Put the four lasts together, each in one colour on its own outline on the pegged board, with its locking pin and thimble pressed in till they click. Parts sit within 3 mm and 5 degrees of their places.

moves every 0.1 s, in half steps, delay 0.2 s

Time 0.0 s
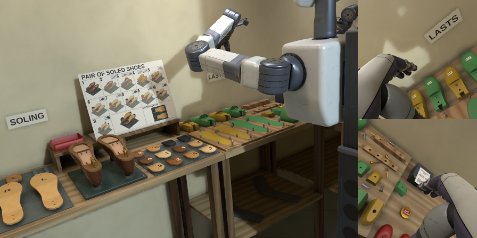C516 R682562664500600500450500586096t515488623i521606624m504606625r487607622l472604602e739569602 L548551654500600500551500414096t515512623i521394624m504394625r487393622l472396602e515534570

hold
R500496500 L500496500
R500484500e500484500 L500484500e500484500
R500466500e500466500 L500466500e500466500
R500452500e500454500 L500452500e500454500
R501446499e500448503 L500446497e503450500
R500452500e500454503 L500452500e501456501
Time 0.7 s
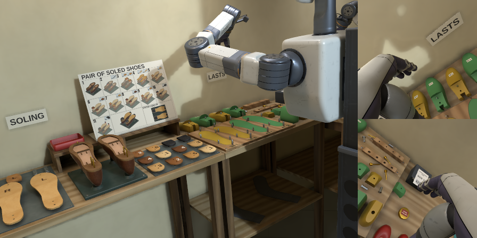C516 R682556664500600500450500586096t515488623i521606624m504606625r487607622l472604602e738563602 L548545654500600500551500414096t515512623i521394624m504394625r487393622l472396602e516528570

R500460500e500458500 L500458500e500460500
R500462500e500460500 L499462501e500460500
R500466500e500466500 L500466500e500464500
R500464500e500466500 L500466500e500466500
R500468500e499466499 L500468500e500466500
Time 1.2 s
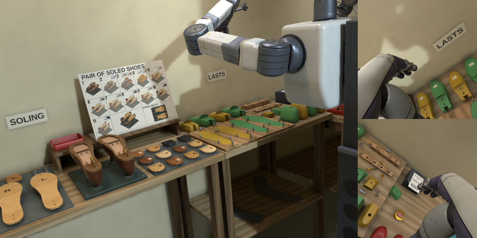C516 R683544664500600500450500586096t515488623i521606624m504606625r487607622l472604602e739551602 L548533654500600500551500414096t515512623i521394624m504394625r487393622l472396602e516516570

R500480500e500476494 L500478500e496472499
R500494500
hold
hold
hold
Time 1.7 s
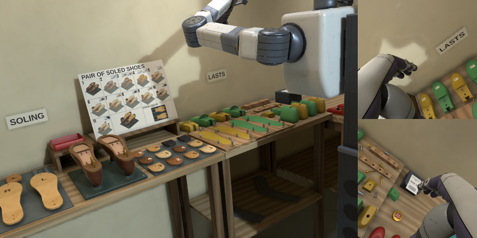C516 R683540664500600500450500586096t515488623i521606624m504606625r487607622l472604602e738546602 L548529654500600500551500414096t515512623i521394624m504394625r487393622l472396602e515511570

hold
B500501503
B500503511
B500507524
B500512539
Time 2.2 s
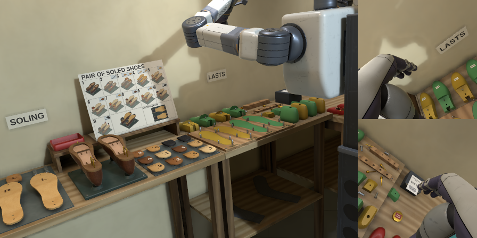C516 R681540665500600500448500586096t515488623i521606624m504606625r487607622l472604602e737546603 L547528653500600500552500414096t515512623i521394624m504394625r487393622l472396602e514511568

B500516551
B501519561
B502520567
B503522572
B505523574
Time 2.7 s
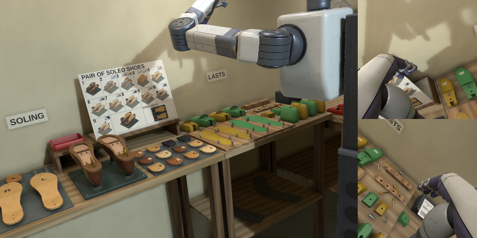C516 R643539668500600500433500574096t515488623i521606624m504606625r487607622l472604602e711546619 L514528630500600500568500426096t515512623i521394624m504394625r487393622l472396602e499511541

B506523575
B507521571
B507518564
B507515556
B506512545
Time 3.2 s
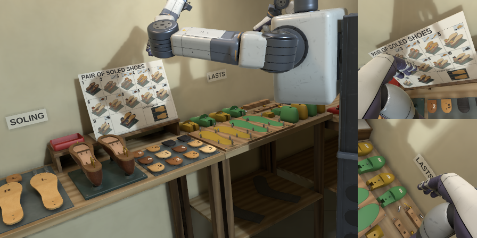C516 R590539663501600500415501553096t515488623i521606624m504606625r487607622l472604602e669546634 L475529591500600500585500447096t515512623i521394624m504394625r487393622l472396602e486511501

B504509534
B503505520
hold
hold
hold
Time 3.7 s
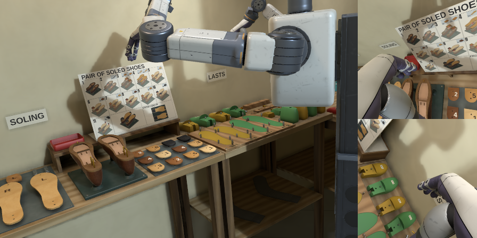C516 R569539657501600500410501544096t515488623i521606624m504606625r487607622l472604602e651546637 L463528574500600500590500457096t515512623i521394624m504394625r487393622l472396602e483511486

hold
hold
hold
hold
hold
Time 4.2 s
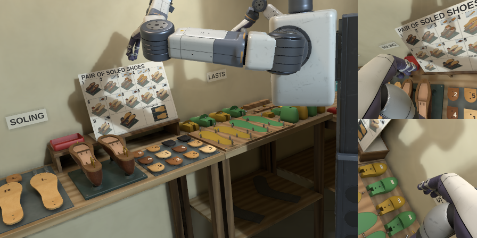C516 R570539658500600500410500544096t515488623i521606624m504606625r487607622l472604602e651546637 L464528575500600500590500457096t515512623i521394624m504394625r487393622l472396602e484511486

hold
hold
hold
Rr500497501
Ri501500500m501500500r500476499l501488505
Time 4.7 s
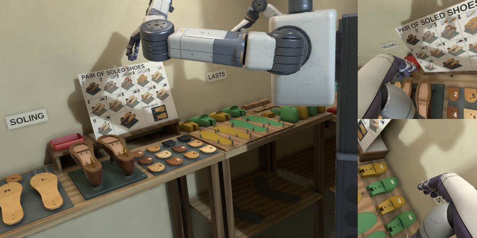C516 R570539658500600500410500544096t515488623i521606624m504606625r487607622l472604602e651546637 L464528575500600500590500457096t515512623i521394624m504394625r487393622l472396602e483511486

Ri502500500m502500500r501442481l504457504
Rr502439455l507437481
Ri502500500r503460449l506449457
Rr502488463l503476457
Rl500498474
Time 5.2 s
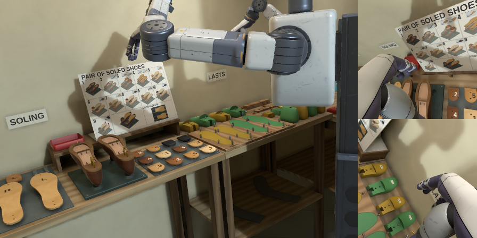C516 R570539658500600500410500544096t515488623i523605624m506606625r489541582l478541587e651546637 L464528575500600500590500457096t515512623i521394624m504394625r487393622l472396602e483511486

Rl500500493
R499504501500498500500t500504501i500492501m500495500r500501498l501501496 L501500493
R492516506504492501500 L500500470500502500500
R484534512508484500500t500504501i500493501m500495500 L499500442500504500500
R474560517511476500500t500506501i500498500m500495500l500500499 L498502414500506500500
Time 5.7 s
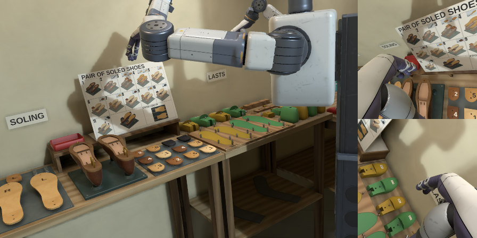C516 R569541659500600501409499541095t515491624i524599625m506603625r490540566l479539561e651547637 L464528572500600500590500456096t515512623i521394624m504394625r487393622l472396602e483511484

R468580520513470501500m500495500 L498502395500508500500
R467590524516468501500t500511502i500495501r500500499l500500499 L500502388500508500500
R466594526517466502500t500500499i500500499r500499500 L502502388499508499500e498512390
R467596527517466502500t500510501i500495501m500494500r500500499 L501500390499510499500
R469596525517466502500t500496499i500502499m501500500r500500501e505514491 L500500388500510500500
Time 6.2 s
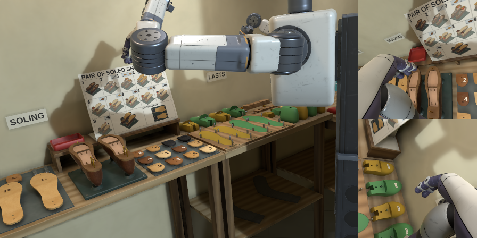C516 R561562665498599513401496515080t515500625i524594626m506597625r490540566l479539559e653555633 L464529545500600500587500450096t515512623i521394624m504394625r487393622l472396602e479516457

R469596525517466502500t500497499i500502500 L499502385499508499500
R467594524516468501500t500495499l500500501 L500502388499508499500
R466594526516468501500m500501500 L500500388499508499500
R467594527517466502500 L500502388499508499500
R467594527517466502500 L500502388500508500500
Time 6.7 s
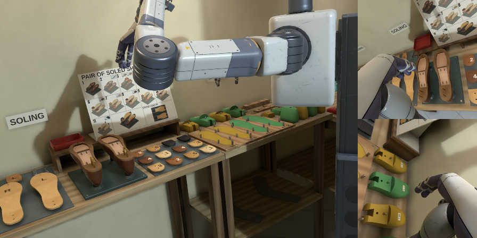C516 R552588672491596526402496483084t515497624i524596625m507597625r490540567l479539560e652556633 L464529515500600500582500443096t515512623i521394624m504394625r487393622l472396602e486522428

R467594527516468501500r500500499 L501502387500508500500
R470590524516468501500 L501500390499508499500
R474584522514470502500 L500502388499510499500
R479566516510478501500 L500502388500510500500
R488542508506488500500 L501500387500508500500
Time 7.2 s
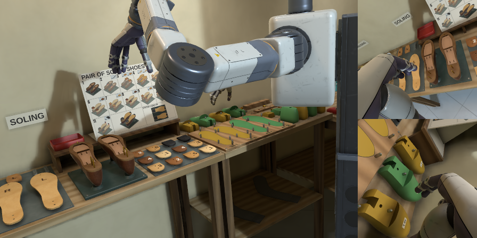C516 R543612680481592535411499454084t515497624i524597625m507597625r490540566l479539560e641565634 L464530484500600500577500437096t515512623i521394624m504394625r487393622l472396602e504525402

R496518502 L501500387500508500500
L501502387500508500500
L500502388500508500500
L500502388499508499500
L500502388499508499500e564496475
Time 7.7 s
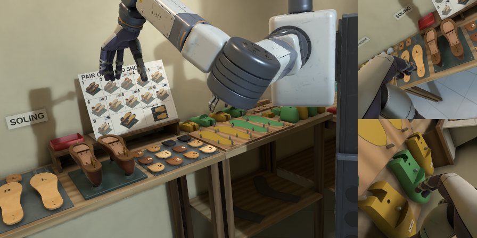C516 R541618681479591536414500449084t515497624i524597625m507597625r490540566l479539560e638568634 L464530454499600500572501431096t515512623i521394624m504394625r487393622l472396602e529523385

L500502388500508500500e556504481
L499502385500508500500
R500500500 L501502387499508499500
L500502394499508499500
L499502407500508500500
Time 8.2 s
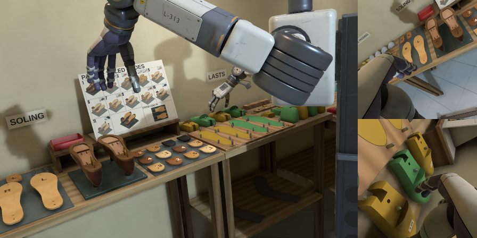C516 R542618681479591536414500449084t515497624i524597625m507597625r490540566l479539560e638568634 L464530423500600500567500425096t515512623i521394624m504394625r487393622l472396602e544523380

L498502428499506501500
L501500455
L501500479
L500500494499500499500
hold
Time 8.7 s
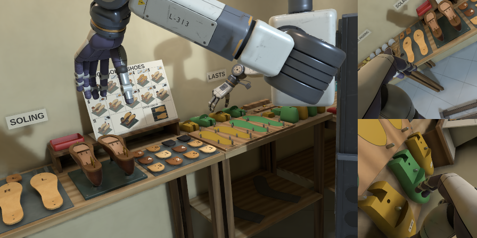C516 R541618681479591536414500449084t515497624i524597625m507597625r490540566l479539560e638568634 L464531406499600500563501423096t515512623i521394624m504394625r487393622l472396602e546523379

hold
hold
R499520501501498501500
R496540502
R497548500
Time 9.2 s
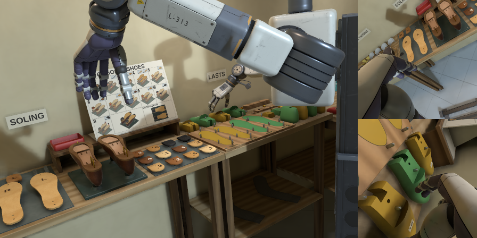C516 R541619681478591536414500449084t515497624i524597625m506597625r490540566l479539560e638569633 L464531406500600500563500423096t515512623i521394624m504394625r487393622l472396602e546523379

R499544501
R500536500
R500528500
R500516500
hold
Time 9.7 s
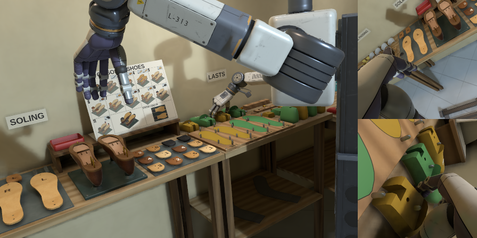C516 R541630681478590536414500449084t515497624i524597625m506597625r490540566l479539560e635574631 L464531406500600500563500423096t515512623i521394624m504394625r487393622l472396602e546523379

hold
Rt500505500i500495500m500495500
hold
Rt500505500m500495500
Rt500505500i500495500m500495500
Rt500505500i500495500m500495500
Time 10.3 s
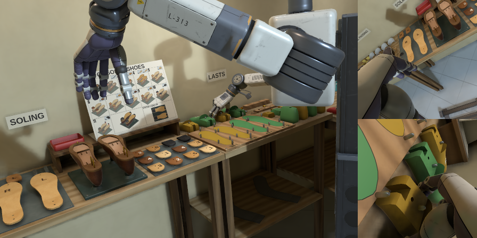C516 R541631681478590536414500449076t515502624i524592625m506592625r490540566l479539560e635575631 L464531406500600500563500423096t515512623i521394624m504394625r487393622l472396602e546523379

Rt500505500i500495500m500495500
Rt499500500i500495500m500499500
Rt500511500m500495499l500500499
Rt502535495i499484499m500484497r500500498l500500497
Rt505555485i498474497m499474494r500500497
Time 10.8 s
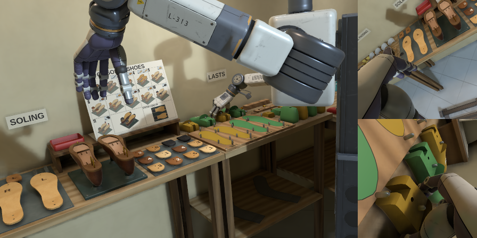C516 R541631681478590536414500449069t515504624i524587625m506589625r490540566l479539560e635575631 L464531406500600500563500423096t515512623i521394624m504394625r487393622l472396602e546523379

Rt505559480i497470495m499471492l501500497
Rt506559478i497467494m499468491r500500497l501501497
Rr500500497
Rl500501498
Rr500500497l500500498
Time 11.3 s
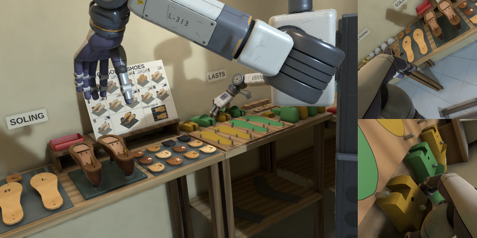C516 R541631681478590537414500449064t515509625i524587625m506588625r490540562l479540556e635575631 L464531406500600500563500423096t515512623i521394624m504394625r487393622l472396602e546523379

R500496500
R500478500r500501497l500501498
R500454500
R500436500500500500500
R500430497r499501498l500501498
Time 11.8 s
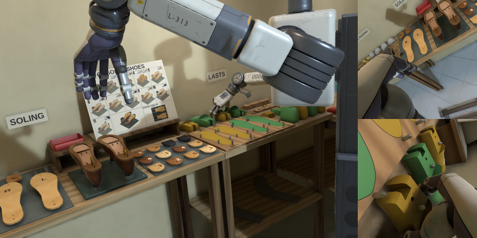C516 R541627681478591536414500449064t516508625i524587625m506587625r491541558l479541552e636573632 L463531407500600500563500423096t515512623i521394624m504394625r487393622l472396602e546523379

R496438483
R491448465 L500500500
R485468440t504558478r500502499
R478486417
R473496402
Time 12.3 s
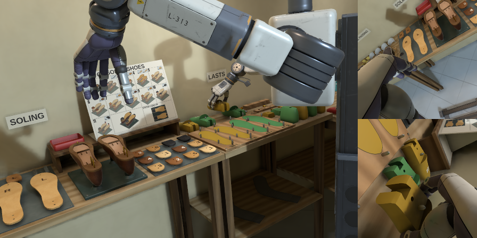C516 R539612674478591536414500449064t516508625i524587625m506587625r490542556l478542551e640566634 L464531407500600500563500423096t515512623i521394624m504394625r487393622l472396602e546523379

R473496396
R471498392
R471498392
R473496394499498501500
R471496392
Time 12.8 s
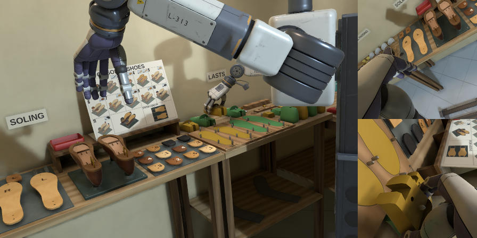C516 R531612644478591537414500449064t516508625i524587625m506587625r490543555l478542550e642569632 L464531406500600500563500423096t515512623i521394624m504394625r487393622l472396602e546523379

R472498395
R472500395
R475512406e463558466
R480526422
R490534455
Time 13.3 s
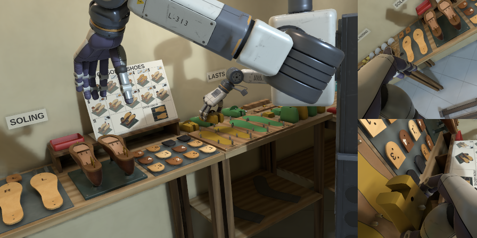C516 R523614617478591536414500448064t516508625i524587625m506587625r490543555l478542550e634582625 L464531406500600500563500423096t515512623i521394624m504394625r487393622l472396602e546523379

R496536483
R500524500
R501508501
hold
hold
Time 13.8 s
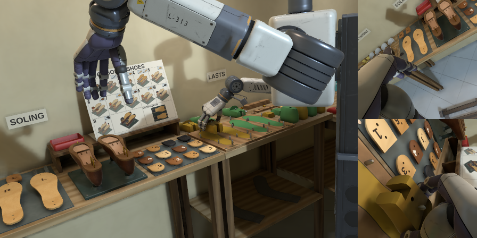C516 R522620613478591536415500448064t516508625i524587625m506587625r490543555l478542550e632587621 L464531407500600500563500423096t515512623i521394624m504394625r487393622l472396602e546523379

hold
R501500499t503558478
R500504500500498500500
R500506500
R500508500
R501510499
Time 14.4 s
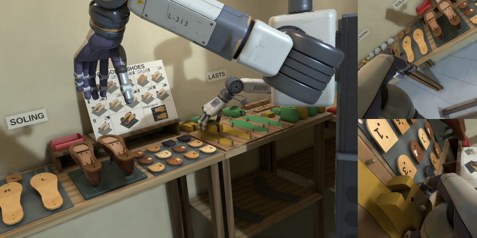C516 R522621613478591536415500447064t515508625i524587625m506587625r490543555l478542550e633586621 L464531406500600500563500423096t515512623i521394624m504394625r487393622l472396602e546523379

R501510499
R500510500
R500510500
R500508500
R501508499
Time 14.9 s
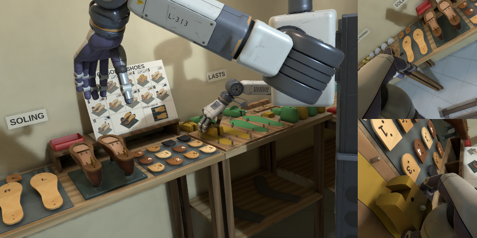C516 R522624613478591536415500447064t515508625i524587625m506587625r490543555l478542550e633587620 L464531406500600500563500423096t515512623i521394624m504394625r487393622l472396602e546523379

R501510499
R500510500
R500508500
R500508500
hold
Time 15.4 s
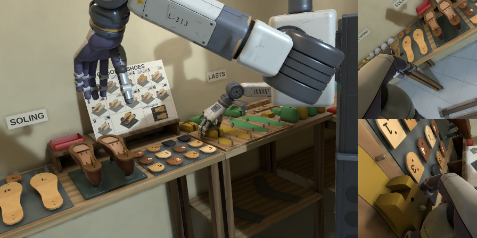C516 R522627613478591536415500447064t515508625i524587625m506587625r490543555l478542550e633588619 L464531406500600500563500423096t515512623i521394624m504394625r487393622l472396602e546523379

hold
hold
R501500499500504500500
R500500497500506500500
hold
R500500500
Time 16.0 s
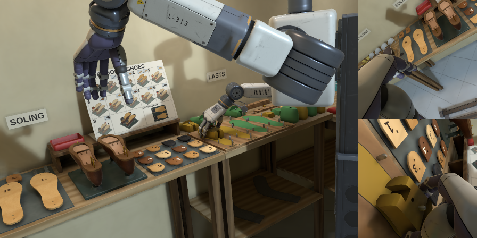C516 R522628613478591536414500449064t513508624i524586625m506588625r490543555l478542550e633589618 L464531406500600500563500423096t515512623i521394624m504394625r487393622l472396602e546523379

Rt507558478m499468492
hold
Rt505546488i498475497m500475495
Rt501516499i499491500m500491499
Rt500499500i500501500m500501500
Rt499497500i500503500m500503500
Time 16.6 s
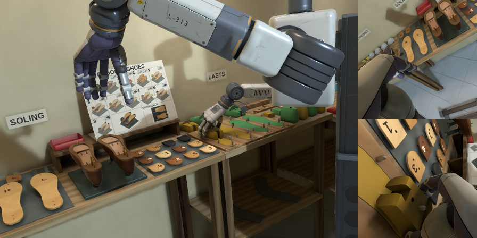C516 R522628613479591536414500449064t514508625i524587625m506588625r490543555l478542550e633589618 L464531406500600500563500423096t515512623i521394624m504394625r487393622l472396602e546523379

Rt500496499i500505500m500505500
Rt501484498i500516499m500516500r500498504l500498504
Rt501488499i500512500m500513500l501497504
Rt501494500i500505500m500505500r500498507l500499504
R500498500t501503501i500494500m500495500l500500502
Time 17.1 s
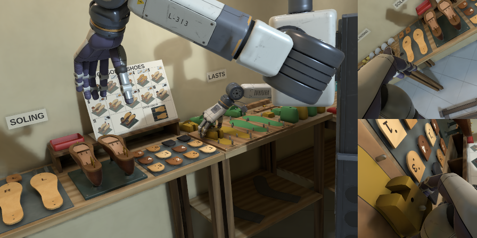C516 R522628613479591536414500450093t514494623i524601625m506602626r490542558l478540553e633589618 L464531406500600500563500423096t515512623i521394624m504394625r487393622l472396602e546523379

R500478500m500493500r500500503l500500502
R501454501t500503501r500500502
R503430508t500502500r500500502l500500502
R508420521t500498500i500504500m500503500r500500502e498472528
R523444549r500500502l500500502
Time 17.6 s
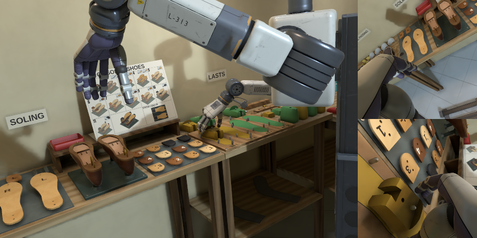C516 R523619614478591537414500450083t515497625i524595625m506596625r490541564l478540556e633586622 L464531406500600500563500423096t515512623i521394624m504394625r487393622l472396602e546523379

R537476578500502500500
R545496593r500499501
R545502596l501500501
R544504594e546442518
R544504594e537450513
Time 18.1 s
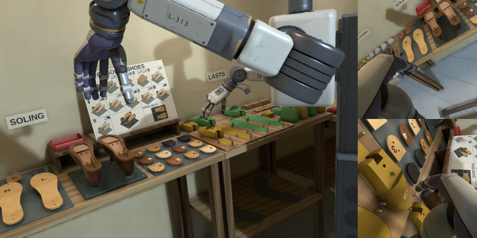C516 R532612633479591536413500450090t515494624i524599625m506599625r490540566l478540558e644571630 L464531406500600500563500423096t515512623i521394624m504394625r487393622l472396602e546523379

R545504593l500499501e530456509
R545504596501502499500
R546504594
R545504593
R544504594
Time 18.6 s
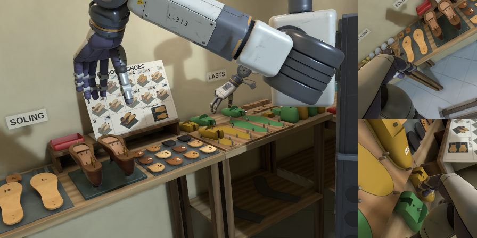C516 R545612659479591537413500451090t515494624i524599625m506599625r490540566l478539560e651560632 L464531406500600500563500423096t515512623i521394624m504394625r487393622l472396602e546523379

R542502593500502500500
R545502596
R545504593
R542508587
R537512578
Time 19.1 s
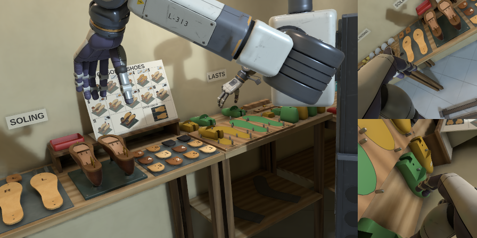C516 R557613684479591537413499451090t515494624i524599625m506599625r490540566l478539560e650561632 L464531406500600500563500423096t515512623i521394624m504394625r487393622l472396602e546523379

R523522549
R509528522
R502520504
hold
hold
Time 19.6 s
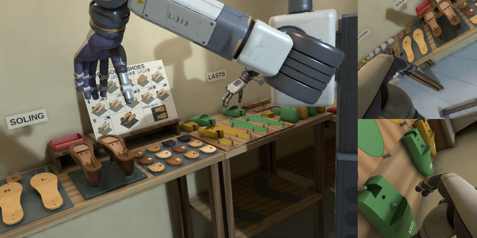C516 R562618696479591537413500451090t515494624i524599625m506599625r490540566l478539560e645564633 L464531406500600500563500423096t515512623i521394624m504394625r487393622l472396602e546523379

R500520500
R500540500
R500548500
R500546500
R500538500
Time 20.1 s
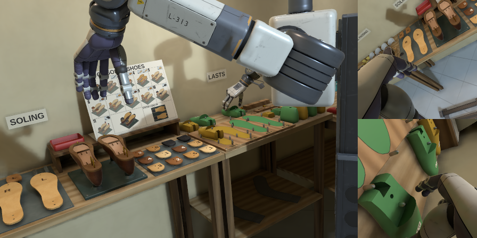C516 R562625696479591537413500451090t515494624i524599625m506599625r490540566l478539560e643567632 L464531406500600500563500423096t515512623i521394624m504394625r487393622l472396602e546523379

R500528500
R500516500
hold
hold
Rt500505500i500494500m500495500
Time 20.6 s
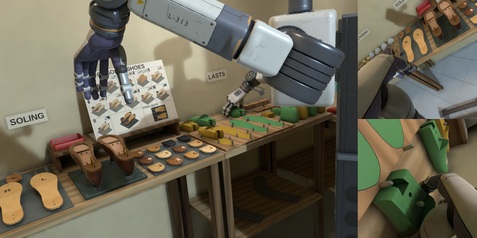C516 R562632696479591537413500451090t515494624i524599625m506599625r490540566l478539560e641571631 L464531406500600500563500423096t515512623i521394624m504394625r487393622l472396602e546523379

hold
Rt500505500i500495500m500495500
Rt500505500i500495500m500495500
Rt500505500i500494500m500495500
Rt500505500m500495500
Rt500501500i500499500m500499500
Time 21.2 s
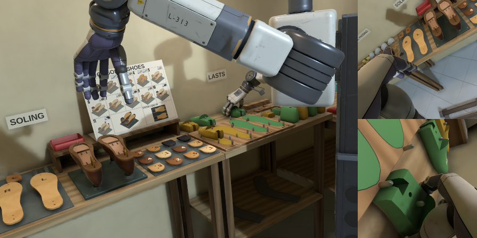C516 R562631696479591537413500451074t515502624i524591625m506592625r490540566l478539560e641571631 L464531406500600500563500423096t515512623i521394624m504394625r487393622l472396602e546523379

Rt501524499i499489500m500490499r500500499l501500499
Rt503546492i498478499m500479496r500500497l501500497
Rt505561482i498469496m499470493
Ri498469496r500500497
Rt505560480i498466495m499468492r500500497l501501497
hold
Rr500500497
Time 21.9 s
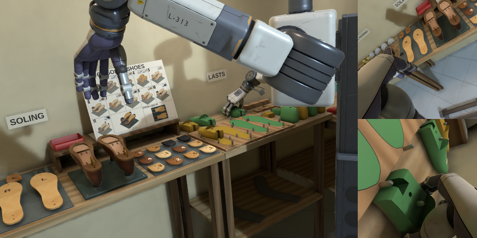C516 R562631696480591537413500452069t515506625i524590625m506591625r490540562l479539556e641571631 L464531406500600500563500423096t515512623i521394624m504394625r487393622l472396602e546523379

Rr500500497l500500498
hold
Ri497466495r500501497l500500498
hold
R501500501
Rr499501499l500501499
hold
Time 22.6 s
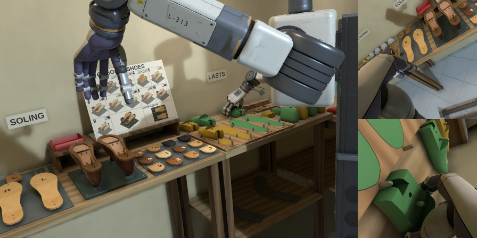C516 R562631696480591537413500451069t515506625i524590625m506591625r491541557l479540552e641571631 L464531406500600500563500423096t515512623i521394624m504394625r487393622l472396602e546523379

hold
R500478500t506559480r500502499l500501499
R500454500e519470509
R499432501
R501426496
R502434477
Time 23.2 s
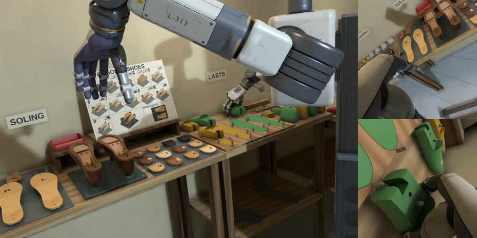C516 R562624696480591537413500452069t516506625i524590625m506590625r490543556l478542551e644566632 L464530407500600500563500423096t515512623i521394624m504394625r487393622l472396602e546523379

R504452455
R507476428
R509494405500498500500
R510504392
R509504386500496500500
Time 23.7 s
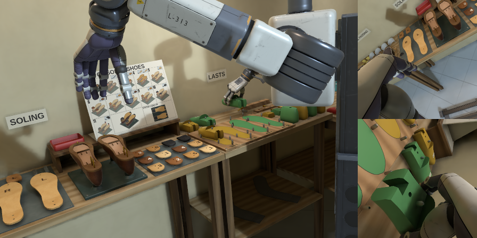C516 R564614681480591537413500451069t516506625i524589625m506590625r490543556l478542551e656561628 L464531407500600500563500423096t515512623i521394624m504394625r487393622l472396602e546523379

R510502389
R509504386e546508453
R508506391499498501500e541506456
R509510402499496501500
R506520435t503559480m500468492
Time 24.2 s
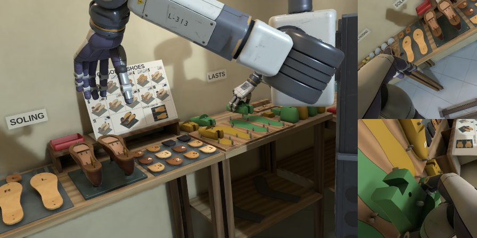C516 R566616652479591537414500449069t516506625i524589625m506590625r490543556l478542551e669564615 L464531406500600500563500423096t515512623i521394624m504394625r487393622l472396602e546523379

R502530469
R500522492
hold
hold
hold
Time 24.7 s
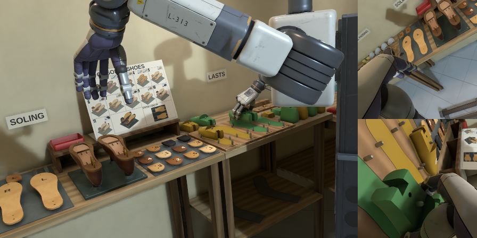C516 R567621643478591536414500449069t515506625i524589625m506590625r490543556l478542551e672566611 L463531407500600500563500423096t515512623i521394624m504394625r487393622l472396602e546523379

hold
hold
hold
R499496499
hold
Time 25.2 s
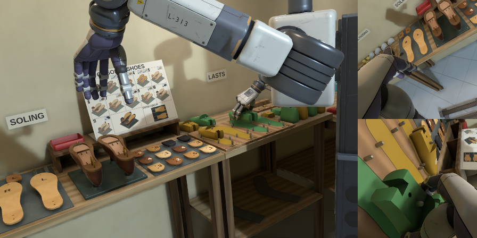C516 R567621643478591536414500448069t515506625i524589625m506590625r490543556l478542551e672566611 L464531407500600500563500423096t515512623i521394624m504394625r487393622l472396602e546523379

hold
R501498499
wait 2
R500500497
R500502497
R500506500
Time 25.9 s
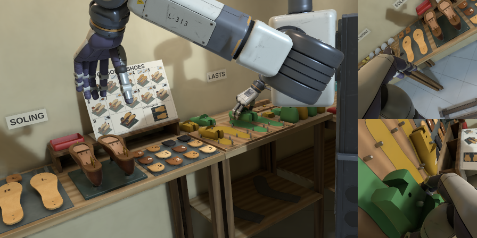C516 R567621642478591536414500448069t515505625i524589625m506590625r490543556l478542551e672566611 L464531406500600500563500423096t515512623i521394624m504394625r487393622l472396602e546523379

R500508500
R500508500
R500508500
R501508499
R501508499
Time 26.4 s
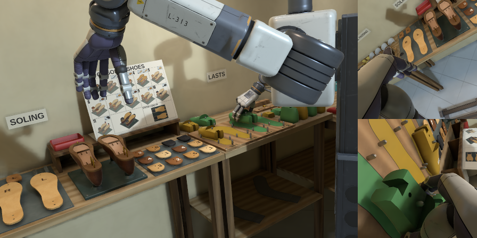C516 R567623643478591536414500448069t515505625i524589625m506590625r490543556l478542551e671567611 L464531406500600500563500423096t515512623i521394624m504394625r487393622l472396602e546523379

R500508500
R499508499
R500510497
R501510499
R500508500
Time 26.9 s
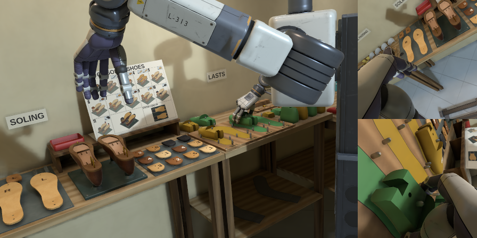C516 R567627642478591536414500448069t515506625i524589625m506590625r490543556l478542551e671568610 L464531406500600500563500423096t515512623i521394624m504394625r487393622l472396602e546523379

R500506500
R501504499
hold
hold
hold
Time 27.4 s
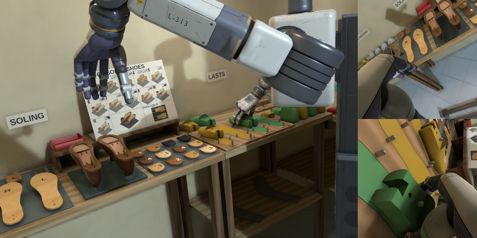C516 R567628642478591536414500448069t514505625i524589625m506590625r490543556l478542551e670569610 L464531406500600500563500423096t515512623i521394624m504394625r487393622l472396602e546523379

R500500500t503541492i498478499m500478497
Rt501510500i500495500m500495500
Rt500499500i500502500m500501500
Rt500497500i500504500m500503500
Rt500494499i500506500m500506500r500500501l500500501
Rt501484498i499512500m500517500r500500503l500499504
Rt501489499i499508501m500513500r500499503l501497504
Rt501496500i499503500m500504500r500498507l500499504
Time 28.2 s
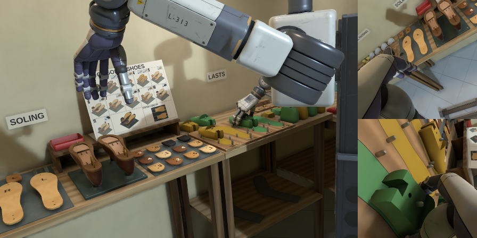C516 R567628642478591536414500448080t514500624i524595625m507595626r490543556l478542551e670569610 L464531406500600500563500423096t515512623i521394624m504394625r487393622l472396602e546523379

R499494499t500504501i500496500r500499504
R499476499t500505501m499500499r500500504l500500502
R499454501r500500502
R494432503m500496500r500500502l500500502
R482426511499500499500t500501500m500499500r500499503l501500503
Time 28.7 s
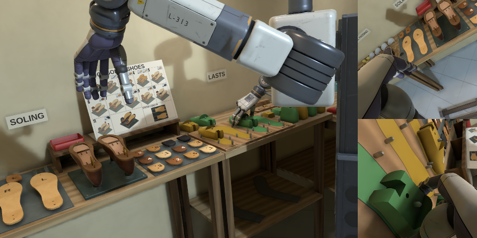C516 R566623642478591536414500448090t515495624i524598625m506602625r490541563l478540557e671567611 L463531406500600500563500423096t515512623i521394624m504394625r487393622l472396602e546523379

R452452526496500496500t500511502i500495501m500495501r500499501l501500502
R424484541493500496500t500502500i500499500m500499500r500499501l501499502
R413502550493500496500t500512501i500494501m500494500r500500499l500500499
R416508547493500496500t500495499i500502500m500500499r500500501l500500501e413454583
R428508543493500496500
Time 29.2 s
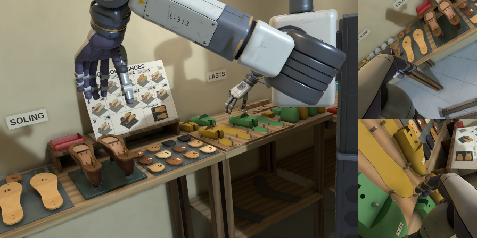C516 R555613649480592533414500448081t515500625i524596626m506598626r490540566l479539559e659560627 L464531406500600500563500423096t515512623i521394624m504394625r487393622l472396602e546523379

R437506542496502496500i500504499m500502500l500500501e425528526
R434508540494502497500e419570502
R420510543494500497500e401570501
R414510546494500497500
R418508544494500497500
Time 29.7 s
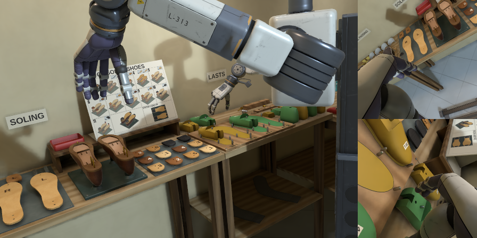C516 R536615660484595527414500449086t515496625i524598625m506598625r490540566l479539560e635567635 L464531406500600500563500423096t515512623i521394624m504394625r487393622l472396602e546523379

R432506535494500497500
R454506523
R475506512500500500500
R489502506
hold
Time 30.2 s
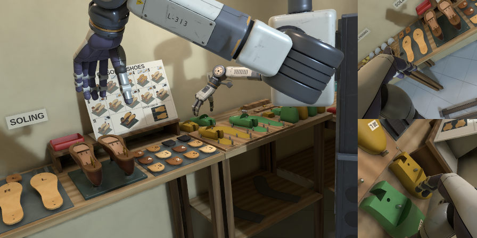C516 R518618669487597522414500449086t515496625i524598625m506598625r490540566l479539560e614573635 L463531406500600500563500423096t515512623i521394624m504394625r487393622l472396602e546523379

R501500501
hold
R500508500
R500528500
R501544501
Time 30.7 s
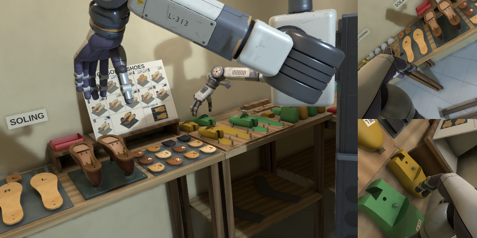C516 R518619670487597522414500449086t515496625i524598625m506598625r490540566l479539560e614573635 L464531406500600500563500423096t515512623i521394624m504394625r487393622l472396602e546523379

R500550503
R500544500
R499536499
R500524500
R500510500
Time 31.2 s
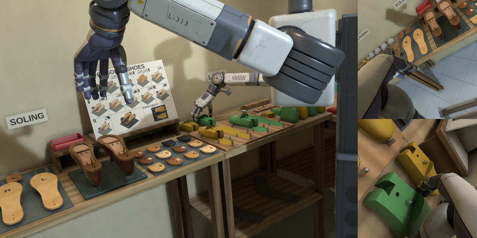C516 R518630670487597522414500449086t515496625i524598625m506598625r490540566l479539560e612577633 L464531406500600500563500423096t515512623i521394624m504394625r487393622l472396602e546523379

hold
hold
Rt500504500i500494500m500495500
hold
Rt500504500i500495500m500495500
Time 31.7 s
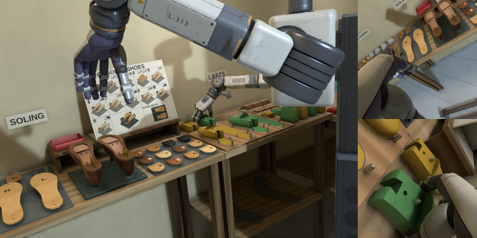C516 R518632670487597522414500449085t515497625i524597625m506597625r490540566l479539560e612577632 L464531406500600500563500423096t515512623i521394624m504394625r487393622l472396602e546523379

Rt500504500i500495500m500501500
Rt500504500i500494500m500501500
Rt500504500
Rt500507501m500496500r500500499
Rt501531498i499485500m500484499r500500497l500500498
Rt503552489i498473498m500473496l501500497
Rt505559482i497468496m499471494r500500497
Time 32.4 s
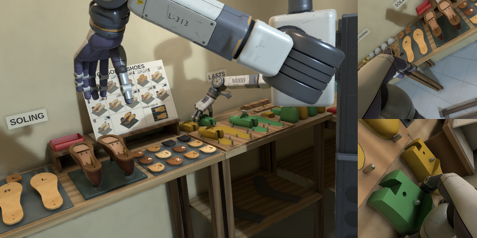C516 R518632670487597522414500449074t515503625i524590625m506593625r490540566l479539560e612577632 L464531406500600500563500423096t515512623i521394624m504394625r487393622l472396602e546523379

Rt505559481i497467495m499470493r500500497l501501497
Rr500500497
Ri498466495r500500497l500500498
Rr500500497l500500498
hold
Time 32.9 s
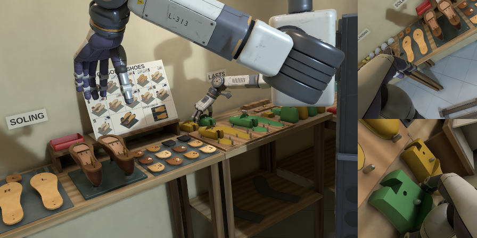C516 R517632670487597523414500449070t515506625i524589625m506592625r490540561l479540555e612577632 L464531406500600500563500423096t515512623i521394624m504394625r487393622l472396602e546523379

R501490501r500501497l500501498
R503468500
R506446500
R514432497r499501499l500501498
R528434493
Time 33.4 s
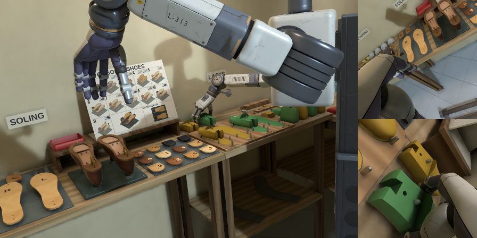C516 R518626670487597522414500449070t516506625i524589625m506592625r491541557l479541553e613575634 L463531407500600500563500423096t515512623i521394624m504394625r487393622l472396602e546523379

R541442491
R556456489r500501499
R566470487
R576480485
R583488484e588448502
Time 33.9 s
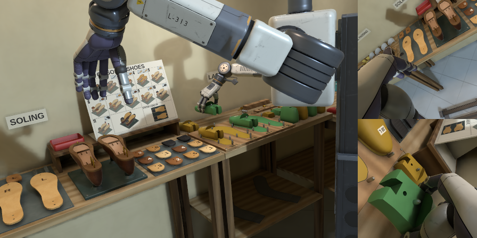C516 R530613668487596523414500449070t516506625i524589625m506592625r490542556l478542551e629568636 L463531407500600500563500423096t515512623i521394624m504394625r487393622l472396602e546523379

R586490484e588432502
R583492484499498499500e579452488
R579492483e568498467
R584494482e567524450
R595492482500500500500
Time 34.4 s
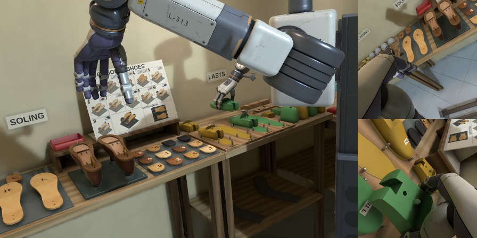C516 R554611663486597522415500448070t516506625i524589625m506592625r490542556l478542551e651558633 L464531406500600500563500423096t515512623i521394624m504394625r487393622l472396602e546523379

R607492481
R614496482
R611504483
R593526482
R567546486
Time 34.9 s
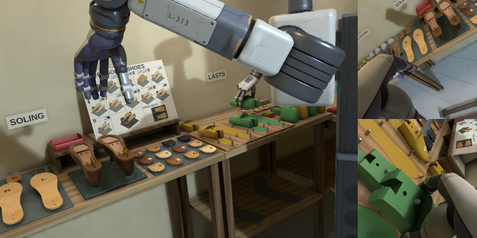C516 R583611658486596522415500448070t516506625i524589625m506592625r490542556l478542551e669566614 L464531406500600500563500423096t515512623i521394624m504394625r487393622l472396602e546523379

R538552494e516512471
R513544498
R500524500
hold
hold
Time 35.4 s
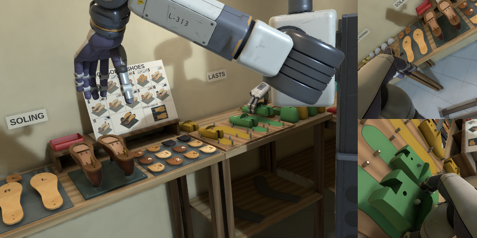C516 R589621657486597522415500448070t516506625i524589625m506592625r490542556l478542551e673569606 L464531407500600500563500423096t515512623i521394624m504394625r487393622l472396602e546523379

hold
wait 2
R500498497
R500500497
R500506497
R499508499
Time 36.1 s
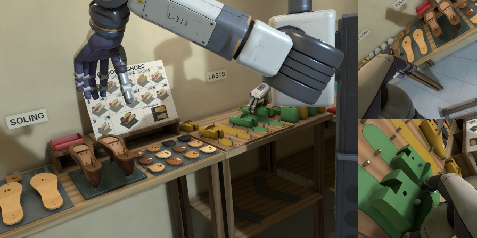C516 R589621656487597522415500448070t516506625i524589625m506592625r490542556l478542551e673569606 L464531406500600500563500423096t515512623i521394624m504394625r487393622l472396602e546523379

R500510500
R500510500
R501508499
R501508499
R501510499
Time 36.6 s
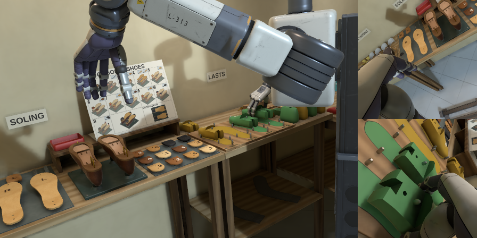C516 R589624656487597522415500448070t516506625i524589625m506592625r490542556l478542551e672570606 L464531407500600500563500423096t515512623i521394624m504394625r487393622l472396602e546523379

R500510500
R499508499
R500508500
R501508499
R501506499
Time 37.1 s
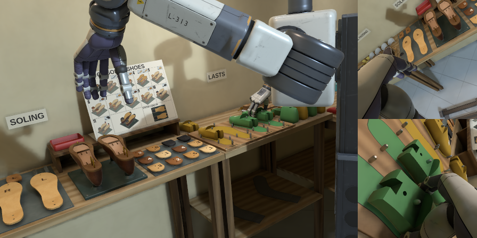C516 R589628656487597522415500448070t516506625i524589625m506592625r490542556l478542551e672572605 L464531406500600500563500423096t515512623i521394624m504394625r487393622l472396602e546523379

hold
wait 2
R500502500t501535495i498481499m500483498
Rt500503500i500498500m500498500
Rt500498500i500502500m500502500
Rt501497499i500504500m500504500
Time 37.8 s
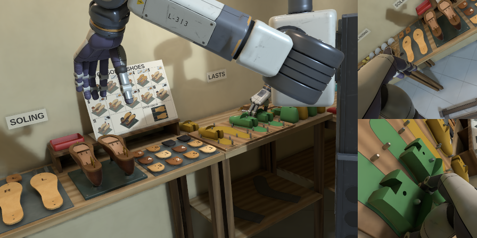C516 R589629656487597522415500448071t515504625i524590625m506592625r490542556l478542551e672572605 L464531406500600500563500423096t515512623i521394624m504394625r487393622l472396602e546523379

Rt501491498i500509500m500509500r500499502l500499501
Rt500484498i500512500m500514500r500499504l500499504
Rt499490499i500508500m500510499l500499503
Rt499499501i500501500m500502500r500499507l501499505
R499488499t499505501i500495500m500497499r500499505l500500503
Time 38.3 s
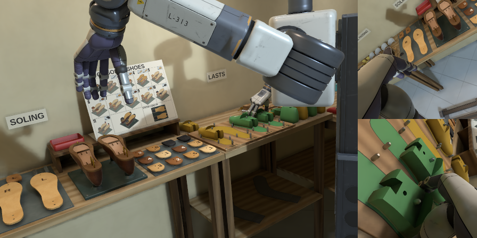C516 R589629656487597522415500448096t515490623i524603625m506605625r490541560l478541554e672572605 L464531406500600500563500423096t515512623i521394624m504394625r487393622l472396602e546523379

R500466500m500497500r500499505l500500503
R494442500t500503500i500498500m500496500l500500502
R486422498499500499500m500496500
R463426496496500496500t500504501i500498501m500498501l501499502
R427456490491500495500t500518502i499490501m500491500r500501499l501499500e469470564
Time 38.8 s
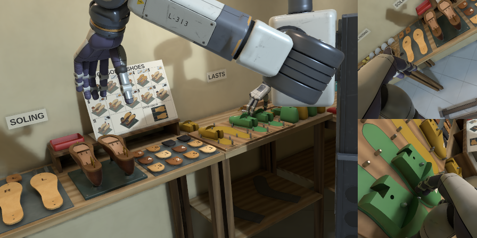C516 R588617656487597522414500448089t515495624i524598625m506600625r490540566l478540558e673569607 L464531406500600500563500423096t515512623i521394624m504394625r487393622l472396602e546523379

R399484489488500495500t500507501i500498500m500497500r500501500l501499501e448468580
R391496489487502493500t501518501i499493501m500491500r500501498l500500499
R396498489490502493500t500491499i500505499m500502500r500500501l500500501
R406498487491500495500
R416498488490500496500
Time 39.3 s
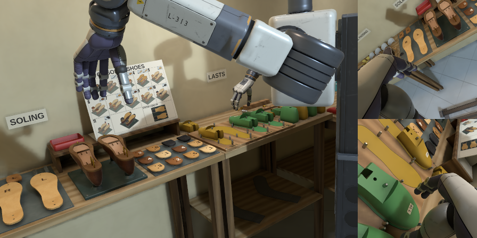C516 R563611653493599513414500449067t515510626i523591627m506592626r490541565l479539558e659560627 L463531407500600500563500423096t515512623i521394624m504394625r487393622l472396602e546523379

R422500491490502496500
R425500493493502496500t500498499e429536519
R422500493493502496500e419574499
R412500492491502498500e402572497
R399498494491500498500
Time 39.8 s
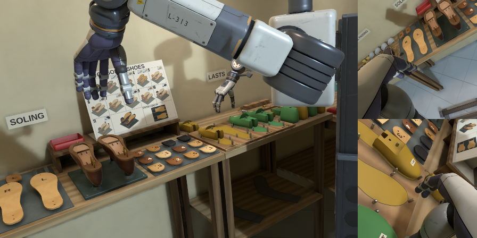C516 R543611650498600505414501450084t515498624i524596625m506596625r490540566l479539559e639563636 L464531406500600500563500423096t515512623i521394624m504394625r487393622l472396602e546523379

R393498505494500497500
R393498516
R398500523
R409504522
R440516515
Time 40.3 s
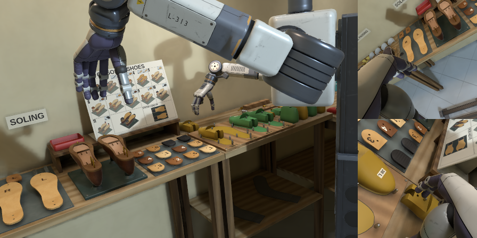C516 R515611652500600499413500450084t515497624i524596625m506596625r490540566l479539559e607572635 L463531406500600500563500423096t515512623i521394624m504394625r487393622l472396602e546523379

R475528507
R494522503
hold
hold
hold
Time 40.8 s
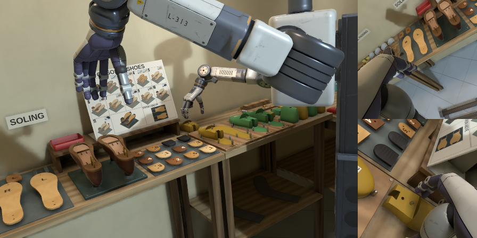C516 R506616654500600500413500450084t515497624i524597625m506596625r490540566l479539559e598573633 L464531406500600500563500423096t515512623i521394624m504394625r487393622l472396602e546523379

R499516499500498500500
R499530499500496500500
R499532499
R500526500
R504518501
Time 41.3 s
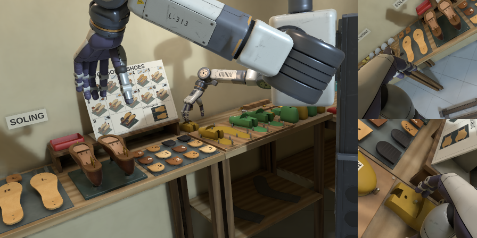C516 R506621654500600500414500448084t515497624i524597625m506596625r490540566l479539559e597574632 L464531406500600500563500423096t515512623i521394624m504394625r487393622l472396602e546523379

R507510504
R512504511
R516502515
R519500518
R523500519
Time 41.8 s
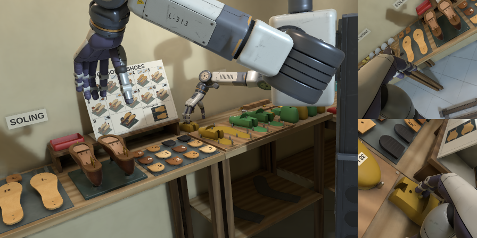C516 R508623656500600500414500448085t515497624i524597625m506597625r490540566l479539559e598575632 L464531406500600500563500423096t515512623i521394624m504394625r487393622l472396602e546523379

R523500519m501499500
R519500518
R512500511
Rm500498500
hold
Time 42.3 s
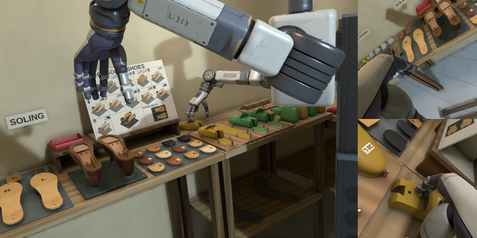C516 R513623660500600500414500448085t515497624i524597625m507598625r490540566l479539559e601574633 L464531406500600500563500423096t515512623i521394624m504394625r487393622l472396602e546523379

Rm499498500
R499496499m499498500
R493480496500498500500
R486464492501494501500
R471464490504484504500
R458476489507474504500m500501500
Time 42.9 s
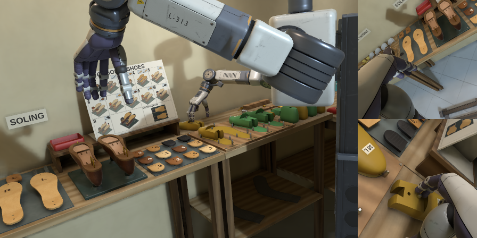C516 R512619659499600500415500447084t515497624i524597625m506595625r490540566l479539559e600573634 L464531406500600500563500423096t515512623i521394624m504394625r487393622l472396602e546523379

R456494492507470504500
R460508496506472505500
R472514498504480504500
R483512498503486503500
R493506499
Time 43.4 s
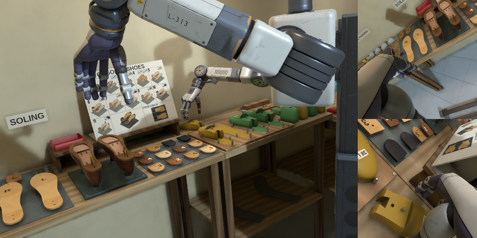C516 R502618658495600505429500429084t515497624i524597625m506596625r490540566l479539559e587570632 L463531406500600500563500423096t515512623i521394624m504394625r487393622l472396602e546523379

R497502500501498501500
hold
hold
R500520500
R501540499500498500500
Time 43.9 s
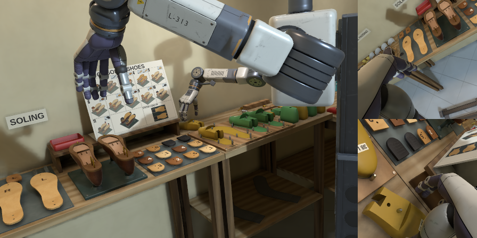C516 R501619658493600506433500426084t515497624i524597625m506596625r490540566l479539559e585570632 L464531406500600500563500423096t515512623i521394624m504394625r487393622l472396602e546523379

R501548499
R500546500
R500538500
R500528500
R500516500
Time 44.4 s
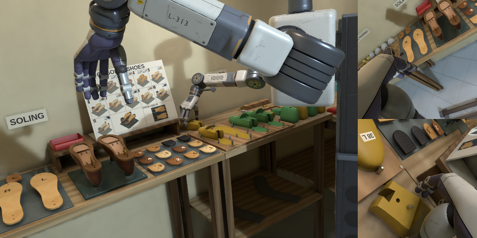C516 R501629658493600506433500426084t515497624i524597625m506596625r490540566l479539559e583572629 L464531406500600500563500423096t515512623i521394624m504394625r487393622l472396602e546523379

hold
hold
Rt500506500i500495500m500495500
hold
Rt500506500i500495500m500495500
Rt500505500i500495500m500495500
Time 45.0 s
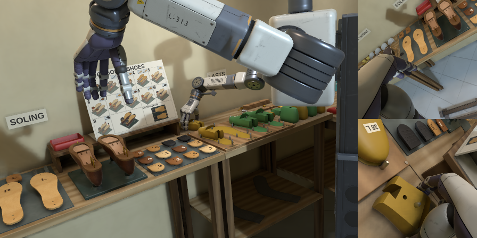C516 R501632658493600506433500426079t515500624i523594625m506594625r490540566l479539559e582572629 L464531406500600500563500423096t515512623i521394624m504394625r487393622l472396602e546523379

Rt500505500i500495500m500495500
Rt500505500i500495500m501500500
Rt500501500i500495500m500501500
Rt501522499i499490500m500489499r500500499l500500499
Rt503544491i499479498m499477496r500500497l500500497
Rt506560479i498469495m499470492l501500497
Rr500500497
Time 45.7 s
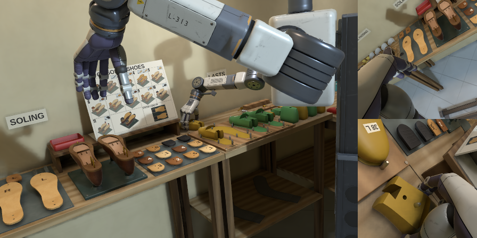C516 R501632658493600506433500426067t515507624i524587625m506590625r490540566l479539559e582572629 L464531406500600500563500423096t515512623i521394624m504394625r487393622l472396602e546523379

Rt506558478i498467494m499468492r500500497l501501498
Rl500500498
Rt505558478r500500497l500500498
Ri497467494r500500497l500500498
R500498500
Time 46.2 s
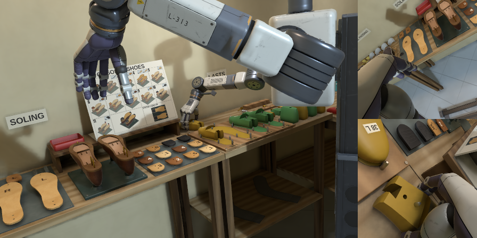C516 R501632658494600506433500426064t515509625i524587625m506589625r490540560l479539555e582572629 L464531406500600500563500423096t515512623i521394624m504394625r487393622l472396602e546523379

R503478500r500501497l500501498
R507456498
R521444495
R542448487r499501499l500501499
R565466473500506500500e599512520
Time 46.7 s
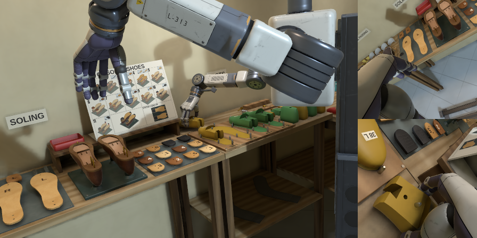C516 R504623657494600506433500426064t515509625i523587625m505589625r490541557l479540552e587572631 L463531406500600500563500423096t515512623i521394624m504394625r487393622l472396602e546523379

R584484455500510500500
R592490441499516501500r500501499l500501499
R591486431499520501500
R586484427497520500500
R583486427497520500500
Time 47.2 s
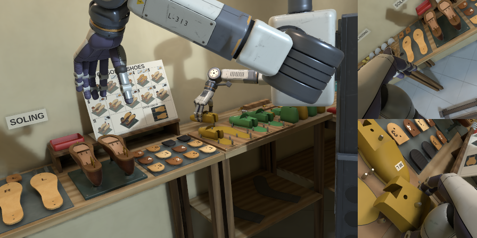C516 R525620645494600507425501434064t515509625i523587625m505589625r490542556l478542551e620575634 L464531407500600500563500423096t515512623i521394624m504394625r487393622l472396602e546523379

R581490430500520500500
R572496436500518500500
R549510455499512499500
R526522478
R508518494500502500500
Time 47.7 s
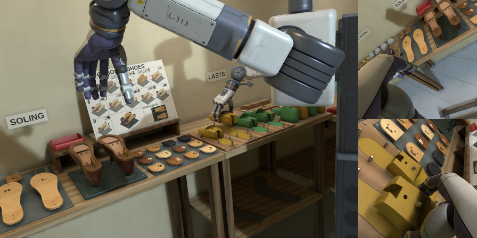C516 R544619628496600508415500448064t515509625i523587625m505589625r490543556l478542551e646565632 L464531406500600500563500423096t515512623i521394624m504394625r487393622l472396602e546523379

hold
hold
hold
R501498499
R500500497
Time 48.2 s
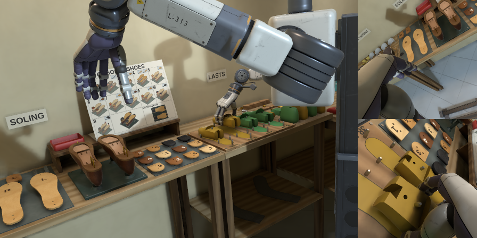C516 R545621627496600508414500448064t515509625i523587625m505589625r490543556l478542551e647565632 L464531406500600500563500423096t515512623i521394624m504394625r487393622l472396602e546523379

R500502497500498500500
R500506497
R500508500
R500508500t504558478m500468492r500501500
R500508500
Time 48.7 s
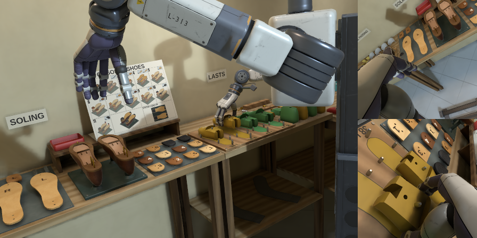C516 R545623627496600508415500448064t515509625i523587625m505589625r490543556l478542551e647566631 L464531406500600500563500423096t515512623i521394624m504394625r487393622l472396602e546523379

R501510499
R501510499
R499510499
R499510499
R500508500
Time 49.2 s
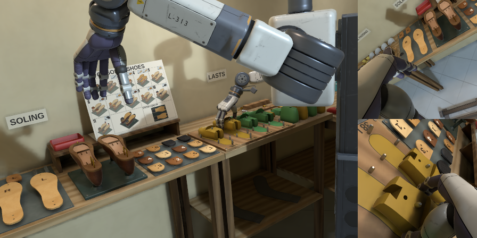C516 R545626627496600508415500448064t514509625i523587625m506589625r490543556l478542551e646567630 L464531406500600500563500423096t515512623i521394624m504394625r487393622l472396602e546523379

R503510500
R501510499
R501508499
R500502500
R500500500
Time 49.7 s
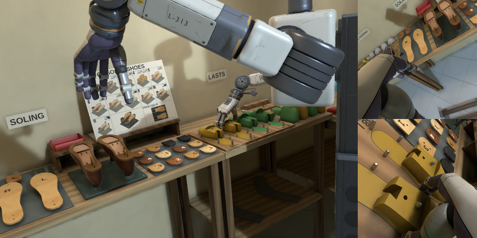C516 R545629627496600508415500448064t514509625i523587625m506589625r490543556l478542551e646569630 L464531406500600500563500423096t515512623i521394624m504394625r487393622l472396602e546523379

hold
hold
R500500500500502500500
R500500500500504500500
R500500500500504500500
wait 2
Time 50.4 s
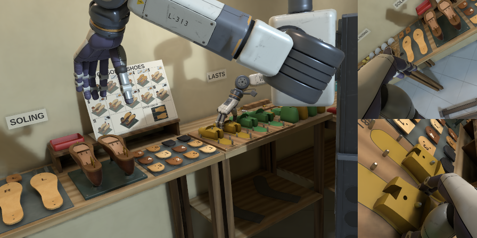C516 R545629627496600508414501449064t513509624i524587625m506589625r490543556l478542551e646569629 L464531406500600500563500423096t515512623i521394624m504394625r487393622l472396602e546523379

Rt505546488i498475497m500475495
Rt501517499i499491500m500491499
R500502500t500499500i500501500m500501500
Rt500497499i500503500m500503500
Rt500496499i500505500m500505500
Rt501483498i500512500m500516500r500498503l500498503
Rt501487499i500512500m500513500r500499503l500499503
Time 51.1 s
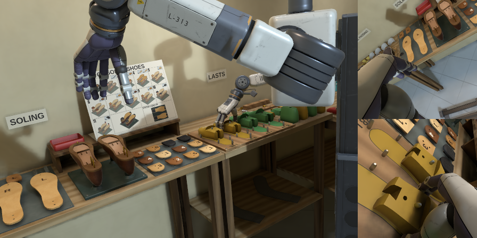C516 R545629627496600508414501449071t514505624i524590625m506593625r490543556l478542551e646569629 L464531406500600500563500423096t515512623i521394624m504394625r487393622l472396602e546523379

Rt501494500i500505500m500505500r500498507l501498506
R500494500t501503501i500496500m500495500r500499503l501499503
R500476500t501505501m500491500l501498504
R500454500r500500502l501499503
R500432500
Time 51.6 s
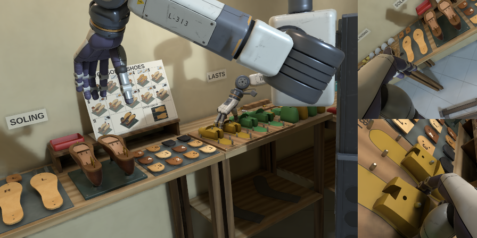C516 R545627627496600508414501449087t515496624i524596626m506599625r490541562l479539556e647568630 L464531406500600500563500423096t515512623i521394624m504394625r487393622l472396602e546523379

R500420500r500500502l500500502
R500432500r500500502
R500454500
R500478500r500500502
Rr500499501
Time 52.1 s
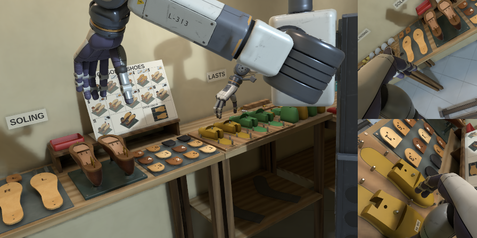C516 R545610627496600508414501450083t515497624i524595625m506596625r490541565l479539559e648559634 L464531406500600500563500423096t515512623i521394624m504394625r487393622l472396602e546523379

hold
hold
B500500497
B501501490
B501502479
B502503468
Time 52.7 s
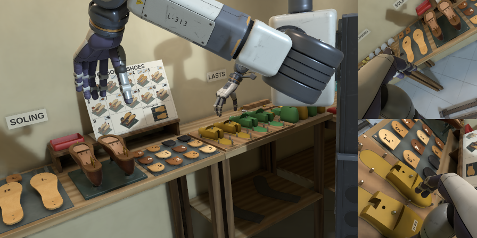C516 R546609627496600508413501451083t515498624i524595625m506596625r490540566l479539559e649558634 L462531408500600500562500422096t515512623i521394624m504394625r487393622l472396602e544523380

B503503457
B503505448
B502506441
B503507433
B503507428
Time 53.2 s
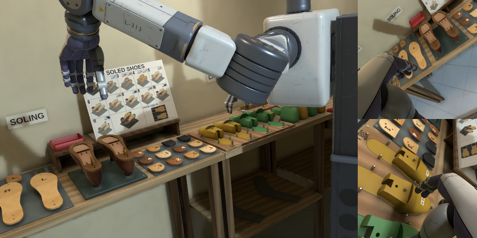C516 R566609634497600508406500466083t515498624i524595625m506596625r490540566l479539559e668558623 L446531432500600500548500412096t515512623i521394624m504394625r487393622l472396602e522523390

B503508424
B503508422
B502508421
B501508422
B501508425
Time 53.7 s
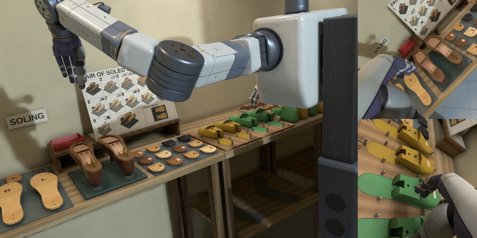C516 R600609637500600509400500494083t515498624i524595625m506596625r490540566l479539559e695558597 L427531477500600500521500402096t515512623i521394624m504394625r487393622l472396602e489523415

B500508429
B500507434
B500506443
B499505450
B499504459
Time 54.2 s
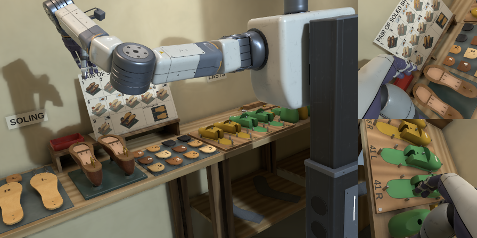C516 R631609629502600509402500520083t515498624i524595625m506596625r490540566l479539559e713558567 L424531519500600500496500400096t515512623i521394624m504394625r487393622l472396602e467523444

B500503470
B500502481
B500500492
hold
hold
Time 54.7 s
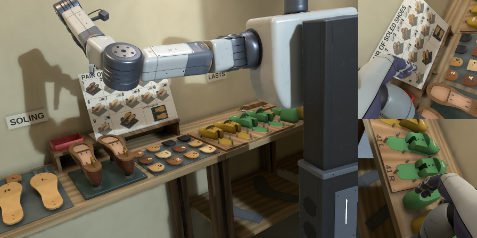C516 R643609624503600508404501530083t515498624i524595625m506596625r490540566l479539559e718558554 L425531536500600500486500401096t515512623i521394624m504394625r487393622l472396602e461523456

hold
hold
hold
R495496506500506500500t500496500i500505500m500504500
R488494513499514501500
R480496519497524503500m500504500
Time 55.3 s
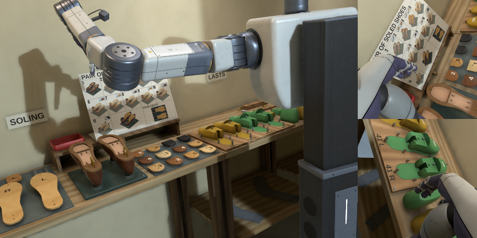C516 R643609625503600508405501530083t515497624i524596625m506596625r490540566l479539559e718558554 L425531535500600500486500401096t515512623i521394624m504394625r487393622l472396602e461523456

R476502524497530503500
R473504527497534503500
R471506528497534503500
R471506528497534503500
R471508528497534503500
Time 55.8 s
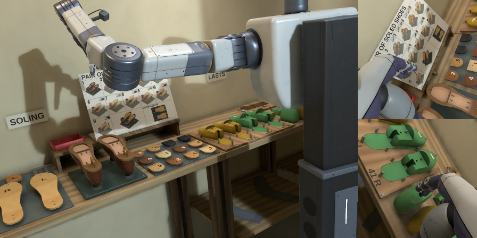C516 R636609631503600505417500556092t515493624i524601625m507600625r490540566l479539559e712566559 L425531535500600500486500401096t515512623i521394624m504394625r487393622l472396602e461523456

R470508530497534503500
R471508528497534503500
R473508527497532503500
R476508524499530501500
R482508516499522501500
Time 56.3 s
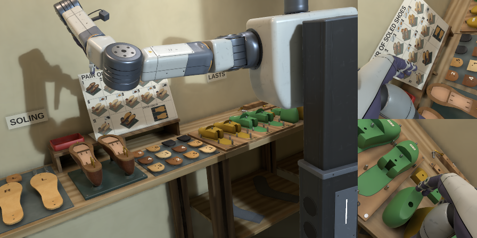C516 R629611638501600501436500577092t515493624i524601625m507600625r490540566l479539559e702578564 L425531535500600500486500401096t515512623i521394624m504394625r487393622l472396602e461523456

R489508512499514501500
hold
R499502501
hold
hold
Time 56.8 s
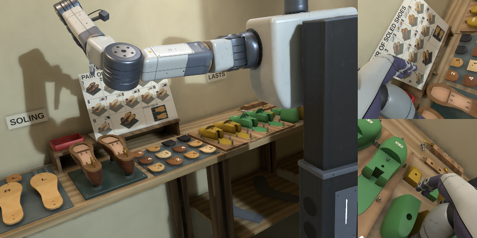C516 R626613642500600500448500586092t515493624i524601625m507600625r490540566l479539559e697582565 L425531535500600500486500401096t515512623i521394624m504394625r487393622l472396602e461523456

R500514497
R501528496
R501534496
R501530499
R500524500
R500520500
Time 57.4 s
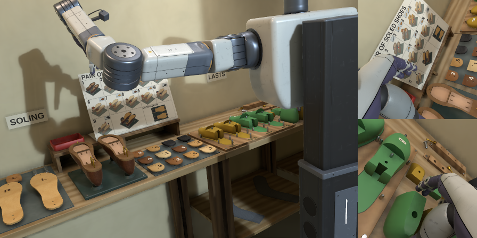C516 R626619641500600500448500585092t515493624i524601625m507600625r490540566l479539559e697584563 L425531535500600500486500401096t515512623i521394624m504394625r487393622l472396602e461523456

R500512500
hold
hold
Rt500506500i500495500m500495500
hold
Rt500506500
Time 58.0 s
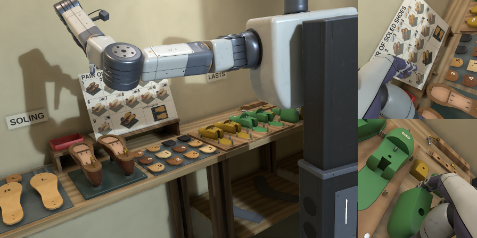C516 R626622641500600500448500585092t515494624i524600625m507600625r490540566l479539559e696585562 L425531535500600500486500401096t515512623i521394624m504394625r487393622l472396602e461523456

Rt500506500i500495500m500495500
Rt499506500i500495500m500495500
Rt500503500i500499500m499500500
Rt500519501i500493501m500493500r500500499l500500499
Rt502536497i499485501m500485498r500500497l501500497
Rt503547492i498477500m500478497
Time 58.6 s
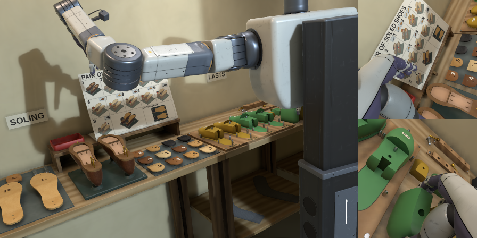C516 R626622641500600500448500585079t515500624i524594625m506595625r490540566l479539559e696585562 L425531535500600500486500401096t515512623i521394624m504394625r487393622l472396602e461523456

Rt503545492m499477497r500500497l501501497
Rt503545492i498475500m499476497r500500497l501501497
hold
Rt503545491r500500497l500500498
R500498500r500500497l500500498
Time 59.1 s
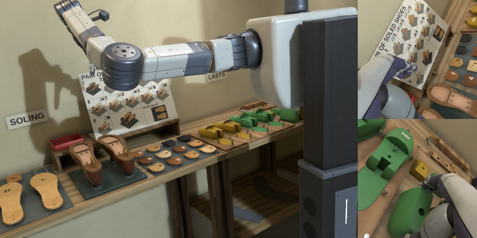C516 R626622641500600500448500585075t515504625i523594625m506594625r490540561l479540555e696585562 L425531535500600500486500401096t515512623i521394624m504394625r487393622l472396602e461523456

R499480499
R496458499
R490442496r499501498l500501499
R484438491
R473444486
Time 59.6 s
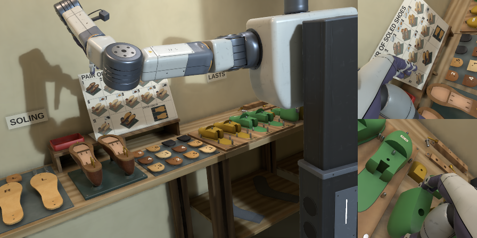C516 R625616641500600500448500585075t515503625i523594625m506594625r491540558l479540553e697583565 L425531536500600500486500401096t515512623i521394624m504394625r487393622l472396602e461523456

R459454479r500502499l500501499
R448468471
R436478463
R423488457
R412496451
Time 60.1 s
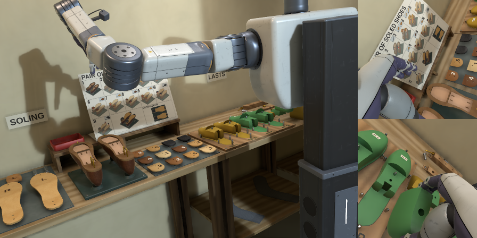C516 R615604635500600500448500585075t515503625i523594625m506594625r490542556l478541551e690585571 L425531536500600500486500401096t515512623i521394624m504394625r487393622l472396602e461523456

R407500450
R407500450
R412502451
R422508455
R449518472
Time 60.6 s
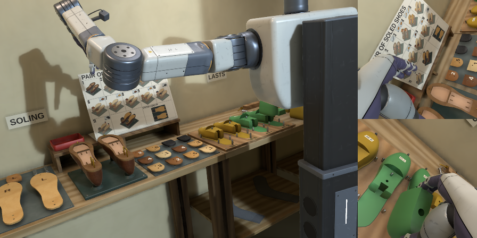C516 R591604622500600500448500586075t515503625i523594625m506594625r490542556l478542551e671594575 L425531536500600500486500401096t515512623i521394624m504394625r487393622l472396602e461523456

R475526485
R496520496
hold
hold
hold
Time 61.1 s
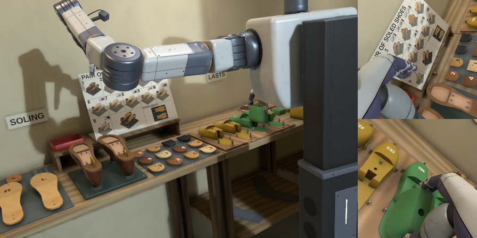C516 R582609617500600500448500585075t515503625i523594625m506594625r490542556l478542551e665597574 L425531536500600500486500401096t515512623i521394624m504394625r487393622l472396602e461523456

R499498499
R500500497
R498502496t501545491i499476500m500477497r500501499
R500506497
R499510499
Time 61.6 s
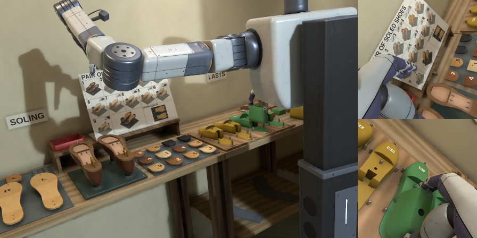C516 R582609617500600500448500585075t515503625i523594625m506594625r490542556l478542551e665598573 L425531536500600500486500401096t515512623i521394624m504394625r487393622l472396602e461523456

R500510500
R500510500
R500510500
R500510500
R500508500
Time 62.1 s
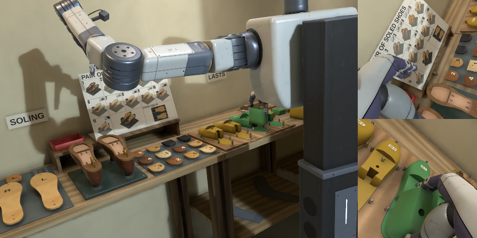C516 R581612616500600500448500585075t514503625i523593626m506594625r490543556l478542551e666598572 L425531536500600500486500401096t515512623i521394624m504394625r487393622l472396602e461523456

R499510499t504545491
R499510499
R501510499
R501510499
R500510500
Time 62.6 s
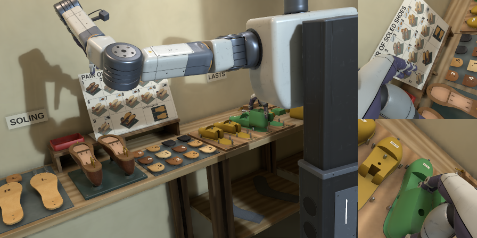C516 R581615616500600500448500585075t514503624i523593626m506594625r490543556l478542551e667599570 L425531536500600500486500401096t515512623i521394624m504394625r487393622l472396602e461523456

R500508500
R500510500
R500510500
R500510500
hold
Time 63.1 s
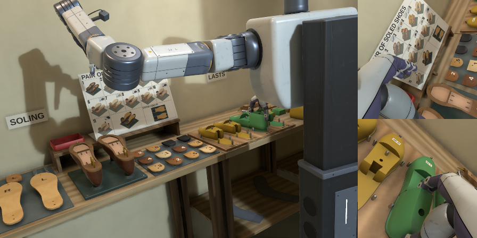C516 R581618616500600500448500585075t514503624i523593626m506594625r490543556l478542551e668599569 L425531536500600500486500401096t515512623i521394624m504394625r487393622l472396602e461523456

hold
Rt505545491
hold
hold
R501502501
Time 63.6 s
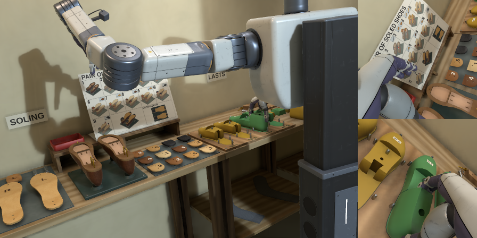C516 R581619617500600500448500585075t515503624i523593626m506594625r490543556l478542551e668599569 L425531535500600500486500401096t515512623i521394624m504394625r487393622l472396602e461523456

R502502504
hold
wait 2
R502502504
R502502507
hold
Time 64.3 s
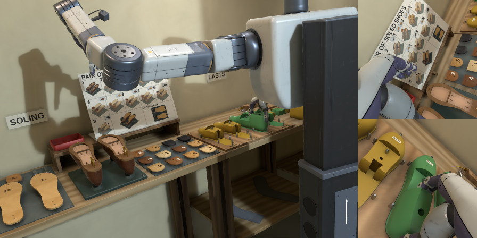C516 R582619617500600500448500585075t516503624i524593626m506593625r490543556l478542551e668599569 L425531535500600500486500401096t515512623i521394624m504394625r487393622l472396602e461523456

hold
hold
R500500500500500500500
hold
hold
Rt501546491
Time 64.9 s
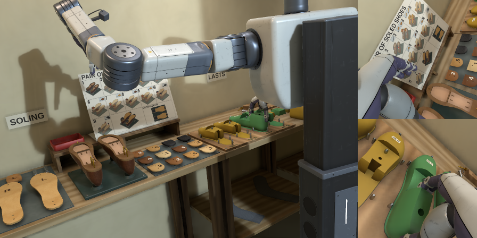C516 R582619617500600499448501585075t517503624i523593626m506593625r490543556l478542551e668599569 L425531535500600500486500401096t515512623i521394624m504394625r487393622l472396602e461523456

R500498500
hold
hold
hold
R500500500500500500500t502533496i499484500m500484498
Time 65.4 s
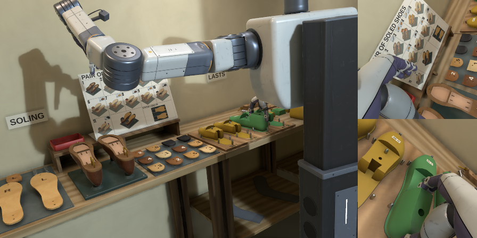C516 R582619617500600499448501585076t515502624i523593626m506593625r490543556l478542551e668599569 L425531535500600500486500401096t515512623i521394624m504394625r487393622l472396602e461523456

Rt500510500i500495500m500495500
Rt500499500i500501500m500501500
Rt500497500i500503500m500503500
Rt500494500i500505501m500505500r500500501
Rt500491500i500508500m500508500r500499502l501498503
Rt500494500m500505500r500498506l500498505
Rt500499500m500499500r500499504l500499504
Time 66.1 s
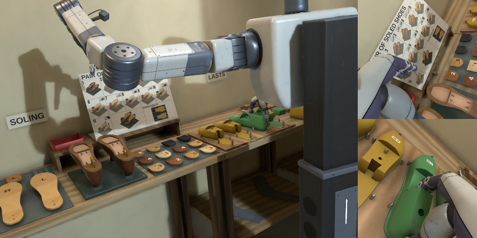C516 R582619617500600499448501585089t515495624i524600626m506599626r490543557l478541552e668599569 L425531535500600500486500401096t515512623i521394624m504394625r487393622l472396602e461523456

Rt500503500r500497504l500500502
Rr500498504l500500502
hold
hold
R500496500r500501502l501500502
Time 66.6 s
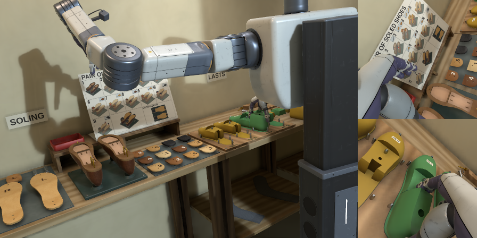C516 R582619617500600499448501585090t515495624i524603625m506598625r490539564l478540557e668599569 L425531535500600500486500401096t515512623i521394624m504394625r487393622l472396602e461523456

R500474500l501499503
R503450503i500499500l500500502
R515428511i500496500l500500501
R533426520i500495500
R562458536i500497500
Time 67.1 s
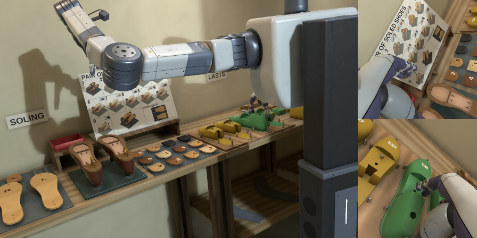C516 R583609618500600499448501585089t515495624i524601625m506598626r490540566l478539559e667597573 L425531535500600500486500401096t515512623i521394624m504394625r487393622l472396602e461523456

R586496549t500498500i500501500m500502500
R597516554
R597516554
R599516555503500500500
R597516554
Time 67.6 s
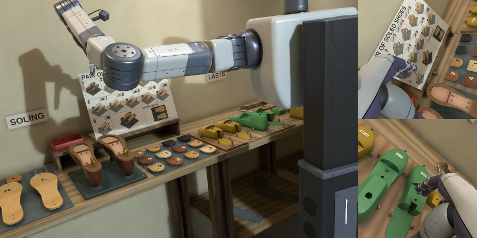C516 R605606631500600499448501585092t515493624i524600625m506600626r490540566l479539559e684589572 L426531535500600500486500401096t515512623i521394624m504394625r487393622l472396602e461523456

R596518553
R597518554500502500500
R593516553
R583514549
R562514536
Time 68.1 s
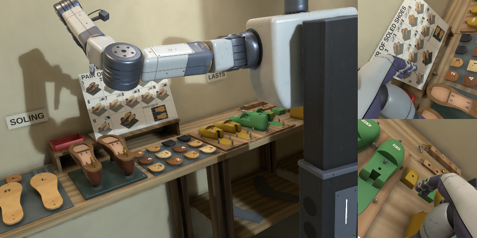C516 R631610645500600500448500586092t515493624i524600625m506600626r490540566l479539559e700579566 L425531535500600500486500401096t515512623i521394624m504394625r487393622l472396602e461523456

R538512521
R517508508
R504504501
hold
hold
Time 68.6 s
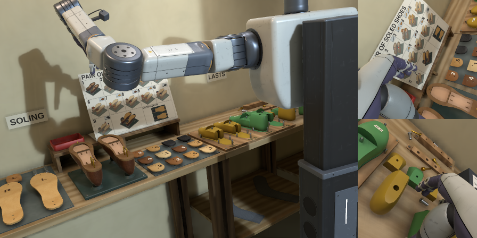C516 R640613650500600500448500586092t515493624i524600625m506600626r490540566l479539559e703576565 L425531535500600500486500401096t515512623i521394624m504394625r487393622l472396602e461523456

R492486500
R480474501
R458480505
R434496507
R427508509500502500500
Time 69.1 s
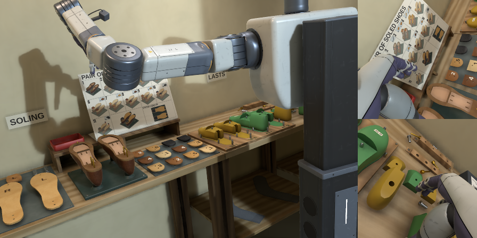C516 R636610651500600500448500586092t515493624i524600625m506600626r490540566l479539559e700577568 L425531535500600500486500401096t515512623i521394624m504394625r487393622l472396602e461523456

R434514507
R452514505
R470512503
R487508499
R497502500
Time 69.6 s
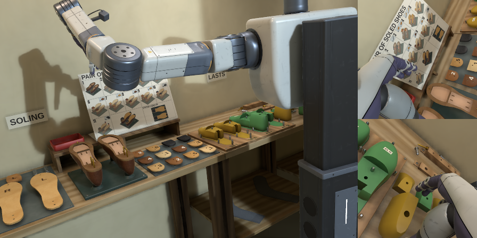C516 R621613652500600500449500586092t515493624i524600625m506600626r490540566l479539559e689584574 L425531535500600500486500401096t515512623i521394624m504394625r487393622l472396602e461523456

hold
hold
R500514500
R501528499
R501534499
R500532500
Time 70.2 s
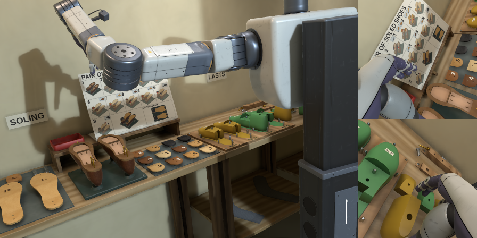C516 R621616652500600500449500586092t515493624i524600625m506600626r490540566l479539559e689585573 L425531535500600500486500401096t515512623i521394624m504394625r487393622l472396602e461523456

R500526500
R500520500
hold
R501504499
hold
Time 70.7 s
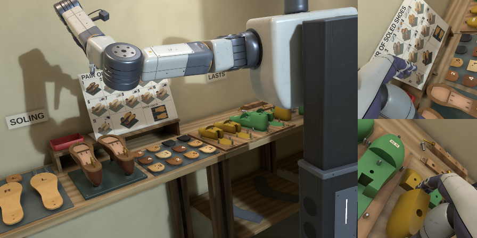C516 R621622652500600500449500586092t515493624i524600625m506600626r490540566l479539559e688586571 L425531535500600500486500401096t515512623i521394624m504394625r487393622l472396602e461523456

Rt500506500i500495500m500496500
hold
Ri500496500m500495500
Rt500505500i500496500m500495500
Rt500506500i500495500m500495500
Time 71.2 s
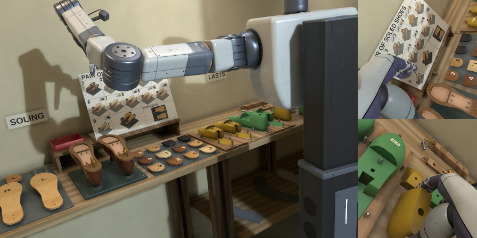C516 R621622652500600500449500586081t515499624i524595625m506596625r490540566l479539559e688586571 L425531535500600500486500401096t515512623i521394624m504394625r487393622l472396602e461523456

Rt500501500i501500500m500500499
Rt500517501i500493501m500493500r500500499l500500499
Rt501534498i499485501m500485499r500500497l500500497
Rt503547493i498477500m500478497l501500497
Rt503545493r500500497
Rt503545492i498476500m499477497r500500497l501501498
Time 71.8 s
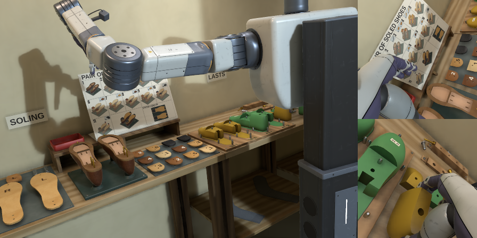C516 R621622652500600500449500586076t515503625i524594626m507594625r490540563l479539557e688586571 L425531535500600500486500401096t515512623i521394624m504394625r487393622l472396602e461523456

Rl501501498
Rr500500497l500500498
Rr500500497l500500498
hold
Rr499501498l500501498
R500498500
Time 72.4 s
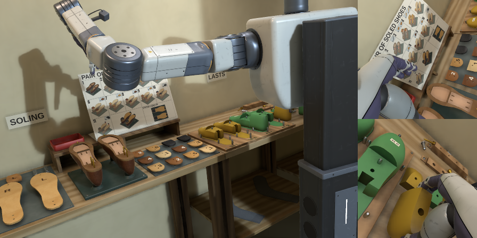C516 R621622652500600500449500586075t515503625i523594625m506594625r491540559l479540554e688586571 L425531535500600500486500401096t515512623i521394624m504394625r487393622l472396602e461523456

R500480500
R499456501r500501499l500501499
R497436500
R491430495
R484434488m500477497r500501499l500500499
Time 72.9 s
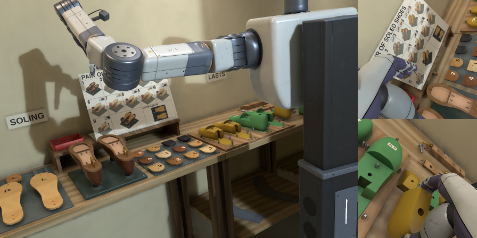C516 R621614652500600500449500586075t515503625i523593626m506593625r490541557l478542552e689584574 L425531536500600500486500401096t515512623i521394624m504394625r487393622l472396602e461523456

R478440483
R466450475
R456458468
R447472463
R440482456
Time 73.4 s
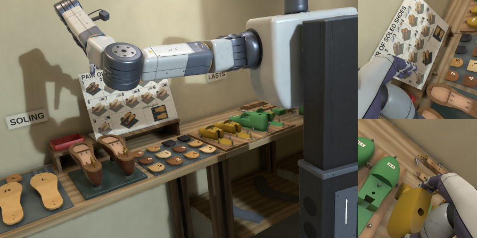C516 R613600647500600500449500586075t515503625i523593626m506593625r490542556l478542551e686583579 L425531536500600500486500401096t515512623i521394624m504394625r487393622l472396602e461523456

R427488446
R420492440
R414492434
R411492434500498500500
R411492434
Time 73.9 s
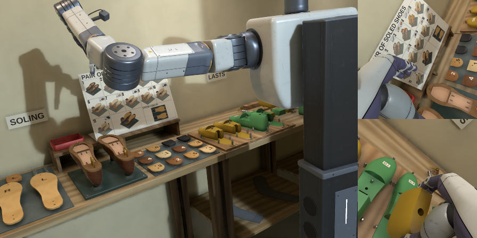C516 R593597632500600500449500586075t515503625i523593626m506593625r490542556l478542551e673588582 L425531536500600500486500401096t515512623i521394624m504394625r487393622l472396602e461523456

R412492436
R412494433
R412492433
R412492433
R412492436e417494511
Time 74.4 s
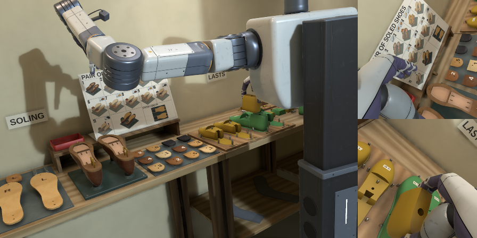C516 R570595614500600500449500586075t515503625i524593626m506593625r490542556l478542551e650593585 L425531536500600500486500401096t515512623i521394624m504394625r487393622l472396602e461523456

R411492434499498501500e428472531
R415494436e434458542
R415502436e431452540
R420516440e432464521
R440542456e456494495
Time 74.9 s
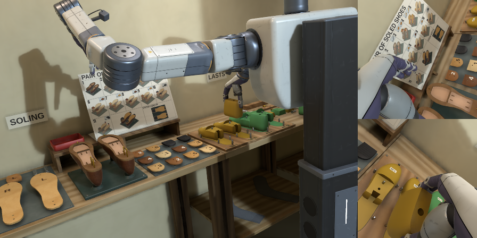C516 R543594595500600500448500585075t515503625i524593626m506593625r490542556l478542551e630586592 L425531536500600500486500401096t515512623i521394624m504394625r487393622l472396602e461523456

R463564472500498500500
R485562486
R498546496
R501524501
hold
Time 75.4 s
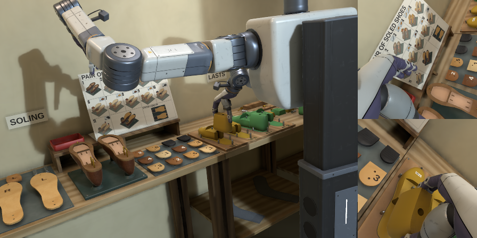C516 R537608590500600500448500585075t515503625i524593626m506593625r490542556l478542551e625588589 L425531536500600500486500401096t515512623i521394624m504394625r487393622l472396602e461523456

hold
hold
hold
R501500499
R501504499
R500508500
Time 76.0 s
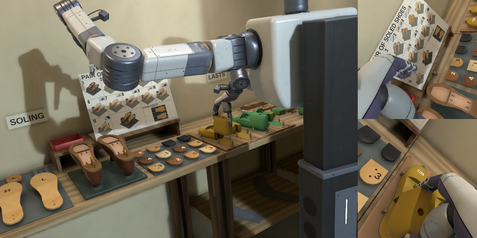C516 R536609590500600500447500585075t515503625i524593626m506593625r490542556l478542551e626588589 L425531535500600500486500401096t515512623i521394624m504394625r487393622l472396602e461523456

R500510500
R500510500
R500510500
R500510500
R501510499
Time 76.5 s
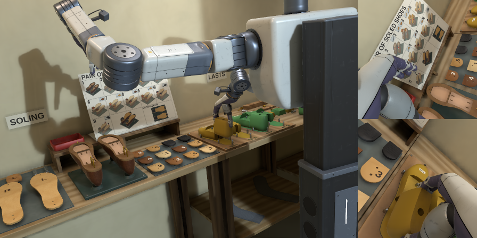C516 R536612590500600500447500585075t515503625i524593626m506593625r490542556l478542551e627589588 L425531535500600500486500401096t515512623i521394624m504394625r487393622l472396602e461523456

R501510499
R500510500
R500510500
R500510500
R500510500
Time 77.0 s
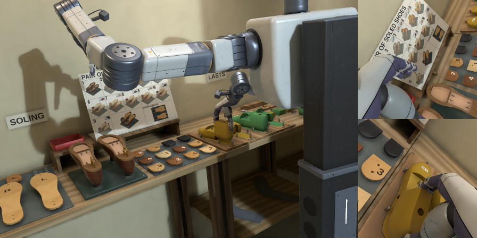C516 R536615590500600500447500585075t515503625i524593626m506593625r490542556l478542551e628590587 L425531535500600500486500401096t515512623i521394624m504394625r487393622l472396602e461523456

R500508500
R500508500
R500510500
R500510500
R500508500e501498501
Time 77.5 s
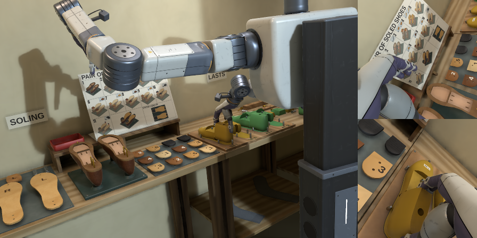C516 R536618590500600500447500585075t515503625i524593626m506593625r490542556l478542551e629591586 L425531535500600500486500401096t515512623i521394624m504394625r487393622l472396602e461523456

Re500496503
hold
hold
R500498500
hold
hold
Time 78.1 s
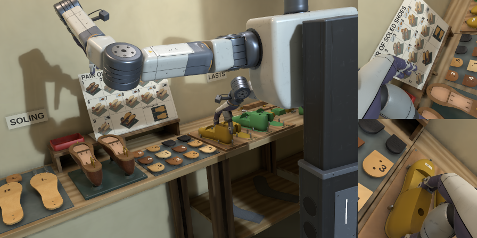C516 R536619590500600500447500585075t515503625i524593626m506593625r490542556l478542551e629591586 L425531535500600500486500401096t515512623i521394624m504394625r487393622l472396602e461523456

hold
R500500500t502530497i499484500m500485499r500501500
Rt500507500i500496500m500496500r500501500
Rt500499500i500502500m500501500r500499500
Rt500497500i500504500m500504500r500499500
Rt500496500i500505500m500505500
Rt500497500
Rm500501500
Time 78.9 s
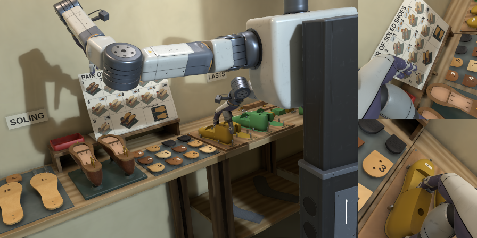C516 R536619590500600500447500585085t515498624i524598625m506598625r490542556l478542551e629591586 L425531535500600500486500401096t515512623i521394624m504394625r487393622l472396602e461523456

Rt500498500i500499500r500500503l500499503
R500494500r500499503
R500474500r500499507l501498506
R503450500l501499504
R513426507
R532426518r500500502l500500502
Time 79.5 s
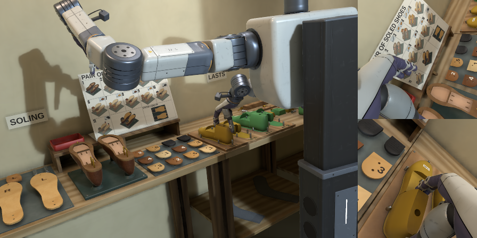C516 R537613590500600500447500585087t515495624i524598625m506598625r490541562l479539556e628590588 L425531535500600500486500401096t515512623i521394624m504394625r487393622l472396602e461523456

R561458537r500500502e551482528
R587490550t500498500i500502500m500502500l500500502e589490522
R596506555r500500502e607492514
R596508555i500502500e609490505
R596508555e612484500
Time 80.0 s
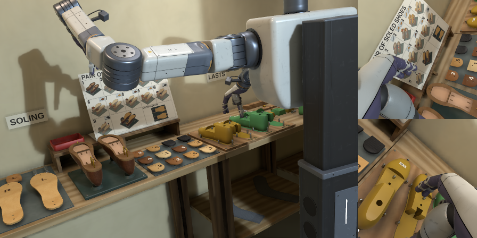C516 R557604602500600500447500585091t514493624i524600625m506600625r490541566l478539559e644586593 L426531536500600500486500401096t515512623i521394624m504394625r487393622l472396602e461523456

R593508556e610478495
R594508557500502500500e609472488
R597508557e605466483
R596508555e601460479
R594508554
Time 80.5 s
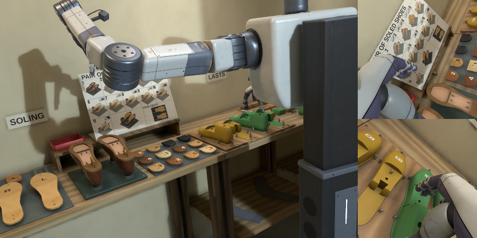C516 R580606615500600500448500585092t514493624i524600625m506600625r490540566l478539559e674580591 L425531535500600500486500401096t515512623i521394624m504394625r487393622l472396602e461523456

R593508556
R594508557
R594508557
R594508557
R594508554
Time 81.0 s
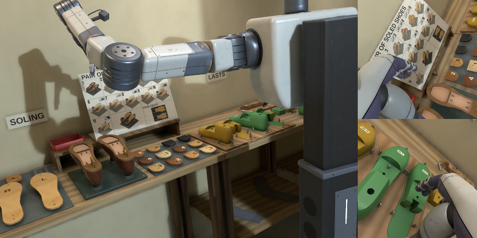C516 R608608632500600500448500585092t514493624i524600625m506600625r490540566l478539559e698567583 L425531535500600500486500401096t515512623i521394624m504394625r487393622l472396602e461523456

R596508555
R596508555
R594508557
R596506558
R593508556
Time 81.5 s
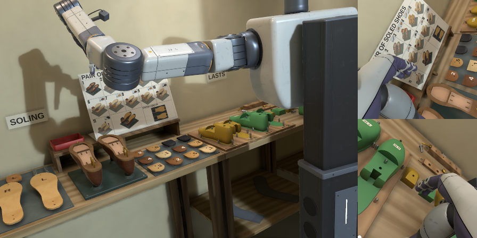C516 R632610645500600500448500585092t514493624i524600625m506600625r490540566l478539559e710554575 L425531535500600500486500401096t515512623i521394624m504394625r487393622l472396602e461523456

R589508551
R580508546
R558508534
R535510521
R514506508
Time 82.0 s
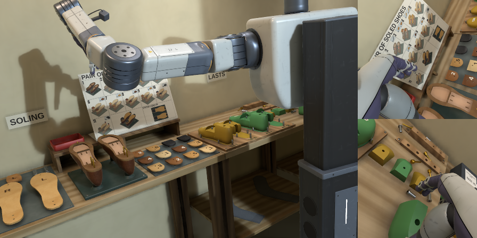C516 R653612658499600500448500585092t514493624i524600625m506600625r490540566l478539559e714548572 L425531535500600500486500401096t515512623i521394624m504394625r487393622l472396602e461523456

hold
R500500500
hold
R500504500
R500516500
R500528500
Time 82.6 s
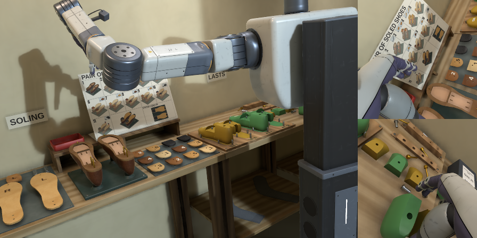C516 R655613659500600500448500585092t514493624i524600625m506600625r490540566l478539559e714548572 L425531535500600500486500401096t515512623i521394624m504394625r487393622l472396602e461523456

R500532500e495506506
R500530500
R499524501
R499520499
hold
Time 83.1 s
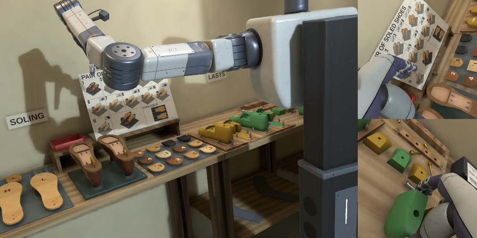C516 R655620659500600500448500585092t514493624i524600625m506600625r490540566l478539559e713551573 L425531535500600500486500401096t515512623i521394624m504394625r487393622l472396602e461523456

R500502500
Rt501502500i500497500m500498500
Rt501505500i500495500m500495500
Ri500495500
Rt500505500i500495500m500495500
Rt500505500i500495500m500495500
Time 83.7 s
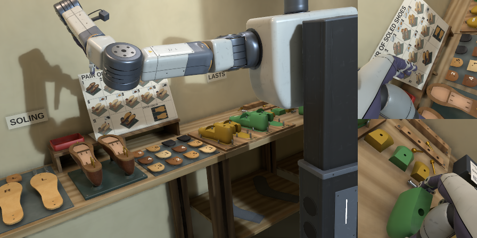C516 R655622659500600500448500585085t515497624i524596625m506597625r490540566l478539559e712551573 L425531535500600500486500401096t515512623i521394624m504394625r487393622l472396602e461523456

Rt500505500i500499500m500495500
Rt500503500i500498500m500499500
Rt500521501i499490501m500491500r500500498l501500499
Rt501537497i499481500m500483498r500500497l501500497
Rt502547494i498477500m500478497
Rr500500497
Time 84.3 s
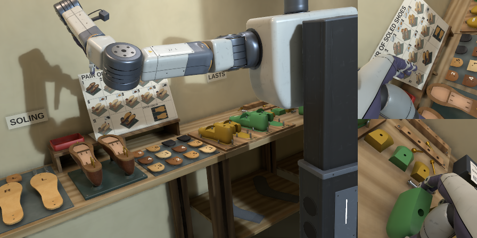C516 R655622659500600500448500585077t515501625i524593625m506593625r490541565l479540558e712551573 L425531535500600500486500401096t515512623i521394624m504394625r487393622l472396602e461523456

Rt503546492i498475499m499477496r500500497l500500498
Rl500500498
Rr500500497l500500498
Rl500501498
Rr499500497l500501498
R496488496
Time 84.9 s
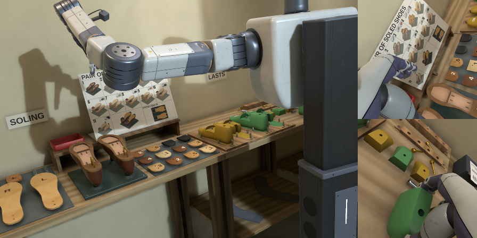C516 R655622659500600500448500585075t515502625i523592625m506592625r491540559l479540554e712551573 L425531535500600500486500401096t515512623i521394624m504394625r487393622l472396602e461523456

R488470492r500501498l500501498
R475460488
R461460480
R449468472r500501499
R445476468
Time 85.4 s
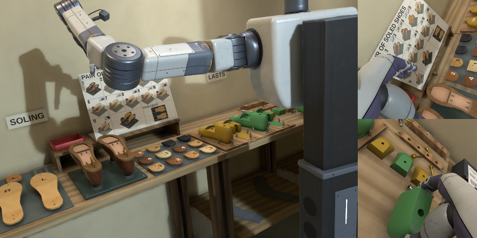C516 R650615656500600500448500585075t515502625i523592625m506592625r490541557l478541551e713549573 L425531536500600500486500401096t515512623i521394624m504394625r487393622l472396602e461523456

R433480463
R420480457r499501499
R416480453
R412478451
R410478450
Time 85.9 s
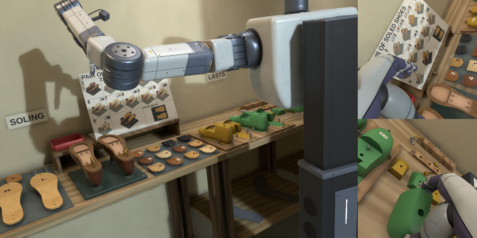C516 R631610646500600500448500586075t515502625i523592625m506592625r490542556l478541551e710553575 L425531536500600500486500401096t515512623i521394624m504394625r487393622l472396602e461523456

R410482450
R416486453
R422490455
R443502467e461528521
R470518483e478518509
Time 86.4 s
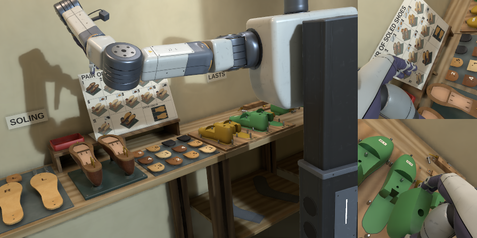C516 R608606633500600500448500586075t515502625i523592625m506592625r490542556l478541551e699565582 L425531536500600500486500401096t515512623i521394624m504394625r487393622l472396602e461523456

R490518493e490510502
R499508499e497504500
hold
hold
hold
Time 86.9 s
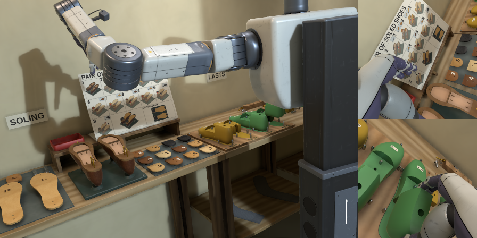C516 R604609631500600500448500586075t515502625i523592625m506592625r490542556l478541551e696567584 L425531536500600500486500401096t515512623i521394624m504394625r487393622l472396602e461523456

R501500499
R501502499
R501506499
R500508500
R500510500
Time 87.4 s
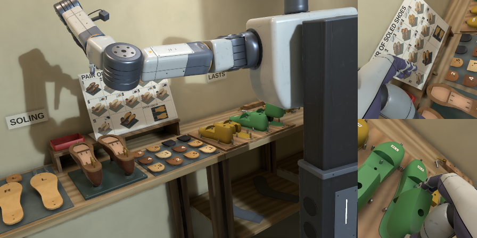C516 R604609631500600500448500586075t515502625i523592625m506592625r490542556l478541551e696568583 L425531536500600500486500401096t515512623i521394624m504394625r487393622l472396602e461523456

R500510500
R500510500
R500508500
R500508500
R499510499
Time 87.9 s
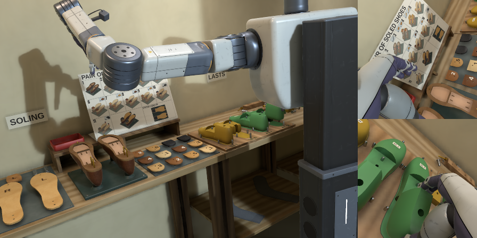C516 R604612631500600500448500585075t515502625i523592625m506592625r490542556l478541551e696569583 L425531536500600500486500401096t515512623i521394624m504394625r487393622l472396602e461523456

R499510499
R501510499
R501510499
R500510500
R500508500
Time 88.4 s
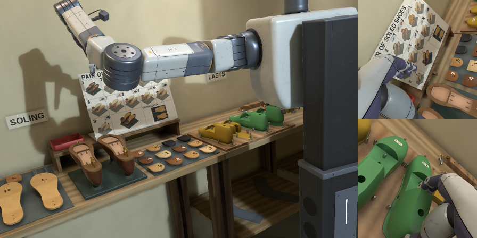C516 R604616631500600500448500586075t515502625i523592625m506592625r490542556l478541551e696570582 L425531536500600500486500401096t515512623i521394624m504394625r487393622l472396602e461523456

R500508500
R500510500
R500510500
R500508500
hold
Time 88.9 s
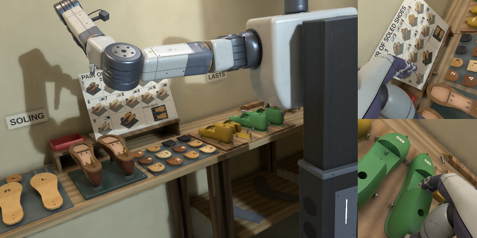C516 R604619631500600500448500585075t515502625i523592625m506592625r490542556l478541551e696571581 L425531536500600500486500401096t515512623i521394624m504394625r487393622l472396602e461523456

hold
R500498500
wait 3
R500500500t502532497i500483500m500484498
Rt500509500i500495500m500495500
Rt500499500i500501500m500501500
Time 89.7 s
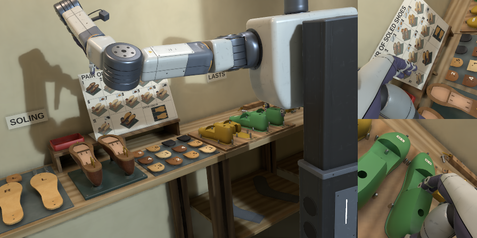C516 R604619631500600500448500586075t515502625i523592625m506592625r490542556l478541551e696571581 L425531535500600500486500401096t515512623i521394624m504394625r487393622l472396602e461523456

Rt500497500i499504500m500504500
Rt500495500i500506500m500505500r500500501
Ri500505500m500505500r500498503l500499504
Ri500502500m500503500r500498506l500499503
Rm500501500r500499504l501498506
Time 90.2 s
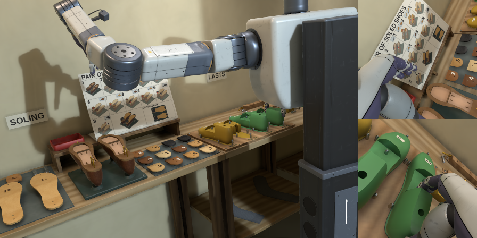C516 R604619631500600500448500585087t515496624i523598625m506598625r490542557l478541552e696571581 L425531535500600500486500401096t515512623i521394624m504394625r487393622l472396602e461523456

R500496500i500499500r500500503l501499504
R501476499r500500502l500500503
R503454500r500500502l500500502
R512430505r500500502
R526424516r500500502
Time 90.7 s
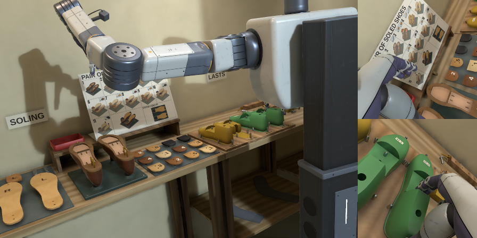C516 R605614631500600500448500586088t515495624i523598625m506599625r490541563l478540558e696569582 L425531535500600500486500401096t515512623i521394624m504394625r487393622l472396602e461523456

R557456533r500500502l501500501
R583492546t500499500i500502500m500501500r500500502
R594510554
R594514554
R593514553m500501500
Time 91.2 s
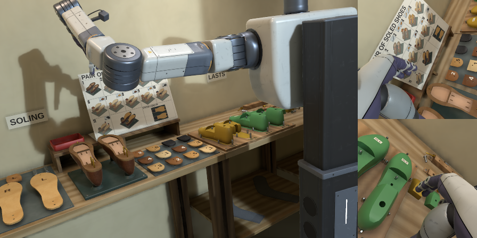C516 R621605640500600500448500585090t515494624i523600625m506599625r490540566l479539559e706557578 L425531535500600500486500401096t515512623i521394624m504394625r487393622l472396602e461523456

R594514554
R594514554
R593514553
R594514554
R593514553
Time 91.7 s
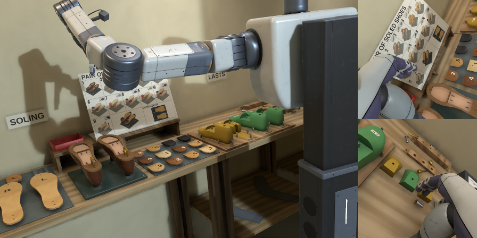C516 R646608654500600500448500585091t514494624i523600625m506600625r490540566l479539559e713549573 L425531535500600500486500401096t515512623i521394624m504394625r487393622l472396602e461523456

R589512551
R578512545
R557512533
R538512521
R517508511
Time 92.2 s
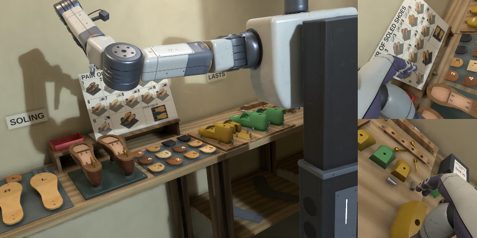C516 R668612667499600500448500585091t514494624i523600625m506600625r490540566l479539559e713549573 L425531535500600500486500401096t515512623i521394624m504394625r487393622l472396602e461523456

hold
hold
R499502499
R499514499
R499528499
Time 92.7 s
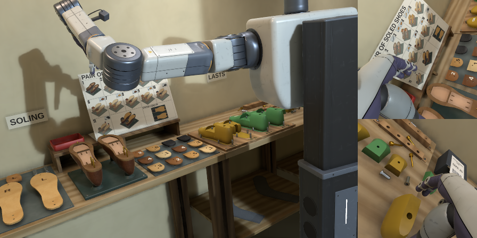C516 R670613668500600500448500585091t514494624i523600625m506600625r490540566l479539559e713549573 L425531535500600500486500401096t515512623i521394624m504394625r487393622l472396602e461523456

R499532499e496506504
R499530499
R501524501
R500522500
R500512500
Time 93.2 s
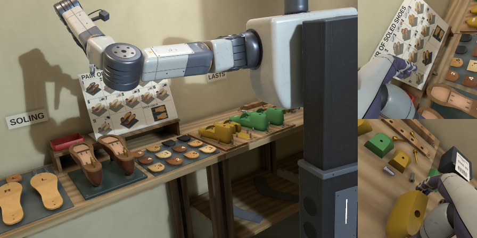C516 R670620668500600500448500585091t514494624i523600625m506600625r490540566l479539559e712552574 L425531535500600500486500401096t515512623i521394624m504394625r487393622l472396602e461523456

hold
hold
Rt501506500i500494500m500495500
hold
Rt500505500m500495500
Rt500505500i501500500m500495500
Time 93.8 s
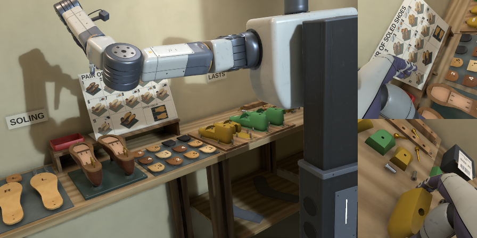C516 R670622668500600500448500585085t515497624i523597625m506598625r490540566l479539559e711552574 L425531535500600500486500401096t515512623i521394624m504394625r487393622l472396602e461523456

Rt500501500m500495500
Rt500502500i500499500m500499500
Rt500518501i499490501m500492500r500500499l500500499
Rt501535498i499482501m500485499r500500497l500500497
Rt503547493i499477500m500478497
Ri499477500m500478497r500500497
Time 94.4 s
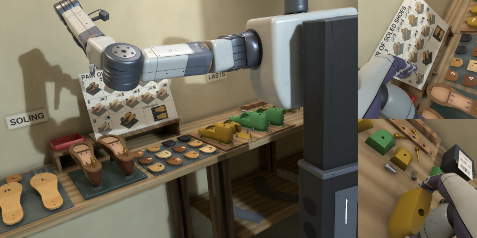C516 R670622668500600500448500585076t515502625i524593625m506593625r490540564l479539558e711552574 L425531535500600500486500401096t515512623i521394624m504394625r487393622l472396602e461523456

Ri498476499m500477496r500500497l501501498
Rt503545492m499477497l501501498
Rr500500497l501501498
Rr500501497l500500498
hold
Rr500501497l500500498
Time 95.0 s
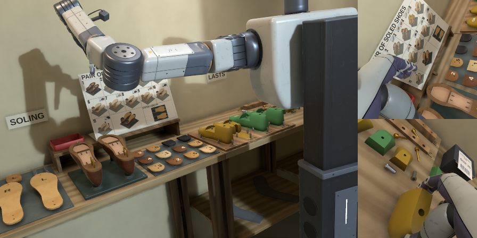C516 R670622668500600500448500585075t515502625i523593625m506593625r490540560l479540555e711552574 L425531535500600500486500401096t515512623i521394624m504394625r487393622l472396602e461523456

hold
R499502499
Rr500501499l500501499
R500502500
hold
R499490499
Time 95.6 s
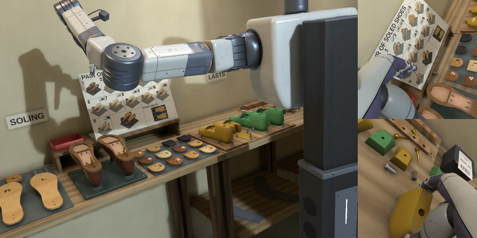C516 R670622668500600500448500585075t515502625i523593625m506593625r490542556l478541552e711552574 L425531535500600500486500401096t515512623i521394624m504394625r487393622l472396602e461523456

R497468497
R490446496
R480436490
R467442480
R456452474
R445466468
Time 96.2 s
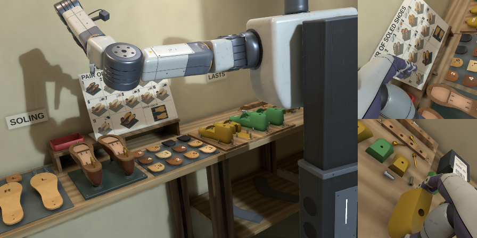C516 R667611666500600500448500585075t515502625i523593625m506593625r490542556l478541552e714547573 L425531536500600500486500401096t515512623i521394624m504394625r487393622l472396602e461523456

R438474464
R423480457
R411482449
R406482446
R403482443
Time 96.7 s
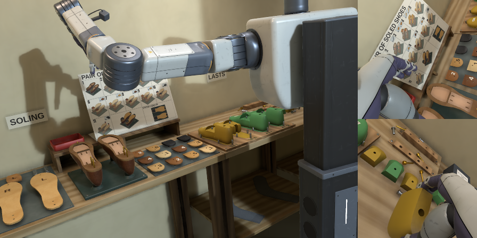C516 R650604656500600500448500586075t515502625i523593625m506593625r490542556l478541552e714546572 L425531536500600500486500401096t515512623i521394624m504394625r487393622l472396602e461523456

R403482443
R404482445
R404482445e462536536
R404482445e452538540
R404482445
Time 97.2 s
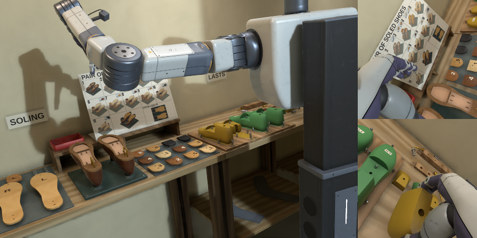C516 R623599641500600500448500586075t515502625i523593625m506593625r490542556l478541552e707555579 L425531536500600500486500401096t515512623i521394624m504394625r487393622l472396602e461523456

R406482443
R406482443
R403482443
R404482445
R404482445499498499500
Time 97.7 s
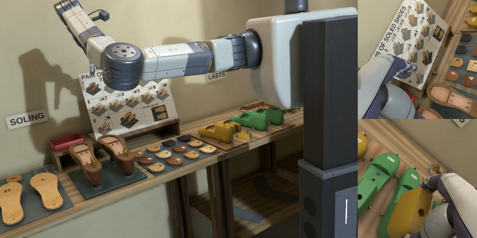C516 R598595626500600500448500586075t515502625i523593625m506593625r490542556l478541552e688567591 L425531536500600500486500401096t515512623i521394624m504394625r487393622l472396602e461523456

R403482443e389524541
R403482443e385518536
R404494445e388520522
R410514447e397524506
R430542458e432528492
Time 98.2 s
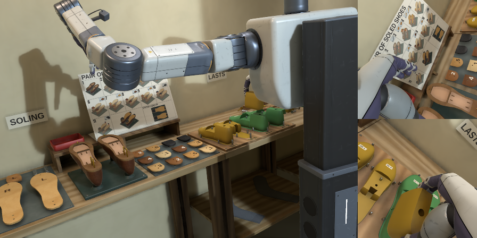C516 R571590611500600500448500585075t515502625i523593625m506593625r490542556l478541552e658575601 L425531536500600500486500401096t515512623i521394624m504394625r487393622l472396602e461523456

R459574476e478532480
R486580492
R500564497
R503538500
hold
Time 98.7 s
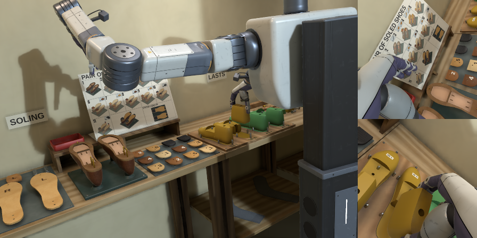C516 R558605603501600500448501585075t515502625i523593625m506593625r490542556l478541552e650582596 L425531535500600500486500401096t515512623i521394624m504394625r487393622l472396602e461523456

R500502500
hold
hold
hold
hold
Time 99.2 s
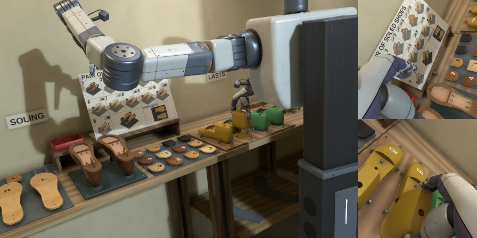C516 R559609603500600500448501585075t515502625i523593625m506593625r490542556l478541552e651583595 L425531535500600500486500401096t515512623i521394624m504394625r487393622l472396602e461523456

R500496500
hold
hold
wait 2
R500502500
R500506500
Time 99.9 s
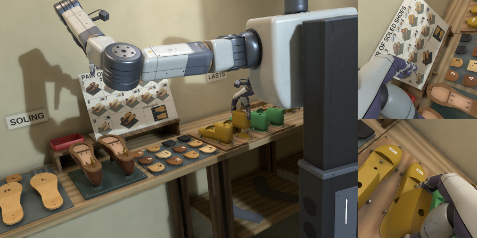C516 R559609603500600500448501585075t515502625i523593625m506593625r490542556l478541552e651583596 L425531535500600500486500401096t515512623i521394624m504394625r487393622l472396602e461523456

R501508501
R501510501
R501510499
R501510499
R500510500
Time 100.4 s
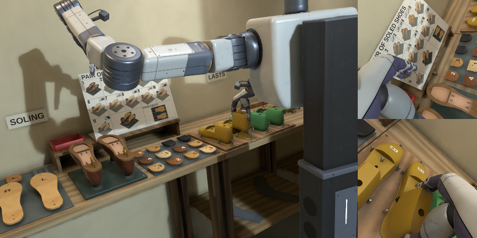C516 R559611603500600499448501585075t515502625i523593625m506593625r490542556l478541552e652584595 L425531536500600500486500401096t515512623i521394624m504394625r487393622l472396602e461523456

R500510500
R500510500
R500510500
R500510500
R500510500
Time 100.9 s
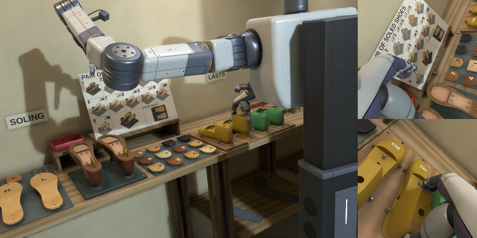C516 R559614604500600500448501585075t515502625i523593625m506593625r490542556l478541552e653585594 L425531536500600500486500401096t515512623i521394624m504394625r487393622l472396602e461523456

R500510500
R500510500
R500510500
R500508500
R500508500
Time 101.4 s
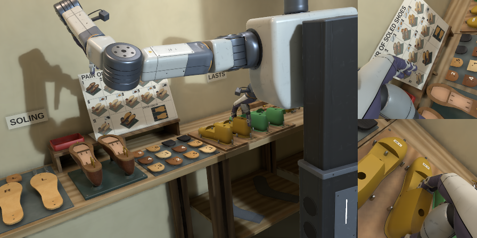C516 R559618604500600500448501585075t515502625i523593625m506593625r490542556l478541552e653586593 L425531535500600500486500401096t515512623i521394624m504394625r487393622l472396602e461523456

R501508499
hold
hold
hold
R500498500
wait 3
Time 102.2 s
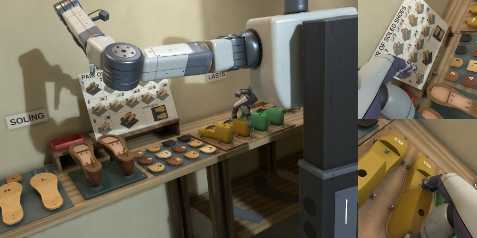C516 R559619604500600499448501585075t515502625i523593625m506593625r490542556l478541552e654586592 L425531535500600500486500401096t515512623i521394624m504394625r487393622l472396602e461523456

R500500500t501528498i500486500m500486499
Rt500505500i500498500m500498500
Rt500498500i500502500m500502500
Rt500497500i500504500m500504500
Rt500496500i500505500m500504500
Rm500503500
Rt500497500i500501500r500499502l500499501
Rr500497503
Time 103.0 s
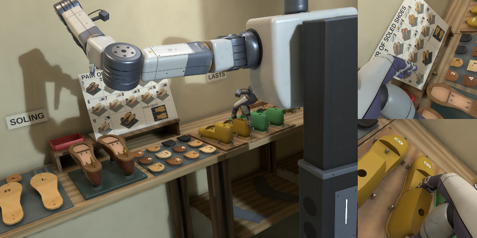C516 R559619604500600500448501585087t515497624i524599625m506598625r490542556l478541552e654586592 L425531535500600500486500401096t515512623i521394624m504394625r487393622l472396602e461523456

R500496500r500499506l501498505
R500482500r500499504l500500504
R499468499r500500503l500499503
R499456499r500500502l500500502
R500454500m501500500r500500502
R500460500r500500502l501500502
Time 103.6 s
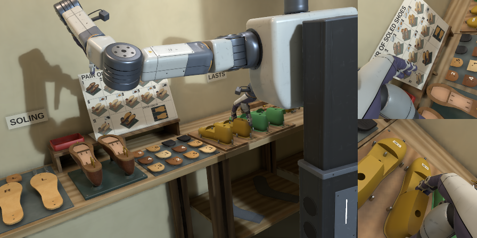C516 R559614603500600500448501585088t514495624i524598625m506598625r490540562l478540556e652585594 L425531535500600500486500401096t515512623i521394624m504394625r487393622l472396602e461523456

R500474500r500500502
Rr500500502l500500502
hold
hold
hold
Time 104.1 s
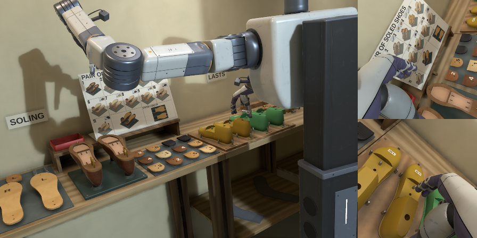C516 R559607603500600500448501585088t514495624i524598625m507598625r490540566l478539559e651583595 L425531535500600500486500401096t515512623i521394624m504394625r487393622l472396602e461523456

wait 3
B500499502
R499500501 B501494509
B503487522
B506478535
R504500501 B507471547
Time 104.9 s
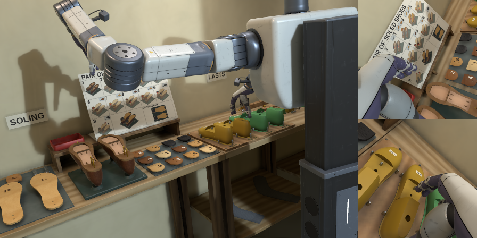C516 R557607604501600500445501584088t514495624i524598625m507598625r490540566l478540559e650583598 L426531531500600500489500401096t515512623i521394624m504394625r487393622l472396602e465523454

B507464556
B506458564
B505453571
B503451575
B500450576
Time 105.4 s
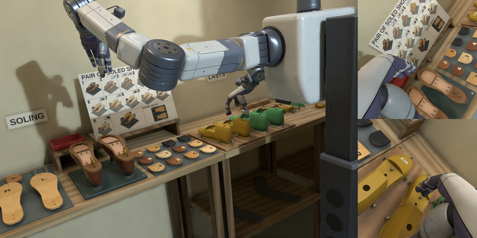C516 R554607604501600500428501570088t514495624i524598625m507598625r490540566l478540559e645583618 L441531505500600500511500401096t515512623i521394624m504394625r487393622l472396602e495523437

B497450575
B495453572
B493457567
B491463558
B491470549
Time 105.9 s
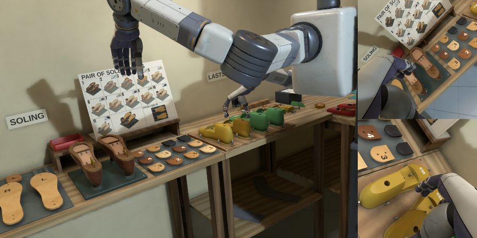C516 R553607598501600500412501547088t514495624i524598625m507598625r490540566l478540559e637583637 L472530472500600500537500407096t515512623i521394624m504394625r487393622l472396602e543523421

B493477538
B495485527
B497493513
hold
hold
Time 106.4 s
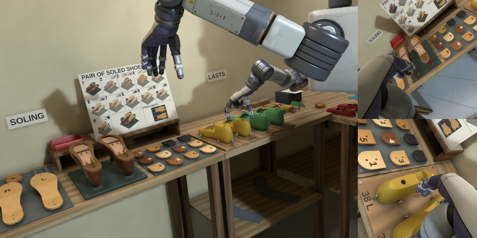C516 R555607593500600500407500536088t514495624i524598625m507598625r490540566l478540559e632583642 L491530457500600500549500413096t515512623i521394624m504394625r487393622l472396602e567523416

hold
hold
hold
R510484512500502500500t501507500i500492500m500493500
R521472525500504500500t501512500i500487500m500488500
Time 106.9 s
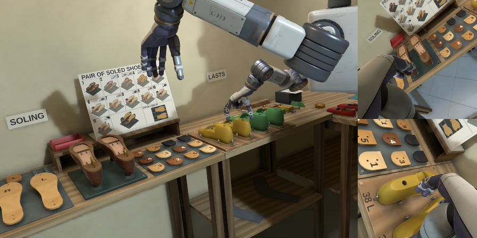C516 R554607593500600500407501536088t514495624i524598625m507598625r490540566l478540559e632583642 L490531457500600500549500413096t515512623i521394624m504394625r487393622l472396602e566523416

R540480548500508500500t500511500m500488500
R559494568500510500500t500503500m500495500
R567504578500512500500t499500500i500499500
R570508581500512500500t500510500i500494500m500495499r500500499l501500499e601476547
R570512581500512500500t500503500i500499500m500498500r499500500l501499500e608466542
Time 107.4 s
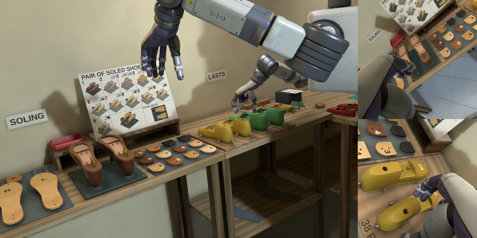C516 R566603606500600500410500543066t515505625i524586625m507587625r490540566l478540559e647580650 L490531457500600500549500413096t515512623i521394624m504394625r487393622l472396602e566523416

R568512579500512500500t501513499i500493500m500493499r500500499l501500499e609460535
R568512579500512500500t500497499i500503500m500502500r500500501l500500501
R570512581500512500500
R569512582500514500500t500494500i500504500
R569512582500514500500
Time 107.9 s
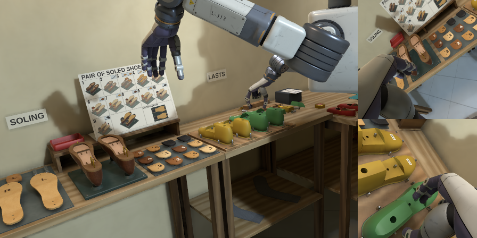C516 R585606628500600500415500553057t515511624i524584625m507584625r490540566l479539560e677569659 L490531457500600500549500413096t515512623i521394624m504394625r487393622l472396602e566523416

R568512579499512499500
R568512579500512500500
R568512579500512500500
R568512579500512500500
R569512582500514500500
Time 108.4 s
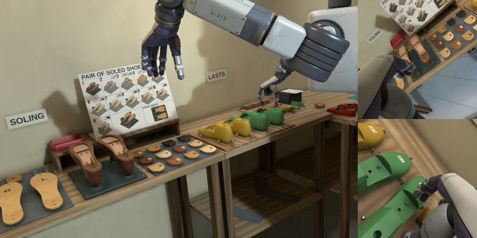C516 R604610650500600499422500562061t515509624i524585625m507585625r490540566l479539560e702546660 L490531457500600500549500413096t515512623i521394624m504394625r487393622l472396602e566523416

R568512579500514500500
R570512581500512500500
R570512581500512500500
R567512581500512500500
R570512581500514500500
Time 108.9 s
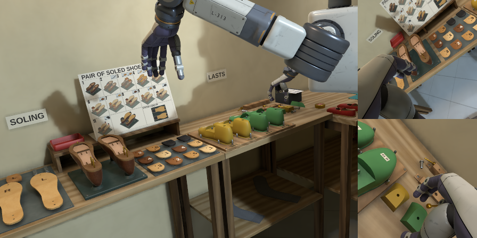C516 R623613672499600499430500571061t515509624i524585625m507585625r490540566l479539560e712522656 L490531457500600500549500413096t515512623i521394624m504394625r487393622l472396602e566523416

R568512579500514500500
R568512579500512500500
R568512579500512500500
R567512581500512500500
R569514582500512500500
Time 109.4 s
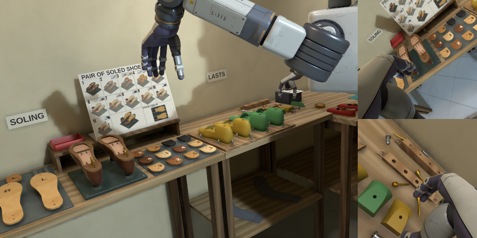C516 R642616693499600499439500579061t515509624i524585625m507585625r490540566l479539560e714512653 L490531457500600500549500413096t515512623i521394624m504394625r487393622l472396602e566523416

R568516579500514500500
R561528570500512500500
R551538560501510499500
R528542537
R508538512
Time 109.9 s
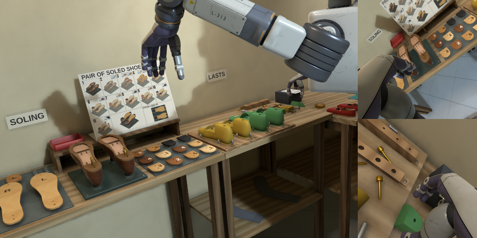C516 R659623713499600499448501585061t515509624i524585625m507585625r490540566l479539560e713514655 L490531457500600500549500413096t515512623i521394624m504394625r487393622l472396602e566523416

R500524500
hold
hold
hold
R497516500501500499500
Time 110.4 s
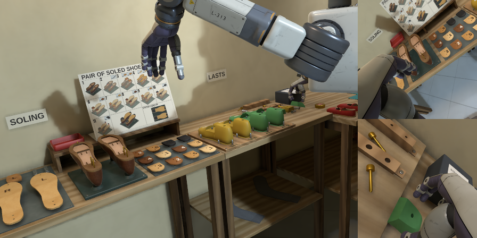C516 R660628714499600499448500586061t515509624i524585625m507585625r490540566l479539560e713519656 L490531457500600500549500413096t515512623i521394624m504394625r487393622l472396602e566523416

R496532502504502496500
R497536500
R500528500
R499516499
hold
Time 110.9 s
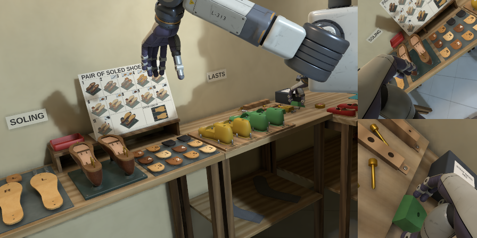C516 R660635715501600501449500586061t515509624i524585625m507585625r490540566l479539560e712525656 L490531458500600500549500413096t515512623i521394624m504394625r487393622l472396602e566523416

R500500500
Rt500506500i500495500m500495500
hold
Rt500506500i500495500
Rt500505500i500495500m500495500
Rt500499500i501500500
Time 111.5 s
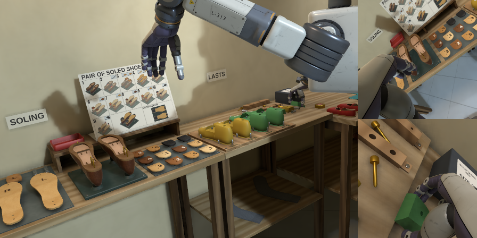C516 R659635715501600501449500586053t515513624i524581625m507581625r490540566l479539560e712526656 L490531457500600500549500413096t515512623i521394624m504394625r487393622l472396602e566523416

Rt499500500m500500501
Rt500509499i500497500m500498500r500500499l500500499
Rt501519498i499492500m499494499r500500497l500500497
Rt502523496i498489499m499491498l501500497
Rm500490497r500500497
Rt502522496i499487498m500488497r500500497l501501498
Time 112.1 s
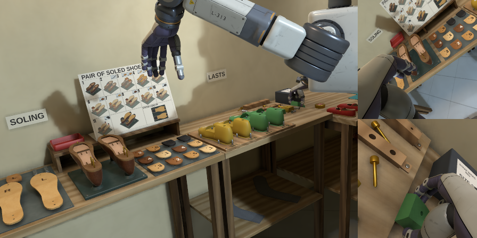C516 R659635714501600501449500586049t515516624i524580626m506580625r490540564l479539558e712526656 L490531457500600500549500413096t515512623i521394624m504394625r487393622l472396602e566523416

Rr500500497l500500498
Rr500500497l500500498
R499498499r500500497l500500498
R497480497500498500500
R491460492501496499500r500501497l500501498
R478456480504488498500
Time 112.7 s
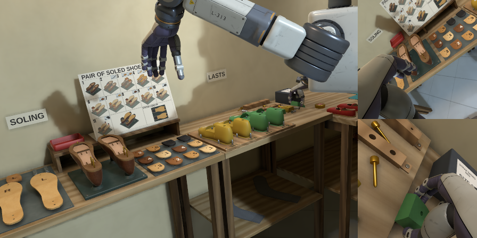C516 R659635714501600501449500586048t515516624i524579625m506579625r490540559l479540554e713524656 L490531457500600500549500413096t515512623i521394624m504394625r487393622l472396602e566523416

R463464463504480498500
R448474450504474498500r499501499l500501498
R439480439507468498500
R434482433508464500500
R432482432508464500500r500502499
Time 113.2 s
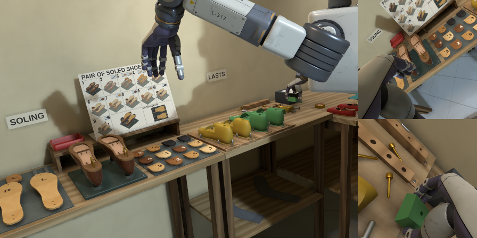C516 R650625706502600505435498576048t515516624i524579625m506579625r490541557l478541552e714518655 L490531457500600500549500413096t515512623i521394624m504394625r487393622l472396602e566523416

R434482433507464498500
R432482432507464498500
R434484433507464498500
R432482435507464498500
R432482435507466498500
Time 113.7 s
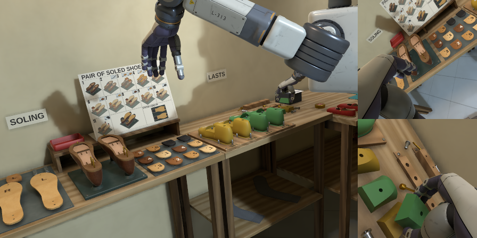C516 R632620688501599513413494550048t515516624i524579625m506579625r490543556l478542551e713520656 L490531457500600500549500413096t515512623i521394624m504394625r487393622l472396602e566523416

R434482433507466498500
R434482433508464500500
R432482432508464500500
R434482433507464498500
R434482433507464498500
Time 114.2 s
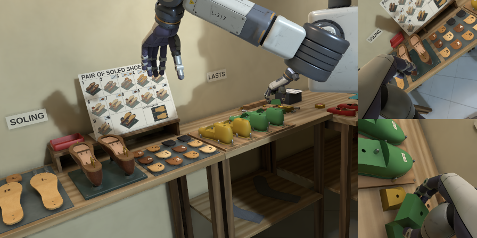C516 R613616670497598521402493518048t515516624i524579625m506579625r490543556l478542551e710531658 L490531457500600500549500413096t515512623i521394624m504394625r487393622l472396602e566523416

R434482433508464500500e466562510
R434482436508464500500e457558512
R434482436508464500500
R434482433507464498500
R434482433507464498500
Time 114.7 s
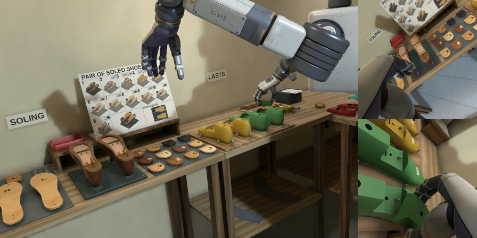C516 R595611653491596526401495484048t515516624i524579625m506579625r490543556l478542551e700548660 L490531457500600500549500413096t515512623i521394624m504394625r487393622l472396602e566523416

R434482433508464500500
R438486437507466498500
R442492444507470498500
R463508463504480498500
R484522482503490500500
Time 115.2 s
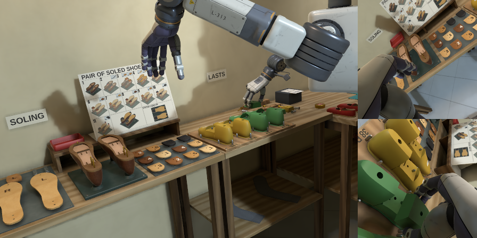C516 R575606634483594528413499451048t515516624i524579625m506579625r490543556l478542551e681562662 L490531457500600500549500413096t515512623i521394624m504394625r487393622l472396602e566523416

R496520496
R500508500
hold
hold
hold
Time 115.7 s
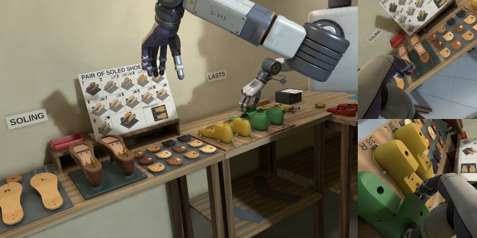C516 R573610632482594529415500447048t515516624i524579625m506579625r490543556l478542551e678565661 L490531457500600500549500413096t515512623i521394624m504394625r487393622l472396602e566523416

R500500500500502500500
R501504501
R501508501
R499510501
R500510500
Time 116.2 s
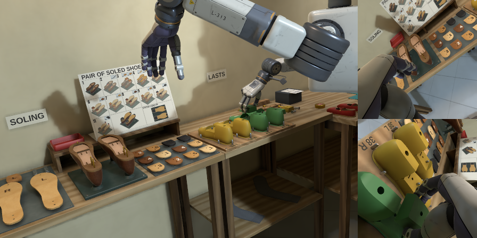C516 R573610632482594529415500448048t515516624i524579625m506579625r490543556l478542551e678565661 L490531457500600500549500413096t515512623i521394624m504394625r487393622l472396602e566523416

R500512500
R500512500
R500512500
R500510500
R501510499
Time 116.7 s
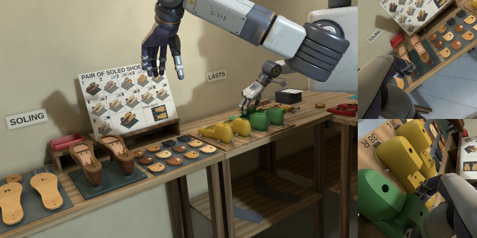C516 R573613632482594529415500448048t515516624i524579625m506579625r490543556l478542551e678567660 L490531457500600500549500413096t515512623i521394624m504394625r487393622l472396602e566523416

R501510499
R500512500
R499512499
R499512499
R500512500
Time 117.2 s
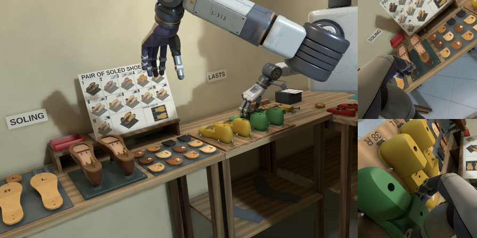C516 R573617632482594529415500448048t515516624i524579625m506579625r490543556l478542551e678568660 L490531457500600500549500413096t515512623i521394624m504394625r487393622l472396602e566523416

R501510501
R500510500
R500510500
R500506500
hold
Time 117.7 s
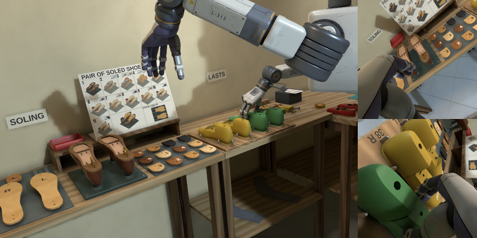C516 R573620632482594529415500448048t515516624i524579625m506579625r490543556l478542551e678569659 L490531457500600500549500413096t515512623i521394624m504394625r487393622l472396602e566523416

hold
Rt501511499i499494500m500494499
Rt501500500i500499500m500499500
Rt500498500i500502500m500502500
Rt500496500i500504500m500504500
Ri500504500m500504500
hold
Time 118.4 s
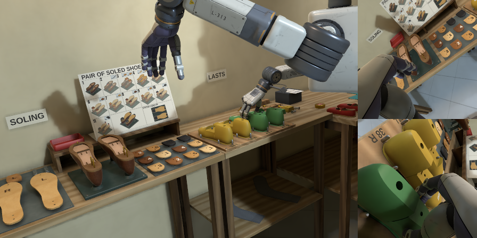C516 R573620632482594529415500448052t515513624i524581626m506580625r490543556l478542551e678569659 L490531457500600500549500413096t515512623i521394624m504394625r487393622l472396602e566523416

Rt500498500i500501500m500501500r500499504l500499503
hold
R500488500i500499500r500498507l501498506
R500466500
R503442506r500500503l500500503
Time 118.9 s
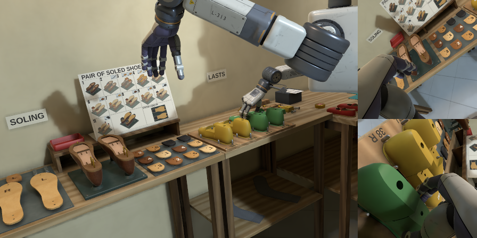C516 R573620632482594529415500448058t515510625i524584626m506583625r490542559l478541553e678569659 L490531457500600500549500413096t515512623i521394624m504394625r487393622l472396602e566523416

R512424511499500499500r500500502l500500502
R529438527497500497500r500500502l500500502
R553480552496500496500
R569514569493500496500
R575526575493500496500r500499501
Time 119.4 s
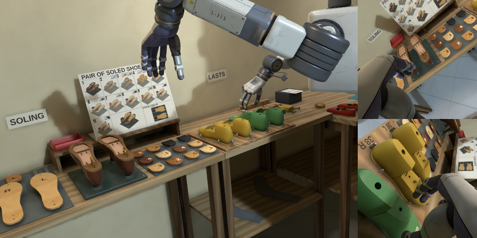C516 R578605636483594528415500448058t515510624i524583626m506583625r490541565l478539558e685558663 L490531457500600500549500413096t515512623i521394624m504394625r487393622l472396602e566523416

R574526573493502496500l500500501
R574526573493502496500
R575526572494500495500
R574526571496500496500
R574528573494500497500
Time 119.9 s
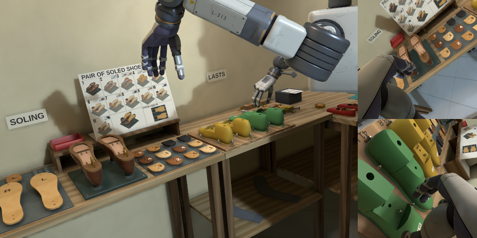C516 R598612655486597522414500448058t515510624i524583626m506583625r490540566l478539560e703541661 L490531457500600500549500413096t515512623i521394624m504394625r487393622l472396602e566523416

R574528573493500496500
R569528569493500496500
R566528564494500495500
R550532546
R527534524499500499500
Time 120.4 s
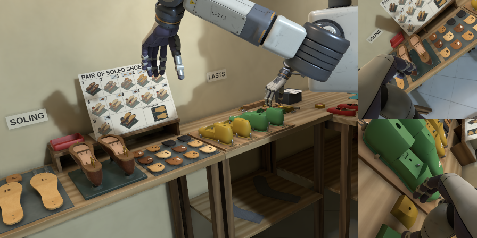C516 R618619674490598516414499449058t515510624i524583626m506583625r490540566l478539560e709532658 L490531457500600500549500413096t515512623i521394624m504394625r487393622l472396602e566523416

R509528508
R501514501
hold
hold
hold
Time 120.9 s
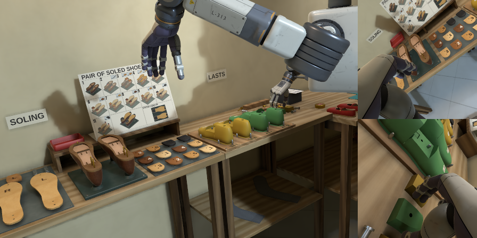C516 R623626679491598515414500449058t515510624i524583626m506583625r490540566l478539560e709534658 L490531457500600500549500413096t515512623i521394624m504394625r487393622l472396602e566523416

hold
R499518499
R499534499
R499536499
R500528500
R500518500
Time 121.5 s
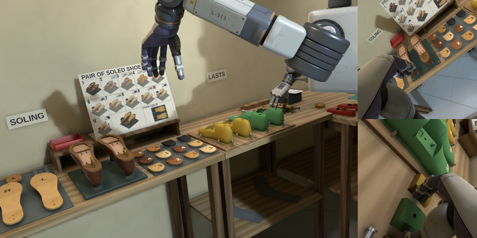C516 R623630679491598515414500449058t515510624i524583626m506583625r490540566l478539560e707538659 L490531457500600500549500413096t515512623i521394624m504394625r487393622l472396602e566523416

hold
Ri500501500
Rt500505500i500495500m500495500
hold
Rm500495500
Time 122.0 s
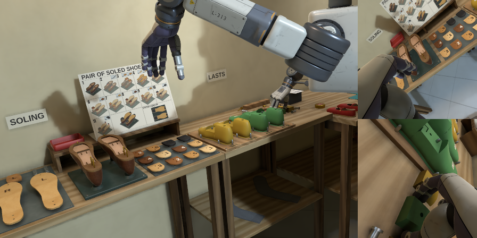C516 R623633679491598515414499449058t515510624i524582625m506583625r490540566l478539560e707539659 L490531457500600500549500413096t515512623i521394624m504394625r487393622l472396602e566523416

Rt500504500i500495500m500495500
Rt500499500i500495500m500499500
hold
Ri500495500m500501500
Ri500495500
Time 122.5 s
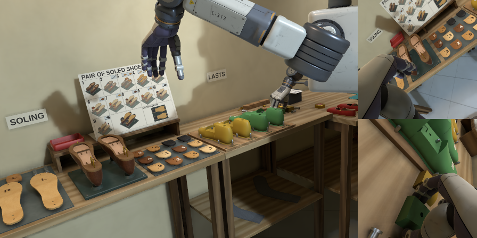C516 R623633679490598515414499449052t515513625i524580626m506579626r490540566l478539560e707539659 L490531457500600500549500413096t515512623i521394624m504394625r487393622l472396602e566523416

Ri500495500
Ri500495500
Ri500494500
hold
Ri500499500m500499500
Rt501509499i499495499m500495499r500500499l501500499
Rt501518498i499491498m500492498r500500497l501500497
Rt502523496i499487498m500489497
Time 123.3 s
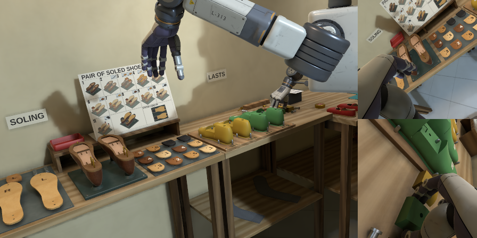C516 R622633679490598515414499449052t515512625i524578626m506579626r490540566l478539560e707539659 L490531457500600500549500413096t515512623i521394624m504394625r487393622l472396602e566523416

Rr500500497
Rt502522496i499487498m500489497r500500497l501500498
Ri499486498l501500498
Rr500500497l500500498
Rr500500497l500500498
R503500500
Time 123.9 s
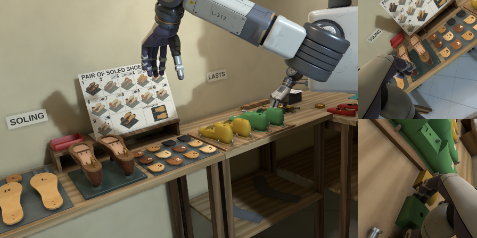C516 R623633679490598515414499449047t515515624i524577625m507577625r490540561l479540555e707539659 L490531457500600500549500413096t515512623i521394624m504394625r487393622l472396602e566523416

R501482499r500501497l500501498
R498458496
R490440488
R483438477i498488498r499501499l500501498
R475446469
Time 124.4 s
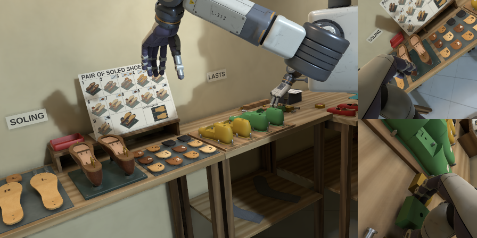C516 R622625678491598515414500449047t515515624i525576626m507577625r490541557l479540553e709534658 L490531458500600500549500413096t515512623i521394624m504394625r487393622l472396602e566523416

R466454460
R457462447r500502499
R448462433
R440464420
R437466418
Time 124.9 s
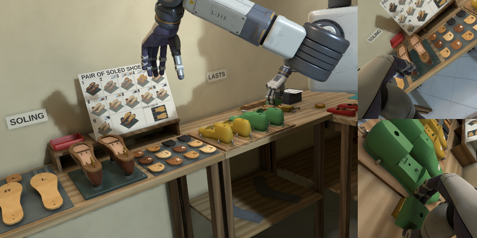C516 R612613665491598515414500449047t515515624i524576626m507577625r490542556l478541551e709533659 L490531458500600500549500413096t515512623i521394624m504394625r487393622l472396602e566523416

R434470418e465542514
R442480427499500501500
R461500451
R482516472
R494516489
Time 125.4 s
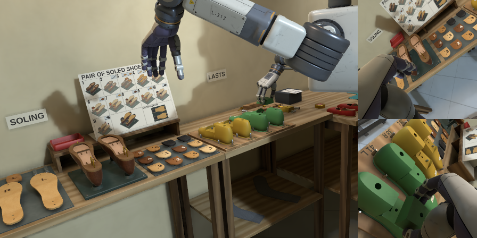C516 R597607646491598515414500448047t515515624i524576626m507577625r490543556l478541551e700543662 L490531457500600500549500413096t515512623i521394624m504394625r487393622l472396602e566523416

hold
hold
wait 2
R501502501
R501506501
R500510500
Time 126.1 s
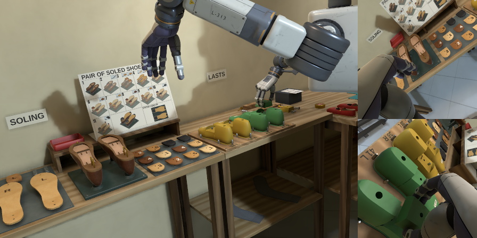C516 R596609644491598515414499448047t515515624i524576626m507577625r490543556l478541551e699545662 L490531457500600500549500413096t515512623i521394624m504394625r487393622l472396602e566523416

R500510500
R500510500
R501512499
R501512499
R500510500
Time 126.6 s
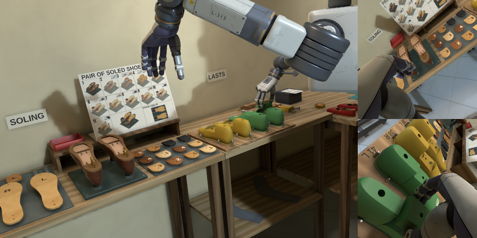C516 R596612645491598515414499449047t515515624i524576626m507577625r490543556l478541551e699546662 L490531457500600500549500413096t515512623i521394624m504394625r487393622l472396602e566523416

R500510500
R500512500
R500512500
R499512499
R500510500
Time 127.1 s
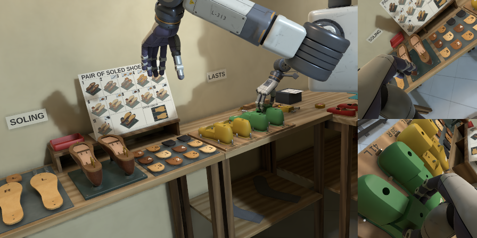C516 R596615644491598515414499448047t515515624i524576626m507577625r490543556l478541551e698547661 L490531457500600500549500413096t515512623i521394624m504394625r487393622l472396602e566523416

R500510500
R500512500
R500512500
R500510500
R500510500
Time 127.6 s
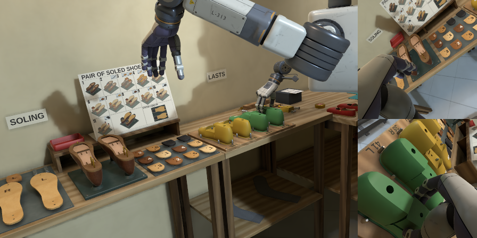C516 R596618644491598515414499448047t515515624i524576626m507577625r490543556l478541551e698549661 L490531457500600500549500413096t515512623i521394624m504394625r487393622l472396602e566523416

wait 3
Rt502521496i499488498m499490498
Rt501510499i500494499m499495499
Rt500499500i500501500m501500500
Rt500498500i500503500m501502500
Rt500496500i500505500m501505500
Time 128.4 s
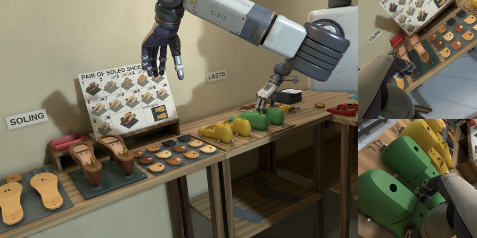C516 R596620644491598515414499448050t514513624i524577625m507578625r490543556l478541551e698550661 L490531457500600500549500413096t515512623i521394624m504394625r487393622l472396602e567523416

R500502500
Rt500497500
Rt500499500i500502500m499501500r500499502l501498502
Rt500501500m499501500r500498506l500498505
R500484500r500499505
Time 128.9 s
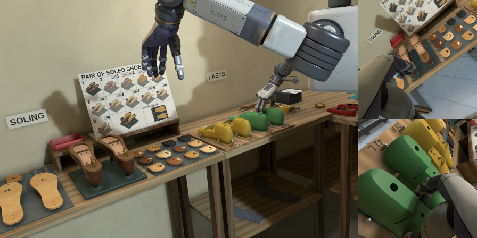C516 R596620644491598515414499448058t514509624i524582625m507582625r490543556l478541551e698550661 L490531457500600500549500413096t515512623i521394624m504394625r487393622l472396602e566523416

R500462500t501501500r500499503
R505440507r500498503l501500502
R515424516499500499500i499501500m500501500r500498504
R533446535497500497500r500499503l501500502
R555494559494500495500r500500502l500500502
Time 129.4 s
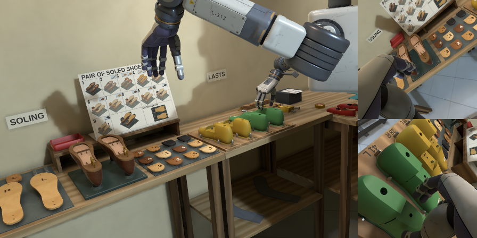C516 R597608646491599514414499449057t515510624i524583625m506583625r490539563l479539557e701543661 L490531457500600500549500413096t515512623i521394624m504394625r487393622l472396602e566523416

R567528575491500495500r500501501
R568536579493500496500r500501501l500500502
R567536578493500496500r500501501
R567536575494500495500
R567538575494500495500
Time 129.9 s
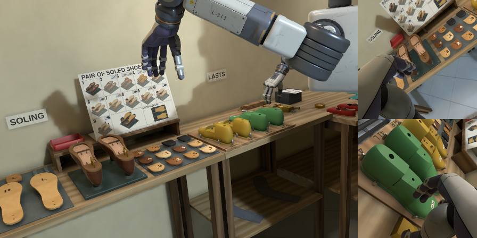C516 R614613664495600508414499449058t515510624i523584625m506583625r490540566l479539559e709532659 L490531458500600500549500413096t515512623i521394624m504394625r487393622l472396602e566523416

R568538576493498496500
R567536575493498496500
R562534568494500495500
R550530555496500496500
R534524537497500497500
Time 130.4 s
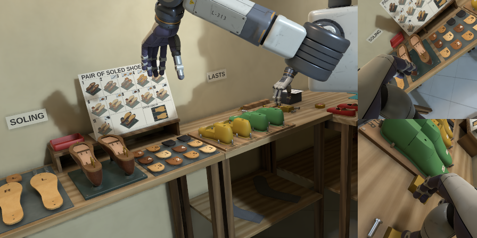C516 R632622684498600501414499448058t515510624i523584625m506583625r490540566l479539560e709533658 L490531457500600500549500413096t515512623i521394624m504394625r487393622l472396602e567523416

R518516519
hold
hold
R500500500
hold
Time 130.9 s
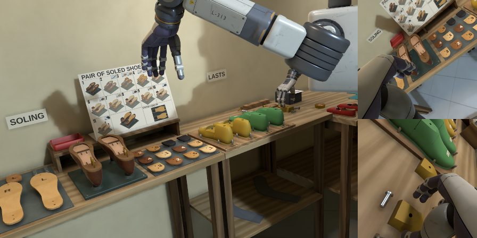C516 R637626689500600500414500448058t515510624i523584625m506583625r490540566l479539560e708536659 L490531457500600500549500413096t515512623i521394624m504394625r487393622l472396602e566523416

R500504500
R500518500
R500532500
R500536500
R500528500
R500514500
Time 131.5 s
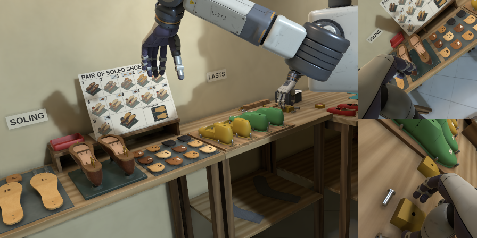C516 R637630689500600500414500448058t515510624i523584625m506583625r490540566l479539560e706539659 L490531457500600500549500413096t515512623i521394624m504394625r487393622l472396602e566523416

R500504500
Rt500499500
Rt500505500i500495500m500495500
hold
hold
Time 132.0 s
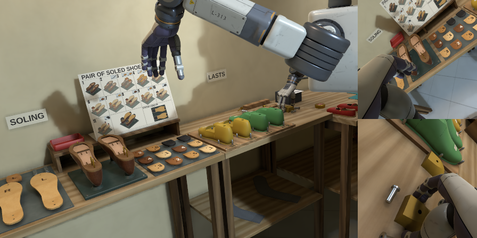C516 R637633689500600500414500448057t515511624i523583626m506583625r490540566l479539560e706541659 L490531457500600500549500413096t515512623i521394624m504394625r487393622l472396602e566523416

Rt500504500i500495500m500495500
Rt500504500i500495500
Rt500499500i500495500m500501500
Rt500501500i500499500m500499500
Rt500510499i500496499m500496499r500500499l500500499
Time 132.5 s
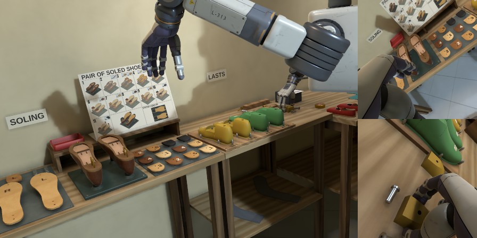C516 R637633689500600500414500448048t515514625i523576626m506578625r490540566l479539560e706540659 L490531457500600500549500413096t515512623i521394624m504394625r487393622l472396602e566523416

Rt501519497i500493499m500491498r500500497l500500497
Rt501523495i499490498m500490497l501500497
Rt502522496r500500497
Rt502522496i499488498m499488497r500500497l501501498
Rl501500498
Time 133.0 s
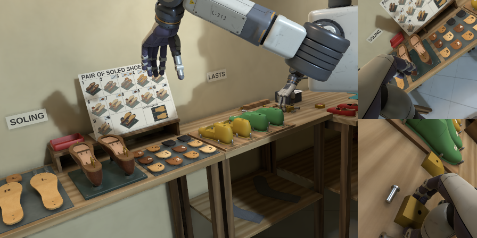C516 R637633689500600500414500448045t515516624i523576625m507577625r490540562l479539556e706540659 L490531457500600500549500413096t515512623i521394624m504394625r487393622l472396602e566523416

Rr500500497l500500498
Rr500500497l500500498
R501496501
R501476501r500501497l500501498
R499454501
R494440497
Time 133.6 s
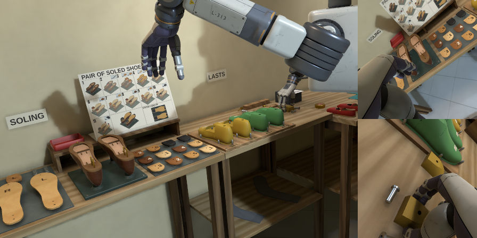C516 R638631689500600500414500448045t516516624i524575625m506576625r490540558l479540553e707539659 L490531458500600500549500413096t515512623i521394624m504394625r487393622l472396602e566523416

R493436493r499501499l500501499
R484438488
R477444481
R466454475r500501499l500501499
R456464468
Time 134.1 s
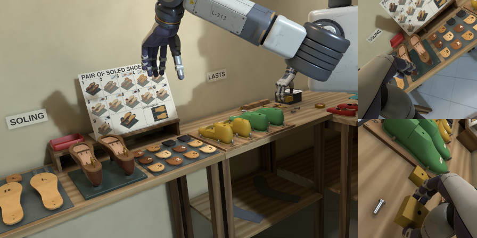C516 R633614686500600500414500448045t516516624i524575625m506576625r490542557l478541552e710530658 L490531457500600500549500413096t515512623i521394624m504394625r487393622l472396602e566523416

R447478460
R440488453
R428494445
R418498436
R414498434e461546516
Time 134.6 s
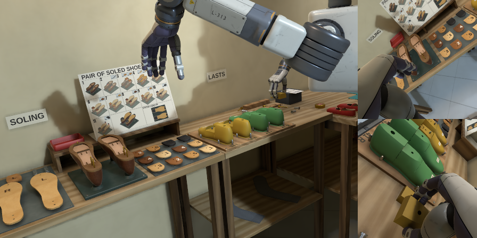C516 R617610673500600500414500448045t516516624i524575625m506576625r490542556l478542551e708534659 L490531457500600500549500413096t515512623i521394624m504394625r487393622l472396602e566523416

R414498434e453548516
R412498433e448550515
R415500433e441550514
R417498434
R415498433
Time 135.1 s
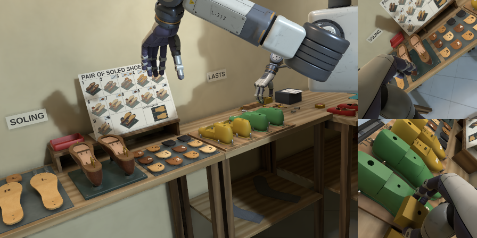C516 R596609657500600500414500448045t516516624i524575625m506576625r490542556l478542551e694547663 L490531457500600500549500413096t515512623i521394624m504394625r487393622l472396602e566523416

R415498433
R415498433
R417498434
R415498436499498501500
R415500433
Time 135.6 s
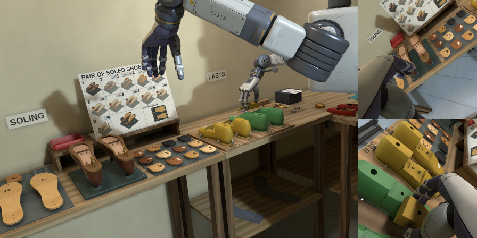C516 R573609640500600500414500448045t516516624i524575625m506576625r490542556l478542551e673560664 L490531457500600500549500413096t515512623i521394624m504394625r487393622l472396602e566523416

R412500433
R414498434e403520479
R415498433e403512476
R417498434
R417498434
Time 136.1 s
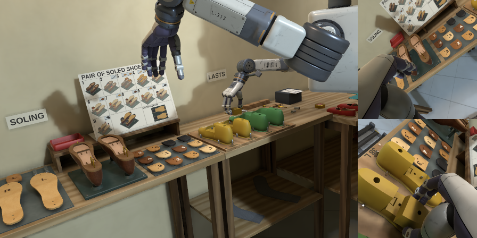C516 R549609622500600499415500448045t516516624i524575625m506576625r490542556l478542551e647567659 L490531457500600500549500413096t515512623i521394624m504394625r487393622l472396602e566523416

R419498437
R427500444
R447502457
R469504474
R485502489
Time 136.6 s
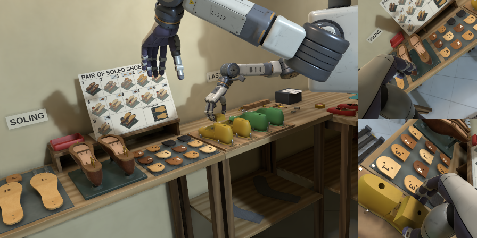C516 R529609606500600500415500447045t516516624i524575625m506576625r490542556l478542551e625569649 L490531457500600500549500413096t515512623i521394624m504394625r487393622l472396602e566523416

hold
hold
hold
hold
R500502500
R499504501
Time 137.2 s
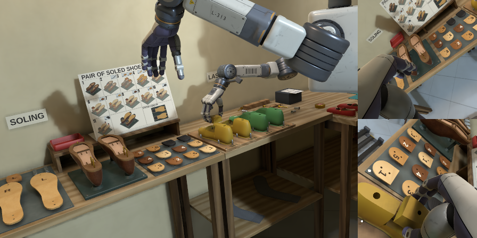C516 R527609605500600500415499448045t516516624i524575625m506576625r490542556l478542551e623569648 L490531457500600500549500413096t515512623i521394624m504394625r487393622l472396602e566523416

R499506501
R500508500t500523496m500489498r500501500
R500512500
R500512500
R501512499
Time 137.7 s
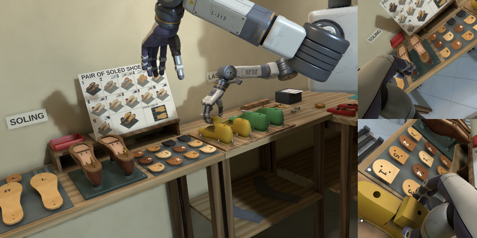C516 R527612605500600500415499448045t515516624i524575625m506577625r490543556l478542551e623570647 L490531457500600500549500413096t515512623i521394624m504394625r487393622l472396602e566523416

R501512499
R500512500
R500510500t502523495
R500510500
R500510500
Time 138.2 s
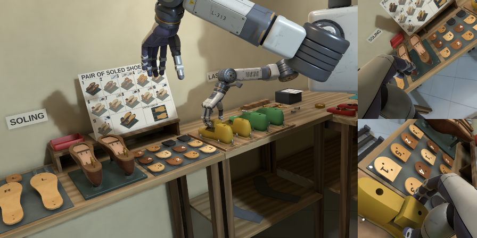C516 R527615605500600499415499448045t514516624i524575625m506577626r490543556l478542551e624571647 L490531457500600500549500413096t515512623i521394624m504394625r487393622l472396602e566523416

R500512500
R500512500
R499512499t503522496i498489498m500488497
R499510499
R500510500
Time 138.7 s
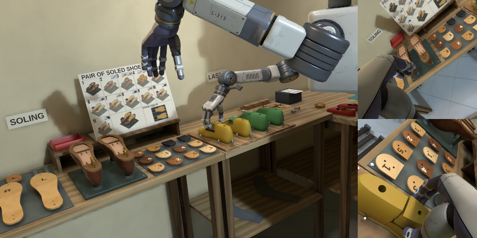C516 R527618605500600500415499448045t515516624i524575625m507577626r490543556l478542551e624573646 L490531457500600500549500413096t515512623i521394624m504394625r487393622l472396602e566523416

R500510500
R500508500
hold
hold
Rt501521496i499490498m500490497
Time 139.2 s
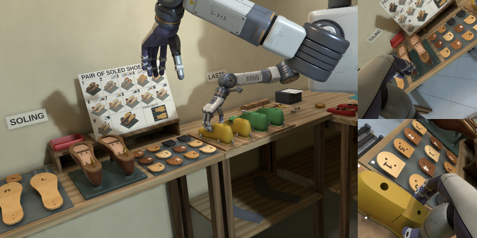C516 R527620605500600500415499448045t516516625i523575625m507576626r490543556l478542551e624574645 L490531457500600500549500413096t515512623i521394624m504394625r487393622l472396602e566523416

Rt500509499i500495500m500495499
Rt500499500i500501500m500501500
Rt500497500i500503500m500503500
Rt500496500i500505500m500505500
Rt500496500i500505500m500505500r500499502l500499501
Rt499498500m500503500r500500504l501497503
Rt499500500r500499504l501498506
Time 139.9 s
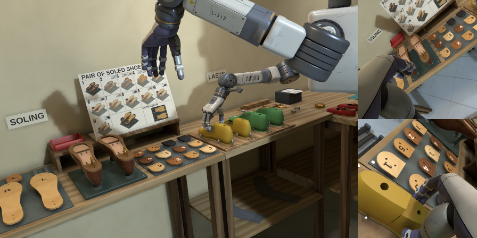C516 R527620605500600500415499448053t516512625i523579626m507580626r490543556l478542551e624574645 L490531457500600500549500413096t515512623i521394624m504394625r487393622l472396602e566523416

Rr500497505l500499504
R501484501r500497504l500500502
R503462503r500498504l500500502
R515442514500508500500i501500500r500500502
R531432526501520499500t500498500i501503500m499502500r500500502
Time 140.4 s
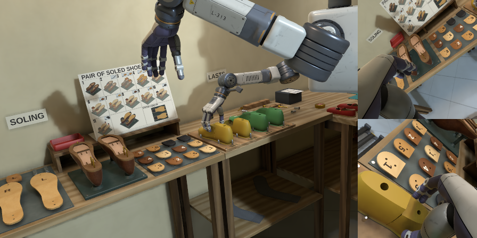C516 R527618605500600500415499447056t515511625i523582626m507582626r490540563l478540556e624572646 L490531457500600500549500413096t515512623i521394624m504394625r487393622l472396602e566523416

R546444539500528500500t500491500i500509500m499509500r500500502l500500502
R554470547500532500500
R557492550499534499500i500506500e565494533
R556500551499536499500
R557508550499536499500l501499501
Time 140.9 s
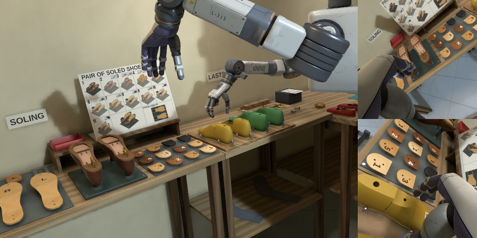C516 R538605614499600500405499468071t515504625i523590626m506590626r490540566l478540559e637569655 L490531457500600500549500413096t515512623i521394624m504394625r487393622l472396602e566523416

R557508550500536500500
R557508550501536499500
R559508551501536499500r500501500
R557508550500536500500
R557508550500534500500
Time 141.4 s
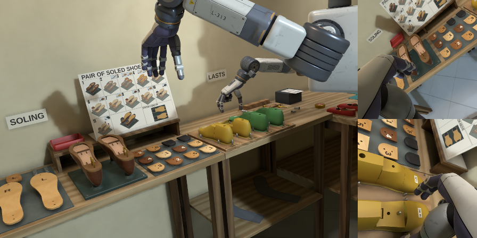C516 R553606628500600500400500501074t515502625i524591626m506591626r490540566l479539560e656569660 L490531457500600500549500413096t515512623i521394624m504394625r487393622l472396602e566523416

R556508551499534499500
R556508551500536497500
R557508550501536499500
R557508550500536500500
R559506551500536500500
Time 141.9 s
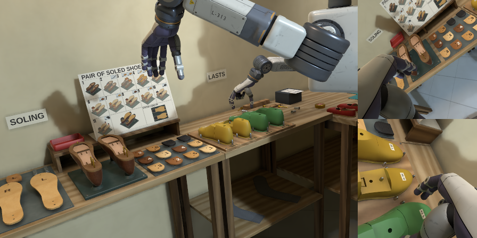C516 R569608641500600500406500534074t515502625i524591626m506591626r490540566l479539560e672567661 L490531457500600500549500413096t515512623i521394624m504394625r487393622l472396602e566523416

R557506550500534500500e551474504
R556508551501536499500e545472504
R557508550500536497500
R557508550500536500500
R557510550500536500500
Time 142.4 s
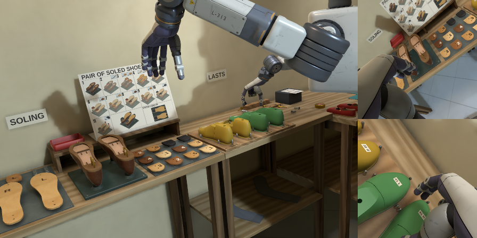C516 R585610655500600500423500564074t515502625i524591626m506591626r490540566l479539560e686561661 L490531457500600500549500413096t515512623i521394624m504394625r487393622l472396602e566523416

R557512550500536500500
R556516551500536500500
R550532546501530499500
R540552537500524497500
R524556522499516499500
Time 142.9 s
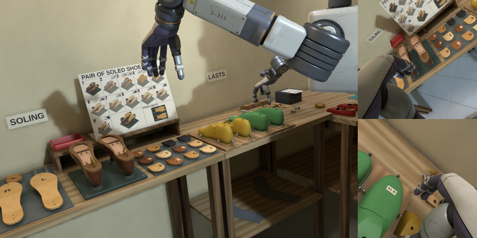C516 R600614669499600500448500585074t515502625i524591626m506591626r490540566l479539560e696555660 L490531457500600500549500413096t515512623i521394624m504394625r487393622l472396602e566523416

R509546508500506500500
R501530499
hold
hold
hold
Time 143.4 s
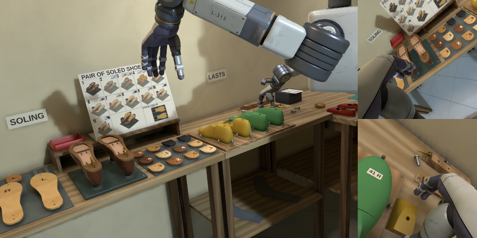C516 R605625672500600500456500590074t515502625i524591626m506591626r490540566l479539560e697558659 L490531457500600500549500413096t515512623i521394624m504394625r487393622l472396602e566523416

hold
R499518501500496500500
R499534501500494500500
R500536500500496500500
R500528500
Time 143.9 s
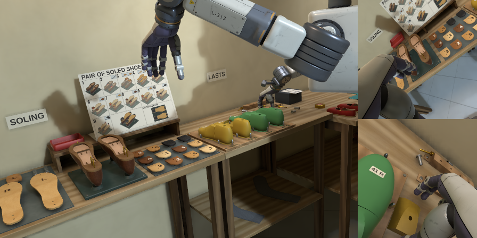C516 R604629673500600500454500589074t515502625i524591626m506591626r490540566l479539560e697559658 L490531457500600500549500413096t515512623i521394624m504394625r487393622l472396602e566523416

R501518501
R501506499
hold
Rt500504500i500496500m500495500
hold
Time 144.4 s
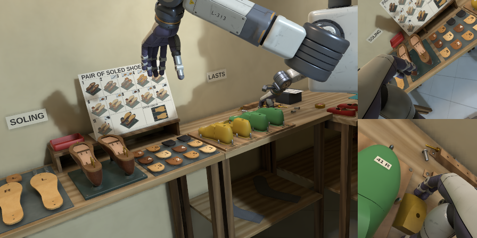C516 R605633673500600500454500589074t515502625i524591626m506591626r490540566l479539560e696561657 L490531457500600500549500413096t515512623i521394624m504394625r487393622l472396602e566523416

Rt500504500i500496500
Rt500504500i500496500m500495500
Rt500504500i500496500m500495500
Ri500496500m500495500
Rt500499500i500496500m501500500
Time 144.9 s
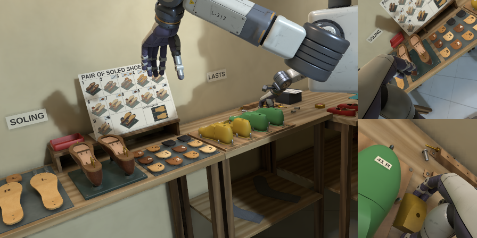C516 R605633672500600500454500589062t515508625i524585626m506584626r490540566l479539560e696561657 L490531457500600500549500413096t515512623i521394624m504394625r487393622l472396602e566523416

Ri500500499
Rt500508500i500498500m500496499r500500499l500500499
Rt501518499i499494500m500491498r500500497l500500497
Rt501524498i499490500m499488498l501500497
Ri499490499r500500497
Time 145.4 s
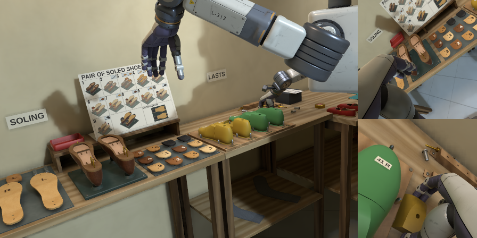C516 R605633672500600500454500589059t515509625i524583625m506583625r490540565l479539559e696561658 L490531457500600500549500413096t515512623i521394624m504394625r487393622l472396602e566523416

Rt501522497i499489499m500487498r500500497l501501497
hold
Rr500500497
R501498501r500500497l500500498
R509484508500496500500
R518470513500494500500r499501497l500500498
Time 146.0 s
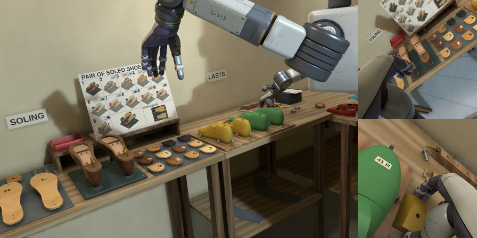C516 R605633673500600500454500589058t515509625i523582625m507582625r491540560l479540555e697561658 L490531457500600500549500413096t515512623i521394624m504394625r487393622l472396602e566523416

R523474516500492500500
R525490515500492500500
R516498509r500501499l500501499
hold
hold
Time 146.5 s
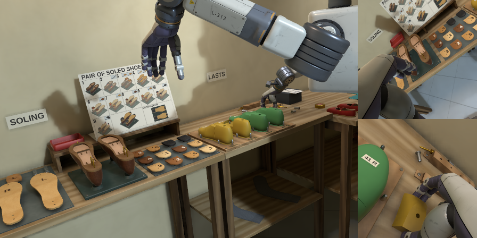C516 R610628676500600500448500586058t515509625i523582625m507582626r490541557l479540552e702552658 L490531457500600500549500413096t515512623i521394624m504394625r487393622l472396602e566523416

Rr500501499l500501499
hold
R500504500
R499510501499498501500
R500512500
R500512500
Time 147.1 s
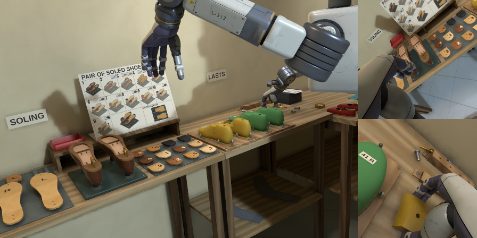C516 R610629676500600500448500585058t515509625i523582625m507582626r490542556l478542551e702552658 L490531457500600500549500413096t515512623i521394624m504394625r487393622l472396602e566523416

R500512500
R500510500
R500510500
R500510500
R500508500
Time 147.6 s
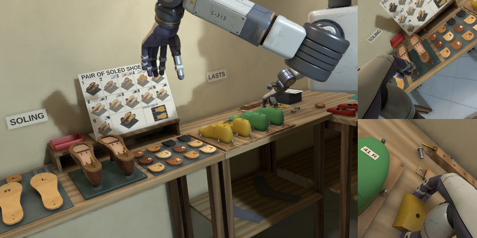C516 R610632676499600499448500585058t515509625i523582625m507582626r490542556l478542551e701554658 L490531457500600500549500413096t515512623i521394624m504394625r487393622l472396602e566523416

hold
hold
hold
R500500500
hold
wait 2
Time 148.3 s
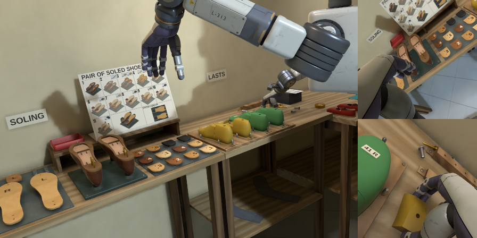C516 R610633676499600499448500585058t515509625i523582625m507582625r490542556l478542551e701554658 L490531457500600500549500413096t515512623i521394624m504394625r487393622l472396602e566523416

R500500500t500523497i500490499m499489497r500501500
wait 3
Rt500517499i499492500m500491499
Rt500506500i500497500m500497500
Rt500499500i500501500m500501500
Rt500497500i500503500m500503500
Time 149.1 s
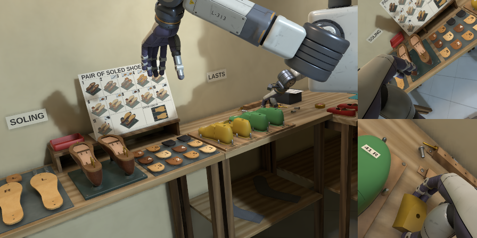C516 R610633676499600499448500585059t514508625i524582626m506582625r490543556l478542551e701554658 L490531457500600500549500413096t515512623i521394624m504394625r487393622l472396602e566523416

Rt500495500i500505500m500505500
Rt501493500i500508500m500509500r500498503l500499504
Rt501496500i500506500m500506500r500497504l500499503
Rr500498506l501498506
R500496500t500501500l500500503
R500482500500496500500r500500502l500500503
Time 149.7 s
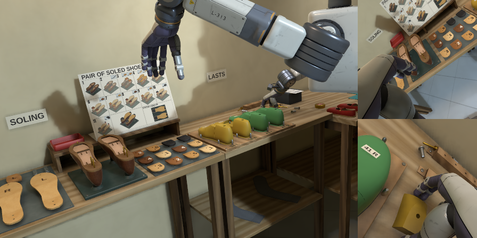C516 R610633676499600499448500585074t515502625i524591626m506591625r490541559l478541554e701554658 L490531457500600500549500413096t515512623i521394624m504394625r487393622l472396602e566523416

R500466500500490500500r500500502l500500502
R501462499500480500500r500500502
R501470499500470500500
R501480499500466500500r500500502l500500501
R500488500500464500500t500504500i500496500m500495500r500500502l501499502
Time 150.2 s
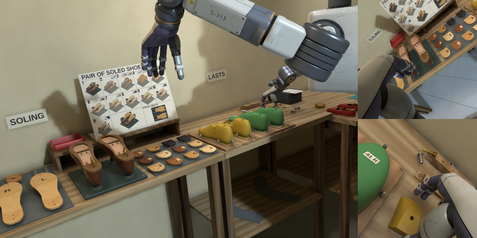C516 R610626676500600499439500579073t515502625i524591626m506591625r490540564l478540558e704547659 L490531457500600500549500413096t515512623i521394624m504394625r487393622l472396602e566523416

R500496500500464500500
R501500499500464500500t500504500i500496500m500495500
R503500500500464500500t500504500i500496500m500496500
R501500499500464500500t500504500
R500500500500464500500t500505500m500497500l500500499
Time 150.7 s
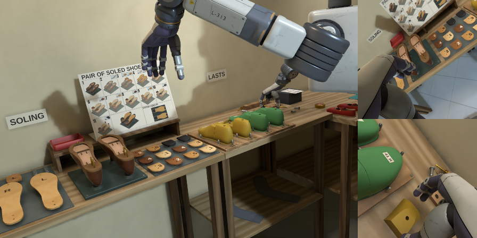C516 R610624676500600500416500554065t515506625i524587626m506586625r490540566l479539560e706541659 L490531457500600500549500413096t515512623i521394624m504394625r487393622l472396602e566523416

R500502500500464500500t500502500i500499500m500499500
R501502499500464500500t500507500i500496500m500496500r500500499
R501500499500464500500t500499500i500499500m500501500r499500500
R503500500500464500500m500501500
R500500500500462500500r500500501
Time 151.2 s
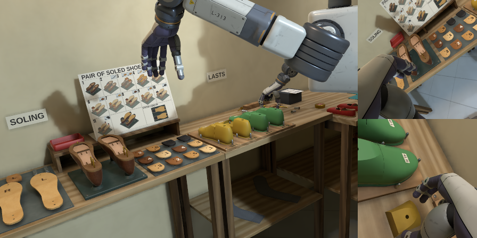C516 R610624675501600499403501524054t515513625i524582626m506582625r490540565l479539559e706539659 L490531457500600500549500413096t515512623i521394624m504394625r487393622l472396602e566523416

R500502497500462500500i500501500
R499502499500464500500
R501502499500464500500
R501500499501464501500
R501500499501462501500
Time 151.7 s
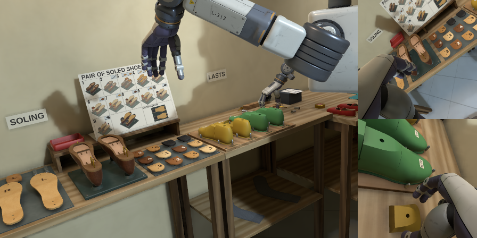C516 R610625675501600500401501490058t515510625i524583626m506583625r490540566l479539559e704541660 L490531457500600500549500413096t515512623i521394624m504394625r487393622l472396602e566523416

R501502499500464500500
R500502500500466500500
R500502500500468500500
R500504500500476500500
R500506500500484500500
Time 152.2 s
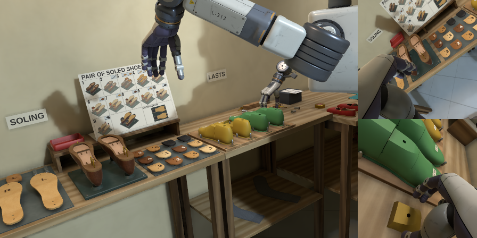C516 R611625675500600500409500458059t515510625i524583626m506584625r490540566l479539559e701546661 L490531457500600500549500413096t515512623i521394624m504394625r487393622l472396602e566523416

hold
hold
R500500500
hold
R500502500
R501518499500498500500
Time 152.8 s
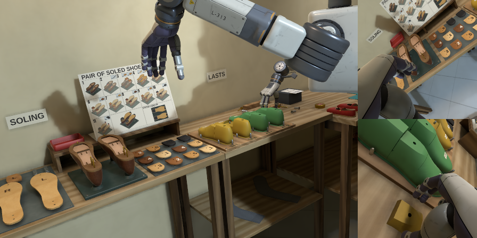C516 R610626675500600500414500449059t515510625i524583626m506584625r490540566l479539559e699548661 L490531457500600500549500413096t515512623i521394624m504394625r487393622l472396602e566523416

R503534497500496500500
R501536499
R500528500
R500516500
hold
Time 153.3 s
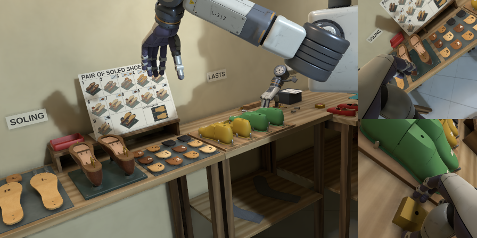C516 R611632674500600500415500448059t515510625i524583626m506584625r490540566l479539559e698552660 L490531457500600500549500413096t515512623i521394624m504394625r487393622l472396602e566523416

R500500500
Rt500505500i500495500m500495500
hold
Rm500495500
Rt500504500i500495500m500495500
Rt500504500i500495500m500495500
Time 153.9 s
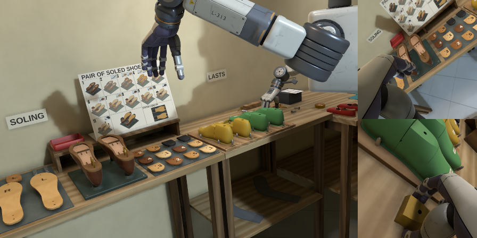C516 R611633674500600500415500448051t515513625i524579626m506580626r490540566l479539559e698552660 L490531457500600500549500413096t515512623i521394624m504394625r487393622l472396602e566523416

Rt500499500i500494500m500500499
Rt500504499i500498499m500498499
Rt501513498i499495499m500494498r500500498l500501499
Rt502522496i499492498m500490498r500500497l501500497
Rt502523496i499490498m500489497
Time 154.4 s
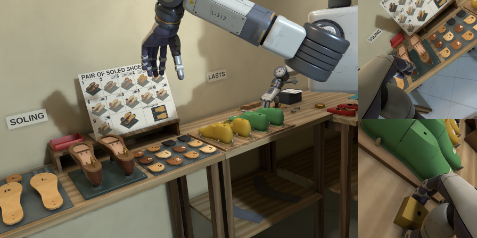C516 R611633674500600500415500448048t515513624i524575625m506577625r490540566l479539559e698552660 L490531457500600500549500413096t515512623i521394624m504394625r487393622l472396602e566523416

Ri499489498m500488497r500500497l501500497
Rt501522496i499488498r500500497
Rl500500498
Ri499489498r500500497l500500498
hold
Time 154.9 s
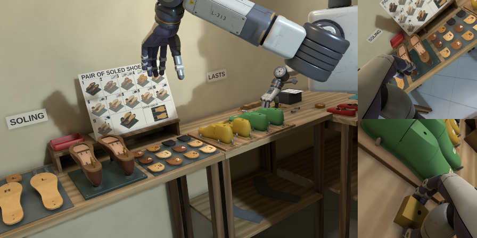C516 R611633674500600500415500448045t515515624i524575625m507576625r490540562l479539555e698552660 L490531457500600500549500413096t515512623i521394624m504394625r487393622l472396602e566523416

R500498500r500500497l500501498
R500478500
R500456500
R497440497r499501498l500501499
R493434493
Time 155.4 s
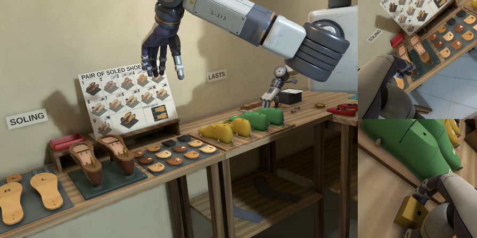C516 R611630675500600500415500448045t515515624i524575625m507576625r491540558l479540552e699550661 L490531458500600500549500413096t515512623i521394624m504394625r487393622l472396602e566523416

R487436488
R478442480r500502499l500501499e500478506
R468452470
R459464462
R447478451
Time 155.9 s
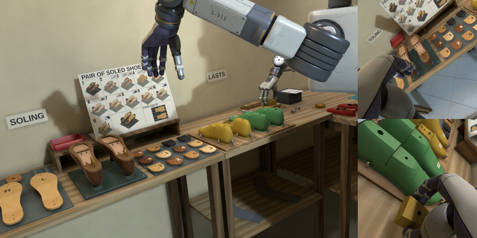C516 R606613670500600500415500448045t515515624i524575625m507576625r490542556l478542551e700544662 L490531457500600500549500413096t515512623i521394624m504394625r487393622l472396602e566523416

R437486442
R428494434
R422498428
R420498424
R420498424e425538505
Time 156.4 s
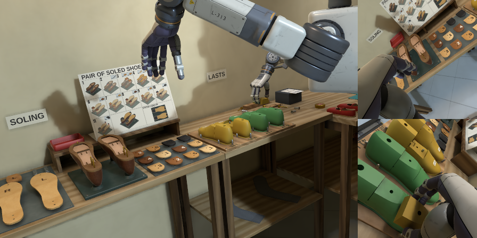C516 R591609656500600500415500448045t515515624i524575625m507576625r490542556l478542551e688553664 L490531457500600500549500413096t515512623i521394624m504394625r487393622l472396602e566523416

R419498426
R419498426
R420498424
R422498425
R426498429
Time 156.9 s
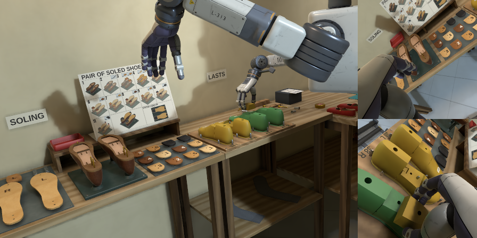C516 R568609636500600500415500448045t515515624i524575625m507576625r490542556l478542551e666563663 L490531457500600500549500413096t515512623i521394624m504394625r487393622l472396602e566523416

R431500436
R446502450
R466504466
R485504484
hold
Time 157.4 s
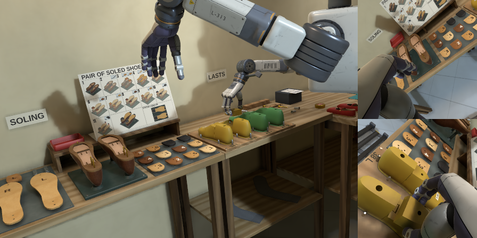C516 R551609619500600500415500448045t515515624i524575625m507576625r490542556l478542551e647569658 L490531457500600500549500413096t515512623i521394624m504394625r487393622l472396602e566523416

hold
Rt502523496m499489497
hold
R499502501
R499504504
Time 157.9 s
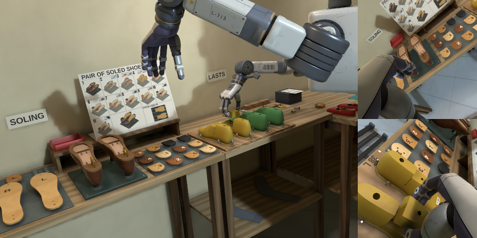C516 R550610618500600500415500448045t515515624i524575625m506576625r490542556l478542551e646569658 L490531457500600500549500413096t515512623i521394624m504394625r487393622l472396602e566523416

R500506503
R500508500
R500512500
R500512500
R500512500
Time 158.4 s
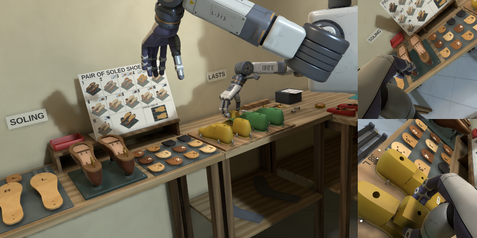C516 R550611618500600500415500448045t515516624i524575625m506576625r490542556l478542551e647570658 L490531457500600500549500413096t515512623i521394624m504394625r487393622l472396602e566523416

R500512500
R500510500
R500510500
R500510500
R500510500
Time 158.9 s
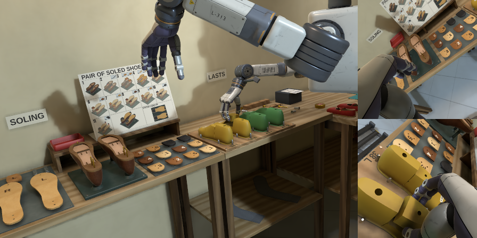C516 R550614619500600500415500448045t515516624i524575625m506576625r490542556l478542551e647571657 L490531457500600500549500413096t515512623i521394624m504394625r487393622l472396602e566523416

R500512500
R500512500
R500512500
R500512500
R500512500
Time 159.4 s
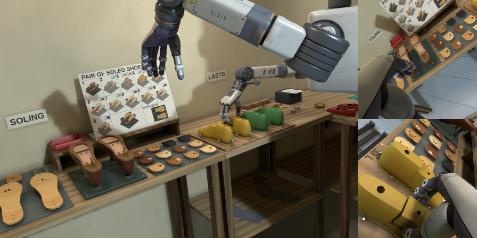C516 R549617619500600500415500448045t516515624i524575625m506576625r490542556l478542551e647572656 L490531457500600500549500413096t515512623i521394624m504394625r487393622l472396602e566523416

R500512500
R500514500
R500500500
hold
hold
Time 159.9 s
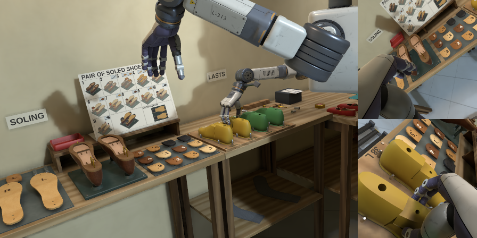C516 R549619618499600500415499448045t516515624i524574625m506575624r490542556l478542551e647573656 L490531457500600500549500413096t515512623i521394624m504394625r487393622l472396602e566523416

hold
hold
hold
hold
R500506500
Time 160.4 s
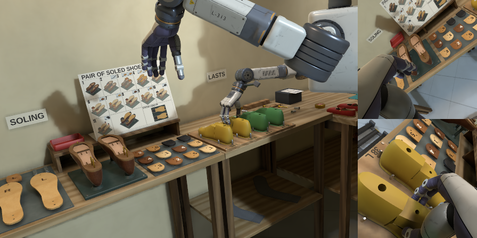C516 R549619618500600500415500448045t516515624i524574625m506576624r490542556l478542551e647573656 L490531457500600500549500413096t515512623i521394624m504394625r487393622l472396602e566523416

R501510501
R501514501
Rt500523496i499491499
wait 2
R501490501
R501466501
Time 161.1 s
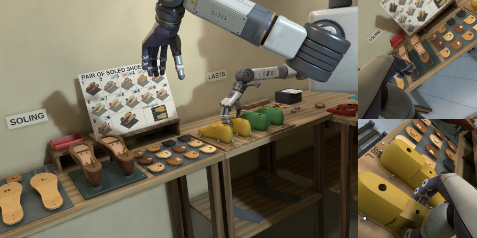C516 R549619618499600500415499448045t516515624i524574625m506575624r490542556l478542551e647573656 L490531457500600500549500413096t515512623i521394624m504394625r487393622l472396602e566523416

R497452500
R500456500
R500472500
hold
hold
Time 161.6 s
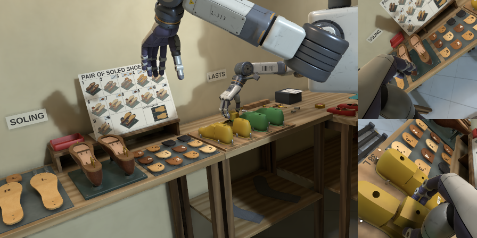C516 R550610618500600500415500448044t515516625i524575626m506576625r490542556l478542551e646570658 L490531457500600500549500413096t515512623i521394624m504394625r487393622l472396602e566523416

hold
R500500500499502499500
R499500501497502497500
R499502501496504496500
R497502503
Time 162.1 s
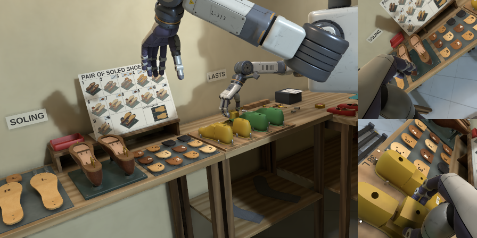C516 R549610619501600499414500448044t515516625i524575626m506576625r490542556l478542551e646570658 L490531457500600500549500413096t515512623i521394624m504394625r487393622l472396602e566523416

R499504501497502497500
R500508500
R501510499
R500512500
R500512500
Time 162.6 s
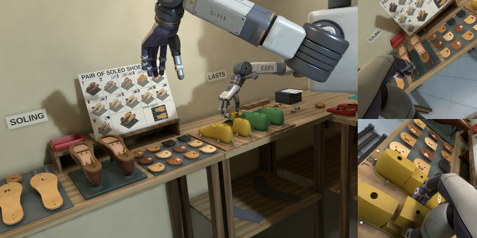C516 R549612619503600497413501450044t515516625i524575626m506576625r490542556l478542551e646570657 L490531457500600500549500413096t515512623i521394624m504394625r487393622l472396602e566523416

R500512500
R500512500
R500510500
R500510500
R500510500
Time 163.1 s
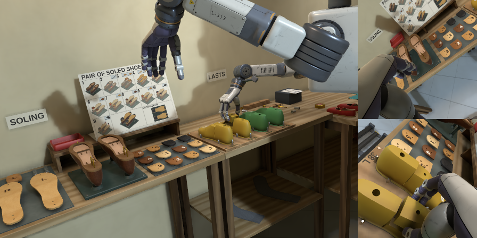C516 R549615619503600497413501450044t515516625i524575626m506576625r490542556l478542551e646572657 L490531457500600500549500413096t515512623i521394624m504394625r487393622l472396602e566523416

R500512500
R500512500
R500512500
R500510500
R500512500
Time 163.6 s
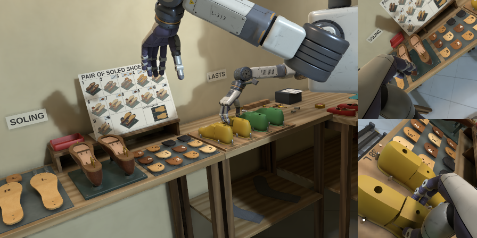C516 R549618619503600497413501450045t515516625i524575626m506576625r490542556l478542551e646573656 L490531457500600500549500413096t515512623i521394624m504394625r487393622l472396602e566523416

R500514500
R499500501500500500500
hold
R499502501
hold
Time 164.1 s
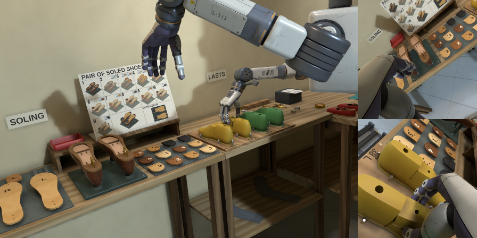C516 R549618619502600497413500450045t515515625i524574626m506576625r490542556l478542551e646573656 L490531457500600500549500413096t515512623i521394624m504394625r487393622l472396602e566523416

hold
hold
hold
R500506500
R500510500501500499500
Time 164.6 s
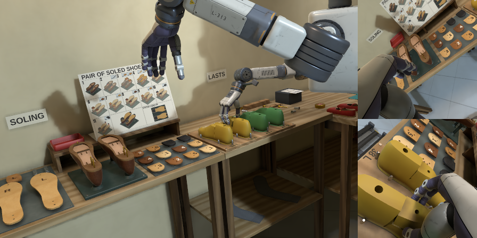C516 R549618619502600497413500450045t515515625i524574626m506576624r490542556l478542551e646573656 L490531457500600500549500413096t515512623i521394624m504394625r487393622l472396602e566523416

R501514501
R501518501
hold
hold
R501492501
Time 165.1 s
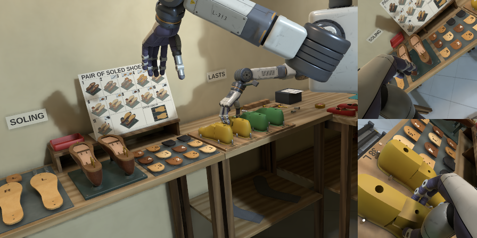C516 R549619619502600498413500450045t515515625i524574625m506575624r490542556l478542551e646573656 L490531457500600500549500413096t515512623i521394624m504394625r487393622l472396602e566523416

R501470501
R497454500
R499454499
R501472499
hold
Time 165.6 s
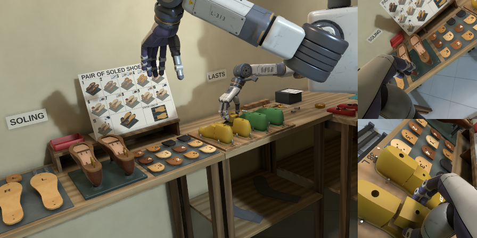C516 R549611619503600498413501450044t515516625i524574626m506576625r490542556l478542551e645571657 L490531457500600500549500413096t515512623i521394624m504394625r487393622l472396602e566523416

hold
hold
R499500501497500497500
R499502501493502496500
R497506500
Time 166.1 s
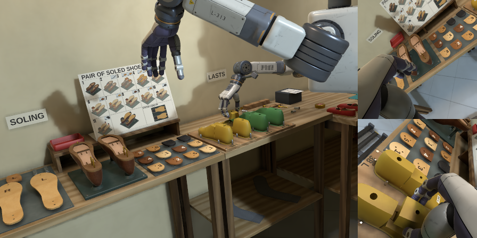C516 R549610619504600497413502450044t515516625i524574626m506576625r490542556l478542551e645570657 L490531457500600500549500413096t515512623i521394624m504394625r487393622l472396602e566523416

R499510501
R500512500499500499500
R500512500
R500510500
R500510500
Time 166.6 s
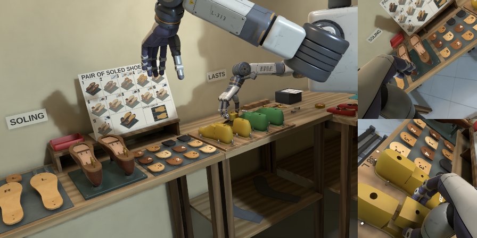C516 R549613619505600494413501451044t515516625i524574626m506576625r490542556l478542551e645571657 L490531457500600500549500413096t515512623i521394624m504394625r487393622l472396602e566523416

R500512500
R500512500
R501510501
R500510500t502523495i499490498
R500512500
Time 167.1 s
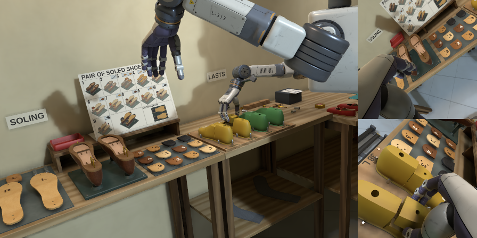C516 R549615619505600494413501451044t515516625i524574626m506576625r490542556l478542551e645572656 L490531457500600500549500413096t515512623i521394624m504394625r487393622l472396602e566523416

R500512500
R500512500
R500512500
R501512501
R501514501
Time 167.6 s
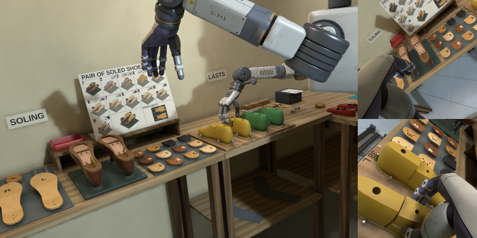C516 R549618619505600494413501451044t515516624i524574626m506576625r490542556l478542551e645573655 L490531457500600500549500413096t515512623i521394624m504394625r487393622l472396602e566523416

R499500501500500500500
R501500501
hold
R500502500
hold
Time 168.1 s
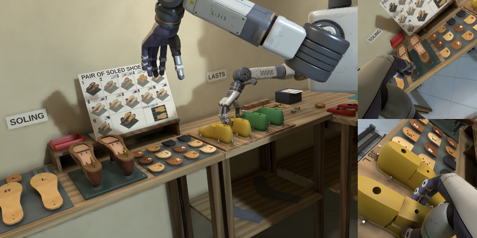C516 R549618619504600494413501451044t515515624i524574625m506576624r490542556l478542551e646574655 L490531457500600500549500413096t515512623i521394624m504394625r487393622l472396602e566523416

hold
hold
R501506501
R501510501
R501514501
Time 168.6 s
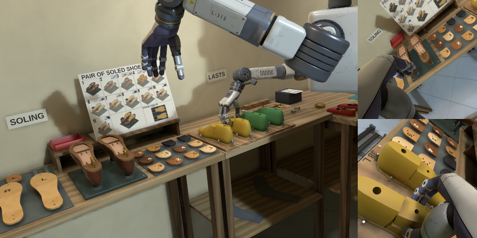C516 R549618619504600494413501451044t515515624i524574625m506576624r490542556l478542551e646574655 L490531457500600500549500413096t515512623i521394624m504394625r487393622l472396602e566523416

R501518501
R501516501500500497500
hold
hold
R501492501
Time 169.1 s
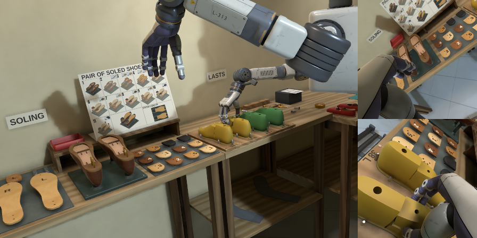C516 R549619619504600494413501451045t515515624i524574625m506575624r490542556l478542551e646574655 L490531457500600500549500413096t515512623i521394624m504394625r487393622l472396602e566523416

R501470501
R499454501
R500454500
R501472499
hold
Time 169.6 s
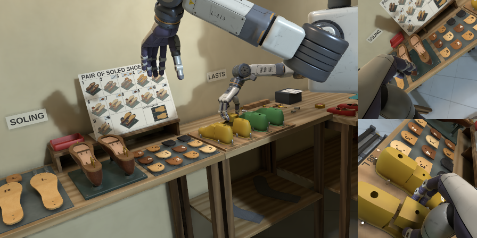C516 R549611619505600494413501451044t515515624i524574625m506576625r490542556l478542551e645571657 L490531458500600500549500413096t515512623i521394624m504394625r487393622l472396602e566523416

hold
hold
R500500500497498497500
R500502500491496495500
R499502501487496496500
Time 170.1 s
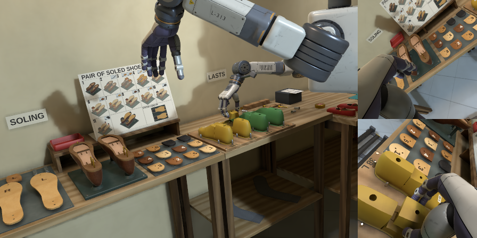C516 R549610619506600493413502450044t515515624i524574625m506576625r490542556l478542551e644571657 L490531457500600500549500413096t515512623i521394624m504394625r487393622l472396602e566523416

R499502501487496496500
R499504501490498496500
R500508500
R501512499
R501512499
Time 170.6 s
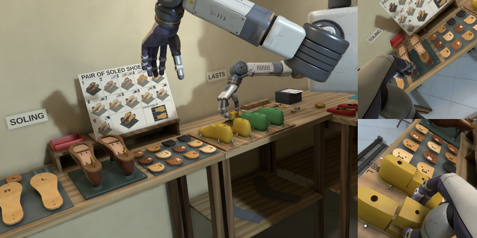C516 R549611619510598484415500448044t515515624i524574625m506576625r490542556l478542551e643572656 L490531457500600500549500413096t515512623i521394624m504394625r487393622l472396602e566523416

R500512500
R499510501
R500510500
R500512500
R500512500
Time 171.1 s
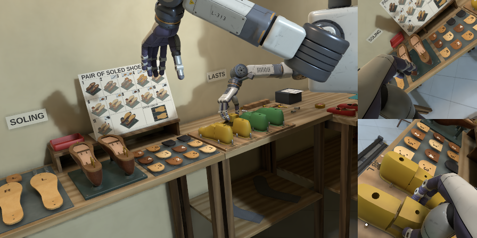C516 R549614619509598484415500448044t515515624i524574625m506576625r490542556l478542551e644573655 L490531457500600500549500413096t515512623i521394624m504394625r487393622l472396602e566523416

R500512500
R500512500
R500510500
R500510500
R500512500
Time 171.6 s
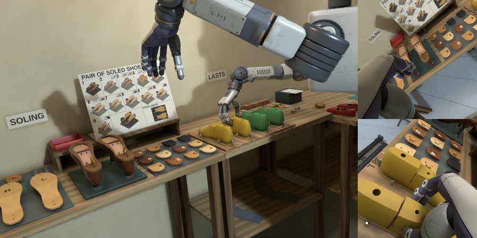C516 R549617619509598484415500448044t515515624i524574625m506576625r490542556l478542551e644574655 L490531457500600500549500413096t515512623i521394624m504394625r487393622l472396602e566523416

R501514501
R501514501
R499500501
hold
hold
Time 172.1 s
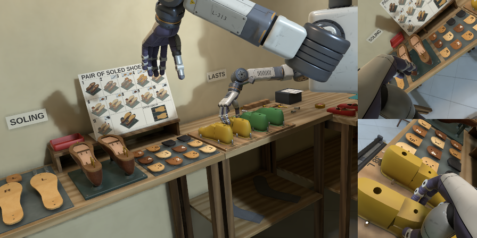C516 R549618618509598484415499448044t515515624i524573625m506576624r490542556l478542551e644575654 L490531457500600500549500413096t515512623i521394624m504394625r487393622l472396602e566523416

hold
hold
R501502501
hold
R501506501
R501510501
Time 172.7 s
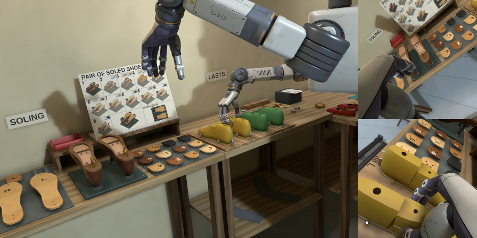C516 R549618618509598484415500448044t516515624i524573625m506576624r490542556l478542551e644574654 L490531457500600500549500413096t515512623i521394624m504394625r487393622l472396602e566523416

R501514501
R501514501
R501514501t500523495m500490498
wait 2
R501490501
R501468501
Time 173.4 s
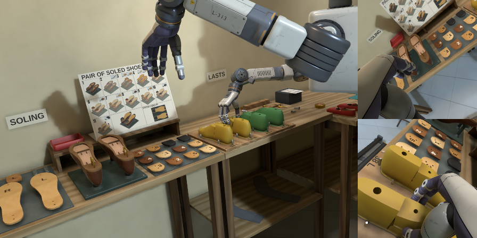C516 R549619618508598484415499448044t516515624i524573625m506575624r490542556l478542551e644575654 L490531457500600500549500413096t515512623i521394624m504394625r487393622l472396602e566523416

R499452501
R499454499
R501472499
hold
R500500500
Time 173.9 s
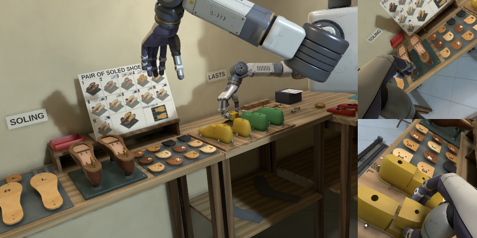C516 R549610619509598484415500448044t514516624i524573625m506576625r490542556l478542551e644572656 L490531457500600500549500413096t515512623i521394624m504394625r487393622l472396602e566523416

hold
hold
R500504500493500496500
R500510503486500492500t503523496i498491498m500489497
R500514503483500492500
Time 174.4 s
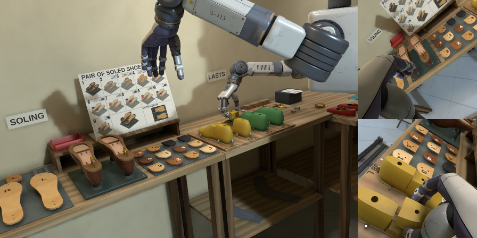C516 R549610619511598482415500448044t514516624i524573625m506576625r490542556l478542551e643572656 L490531457500600500549500413096t515512623i521394624m504394625r487393622l472396602e566523416

R500516503483502492500
R500520503487502493500
R501522501
R501514499
R500504500500500500500
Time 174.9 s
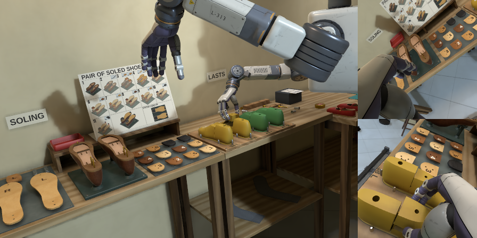C516 R550615619516594470414498449044t515516624i523574625m506576625r490542556l478542551e642574654 L490531457500600500549500413096t515512623i521394624m504394625r487393622l472396602e566523416

R500500500
hold
R500500500
R497500500500498500500
R497502500500494500500
R497504500
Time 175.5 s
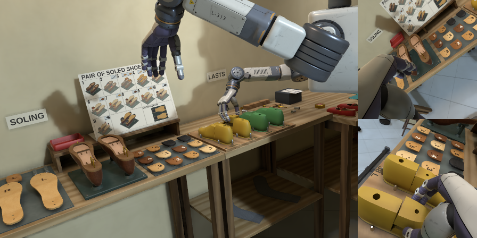C516 R550616619516594470414498448044t515516624i523574625m506576625r490542556l478542551e642575653 L490531457500600500549500413096t515512623i521394624m504394625r487393622l472396602e566523416

R500506500
R500504500
hold
hold
hold
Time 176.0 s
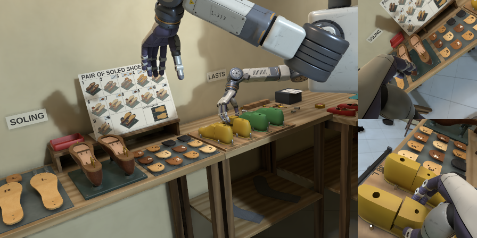C516 R549617619517594470415498447044t515516624i523574625m506576625r490542556l478542551e641575653 L490531457500600500549500413096t515512623i521394624m504394625r487393622l472396602e566523416

R500502500
R500508500
R500512500
R500512500
R500510500
R500510500
hold
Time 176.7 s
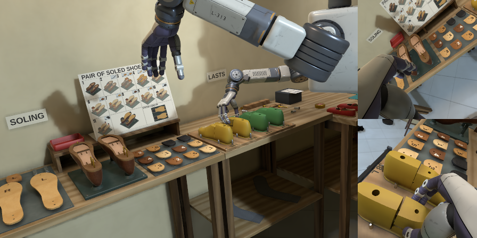C516 R549619619517594470415498447044t515516624i523574625m506576625r490542556l478542551e641576652 L490531457500600500549500413096t515512623i521394624m504394625r487393622l472396602e566523416

hold
Rt501521496
Rt500510499i500496499m500495499
Rt500499500i500501500m500501500
Rt500498500i500503500m500502500
Rt500496500i500505500m500504500
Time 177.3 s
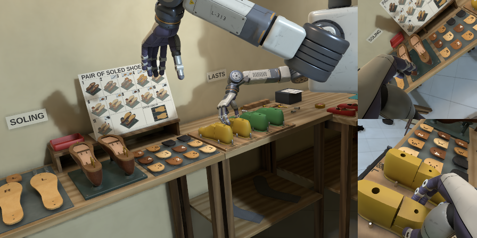C516 R549620619517594470415498447046t515515624i524574625m506577625r490542556l478542551e641576652 L490531457500600500549500413096t515512623i521394624m504394625r487393622l472396602e566523416

Rt500496500m500504500
Ri500503500
Rt500499500i500503500r500500503l500498504
Rt500501500r500499504l500499503
R500486500r500498507l501498506
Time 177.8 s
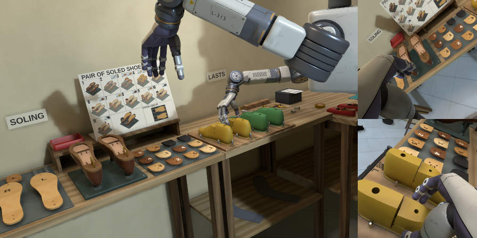C516 R549620619517594470415498447055t515510624i524580625m507581625r490542557l478541551e641576652 L490531457500600500549500413096t515512623i521394624m504394625r487393622l472396602e566523416

R500466500r500499504l501500503
R500454500t500501500r500500504l500500503
R500456500r500500502l500500502
R500468500r500500502
Rr500500502
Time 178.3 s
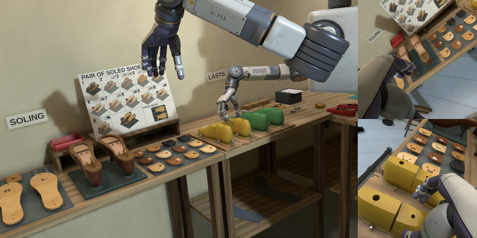C516 R549612619517594470415498447055t515512624i524581625m506581625r490541564l478540557e641573654 L490531457500600500549500413096t515512623i521394624m504394625r487393622l472396602e566523416

Rr500500502l500500501
Rr500499501
hold
Rt500499500i500502501m500499500
Rt500494501i498508502m499487495
Rt500485501i495516501m498468477
Rt500480499i494520498m499465459l501499501
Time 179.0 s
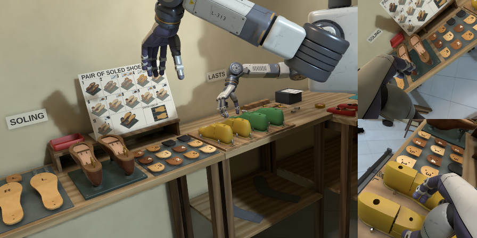C516 R549610619517594470415498447055t515511624i524583626m506581625r490540566l478540559e641573654 L490531457500600500549500413096t515512623i521394624m504394625r487393622l472396602e566523416

Rt500482498i493515497m502477457
Ri496508497
Rm500498491
Rm500500497
Rm500500498
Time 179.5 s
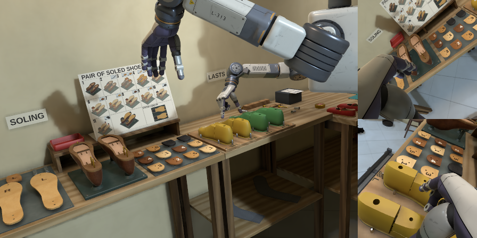C516 R549610619517594470415498447070t515489623i515603624m506544576r490540566l479539560e641573654 L490531457500600500549500413096t515512623i521394624m504394625r487393622l472396602e566523416

hold
hold
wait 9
R507478504503504500500t500512501i499494500
R519458512507508498500t500516501i499489500e521474522
R539460525511518497500t500515501i500491500e545470531
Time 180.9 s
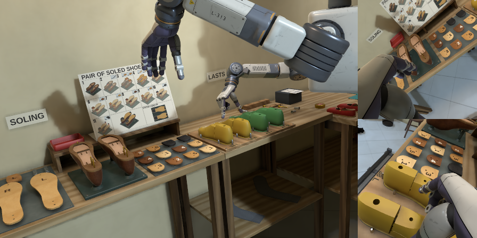C516 R550608619517594471415499447067t515490623i515599626m506544574r490540566l479539560e642572655 L490531457500600500549500413096t515512623i521394624m504394625r487393622l472396602e566523416

R558478534515526495500t500512500
R570494540518530495500t500514500i500493499
R570504542520532496500t500514500i500490500
R570512542521532495500t500512500i500489500
R570514542521532495500t500509500i500489500
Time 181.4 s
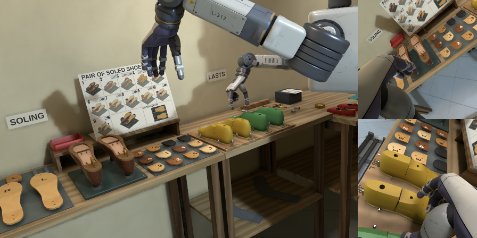C516 R565603628514597482405508469035t515514624i515585626m506544574r490540566l479539560e659565662 L490531457500600500549500413096t515512623i521394624m504394625r487393622l472396602e566523416

R568514541521530495500t500508500i500488500
R568514541521530495500t500508500i500488500
R568514541520532494500t500503499i500494499l500500499
R567514542520532494500t500502500i500495500l500501500
R567514542521532495500t500503499i500493499
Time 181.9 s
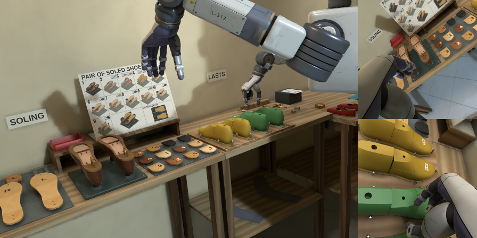C516 R583607640516599496401516501015t515526624i515568626m506543574r490540566l479539560e679559664 L490531457500600500549500413096t515512623i521394624m504394625r487393622l472396602e566523416

R568514541521530495500t501512498i502486497m500500497r500501498l500501498
R568514541521530495500t500502500i500497499m501500500r500501500l500499500
R567514542521532495500i499504501m500500501r500500501l500499500
R567514542521532495500
R568514544520532494500t500497501
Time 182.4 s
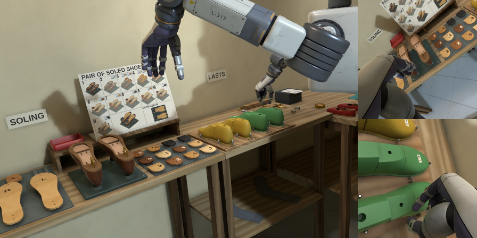C516 R602611652521597510407516533007t515531624i516562624m507543574r490541565l479539559e694551662 L490531457500600500549500413096t515512623i521394624m504394625r487393622l472396602e566523416

R567514542520532494500
R567514542521532495500
R567516542521530495500
R567516542521532495500
R567516542521532495500
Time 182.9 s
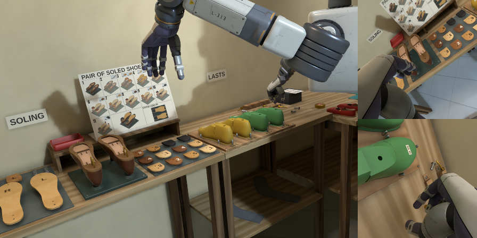C516 R621614664530593521422511562012t515528625i515565626m506544575r490540566l479539559e703543660 L490531457500600500549500413096t515512623i521394624m504394625r487393622l472396602e566523416

R567520542521532495500
R563530541520530494500
R555538537517526494500
R534542523511516497500
R512542508
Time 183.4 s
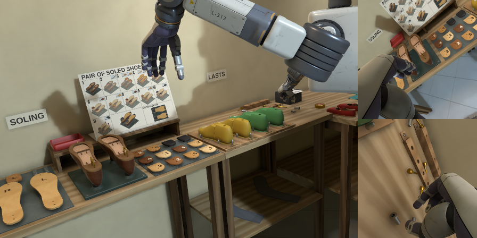C516 R639622676542587527444501583012t515528625i515565626m506544575r490540566l479539559e706542659 L490531457500600500549500413096t515512623i521394624m504394625r487393622l472396602e566523416

R500526500
R499508499
hold
hold
R500518497
R501534496
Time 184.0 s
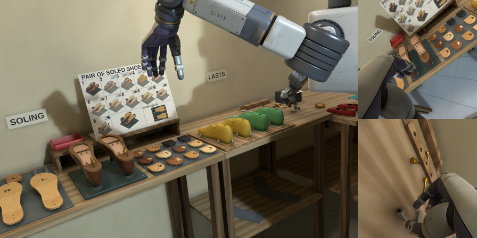C516 R640627677542586528445500584012t515528625i515565626m506544575r490540566l479539559e706545658 L490531457500600500549500413096t515512623i521394624m504394625r487393622l472396602e566523416

R503534497500502500500e490516502
R501524501
hold
R501504499
hold
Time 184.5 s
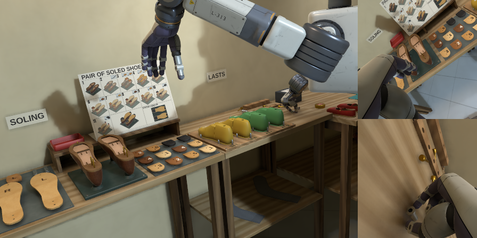C516 R640633676542586528446500584012t514527625i515565626m506544575r490540566l479539559e704549658 L490531457500600500549500413096t515512623i521394624m504394625r487393622l472396602e566523416

Rt501507500i501494500
hold
Ri501493500
R501504499t500506499i501492499
Rt500505500i501491499
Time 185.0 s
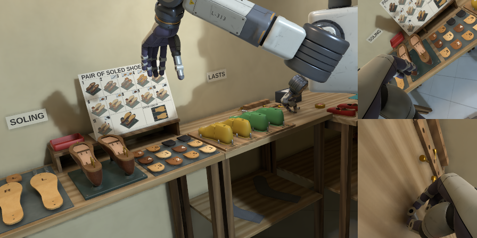C516 R640633676542586528446499584005t515533625i515563626m506543575r490540566l479539559e704549658 L490531457500600500549500413096t515512623i521394624m504394625r487393622l472396602e566523416

Rt500504500i501491499
Rt500501500i501491499
Rt500503499i501493498m500500499r500500499
Rt501507497i502490496m500500497r500500497l501501498
hold
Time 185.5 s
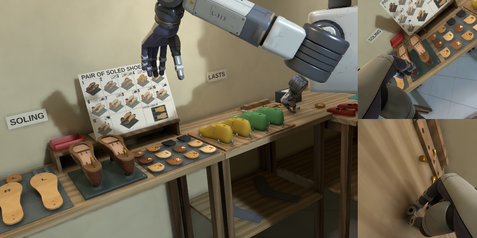C516 R640633676542586528446499584000t515536625i515559627m506543574r490540566l479539559e704549658 L490531457500600500549500413096t515512623i521394624m504394625r487393622l472396602e566523416

Rt501509498i502489497m500500497r500500497l501500497
Rt501509498m500500497r500500497l500500498
Rm500500497r500500497l500500498
Rt501508498m500500497r500500497l500500498
hold
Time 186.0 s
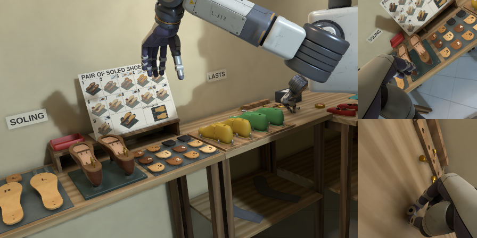C516 R640633676542586528446499584000t515537625i516558627m506544570r490540562l479539556e704549658 L490531457500600500549500413096t515512623i521394624m504394625r487393622l472396602e566523416

R501494499m500500497r500501498l500501498
R501476499
R500458500t501507497i501491497m500500497r500501498
R499452499499500501500t501506498i501494498m500500499r499501499
R496450496m500500501r499501500
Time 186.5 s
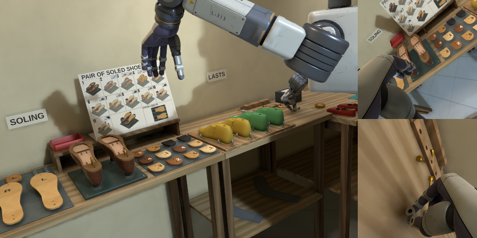C516 R640628676542586528446500584000t515537625i516557626m506544566r490541559l479540553e705546659 L490531458500600500549500413096t515512623i521394624m504394625r487393622l472396602e566523416

R493450493497500503500r500500501l500500501
R488454489495498506500t501507498m500500502r500500502
R484456485493498507500
R479462481492498509500
R475468477491498510500
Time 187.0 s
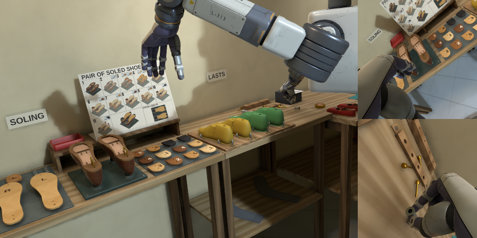C516 R637616673538589525445500584000t515536625i516557626m506544567r490541560l478540554e707538659 L490531457500600500549500413096t515512623i521394624m504394625r487393622l472396602e566523416

R471476473489498512500
R468480470488498513500
R460486463485498516500
R451490455483498522500
R443492447480496525500
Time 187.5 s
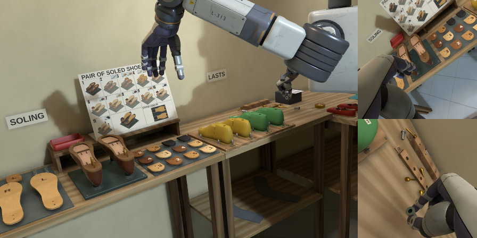C516 R629609665527595516443503582000t515536625i516557626m506544568r490541560l478540554e707537659 L490531457500600500549500413096t515512623i521394624m504394625r487393622l472396602e566523416

R437492442478496526500
R434492439477496528500
R434492439476496529500
R434492439476494529500
R434494439476494529500t502507498l501500501
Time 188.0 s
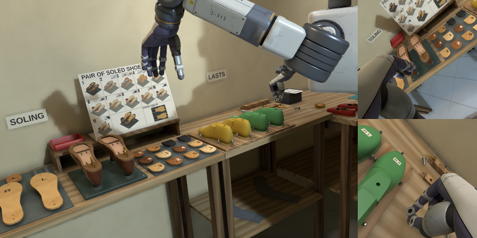C516 R611607649502600496440504580000t515536625i516557626m506544568r490541560l478540554e702545660 L490531457500600500549500413096t515512623i521394624m504394625r487393622l472396602e566523416

R434494439476496529500
R435494440474496528500e473536500
R434494439476496529500e472540498
R434494439476496529500
R434496439476496529500
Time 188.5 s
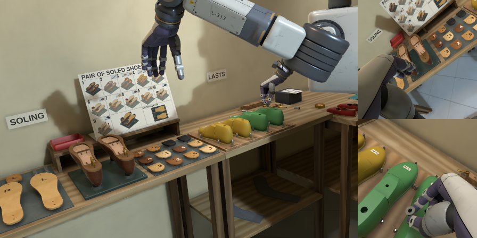C516 R591605632476593474435505576000t516536625i516557626m506544568r490541560l479540555e695555660 L490531457500600500549500413096t515512623i521394624m504394625r487393622l472396602e566523416

R432496441476496529500
R434496439476496529500
R434496439476494529500
R435500440477494528500
R437504442478496526500e465562465
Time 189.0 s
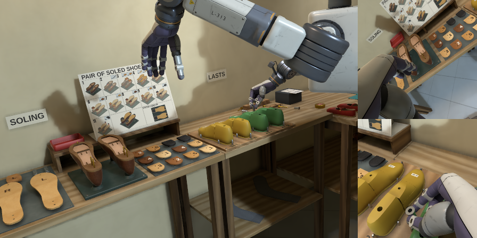C516 R570603613453573451430503571000t516536625i516557626m506544568r490541560l479540555e687572655 L490531457500600500549500413096t515512623i521394624m504394625r487393622l472396602e566523416

R450514454483498522500t501508498
R472524474491500513500t501509498i501493498r500500499l500500499
R490524491496500504500t501510497i501492497m500500499
Rt500507498i500494498
hold
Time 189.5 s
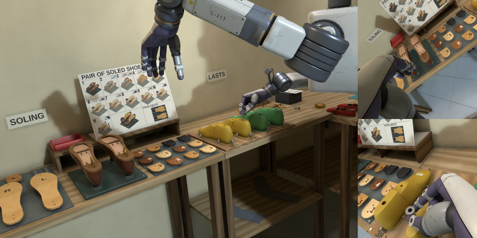C516 R561607604445561443429501570000t516537625i516557626m506544567r490541560l478540554e681584647 L490531457500600500549500413096t515512623i521394624m504394625r487393622l472396602e566523416

Rm500500501
Rr500500501
R501502501501500501500
R502504504503500506500
R500506506505500507500
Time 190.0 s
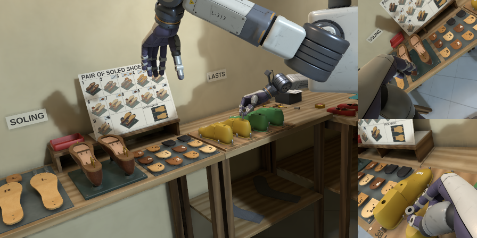C516 R561607604445561443428501570000t516538625i516557626m506544568r490541560l478540554e682584647 L490531457500600500549500413096t515512623i521394624m504394625r487393622l472396602e566523416

R500508503
R500510500
R500512500
R500512500
R500512500
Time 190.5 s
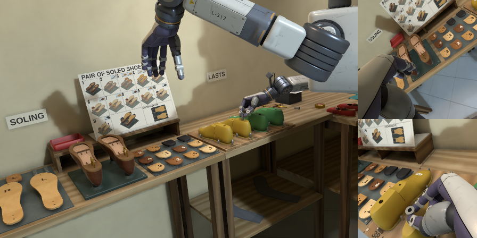C516 R561610605443560444428497570000t516538625i516557626m506544568r490541560l478540554e683585646 L490531457500600500549500413096t515512623i521394624m504394625r487393622l472396602e566523416

R500510500
R500506500
hold
hold
Rt500503499i501496499
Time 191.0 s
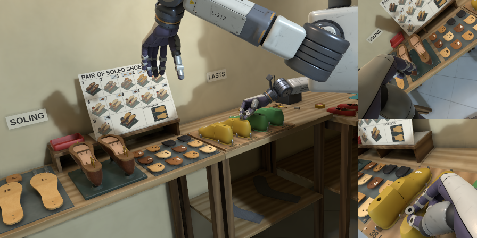C516 R561612605443560444428497570000t516538625i516557626m506544568r490541560l478540554e683586645 L490531457500600500549500413096t515512623i521394624m504394625r487393622l472396602e566523416

Rt500501500i500499500
Rt500498500i500502500
Rt500496500i500504500
Rt499492500i499508499m500500501r500500501l500500501
Rt499491500i499507499m500500502r500500502l500500502
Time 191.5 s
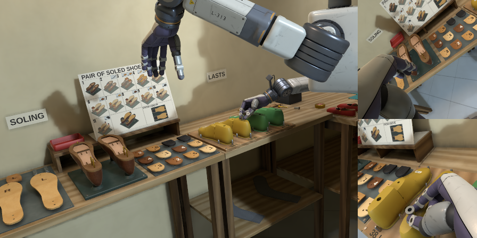C516 R561612605443560444428497570001t516536625i516559626m506544568r490541560l478540554e683586645 L490531457500600500549500413096t515512623i521394624m504394625r487393622l472396602e566523416

Rt498492499i499503499m500500502l500500503
Rm500500502r500500502l500500502
R503490503m500500502r500500502l500500502
R509468508501500499500t499500500i500499500m500500502r500500502
R521450522506496497500t500503501m500500502r500500502
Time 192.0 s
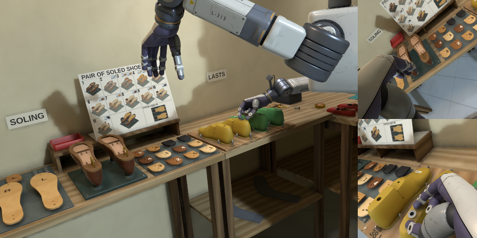C516 R561611605443560444428497570013t515526624i515565625m506544571r490541563l478540557e684585645 L490531457500600500549500413096t515512623i521394624m504394625r487393622l472396602e566523416

R540440539514490497500m500500502l501500501
R553448552521486495500t501501500i500501500m500500502r500499501l501499502e541394562
R558472556527482492500r500499501
R559496557528478490500m500500501l500499501
R556508554528478490500i500501500
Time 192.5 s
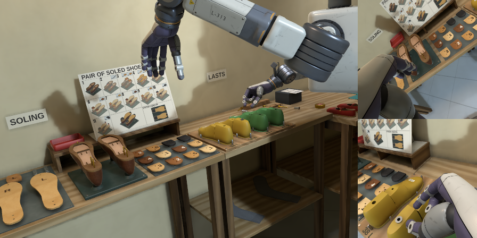C516 R572599616451571449422491562011t515528624i515565625m506544573r490540565l479540559e692564658 L490531457500600500549500413096t515512623i521394624m504394625r487393622l472396602e566523416

R553514554531480490500
R555518553531480490500
R556518551531478490500
R556518551531478490500
R555518553531478490500
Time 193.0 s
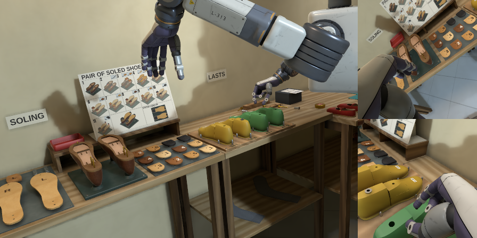C516 R588604631468587463410484542012t515528624i515566625m507544574r490540566l478539560e703543661 L490531457500600500549500413096t515512623i521394624m504394625r487393622l472396602e566523416

R554518550528478490500
R556520551529478492500
R556520551531478493500
R557520553529476495500
R557520550528476496500
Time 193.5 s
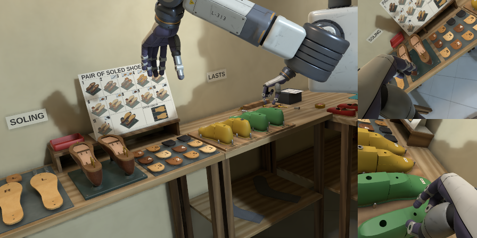C516 R604609646481597484403484518012t515528624i515566625m507544574r490540566l478539560e710530658 L490531457500600500549500413096t515512623i521394624m504394625r487393622l472396602e566523416

R553520546527476497500
R544516538521478498500
R535512535517482499500
R534512531516484501500
R535512532516484501500
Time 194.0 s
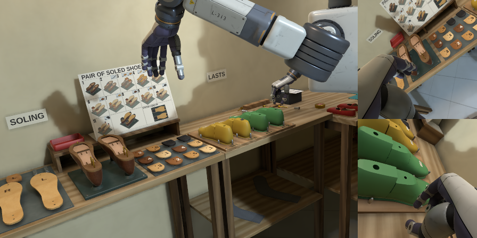C516 R617614658484599501401484495012t515528624i515566625m507544574r490540566l478539560e714522655 L490531457500600500549500413096t515512623i521394624m504394625r487393622l472396602e566523416

R535512532517482499500
R535512532517480502500
R544516538520478502500e525510482
R553518546523474502500e527514479
R556520549524472500500
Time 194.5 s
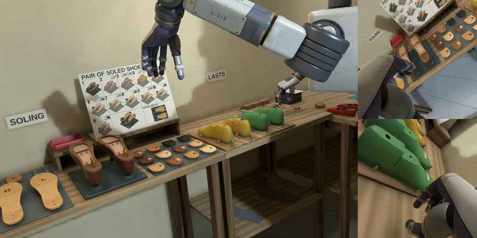C516 R627617667482597514404485476012t515528624i515566625m507544574r490540566l478539560e719522651 L490531457500600500549500413096t515512623i521394624m504394625r487393622l472396602e566523416

R559522551526470502500
R559522551526470502500
R557520553526472502500
R554520550526472502500
R553522546524474500500e505516494 Le501500499
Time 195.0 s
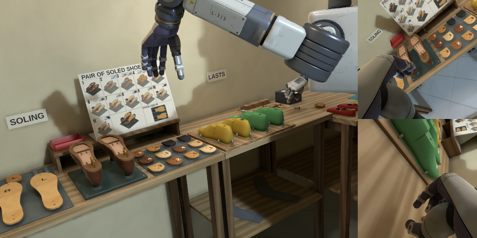C516 R643622682474592530414492449012t515528624i515566625m507544574r490540566l478539560e724525647 L490531457500600500549500413096t515512623i521394624m504394625r487393622l472396602e566523416

R543520536518480501500
R528516526513486501500
R515510514506492500500
hold
hold
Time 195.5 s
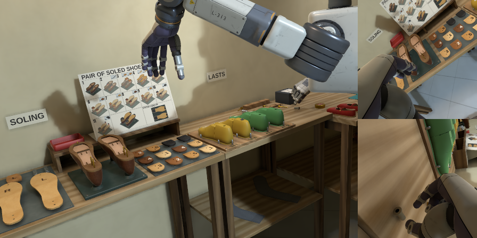C516 R652626691467586538424500435012t515528624i515566625m507544574r490540566l478539560e724528647 L490531457500600500549500413096t515512623i521394624m504394625r487393622l472396602e566523416

hold
R501518499
R501536499501498499500
R500534500
R500522500
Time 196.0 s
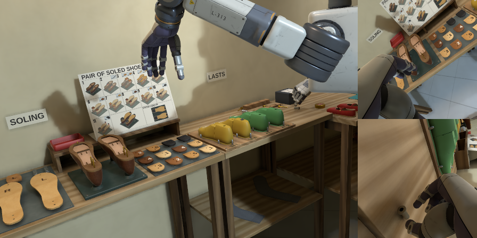C516 R652630690468587538425501434012t515528624i515566625m507544574r490540566l478539560e722529649 L490531457500600500549500413096t515512623i521394624m504394625r487393622l472396602e566523416

R500510500
hold
hold
R499502499t500504500i500495500
hold
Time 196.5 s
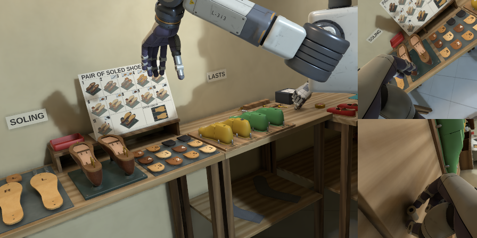C516 R652633690468587538425501434012t515528624i515566625m507544574r490540566l478539560e721531649 L490531457500600500549500413096t515512623i521394624m504394625r487393622l472396602e566523416

hold
R501502501t500503500i501494500
Rt500503501i501494500
Ri501494500
Rt500504500i501492499
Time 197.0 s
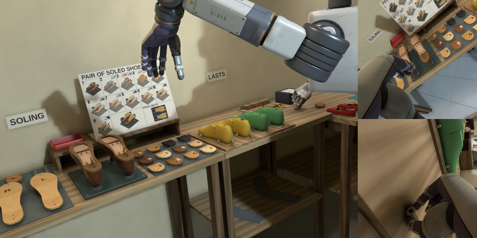C516 R652633690467587538425501434003t515533625i515560626m507544574r490540566l478539560e721531649 L490531457500600500549500413096t515512623i521394624m504394625r487393622l472396602e566523416

Rt499506499i501492499
Rt500506499
Rt500504499i501493498
Rt501507497i502490496m500500497r500500497l501500497
hold
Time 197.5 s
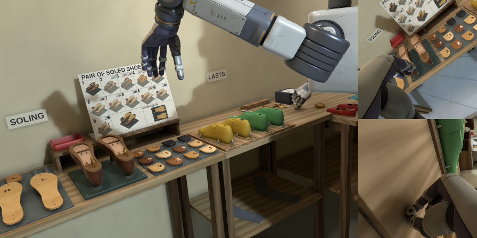C516 R652633690467586538425501434000t515536625i516558627m507544574r490540566l478539560e721531649 L490531457500600500549500413096t515512623i521394624m504394625r487393622l472396602e566523416

Rt501509498i502489497m500500497r500500497
Rm500500497r500500497l501500497
hold
Rm500500497r500500497
Rt502509497m500500497r500501497l500501498
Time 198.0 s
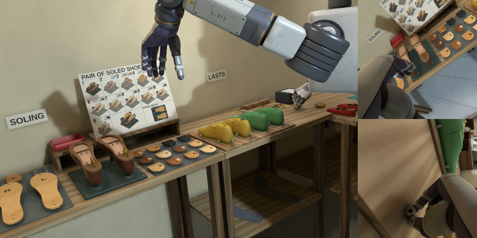C516 R652633690467586538425501434000t515536625i516556627m507544569r490540561l479539555e721531649 L490531457500600500549500413096t515512623i521394624m504394625r487393622l472396602e566523416

R500502500
R493490493496500496500m500500497
R485476486491500495500m500501498r499501499l500501499
R475470477490500491500t501506498i501492497
R465474468487498488500i501493498m500500501r499501500l500500501
R453474457481498482500m500499502r500500501
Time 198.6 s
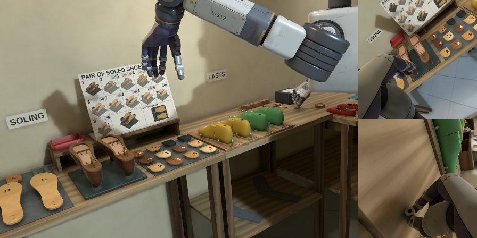C516 R650630688470589534425500434000t515536625i516556627m507544565r490541558l479541553e722529648 L490531458500600500549500413096t515512623i521394624m504394625r487393622l472396602e566523416

R440470447476498478500i501494498r500500502
R435468443473500476500m500500502
R432468441472500474500
R432468438472498474500
R432466438472498474500
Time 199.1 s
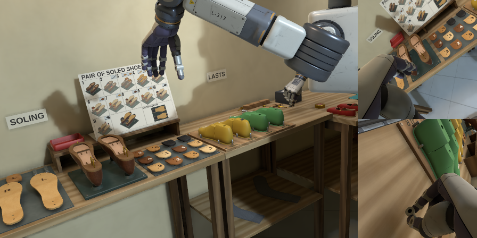C516 R636622674487598516426501433000t515536625i516556626m507544567r490541560l478540554e715529654 L490531457500600500549500413096t515512623i521394624m504394625r487393622l472396602e566523416

R432468441472500474500
R431468439471500473500e425506543
R432470438471498473500e417502540
R431468439472498474500e414504535
R434470439472500474500e413504529
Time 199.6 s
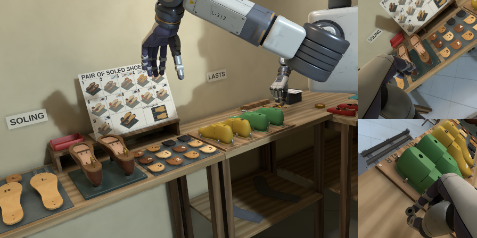C516 R619614657512599490427501431000t515536625i516556626m507544568r490541560l478540554e697531665 L490531457500600500549500413096t515512623i521394624m504394625r487393622l472396602e566523416

R432470438472500474500e406502525
R434472439473498476500e400504520
R432472438472498474500
R434472439472498474500
R434472439473498476500
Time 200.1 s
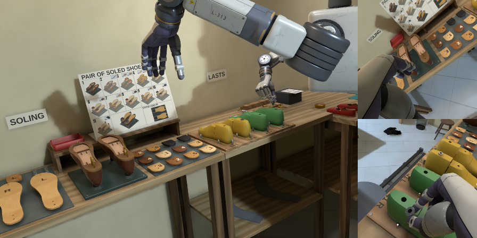C516 R601605639535587466429501430000t515536625i516556626m507544568r490541560l478540554e671532671 L490531457500600500549500413096t515512623i521394624m504394625r487393622l472396602e566523416

R435472438473500476500e405514494
R437478439473500476500e410524488
R446510450478498480500e427550482
R460542463484498485500e445570477
R482550481491500492500e471556481
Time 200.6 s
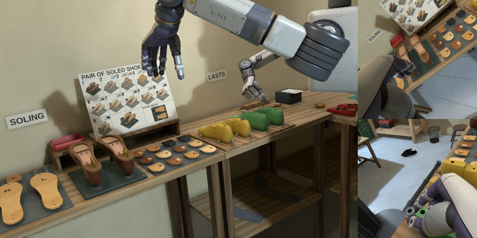C516 R584598622554566447430500429000t515536625i516556626m507544568r490541560l478540554e647540669 L490531457500600500549500413096t515512623i521394624m504394625r487393622l472396602e566523416

R497544494
R501526501
R500508500
hold
hold
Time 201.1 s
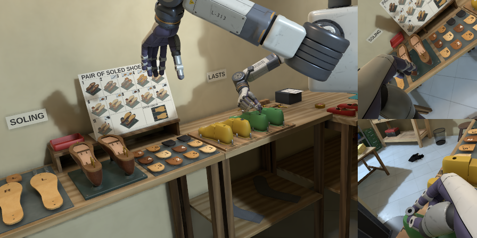C516 R581607618557560444430499428000t515536625i516556626m507544568r490541560l478540554e643548666 L490531458500600500549500413096t515512623i521394624m504394625r487393622l472396602e566523416

hold
R500502503500500503500
R499504504
R497506503500500503500
R497510500
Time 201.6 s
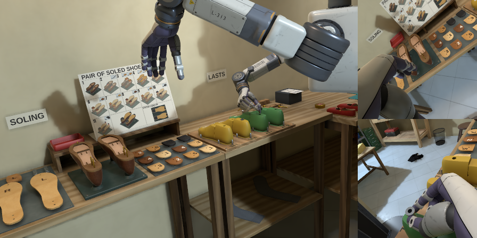C516 R581608618556561444430499428000t515536625i516556626m507544568r490541560l478540554e643548666 L490531457500600500549500413096t515512623i521394624m504394625r487393622l472396602e566523416

R500512500
R501512501
R500510500
R500510500
R500508500
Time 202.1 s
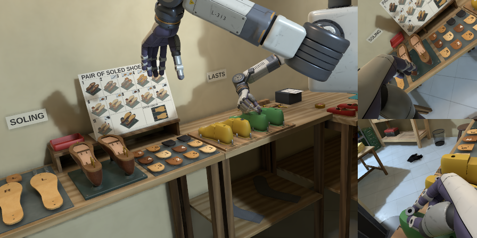C516 R580611619556561444430498428000t515536625i516556626m507544568r490541560l478540554e642550665 L490531457500600500549500413096t515512623i521394624m504394625r487393622l472396602e566523416

hold
hold
hold
hold
hold
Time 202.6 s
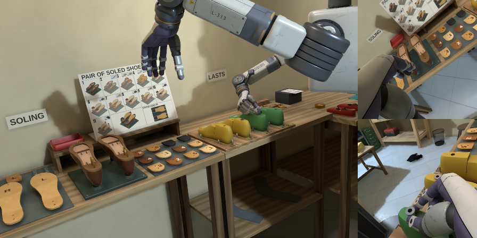C516 R580612619556561444430498428000t516536624i516556626m507544568r490541560l478540554e642551665 L490531457500600500549500413096t515512623i521394624m504394625r487393622l472396602e566523416

Rt501505499l500500501
Rt500502499i500497499
Rt500499500i500501500l500500499
Rt500498500i500503500l500500499
Rt500496500i500504500
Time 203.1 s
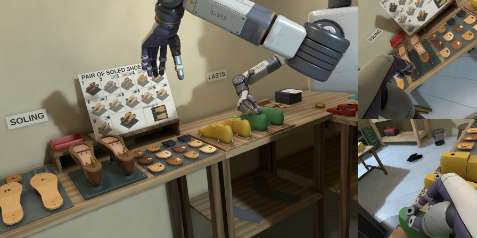C516 R580612619556561444430498428000t516535625i516557626m507544568r490541560l478540555e642551665 L490531457500600500549500413096t515512623i521394624m504394625r487393622l472396602e566523416

Rt499492500i499509499m500500502r500500502l500500502
Rt499494500
Rt499498500i498508499m500500502r500500503l500500503
Ri499501500m500500502
R496484504i500498500m500500502r500500502
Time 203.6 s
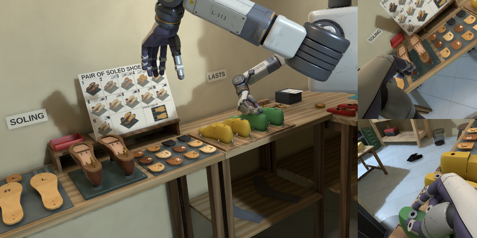C516 R580612619556561444430498428011t516528625i515565625m507544570r490541562l478540556e642551665 L490531457500600500549500413096t515512623i521394624m504394625r487393622l472396602e566523416

R493462510503502500500m500500502r500500502l501500501
R497446530509506502500m499500502l501500501
R506442552517512505500t500498500i500501500e542446522
R517458564523518505500m500500502r500499501l500499501e558444523
R527484565526522507500
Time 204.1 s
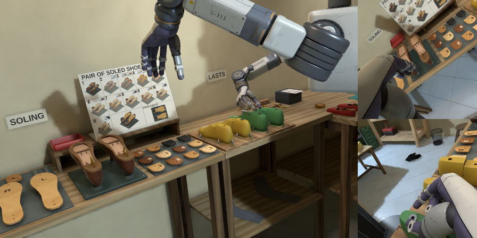C516 R580604623553564445428501431010t515529625i515565625m506544572r490541565l478540558e647543668 L490531457500600500549500413096t515512623i521394624m504394625r487393622l472396602e566523416

R532506562527522509500r500499501
R534518561529522507500l501500501
R534522561529522507500l501500501
R535522559529522507500
R535522559529522507500e562480497
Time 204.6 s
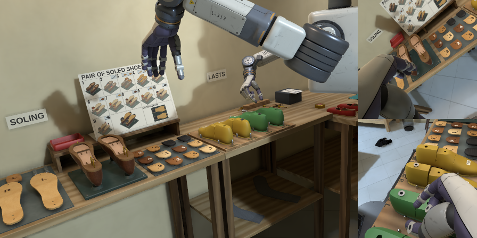C516 R587603641538580454415511448012t515528624i515566626m507544574r490540566l478539559e666536671 L490531457500600500549500413096t515512623i521394624m504394625r487393622l472396602e566523416

R535522559529522507500
R535524559529522507500
R535524557529522507500
R534524558529522507500
R534524558527522509500
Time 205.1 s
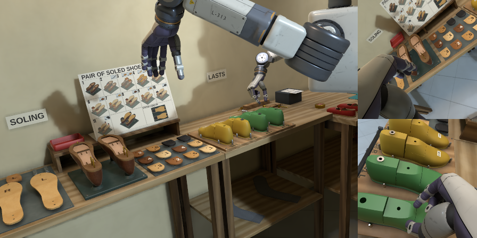C516 R596610658524593471406516471012t515528624i515566626m507544574r490540566l479539560e683532669 L490531457500600500549500413096t515512623i521394624m504394625r487393622l472396602e566523416

R535524559529522507500
R535524557529522507500
R532524557529522507500
R534526558529522507500
R534526558530522509500
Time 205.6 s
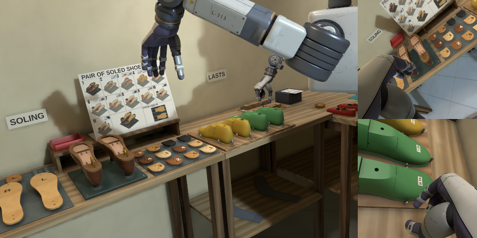C516 R605616674514599492401513495012t515528624i515566626m507544574r490540566l479539560e696532665 L490531457500600500549500413096t515512623i521394624m504394625r487393622l472396602e566523416

R534526558530522509500
R532524557529520507500
R532524554527520506500
R524522541520516505500
R517518529514512505500
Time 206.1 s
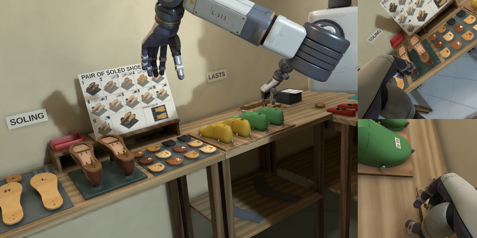C516 R614624692507598519402504520012t515528624i515566626m507544574r490540566l479539560e702532662 L490531457500600500549500413096t515512623i521394624m504394625r487393622l472396602e566523416

R509512517509506502500
hold
R499500501
hold
hold
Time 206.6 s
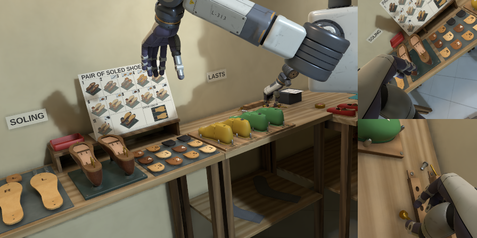C516 R617627696507597525403500525012t515528624i515566626m507544574r490540566l479539560e703533662 L490531457500600500549500413096t515512623i521394624m504394625r487393622l472396602e566523416

R500512500
R501530499500498500500
R501534499
R500528500
R500514500
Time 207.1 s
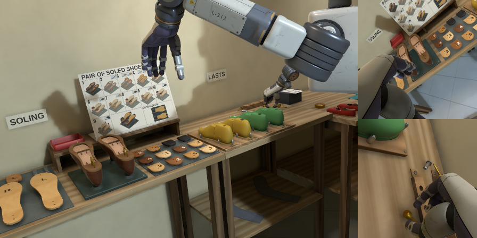C516 R617631696507597525403500524012t515528624i515566626m507544574r490540566l479539560e701534663 L490531457500600500549500413096t515512623i521394624m504394625r487393622l472396602e566523416

hold
R500502500
R500502500t500503500i500497500
Rt500505500i500495500
hold
Rt500505500i501494500
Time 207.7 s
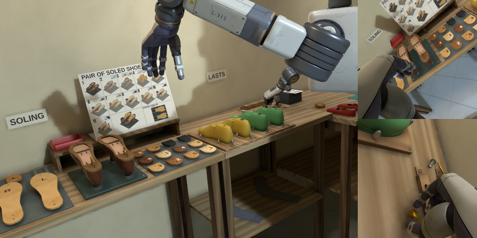C516 R617633696506597525403500524011t515528625i515566626m507544574r490540566l479539560e700535663 L490531457500600500549500413096t515512623i521394624m504394625r487393622l472396602e566523416

Rt500505500i501494500
Rt500505500i501493500
Rt500500499
Rt501504499i501493498
Rt501509497i502489496m500500497r500500497l500500497
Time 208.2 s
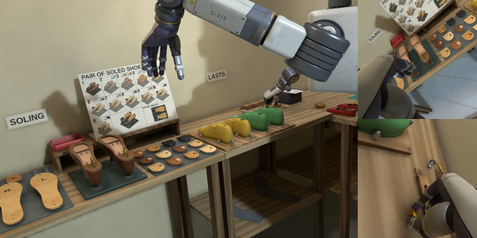C516 R616633696506597525403500524003t515534625i515561627m507544574r490540566l479539560e700535663 L490531457500600500549500413096t515512623i521394624m504394625r487393622l472396602e566523416

Rt501511497
Rt501512497m500500497r500500497l501500497
Rt501511497m500500497r500500497l501501498
Rt501510497m500500497r500500497l501501498
Ri502490497m500500497l500500498
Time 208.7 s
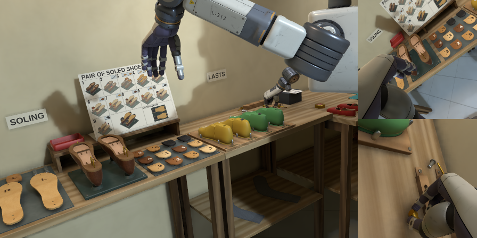C516 R617633696506597525403500524002t515534625i516559626m507544570r490540563l479540556e700535663 L490531457500600500549500413096t515512623i521394624m504394625r487393622l472396602e566523416

R499490499m500500497r500500497l500500498
R497472497497500500500
R491458492494500500500t501508498i501492498m500500497r500501497l500501498
R485456484492498500500t501505499i500494498r500501499
R478462477487496502500m499500500r500502500l500501500
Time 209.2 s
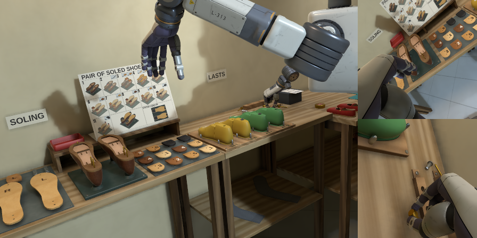C516 R615627695506597522403501524002t515534624i516559626m507544566r490540558l479541553e702533662 L490531457500600500549500413096t515512623i521394624m504394625r487393622l472396602e566523416

R475470471483498501500m500500502r500501501l500500501e495488506
R470476470482498502500t500507498r500501502l500499502
R469480469480496504500
R466482460476496502500
R454480452472496504500
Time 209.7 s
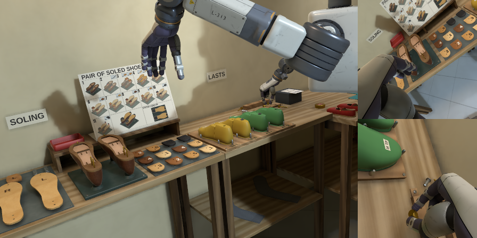C516 R609620687504600509402502521003t515534625i516559626m507544567r490542560l478540554e701531663 L490531457500600500549500413096t515512623i521394624m504394625r487393622l472396602e566523416

R447480446466496504500
R444480440463496504500
R441480437463494504500
R439480436463494504500e453502516
R442480436461494504500
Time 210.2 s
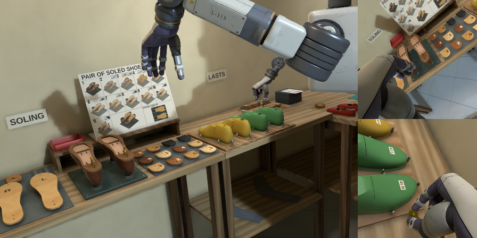C516 R593614669500597475401504515003t515534625i516559626m507544567r490542560l478540554e692532667 L490531457500600500549500413096t515512623i521394624m504394625r487393622l472396602e566523416

R441478437461494504500
R442480436461496504500
R441482437463496504500
R441482437463494504500
R441482437463494504500
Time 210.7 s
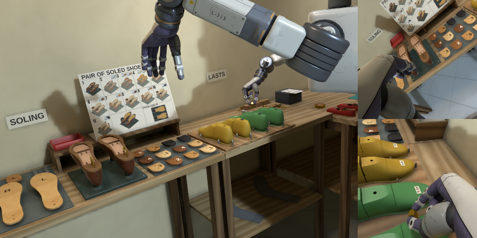C516 R578609653499584446401504509003t515534625i516559626m507544567r490542560l478540554e678536670 L490531457500600500549500413096t515512623i521394624m504394625r487393622l472396602e566523416

R441482435462496506500e446534499
R441482435462496506500e447542495
R441484435463494504500e450562487
R441484435463494504500e452578478
R444488437463496504500e452580472
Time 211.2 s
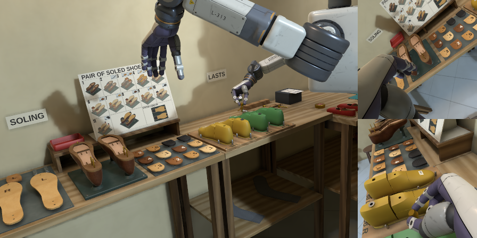C516 R562603634499560420400502502003t515534625i516559626m507544567r490542560l478540554e663548669 L490531457500600500549500413096t515512623i521394624m504394625r487393622l472396602e566523416

R447492440463496504500e452578467
R460506455475496504500e463568466
R476522476487498502500e478552471
R493522490494500500500e492532482
hold
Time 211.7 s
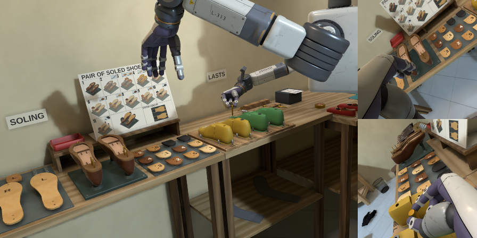C516 R550602620501538407400499498003t515534625i516559626m507544567r490542560l478540554e653567661 L490531457500600500549500413096t515512623i521394624m504394625r487393622l472396602e566523416

Rt502507499m500499501
hold
hold
R497502500500500497500
R497502503500500494500
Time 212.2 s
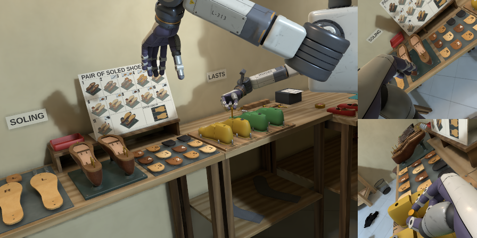C516 R550604620501537407400499499002t516534625i516559626m507543568r490542560l478540554e653568660 L490531457500600500549500413096t515512623i521394624m504394625r487393622l472396602e566523416

R497502503500500494500
R499502501500500494500
R499506499498500496500
R500510500
R500512500
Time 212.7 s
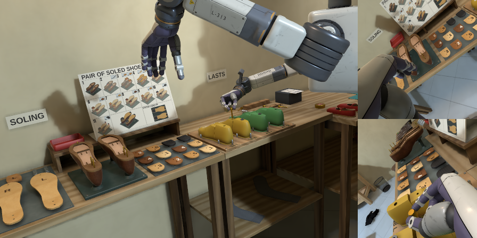C516 R549604621502536407400503499002t516534625i516559626m507543568r490542560l478540554e651568660 L490531457500600500549500413096t515512623i521394624m504394625r487393622l472396602e566523416

R500510500
R500512500
R500512500
R500512500t500507498i501495499
R500512500
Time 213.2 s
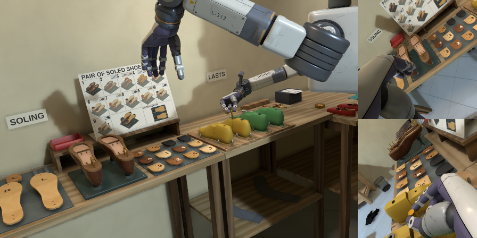C516 R549607621502536407400504499002t516534625i516559626m507543568r490542560l478540554e651569659 L490531457500600500549500413096t515512623i521394624m504394625r487393622l472396602e566523416

R500512500
R500508500
R500506500
Rt499506498i500492498
R500500500t499507497i501491497m500501499
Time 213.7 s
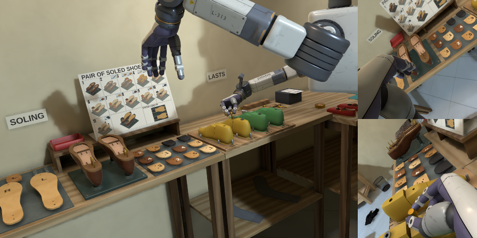C516 R549609621502536407400503499002t516535625i516560626m507543568r490542560l478540554e650571658 L490531457500600500549500413096t515512623i521394624m504394625r487393622l472396602e566523416

Rt499508497m500501498r500500499l501501499
hold
Rr499500498
Rl500500499
hold
Rt500506499i501495499
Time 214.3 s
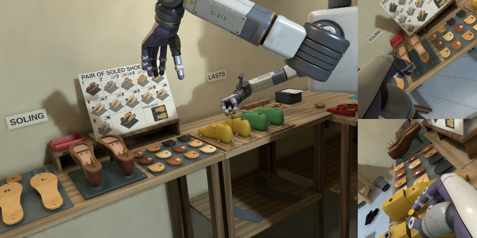C516 R549609621502536407400504499002t516534624i516559626m507544566r490542558l479541553e650570658 L490531457500600500549500413096t515512623i521394624m504394625r487393622l472396602e566523416

Rt500502500i500498500
Rt500499500i500501500r500500501l500500501
Rt500496500i500503500
Rt500495499i500506499m500500501
Rt499494499i499507499m500499503r500500502l501500502
Rt499496500i499504500m500499505r500501503l500500502
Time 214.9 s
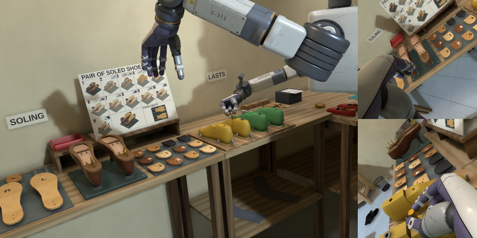C516 R549609621502536407400504499006t516532625i516561626m507544566r490541559l478541554e650570658 L490531457500600500549500413096t515512623i521394624m504394625r487393622l472396602e566523416

Ri499501500m499500505r500500504
R500494503m499500505l500500502
R500476511t500501500m500500502r500500502
R502462524504498501500m500500502r500500502
R510466545514494505500l500500501
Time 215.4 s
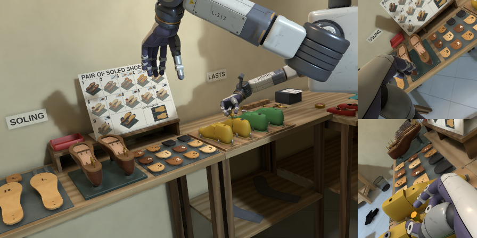C516 R549608621503536407400504499013t515527625i515566626m506543573r490541563l478541556e651570659 L490531457500600500549500413096t515512623i521394624m504394625r487393622l472396602e566523416

R518480563524490509500t500497500i500503500
R523498570527488512500m500500501r500499501
R524512568530486511500l501500501
R524516566530486511500e499478510
R524516566530486511500l501499501e499476510
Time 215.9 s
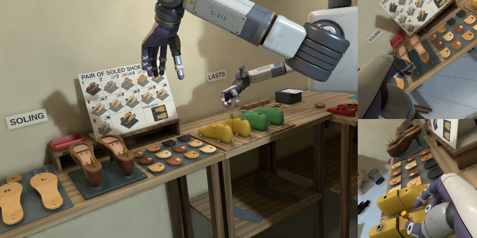C516 R554604636506553415400497491016t515525625i515569626m506543574r490541565l478541558e652563662 L490531457500600500549500413096t515512623i521394624m504394625r487393622l472396602e566523416

R525516564532486513500
R525518564532486513500
R524518566530486511500l500499501
R525518564532486510500
R525518564533484511500
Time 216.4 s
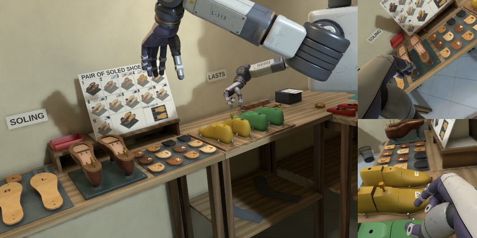C516 R561609654509576435403491477017t515525625i515569626m506543574r490541566l479540559e653559664 L490531457500600500549500413096t515512623i521394624m504394625r487393622l472396602e567523416

R525518564532484513500
R525518564532486513500e506486508
R525518564532488513500
R528518564530486511500
R527518563530486511500
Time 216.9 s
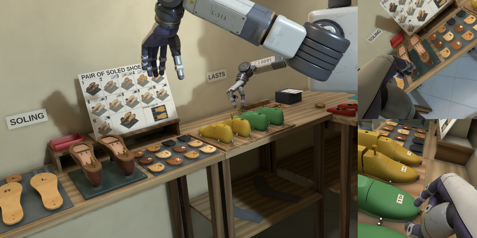C516 R567615673506592461409490461017t515525625i515569626m506543574r490541566l478539560e655556666 L490531457500600500549500413096t515512623i521394624m504394625r487393622l472396602e566523416

R525520564532486510500
R527520563533486511500
R527520563532486513500
R527520563530486511500
R527520560529488510500
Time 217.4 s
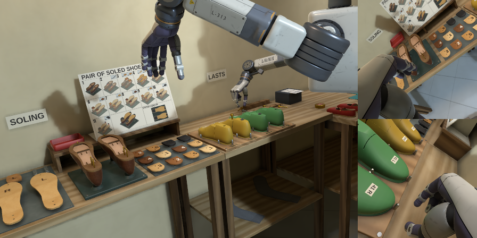C516 R575621691499600490416494446017t515525625i515569626m506543574r490541566l478539560e658556666 L490531457500600500549500413096t515512623i521394624m504394625r487393622l472396602e566523416

R522520553526490510500e511498502
R517518540520492508500
R510514525514494505500
R505508513
hold
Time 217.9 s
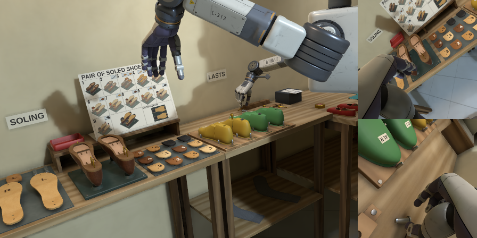C516 R580626706490599513422500437017t515525625i515569626m506543574r490541566l478539560e660556666 L490531457500600500549500413096t515512623i521394624m504394625r487393622l472396602e566523416

hold
hold
hold
R498518496500504500500
R500534494500506500500
R498534496
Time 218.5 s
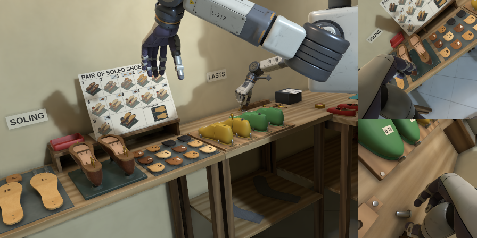C516 R580627707489598514422501437017t515525625i515569626m506543574r490541566l478539560e660557666 L490531457500600500549500413096t515512623i521394624m504394625r487393622l472396602e566523416

R500524500500502500500
R500514500
hold
R500502500500500500500
Rt500506500i500495500
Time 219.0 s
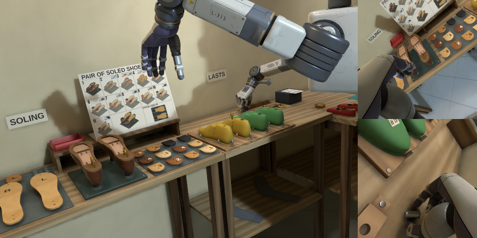C516 R580633706490598514420501440016t515525625i515569625m506543574r490541566l478539560e659559665 L490531457500600500549500413096t515512623i521394624m504394625r487393622l472396602e566523416

hold
Ri500495500
Rt500505500i500494500
Rt500505500i501494500
Rt500505500i501493500
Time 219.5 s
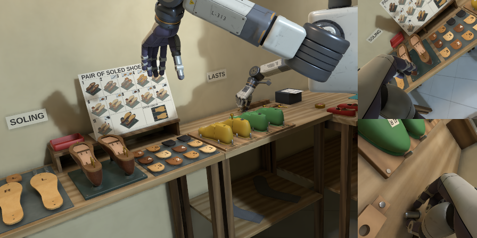C516 R580633706490598514420500440008t515531625i515565626m506543574r490541566l478539560e659559665 L490531457500600500549500413096t515512623i521394624m504394625r487393622l472396602e566523416

Rt500505500i501492500
Rt500505500i501492500
Rt500505500i501491499
Rt500503499i501493498
Rt501507497i502490496m500500498r500500498l501500498
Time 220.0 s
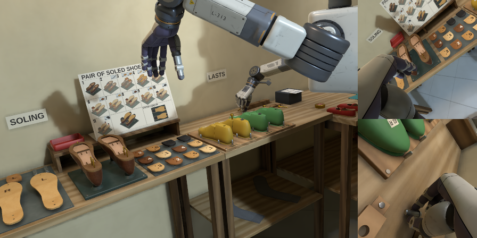C516 R580633706489598514420500440000t515536625i515559627m506543574r490541566l478539560e659559665 L490531457500600500549500413096t515512623i521394624m504394625r487393622l472396602e566523416

Rt501508497i502490496m500500497r500500497
Rt501511497i502489497m500500497l501501497
Rt501510497m500500497r500500497
Rm500500497r500500497l501500498
Rm500500497l500500498
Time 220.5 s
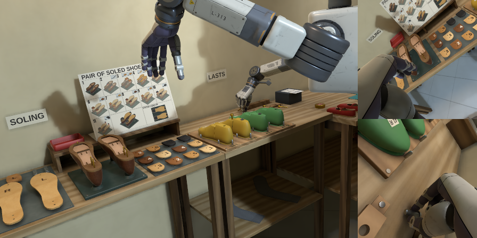C516 R580633706490598514420500440000t515536625i516557626m506543571r490540563l479539557e659559665 L490531457500600500549500413096t515512623i521394624m504394625r487393622l472396602e566523416

Rm500500497r500500497l500500498
R500500500
R501484499499500499500m500500497r500501498l500501498
R501464499496502499500t501508498i501491497
R501454499491504498500t501506499i501494498m500501499
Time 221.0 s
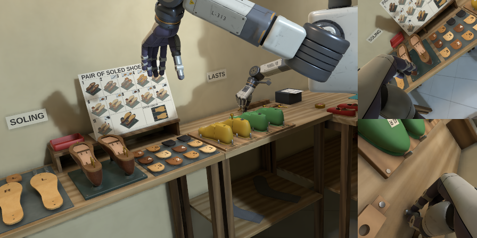C516 R580632706490599514420500440000t515537624i516556626m506544567r490541559l479540554e659559665 L490531457500600500549500413096t515512623i521394624m504394625r487393622l472396602e566523416

R503452494488508495500m500500501r500501500l500500501
R501454490480510492500t501507498r500500501
R502460489474514490500m500500502
R504466487471516490500
R505472486470516489500e483484504
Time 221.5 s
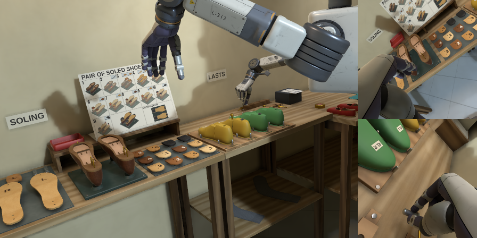C516 R581620703496600500416497447000t515537625i516556626m506544567r490541559l478541554e660554667 L490531457500600500549500413096t515512623i521394624m504394625r487393622l472396602e566523416

R505474486468516487500
R505478486468516487500
R505484486468516487500
R505486486468518487500
R505488486468518487500
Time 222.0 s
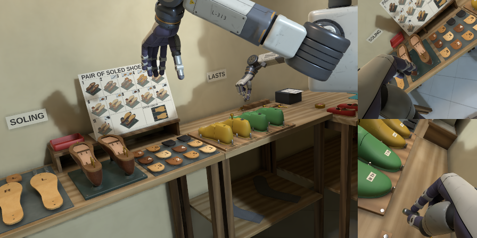C516 R583613698505595471408493462000t515538625i516556626m506544568r490541560l478541554e655552667 L490531457500600500549500413096t515512623i521394624m504394625r487393622l472396602e567523416

R506488484468516487500
R506490484468516487500
R506492484468516487500
R506494484468516487500
R506494484468516487500
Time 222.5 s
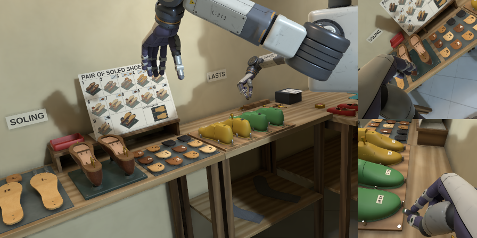C516 R585609693508582443402496479000t515538625i516556626m506544568r490541560l478541554e651553666 L490531457500600500549500413096t515512623i521394624m504394625r487393622l472396602e567523416

R506494484468518487500
R508496486468518487500
R508496486468516487500
R508496483468516487500
R506496481468516487500
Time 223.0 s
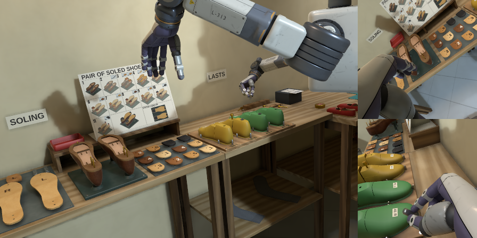C516 R586607688506560420400504495000t515538625i516556626m506544568r490541560l478541554e649557665 L490531457500600500549500413096t515512623i521394624m504394625r487393622l472396602e567523416

R509494481468516487500
R509494484470518489500
R509496484468518487500
R509496481468516487500
R508498480468516487500
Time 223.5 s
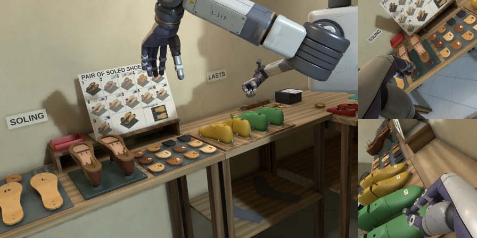C516 R588605683497534406402516508000t515538625i516556626m506544568r490541560l478541554e657561664 L490531457500600500549500413096t515512623i521394624m504394625r487393622l472396602e567523416

R508496480467516489500e539526490
R509496481467514489500e538528486
R509496481468514487500e539530484
R509496481467514486500e539532481
R510496480465514487500e539532479
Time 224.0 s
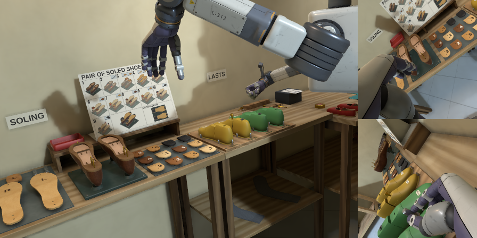C516 R590602677486505401406531515000t515538625i516556626m506544568r490541560l478541554e667567661 L490531457500600500549500413096t515512623i521394624m504394625r487393622l472396602e566523416

R509496478467512489500e539532476
R509496478467512489500e537534474
R508496477465512487500e537534472
R508496477465510487500e535534467
R509496478465510487500e534534466
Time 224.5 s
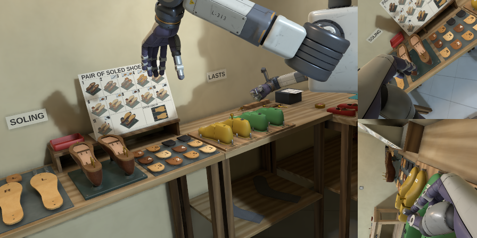C516 R592600672473477406412546513000t515538625i516556626m506544568r490541560l478541554e678576654 L490531457500600500549500413096t515512623i521394624m504394625r487393622l472396602e566523416

R509496478465510487500e535530465
R509496478467508489500e533524467
R505498486479506494500e519516479
hold
hold
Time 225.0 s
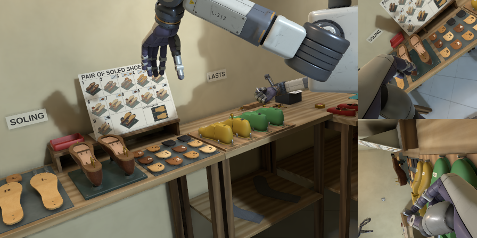C516 R594598667463455419418558505000t515538625i516556626m506544568r490541560l478541554e686583646 L490531457500600500549500413096t515512623i521394624m504394625r487393622l472396602e566523416

hold
R504496490486502495500e512514481
R508494480471506490500e527524468
R510496474464508489500e531528458
R509494476464508489500e528530452
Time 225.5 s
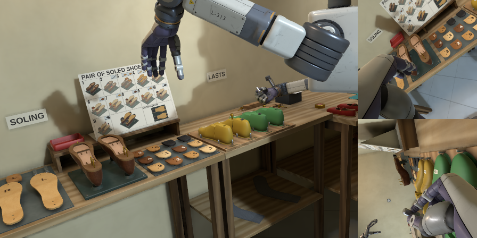C516 R594597665459448425421561501000t515538625i516556626m506544568r490541560l478541554e689586643 L490531458500600500549500413096t515512623i521394624m504394625r487393622l472396602e566523416

R509494476466506490500e526528451
R509494476464506492500e528520458
R509494476463506490500e526520454
R509494476463506490500e523520451
R509492476464504492500e519522447
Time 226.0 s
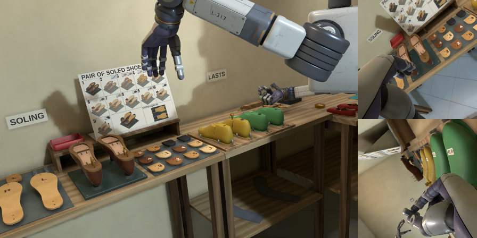C516 R596595659449431449426566484000t515538625i516556626m506544568r490541560l478541554e696593630 L490531457500600500549500413096t515512623i521394624m504394625r487393622l472396602e566523416

R507492474464504492500e519518450
R507494474463504493500e523514451
R507492474463504493500e519516447
R509492476463502493500e519512450
R509492476463502493500e524504457
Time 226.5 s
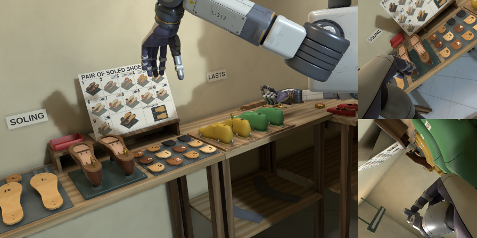C516 R598592653441422480431562463000t515538625i516556626m506544568r490541560l478541554e702597616 L490531457500600500549500413096t515512623i521394624m504394625r487393622l472396602e566523416

R506492476463502493500e519506450
R506490476463502493500e516506447
R507490474464502494500
R509490476464504494500e521498451
R509490476463504493500e516500444
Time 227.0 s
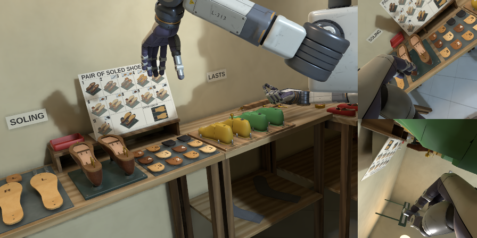C516 R600590648436423506433551446000t515538625i516556626m506544568r490541560l478541554e708598603 L490531457500600500549500413096t515512623i521394624m504394625r487393622l472396602e566523416

R507490474463502493500e521494451
R507490474464502492500e527486465
R506490476464502492500e522488458
R508490477463502493500e515492451
R508490477464502494500
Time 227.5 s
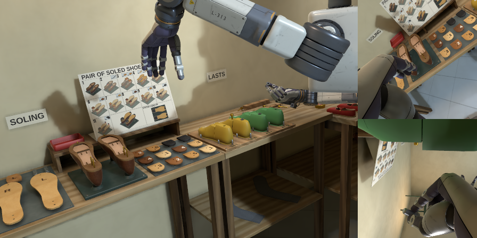C516 R601588642432435533435535433000t515538625i516556626m506544568r490541560l478541554e714596590 L490531457500600500549500413096t515512623i521394624m504394625r487393622l472396602e566523416

R506490476464504494500
R506492476463504493500e523482464
R508492477463502493500e518484460
R508494477463502493500e520480469
R508496477463502493500
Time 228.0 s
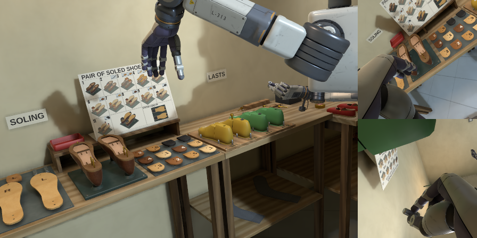C516 R603586637430454554434514426000t515538625i516556626m506544568r490541560l478541554e719592580 L490531457500600500549500413096t515512623i521394624m504394625r487393622l472396602e566523416

R508498477464502494500
R508502477463502493500
R506510479463504493500
R506524479464504494500
R506542481467502494500
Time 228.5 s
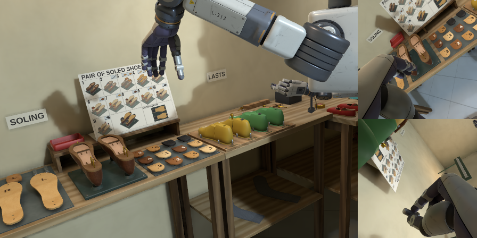C516 R605588631429481568432492427000t515538625i516556626m506544568r490541560l478541554e726585576 L490531457500600500549500413096t515512623i521394624m504394625r487393622l472396602e566523416

R502568489479500494500
R500586497491500498500
R500576500
R500552500
R500526500
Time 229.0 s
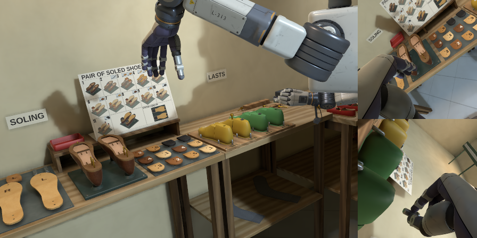C516 R606605629430495571431482430000t515538625i516556626m506544568r490541560l478541554e723586571 L490531457500600500549500413096t515512623i521394624m504394625r487393622l472396602e566523416

hold
hold
hold
R500500500501500499500
R503502500507500495500
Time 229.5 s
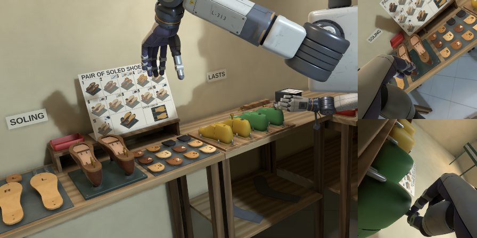C516 R606609629429495571431482430000t515538625i516556626m506544568r490541560l478541554e722588570 L490531457500600500549500413096t515512623i521394624m504394625r487393622l472396602e566523416

R504502498508500494500
R504502498508500494500
R503504500507500495500
R501508501
R500510500
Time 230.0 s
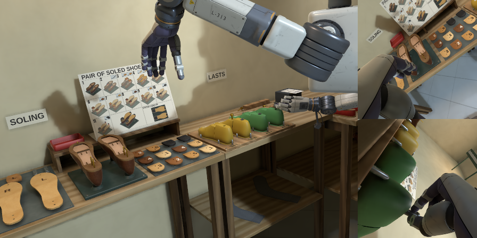C516 R607609628429493570430490429000t515538625i516556626m506544568r490541560l478541554e723587571 L490531457500600500549500413096t515512623i521394624m504394625r487393622l472396602e566523416

R500512500
R500512500
R500510500
R500508500
hold
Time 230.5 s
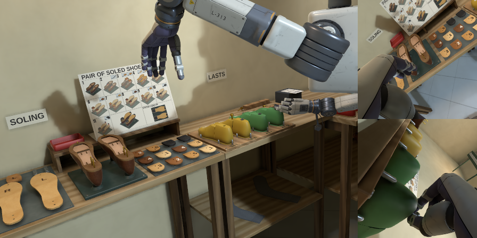C516 R607612628429493570430490429000t515538625i516556626m506544568r490541560l478541554e722588570 L490531457500600500549500413096t515512623i521394624m504394625r487393622l472396602e566523416

R500500500
hold
Rt501505499i500495499r500500501
Rt501502500i500498500
Rt500499500i500501500r500500499
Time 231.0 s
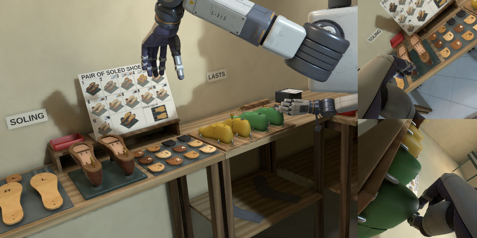C516 R607613628429493570430490429000t515538625i516557627m506544568r490541560l478541554e722588570 L490531457500600500549500413096t515512623i521394624m504394625r487393622l472396602e566523416

Rt500497500i500502500r500500499
Rt500494500i500505499
Rt500491500i499512499m500500503r500500502l500500502
Rt500493500i499510498m500499504r500498503l501499504
Rt500497500i499505499r500498503
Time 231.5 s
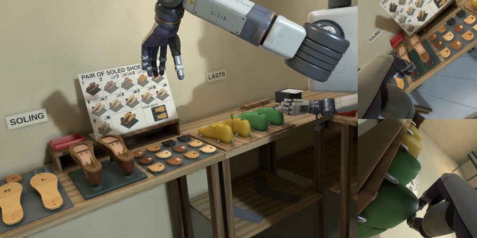C516 R607613628429493570430490429005t515532625i516560626m506544568r490541560l478540554e722588570 L490531457500600500549500413096t515512623i521394624m504394625r487393622l472396602e566523416

Rm500499503r500499503l501499503
Ri500498500m500500502
R500498500m500500502r500500502
R507480493r500500502l500500501
R516458485
R523442483506496500500r500501501
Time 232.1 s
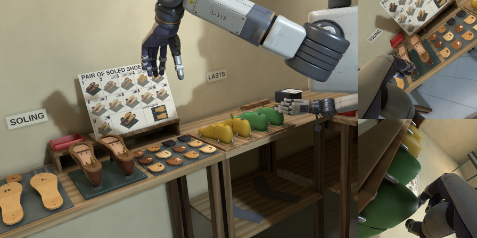C516 R607611628429493570430490429009t515529625i515564625m507543574r490539565l479539559e723587570 L490531457500600500549500413096t515512623i521394624m504394625r487393622l472396602e566523416

R528438488513490501500
R524458503520484499500
R518486522527480500500
R511506532530478500500
R510510534531476499500
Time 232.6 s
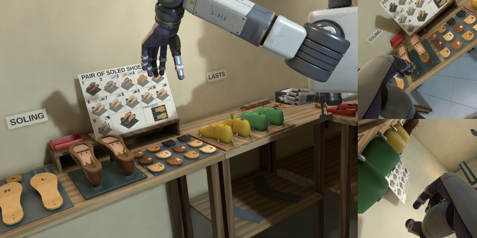C516 R613599627422485561439501421009t515529625i515564625m507543574r490540566l479539560e731579575 L490531457500600500549500413096t515512623i521394624m504394625r487393622l472396602e566523416

R508510532531476499500
R507510534531478499500
R507512534528478499500
R507512534528478499500
R506512535531478499500
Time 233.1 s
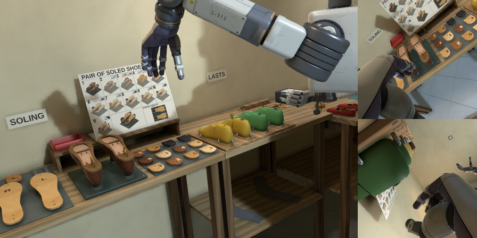C516 R615602635411472536457525413009t515529625i515564625m507543574r490540566l479539560e730580592 L490531457500600500549500413096t515512623i521394624m504394625r487393622l472396602e566523416

R507510534530476497500
R507510534528476499500
R507510534528478499500
R506510535531478499500
R504508534531478499500
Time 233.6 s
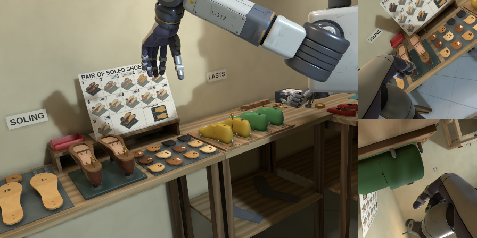C516 R617604643406467507476550416009t515529625i515564625m507543574r490540566l479539560e727580609 L490531457500600500549500413096t515512623i521394624m504394625r487393622l472396602e566523416

R504508534530478497500
R507510534530478497500
R507510534530476497500
R504508534530476497500
R504506534531476499500
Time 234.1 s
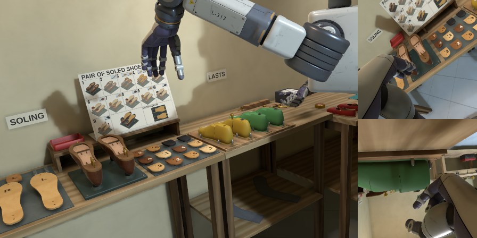C516 R619607651407470477494572431009t515529625i515564625m507543574r490540566l479539560e722578624 L490531457500600500549500413096t515512623i521394624m504394625r487393622l472396602e566523416

R504508534530478500500
R504508534528478499500
R504506531530478497500
R504506531530478497500
R504506534530478497500
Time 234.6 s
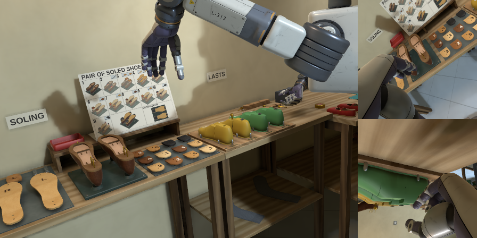C516 R620609659415482451508588453009t515529625i516564625m507543574r490540566l479539560e715574636 L490531457500600500549500413096t515512623i521394624m504394625r487393622l472396602e566523416

R504506534531476496500
R504506534531478493500
R504506534529480489500
R506506532528480488500
R504506534529482486500
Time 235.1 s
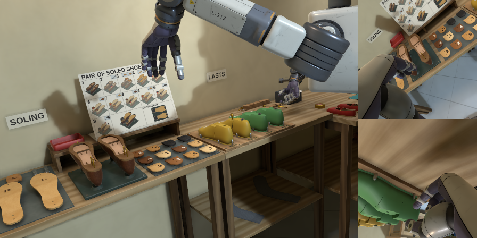C516 R622612668427502432520596482009t515529625i515564625m507543574r490540566l479539560e709568646 L490531457500600500549500413096t515512623i521394624m504394625r487393622l472396602e566523416

R503506532529482483500
R503504532529484480500
R504506534529484480500
R504506531529484480500
R504506531529484480500
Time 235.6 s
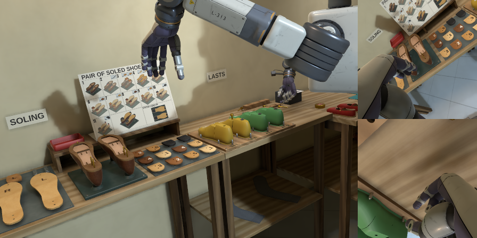C516 R624615676442532425535593513009t515529625i516564625m507543574r490540566l479539560e704563653 L490531457500600500549500413096t515512623i521394624m504394625r487393622l472396602e566523416

R504504531529484480500
R503506530528484482500
R501506531528484482500
R503508530527484479500
R503508530529486480500
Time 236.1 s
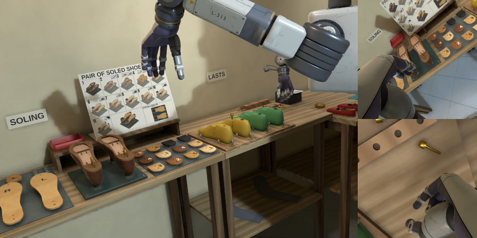C516 R626617685462560430546578542009t515529625i516564625m507543574r490540566l479539560e698560657 L490531457500600500549500413096t515512623i521394624m504394625r487393622l472396602e566523416

R503508530529484480500
R503506530529484480500
R503506530529484480500
R504508528529484480500
R504510528529484480500
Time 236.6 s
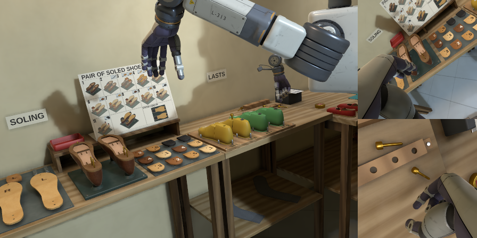C516 R628620694484582445551554567009t515529625i516564625m507543574r490540566l479539560e693560659 L490531457500600500549500413096t515512623i521394624m504394625r487393622l472396602e566523416

R503510527529484480500
R503508527529484480500
R504508528528484482500
R504510528528484482500
R503512527526486481500
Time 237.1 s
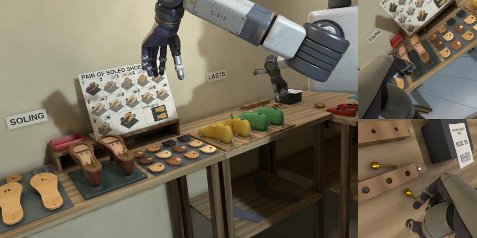C516 R630623702507595468546525585009t515529625i516564625m507543574r490540566l479539560e689561660 L490531457500600500549500413096t515512623i521394624m504394625r487393622l472396602e566523416

R502512524525486482500
R504512520521488486500
R502510513514492491500
R500508506
R499504501503500500500
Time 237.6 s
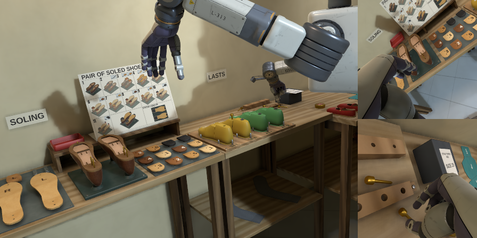C516 R631626709524597489538501592009t515529625i516564625m507543574r490540566l479539560e687564660 L490531457500600500549500413096t515512623i521394624m504394625r487393622l472396602e566523416

R500500500
hold
hold
hold
R500520500500502500500
R500536500
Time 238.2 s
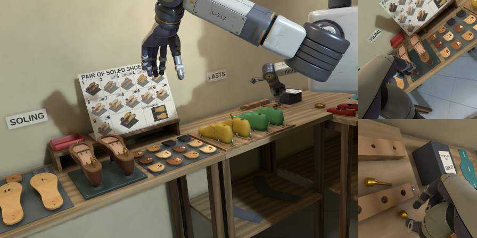C516 R631626709524597490538500593009t515529625i516564625m507543574r490540566l479539560e686564660 L490531457500600500549500413096t515512623i521394624m504394625r487393622l472396602e566523416

R500536500499502499500
R500522500
R500510500
hold
R501502499t500506499i500496500
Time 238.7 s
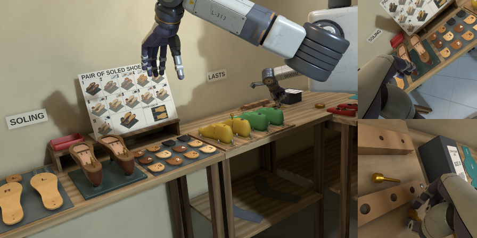C516 R631633709524596489539500592009t515529625i516564625m507543574r490540566l479539560e684567659 L490531457500600500549500413096t515512623i521394624m504394625r487393622l472396602e566523416

R500502500
Rt500506500i500496500
Rt500504500i501495500
Rt500501499i500497499
Rt500505498i501493498m500501498r500500499l500500498
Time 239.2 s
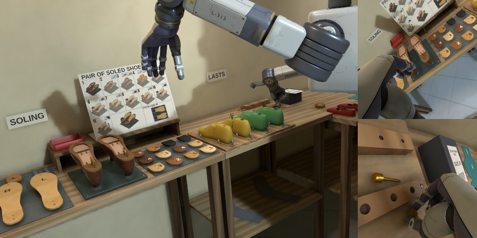C516 R631633709524596490539500592003t515534625i515561626m507543574r490540566l479539560e684567659 L490531457500600500549500413096t515512623i521394624m504394625r487393622l472396602e566523416

Rt501507497i501492497m500500497r500500497
Rm500500497l501500497
Rt501508498i501492498m500500497r500500497
Rm500500497r500500497l501501498
Rm500500497l500500498
R499500499m500500497r500500497l500500498
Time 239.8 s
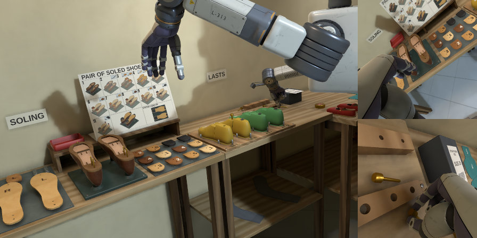C516 R631633709524596490539500592002t515535624i516560625m507544570r490540562l479539556e684567659 L490531457500600500549500413096t515512623i521394624m504394625r487393622l472396602e566523416

R497486494500498503500m500500497r500500497l500500498
R493470490499496507500
R488462484496492510500m500500497r500501498l500501498
R483466474495488514500
R480472468495486517500e530472503
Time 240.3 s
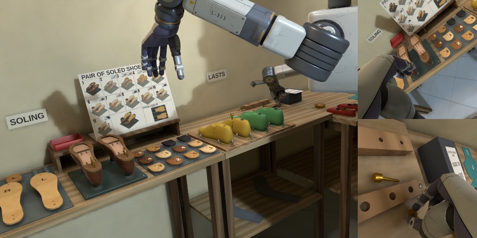C516 R630629708521597489537502593002t515535624i516560626m507544566r491540559l479540553e687564659 L490531458500600500549500413096t515512623i521394624m504394625r487393622l472396602e566523416

R477476466494486519500m500501498r499501499l500501499
R473478462491482522500
R471480457490480526500
R468478455490480529500r500501499l500501499
R467478453490478529500
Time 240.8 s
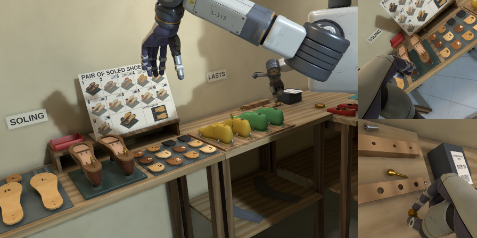C516 R623622698506599486522513597003t515535624i516560626m507545563r490541557l478541552e696557659 L490531457500600500549500413096t515512623i521394624m504394625r487393622l472396602e566523416

R465480452490478526500
R467480453490478526500
R467480453490478529500
R467480453490478529500
R467480453490478529500
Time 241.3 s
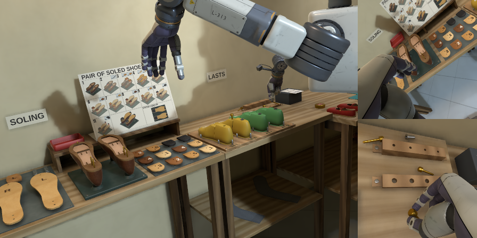C516 R613616685484596476497524597003t515535624i516560626m507545563r490542556l478542551e704549658 L490531457500600500549500413096t515512623i521394624m504394625r487393622l472396602e566523416

R467480453490478529500
R466482455490480529500
R466482455491480527500
R466482455491478527500
R466482455488478527500
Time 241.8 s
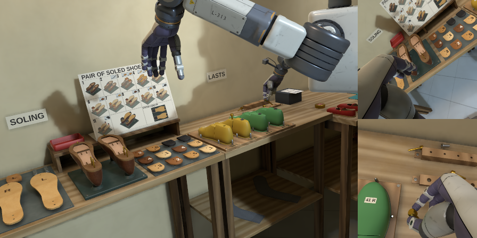C516 R603611672466586463471528592003t515535624i516560626m507545563r490542556l478542551e708543658 L490531457500600500549500413096t515512623i521394624m504394625r487393622l472396602e566523416

R466482455488478527500
R466482455491478527500
R464482453490478529500
R464484453490478529500
R466482455491480527500
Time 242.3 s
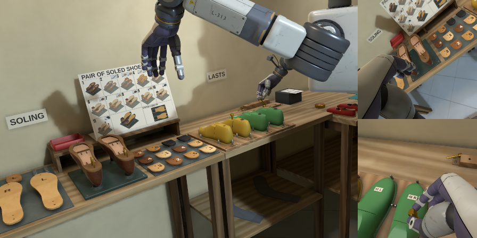C516 R593605659455572447446525580003t515535624i516560626m507545563r490542556l478542551e708544657 L490531457500600500549500413096t515512623i521394624m504394625r487393622l472396602e566523416

R464482453491480527500
R464484453490478529500
R463484455490478529500
R463486455491478527500
R463490452491478527500
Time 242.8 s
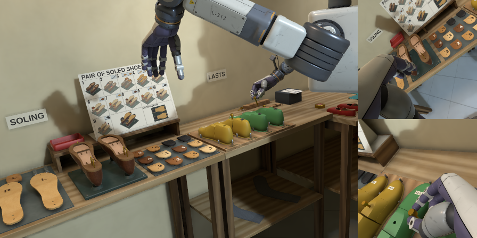C516 R583600646451555432426515566003t515535624i516560626m507545563r490542556l478542551e705554656 L490531457500600500549500413096t515512623i521394624m504394625r487393622l472396602e566523416

R464502456490478526500
R469514460492482523500
R482528475496490513500
R494534492e488532481
R500522500e497512492
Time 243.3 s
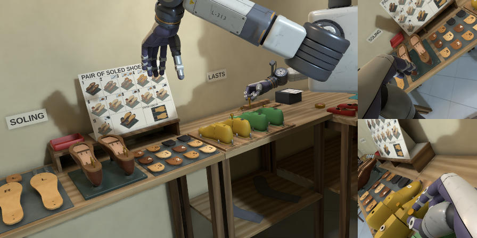C516 R574601634454537419413501550003t515535624i516560626m507545563r490542556l478542551e698576647 L490531457500600500549500413096t515512623i521394624m504394625r487393622l472396602e566523416

R501508501500500500500e500504497
Re501500501
R500500500
hold
hold
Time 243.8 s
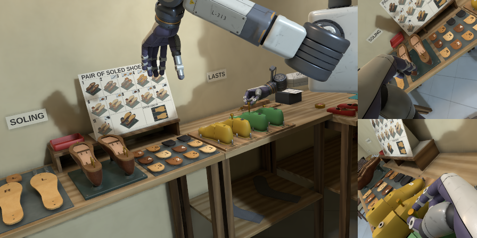C516 R574604634454537419413500550003t515535624i516560626m507545563r490542556l478542551e697578646 L490531457500600500549500413096t515512623i521394624m504394625r487393622l472396602e566523416

R501502501500500497500
R501508501
R500510500
R500512500
R500512500
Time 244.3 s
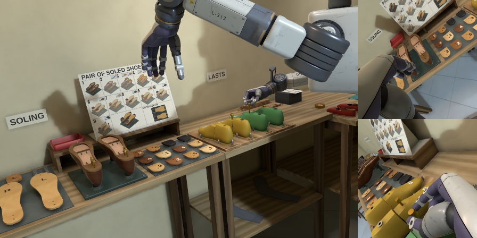C516 R574605634455538419413502550003t515535624i516560626m507545563r490542556l478542551e697578646 L490531457500600500549500413096t515512623i521394624m504394625r487393622l472396602e566523416

R500512500
R500512500
R500512500
R500510500
R500510500
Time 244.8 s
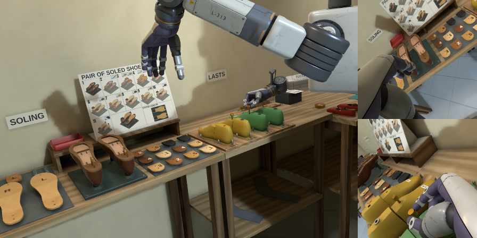C516 R574608634455538419413502550003t515535624i516560626m507545563r490542556l478542551e697580645 L490531457500600500549500413096t515512623i521394624m504394625r487393622l472396602e566523416

R500510500
hold
hold
R500500500
hold
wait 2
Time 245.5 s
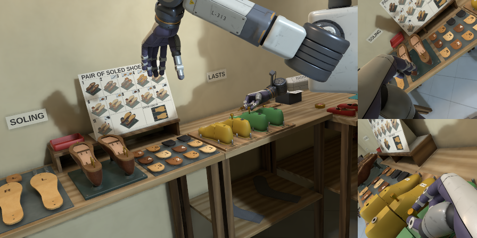C516 R574610634455538419413502550003t516535624i516560626m507545563r490542556l478542551e696581644 L490531457500600500549500413096t515512623i521394624m504394625r487393622l472396602e566523416

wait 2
Rt500504499i501495499
Rt500501500i500499500
Rt500498500i500502500
Rt500496500i499504500
Rt500494500i500506500m500500502r500499502l500499501
Ri499505500m500499505r500499504l500498503
Rm500499504l501498506
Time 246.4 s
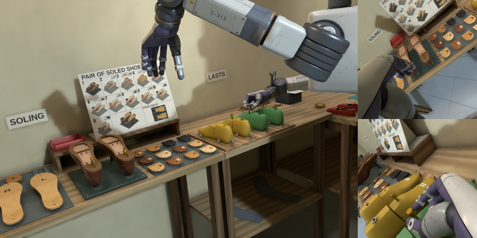C516 R574610634455538419413502550010t516530624i515565626m507545564r490542557l478542551e696581644 L490531457500600500549500413096t515512623i521394624m504394625r487393622l472396602e566523416

Rm499499507r500499507l500499503
R503492506t499492500i500507500m499500504r500499505l501498503
R508474518500502497500m500501504r500499504l501499503
R511466538501508493500m500500502r500500502l501499503
R517472562502518486500m500500502r500500502
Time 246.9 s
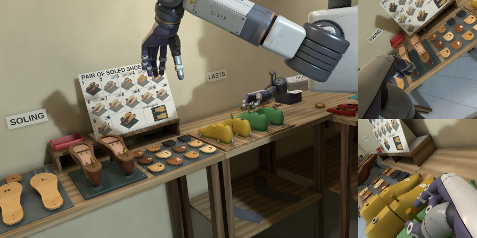C516 R575607635455538419413502550020t515523624i515571626m506544571r490540564l479539557e697579645 L490531457500600500549500413096t515512623i521394624m504394625r487393622l472396602e566523416

R520486576503524479500m500500502l500500501
R519502580505526477500m500500502l500500501
R516512577505526477500m500500502
R515516579503528476500
R515516576503528476500
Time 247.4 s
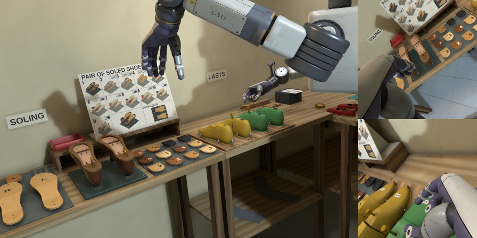C516 R579606655447549431427515567023t515520624i515574626m506544574r490540566l479539559e701562654 L490531457500600500549500413096t515512623i521394624m504394625r487393622l472396602e566523416

R515516576506528476500
R515516576506528476500
R516516577505528477500
R513516574503528479500
R512516573506530479500
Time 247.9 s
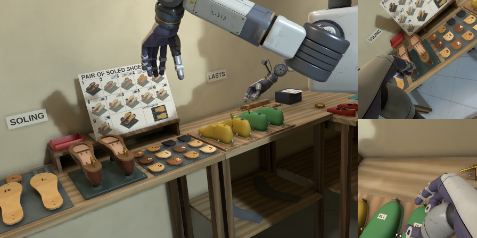C516 R583610676444564448451525584023t515520624i515574626m506544574r490540566l479539559e700555658 L490531457500600500549500413096t515512623i521394624m504394625r487393622l472396602e566523416

R513516569508530480500
R514516567506530481500
R511516567506532484500
R511516565509532484500
R511516562509532484500
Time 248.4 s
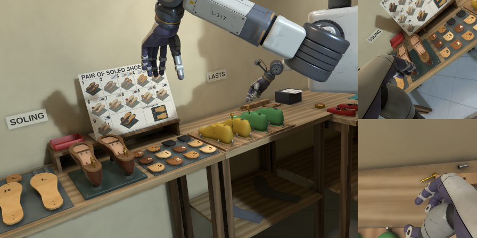C516 R587615696444576468482527595023t515520624i515574626m506544574r490540566l479539559e695558659 L490531457500600500549500413096t515512623i521394624m504394625r487393622l472396602e566523416

R511516562508532486500
R510516560509532487500e468518503
R510514560511532485500
R508514562511532485500
R508516562509534487500
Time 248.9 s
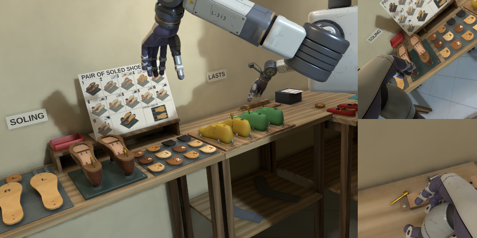C516 R590620714449586490514519597023t515520624i515574626m506544574r490540566l479539559e687564660 L490531457500600500549500413096t515512623i521394624m504394625r487393622l472396602e566523416

R510516560509534487500
R510516560511532485500
R508516559509532487500
R507516558509530487500
R506516549508526488500
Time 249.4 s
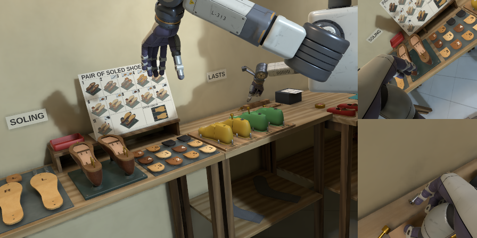C516 R593624731460591512544507590023t515520624i515574626m506544574r490540566l479539559e672570660 L490531457500600500549500413096t515512623i521394624m504394625r487393622l472396602e566523416

R504514534505518491500
R504510520504510496500
hold
R501502501500502500500
hold
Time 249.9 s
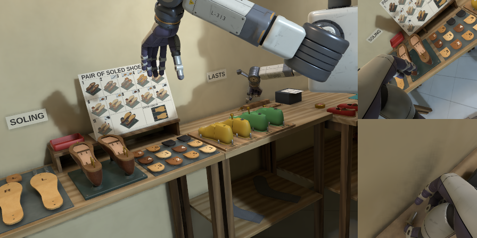C516 R594627740469593521557500582023t515520624i515574626m506544574r490540566l479539559e662571659 L490531457500600500549500413096t515512623i521394624m504394625r487393622l472396602e566523416

hold
R500518500500498500500
R501534499500496500500
R501534499500496500500
R503524500
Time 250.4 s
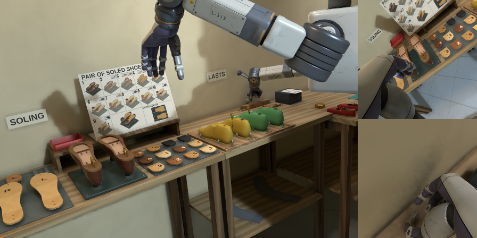C516 R595631740468593521556501583023t515520624i515574626m506544574r490540566l479539559e661572659 L490531457500600500549500413096t515512623i521394624m504394625r487393622l472396602e566523416

hold
R501506499
R500506500t500505500i500493500
hold
Rt500505500
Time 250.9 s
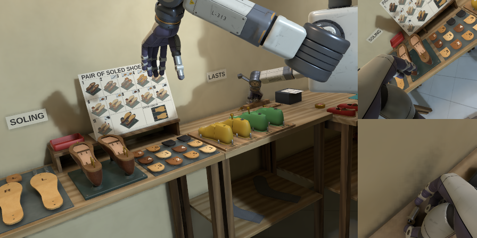C516 R595633740468592521555500583021t515522624i515572626m506544574r490540566l479539559e661573658 L490531457500600500549500413096t515512623i521394624m504394625r487393622l472396602e566523416

Rt500504500i500491499
Rt500504500
Rt500501500i500497499
Rt500504499i500494498m500500499r500500499
Rt500507498i501490497m500500497r500500497l500500498
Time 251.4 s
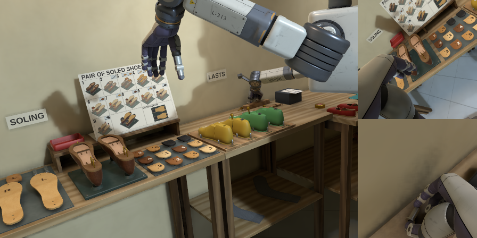C516 R595633740468593521555500583015t515525625i515568626m506544574r490540566l479539559e661573658 L490531457500600500549500413096t515512623i521394624m504394625r487393622l472396602e566523416

Rl501500497
Rm500500497r500500497
Ri501493499m500500497r500500497l501501497
hold
Rm500500497r500500497l500500498
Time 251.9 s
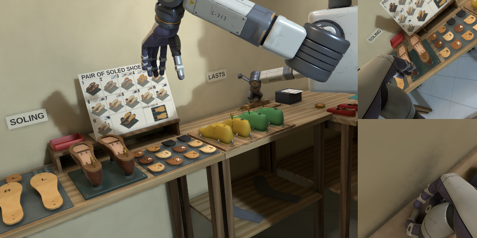C516 R595633740468593521555500583014t515526624i515566625m507544570r490540562l479539556e661573658 L490531457500600500549500413096t515512623i521394624m504394625r487393622l472396602e566523416

R500502500m500500497r500500497l500500498
R500486497e510490507
R503468494m500500497r500501498
R511460485l500501499
R517464472
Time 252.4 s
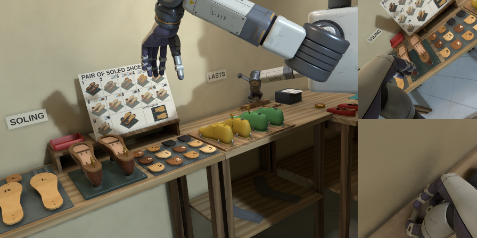C516 R595630739468593521555500583014t515526624i515566626m507544566r491540559l479540553e663571659 L490531458500600500549500413096t515512623i521394624m504394625r487393622l472396602e566523416

R524474459m500501499r499501499l500501499
R532484445
R539496428500496500500
R542504410500492500500e582482494
R534510398500486500500e578476492
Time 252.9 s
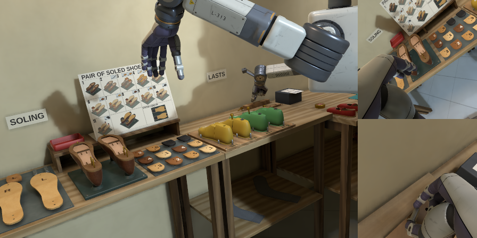C516 R603624724468592520554500584014t515526624i515566626m507545564r490541558l479541552e678570659 L490531458500600500549500413096t515512623i521394624m504394625r487393622l472396602e566523416

R522514393497480500500
R512518392497476500500
R504522395499472501500
R501520411500474500500
R501518425500478500500
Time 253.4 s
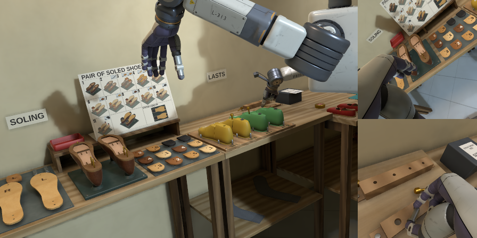C516 R607628698464592514538500593014t515526624i515566626m507545564r490541558l478541552e695565656 L490531457500600500549500413096t515512623i521394624m504394625r487393622l472396602e566523416

R499516445499484501500
R500514462497488500500
R499514477499492499500
R499516486500496500500
R500512492500498500500
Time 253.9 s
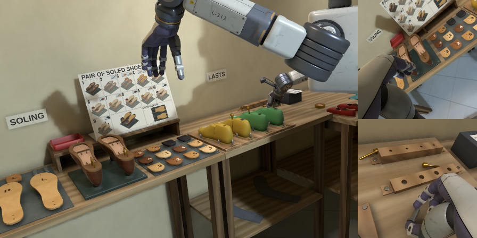C516 R607632684463593509524501597014t515526624i515566626m507545564r490541558l478541552e699564654 L490531457500600500549500413096t515512623i521394624m504394625r487393622l472396602e566523416

hold
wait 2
Rt500503499i500496499
Rt500499500i500499500
Rt500498500i500502500
Rt500496500i500505500
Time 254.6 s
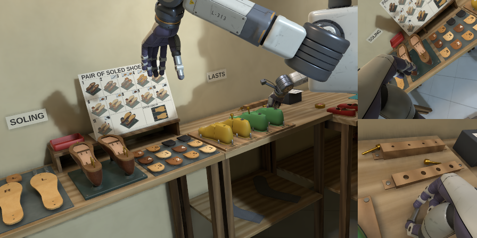C516 R607633683463592509523500597015t515525624i515566626m507545564r490541558l478541552e699565654 L490531457500600500549500413096t515512623i521394624m504394625r487393622l472396602e566523416

hold
hold
hold
Ri500503500
R501492501500498500500
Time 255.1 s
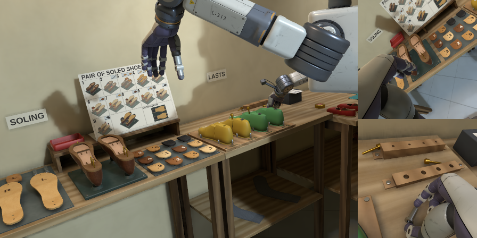C516 R607633683463592508523500597020t515522624i515569625m507545564r490541558l478541552e699565654 L490531457500600500549500413096t515512623i521394624m504394625r487393622l472396602e566523416

R500472503503494497500t500498500i500503500e503476511
R499460501504488493500t500501500i500502500m500499503r500500502l500500502
R497462500507480487500i500501500m500499505r500499504l500499504
R497474497511474483500t500504500i499496500m500499510r500499508l500498507
R497486497512470481500t500504500
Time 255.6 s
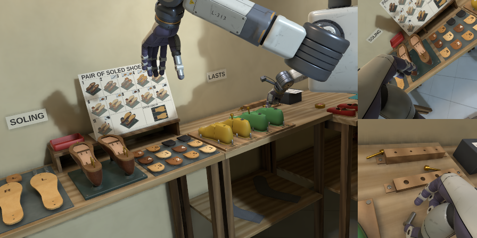C516 R607627683467594508514497599022t515522624i515573625m507544567r490541559l478540554e700560656 L490531457500600500549500413096t515512623i521394624m504394625r487393622l472396602e566523416

R497494500511470483500i500495500
R497496500511470483500t500503500i500496500l501500501
R497498497509470481500t500499500i500499500
R497500497509472481500t501504500i501495499m500500498r500500499l501501499
R496500499511470483500t500502500i500499500m499500500r500500501l501500500
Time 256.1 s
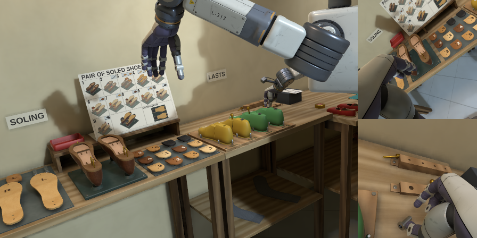C516 R607625682482598510485487598014t515526624i515567625m507544575r490540566l479539560e700557658 L490531457500600500549500413096t515512623i521394624m504394625r487393622l472396602e566523416

R497502497512470481500i500496499m499500499r501500500
R497502497511472483500t500498500i500502500m500500501r500500501l500500501
R497502497511472483500t500503499i500497499m500500499r500500499l500500499
R499502499511470483500t500499500i500502500m500500501r499500500l499500500
R497502497511470483500t500503500i500497500m500500499r500500499l500500499
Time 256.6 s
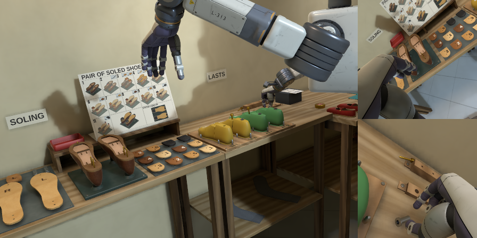C516 R607625682495598517457482588012t515527624i516565625m506543574r490540566l479539560e700555658 L490531457500600500549500413096t515512623i521394624m504394625r487393622l472396602e566523416

R498502496511470483500t500505499i500495499m500500497r500500497l500500498
R498502496511470483500l501501497
R497502497511472483500t500498501i500503501m500500502r500500501l501500501
R497502497512472481500m500500502r500500502l500500502
R498502496511470483500i499505501m500500502l500500502
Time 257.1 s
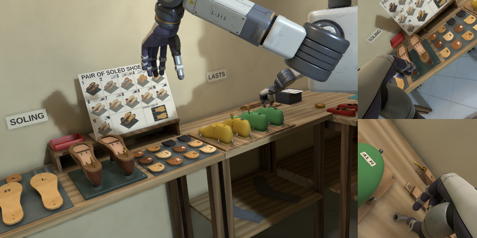C516 R607625682505596527431484571005t515532623i516561624m506543571r490540563l479539557e699554659 L490531457500600500549500413096t515512623i521394624m504394625r487393622l472396602e566523416

R498502496509470481500m500500501r500500501l500500501
R498504496509472481500
R499504499511472483500
R500504497511472483500
R500502497511472483500
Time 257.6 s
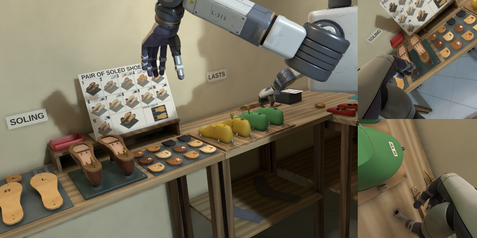C516 R607626681513591539413492548011t515528625i515565625m506543574r490540566l479539560e699553660 L490531457500600500549500413096t515512623i521394624m504394625r487393622l472396602e566523416

R500504497508476486500
R500506497505484491500
R499506499503492494500
hold
hold
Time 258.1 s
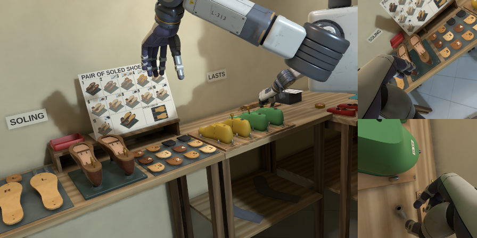C516 R606627681515587547405500531011t515528625i515565625m506543574r490540566l479539560e699552660 L490531457500600500549500413096t515512623i521394624m504394625r487393622l472396602e566523416

hold
R500508500501504501500
R499518499501508501500
R499526499500508500500
R499528499e489514500
R499522499
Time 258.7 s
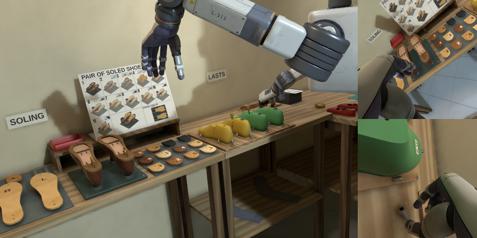C516 R606630681517586547406499534011t515528625i515565625m506543574r490540566l479539560e697556660 L490531457500600500549500413096t515512623i521394624m504394625r487393622l472396602e566523416

R500514500
R501508499
hold
hold
Rt501505500i500496500
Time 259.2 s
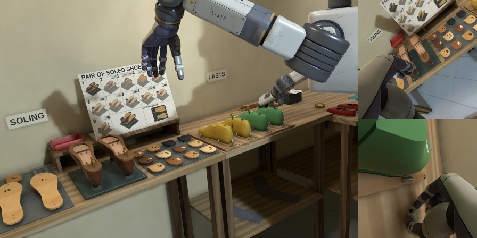C516 R606633680517586547406500535011t514528624i515566625m506543574r490540566l479539560e696557660 L490531457500600500549500413096t515512623i521394624m504394625r487393622l472396602e566523416

hold
Rt501506500
Rt501505500i501494500
Rt501505500
Rt501505500i501494500
Rt501505500i501492500
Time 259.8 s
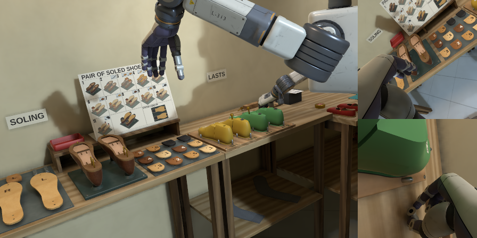C516 R606633680517586547406499535004t514534625i515563626m506543574r490540566l479539560e696557660 L490531457500600500549500413096t515512623i521394624m504394625r487393622l472396602e566523416

R504506501499502499500t500505500i501491499
Rt500505500i501490499
Rt501504498i502491497
R503508500499500499500t501508497i502488496m500500497r500500497l500500497
Rl501500497
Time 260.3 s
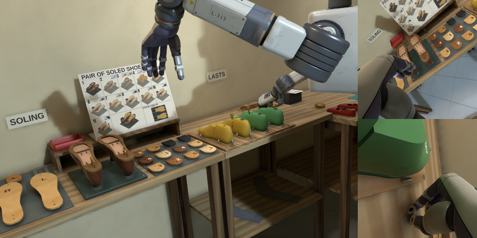C516 R606633680517586547406499535000t515538625i515560627m506543574r490540566l479539560e696557660 L490531457500600500549500413096t515512623i521394624m504394625r487393622l472396602e566523416

Rt501510497i502487496m500500497r500500497
Rm500500497r500500497l501501497
hold
Rm500500497r500500497
Rm500500497r500501497l500500498
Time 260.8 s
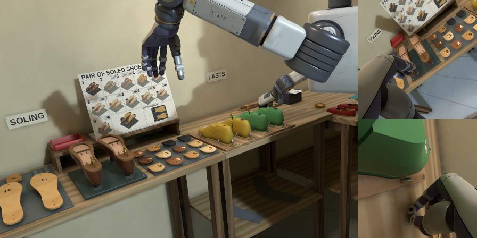C516 R606633681517586547406499535000t515539625i515559627m506543569r490540561l479540555e696557660 L490531457500600500549500413096t515512623i521394624m504394625r487393622l472396602e566523416

R504504498
R504488498m500500497l500501498
R503470497
R497454497499500501500t501509498i502489497m500501498r499501499
R494450492496502502500t501507498i502491498m500501500r500501500
R491452489494502503500m500500501r500501501l500500501
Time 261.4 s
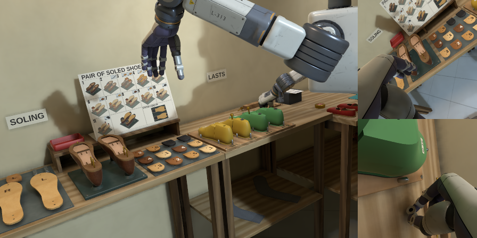C516 R606628680517587546406499535000t515538625i516558627m507544565r490541558l479541552e697554660 L490531458500600500549500413096t515512623i521394624m504394625r487393622l472396602e566523416

R488456484493502505500m500500502r500500502l500499502
R484460479492504506500
R481464474490506507500
R476468470488506510500
R474474466486506512500
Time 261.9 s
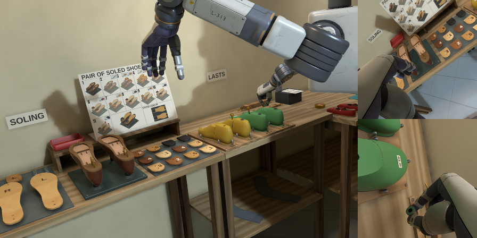C516 R603617676514590541408498538000t515537625i517558627m507544567r490542560l478540554e697551661 L490531457500600500549500413096t515512623i521394624m504394625r487393622l472396602e566523416

R467476456484508515500
R457474444481510518500
R451474436475512521500
R449476431474512522500e466528501
R448476430474512522500
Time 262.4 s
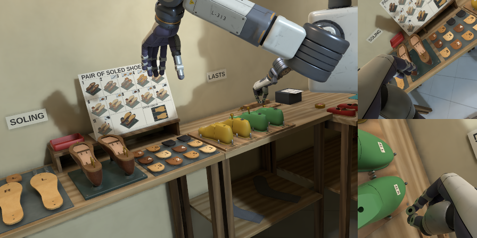C516 R593610663504597526412491546000t515537625i517558627m507544567r490541560l478540554e692556661 L490531457500600500549500413096t515512623i521394624m504394625r487393622l472396602e566523416

R448476430474512522500
R448476430473512524500
R449476429473512524500
R448476430474512522500t502508498i500492498m500499501
R448478430474512522500
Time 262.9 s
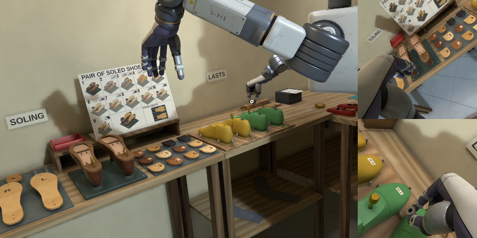C516 R578603643484599502420486559000t515537625i517558627m507544567r490541560l478540554e681567660 L490531457500600500549500413096t515512623i521394624m504394625r487393622l472396602e566523416

R449478429474512522500e448548477
R449478429474512522500e446548473
R447476427473514524500e446552464
R448478430473514524500
R448478430474512522500
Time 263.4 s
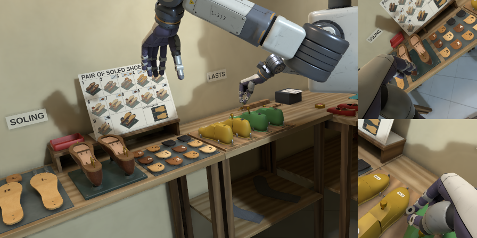C516 R563597623463591481431486571000t516537625i516558627m507543568r490541560l478540554e667581653 L490531457500600500549500413096t515512623i521394624m504394625r487393622l472396602e566523416

R449480429474512522500
R449480426473512524500e447550440
R447486427474512522500e452546437
R449504429474512522500e464548426
R453526433475512521500e484548423
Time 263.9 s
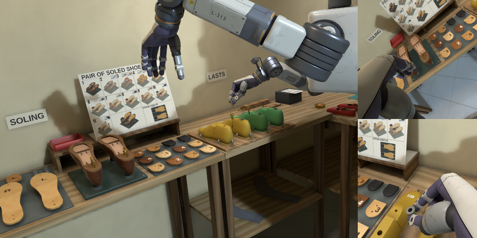C516 R548590603442574466443492581000t516537625i516558627m507543568r490541560l478540554e653595637 L490531457500600500549500413096t515512623i521394624m504394625r487393622l472396602e566523416

R470558456484508515500e512536443
R486580479e531522466
R497574497497500503500e533514482
R501550501t501509497i501491497e522508491
R501526501t501508498e511502497
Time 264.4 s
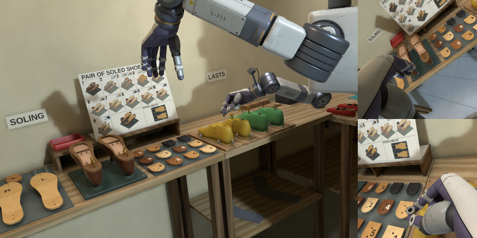C516 R538603590430560461449497586000t516537625i516558627m507543568r490541560l478540554e655603624 L490531457500600500549500413096t515512623i521394624m504394625r487393622l472396602e566523416

Ri501492498
R500502500i501492498
hold
hold
hold
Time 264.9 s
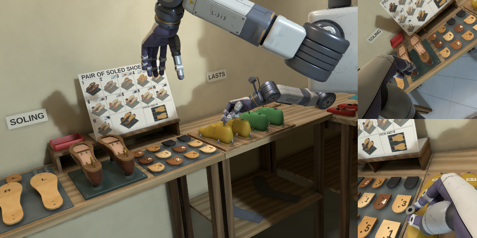C516 R539608590430560460449498586000t516538625i515558627m507543568r490541560l478540554e657603623 L490531457500600500549500413096t515512623i521394624m504394625r487393622l472396602e566523416

hold
R500498500
hold
hold
hold
R501500501
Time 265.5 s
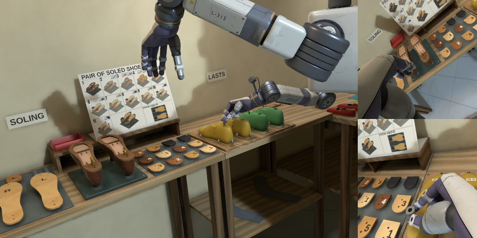C516 R539607591430560460449498586000t516537625i516558627m507543568r490541560l478540554e657603624 L490531457500600500549500413096t515512623i521394624m504394625r487393622l472396602e566523416

R500502503497500503500
R500506503496500504500
R500510500
R500510500
R500512500
R500512500
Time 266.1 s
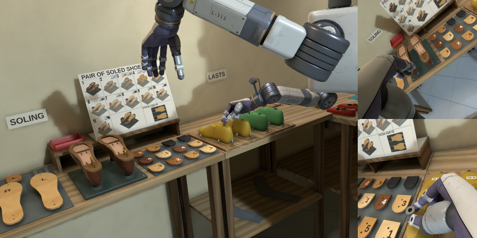C516 R539609591429557459449498586000t516537625i516558627m507543568r490541560l478540554e658604623 L490531457500600500549500413096t515512623i521394624m504394625r487393622l472396602e566523416

R500512500
R500510500
R500506500
hold
hold
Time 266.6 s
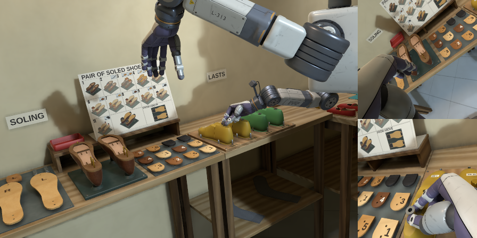C516 R539612591429558459449498586000t516537625i516558627m507543568r490541560l478540554e659604622 L490531457500600500549500413096t515512623i521394624m504394625r487393622l472396602e566523416

Rt500506498i501494498
Rt500502500i500498500
Rt500499500i500501500
Rt500496500i500503500
Rt500495499i500505499
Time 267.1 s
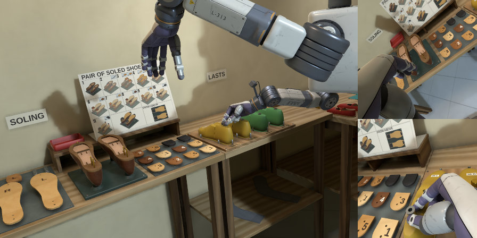C516 R539612591429558459449498586000t516537626i515559627m507543568r490541560l478540554e659604622 L490531457500600500549500413096t515512623i521394624m504394625r487393622l472396602e566523416

Rt499490499i499509498m500500502r500500502l500500502
Rt499494499i499505499r500500503l501499503
Rt499497499i499502499m500500502r500501503l501498503
R501496501t500501500i500498500m500500502r500500502l501499503
R507476504m500500502r500500502
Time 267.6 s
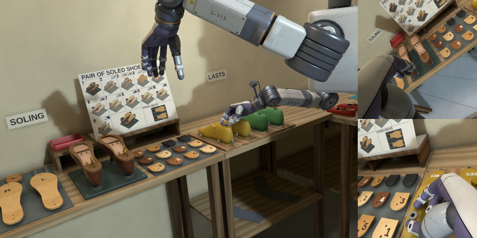C516 R539612591429558459449498586011t515528624i515566626m507543570r490542563l479539557e659604622 L490531457500600500549500413096t515512623i521394624m504394625r487393622l472396602e566523416

R515452511t500501500m500500502e498490523
R527432524500504497500m500500502l500501501e497482536
R539426541500506492500t500498500i500501500m499500502r500499501
R548442563501510484500m499500502l500500501
R551470580501514479500r500499501
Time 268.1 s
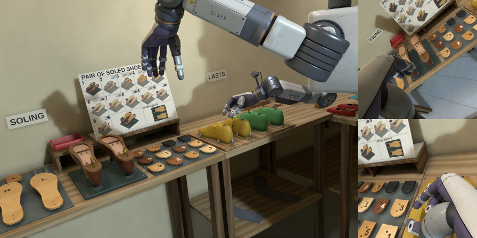C516 R544598596429559461451500587009t515529624i515565626m507543573r490541565l479539559e659601629 L490531457500600500549500413096t515512623i521394624m504394625r487393622l472396602e566523416

R550498590500518473500e525470547
R549514591500518473500e529468546
R548522593500518473500e531468540
R546524591500518473500e530470536
R546524591502520472500e527470533
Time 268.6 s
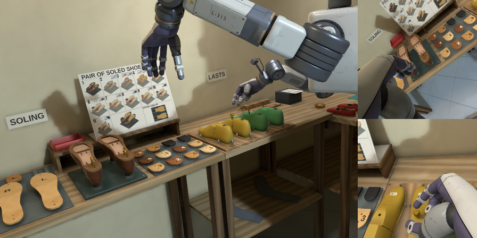C516 R558598620440574471466509594011t515528625i515565626m506543574r490540566l479539560e667593641 L490531457500600500549500413096t515512623i521394624m504394625r487393622l472396602e566523416

R548524593502520472500e524468530
R546524591502518472500e524468527
R545524593502518472500e519470526
R545524593500520473500e517472523
R546524594500520473500e515474522
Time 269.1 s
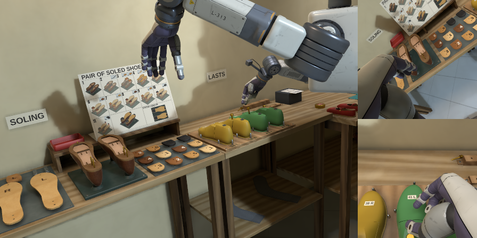C516 R572605645457588481486514598011t515528625i515566626m506543574r490540566l479539560e674584649 L490531457500600500549500413096t515512623i521394624m504394625r487393622l472396602e566523416

R548526593502518472500e512474519
R546526591502518472500e506476517
R545524593502520472500e501478517
R546524594502520472500
R545526593500518473500
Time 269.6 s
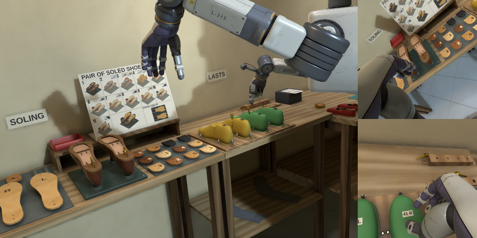C516 R586612671478597487508515599012t515528625i515566626m506543574r490540566l479539560e676578654 L490531457500600500549500413096t515512623i521394624m504394625r487393622l472396602e566523416

R545526593502518474500
R545526593503520473500
R546526591502520472500
R545526593502518472500
R545526593502518474500e467484513
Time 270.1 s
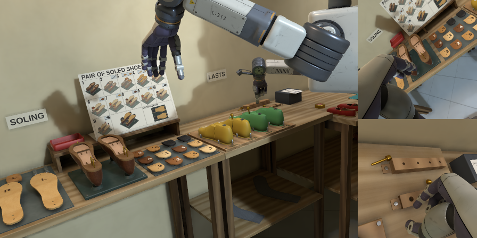C516 R599619696501599489529510595012t515528625i515566626m506543574r490540566l479539560e672574657 L490531457500600500549500413096t515512623i521394624m504394625r487393622l472396602e566523416

R543526589502518474500e461484513
R540524580502516477500
R528520558502512483500
R516516536502506489500
R506510517503502494500
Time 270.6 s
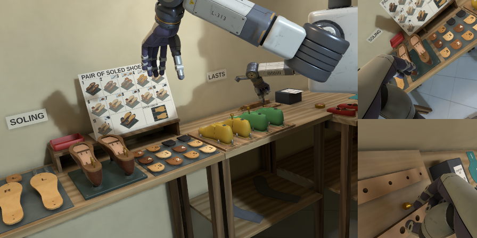C516 R611626718521597487544502590012t515528625i515566626m506543574r490540566l479539560e662571660 L490531458500600500549500413096t515512623i521394624m504394625r487393622l472396602e566523416

R502502504
hold
hold
hold
hold
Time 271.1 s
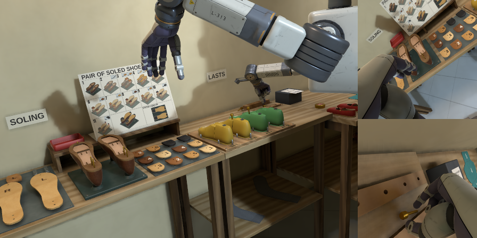C516 R612627720523597488545500589012t515528625i515566626m506543574r490540566l479539560e661571659 L490531457500600500549500413096t515512623i521394624m504394625r487393622l472396602e566523416

hold
R499502499
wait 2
R500502500
R500518500
R500534500500502500500
R500532500
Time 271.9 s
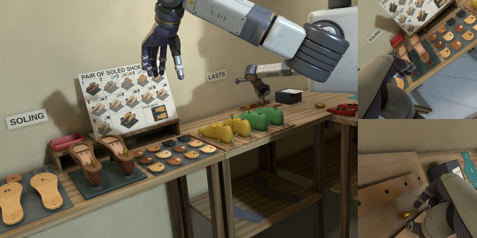C516 R612628720523597488545500589012t515528625i515566626m506543574r490540566l479539560e660571659 L490531457500600500549500413096t515512623i521394624m504394625r487393622l472396602e566523416

R500522500
R500512500
hold
hold
Rt500506500i500495500
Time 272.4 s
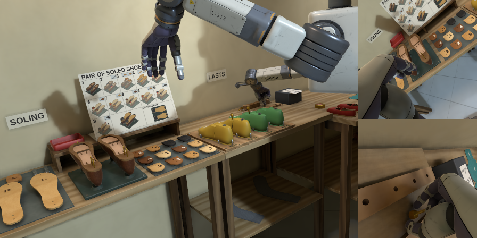C516 R612633720523597488546500589011t515528624i515565626m506543574r490540566l479539560e659573658 L490531457500600500549500413096t515512623i521394624m504394625r487393622l472396602e566523416

hold
Ri501494500
Rt500505500i501492500
Rt500505500i501492499
Rt500501500i501494499
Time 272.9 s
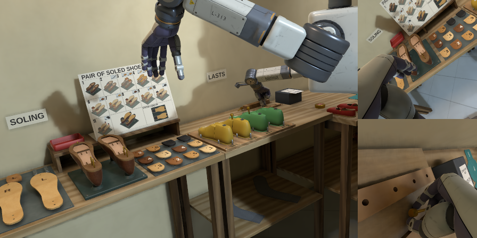C516 R612633720523597489546499589005t515533625i515563627m506543574r490540566l479539560e659573658 L490531457500600500549500413096t515512623i521394624m504394625r487393622l472396602e566523416

Rt501505498i502491497l500500499
Rt501509497i502487496m500500497r500500497l501500497
Rt501510497i502488496
Rt501510497r500500497
Rm500500497r500500497l501500497
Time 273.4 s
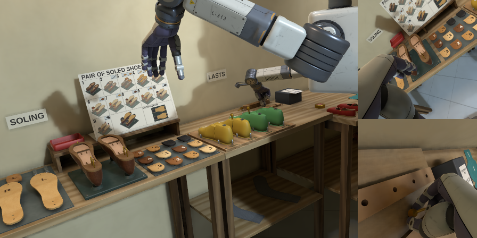C516 R612633720523597489546499589003t515534625i515561626m506543573r490540564l479539558e659573658 L490531457500600500549500413096t515512623i521394624m504394625r487393622l472396602e566523416

Rm500500497
hold
R500504497m500500497r500500497l500500498
R500488497
R500470497m500500497l500501498
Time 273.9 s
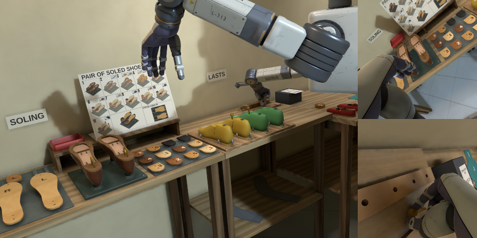C516 R612633720523597489546500589003t515534624i515561626m506544568r490540559l479539554e659573658 L490531457500600500549500413096t515512623i521394624m504394625r487393622l472396602e566523416

R502460491500496500500m500500497r500501498
R505464477500492500500
R511480458500488500500m500501497l500501499
R515498443500484500500r499501499
R518512424500478500500e566500493
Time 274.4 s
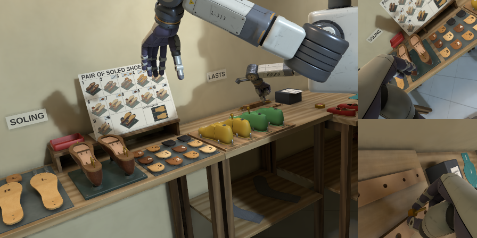C516 R613625715523597490541500591003t515534624i516560626m506544564r491541557l479540552e666572659 L490531457500600500549500413096t515512623i521394624m504394625r487393622l472396602e566523416

R520518410500474500500
R522518409500474500500r500501499l500501499
R519518417499476501500
R514516437497482500500
R508514459499488499500
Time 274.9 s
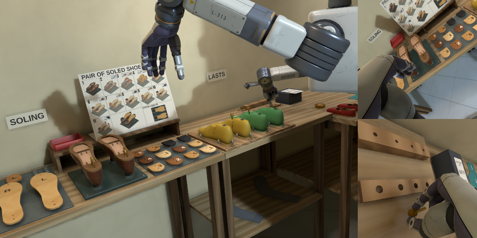C516 R618629693524597496519499598003t515534624i516560626m506545563r490542556l478541551e683572656 L490531457500600500549500413096t515512623i521394624m504394625r487393622l472396602e566523416

R503516476500492500500
R504518487
R503512494
hold
hold
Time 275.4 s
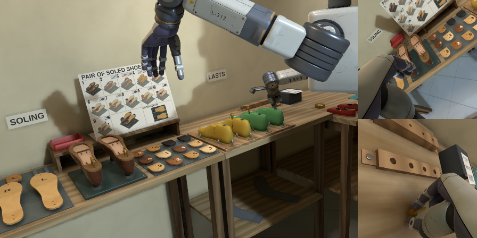C516 R620633686525597498513499599003t515534624i516560626m506545563r490542556l478542551e687572655 L490531457500600500549500413096t515512623i521394624m504394625r487393622l472396602e566523416

hold
Rt501505499i501495499
Rt500501500i501500500
Rt500498500i500502500
Rt500496500i499504500
Rt500496500i499505500
hold
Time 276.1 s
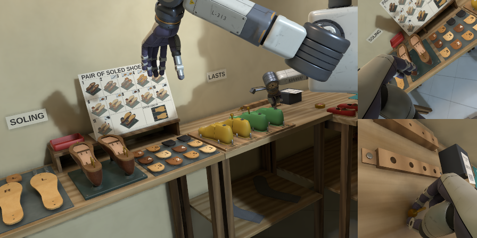C516 R620633686525597498513499599006t515532625i516561626m506545563r490542556l478542551e687572655 L490531457500600500549500413096t515512623i521394624m504394625r487393622l472396602e566523416

Rt500497500i499504500
Rt501497500i500504500
Rt501497500
Rt501497500i500502500
R500494500500496497500t501497500
R500480500501490496500
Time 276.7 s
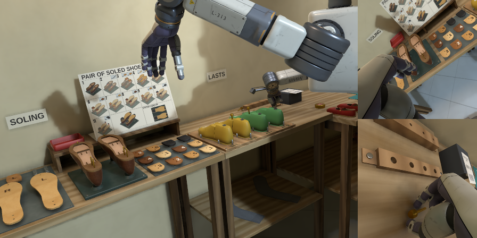C516 R620633686525597498513499599012t515529624i515567626m506545563r490542556l478542551e687572655 L490531457500600500549500413096t515512623i521394624m504394625r487393622l472396602e566523416

R497472500503482494500t500503499i500497499m500499511r500498510l501497509
R497476500502474491500t500508498i501492498m500499509r500498508l501498507
R497484497502468489500t500501500i500499500m500499510r500499508l501498507
R497490497502464489500m500500503r500500502l500500502
R499494499504464487500m500500502r500500502
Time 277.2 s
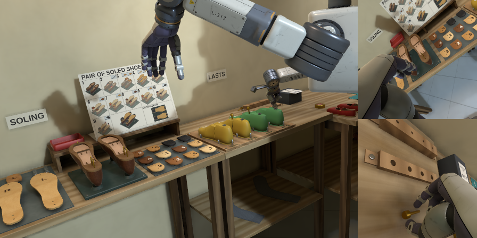C516 R619628686530595503497498600007t515531623i516563624m506543571r490540564l479539558e688569657 L490531457500600500549500413096t515512623i521394624m504394625r487393622l472396602e566523416

R499498499504466487500l500500501
R499498499502466489500
R498498496502464489500
R500500497502466489500
R500502497502468489500e510478507
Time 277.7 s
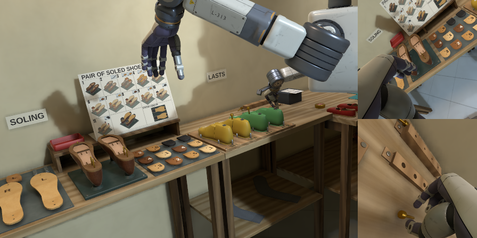C516 R619626686538591518464497593011t515528624i515566625m506543574r490540566l479539560e692564658 L490531457500600500549500413096t515512623i521394624m504394625r487393622l472396602e566523416

R500502500502472489500
R499504499501480493500
R499504499500488497500
hold
hold
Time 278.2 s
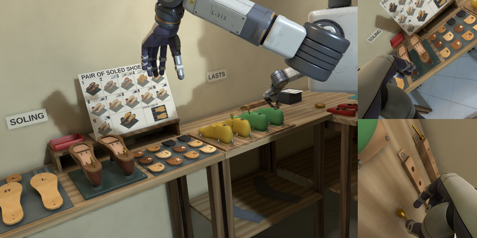C516 R619627686540587529442500581011t515528624i515566625m506543574r490540566l479539560e694560659 L490531457500600500549500413096t515512623i521394624m504394625r487393622l472396602e566523416

R501518499500498500500
R501534496500494500500
R501534496
R501524499
R500514500
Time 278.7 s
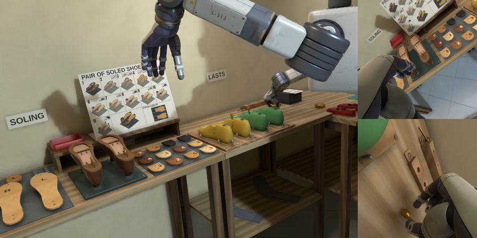C516 R619632686540587530439500579011t515528624i515566625m506543574r490540566l479539560e694562658 L490531457500600500549500413096t515512623i521394624m504394625r487393622l472396602e566523416

hold
hold
Rt501504500i501495500
hold
Rt501505500i501495500
Rt500504500i501493500
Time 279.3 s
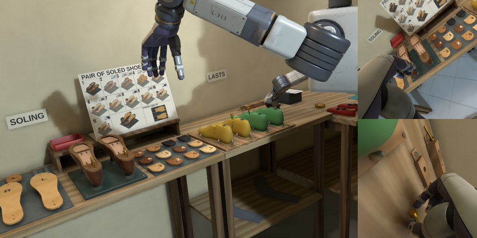C516 R619633686539587531439500579010t515529624i515565626m506543574r490540566l479539560e694563658 L490531457500600500549500413096t515512623i521394624m504394625r487393622l472396602e566523416

Rt500504500
Rt500504500i501492499
Rt500504500i501490499
Rt500504500i501490499
Rt500502499i501492498
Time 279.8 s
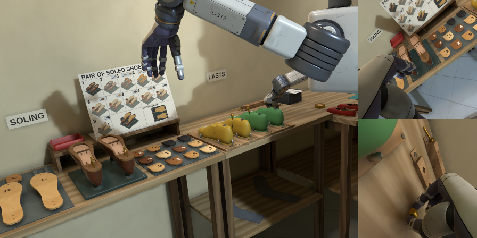C516 R619633686539587531439499579003t515535624i515563627m506543574r490540566l479539560e694563658 L490531457500600500549500413096t515512623i521394624m504394625r487393622l472396602e566523416

R504508498499500499500t501506498i502488496m500500498r500500498l500501498
Rt501508497i502487495m500500497r500500497l501500497
Rt501510497i502486496
Ri502487496m500500497r500500497l501500497
Rm500500497r500500497
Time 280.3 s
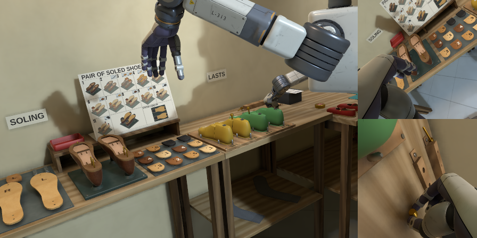C516 R619633686539587532439499579002t515535624i515560627m506543572r490540564l479539558e694563658 L490531457500600500549500413096t515512623i521394624m504394625r487393622l472396602e566523416

Rm500500497l500500498
R503504497m500500497r500500497l500500498
R501488496497500500500
R498470493m500500497r500501497l500501498
R490458491496500504500t502508498i502489497m500500497l500501498
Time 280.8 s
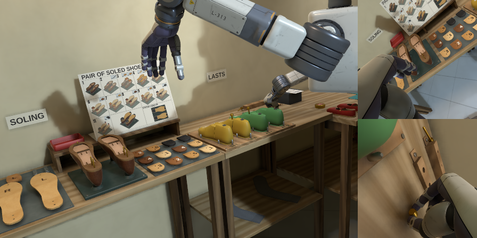C516 R619633686539587531439499579002t515535624i515560627m506544568r490540560l479539554e694562658 L490531457500600500549500413096t515512623i521394624m504394625r487393622l472396602e566523416

R482458484493498507500t501506499i501492498
R475462477492498509500t501505499i501493498m500501500r499501500l500501500
R472468474491498510500t501507498m500500502r499501501l500500501
R468474473489500512500r500501502l500500502
R465476470489500512500
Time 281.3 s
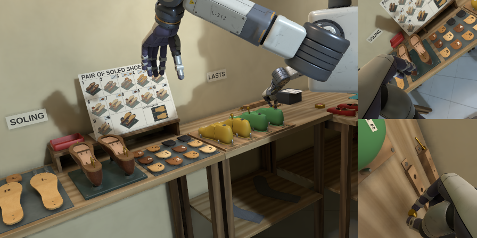C516 R614623681533590527438500578003t515534625i516559627m506544565r490541558l479541552e694559659 L490531457500600500549500413096t515512623i521394624m504394625r487393622l472396602e566523416

R454476458485498516500
R443472450481496521500
R434470442478496524500e475514504
R428468436477496528500
R424466432476496529500
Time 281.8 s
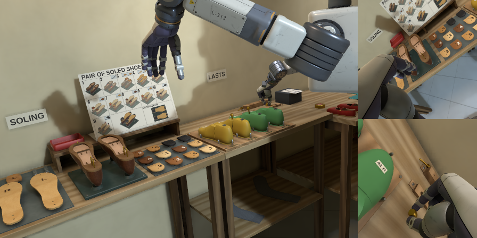C516 R601616670519597514436501577002t515534625i515559627m506544567r490542560l478540554e690562659 L490531457500600500549500413096t515512623i521394624m504394625r487393622l472396602e566523416

R425466431476498529500
R426468432474498528500
R425468431474496528500
R424468432476496529500e456532489
R424468432476496529500e454532488
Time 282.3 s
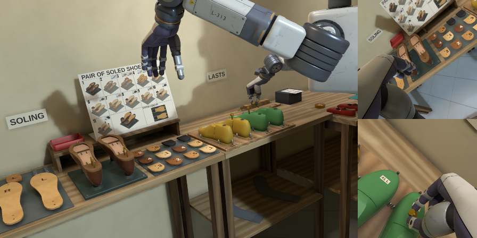C516 R578606649489599489433501575002t515534625i515559627m506544567r490542560l478540554e679571658 L490531457500600500549500413096t515512623i521394624m504394625r487393622l472396602e566523416

R424470432476496529500e452536481
R424470432476496529500
R425470434477496528500
R425472434477496528500
R424470432476496529500
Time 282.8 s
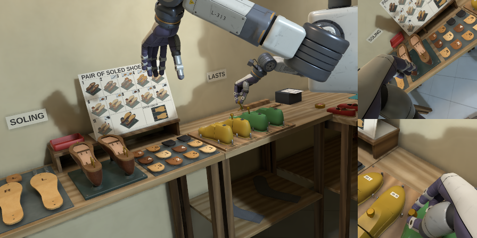C516 R558598632467589470431499572002t515534625i515559627m506544567r490542560l478540554e666581652 L490531457500600500549500413096t515512623i521394624m504394625r487393622l472396602e566523416

R423472430474498528500
R425478431474498528500e450538454
R425492434476496529500t500508498i501492498m500500501r500499500e457536452
R443526450483498522500t500509497
R463558466489498515500t501510497i502490497m500500499r500500499l500500499
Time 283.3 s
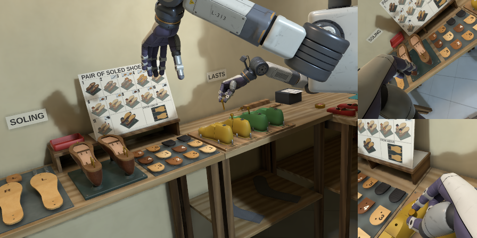C516 R534591610446566448429497570002t515534625i515559627m506544567r490542560l478540554e652592641 L490531457500600500549500413096t515512623i521394624m504394625r487393622l472396602e566523416

R482564484493500507500t501511497i502489497r499501498
R496548496i502488496m500500497l500501498
R501528501t501509498i501490497r500501498
Rt501506499i501492498m500501499r500500499
R500500500501500501500i501494498m500500501r500500501l501500501
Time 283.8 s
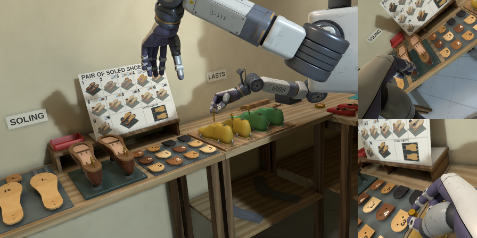C516 R529603606442559444429496570002t515535625i516559627m507544565r490542558l478541553e653598633 L490531457500600500549500413096t515512623i521394624m504394625r487393622l472396602e566523416

Rt501507498m500500502r500499502l501499502
hold
hold
hold
R500500503500500497500
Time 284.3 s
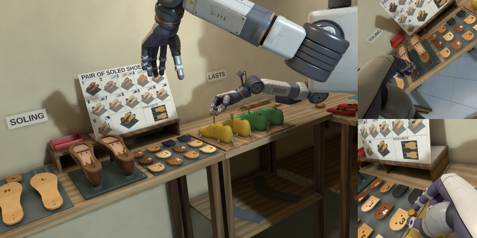C516 R529603606442559445429495570002t515534625i516560626m507544567r490541559l479540554e653598633 L490531457500600500549500413096t515512623i521394624m504394625r487393622l472396602e566523416

R499502504498500496500t501507498m500500501r500500501l500500501
R499506504498500496500
R500510503
R500512500
R500512500
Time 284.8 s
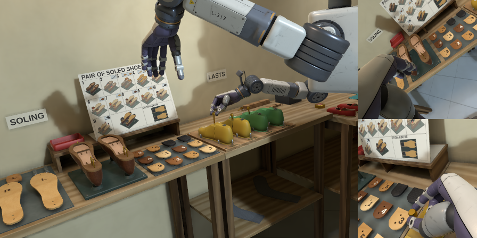C516 R529604606443560444429498570002t515535625i516560626m507544567r490541560l478540555e653597633 L490531457500600500549500413096t515512623i521394624m504394625r487393622l472396602e566523416

R500512500
R500510500
R500510500
R500512500
R500512500
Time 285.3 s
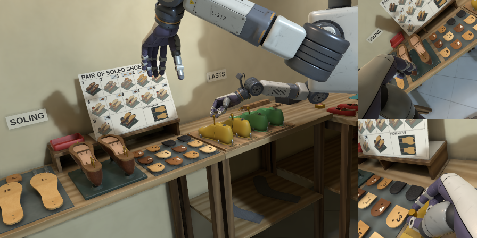C516 R529607606443560444429498570002t515535625i516560626m507544568r490541561l478540555e653598632 L490531457500600500549500413096t515512623i521394624m504394625r487393622l472396602e566523416

R500510500
R500506500
hold
hold
Rt500505499i500495499
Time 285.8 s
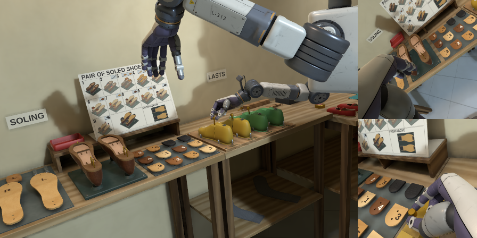C516 R529609606443560444429498570002t516535625i516560626m507544568r490541561l478540555e654598632 L490531457500600500549500413096t515512623i521394624m504394625r487393622l472396602e566523416

Rt500502500i500498500
Rt500499500i500501500
Rt500496500i500503500
Rt500494499i500506499
Rt499492500i499507499m500500502r500500502l500500502
Rt499496500i499504499l501499503
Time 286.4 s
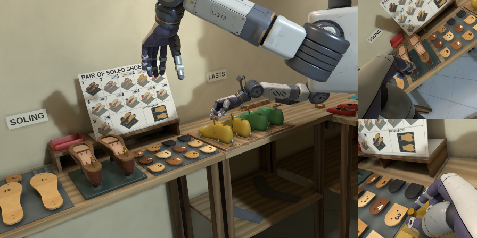C516 R529609606443560444429498570006t516532625i516562627m507544568r490541561l478540555e654599632 L490531457500600500549500413096t515512623i521394624m504394625r487393622l472396602e566523416

Rm500501503
R501494501t500495500i500505500m500500502r500500502l501499503
R506476508501500499500t500487500i500513500m500500502r500500502l500500502
R515458522m499500502r500500502e506478532
R530452550504500496500m499500502
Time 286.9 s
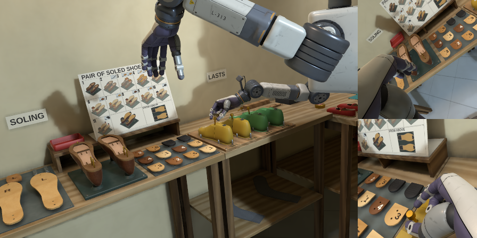C516 R529608607443560444429498570017t515525625i515569626m507544571r490541563l479539558e654598633 L490531457500600500549500413096t515512623i521394624m504394625r487393622l472396602e566523416

R541460573508498491500m500499503r500499501
R548482587512498490500r500499501
R549504594512498490500
R548516596511498488500
R547518597512498487500
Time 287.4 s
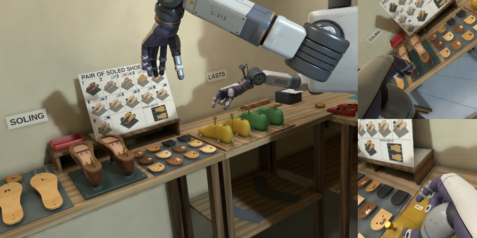C516 R539600624448568448428498570033t515514625i515580626m506543574r490541566l479539559e663586647 L490531457500600500549500413096t515512623i521394624m504394625r487393622l472396602e566523416

R545518596514498488500e544444541
R546520594514498488500
R548520596512498487500
R548522596512500487500
R547520597514500488500
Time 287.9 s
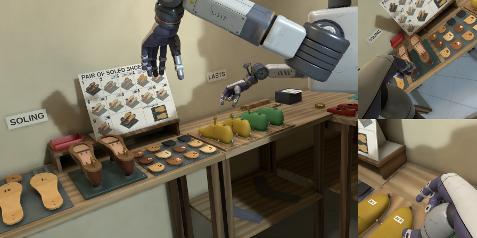C516 R552606650457579456427498568033t515514625i515580626m507543574r490540566l479539559e675573657 L490531457500600500549500413096t515512623i521394624m504394625r487393622l472396602e566523416

R546520594514498488500
R546520594514498488500
R546520594511500488500
R547520597512500487500
R545520596514498488500
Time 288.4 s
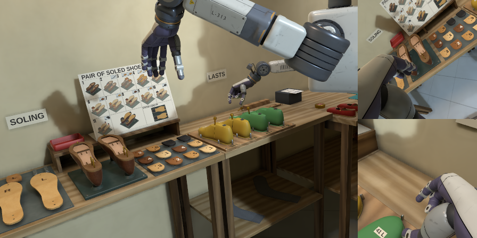C516 R566611676467588465426498567033t515514625i515580626m507543574r490540566l479539559e682564661 L490531457500600500549500413096t515512623i521394624m504394625r487393622l472396602e566523416

R546520594514498488500
R548522596514498488500
R546522594514500488500
R545522593514500488500
R543524589512498487500
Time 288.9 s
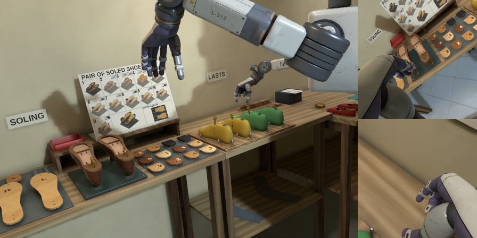C516 R579617702478594475424499566033t515514625i515580626m507543574r490540566l479539559e681561663 L490531457500600500549500413096t515512623i521394624m504394625r487393622l472396602e566523416

R539528579511498488500
R523530551508500494500e480504504
R511530524
R505518507
hold
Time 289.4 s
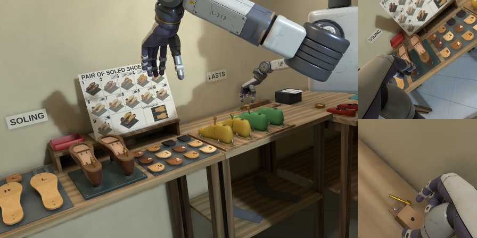C516 R588625722486598484424500565033t515514625i515580626m507543574r490540566l479539559e676562663 L490531457500600500549500413096t515512623i521394624m504394625r487393622l472396602e566523416

R500500500501500499500
hold
hold
R500516497
R498530496
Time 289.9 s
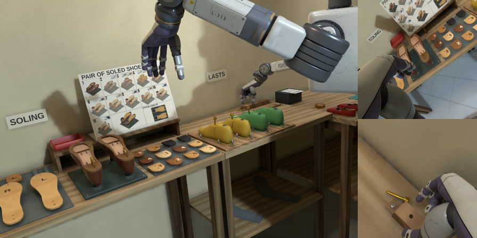C516 R589626722487598484424500565033t515514625i515580626m507543574r490540566l479539559e676562663 L490531457500600500549500413096t515512623i521394624m504394625r487393622l472396602e566523416

R498532496
R499524499
R496514496
R491504492
R488500486
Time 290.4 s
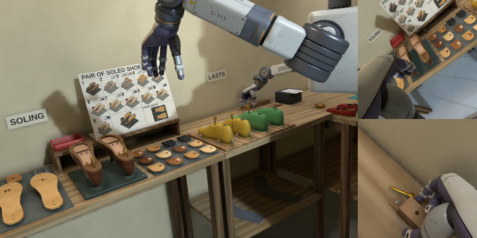C516 R588633721486598484424500565033t515514625i515580626m507543574r490540566l479539559e674565662 L490531457500600500549500413096t515512623i521394624m504394625r487393622l472396602e566523416

R485500481
R484500479
R482500481
R481500480
R481500480
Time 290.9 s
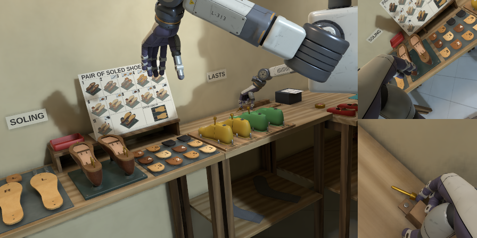C516 R585633717486598484424500565033t515514625i515580626m507543574r490540566l479539559e674566662 L490531457500600500549500413096t515512623i521394624m504394625r487393622l472396602e566523416

R481500480
R482500481
R482500481
R484500482
R493494490
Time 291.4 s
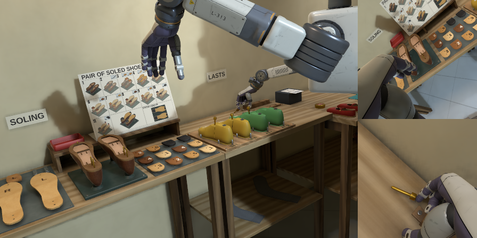C516 R580633712486598484424500565033t515514625i515580626m507543574r490540566l479539559e673567661 L490531457500600500549500413096t515512623i521394624m504394625r487393622l472396602e566523416

R501484501
R504474504
R501468501
R500478500
hold
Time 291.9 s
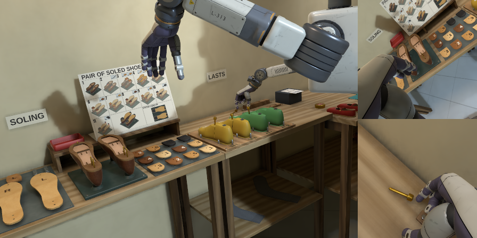C516 R579629710487598484424500565033t515514625i515580626m507543574r490540566l479539559e674565662 L490531457500600500549500413096t515512623i521394624m504394625r487393622l472396602e566523416

hold
R479494505t500506500i500494500
R461490510t500513500i500488500
R456498509500498500500i500488500
R464508507t500504499i500496499
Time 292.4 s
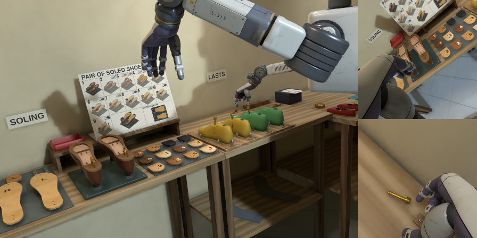C516 R576626711486598484424500565029t515516625i515577626m507543574r490540566l479539559e670565662 L490530457500600500549500413096t515512623i521394624m504394625r487393622l472396602e566523416

R479508505t500508498i501492498m500500497r500500498l500500498e473500500
Rt500502499i500497499m499500500r500500501l501500500e490496502
R500500500t501506499i501493499m500500499r500500499l500500499
Rt501505499i501494499m500500497r500500497l500500497
Rm500500497r500500497l501500497
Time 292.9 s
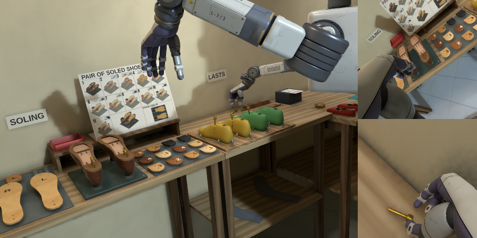C516 R570627713487598484423500564011t515528624i515565624m506543573r490540565l479539559e664566662 L490531457500600500549500413096t515512623i521394624m504394625r487393622l472396602e566523416

Rt499496501i499505501m500500502r500500502l500500502
Rt499499501i499502501m500500503r500500503l500500503
Rt499496502i499505502r500500502l500500502
Rt500498501m500501501r500500501l500500501
hold
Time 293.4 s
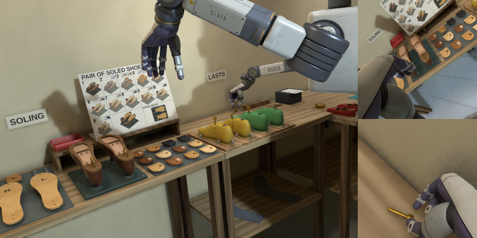C516 R569627713487598484423500564009t515530624i515564625m506543573r490540565l478539559e664566662 L490531457500600500549500413096t515512623i521394624m504394625r487393622l472396602e566523416

Rm500500501
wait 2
R501518501500502500500
R503534503
R501536501
R499524501
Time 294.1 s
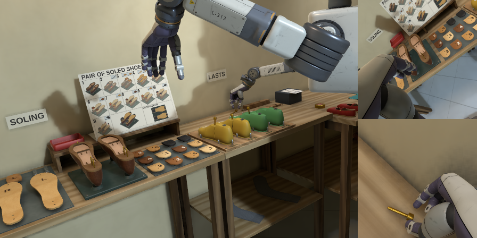C516 R570630713487598484424500565012t515528625i515566626m507543575r490540566l478539560e663567662 L490531457500600500549500413096t515512623i521394624m504394625r487393622l472396602e566523416

hold
hold
R500504500t500506500i500494500
R500504500
Rt500506500i500493500
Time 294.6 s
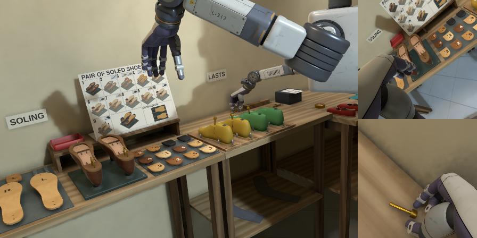C516 R570633713486598484424500565011t515528625i515565626m507543575r490540566l478539560e662568661 L490531457500600500549500413096t515512623i521394624m504394625r487393622l472396602e566523416

Rt500507500i501493500
Ri501493500
Rt500503499i501497499
Rt500507497i501493497m500500499r500500499l501500499
Rt501511496i502489496m500500497r500500497l501500497
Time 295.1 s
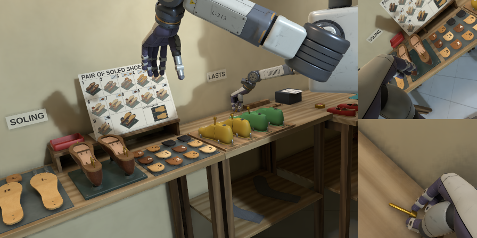C516 R570633713486598484424500565004t515532626i516558627m507543575r490540566l478539560e662568661 L490531457500600500549500413096t515512623i521394624m504394625r487393622l472396602e566523416

Ri501490497
Rm500500497r500500497
Rt500511497m500500497r500500497l501500498
Rm500500497l501500498
Rm500500497r500500497l500500498
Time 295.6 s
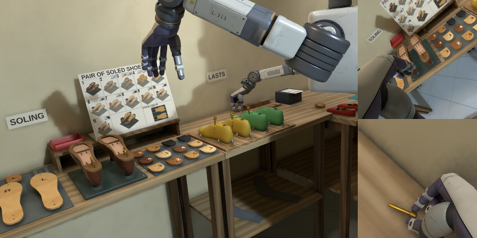C516 R570633713487598484424500565003t516532625i516557626m507543571r490540562l479539556e662568661 L490531457500600500549500413096t515512623i521394624m504394625r487393622l472396602e566523416

R500500500m500500497r500500497l500500498
R501486493503498500500
R504470487507498498500t501509498i501492497m500500497r500501497l500501498
R508464477513496495500t501506499i501494498r499501499
R510466468517492494500i501495498m500501499r499502500l500501500
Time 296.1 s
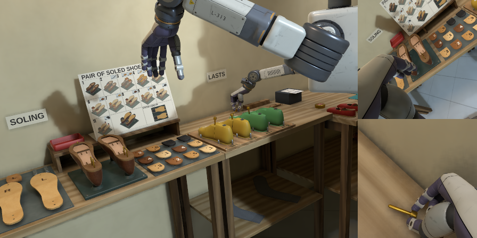C516 R570630712487598487423499564003t515533625i516558626m507544567r491540558l479540553e665567662 L490531458500600500549500413096t515512623i521394624m504394625r487393622l472396602e566523416

R512468460521490492500m500500501r499501501
R514472456524490492500t501507498i501494498r500501502l500500501
R516476450527488492500i501493498r500500501
R518476445529488489500t501508498i501492498
R519478441531488487500t501509497i501491497m500500499r500501499l500500499
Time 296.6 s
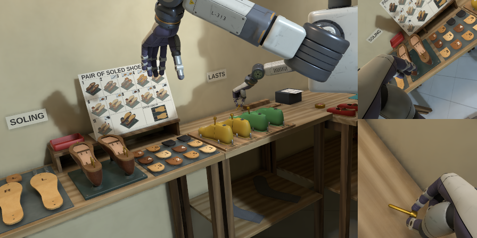C516 R574622702495600507418492556003t515533625i516558626m507544567r490542559l478540554e675563663 L490531457500600500549500413096t515512623i521394624m504394625r487393622l472396602e566523416

R519478441531486487500i501490496m500501498r500501498l500501499
R520480440532486489500t502510497l500501498
R519480441532486489500i502490497m500501498r500501498e517492499
R519480441531486487500m500500498r500501498
R520478443531488487500
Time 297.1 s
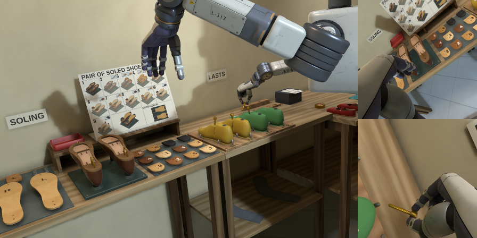C516 R579616686503593536411486542003t516533624i516558625m507545565r490542557l478541552e682562662 L490531457500600500549500413096t515512623i521394624m504394625r487393622l472396602e566523416

R520482443531488487500
R519482441531486487500
R519482441531486487500
R520480443532486489500
R520482443532488489500
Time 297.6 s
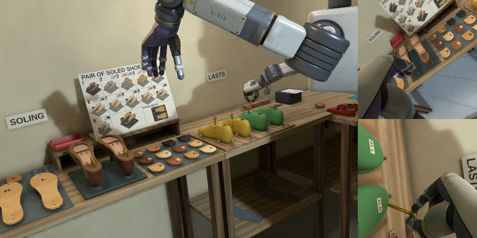C516 R585610672506578562405487527003t516533624i516558626m507545563r490543556l478541551e684563661 L490531457500600500549500413096t515512623i521394624m504394625r487393622l472396602e566523416

R520482443532488489500
R520482443532486486500
R522482444532486486500
R522484444532488489500
R522486444532488489500e484524491
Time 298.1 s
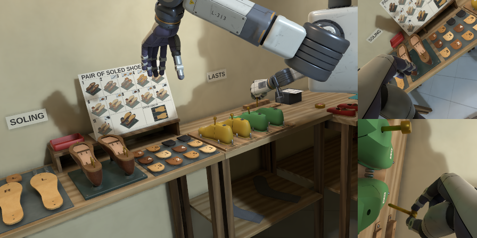C516 R590604657504556583401492511003t516533624i516558626m507545563r490543556l478541551e682569658 L490531457500600500549500413096t515512623i521394624m504394625r487393622l472396602e566523416

R520490448531488487500
R518494451528488490500
R513510468518492492500t501509498i501491497
R506522484508498497500t500506499i500494498m500500501r500499501
R501518496504500498500t501505499m500500502r500499502l501499502
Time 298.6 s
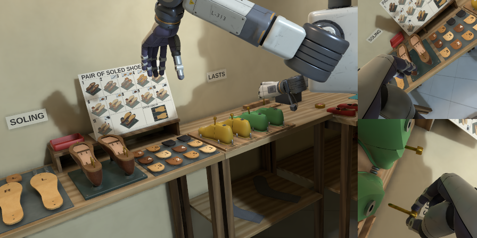C516 R595601645499533594400500499003t516533624i516558626m507545563r490543556l478541551e679575655 L490531457500600500549500413096t515512623i521394624m504394625r487393622l472396602e566523416

Rm500499503r500499503
Rt501506498m500499503l501499502
hold
R500500500
R500502500498500496500
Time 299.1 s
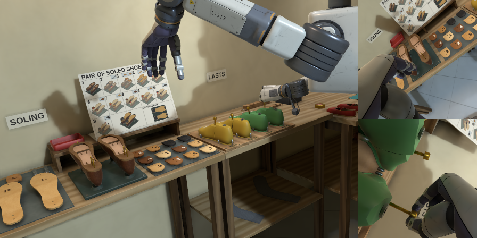C516 R595603644499531595400500499003t516532625i516558626m507544567r490542559l479540554e679576654 L490531457500600500549500413096t515512623i521394624m504394625r487393622l472396602e566523416

R499506499498500493500
R499508499500500494500
R500510500
R500512500
R500512500
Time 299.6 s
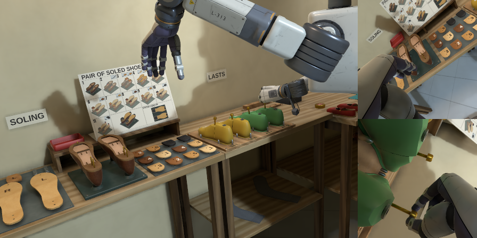C516 R595605644500532595400504499003t516532624i516558626m507544567r490542559l479540554e679577654 L490531457500600500549500413096t515512623i521394624m504394625r487393622l472396602e566523416

R500512500
R500512500
R500512500
R500510500
R500510500
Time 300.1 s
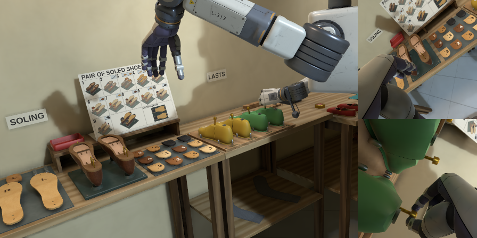C516 R595608644500532595400504499003t516532624i516558626m507544567r490542559l479540554e679578653 L490531457500600500549500413096t515512623i521394624m504394625r487393622l472396602e566523416

R500510500
hold
R500498500t501507499i501493498
Rt502507499
hold
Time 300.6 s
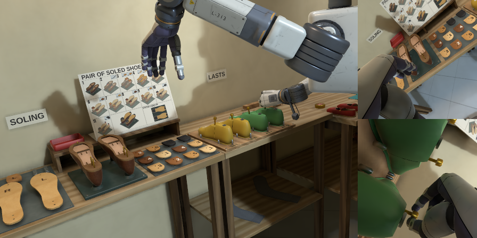C516 R595609644500532595400504499003t515532624i516558626m507544567r490542559l479540554e679578653 L490531457500600500549500413096t515512623i521394624m504394625r487393622l472396602e566523416

hold
hold
hold
R501500501t501503499i501496499
Rt499500500i500499500
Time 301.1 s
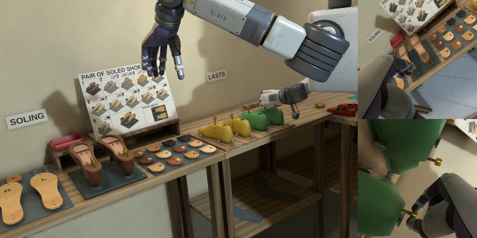C516 R595609644500532595400504499003t515533625i516558626m507544567r490542559l479540554e679578653 L490531457500600500549500413096t515512623i521394624m504394625r487393622l472396602e566523416

Rt500498500i500502500
Rt500496500i499504500
Rt500493499i499509499m500500502r500499502l500500501
Rt500495499i499507499r500500502l500499502
Rt500499500m500500502r500500502l501498503
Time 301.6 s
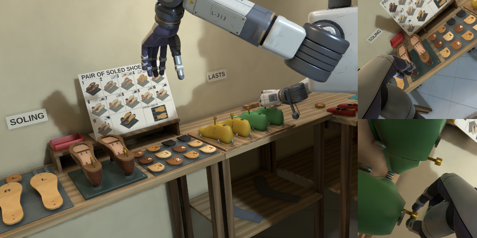C516 R595609644500532595400504499009t515529625i515562626m507544567r490542560l479540554e679578653 L490531457500600500549500413096t515512623i521394624m504394625r487393622l472396602e566523416

Ri500501500m499500502r500500502
R500494497497498500500i500499500m499500502r500500502l500500502
R500482494491496498500t500501500m500500502r500500502l500500502
R500474494483494495500i500499500m500500502r500500502
R500476497474492493500m500500502
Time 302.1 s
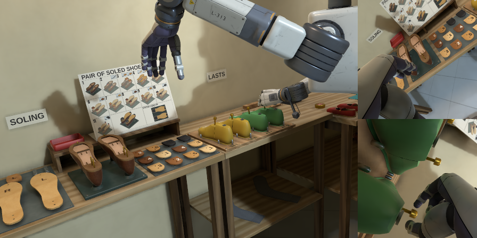C516 R595608643499534594400505498012t515527625i515566625m506543570r490542563l479539558e680577654 L490531457500600500549500413096t515512623i521394624m504394625r487393622l472396602e566523416

R501480501469490493500m500500502r500499502l500501501
R503486503467488491500m500500502
R502488504467488491500t500506500i500495500m500500502
R502490504466488493500
R500492506466488493500i500495500
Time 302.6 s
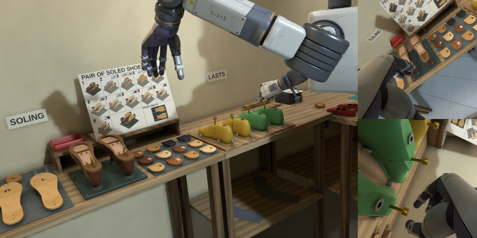C516 R595604643495559581401510486011t515529625i515565625m506543573r490541566l479539559e685565659 L490531457500600500549500413096t515512623i521394624m504394625r487393622l472396602e566523416

R500492506464488492500t500505500i501495500
R502494507466488490500t500505500i501495500
R502496507466488490500t500505500i501495500
R500496508464488492500t500505500i500495500
R500496508464488492500t500505500i500495500
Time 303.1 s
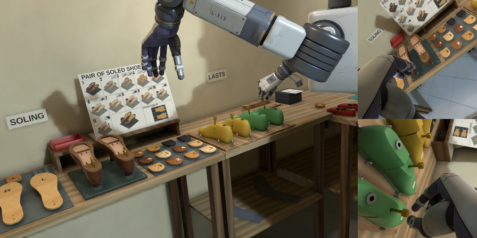C516 R595603644492581557405511472000t515537625i516557626m506543574r490541566l479539559e693550663 L490531457500600500549500413096t515512623i521394624m504394625r487393622l472396602e566523416

R500496508466488490500t500505500i501495500
R500496508467490491500t500505499i501496499
R499498507466490493500t501509497i502491497m500500497r500500498l500500498
R500498508464488492500t501507498i501493498r500500497l501500497
R499498507466488490500t500506498i500495498m500500497
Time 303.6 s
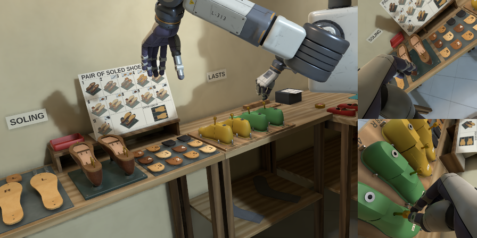C516 R595602645495596529409507459000t515542625i517553626m506543574r490541565l479539559e697542663 L490531457500600500549500413096t515512623i521394624m504394625r487393622l472396602e566523416

R499498507467490491500m500500497r500500497l501500498
R499502504473492494500t500504498i500496498l500501498
R500504503481494497500t500502499i500499500m500500499r500500499l500501500
R500504500489496498500t500502499i500501500m500500502r500500502l500500502
R500502500t500503499i501500500m500500504r500500503l500499503
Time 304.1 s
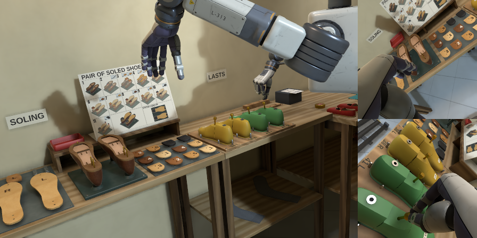C516 R595602646499600502413500450000t515540625i517551625m506543569r490540561l479540555e696542664 L490531457500600500549500413096t515512623i521394624m504394625r487393622l472396602e566523416

Rt501507498i501496499m500500502r500500502l500499501
Rt500504499i500499500
Rl501500500
Rt501506498i501496499l500501500
Rm500500498r499500498l500501499
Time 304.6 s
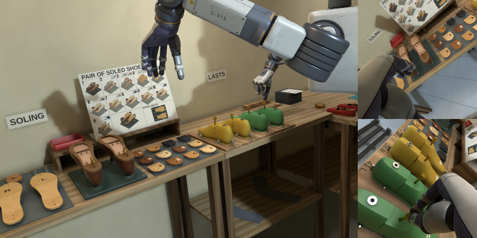C516 R595603645500600500414500450000t515541624i518552626m506543571r490540563l479540557e695543664 L490531457500600500549500413096t515512623i521394624m504394625r487393622l472396602e566523416

Rt501506498l500501498
Rm500500498r500501498
R500502500m500500498r500501498
R497506503l500500499
R496510504i500496498
R494510503
R496510502t500505498
R500510500
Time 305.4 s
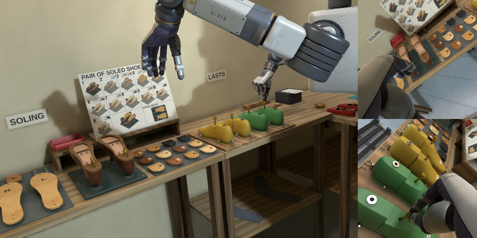C516 R595604646500600500414500450000t515541624i517552626m506543568r490541561l478540555e695544664 L490531457500600500549500413096t515512623i521394624m504394625r487393622l472396602e566523416

R504510498t501506498i501494498
R507510495t501509497i501490497m500501498r500501498l501500499
R506514497m500500497r500501497l501501498
R504518498m500500497
R501516501t502509497m500500497r500501497l500501498
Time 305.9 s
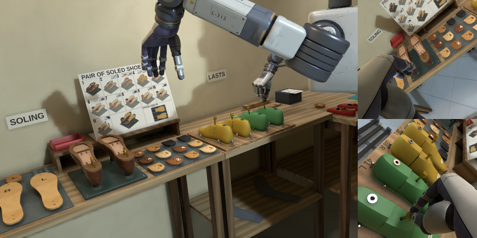C516 R595606645499600500414500450000t514542624i517552626m506544567r490542560l479540555e695544664 L490531457500600500549500413096t515512623i521394624m504394625r487393622l472396602e566523416

R501516501l500500498
R503520500m500501498l500501498
R503524500t503510498i502489497
R501526501m500501499
R503530503t503511498
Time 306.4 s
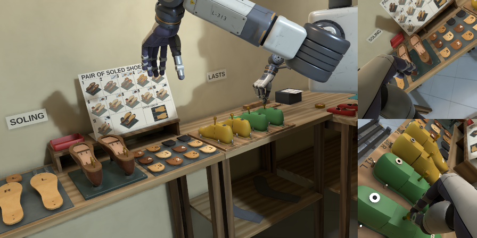C516 R595607645499600501414499450000t513543623i516552626m506544564r490543556l478542551e695544664 L490531457500600500549500413096t515512623i521394624m504394625r487393622l472396602e566523416

R503536503
R500534503t502505498i500494498m500500501l500499501
R499524501t502503499i500497499m500499504r500499503l501498503
R500522500m500499507r500498505l501498505
R501524501t502513497i502490497m500499505
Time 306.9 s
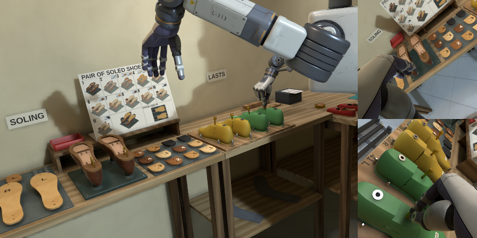C516 R595611645499600500414500450000t514542625i517551626m506545563r490543556l478542551e694546664 L490531457500600500549500413096t515512623i521394624m504394625r487393622l472396602e566523416

R501528501m500500499r499500500l500501500
Rr500501497l500500498
R496504504500500500500t502512496l500500498
R497504503499500499500i501489496m500500497r500501497l500501498
Rt501500499i499498499m500500499r500501500l500501499
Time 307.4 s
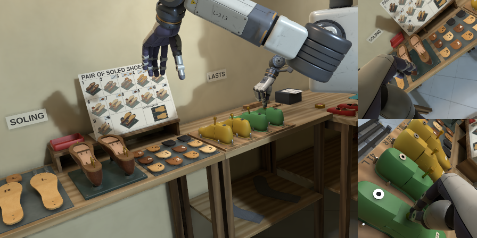C516 R595611645499600501413500450000t514543625i518552626m506544566r490542559l478541554e694546664 L491531457500600500549500413096t515512623i521394624m504394625r487393622l472396602e566523416

Rt502512496i501489496m500500501r500500501
Rt502513496i501488495m500501500r499500500
Ri502488496r500500499l500500499
R501504499m500501498r500501498
R507494490499498499500
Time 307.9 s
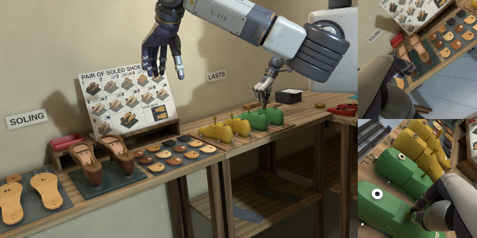C516 R595611646499600501413500450000t513543625i516552626m506545565r490542558l478541553e694546664 L490531457500600500549500413096t515512623i521394624m504394625r487393622l472396602e566523416

R513482480
R525478458t502504498i500495498m500499501r500499501l501500501
R538486438m500499504r500498503l501499503
R538498438499500499500t502503499i500496499m500499506r500498505l501499504
R528506452t502502499i499500500m500499506r500499505l501498505
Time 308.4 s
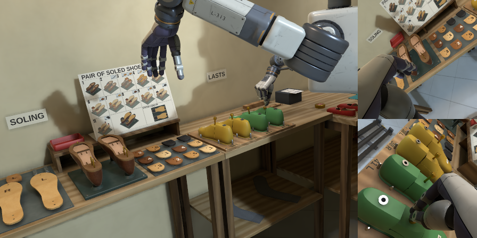C516 R599608639500600500414500449000t513542625i517551626m507545564r490542557l478541552e699542663 L490531457500600500549500413096t515512623i521394624m504394625r487393622l472396602e566523416

R514518473499498499500t502503499m500500505r500499505l500499504
R505528488t502508497i501495498m500500503
R500530500t502510497i501493497m500500499r500500499l500500499
R501530501t502513497i501492497
R501532501t503515497i502490497m500500497r500500497l501501498
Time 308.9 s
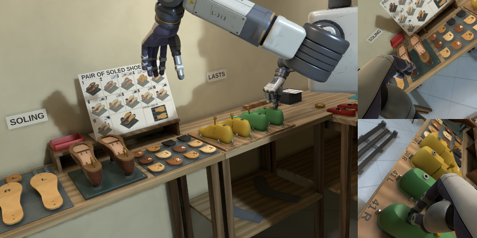C516 R604611630500600500414500449000t513540625i517550625m507544572r490540564l478539558e700542662 L490531457500600500549500413096t515512623i521394624m504394625r487393622l472396602e566523416

Rm500500497r500500497l501501498
Rm500500497l501501498
Rm500500497r500500497l500500498
Rm500500497l500500498
R501516501499500499500m500500497r500501497l500500498
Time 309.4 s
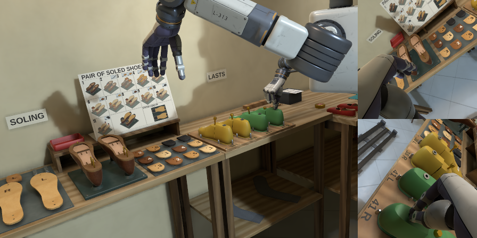C516 R604611630500600500414500449000t513542626i518551626m507544567r490540560l479540554e700542662 L490531457500600500549500413096t515512623i521394624m504394625r487393622l472396602e566523416

R497492500l500501498
R471482484t503513496m500501498
R436480463r499501499l500501499
R419488450t502500499i499499500m500500503r499500503l500499502
R416494447t502500499m500499506r500499505l501498505e403560511
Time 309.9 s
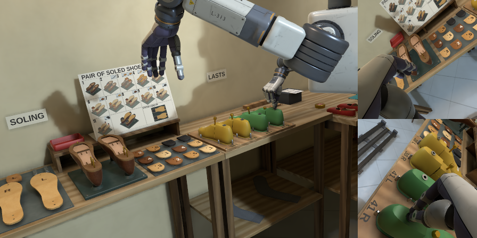C516 R600609628501600500414501449000t513543625i518552626m507544564r490541557l478541552e695547663 L490531458500600500549500413096t515512623i521394624m504394625r487393622l472396602e566523416

R430502458m500499508r500499507l501498506
R452508472t502508498i500493498r500500504
R475518485t502509497m500500501r500500501l500500501
R493526493t502506498i500497499r500500499l500501499
R501530499m500500499
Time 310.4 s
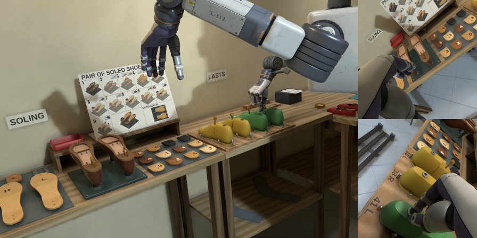C516 R582609617501600500414501449000t513541625i517551625m507543571r490541563l479539558e676559664 L490531457500600500549500413096t515512623i521394624m504394625r487393622l472396602e566523416

R503530500t503513497i502491497m500500499
R501532501t503515497i502489496m500500497r500501497l500500498
Rr500500497
Rm500500497l501501498
Rm500500497r500501497l501501498
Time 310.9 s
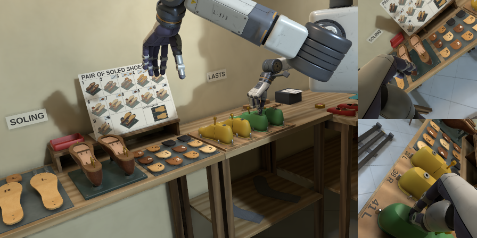C516 R582611616499600500414500449000t512542626i517551626m507544569r490541561l478540555e676560664 L491530457500600500549500413096t515512623i521394624m504394625r487393622l472396602e566523416

R503532503m500500497r500501497l501501498
R503520503m500500497l500500498
R502502504r499501498l500500498
R491484519m500501498l500501498
R478468539m500501498l500501499
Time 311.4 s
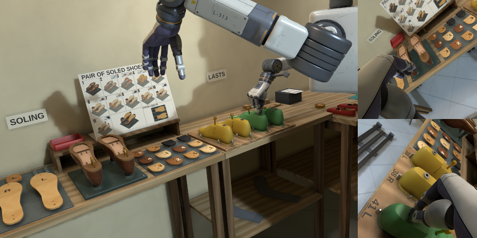C516 R582611616500600500414500449000t512542626i517551626m507544565r490542557l479541552e676560664 L490531457500600500549500413096t515512623i521394624m504394625r487393622l472396602e566523416

R468466552t503501499i500499500m500500501r500500502l500500502
R464474557m500499505r500499505l501498504
R469482548m500499507r500498507l501498506
R476488535t503507497i501494498m500499506
R488496519t503509497i501493498m500500503
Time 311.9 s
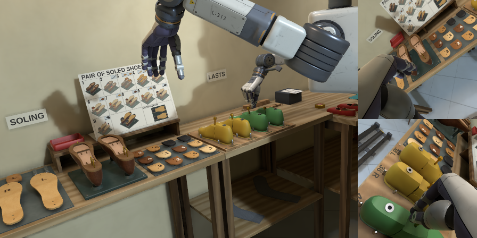C516 R575604628501600500414500449000t513541625i517552626m506544567r490542559l479540554e672557666 L490530457500600500549500413096t515512623i521394624m504394625r487393622l472396602e566523416

Rt502507498i500495499m499500500r500500499l500500499
Rt502503499i499500500m500500501r501500500l501500500
R500500500t502504499i500499500r500500501l500500501
Rm500500502
Rt502506498i501496499m500500501
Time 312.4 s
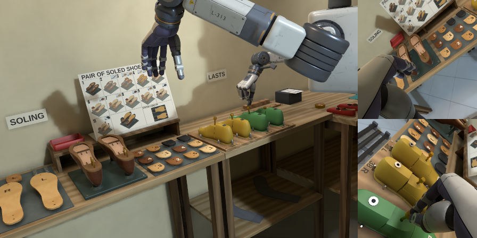C516 R573603631501600500414500449000t513540625i517551626m506544571r490540563l479540557e671557666 L490531457500600500549500413096t515512623i521394624m504394625r487393622l472396602e566523416

Rm500500499r500500499l500500499
Rm500500498
Rr500500498l501500498
Rm500500498
Rr500501499
Rt502505498
Ri501497499
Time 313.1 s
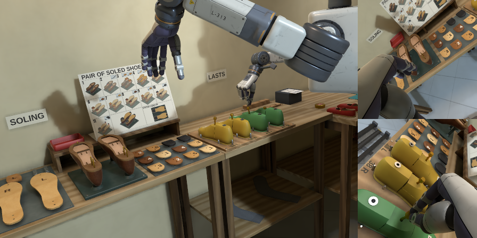C516 R573603632501600500414500449000t513541624i517551626m506544569r490541562l479540556e671557666 L490531457500600500549500413096t515512623i521394624m504394625r487393622l472396602e566523416

hold
Rr500500499l500500499
Rt501503499i500501500r500499500l500501500
Rm500500502r500500501l500500501
Rt501503499r500500502l500500502
Rt502503499i500502500m500500503r500500503l500499502
hold
Rt501503499m500500502l501500501
Rm500500501
Rt501504499
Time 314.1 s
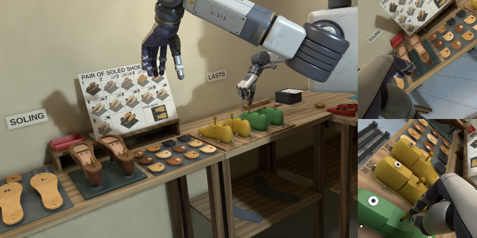C516 R573603632501600500414500449000t513539624i518550625m506543573r490541565l479539558e671557666 L490531457500600500549500413096t515512623i521394624m504394625r487393622l472396602e566523416

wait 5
Rt501503499
R499504499
R496508499
R496510499t501504499
R494510497
R499510499m500500499
R501512501t501506498i500500499
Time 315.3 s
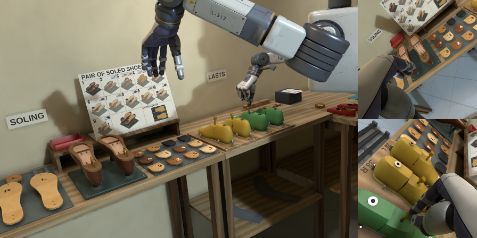C516 R572605631501600500414500449000t513539624i518550625m506543573r490541565l479540558e670558666 L490531457500600500549500413096t515512623i521394624m504394625r487393622l472396602e566523416

R506516503t502507498i500499499r500500499l500500499
R506518503t502508498i500498499m500500499
R504518504t502508498r500500498
R503516503m500500498l500500499
R504518501t502507499m500500499
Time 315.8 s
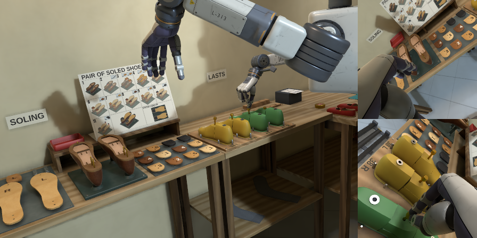C516 R572607631500600500414500449000t513539624i518548625m506543572r490541564l479540557e671558665 L490531457500600500549500413096t515512623i521394624m504394625r487393622l472396602e566523416

R504522501i499500500
R503526503t502506499i499501500m500500501r500500501l500500501
R502530504t502505499i499503501m500500502r500500502l500500502
R502534504m500500503
R500526503r500500502
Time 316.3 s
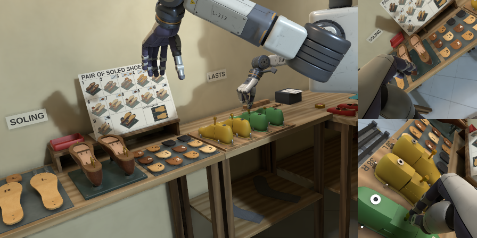C516 R572609631500600500414500449000t513539625i517548625m506543571r490541563l479540557e671559665 L490531457500600500549500413096t515512623i521394624m504394625r487393622l472396602e566523416

R503522500t503514497i501492497m500500501r499500500
R503522500t502515497i501491497m500500497r500500497l501500498
R500522500t503514497
R500528500m500500497l501500498
R500532500m500500497r500500497l500500498
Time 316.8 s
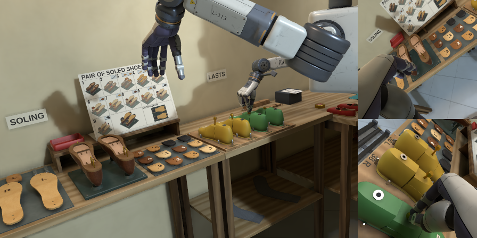C516 R573612632500600500414500449000t512540626i517550625m506543572r490540563l479540558e671560665 L490530457500600500549500413096t515512623i521394624m504394625r487393622l472396602e566523416

R497502503500500500500m500500497l500500498
R499502501499500499500m500500497l500500498
R496506502499500499500t503503499i500501500r500501499l500501499
Rm500500502r500501502l500500501
Rm500500505r500500504l500500503
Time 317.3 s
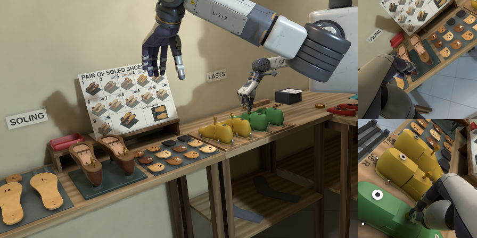C516 R572611632500600500414500449000t512541626i517550625m506544567r490540560l479540554e671560665 L490531458500600500549500413096t515512623i521394624m504394625r487393622l472396602e566523416

Rt502503499m500500505r500499504l500499504
Rm500500504r500499503
R497496494499500499500r500500502l500500502
R488480489m500500502
R464472477r500500501
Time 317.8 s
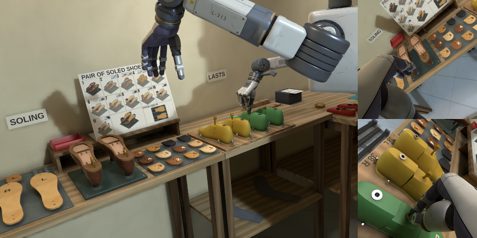C516 R572611632500600500414500449000t513540625i517550625m506543573r490540564l478539558e671560665 L490531457500600500549500413096t515512623i521394624m504394625r487393622l472396602e566523416

R436474463
R423480454
R420482454
R435486462
R455488472l501499501
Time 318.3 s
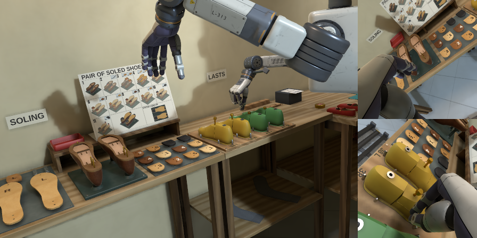C516 R558605623501600500414500449000t513539626i517550625m506543574r490540565l478540559e652563663 L490531457500600500549500413096t515512623i521394624m504394625r487393622l472396602e566523416

R477494487
R491498495
hold
hold
hold
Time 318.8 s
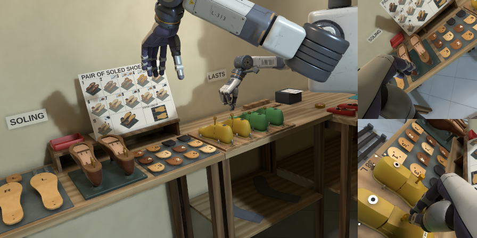C516 R549603618501600500414500449000t513539626i517550625m506543574r490540566l479539560e645564661 L490531457500600500549500413096t515512623i521394624m504394625r487393622l472396602e566523416

Rt502503499
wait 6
Ri500502501
hold
hold
Rt502506498i501498499l500500499
Rt502506498i501497499m500500498r500500499l500501498
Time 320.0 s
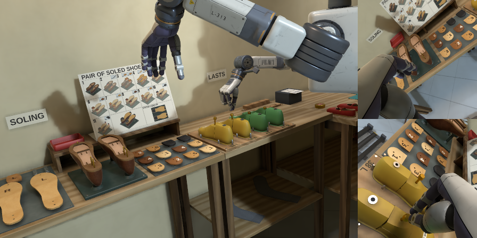C516 R550603618500600500414500449000t513540625i517551626m506543574r490540566l479539560e645564661 L490531457500600500549500413096t515512623i521394624m504394625r487393622l472396602e566523416

Ri500498499r500501498
Rt501502499i499502500r500500499
Rm500500501l500500501
Rr500500501
hold
Ri500502500
hold
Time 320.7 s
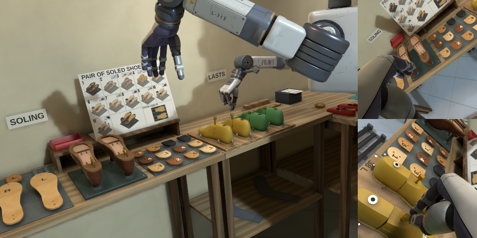C516 R550603618500600500414500449000t513539625i517550625m506543574r491540565l479539559e645564661 L490531457500600500549500413096t515512623i521394624m504394625r487393622l472396602e566523416

hold
Rt502504499
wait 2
Rt501504499
R500504500
R500510500
R499512501
R499512501
R500512500
R500512500
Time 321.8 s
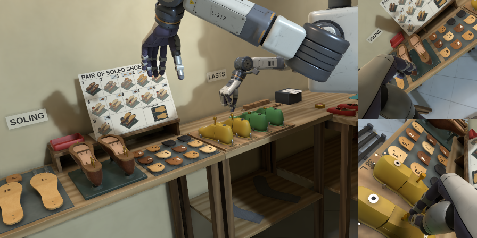C516 R549606618501600500414500449000t513539625i517550625m506543574r491540565l479539559e645565660 L490531457500600500549500413096t515512623i521394624m504394625r487393622l472396602e566523416

R500510500t501503499
R500510500
R500512500t502504499
R500516500t502506499i500500499
R500520500499500499500t502514497i501492497m500500498r499500499l500500499
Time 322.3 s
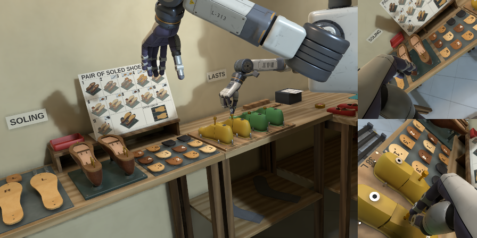C516 R549608618500600500414500449000t513539625i517549625m506543574r491540565l479539559e646566660 L490531457500600500549500413096t515512623i521394624m504394625r487393622l472396602e566523416

R501524501t502515497m500500497r499500497l500500497
R501526501t503515497m500500497
R500524500m500500497r500500497
R500522500t504515496i501492497m500500497r500500497l501501498
R500522500t503504499i499502501r500501498
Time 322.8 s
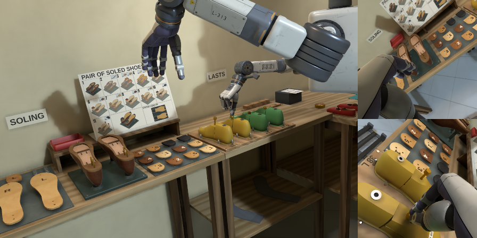C516 R549611618500600499414500449000t512540626i517549625m506543570r490540562l478540556e646567659 L490531457500600500549500413096t515512623i521394624m504394625r487393622l472396602e566523416

R500522500t503503499m500500501r500501501l500500501
R499524501m500500503r500500503l500499503
R499528501i500499500m500500504r500500504
R499532501t503505499m500500503
Rt503507498i500497499
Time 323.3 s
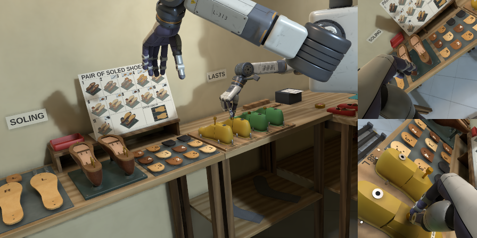C516 R549612618500600499414499449000t512540625i517550625m506543571r490541563l478539558e646568659 L491530457500600500549500413096t515512623i521394624m504394625r487393622l472396602e566523416

R496504502499500499500t503509497i501495498m500500499
R497504503t504515496i502490496m500500497r500500497l500500498
Rt503509497i501494498
Rt503515497i502489496m500500497l501501498
Rt503516496m500500497r500500497l501501498
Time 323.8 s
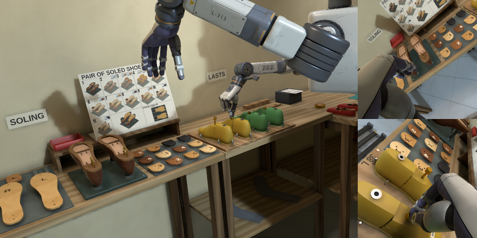C516 R549611619500600499414499449000t513541625i517550625m506543570r490541562l478539557e646568659 L490531457500600500549500413096t515512623i521394624m504394625r487393622l472396602e566523416

Rt503509498i501495498m500500497l501501498
R500504497501500499500t503501499i499500500m500501500r500501499l500500499
R508492488t503514495i501488495m500500499r500501499l500500499
R516480474t502501499i499499500m500500501r500501500
R529480451t503507498i501493498m500500501r500500501l500500501
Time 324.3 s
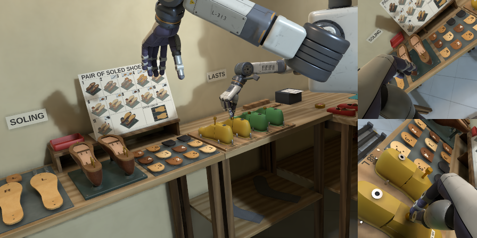C516 R550611617501600500414500449000t512542625i517552626m506544568r490541560l479540554e646567659 L490531457500600500549500413096t515512623i521394624m504394625r487393622l472396602e566523416

R540490433
R537502439501500499500t503506498i501494498m500500502r500499502
R525510458l501499501
R512522478t503505498i500497499m500500502r500500502l501499502
R504530493t503503499i500501500m500500503r500500502l501499502
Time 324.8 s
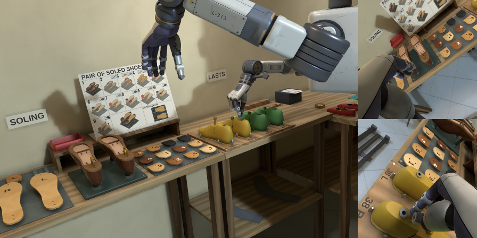C516 R558609604501600501414501449000t512541625i517550625m506544569r490541562l478540556e648570658 L490531457500600500549500413096t515512623i521394624m504394625r487393622l472396602e566523416

R501528501m500500503r500500503l500500502
R503534503t504515497i502491497m500499500r499500500l500501500
R501536501t504516497i502489496m500500497r500500497l500501498
R501534501r500500497
Rt504515496m500500497r500500497l501501498
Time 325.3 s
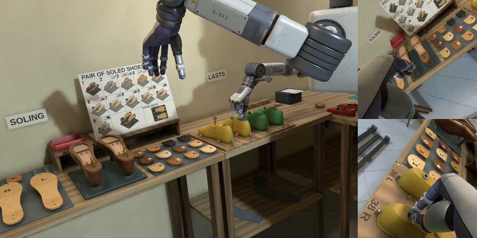C516 R558611603499600501414500449000t512541625i518550625m506543571r490541563l479540557e648571658 L491530457500600500549500413096t515512623i521394624m504394625r487393622l472396602e566523416

Rm500500497r500500497l501501498
R502530504m500500497l500501498
R500510503m500500497r500501497l500500498
R493490499m500500497l500500498
R459484479m500500497r500501498
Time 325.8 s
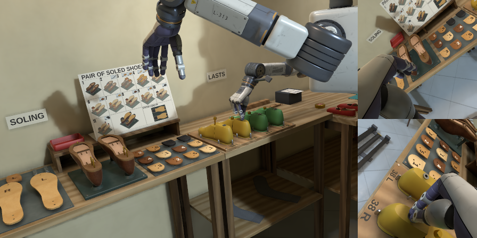C516 R559611603500600501414501449000t511543625i518551625m506545567r490541559l478541553e648571658 L491531457500600500549500413096t515512623i521394624m504394625r487393622l472396602e566523416

R427484458m500500497r500501498l500501498
R416490447t504501499i499501500m500499501r500500501l500500501
R419496450m500499504r500499505l501499504
R439504463t503501499i499500500m500499506r500499507l501498506
R459512476t503508497i501492497m500500505e462500476
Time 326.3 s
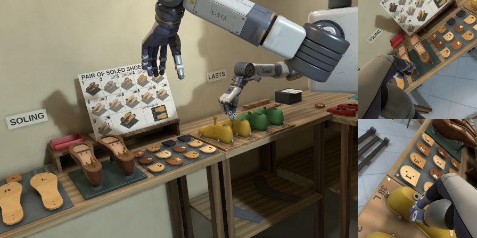C516 R542608593501600500414501449000t513542625i517552626m506544566r490541558l478541553e629572650 L490531457500600500549500413096t515512623i521394624m504394625r487393622l472396602e566523416

R480520490t503511496i501489496m501500500r499500500l500500499e484502488
R494526497t503507498i501494498m500500497r500500497
R503532500t503512498i501491497m500500497
R501540501t504514497i502489496m500500498r500501498
R500540503m500500498r500501498l500501499
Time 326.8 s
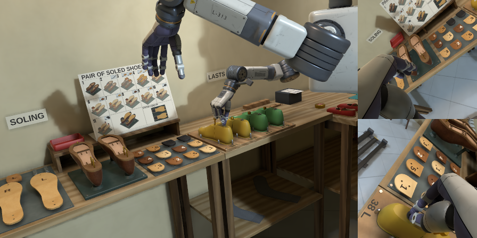C516 R536611589500600500414500449000t512541625i517550625m506544568r490541560l479540555e624572646 L491530457500600500549500413096t515512623i521394624m504394625r487393622l472396602e566523416

R504538504t504517495i502490496m500500497l500501498
Rr500501498
Rm500501498r500501498l500501498
R506536503m500501498
R506520503r499501498
R502502507l500500499
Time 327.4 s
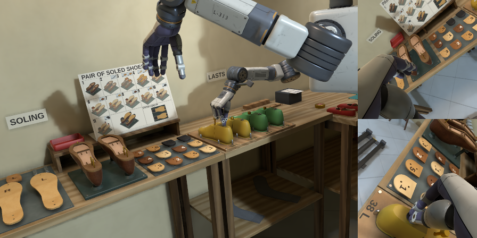C516 R536611589499600500414499449000t512540626i518548625m506544564r490542557l478542552e625573646 L491530457500600500549500413096t515512623i521394624m504394625r487393622l472396602e566523416

R488484525
R475470545m500500499
R467468557t503501499i499501500m500499503r500499503l501499503
R467476557m500499506r501498506l501498505
R474484546m500499508r501498507l501498506
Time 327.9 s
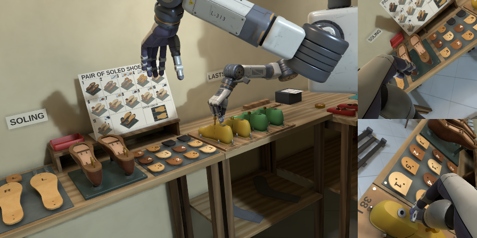C516 R532607596501600500414501449000t512542625i518550625m506545563r489543556l478542551e623569648 L490531457500600500549500413096t515512623i521394624m504394625r487393622l472396602e566523416

R480490531t503509497i501491497m500500505r500499504l501499503
R489496515t503511496i501489496m500500499r500500499l500500499
Rt503511496l501501498
Rt503506498i501495498m500500497r500500497l500501498
Ri501496499r500501498
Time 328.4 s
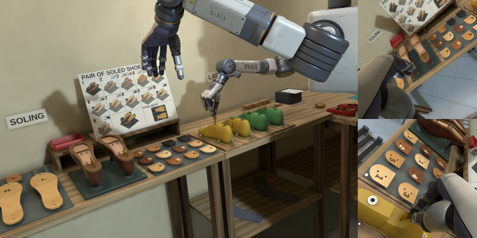C516 R527604605501600500414501449000t512542625i517551625m506544569r490541562l478540556e621566649 L490531457500600500549500413096t515512623i521394624m504394625r487393622l472396602e566523416

Rt503505498r500500499
hold
R501504501i501496499m500500501r500500501
R504508498l501499501
R504510496499502501500
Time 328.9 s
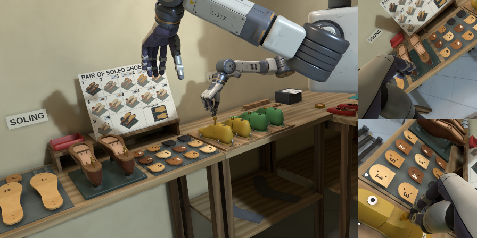C516 R527604605501600500414501449000t512541624i517551625m506544567r490541560l478541554e621566649 L490531457500600500549500413096t515512623i521394624m504394625r487393622l472396602e566523416

R504510496
R501510499t503508498i501494498
R499514501m500500499r500500499l500501499
R497518503t503509497i501493497m500500498r499500498l500501498
R499520504t503514497i501489496m500500497r499501497
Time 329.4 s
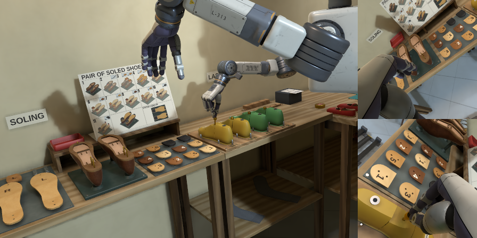C516 R527605604500600500413500450000t513541624i518551626m506544568r490541561l479540555e622567649 L490530457500600500549500413096t515512623i521394624m504394625r487393622l472396602e566523416

R500522503m500500497l500501498
R499520501500500500500t503515497i500488496r500501498l500501498
R500522500m500501498r500501498
R503524500m500501498
R501528501t505511496m500501500r500500501
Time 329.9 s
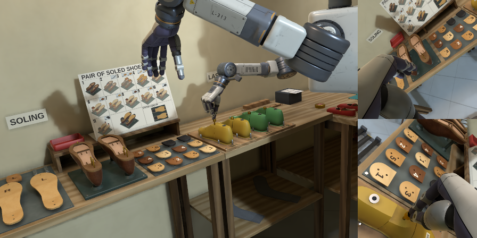C516 R527607604499600500413499450000t510543625i517551625m506544565r490542557l478542552e622568648 L490530457500600500549500413096t515512623i521394624m504394625r487393622l472396602e566523416

R503534503t506513496r500500501
R503536503m500500499r500500499
R504540501t506512497
R500534500l500500499
R501530501
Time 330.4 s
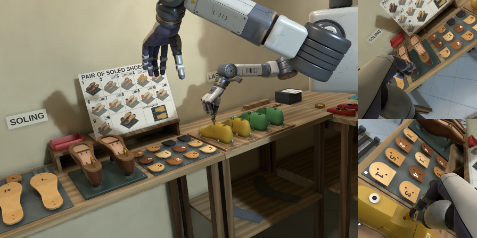C516 R527610605499600500413499450000t510544625i517551626m506545564r490543557l478542552e623570648 L491530457500600500549500413096t515512623i521394624m504394625r487393622l472396602e566523416

R503528500
R503528500r500501500
hold
hold
hold
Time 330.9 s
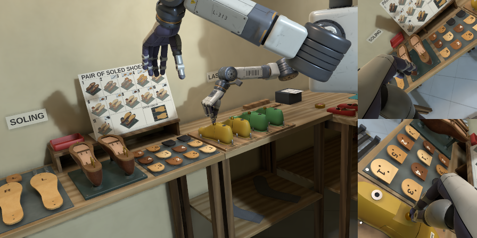C516 R527612605498600500413498450000t510544625i517551625m506546564r490543556l478542551e623570647 L491530457500600500549500413096t515512623i521394624m504394625r487393622l472396602e566523416

R503506500
R503480500
R503444500t506503499i501498499m500499501r500499502l501499501e494470516
R512412505t505484501i499516501m500499504r500499503l501498505
R539414514t504472499i498528500m500499506r500497508l500499506
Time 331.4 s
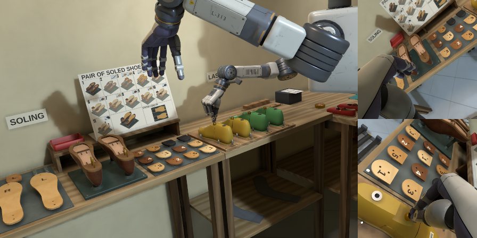C516 R527606605500600500413500450000t511543625i517551626m506546564r490543556l478541551e623568649 L490531458500600500549500413096t515512623i521394624m504394625r487393622l472396602e566523416

R562428524t503472499i498527500m500498508r500498507l501499507
R573446529i499517499m500499506
R575458531m500499505r500500502l501499503
R559474524m500500502r500500502
R540482515
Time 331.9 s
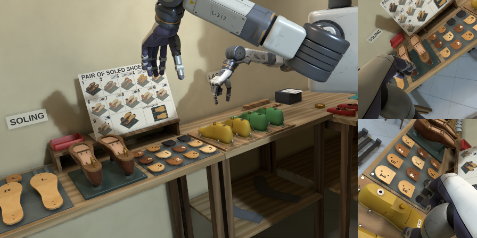C516 R543588611499600500413499450032t515514624i515580625m506543573r490540565l479539559e634561659 L490531458500600500549500413096t515512623i521394624m504394625r487393622l472396602e566523416

R519492506
hold
R500502500
hold
hold
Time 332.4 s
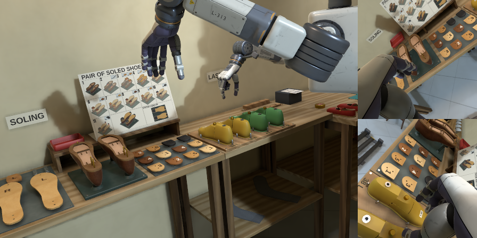C516 R548586613500600500413500450033t515513624i515580625m506543574r490540566l479539560e639560661 L490531457500600500549500413096t515512623i521394624m504394625r487393622l472396602e566523416

R500500500
hold
hold
hold
hold
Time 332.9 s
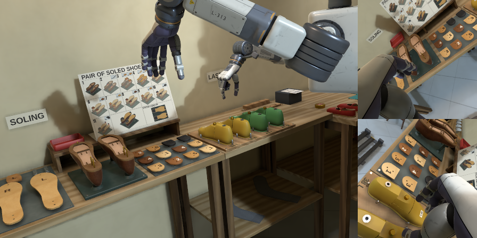C516 R548586613500600500413500450033t515513624i515580625m506543574r490540566l479539560e639560661 L490531457500600500549500413096t515512623i521394624m504394625r487393622l472396602e566523416

hold
hold
hold
hold
hold
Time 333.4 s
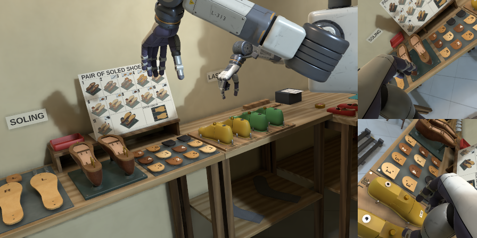C516 R548586613500600500413500450033t515513624i515580625m506543574r490540566l479539560e639560661 L490531457500600500549500413096t515512623i521394624m504394625r487393622l472396602e566523416

done
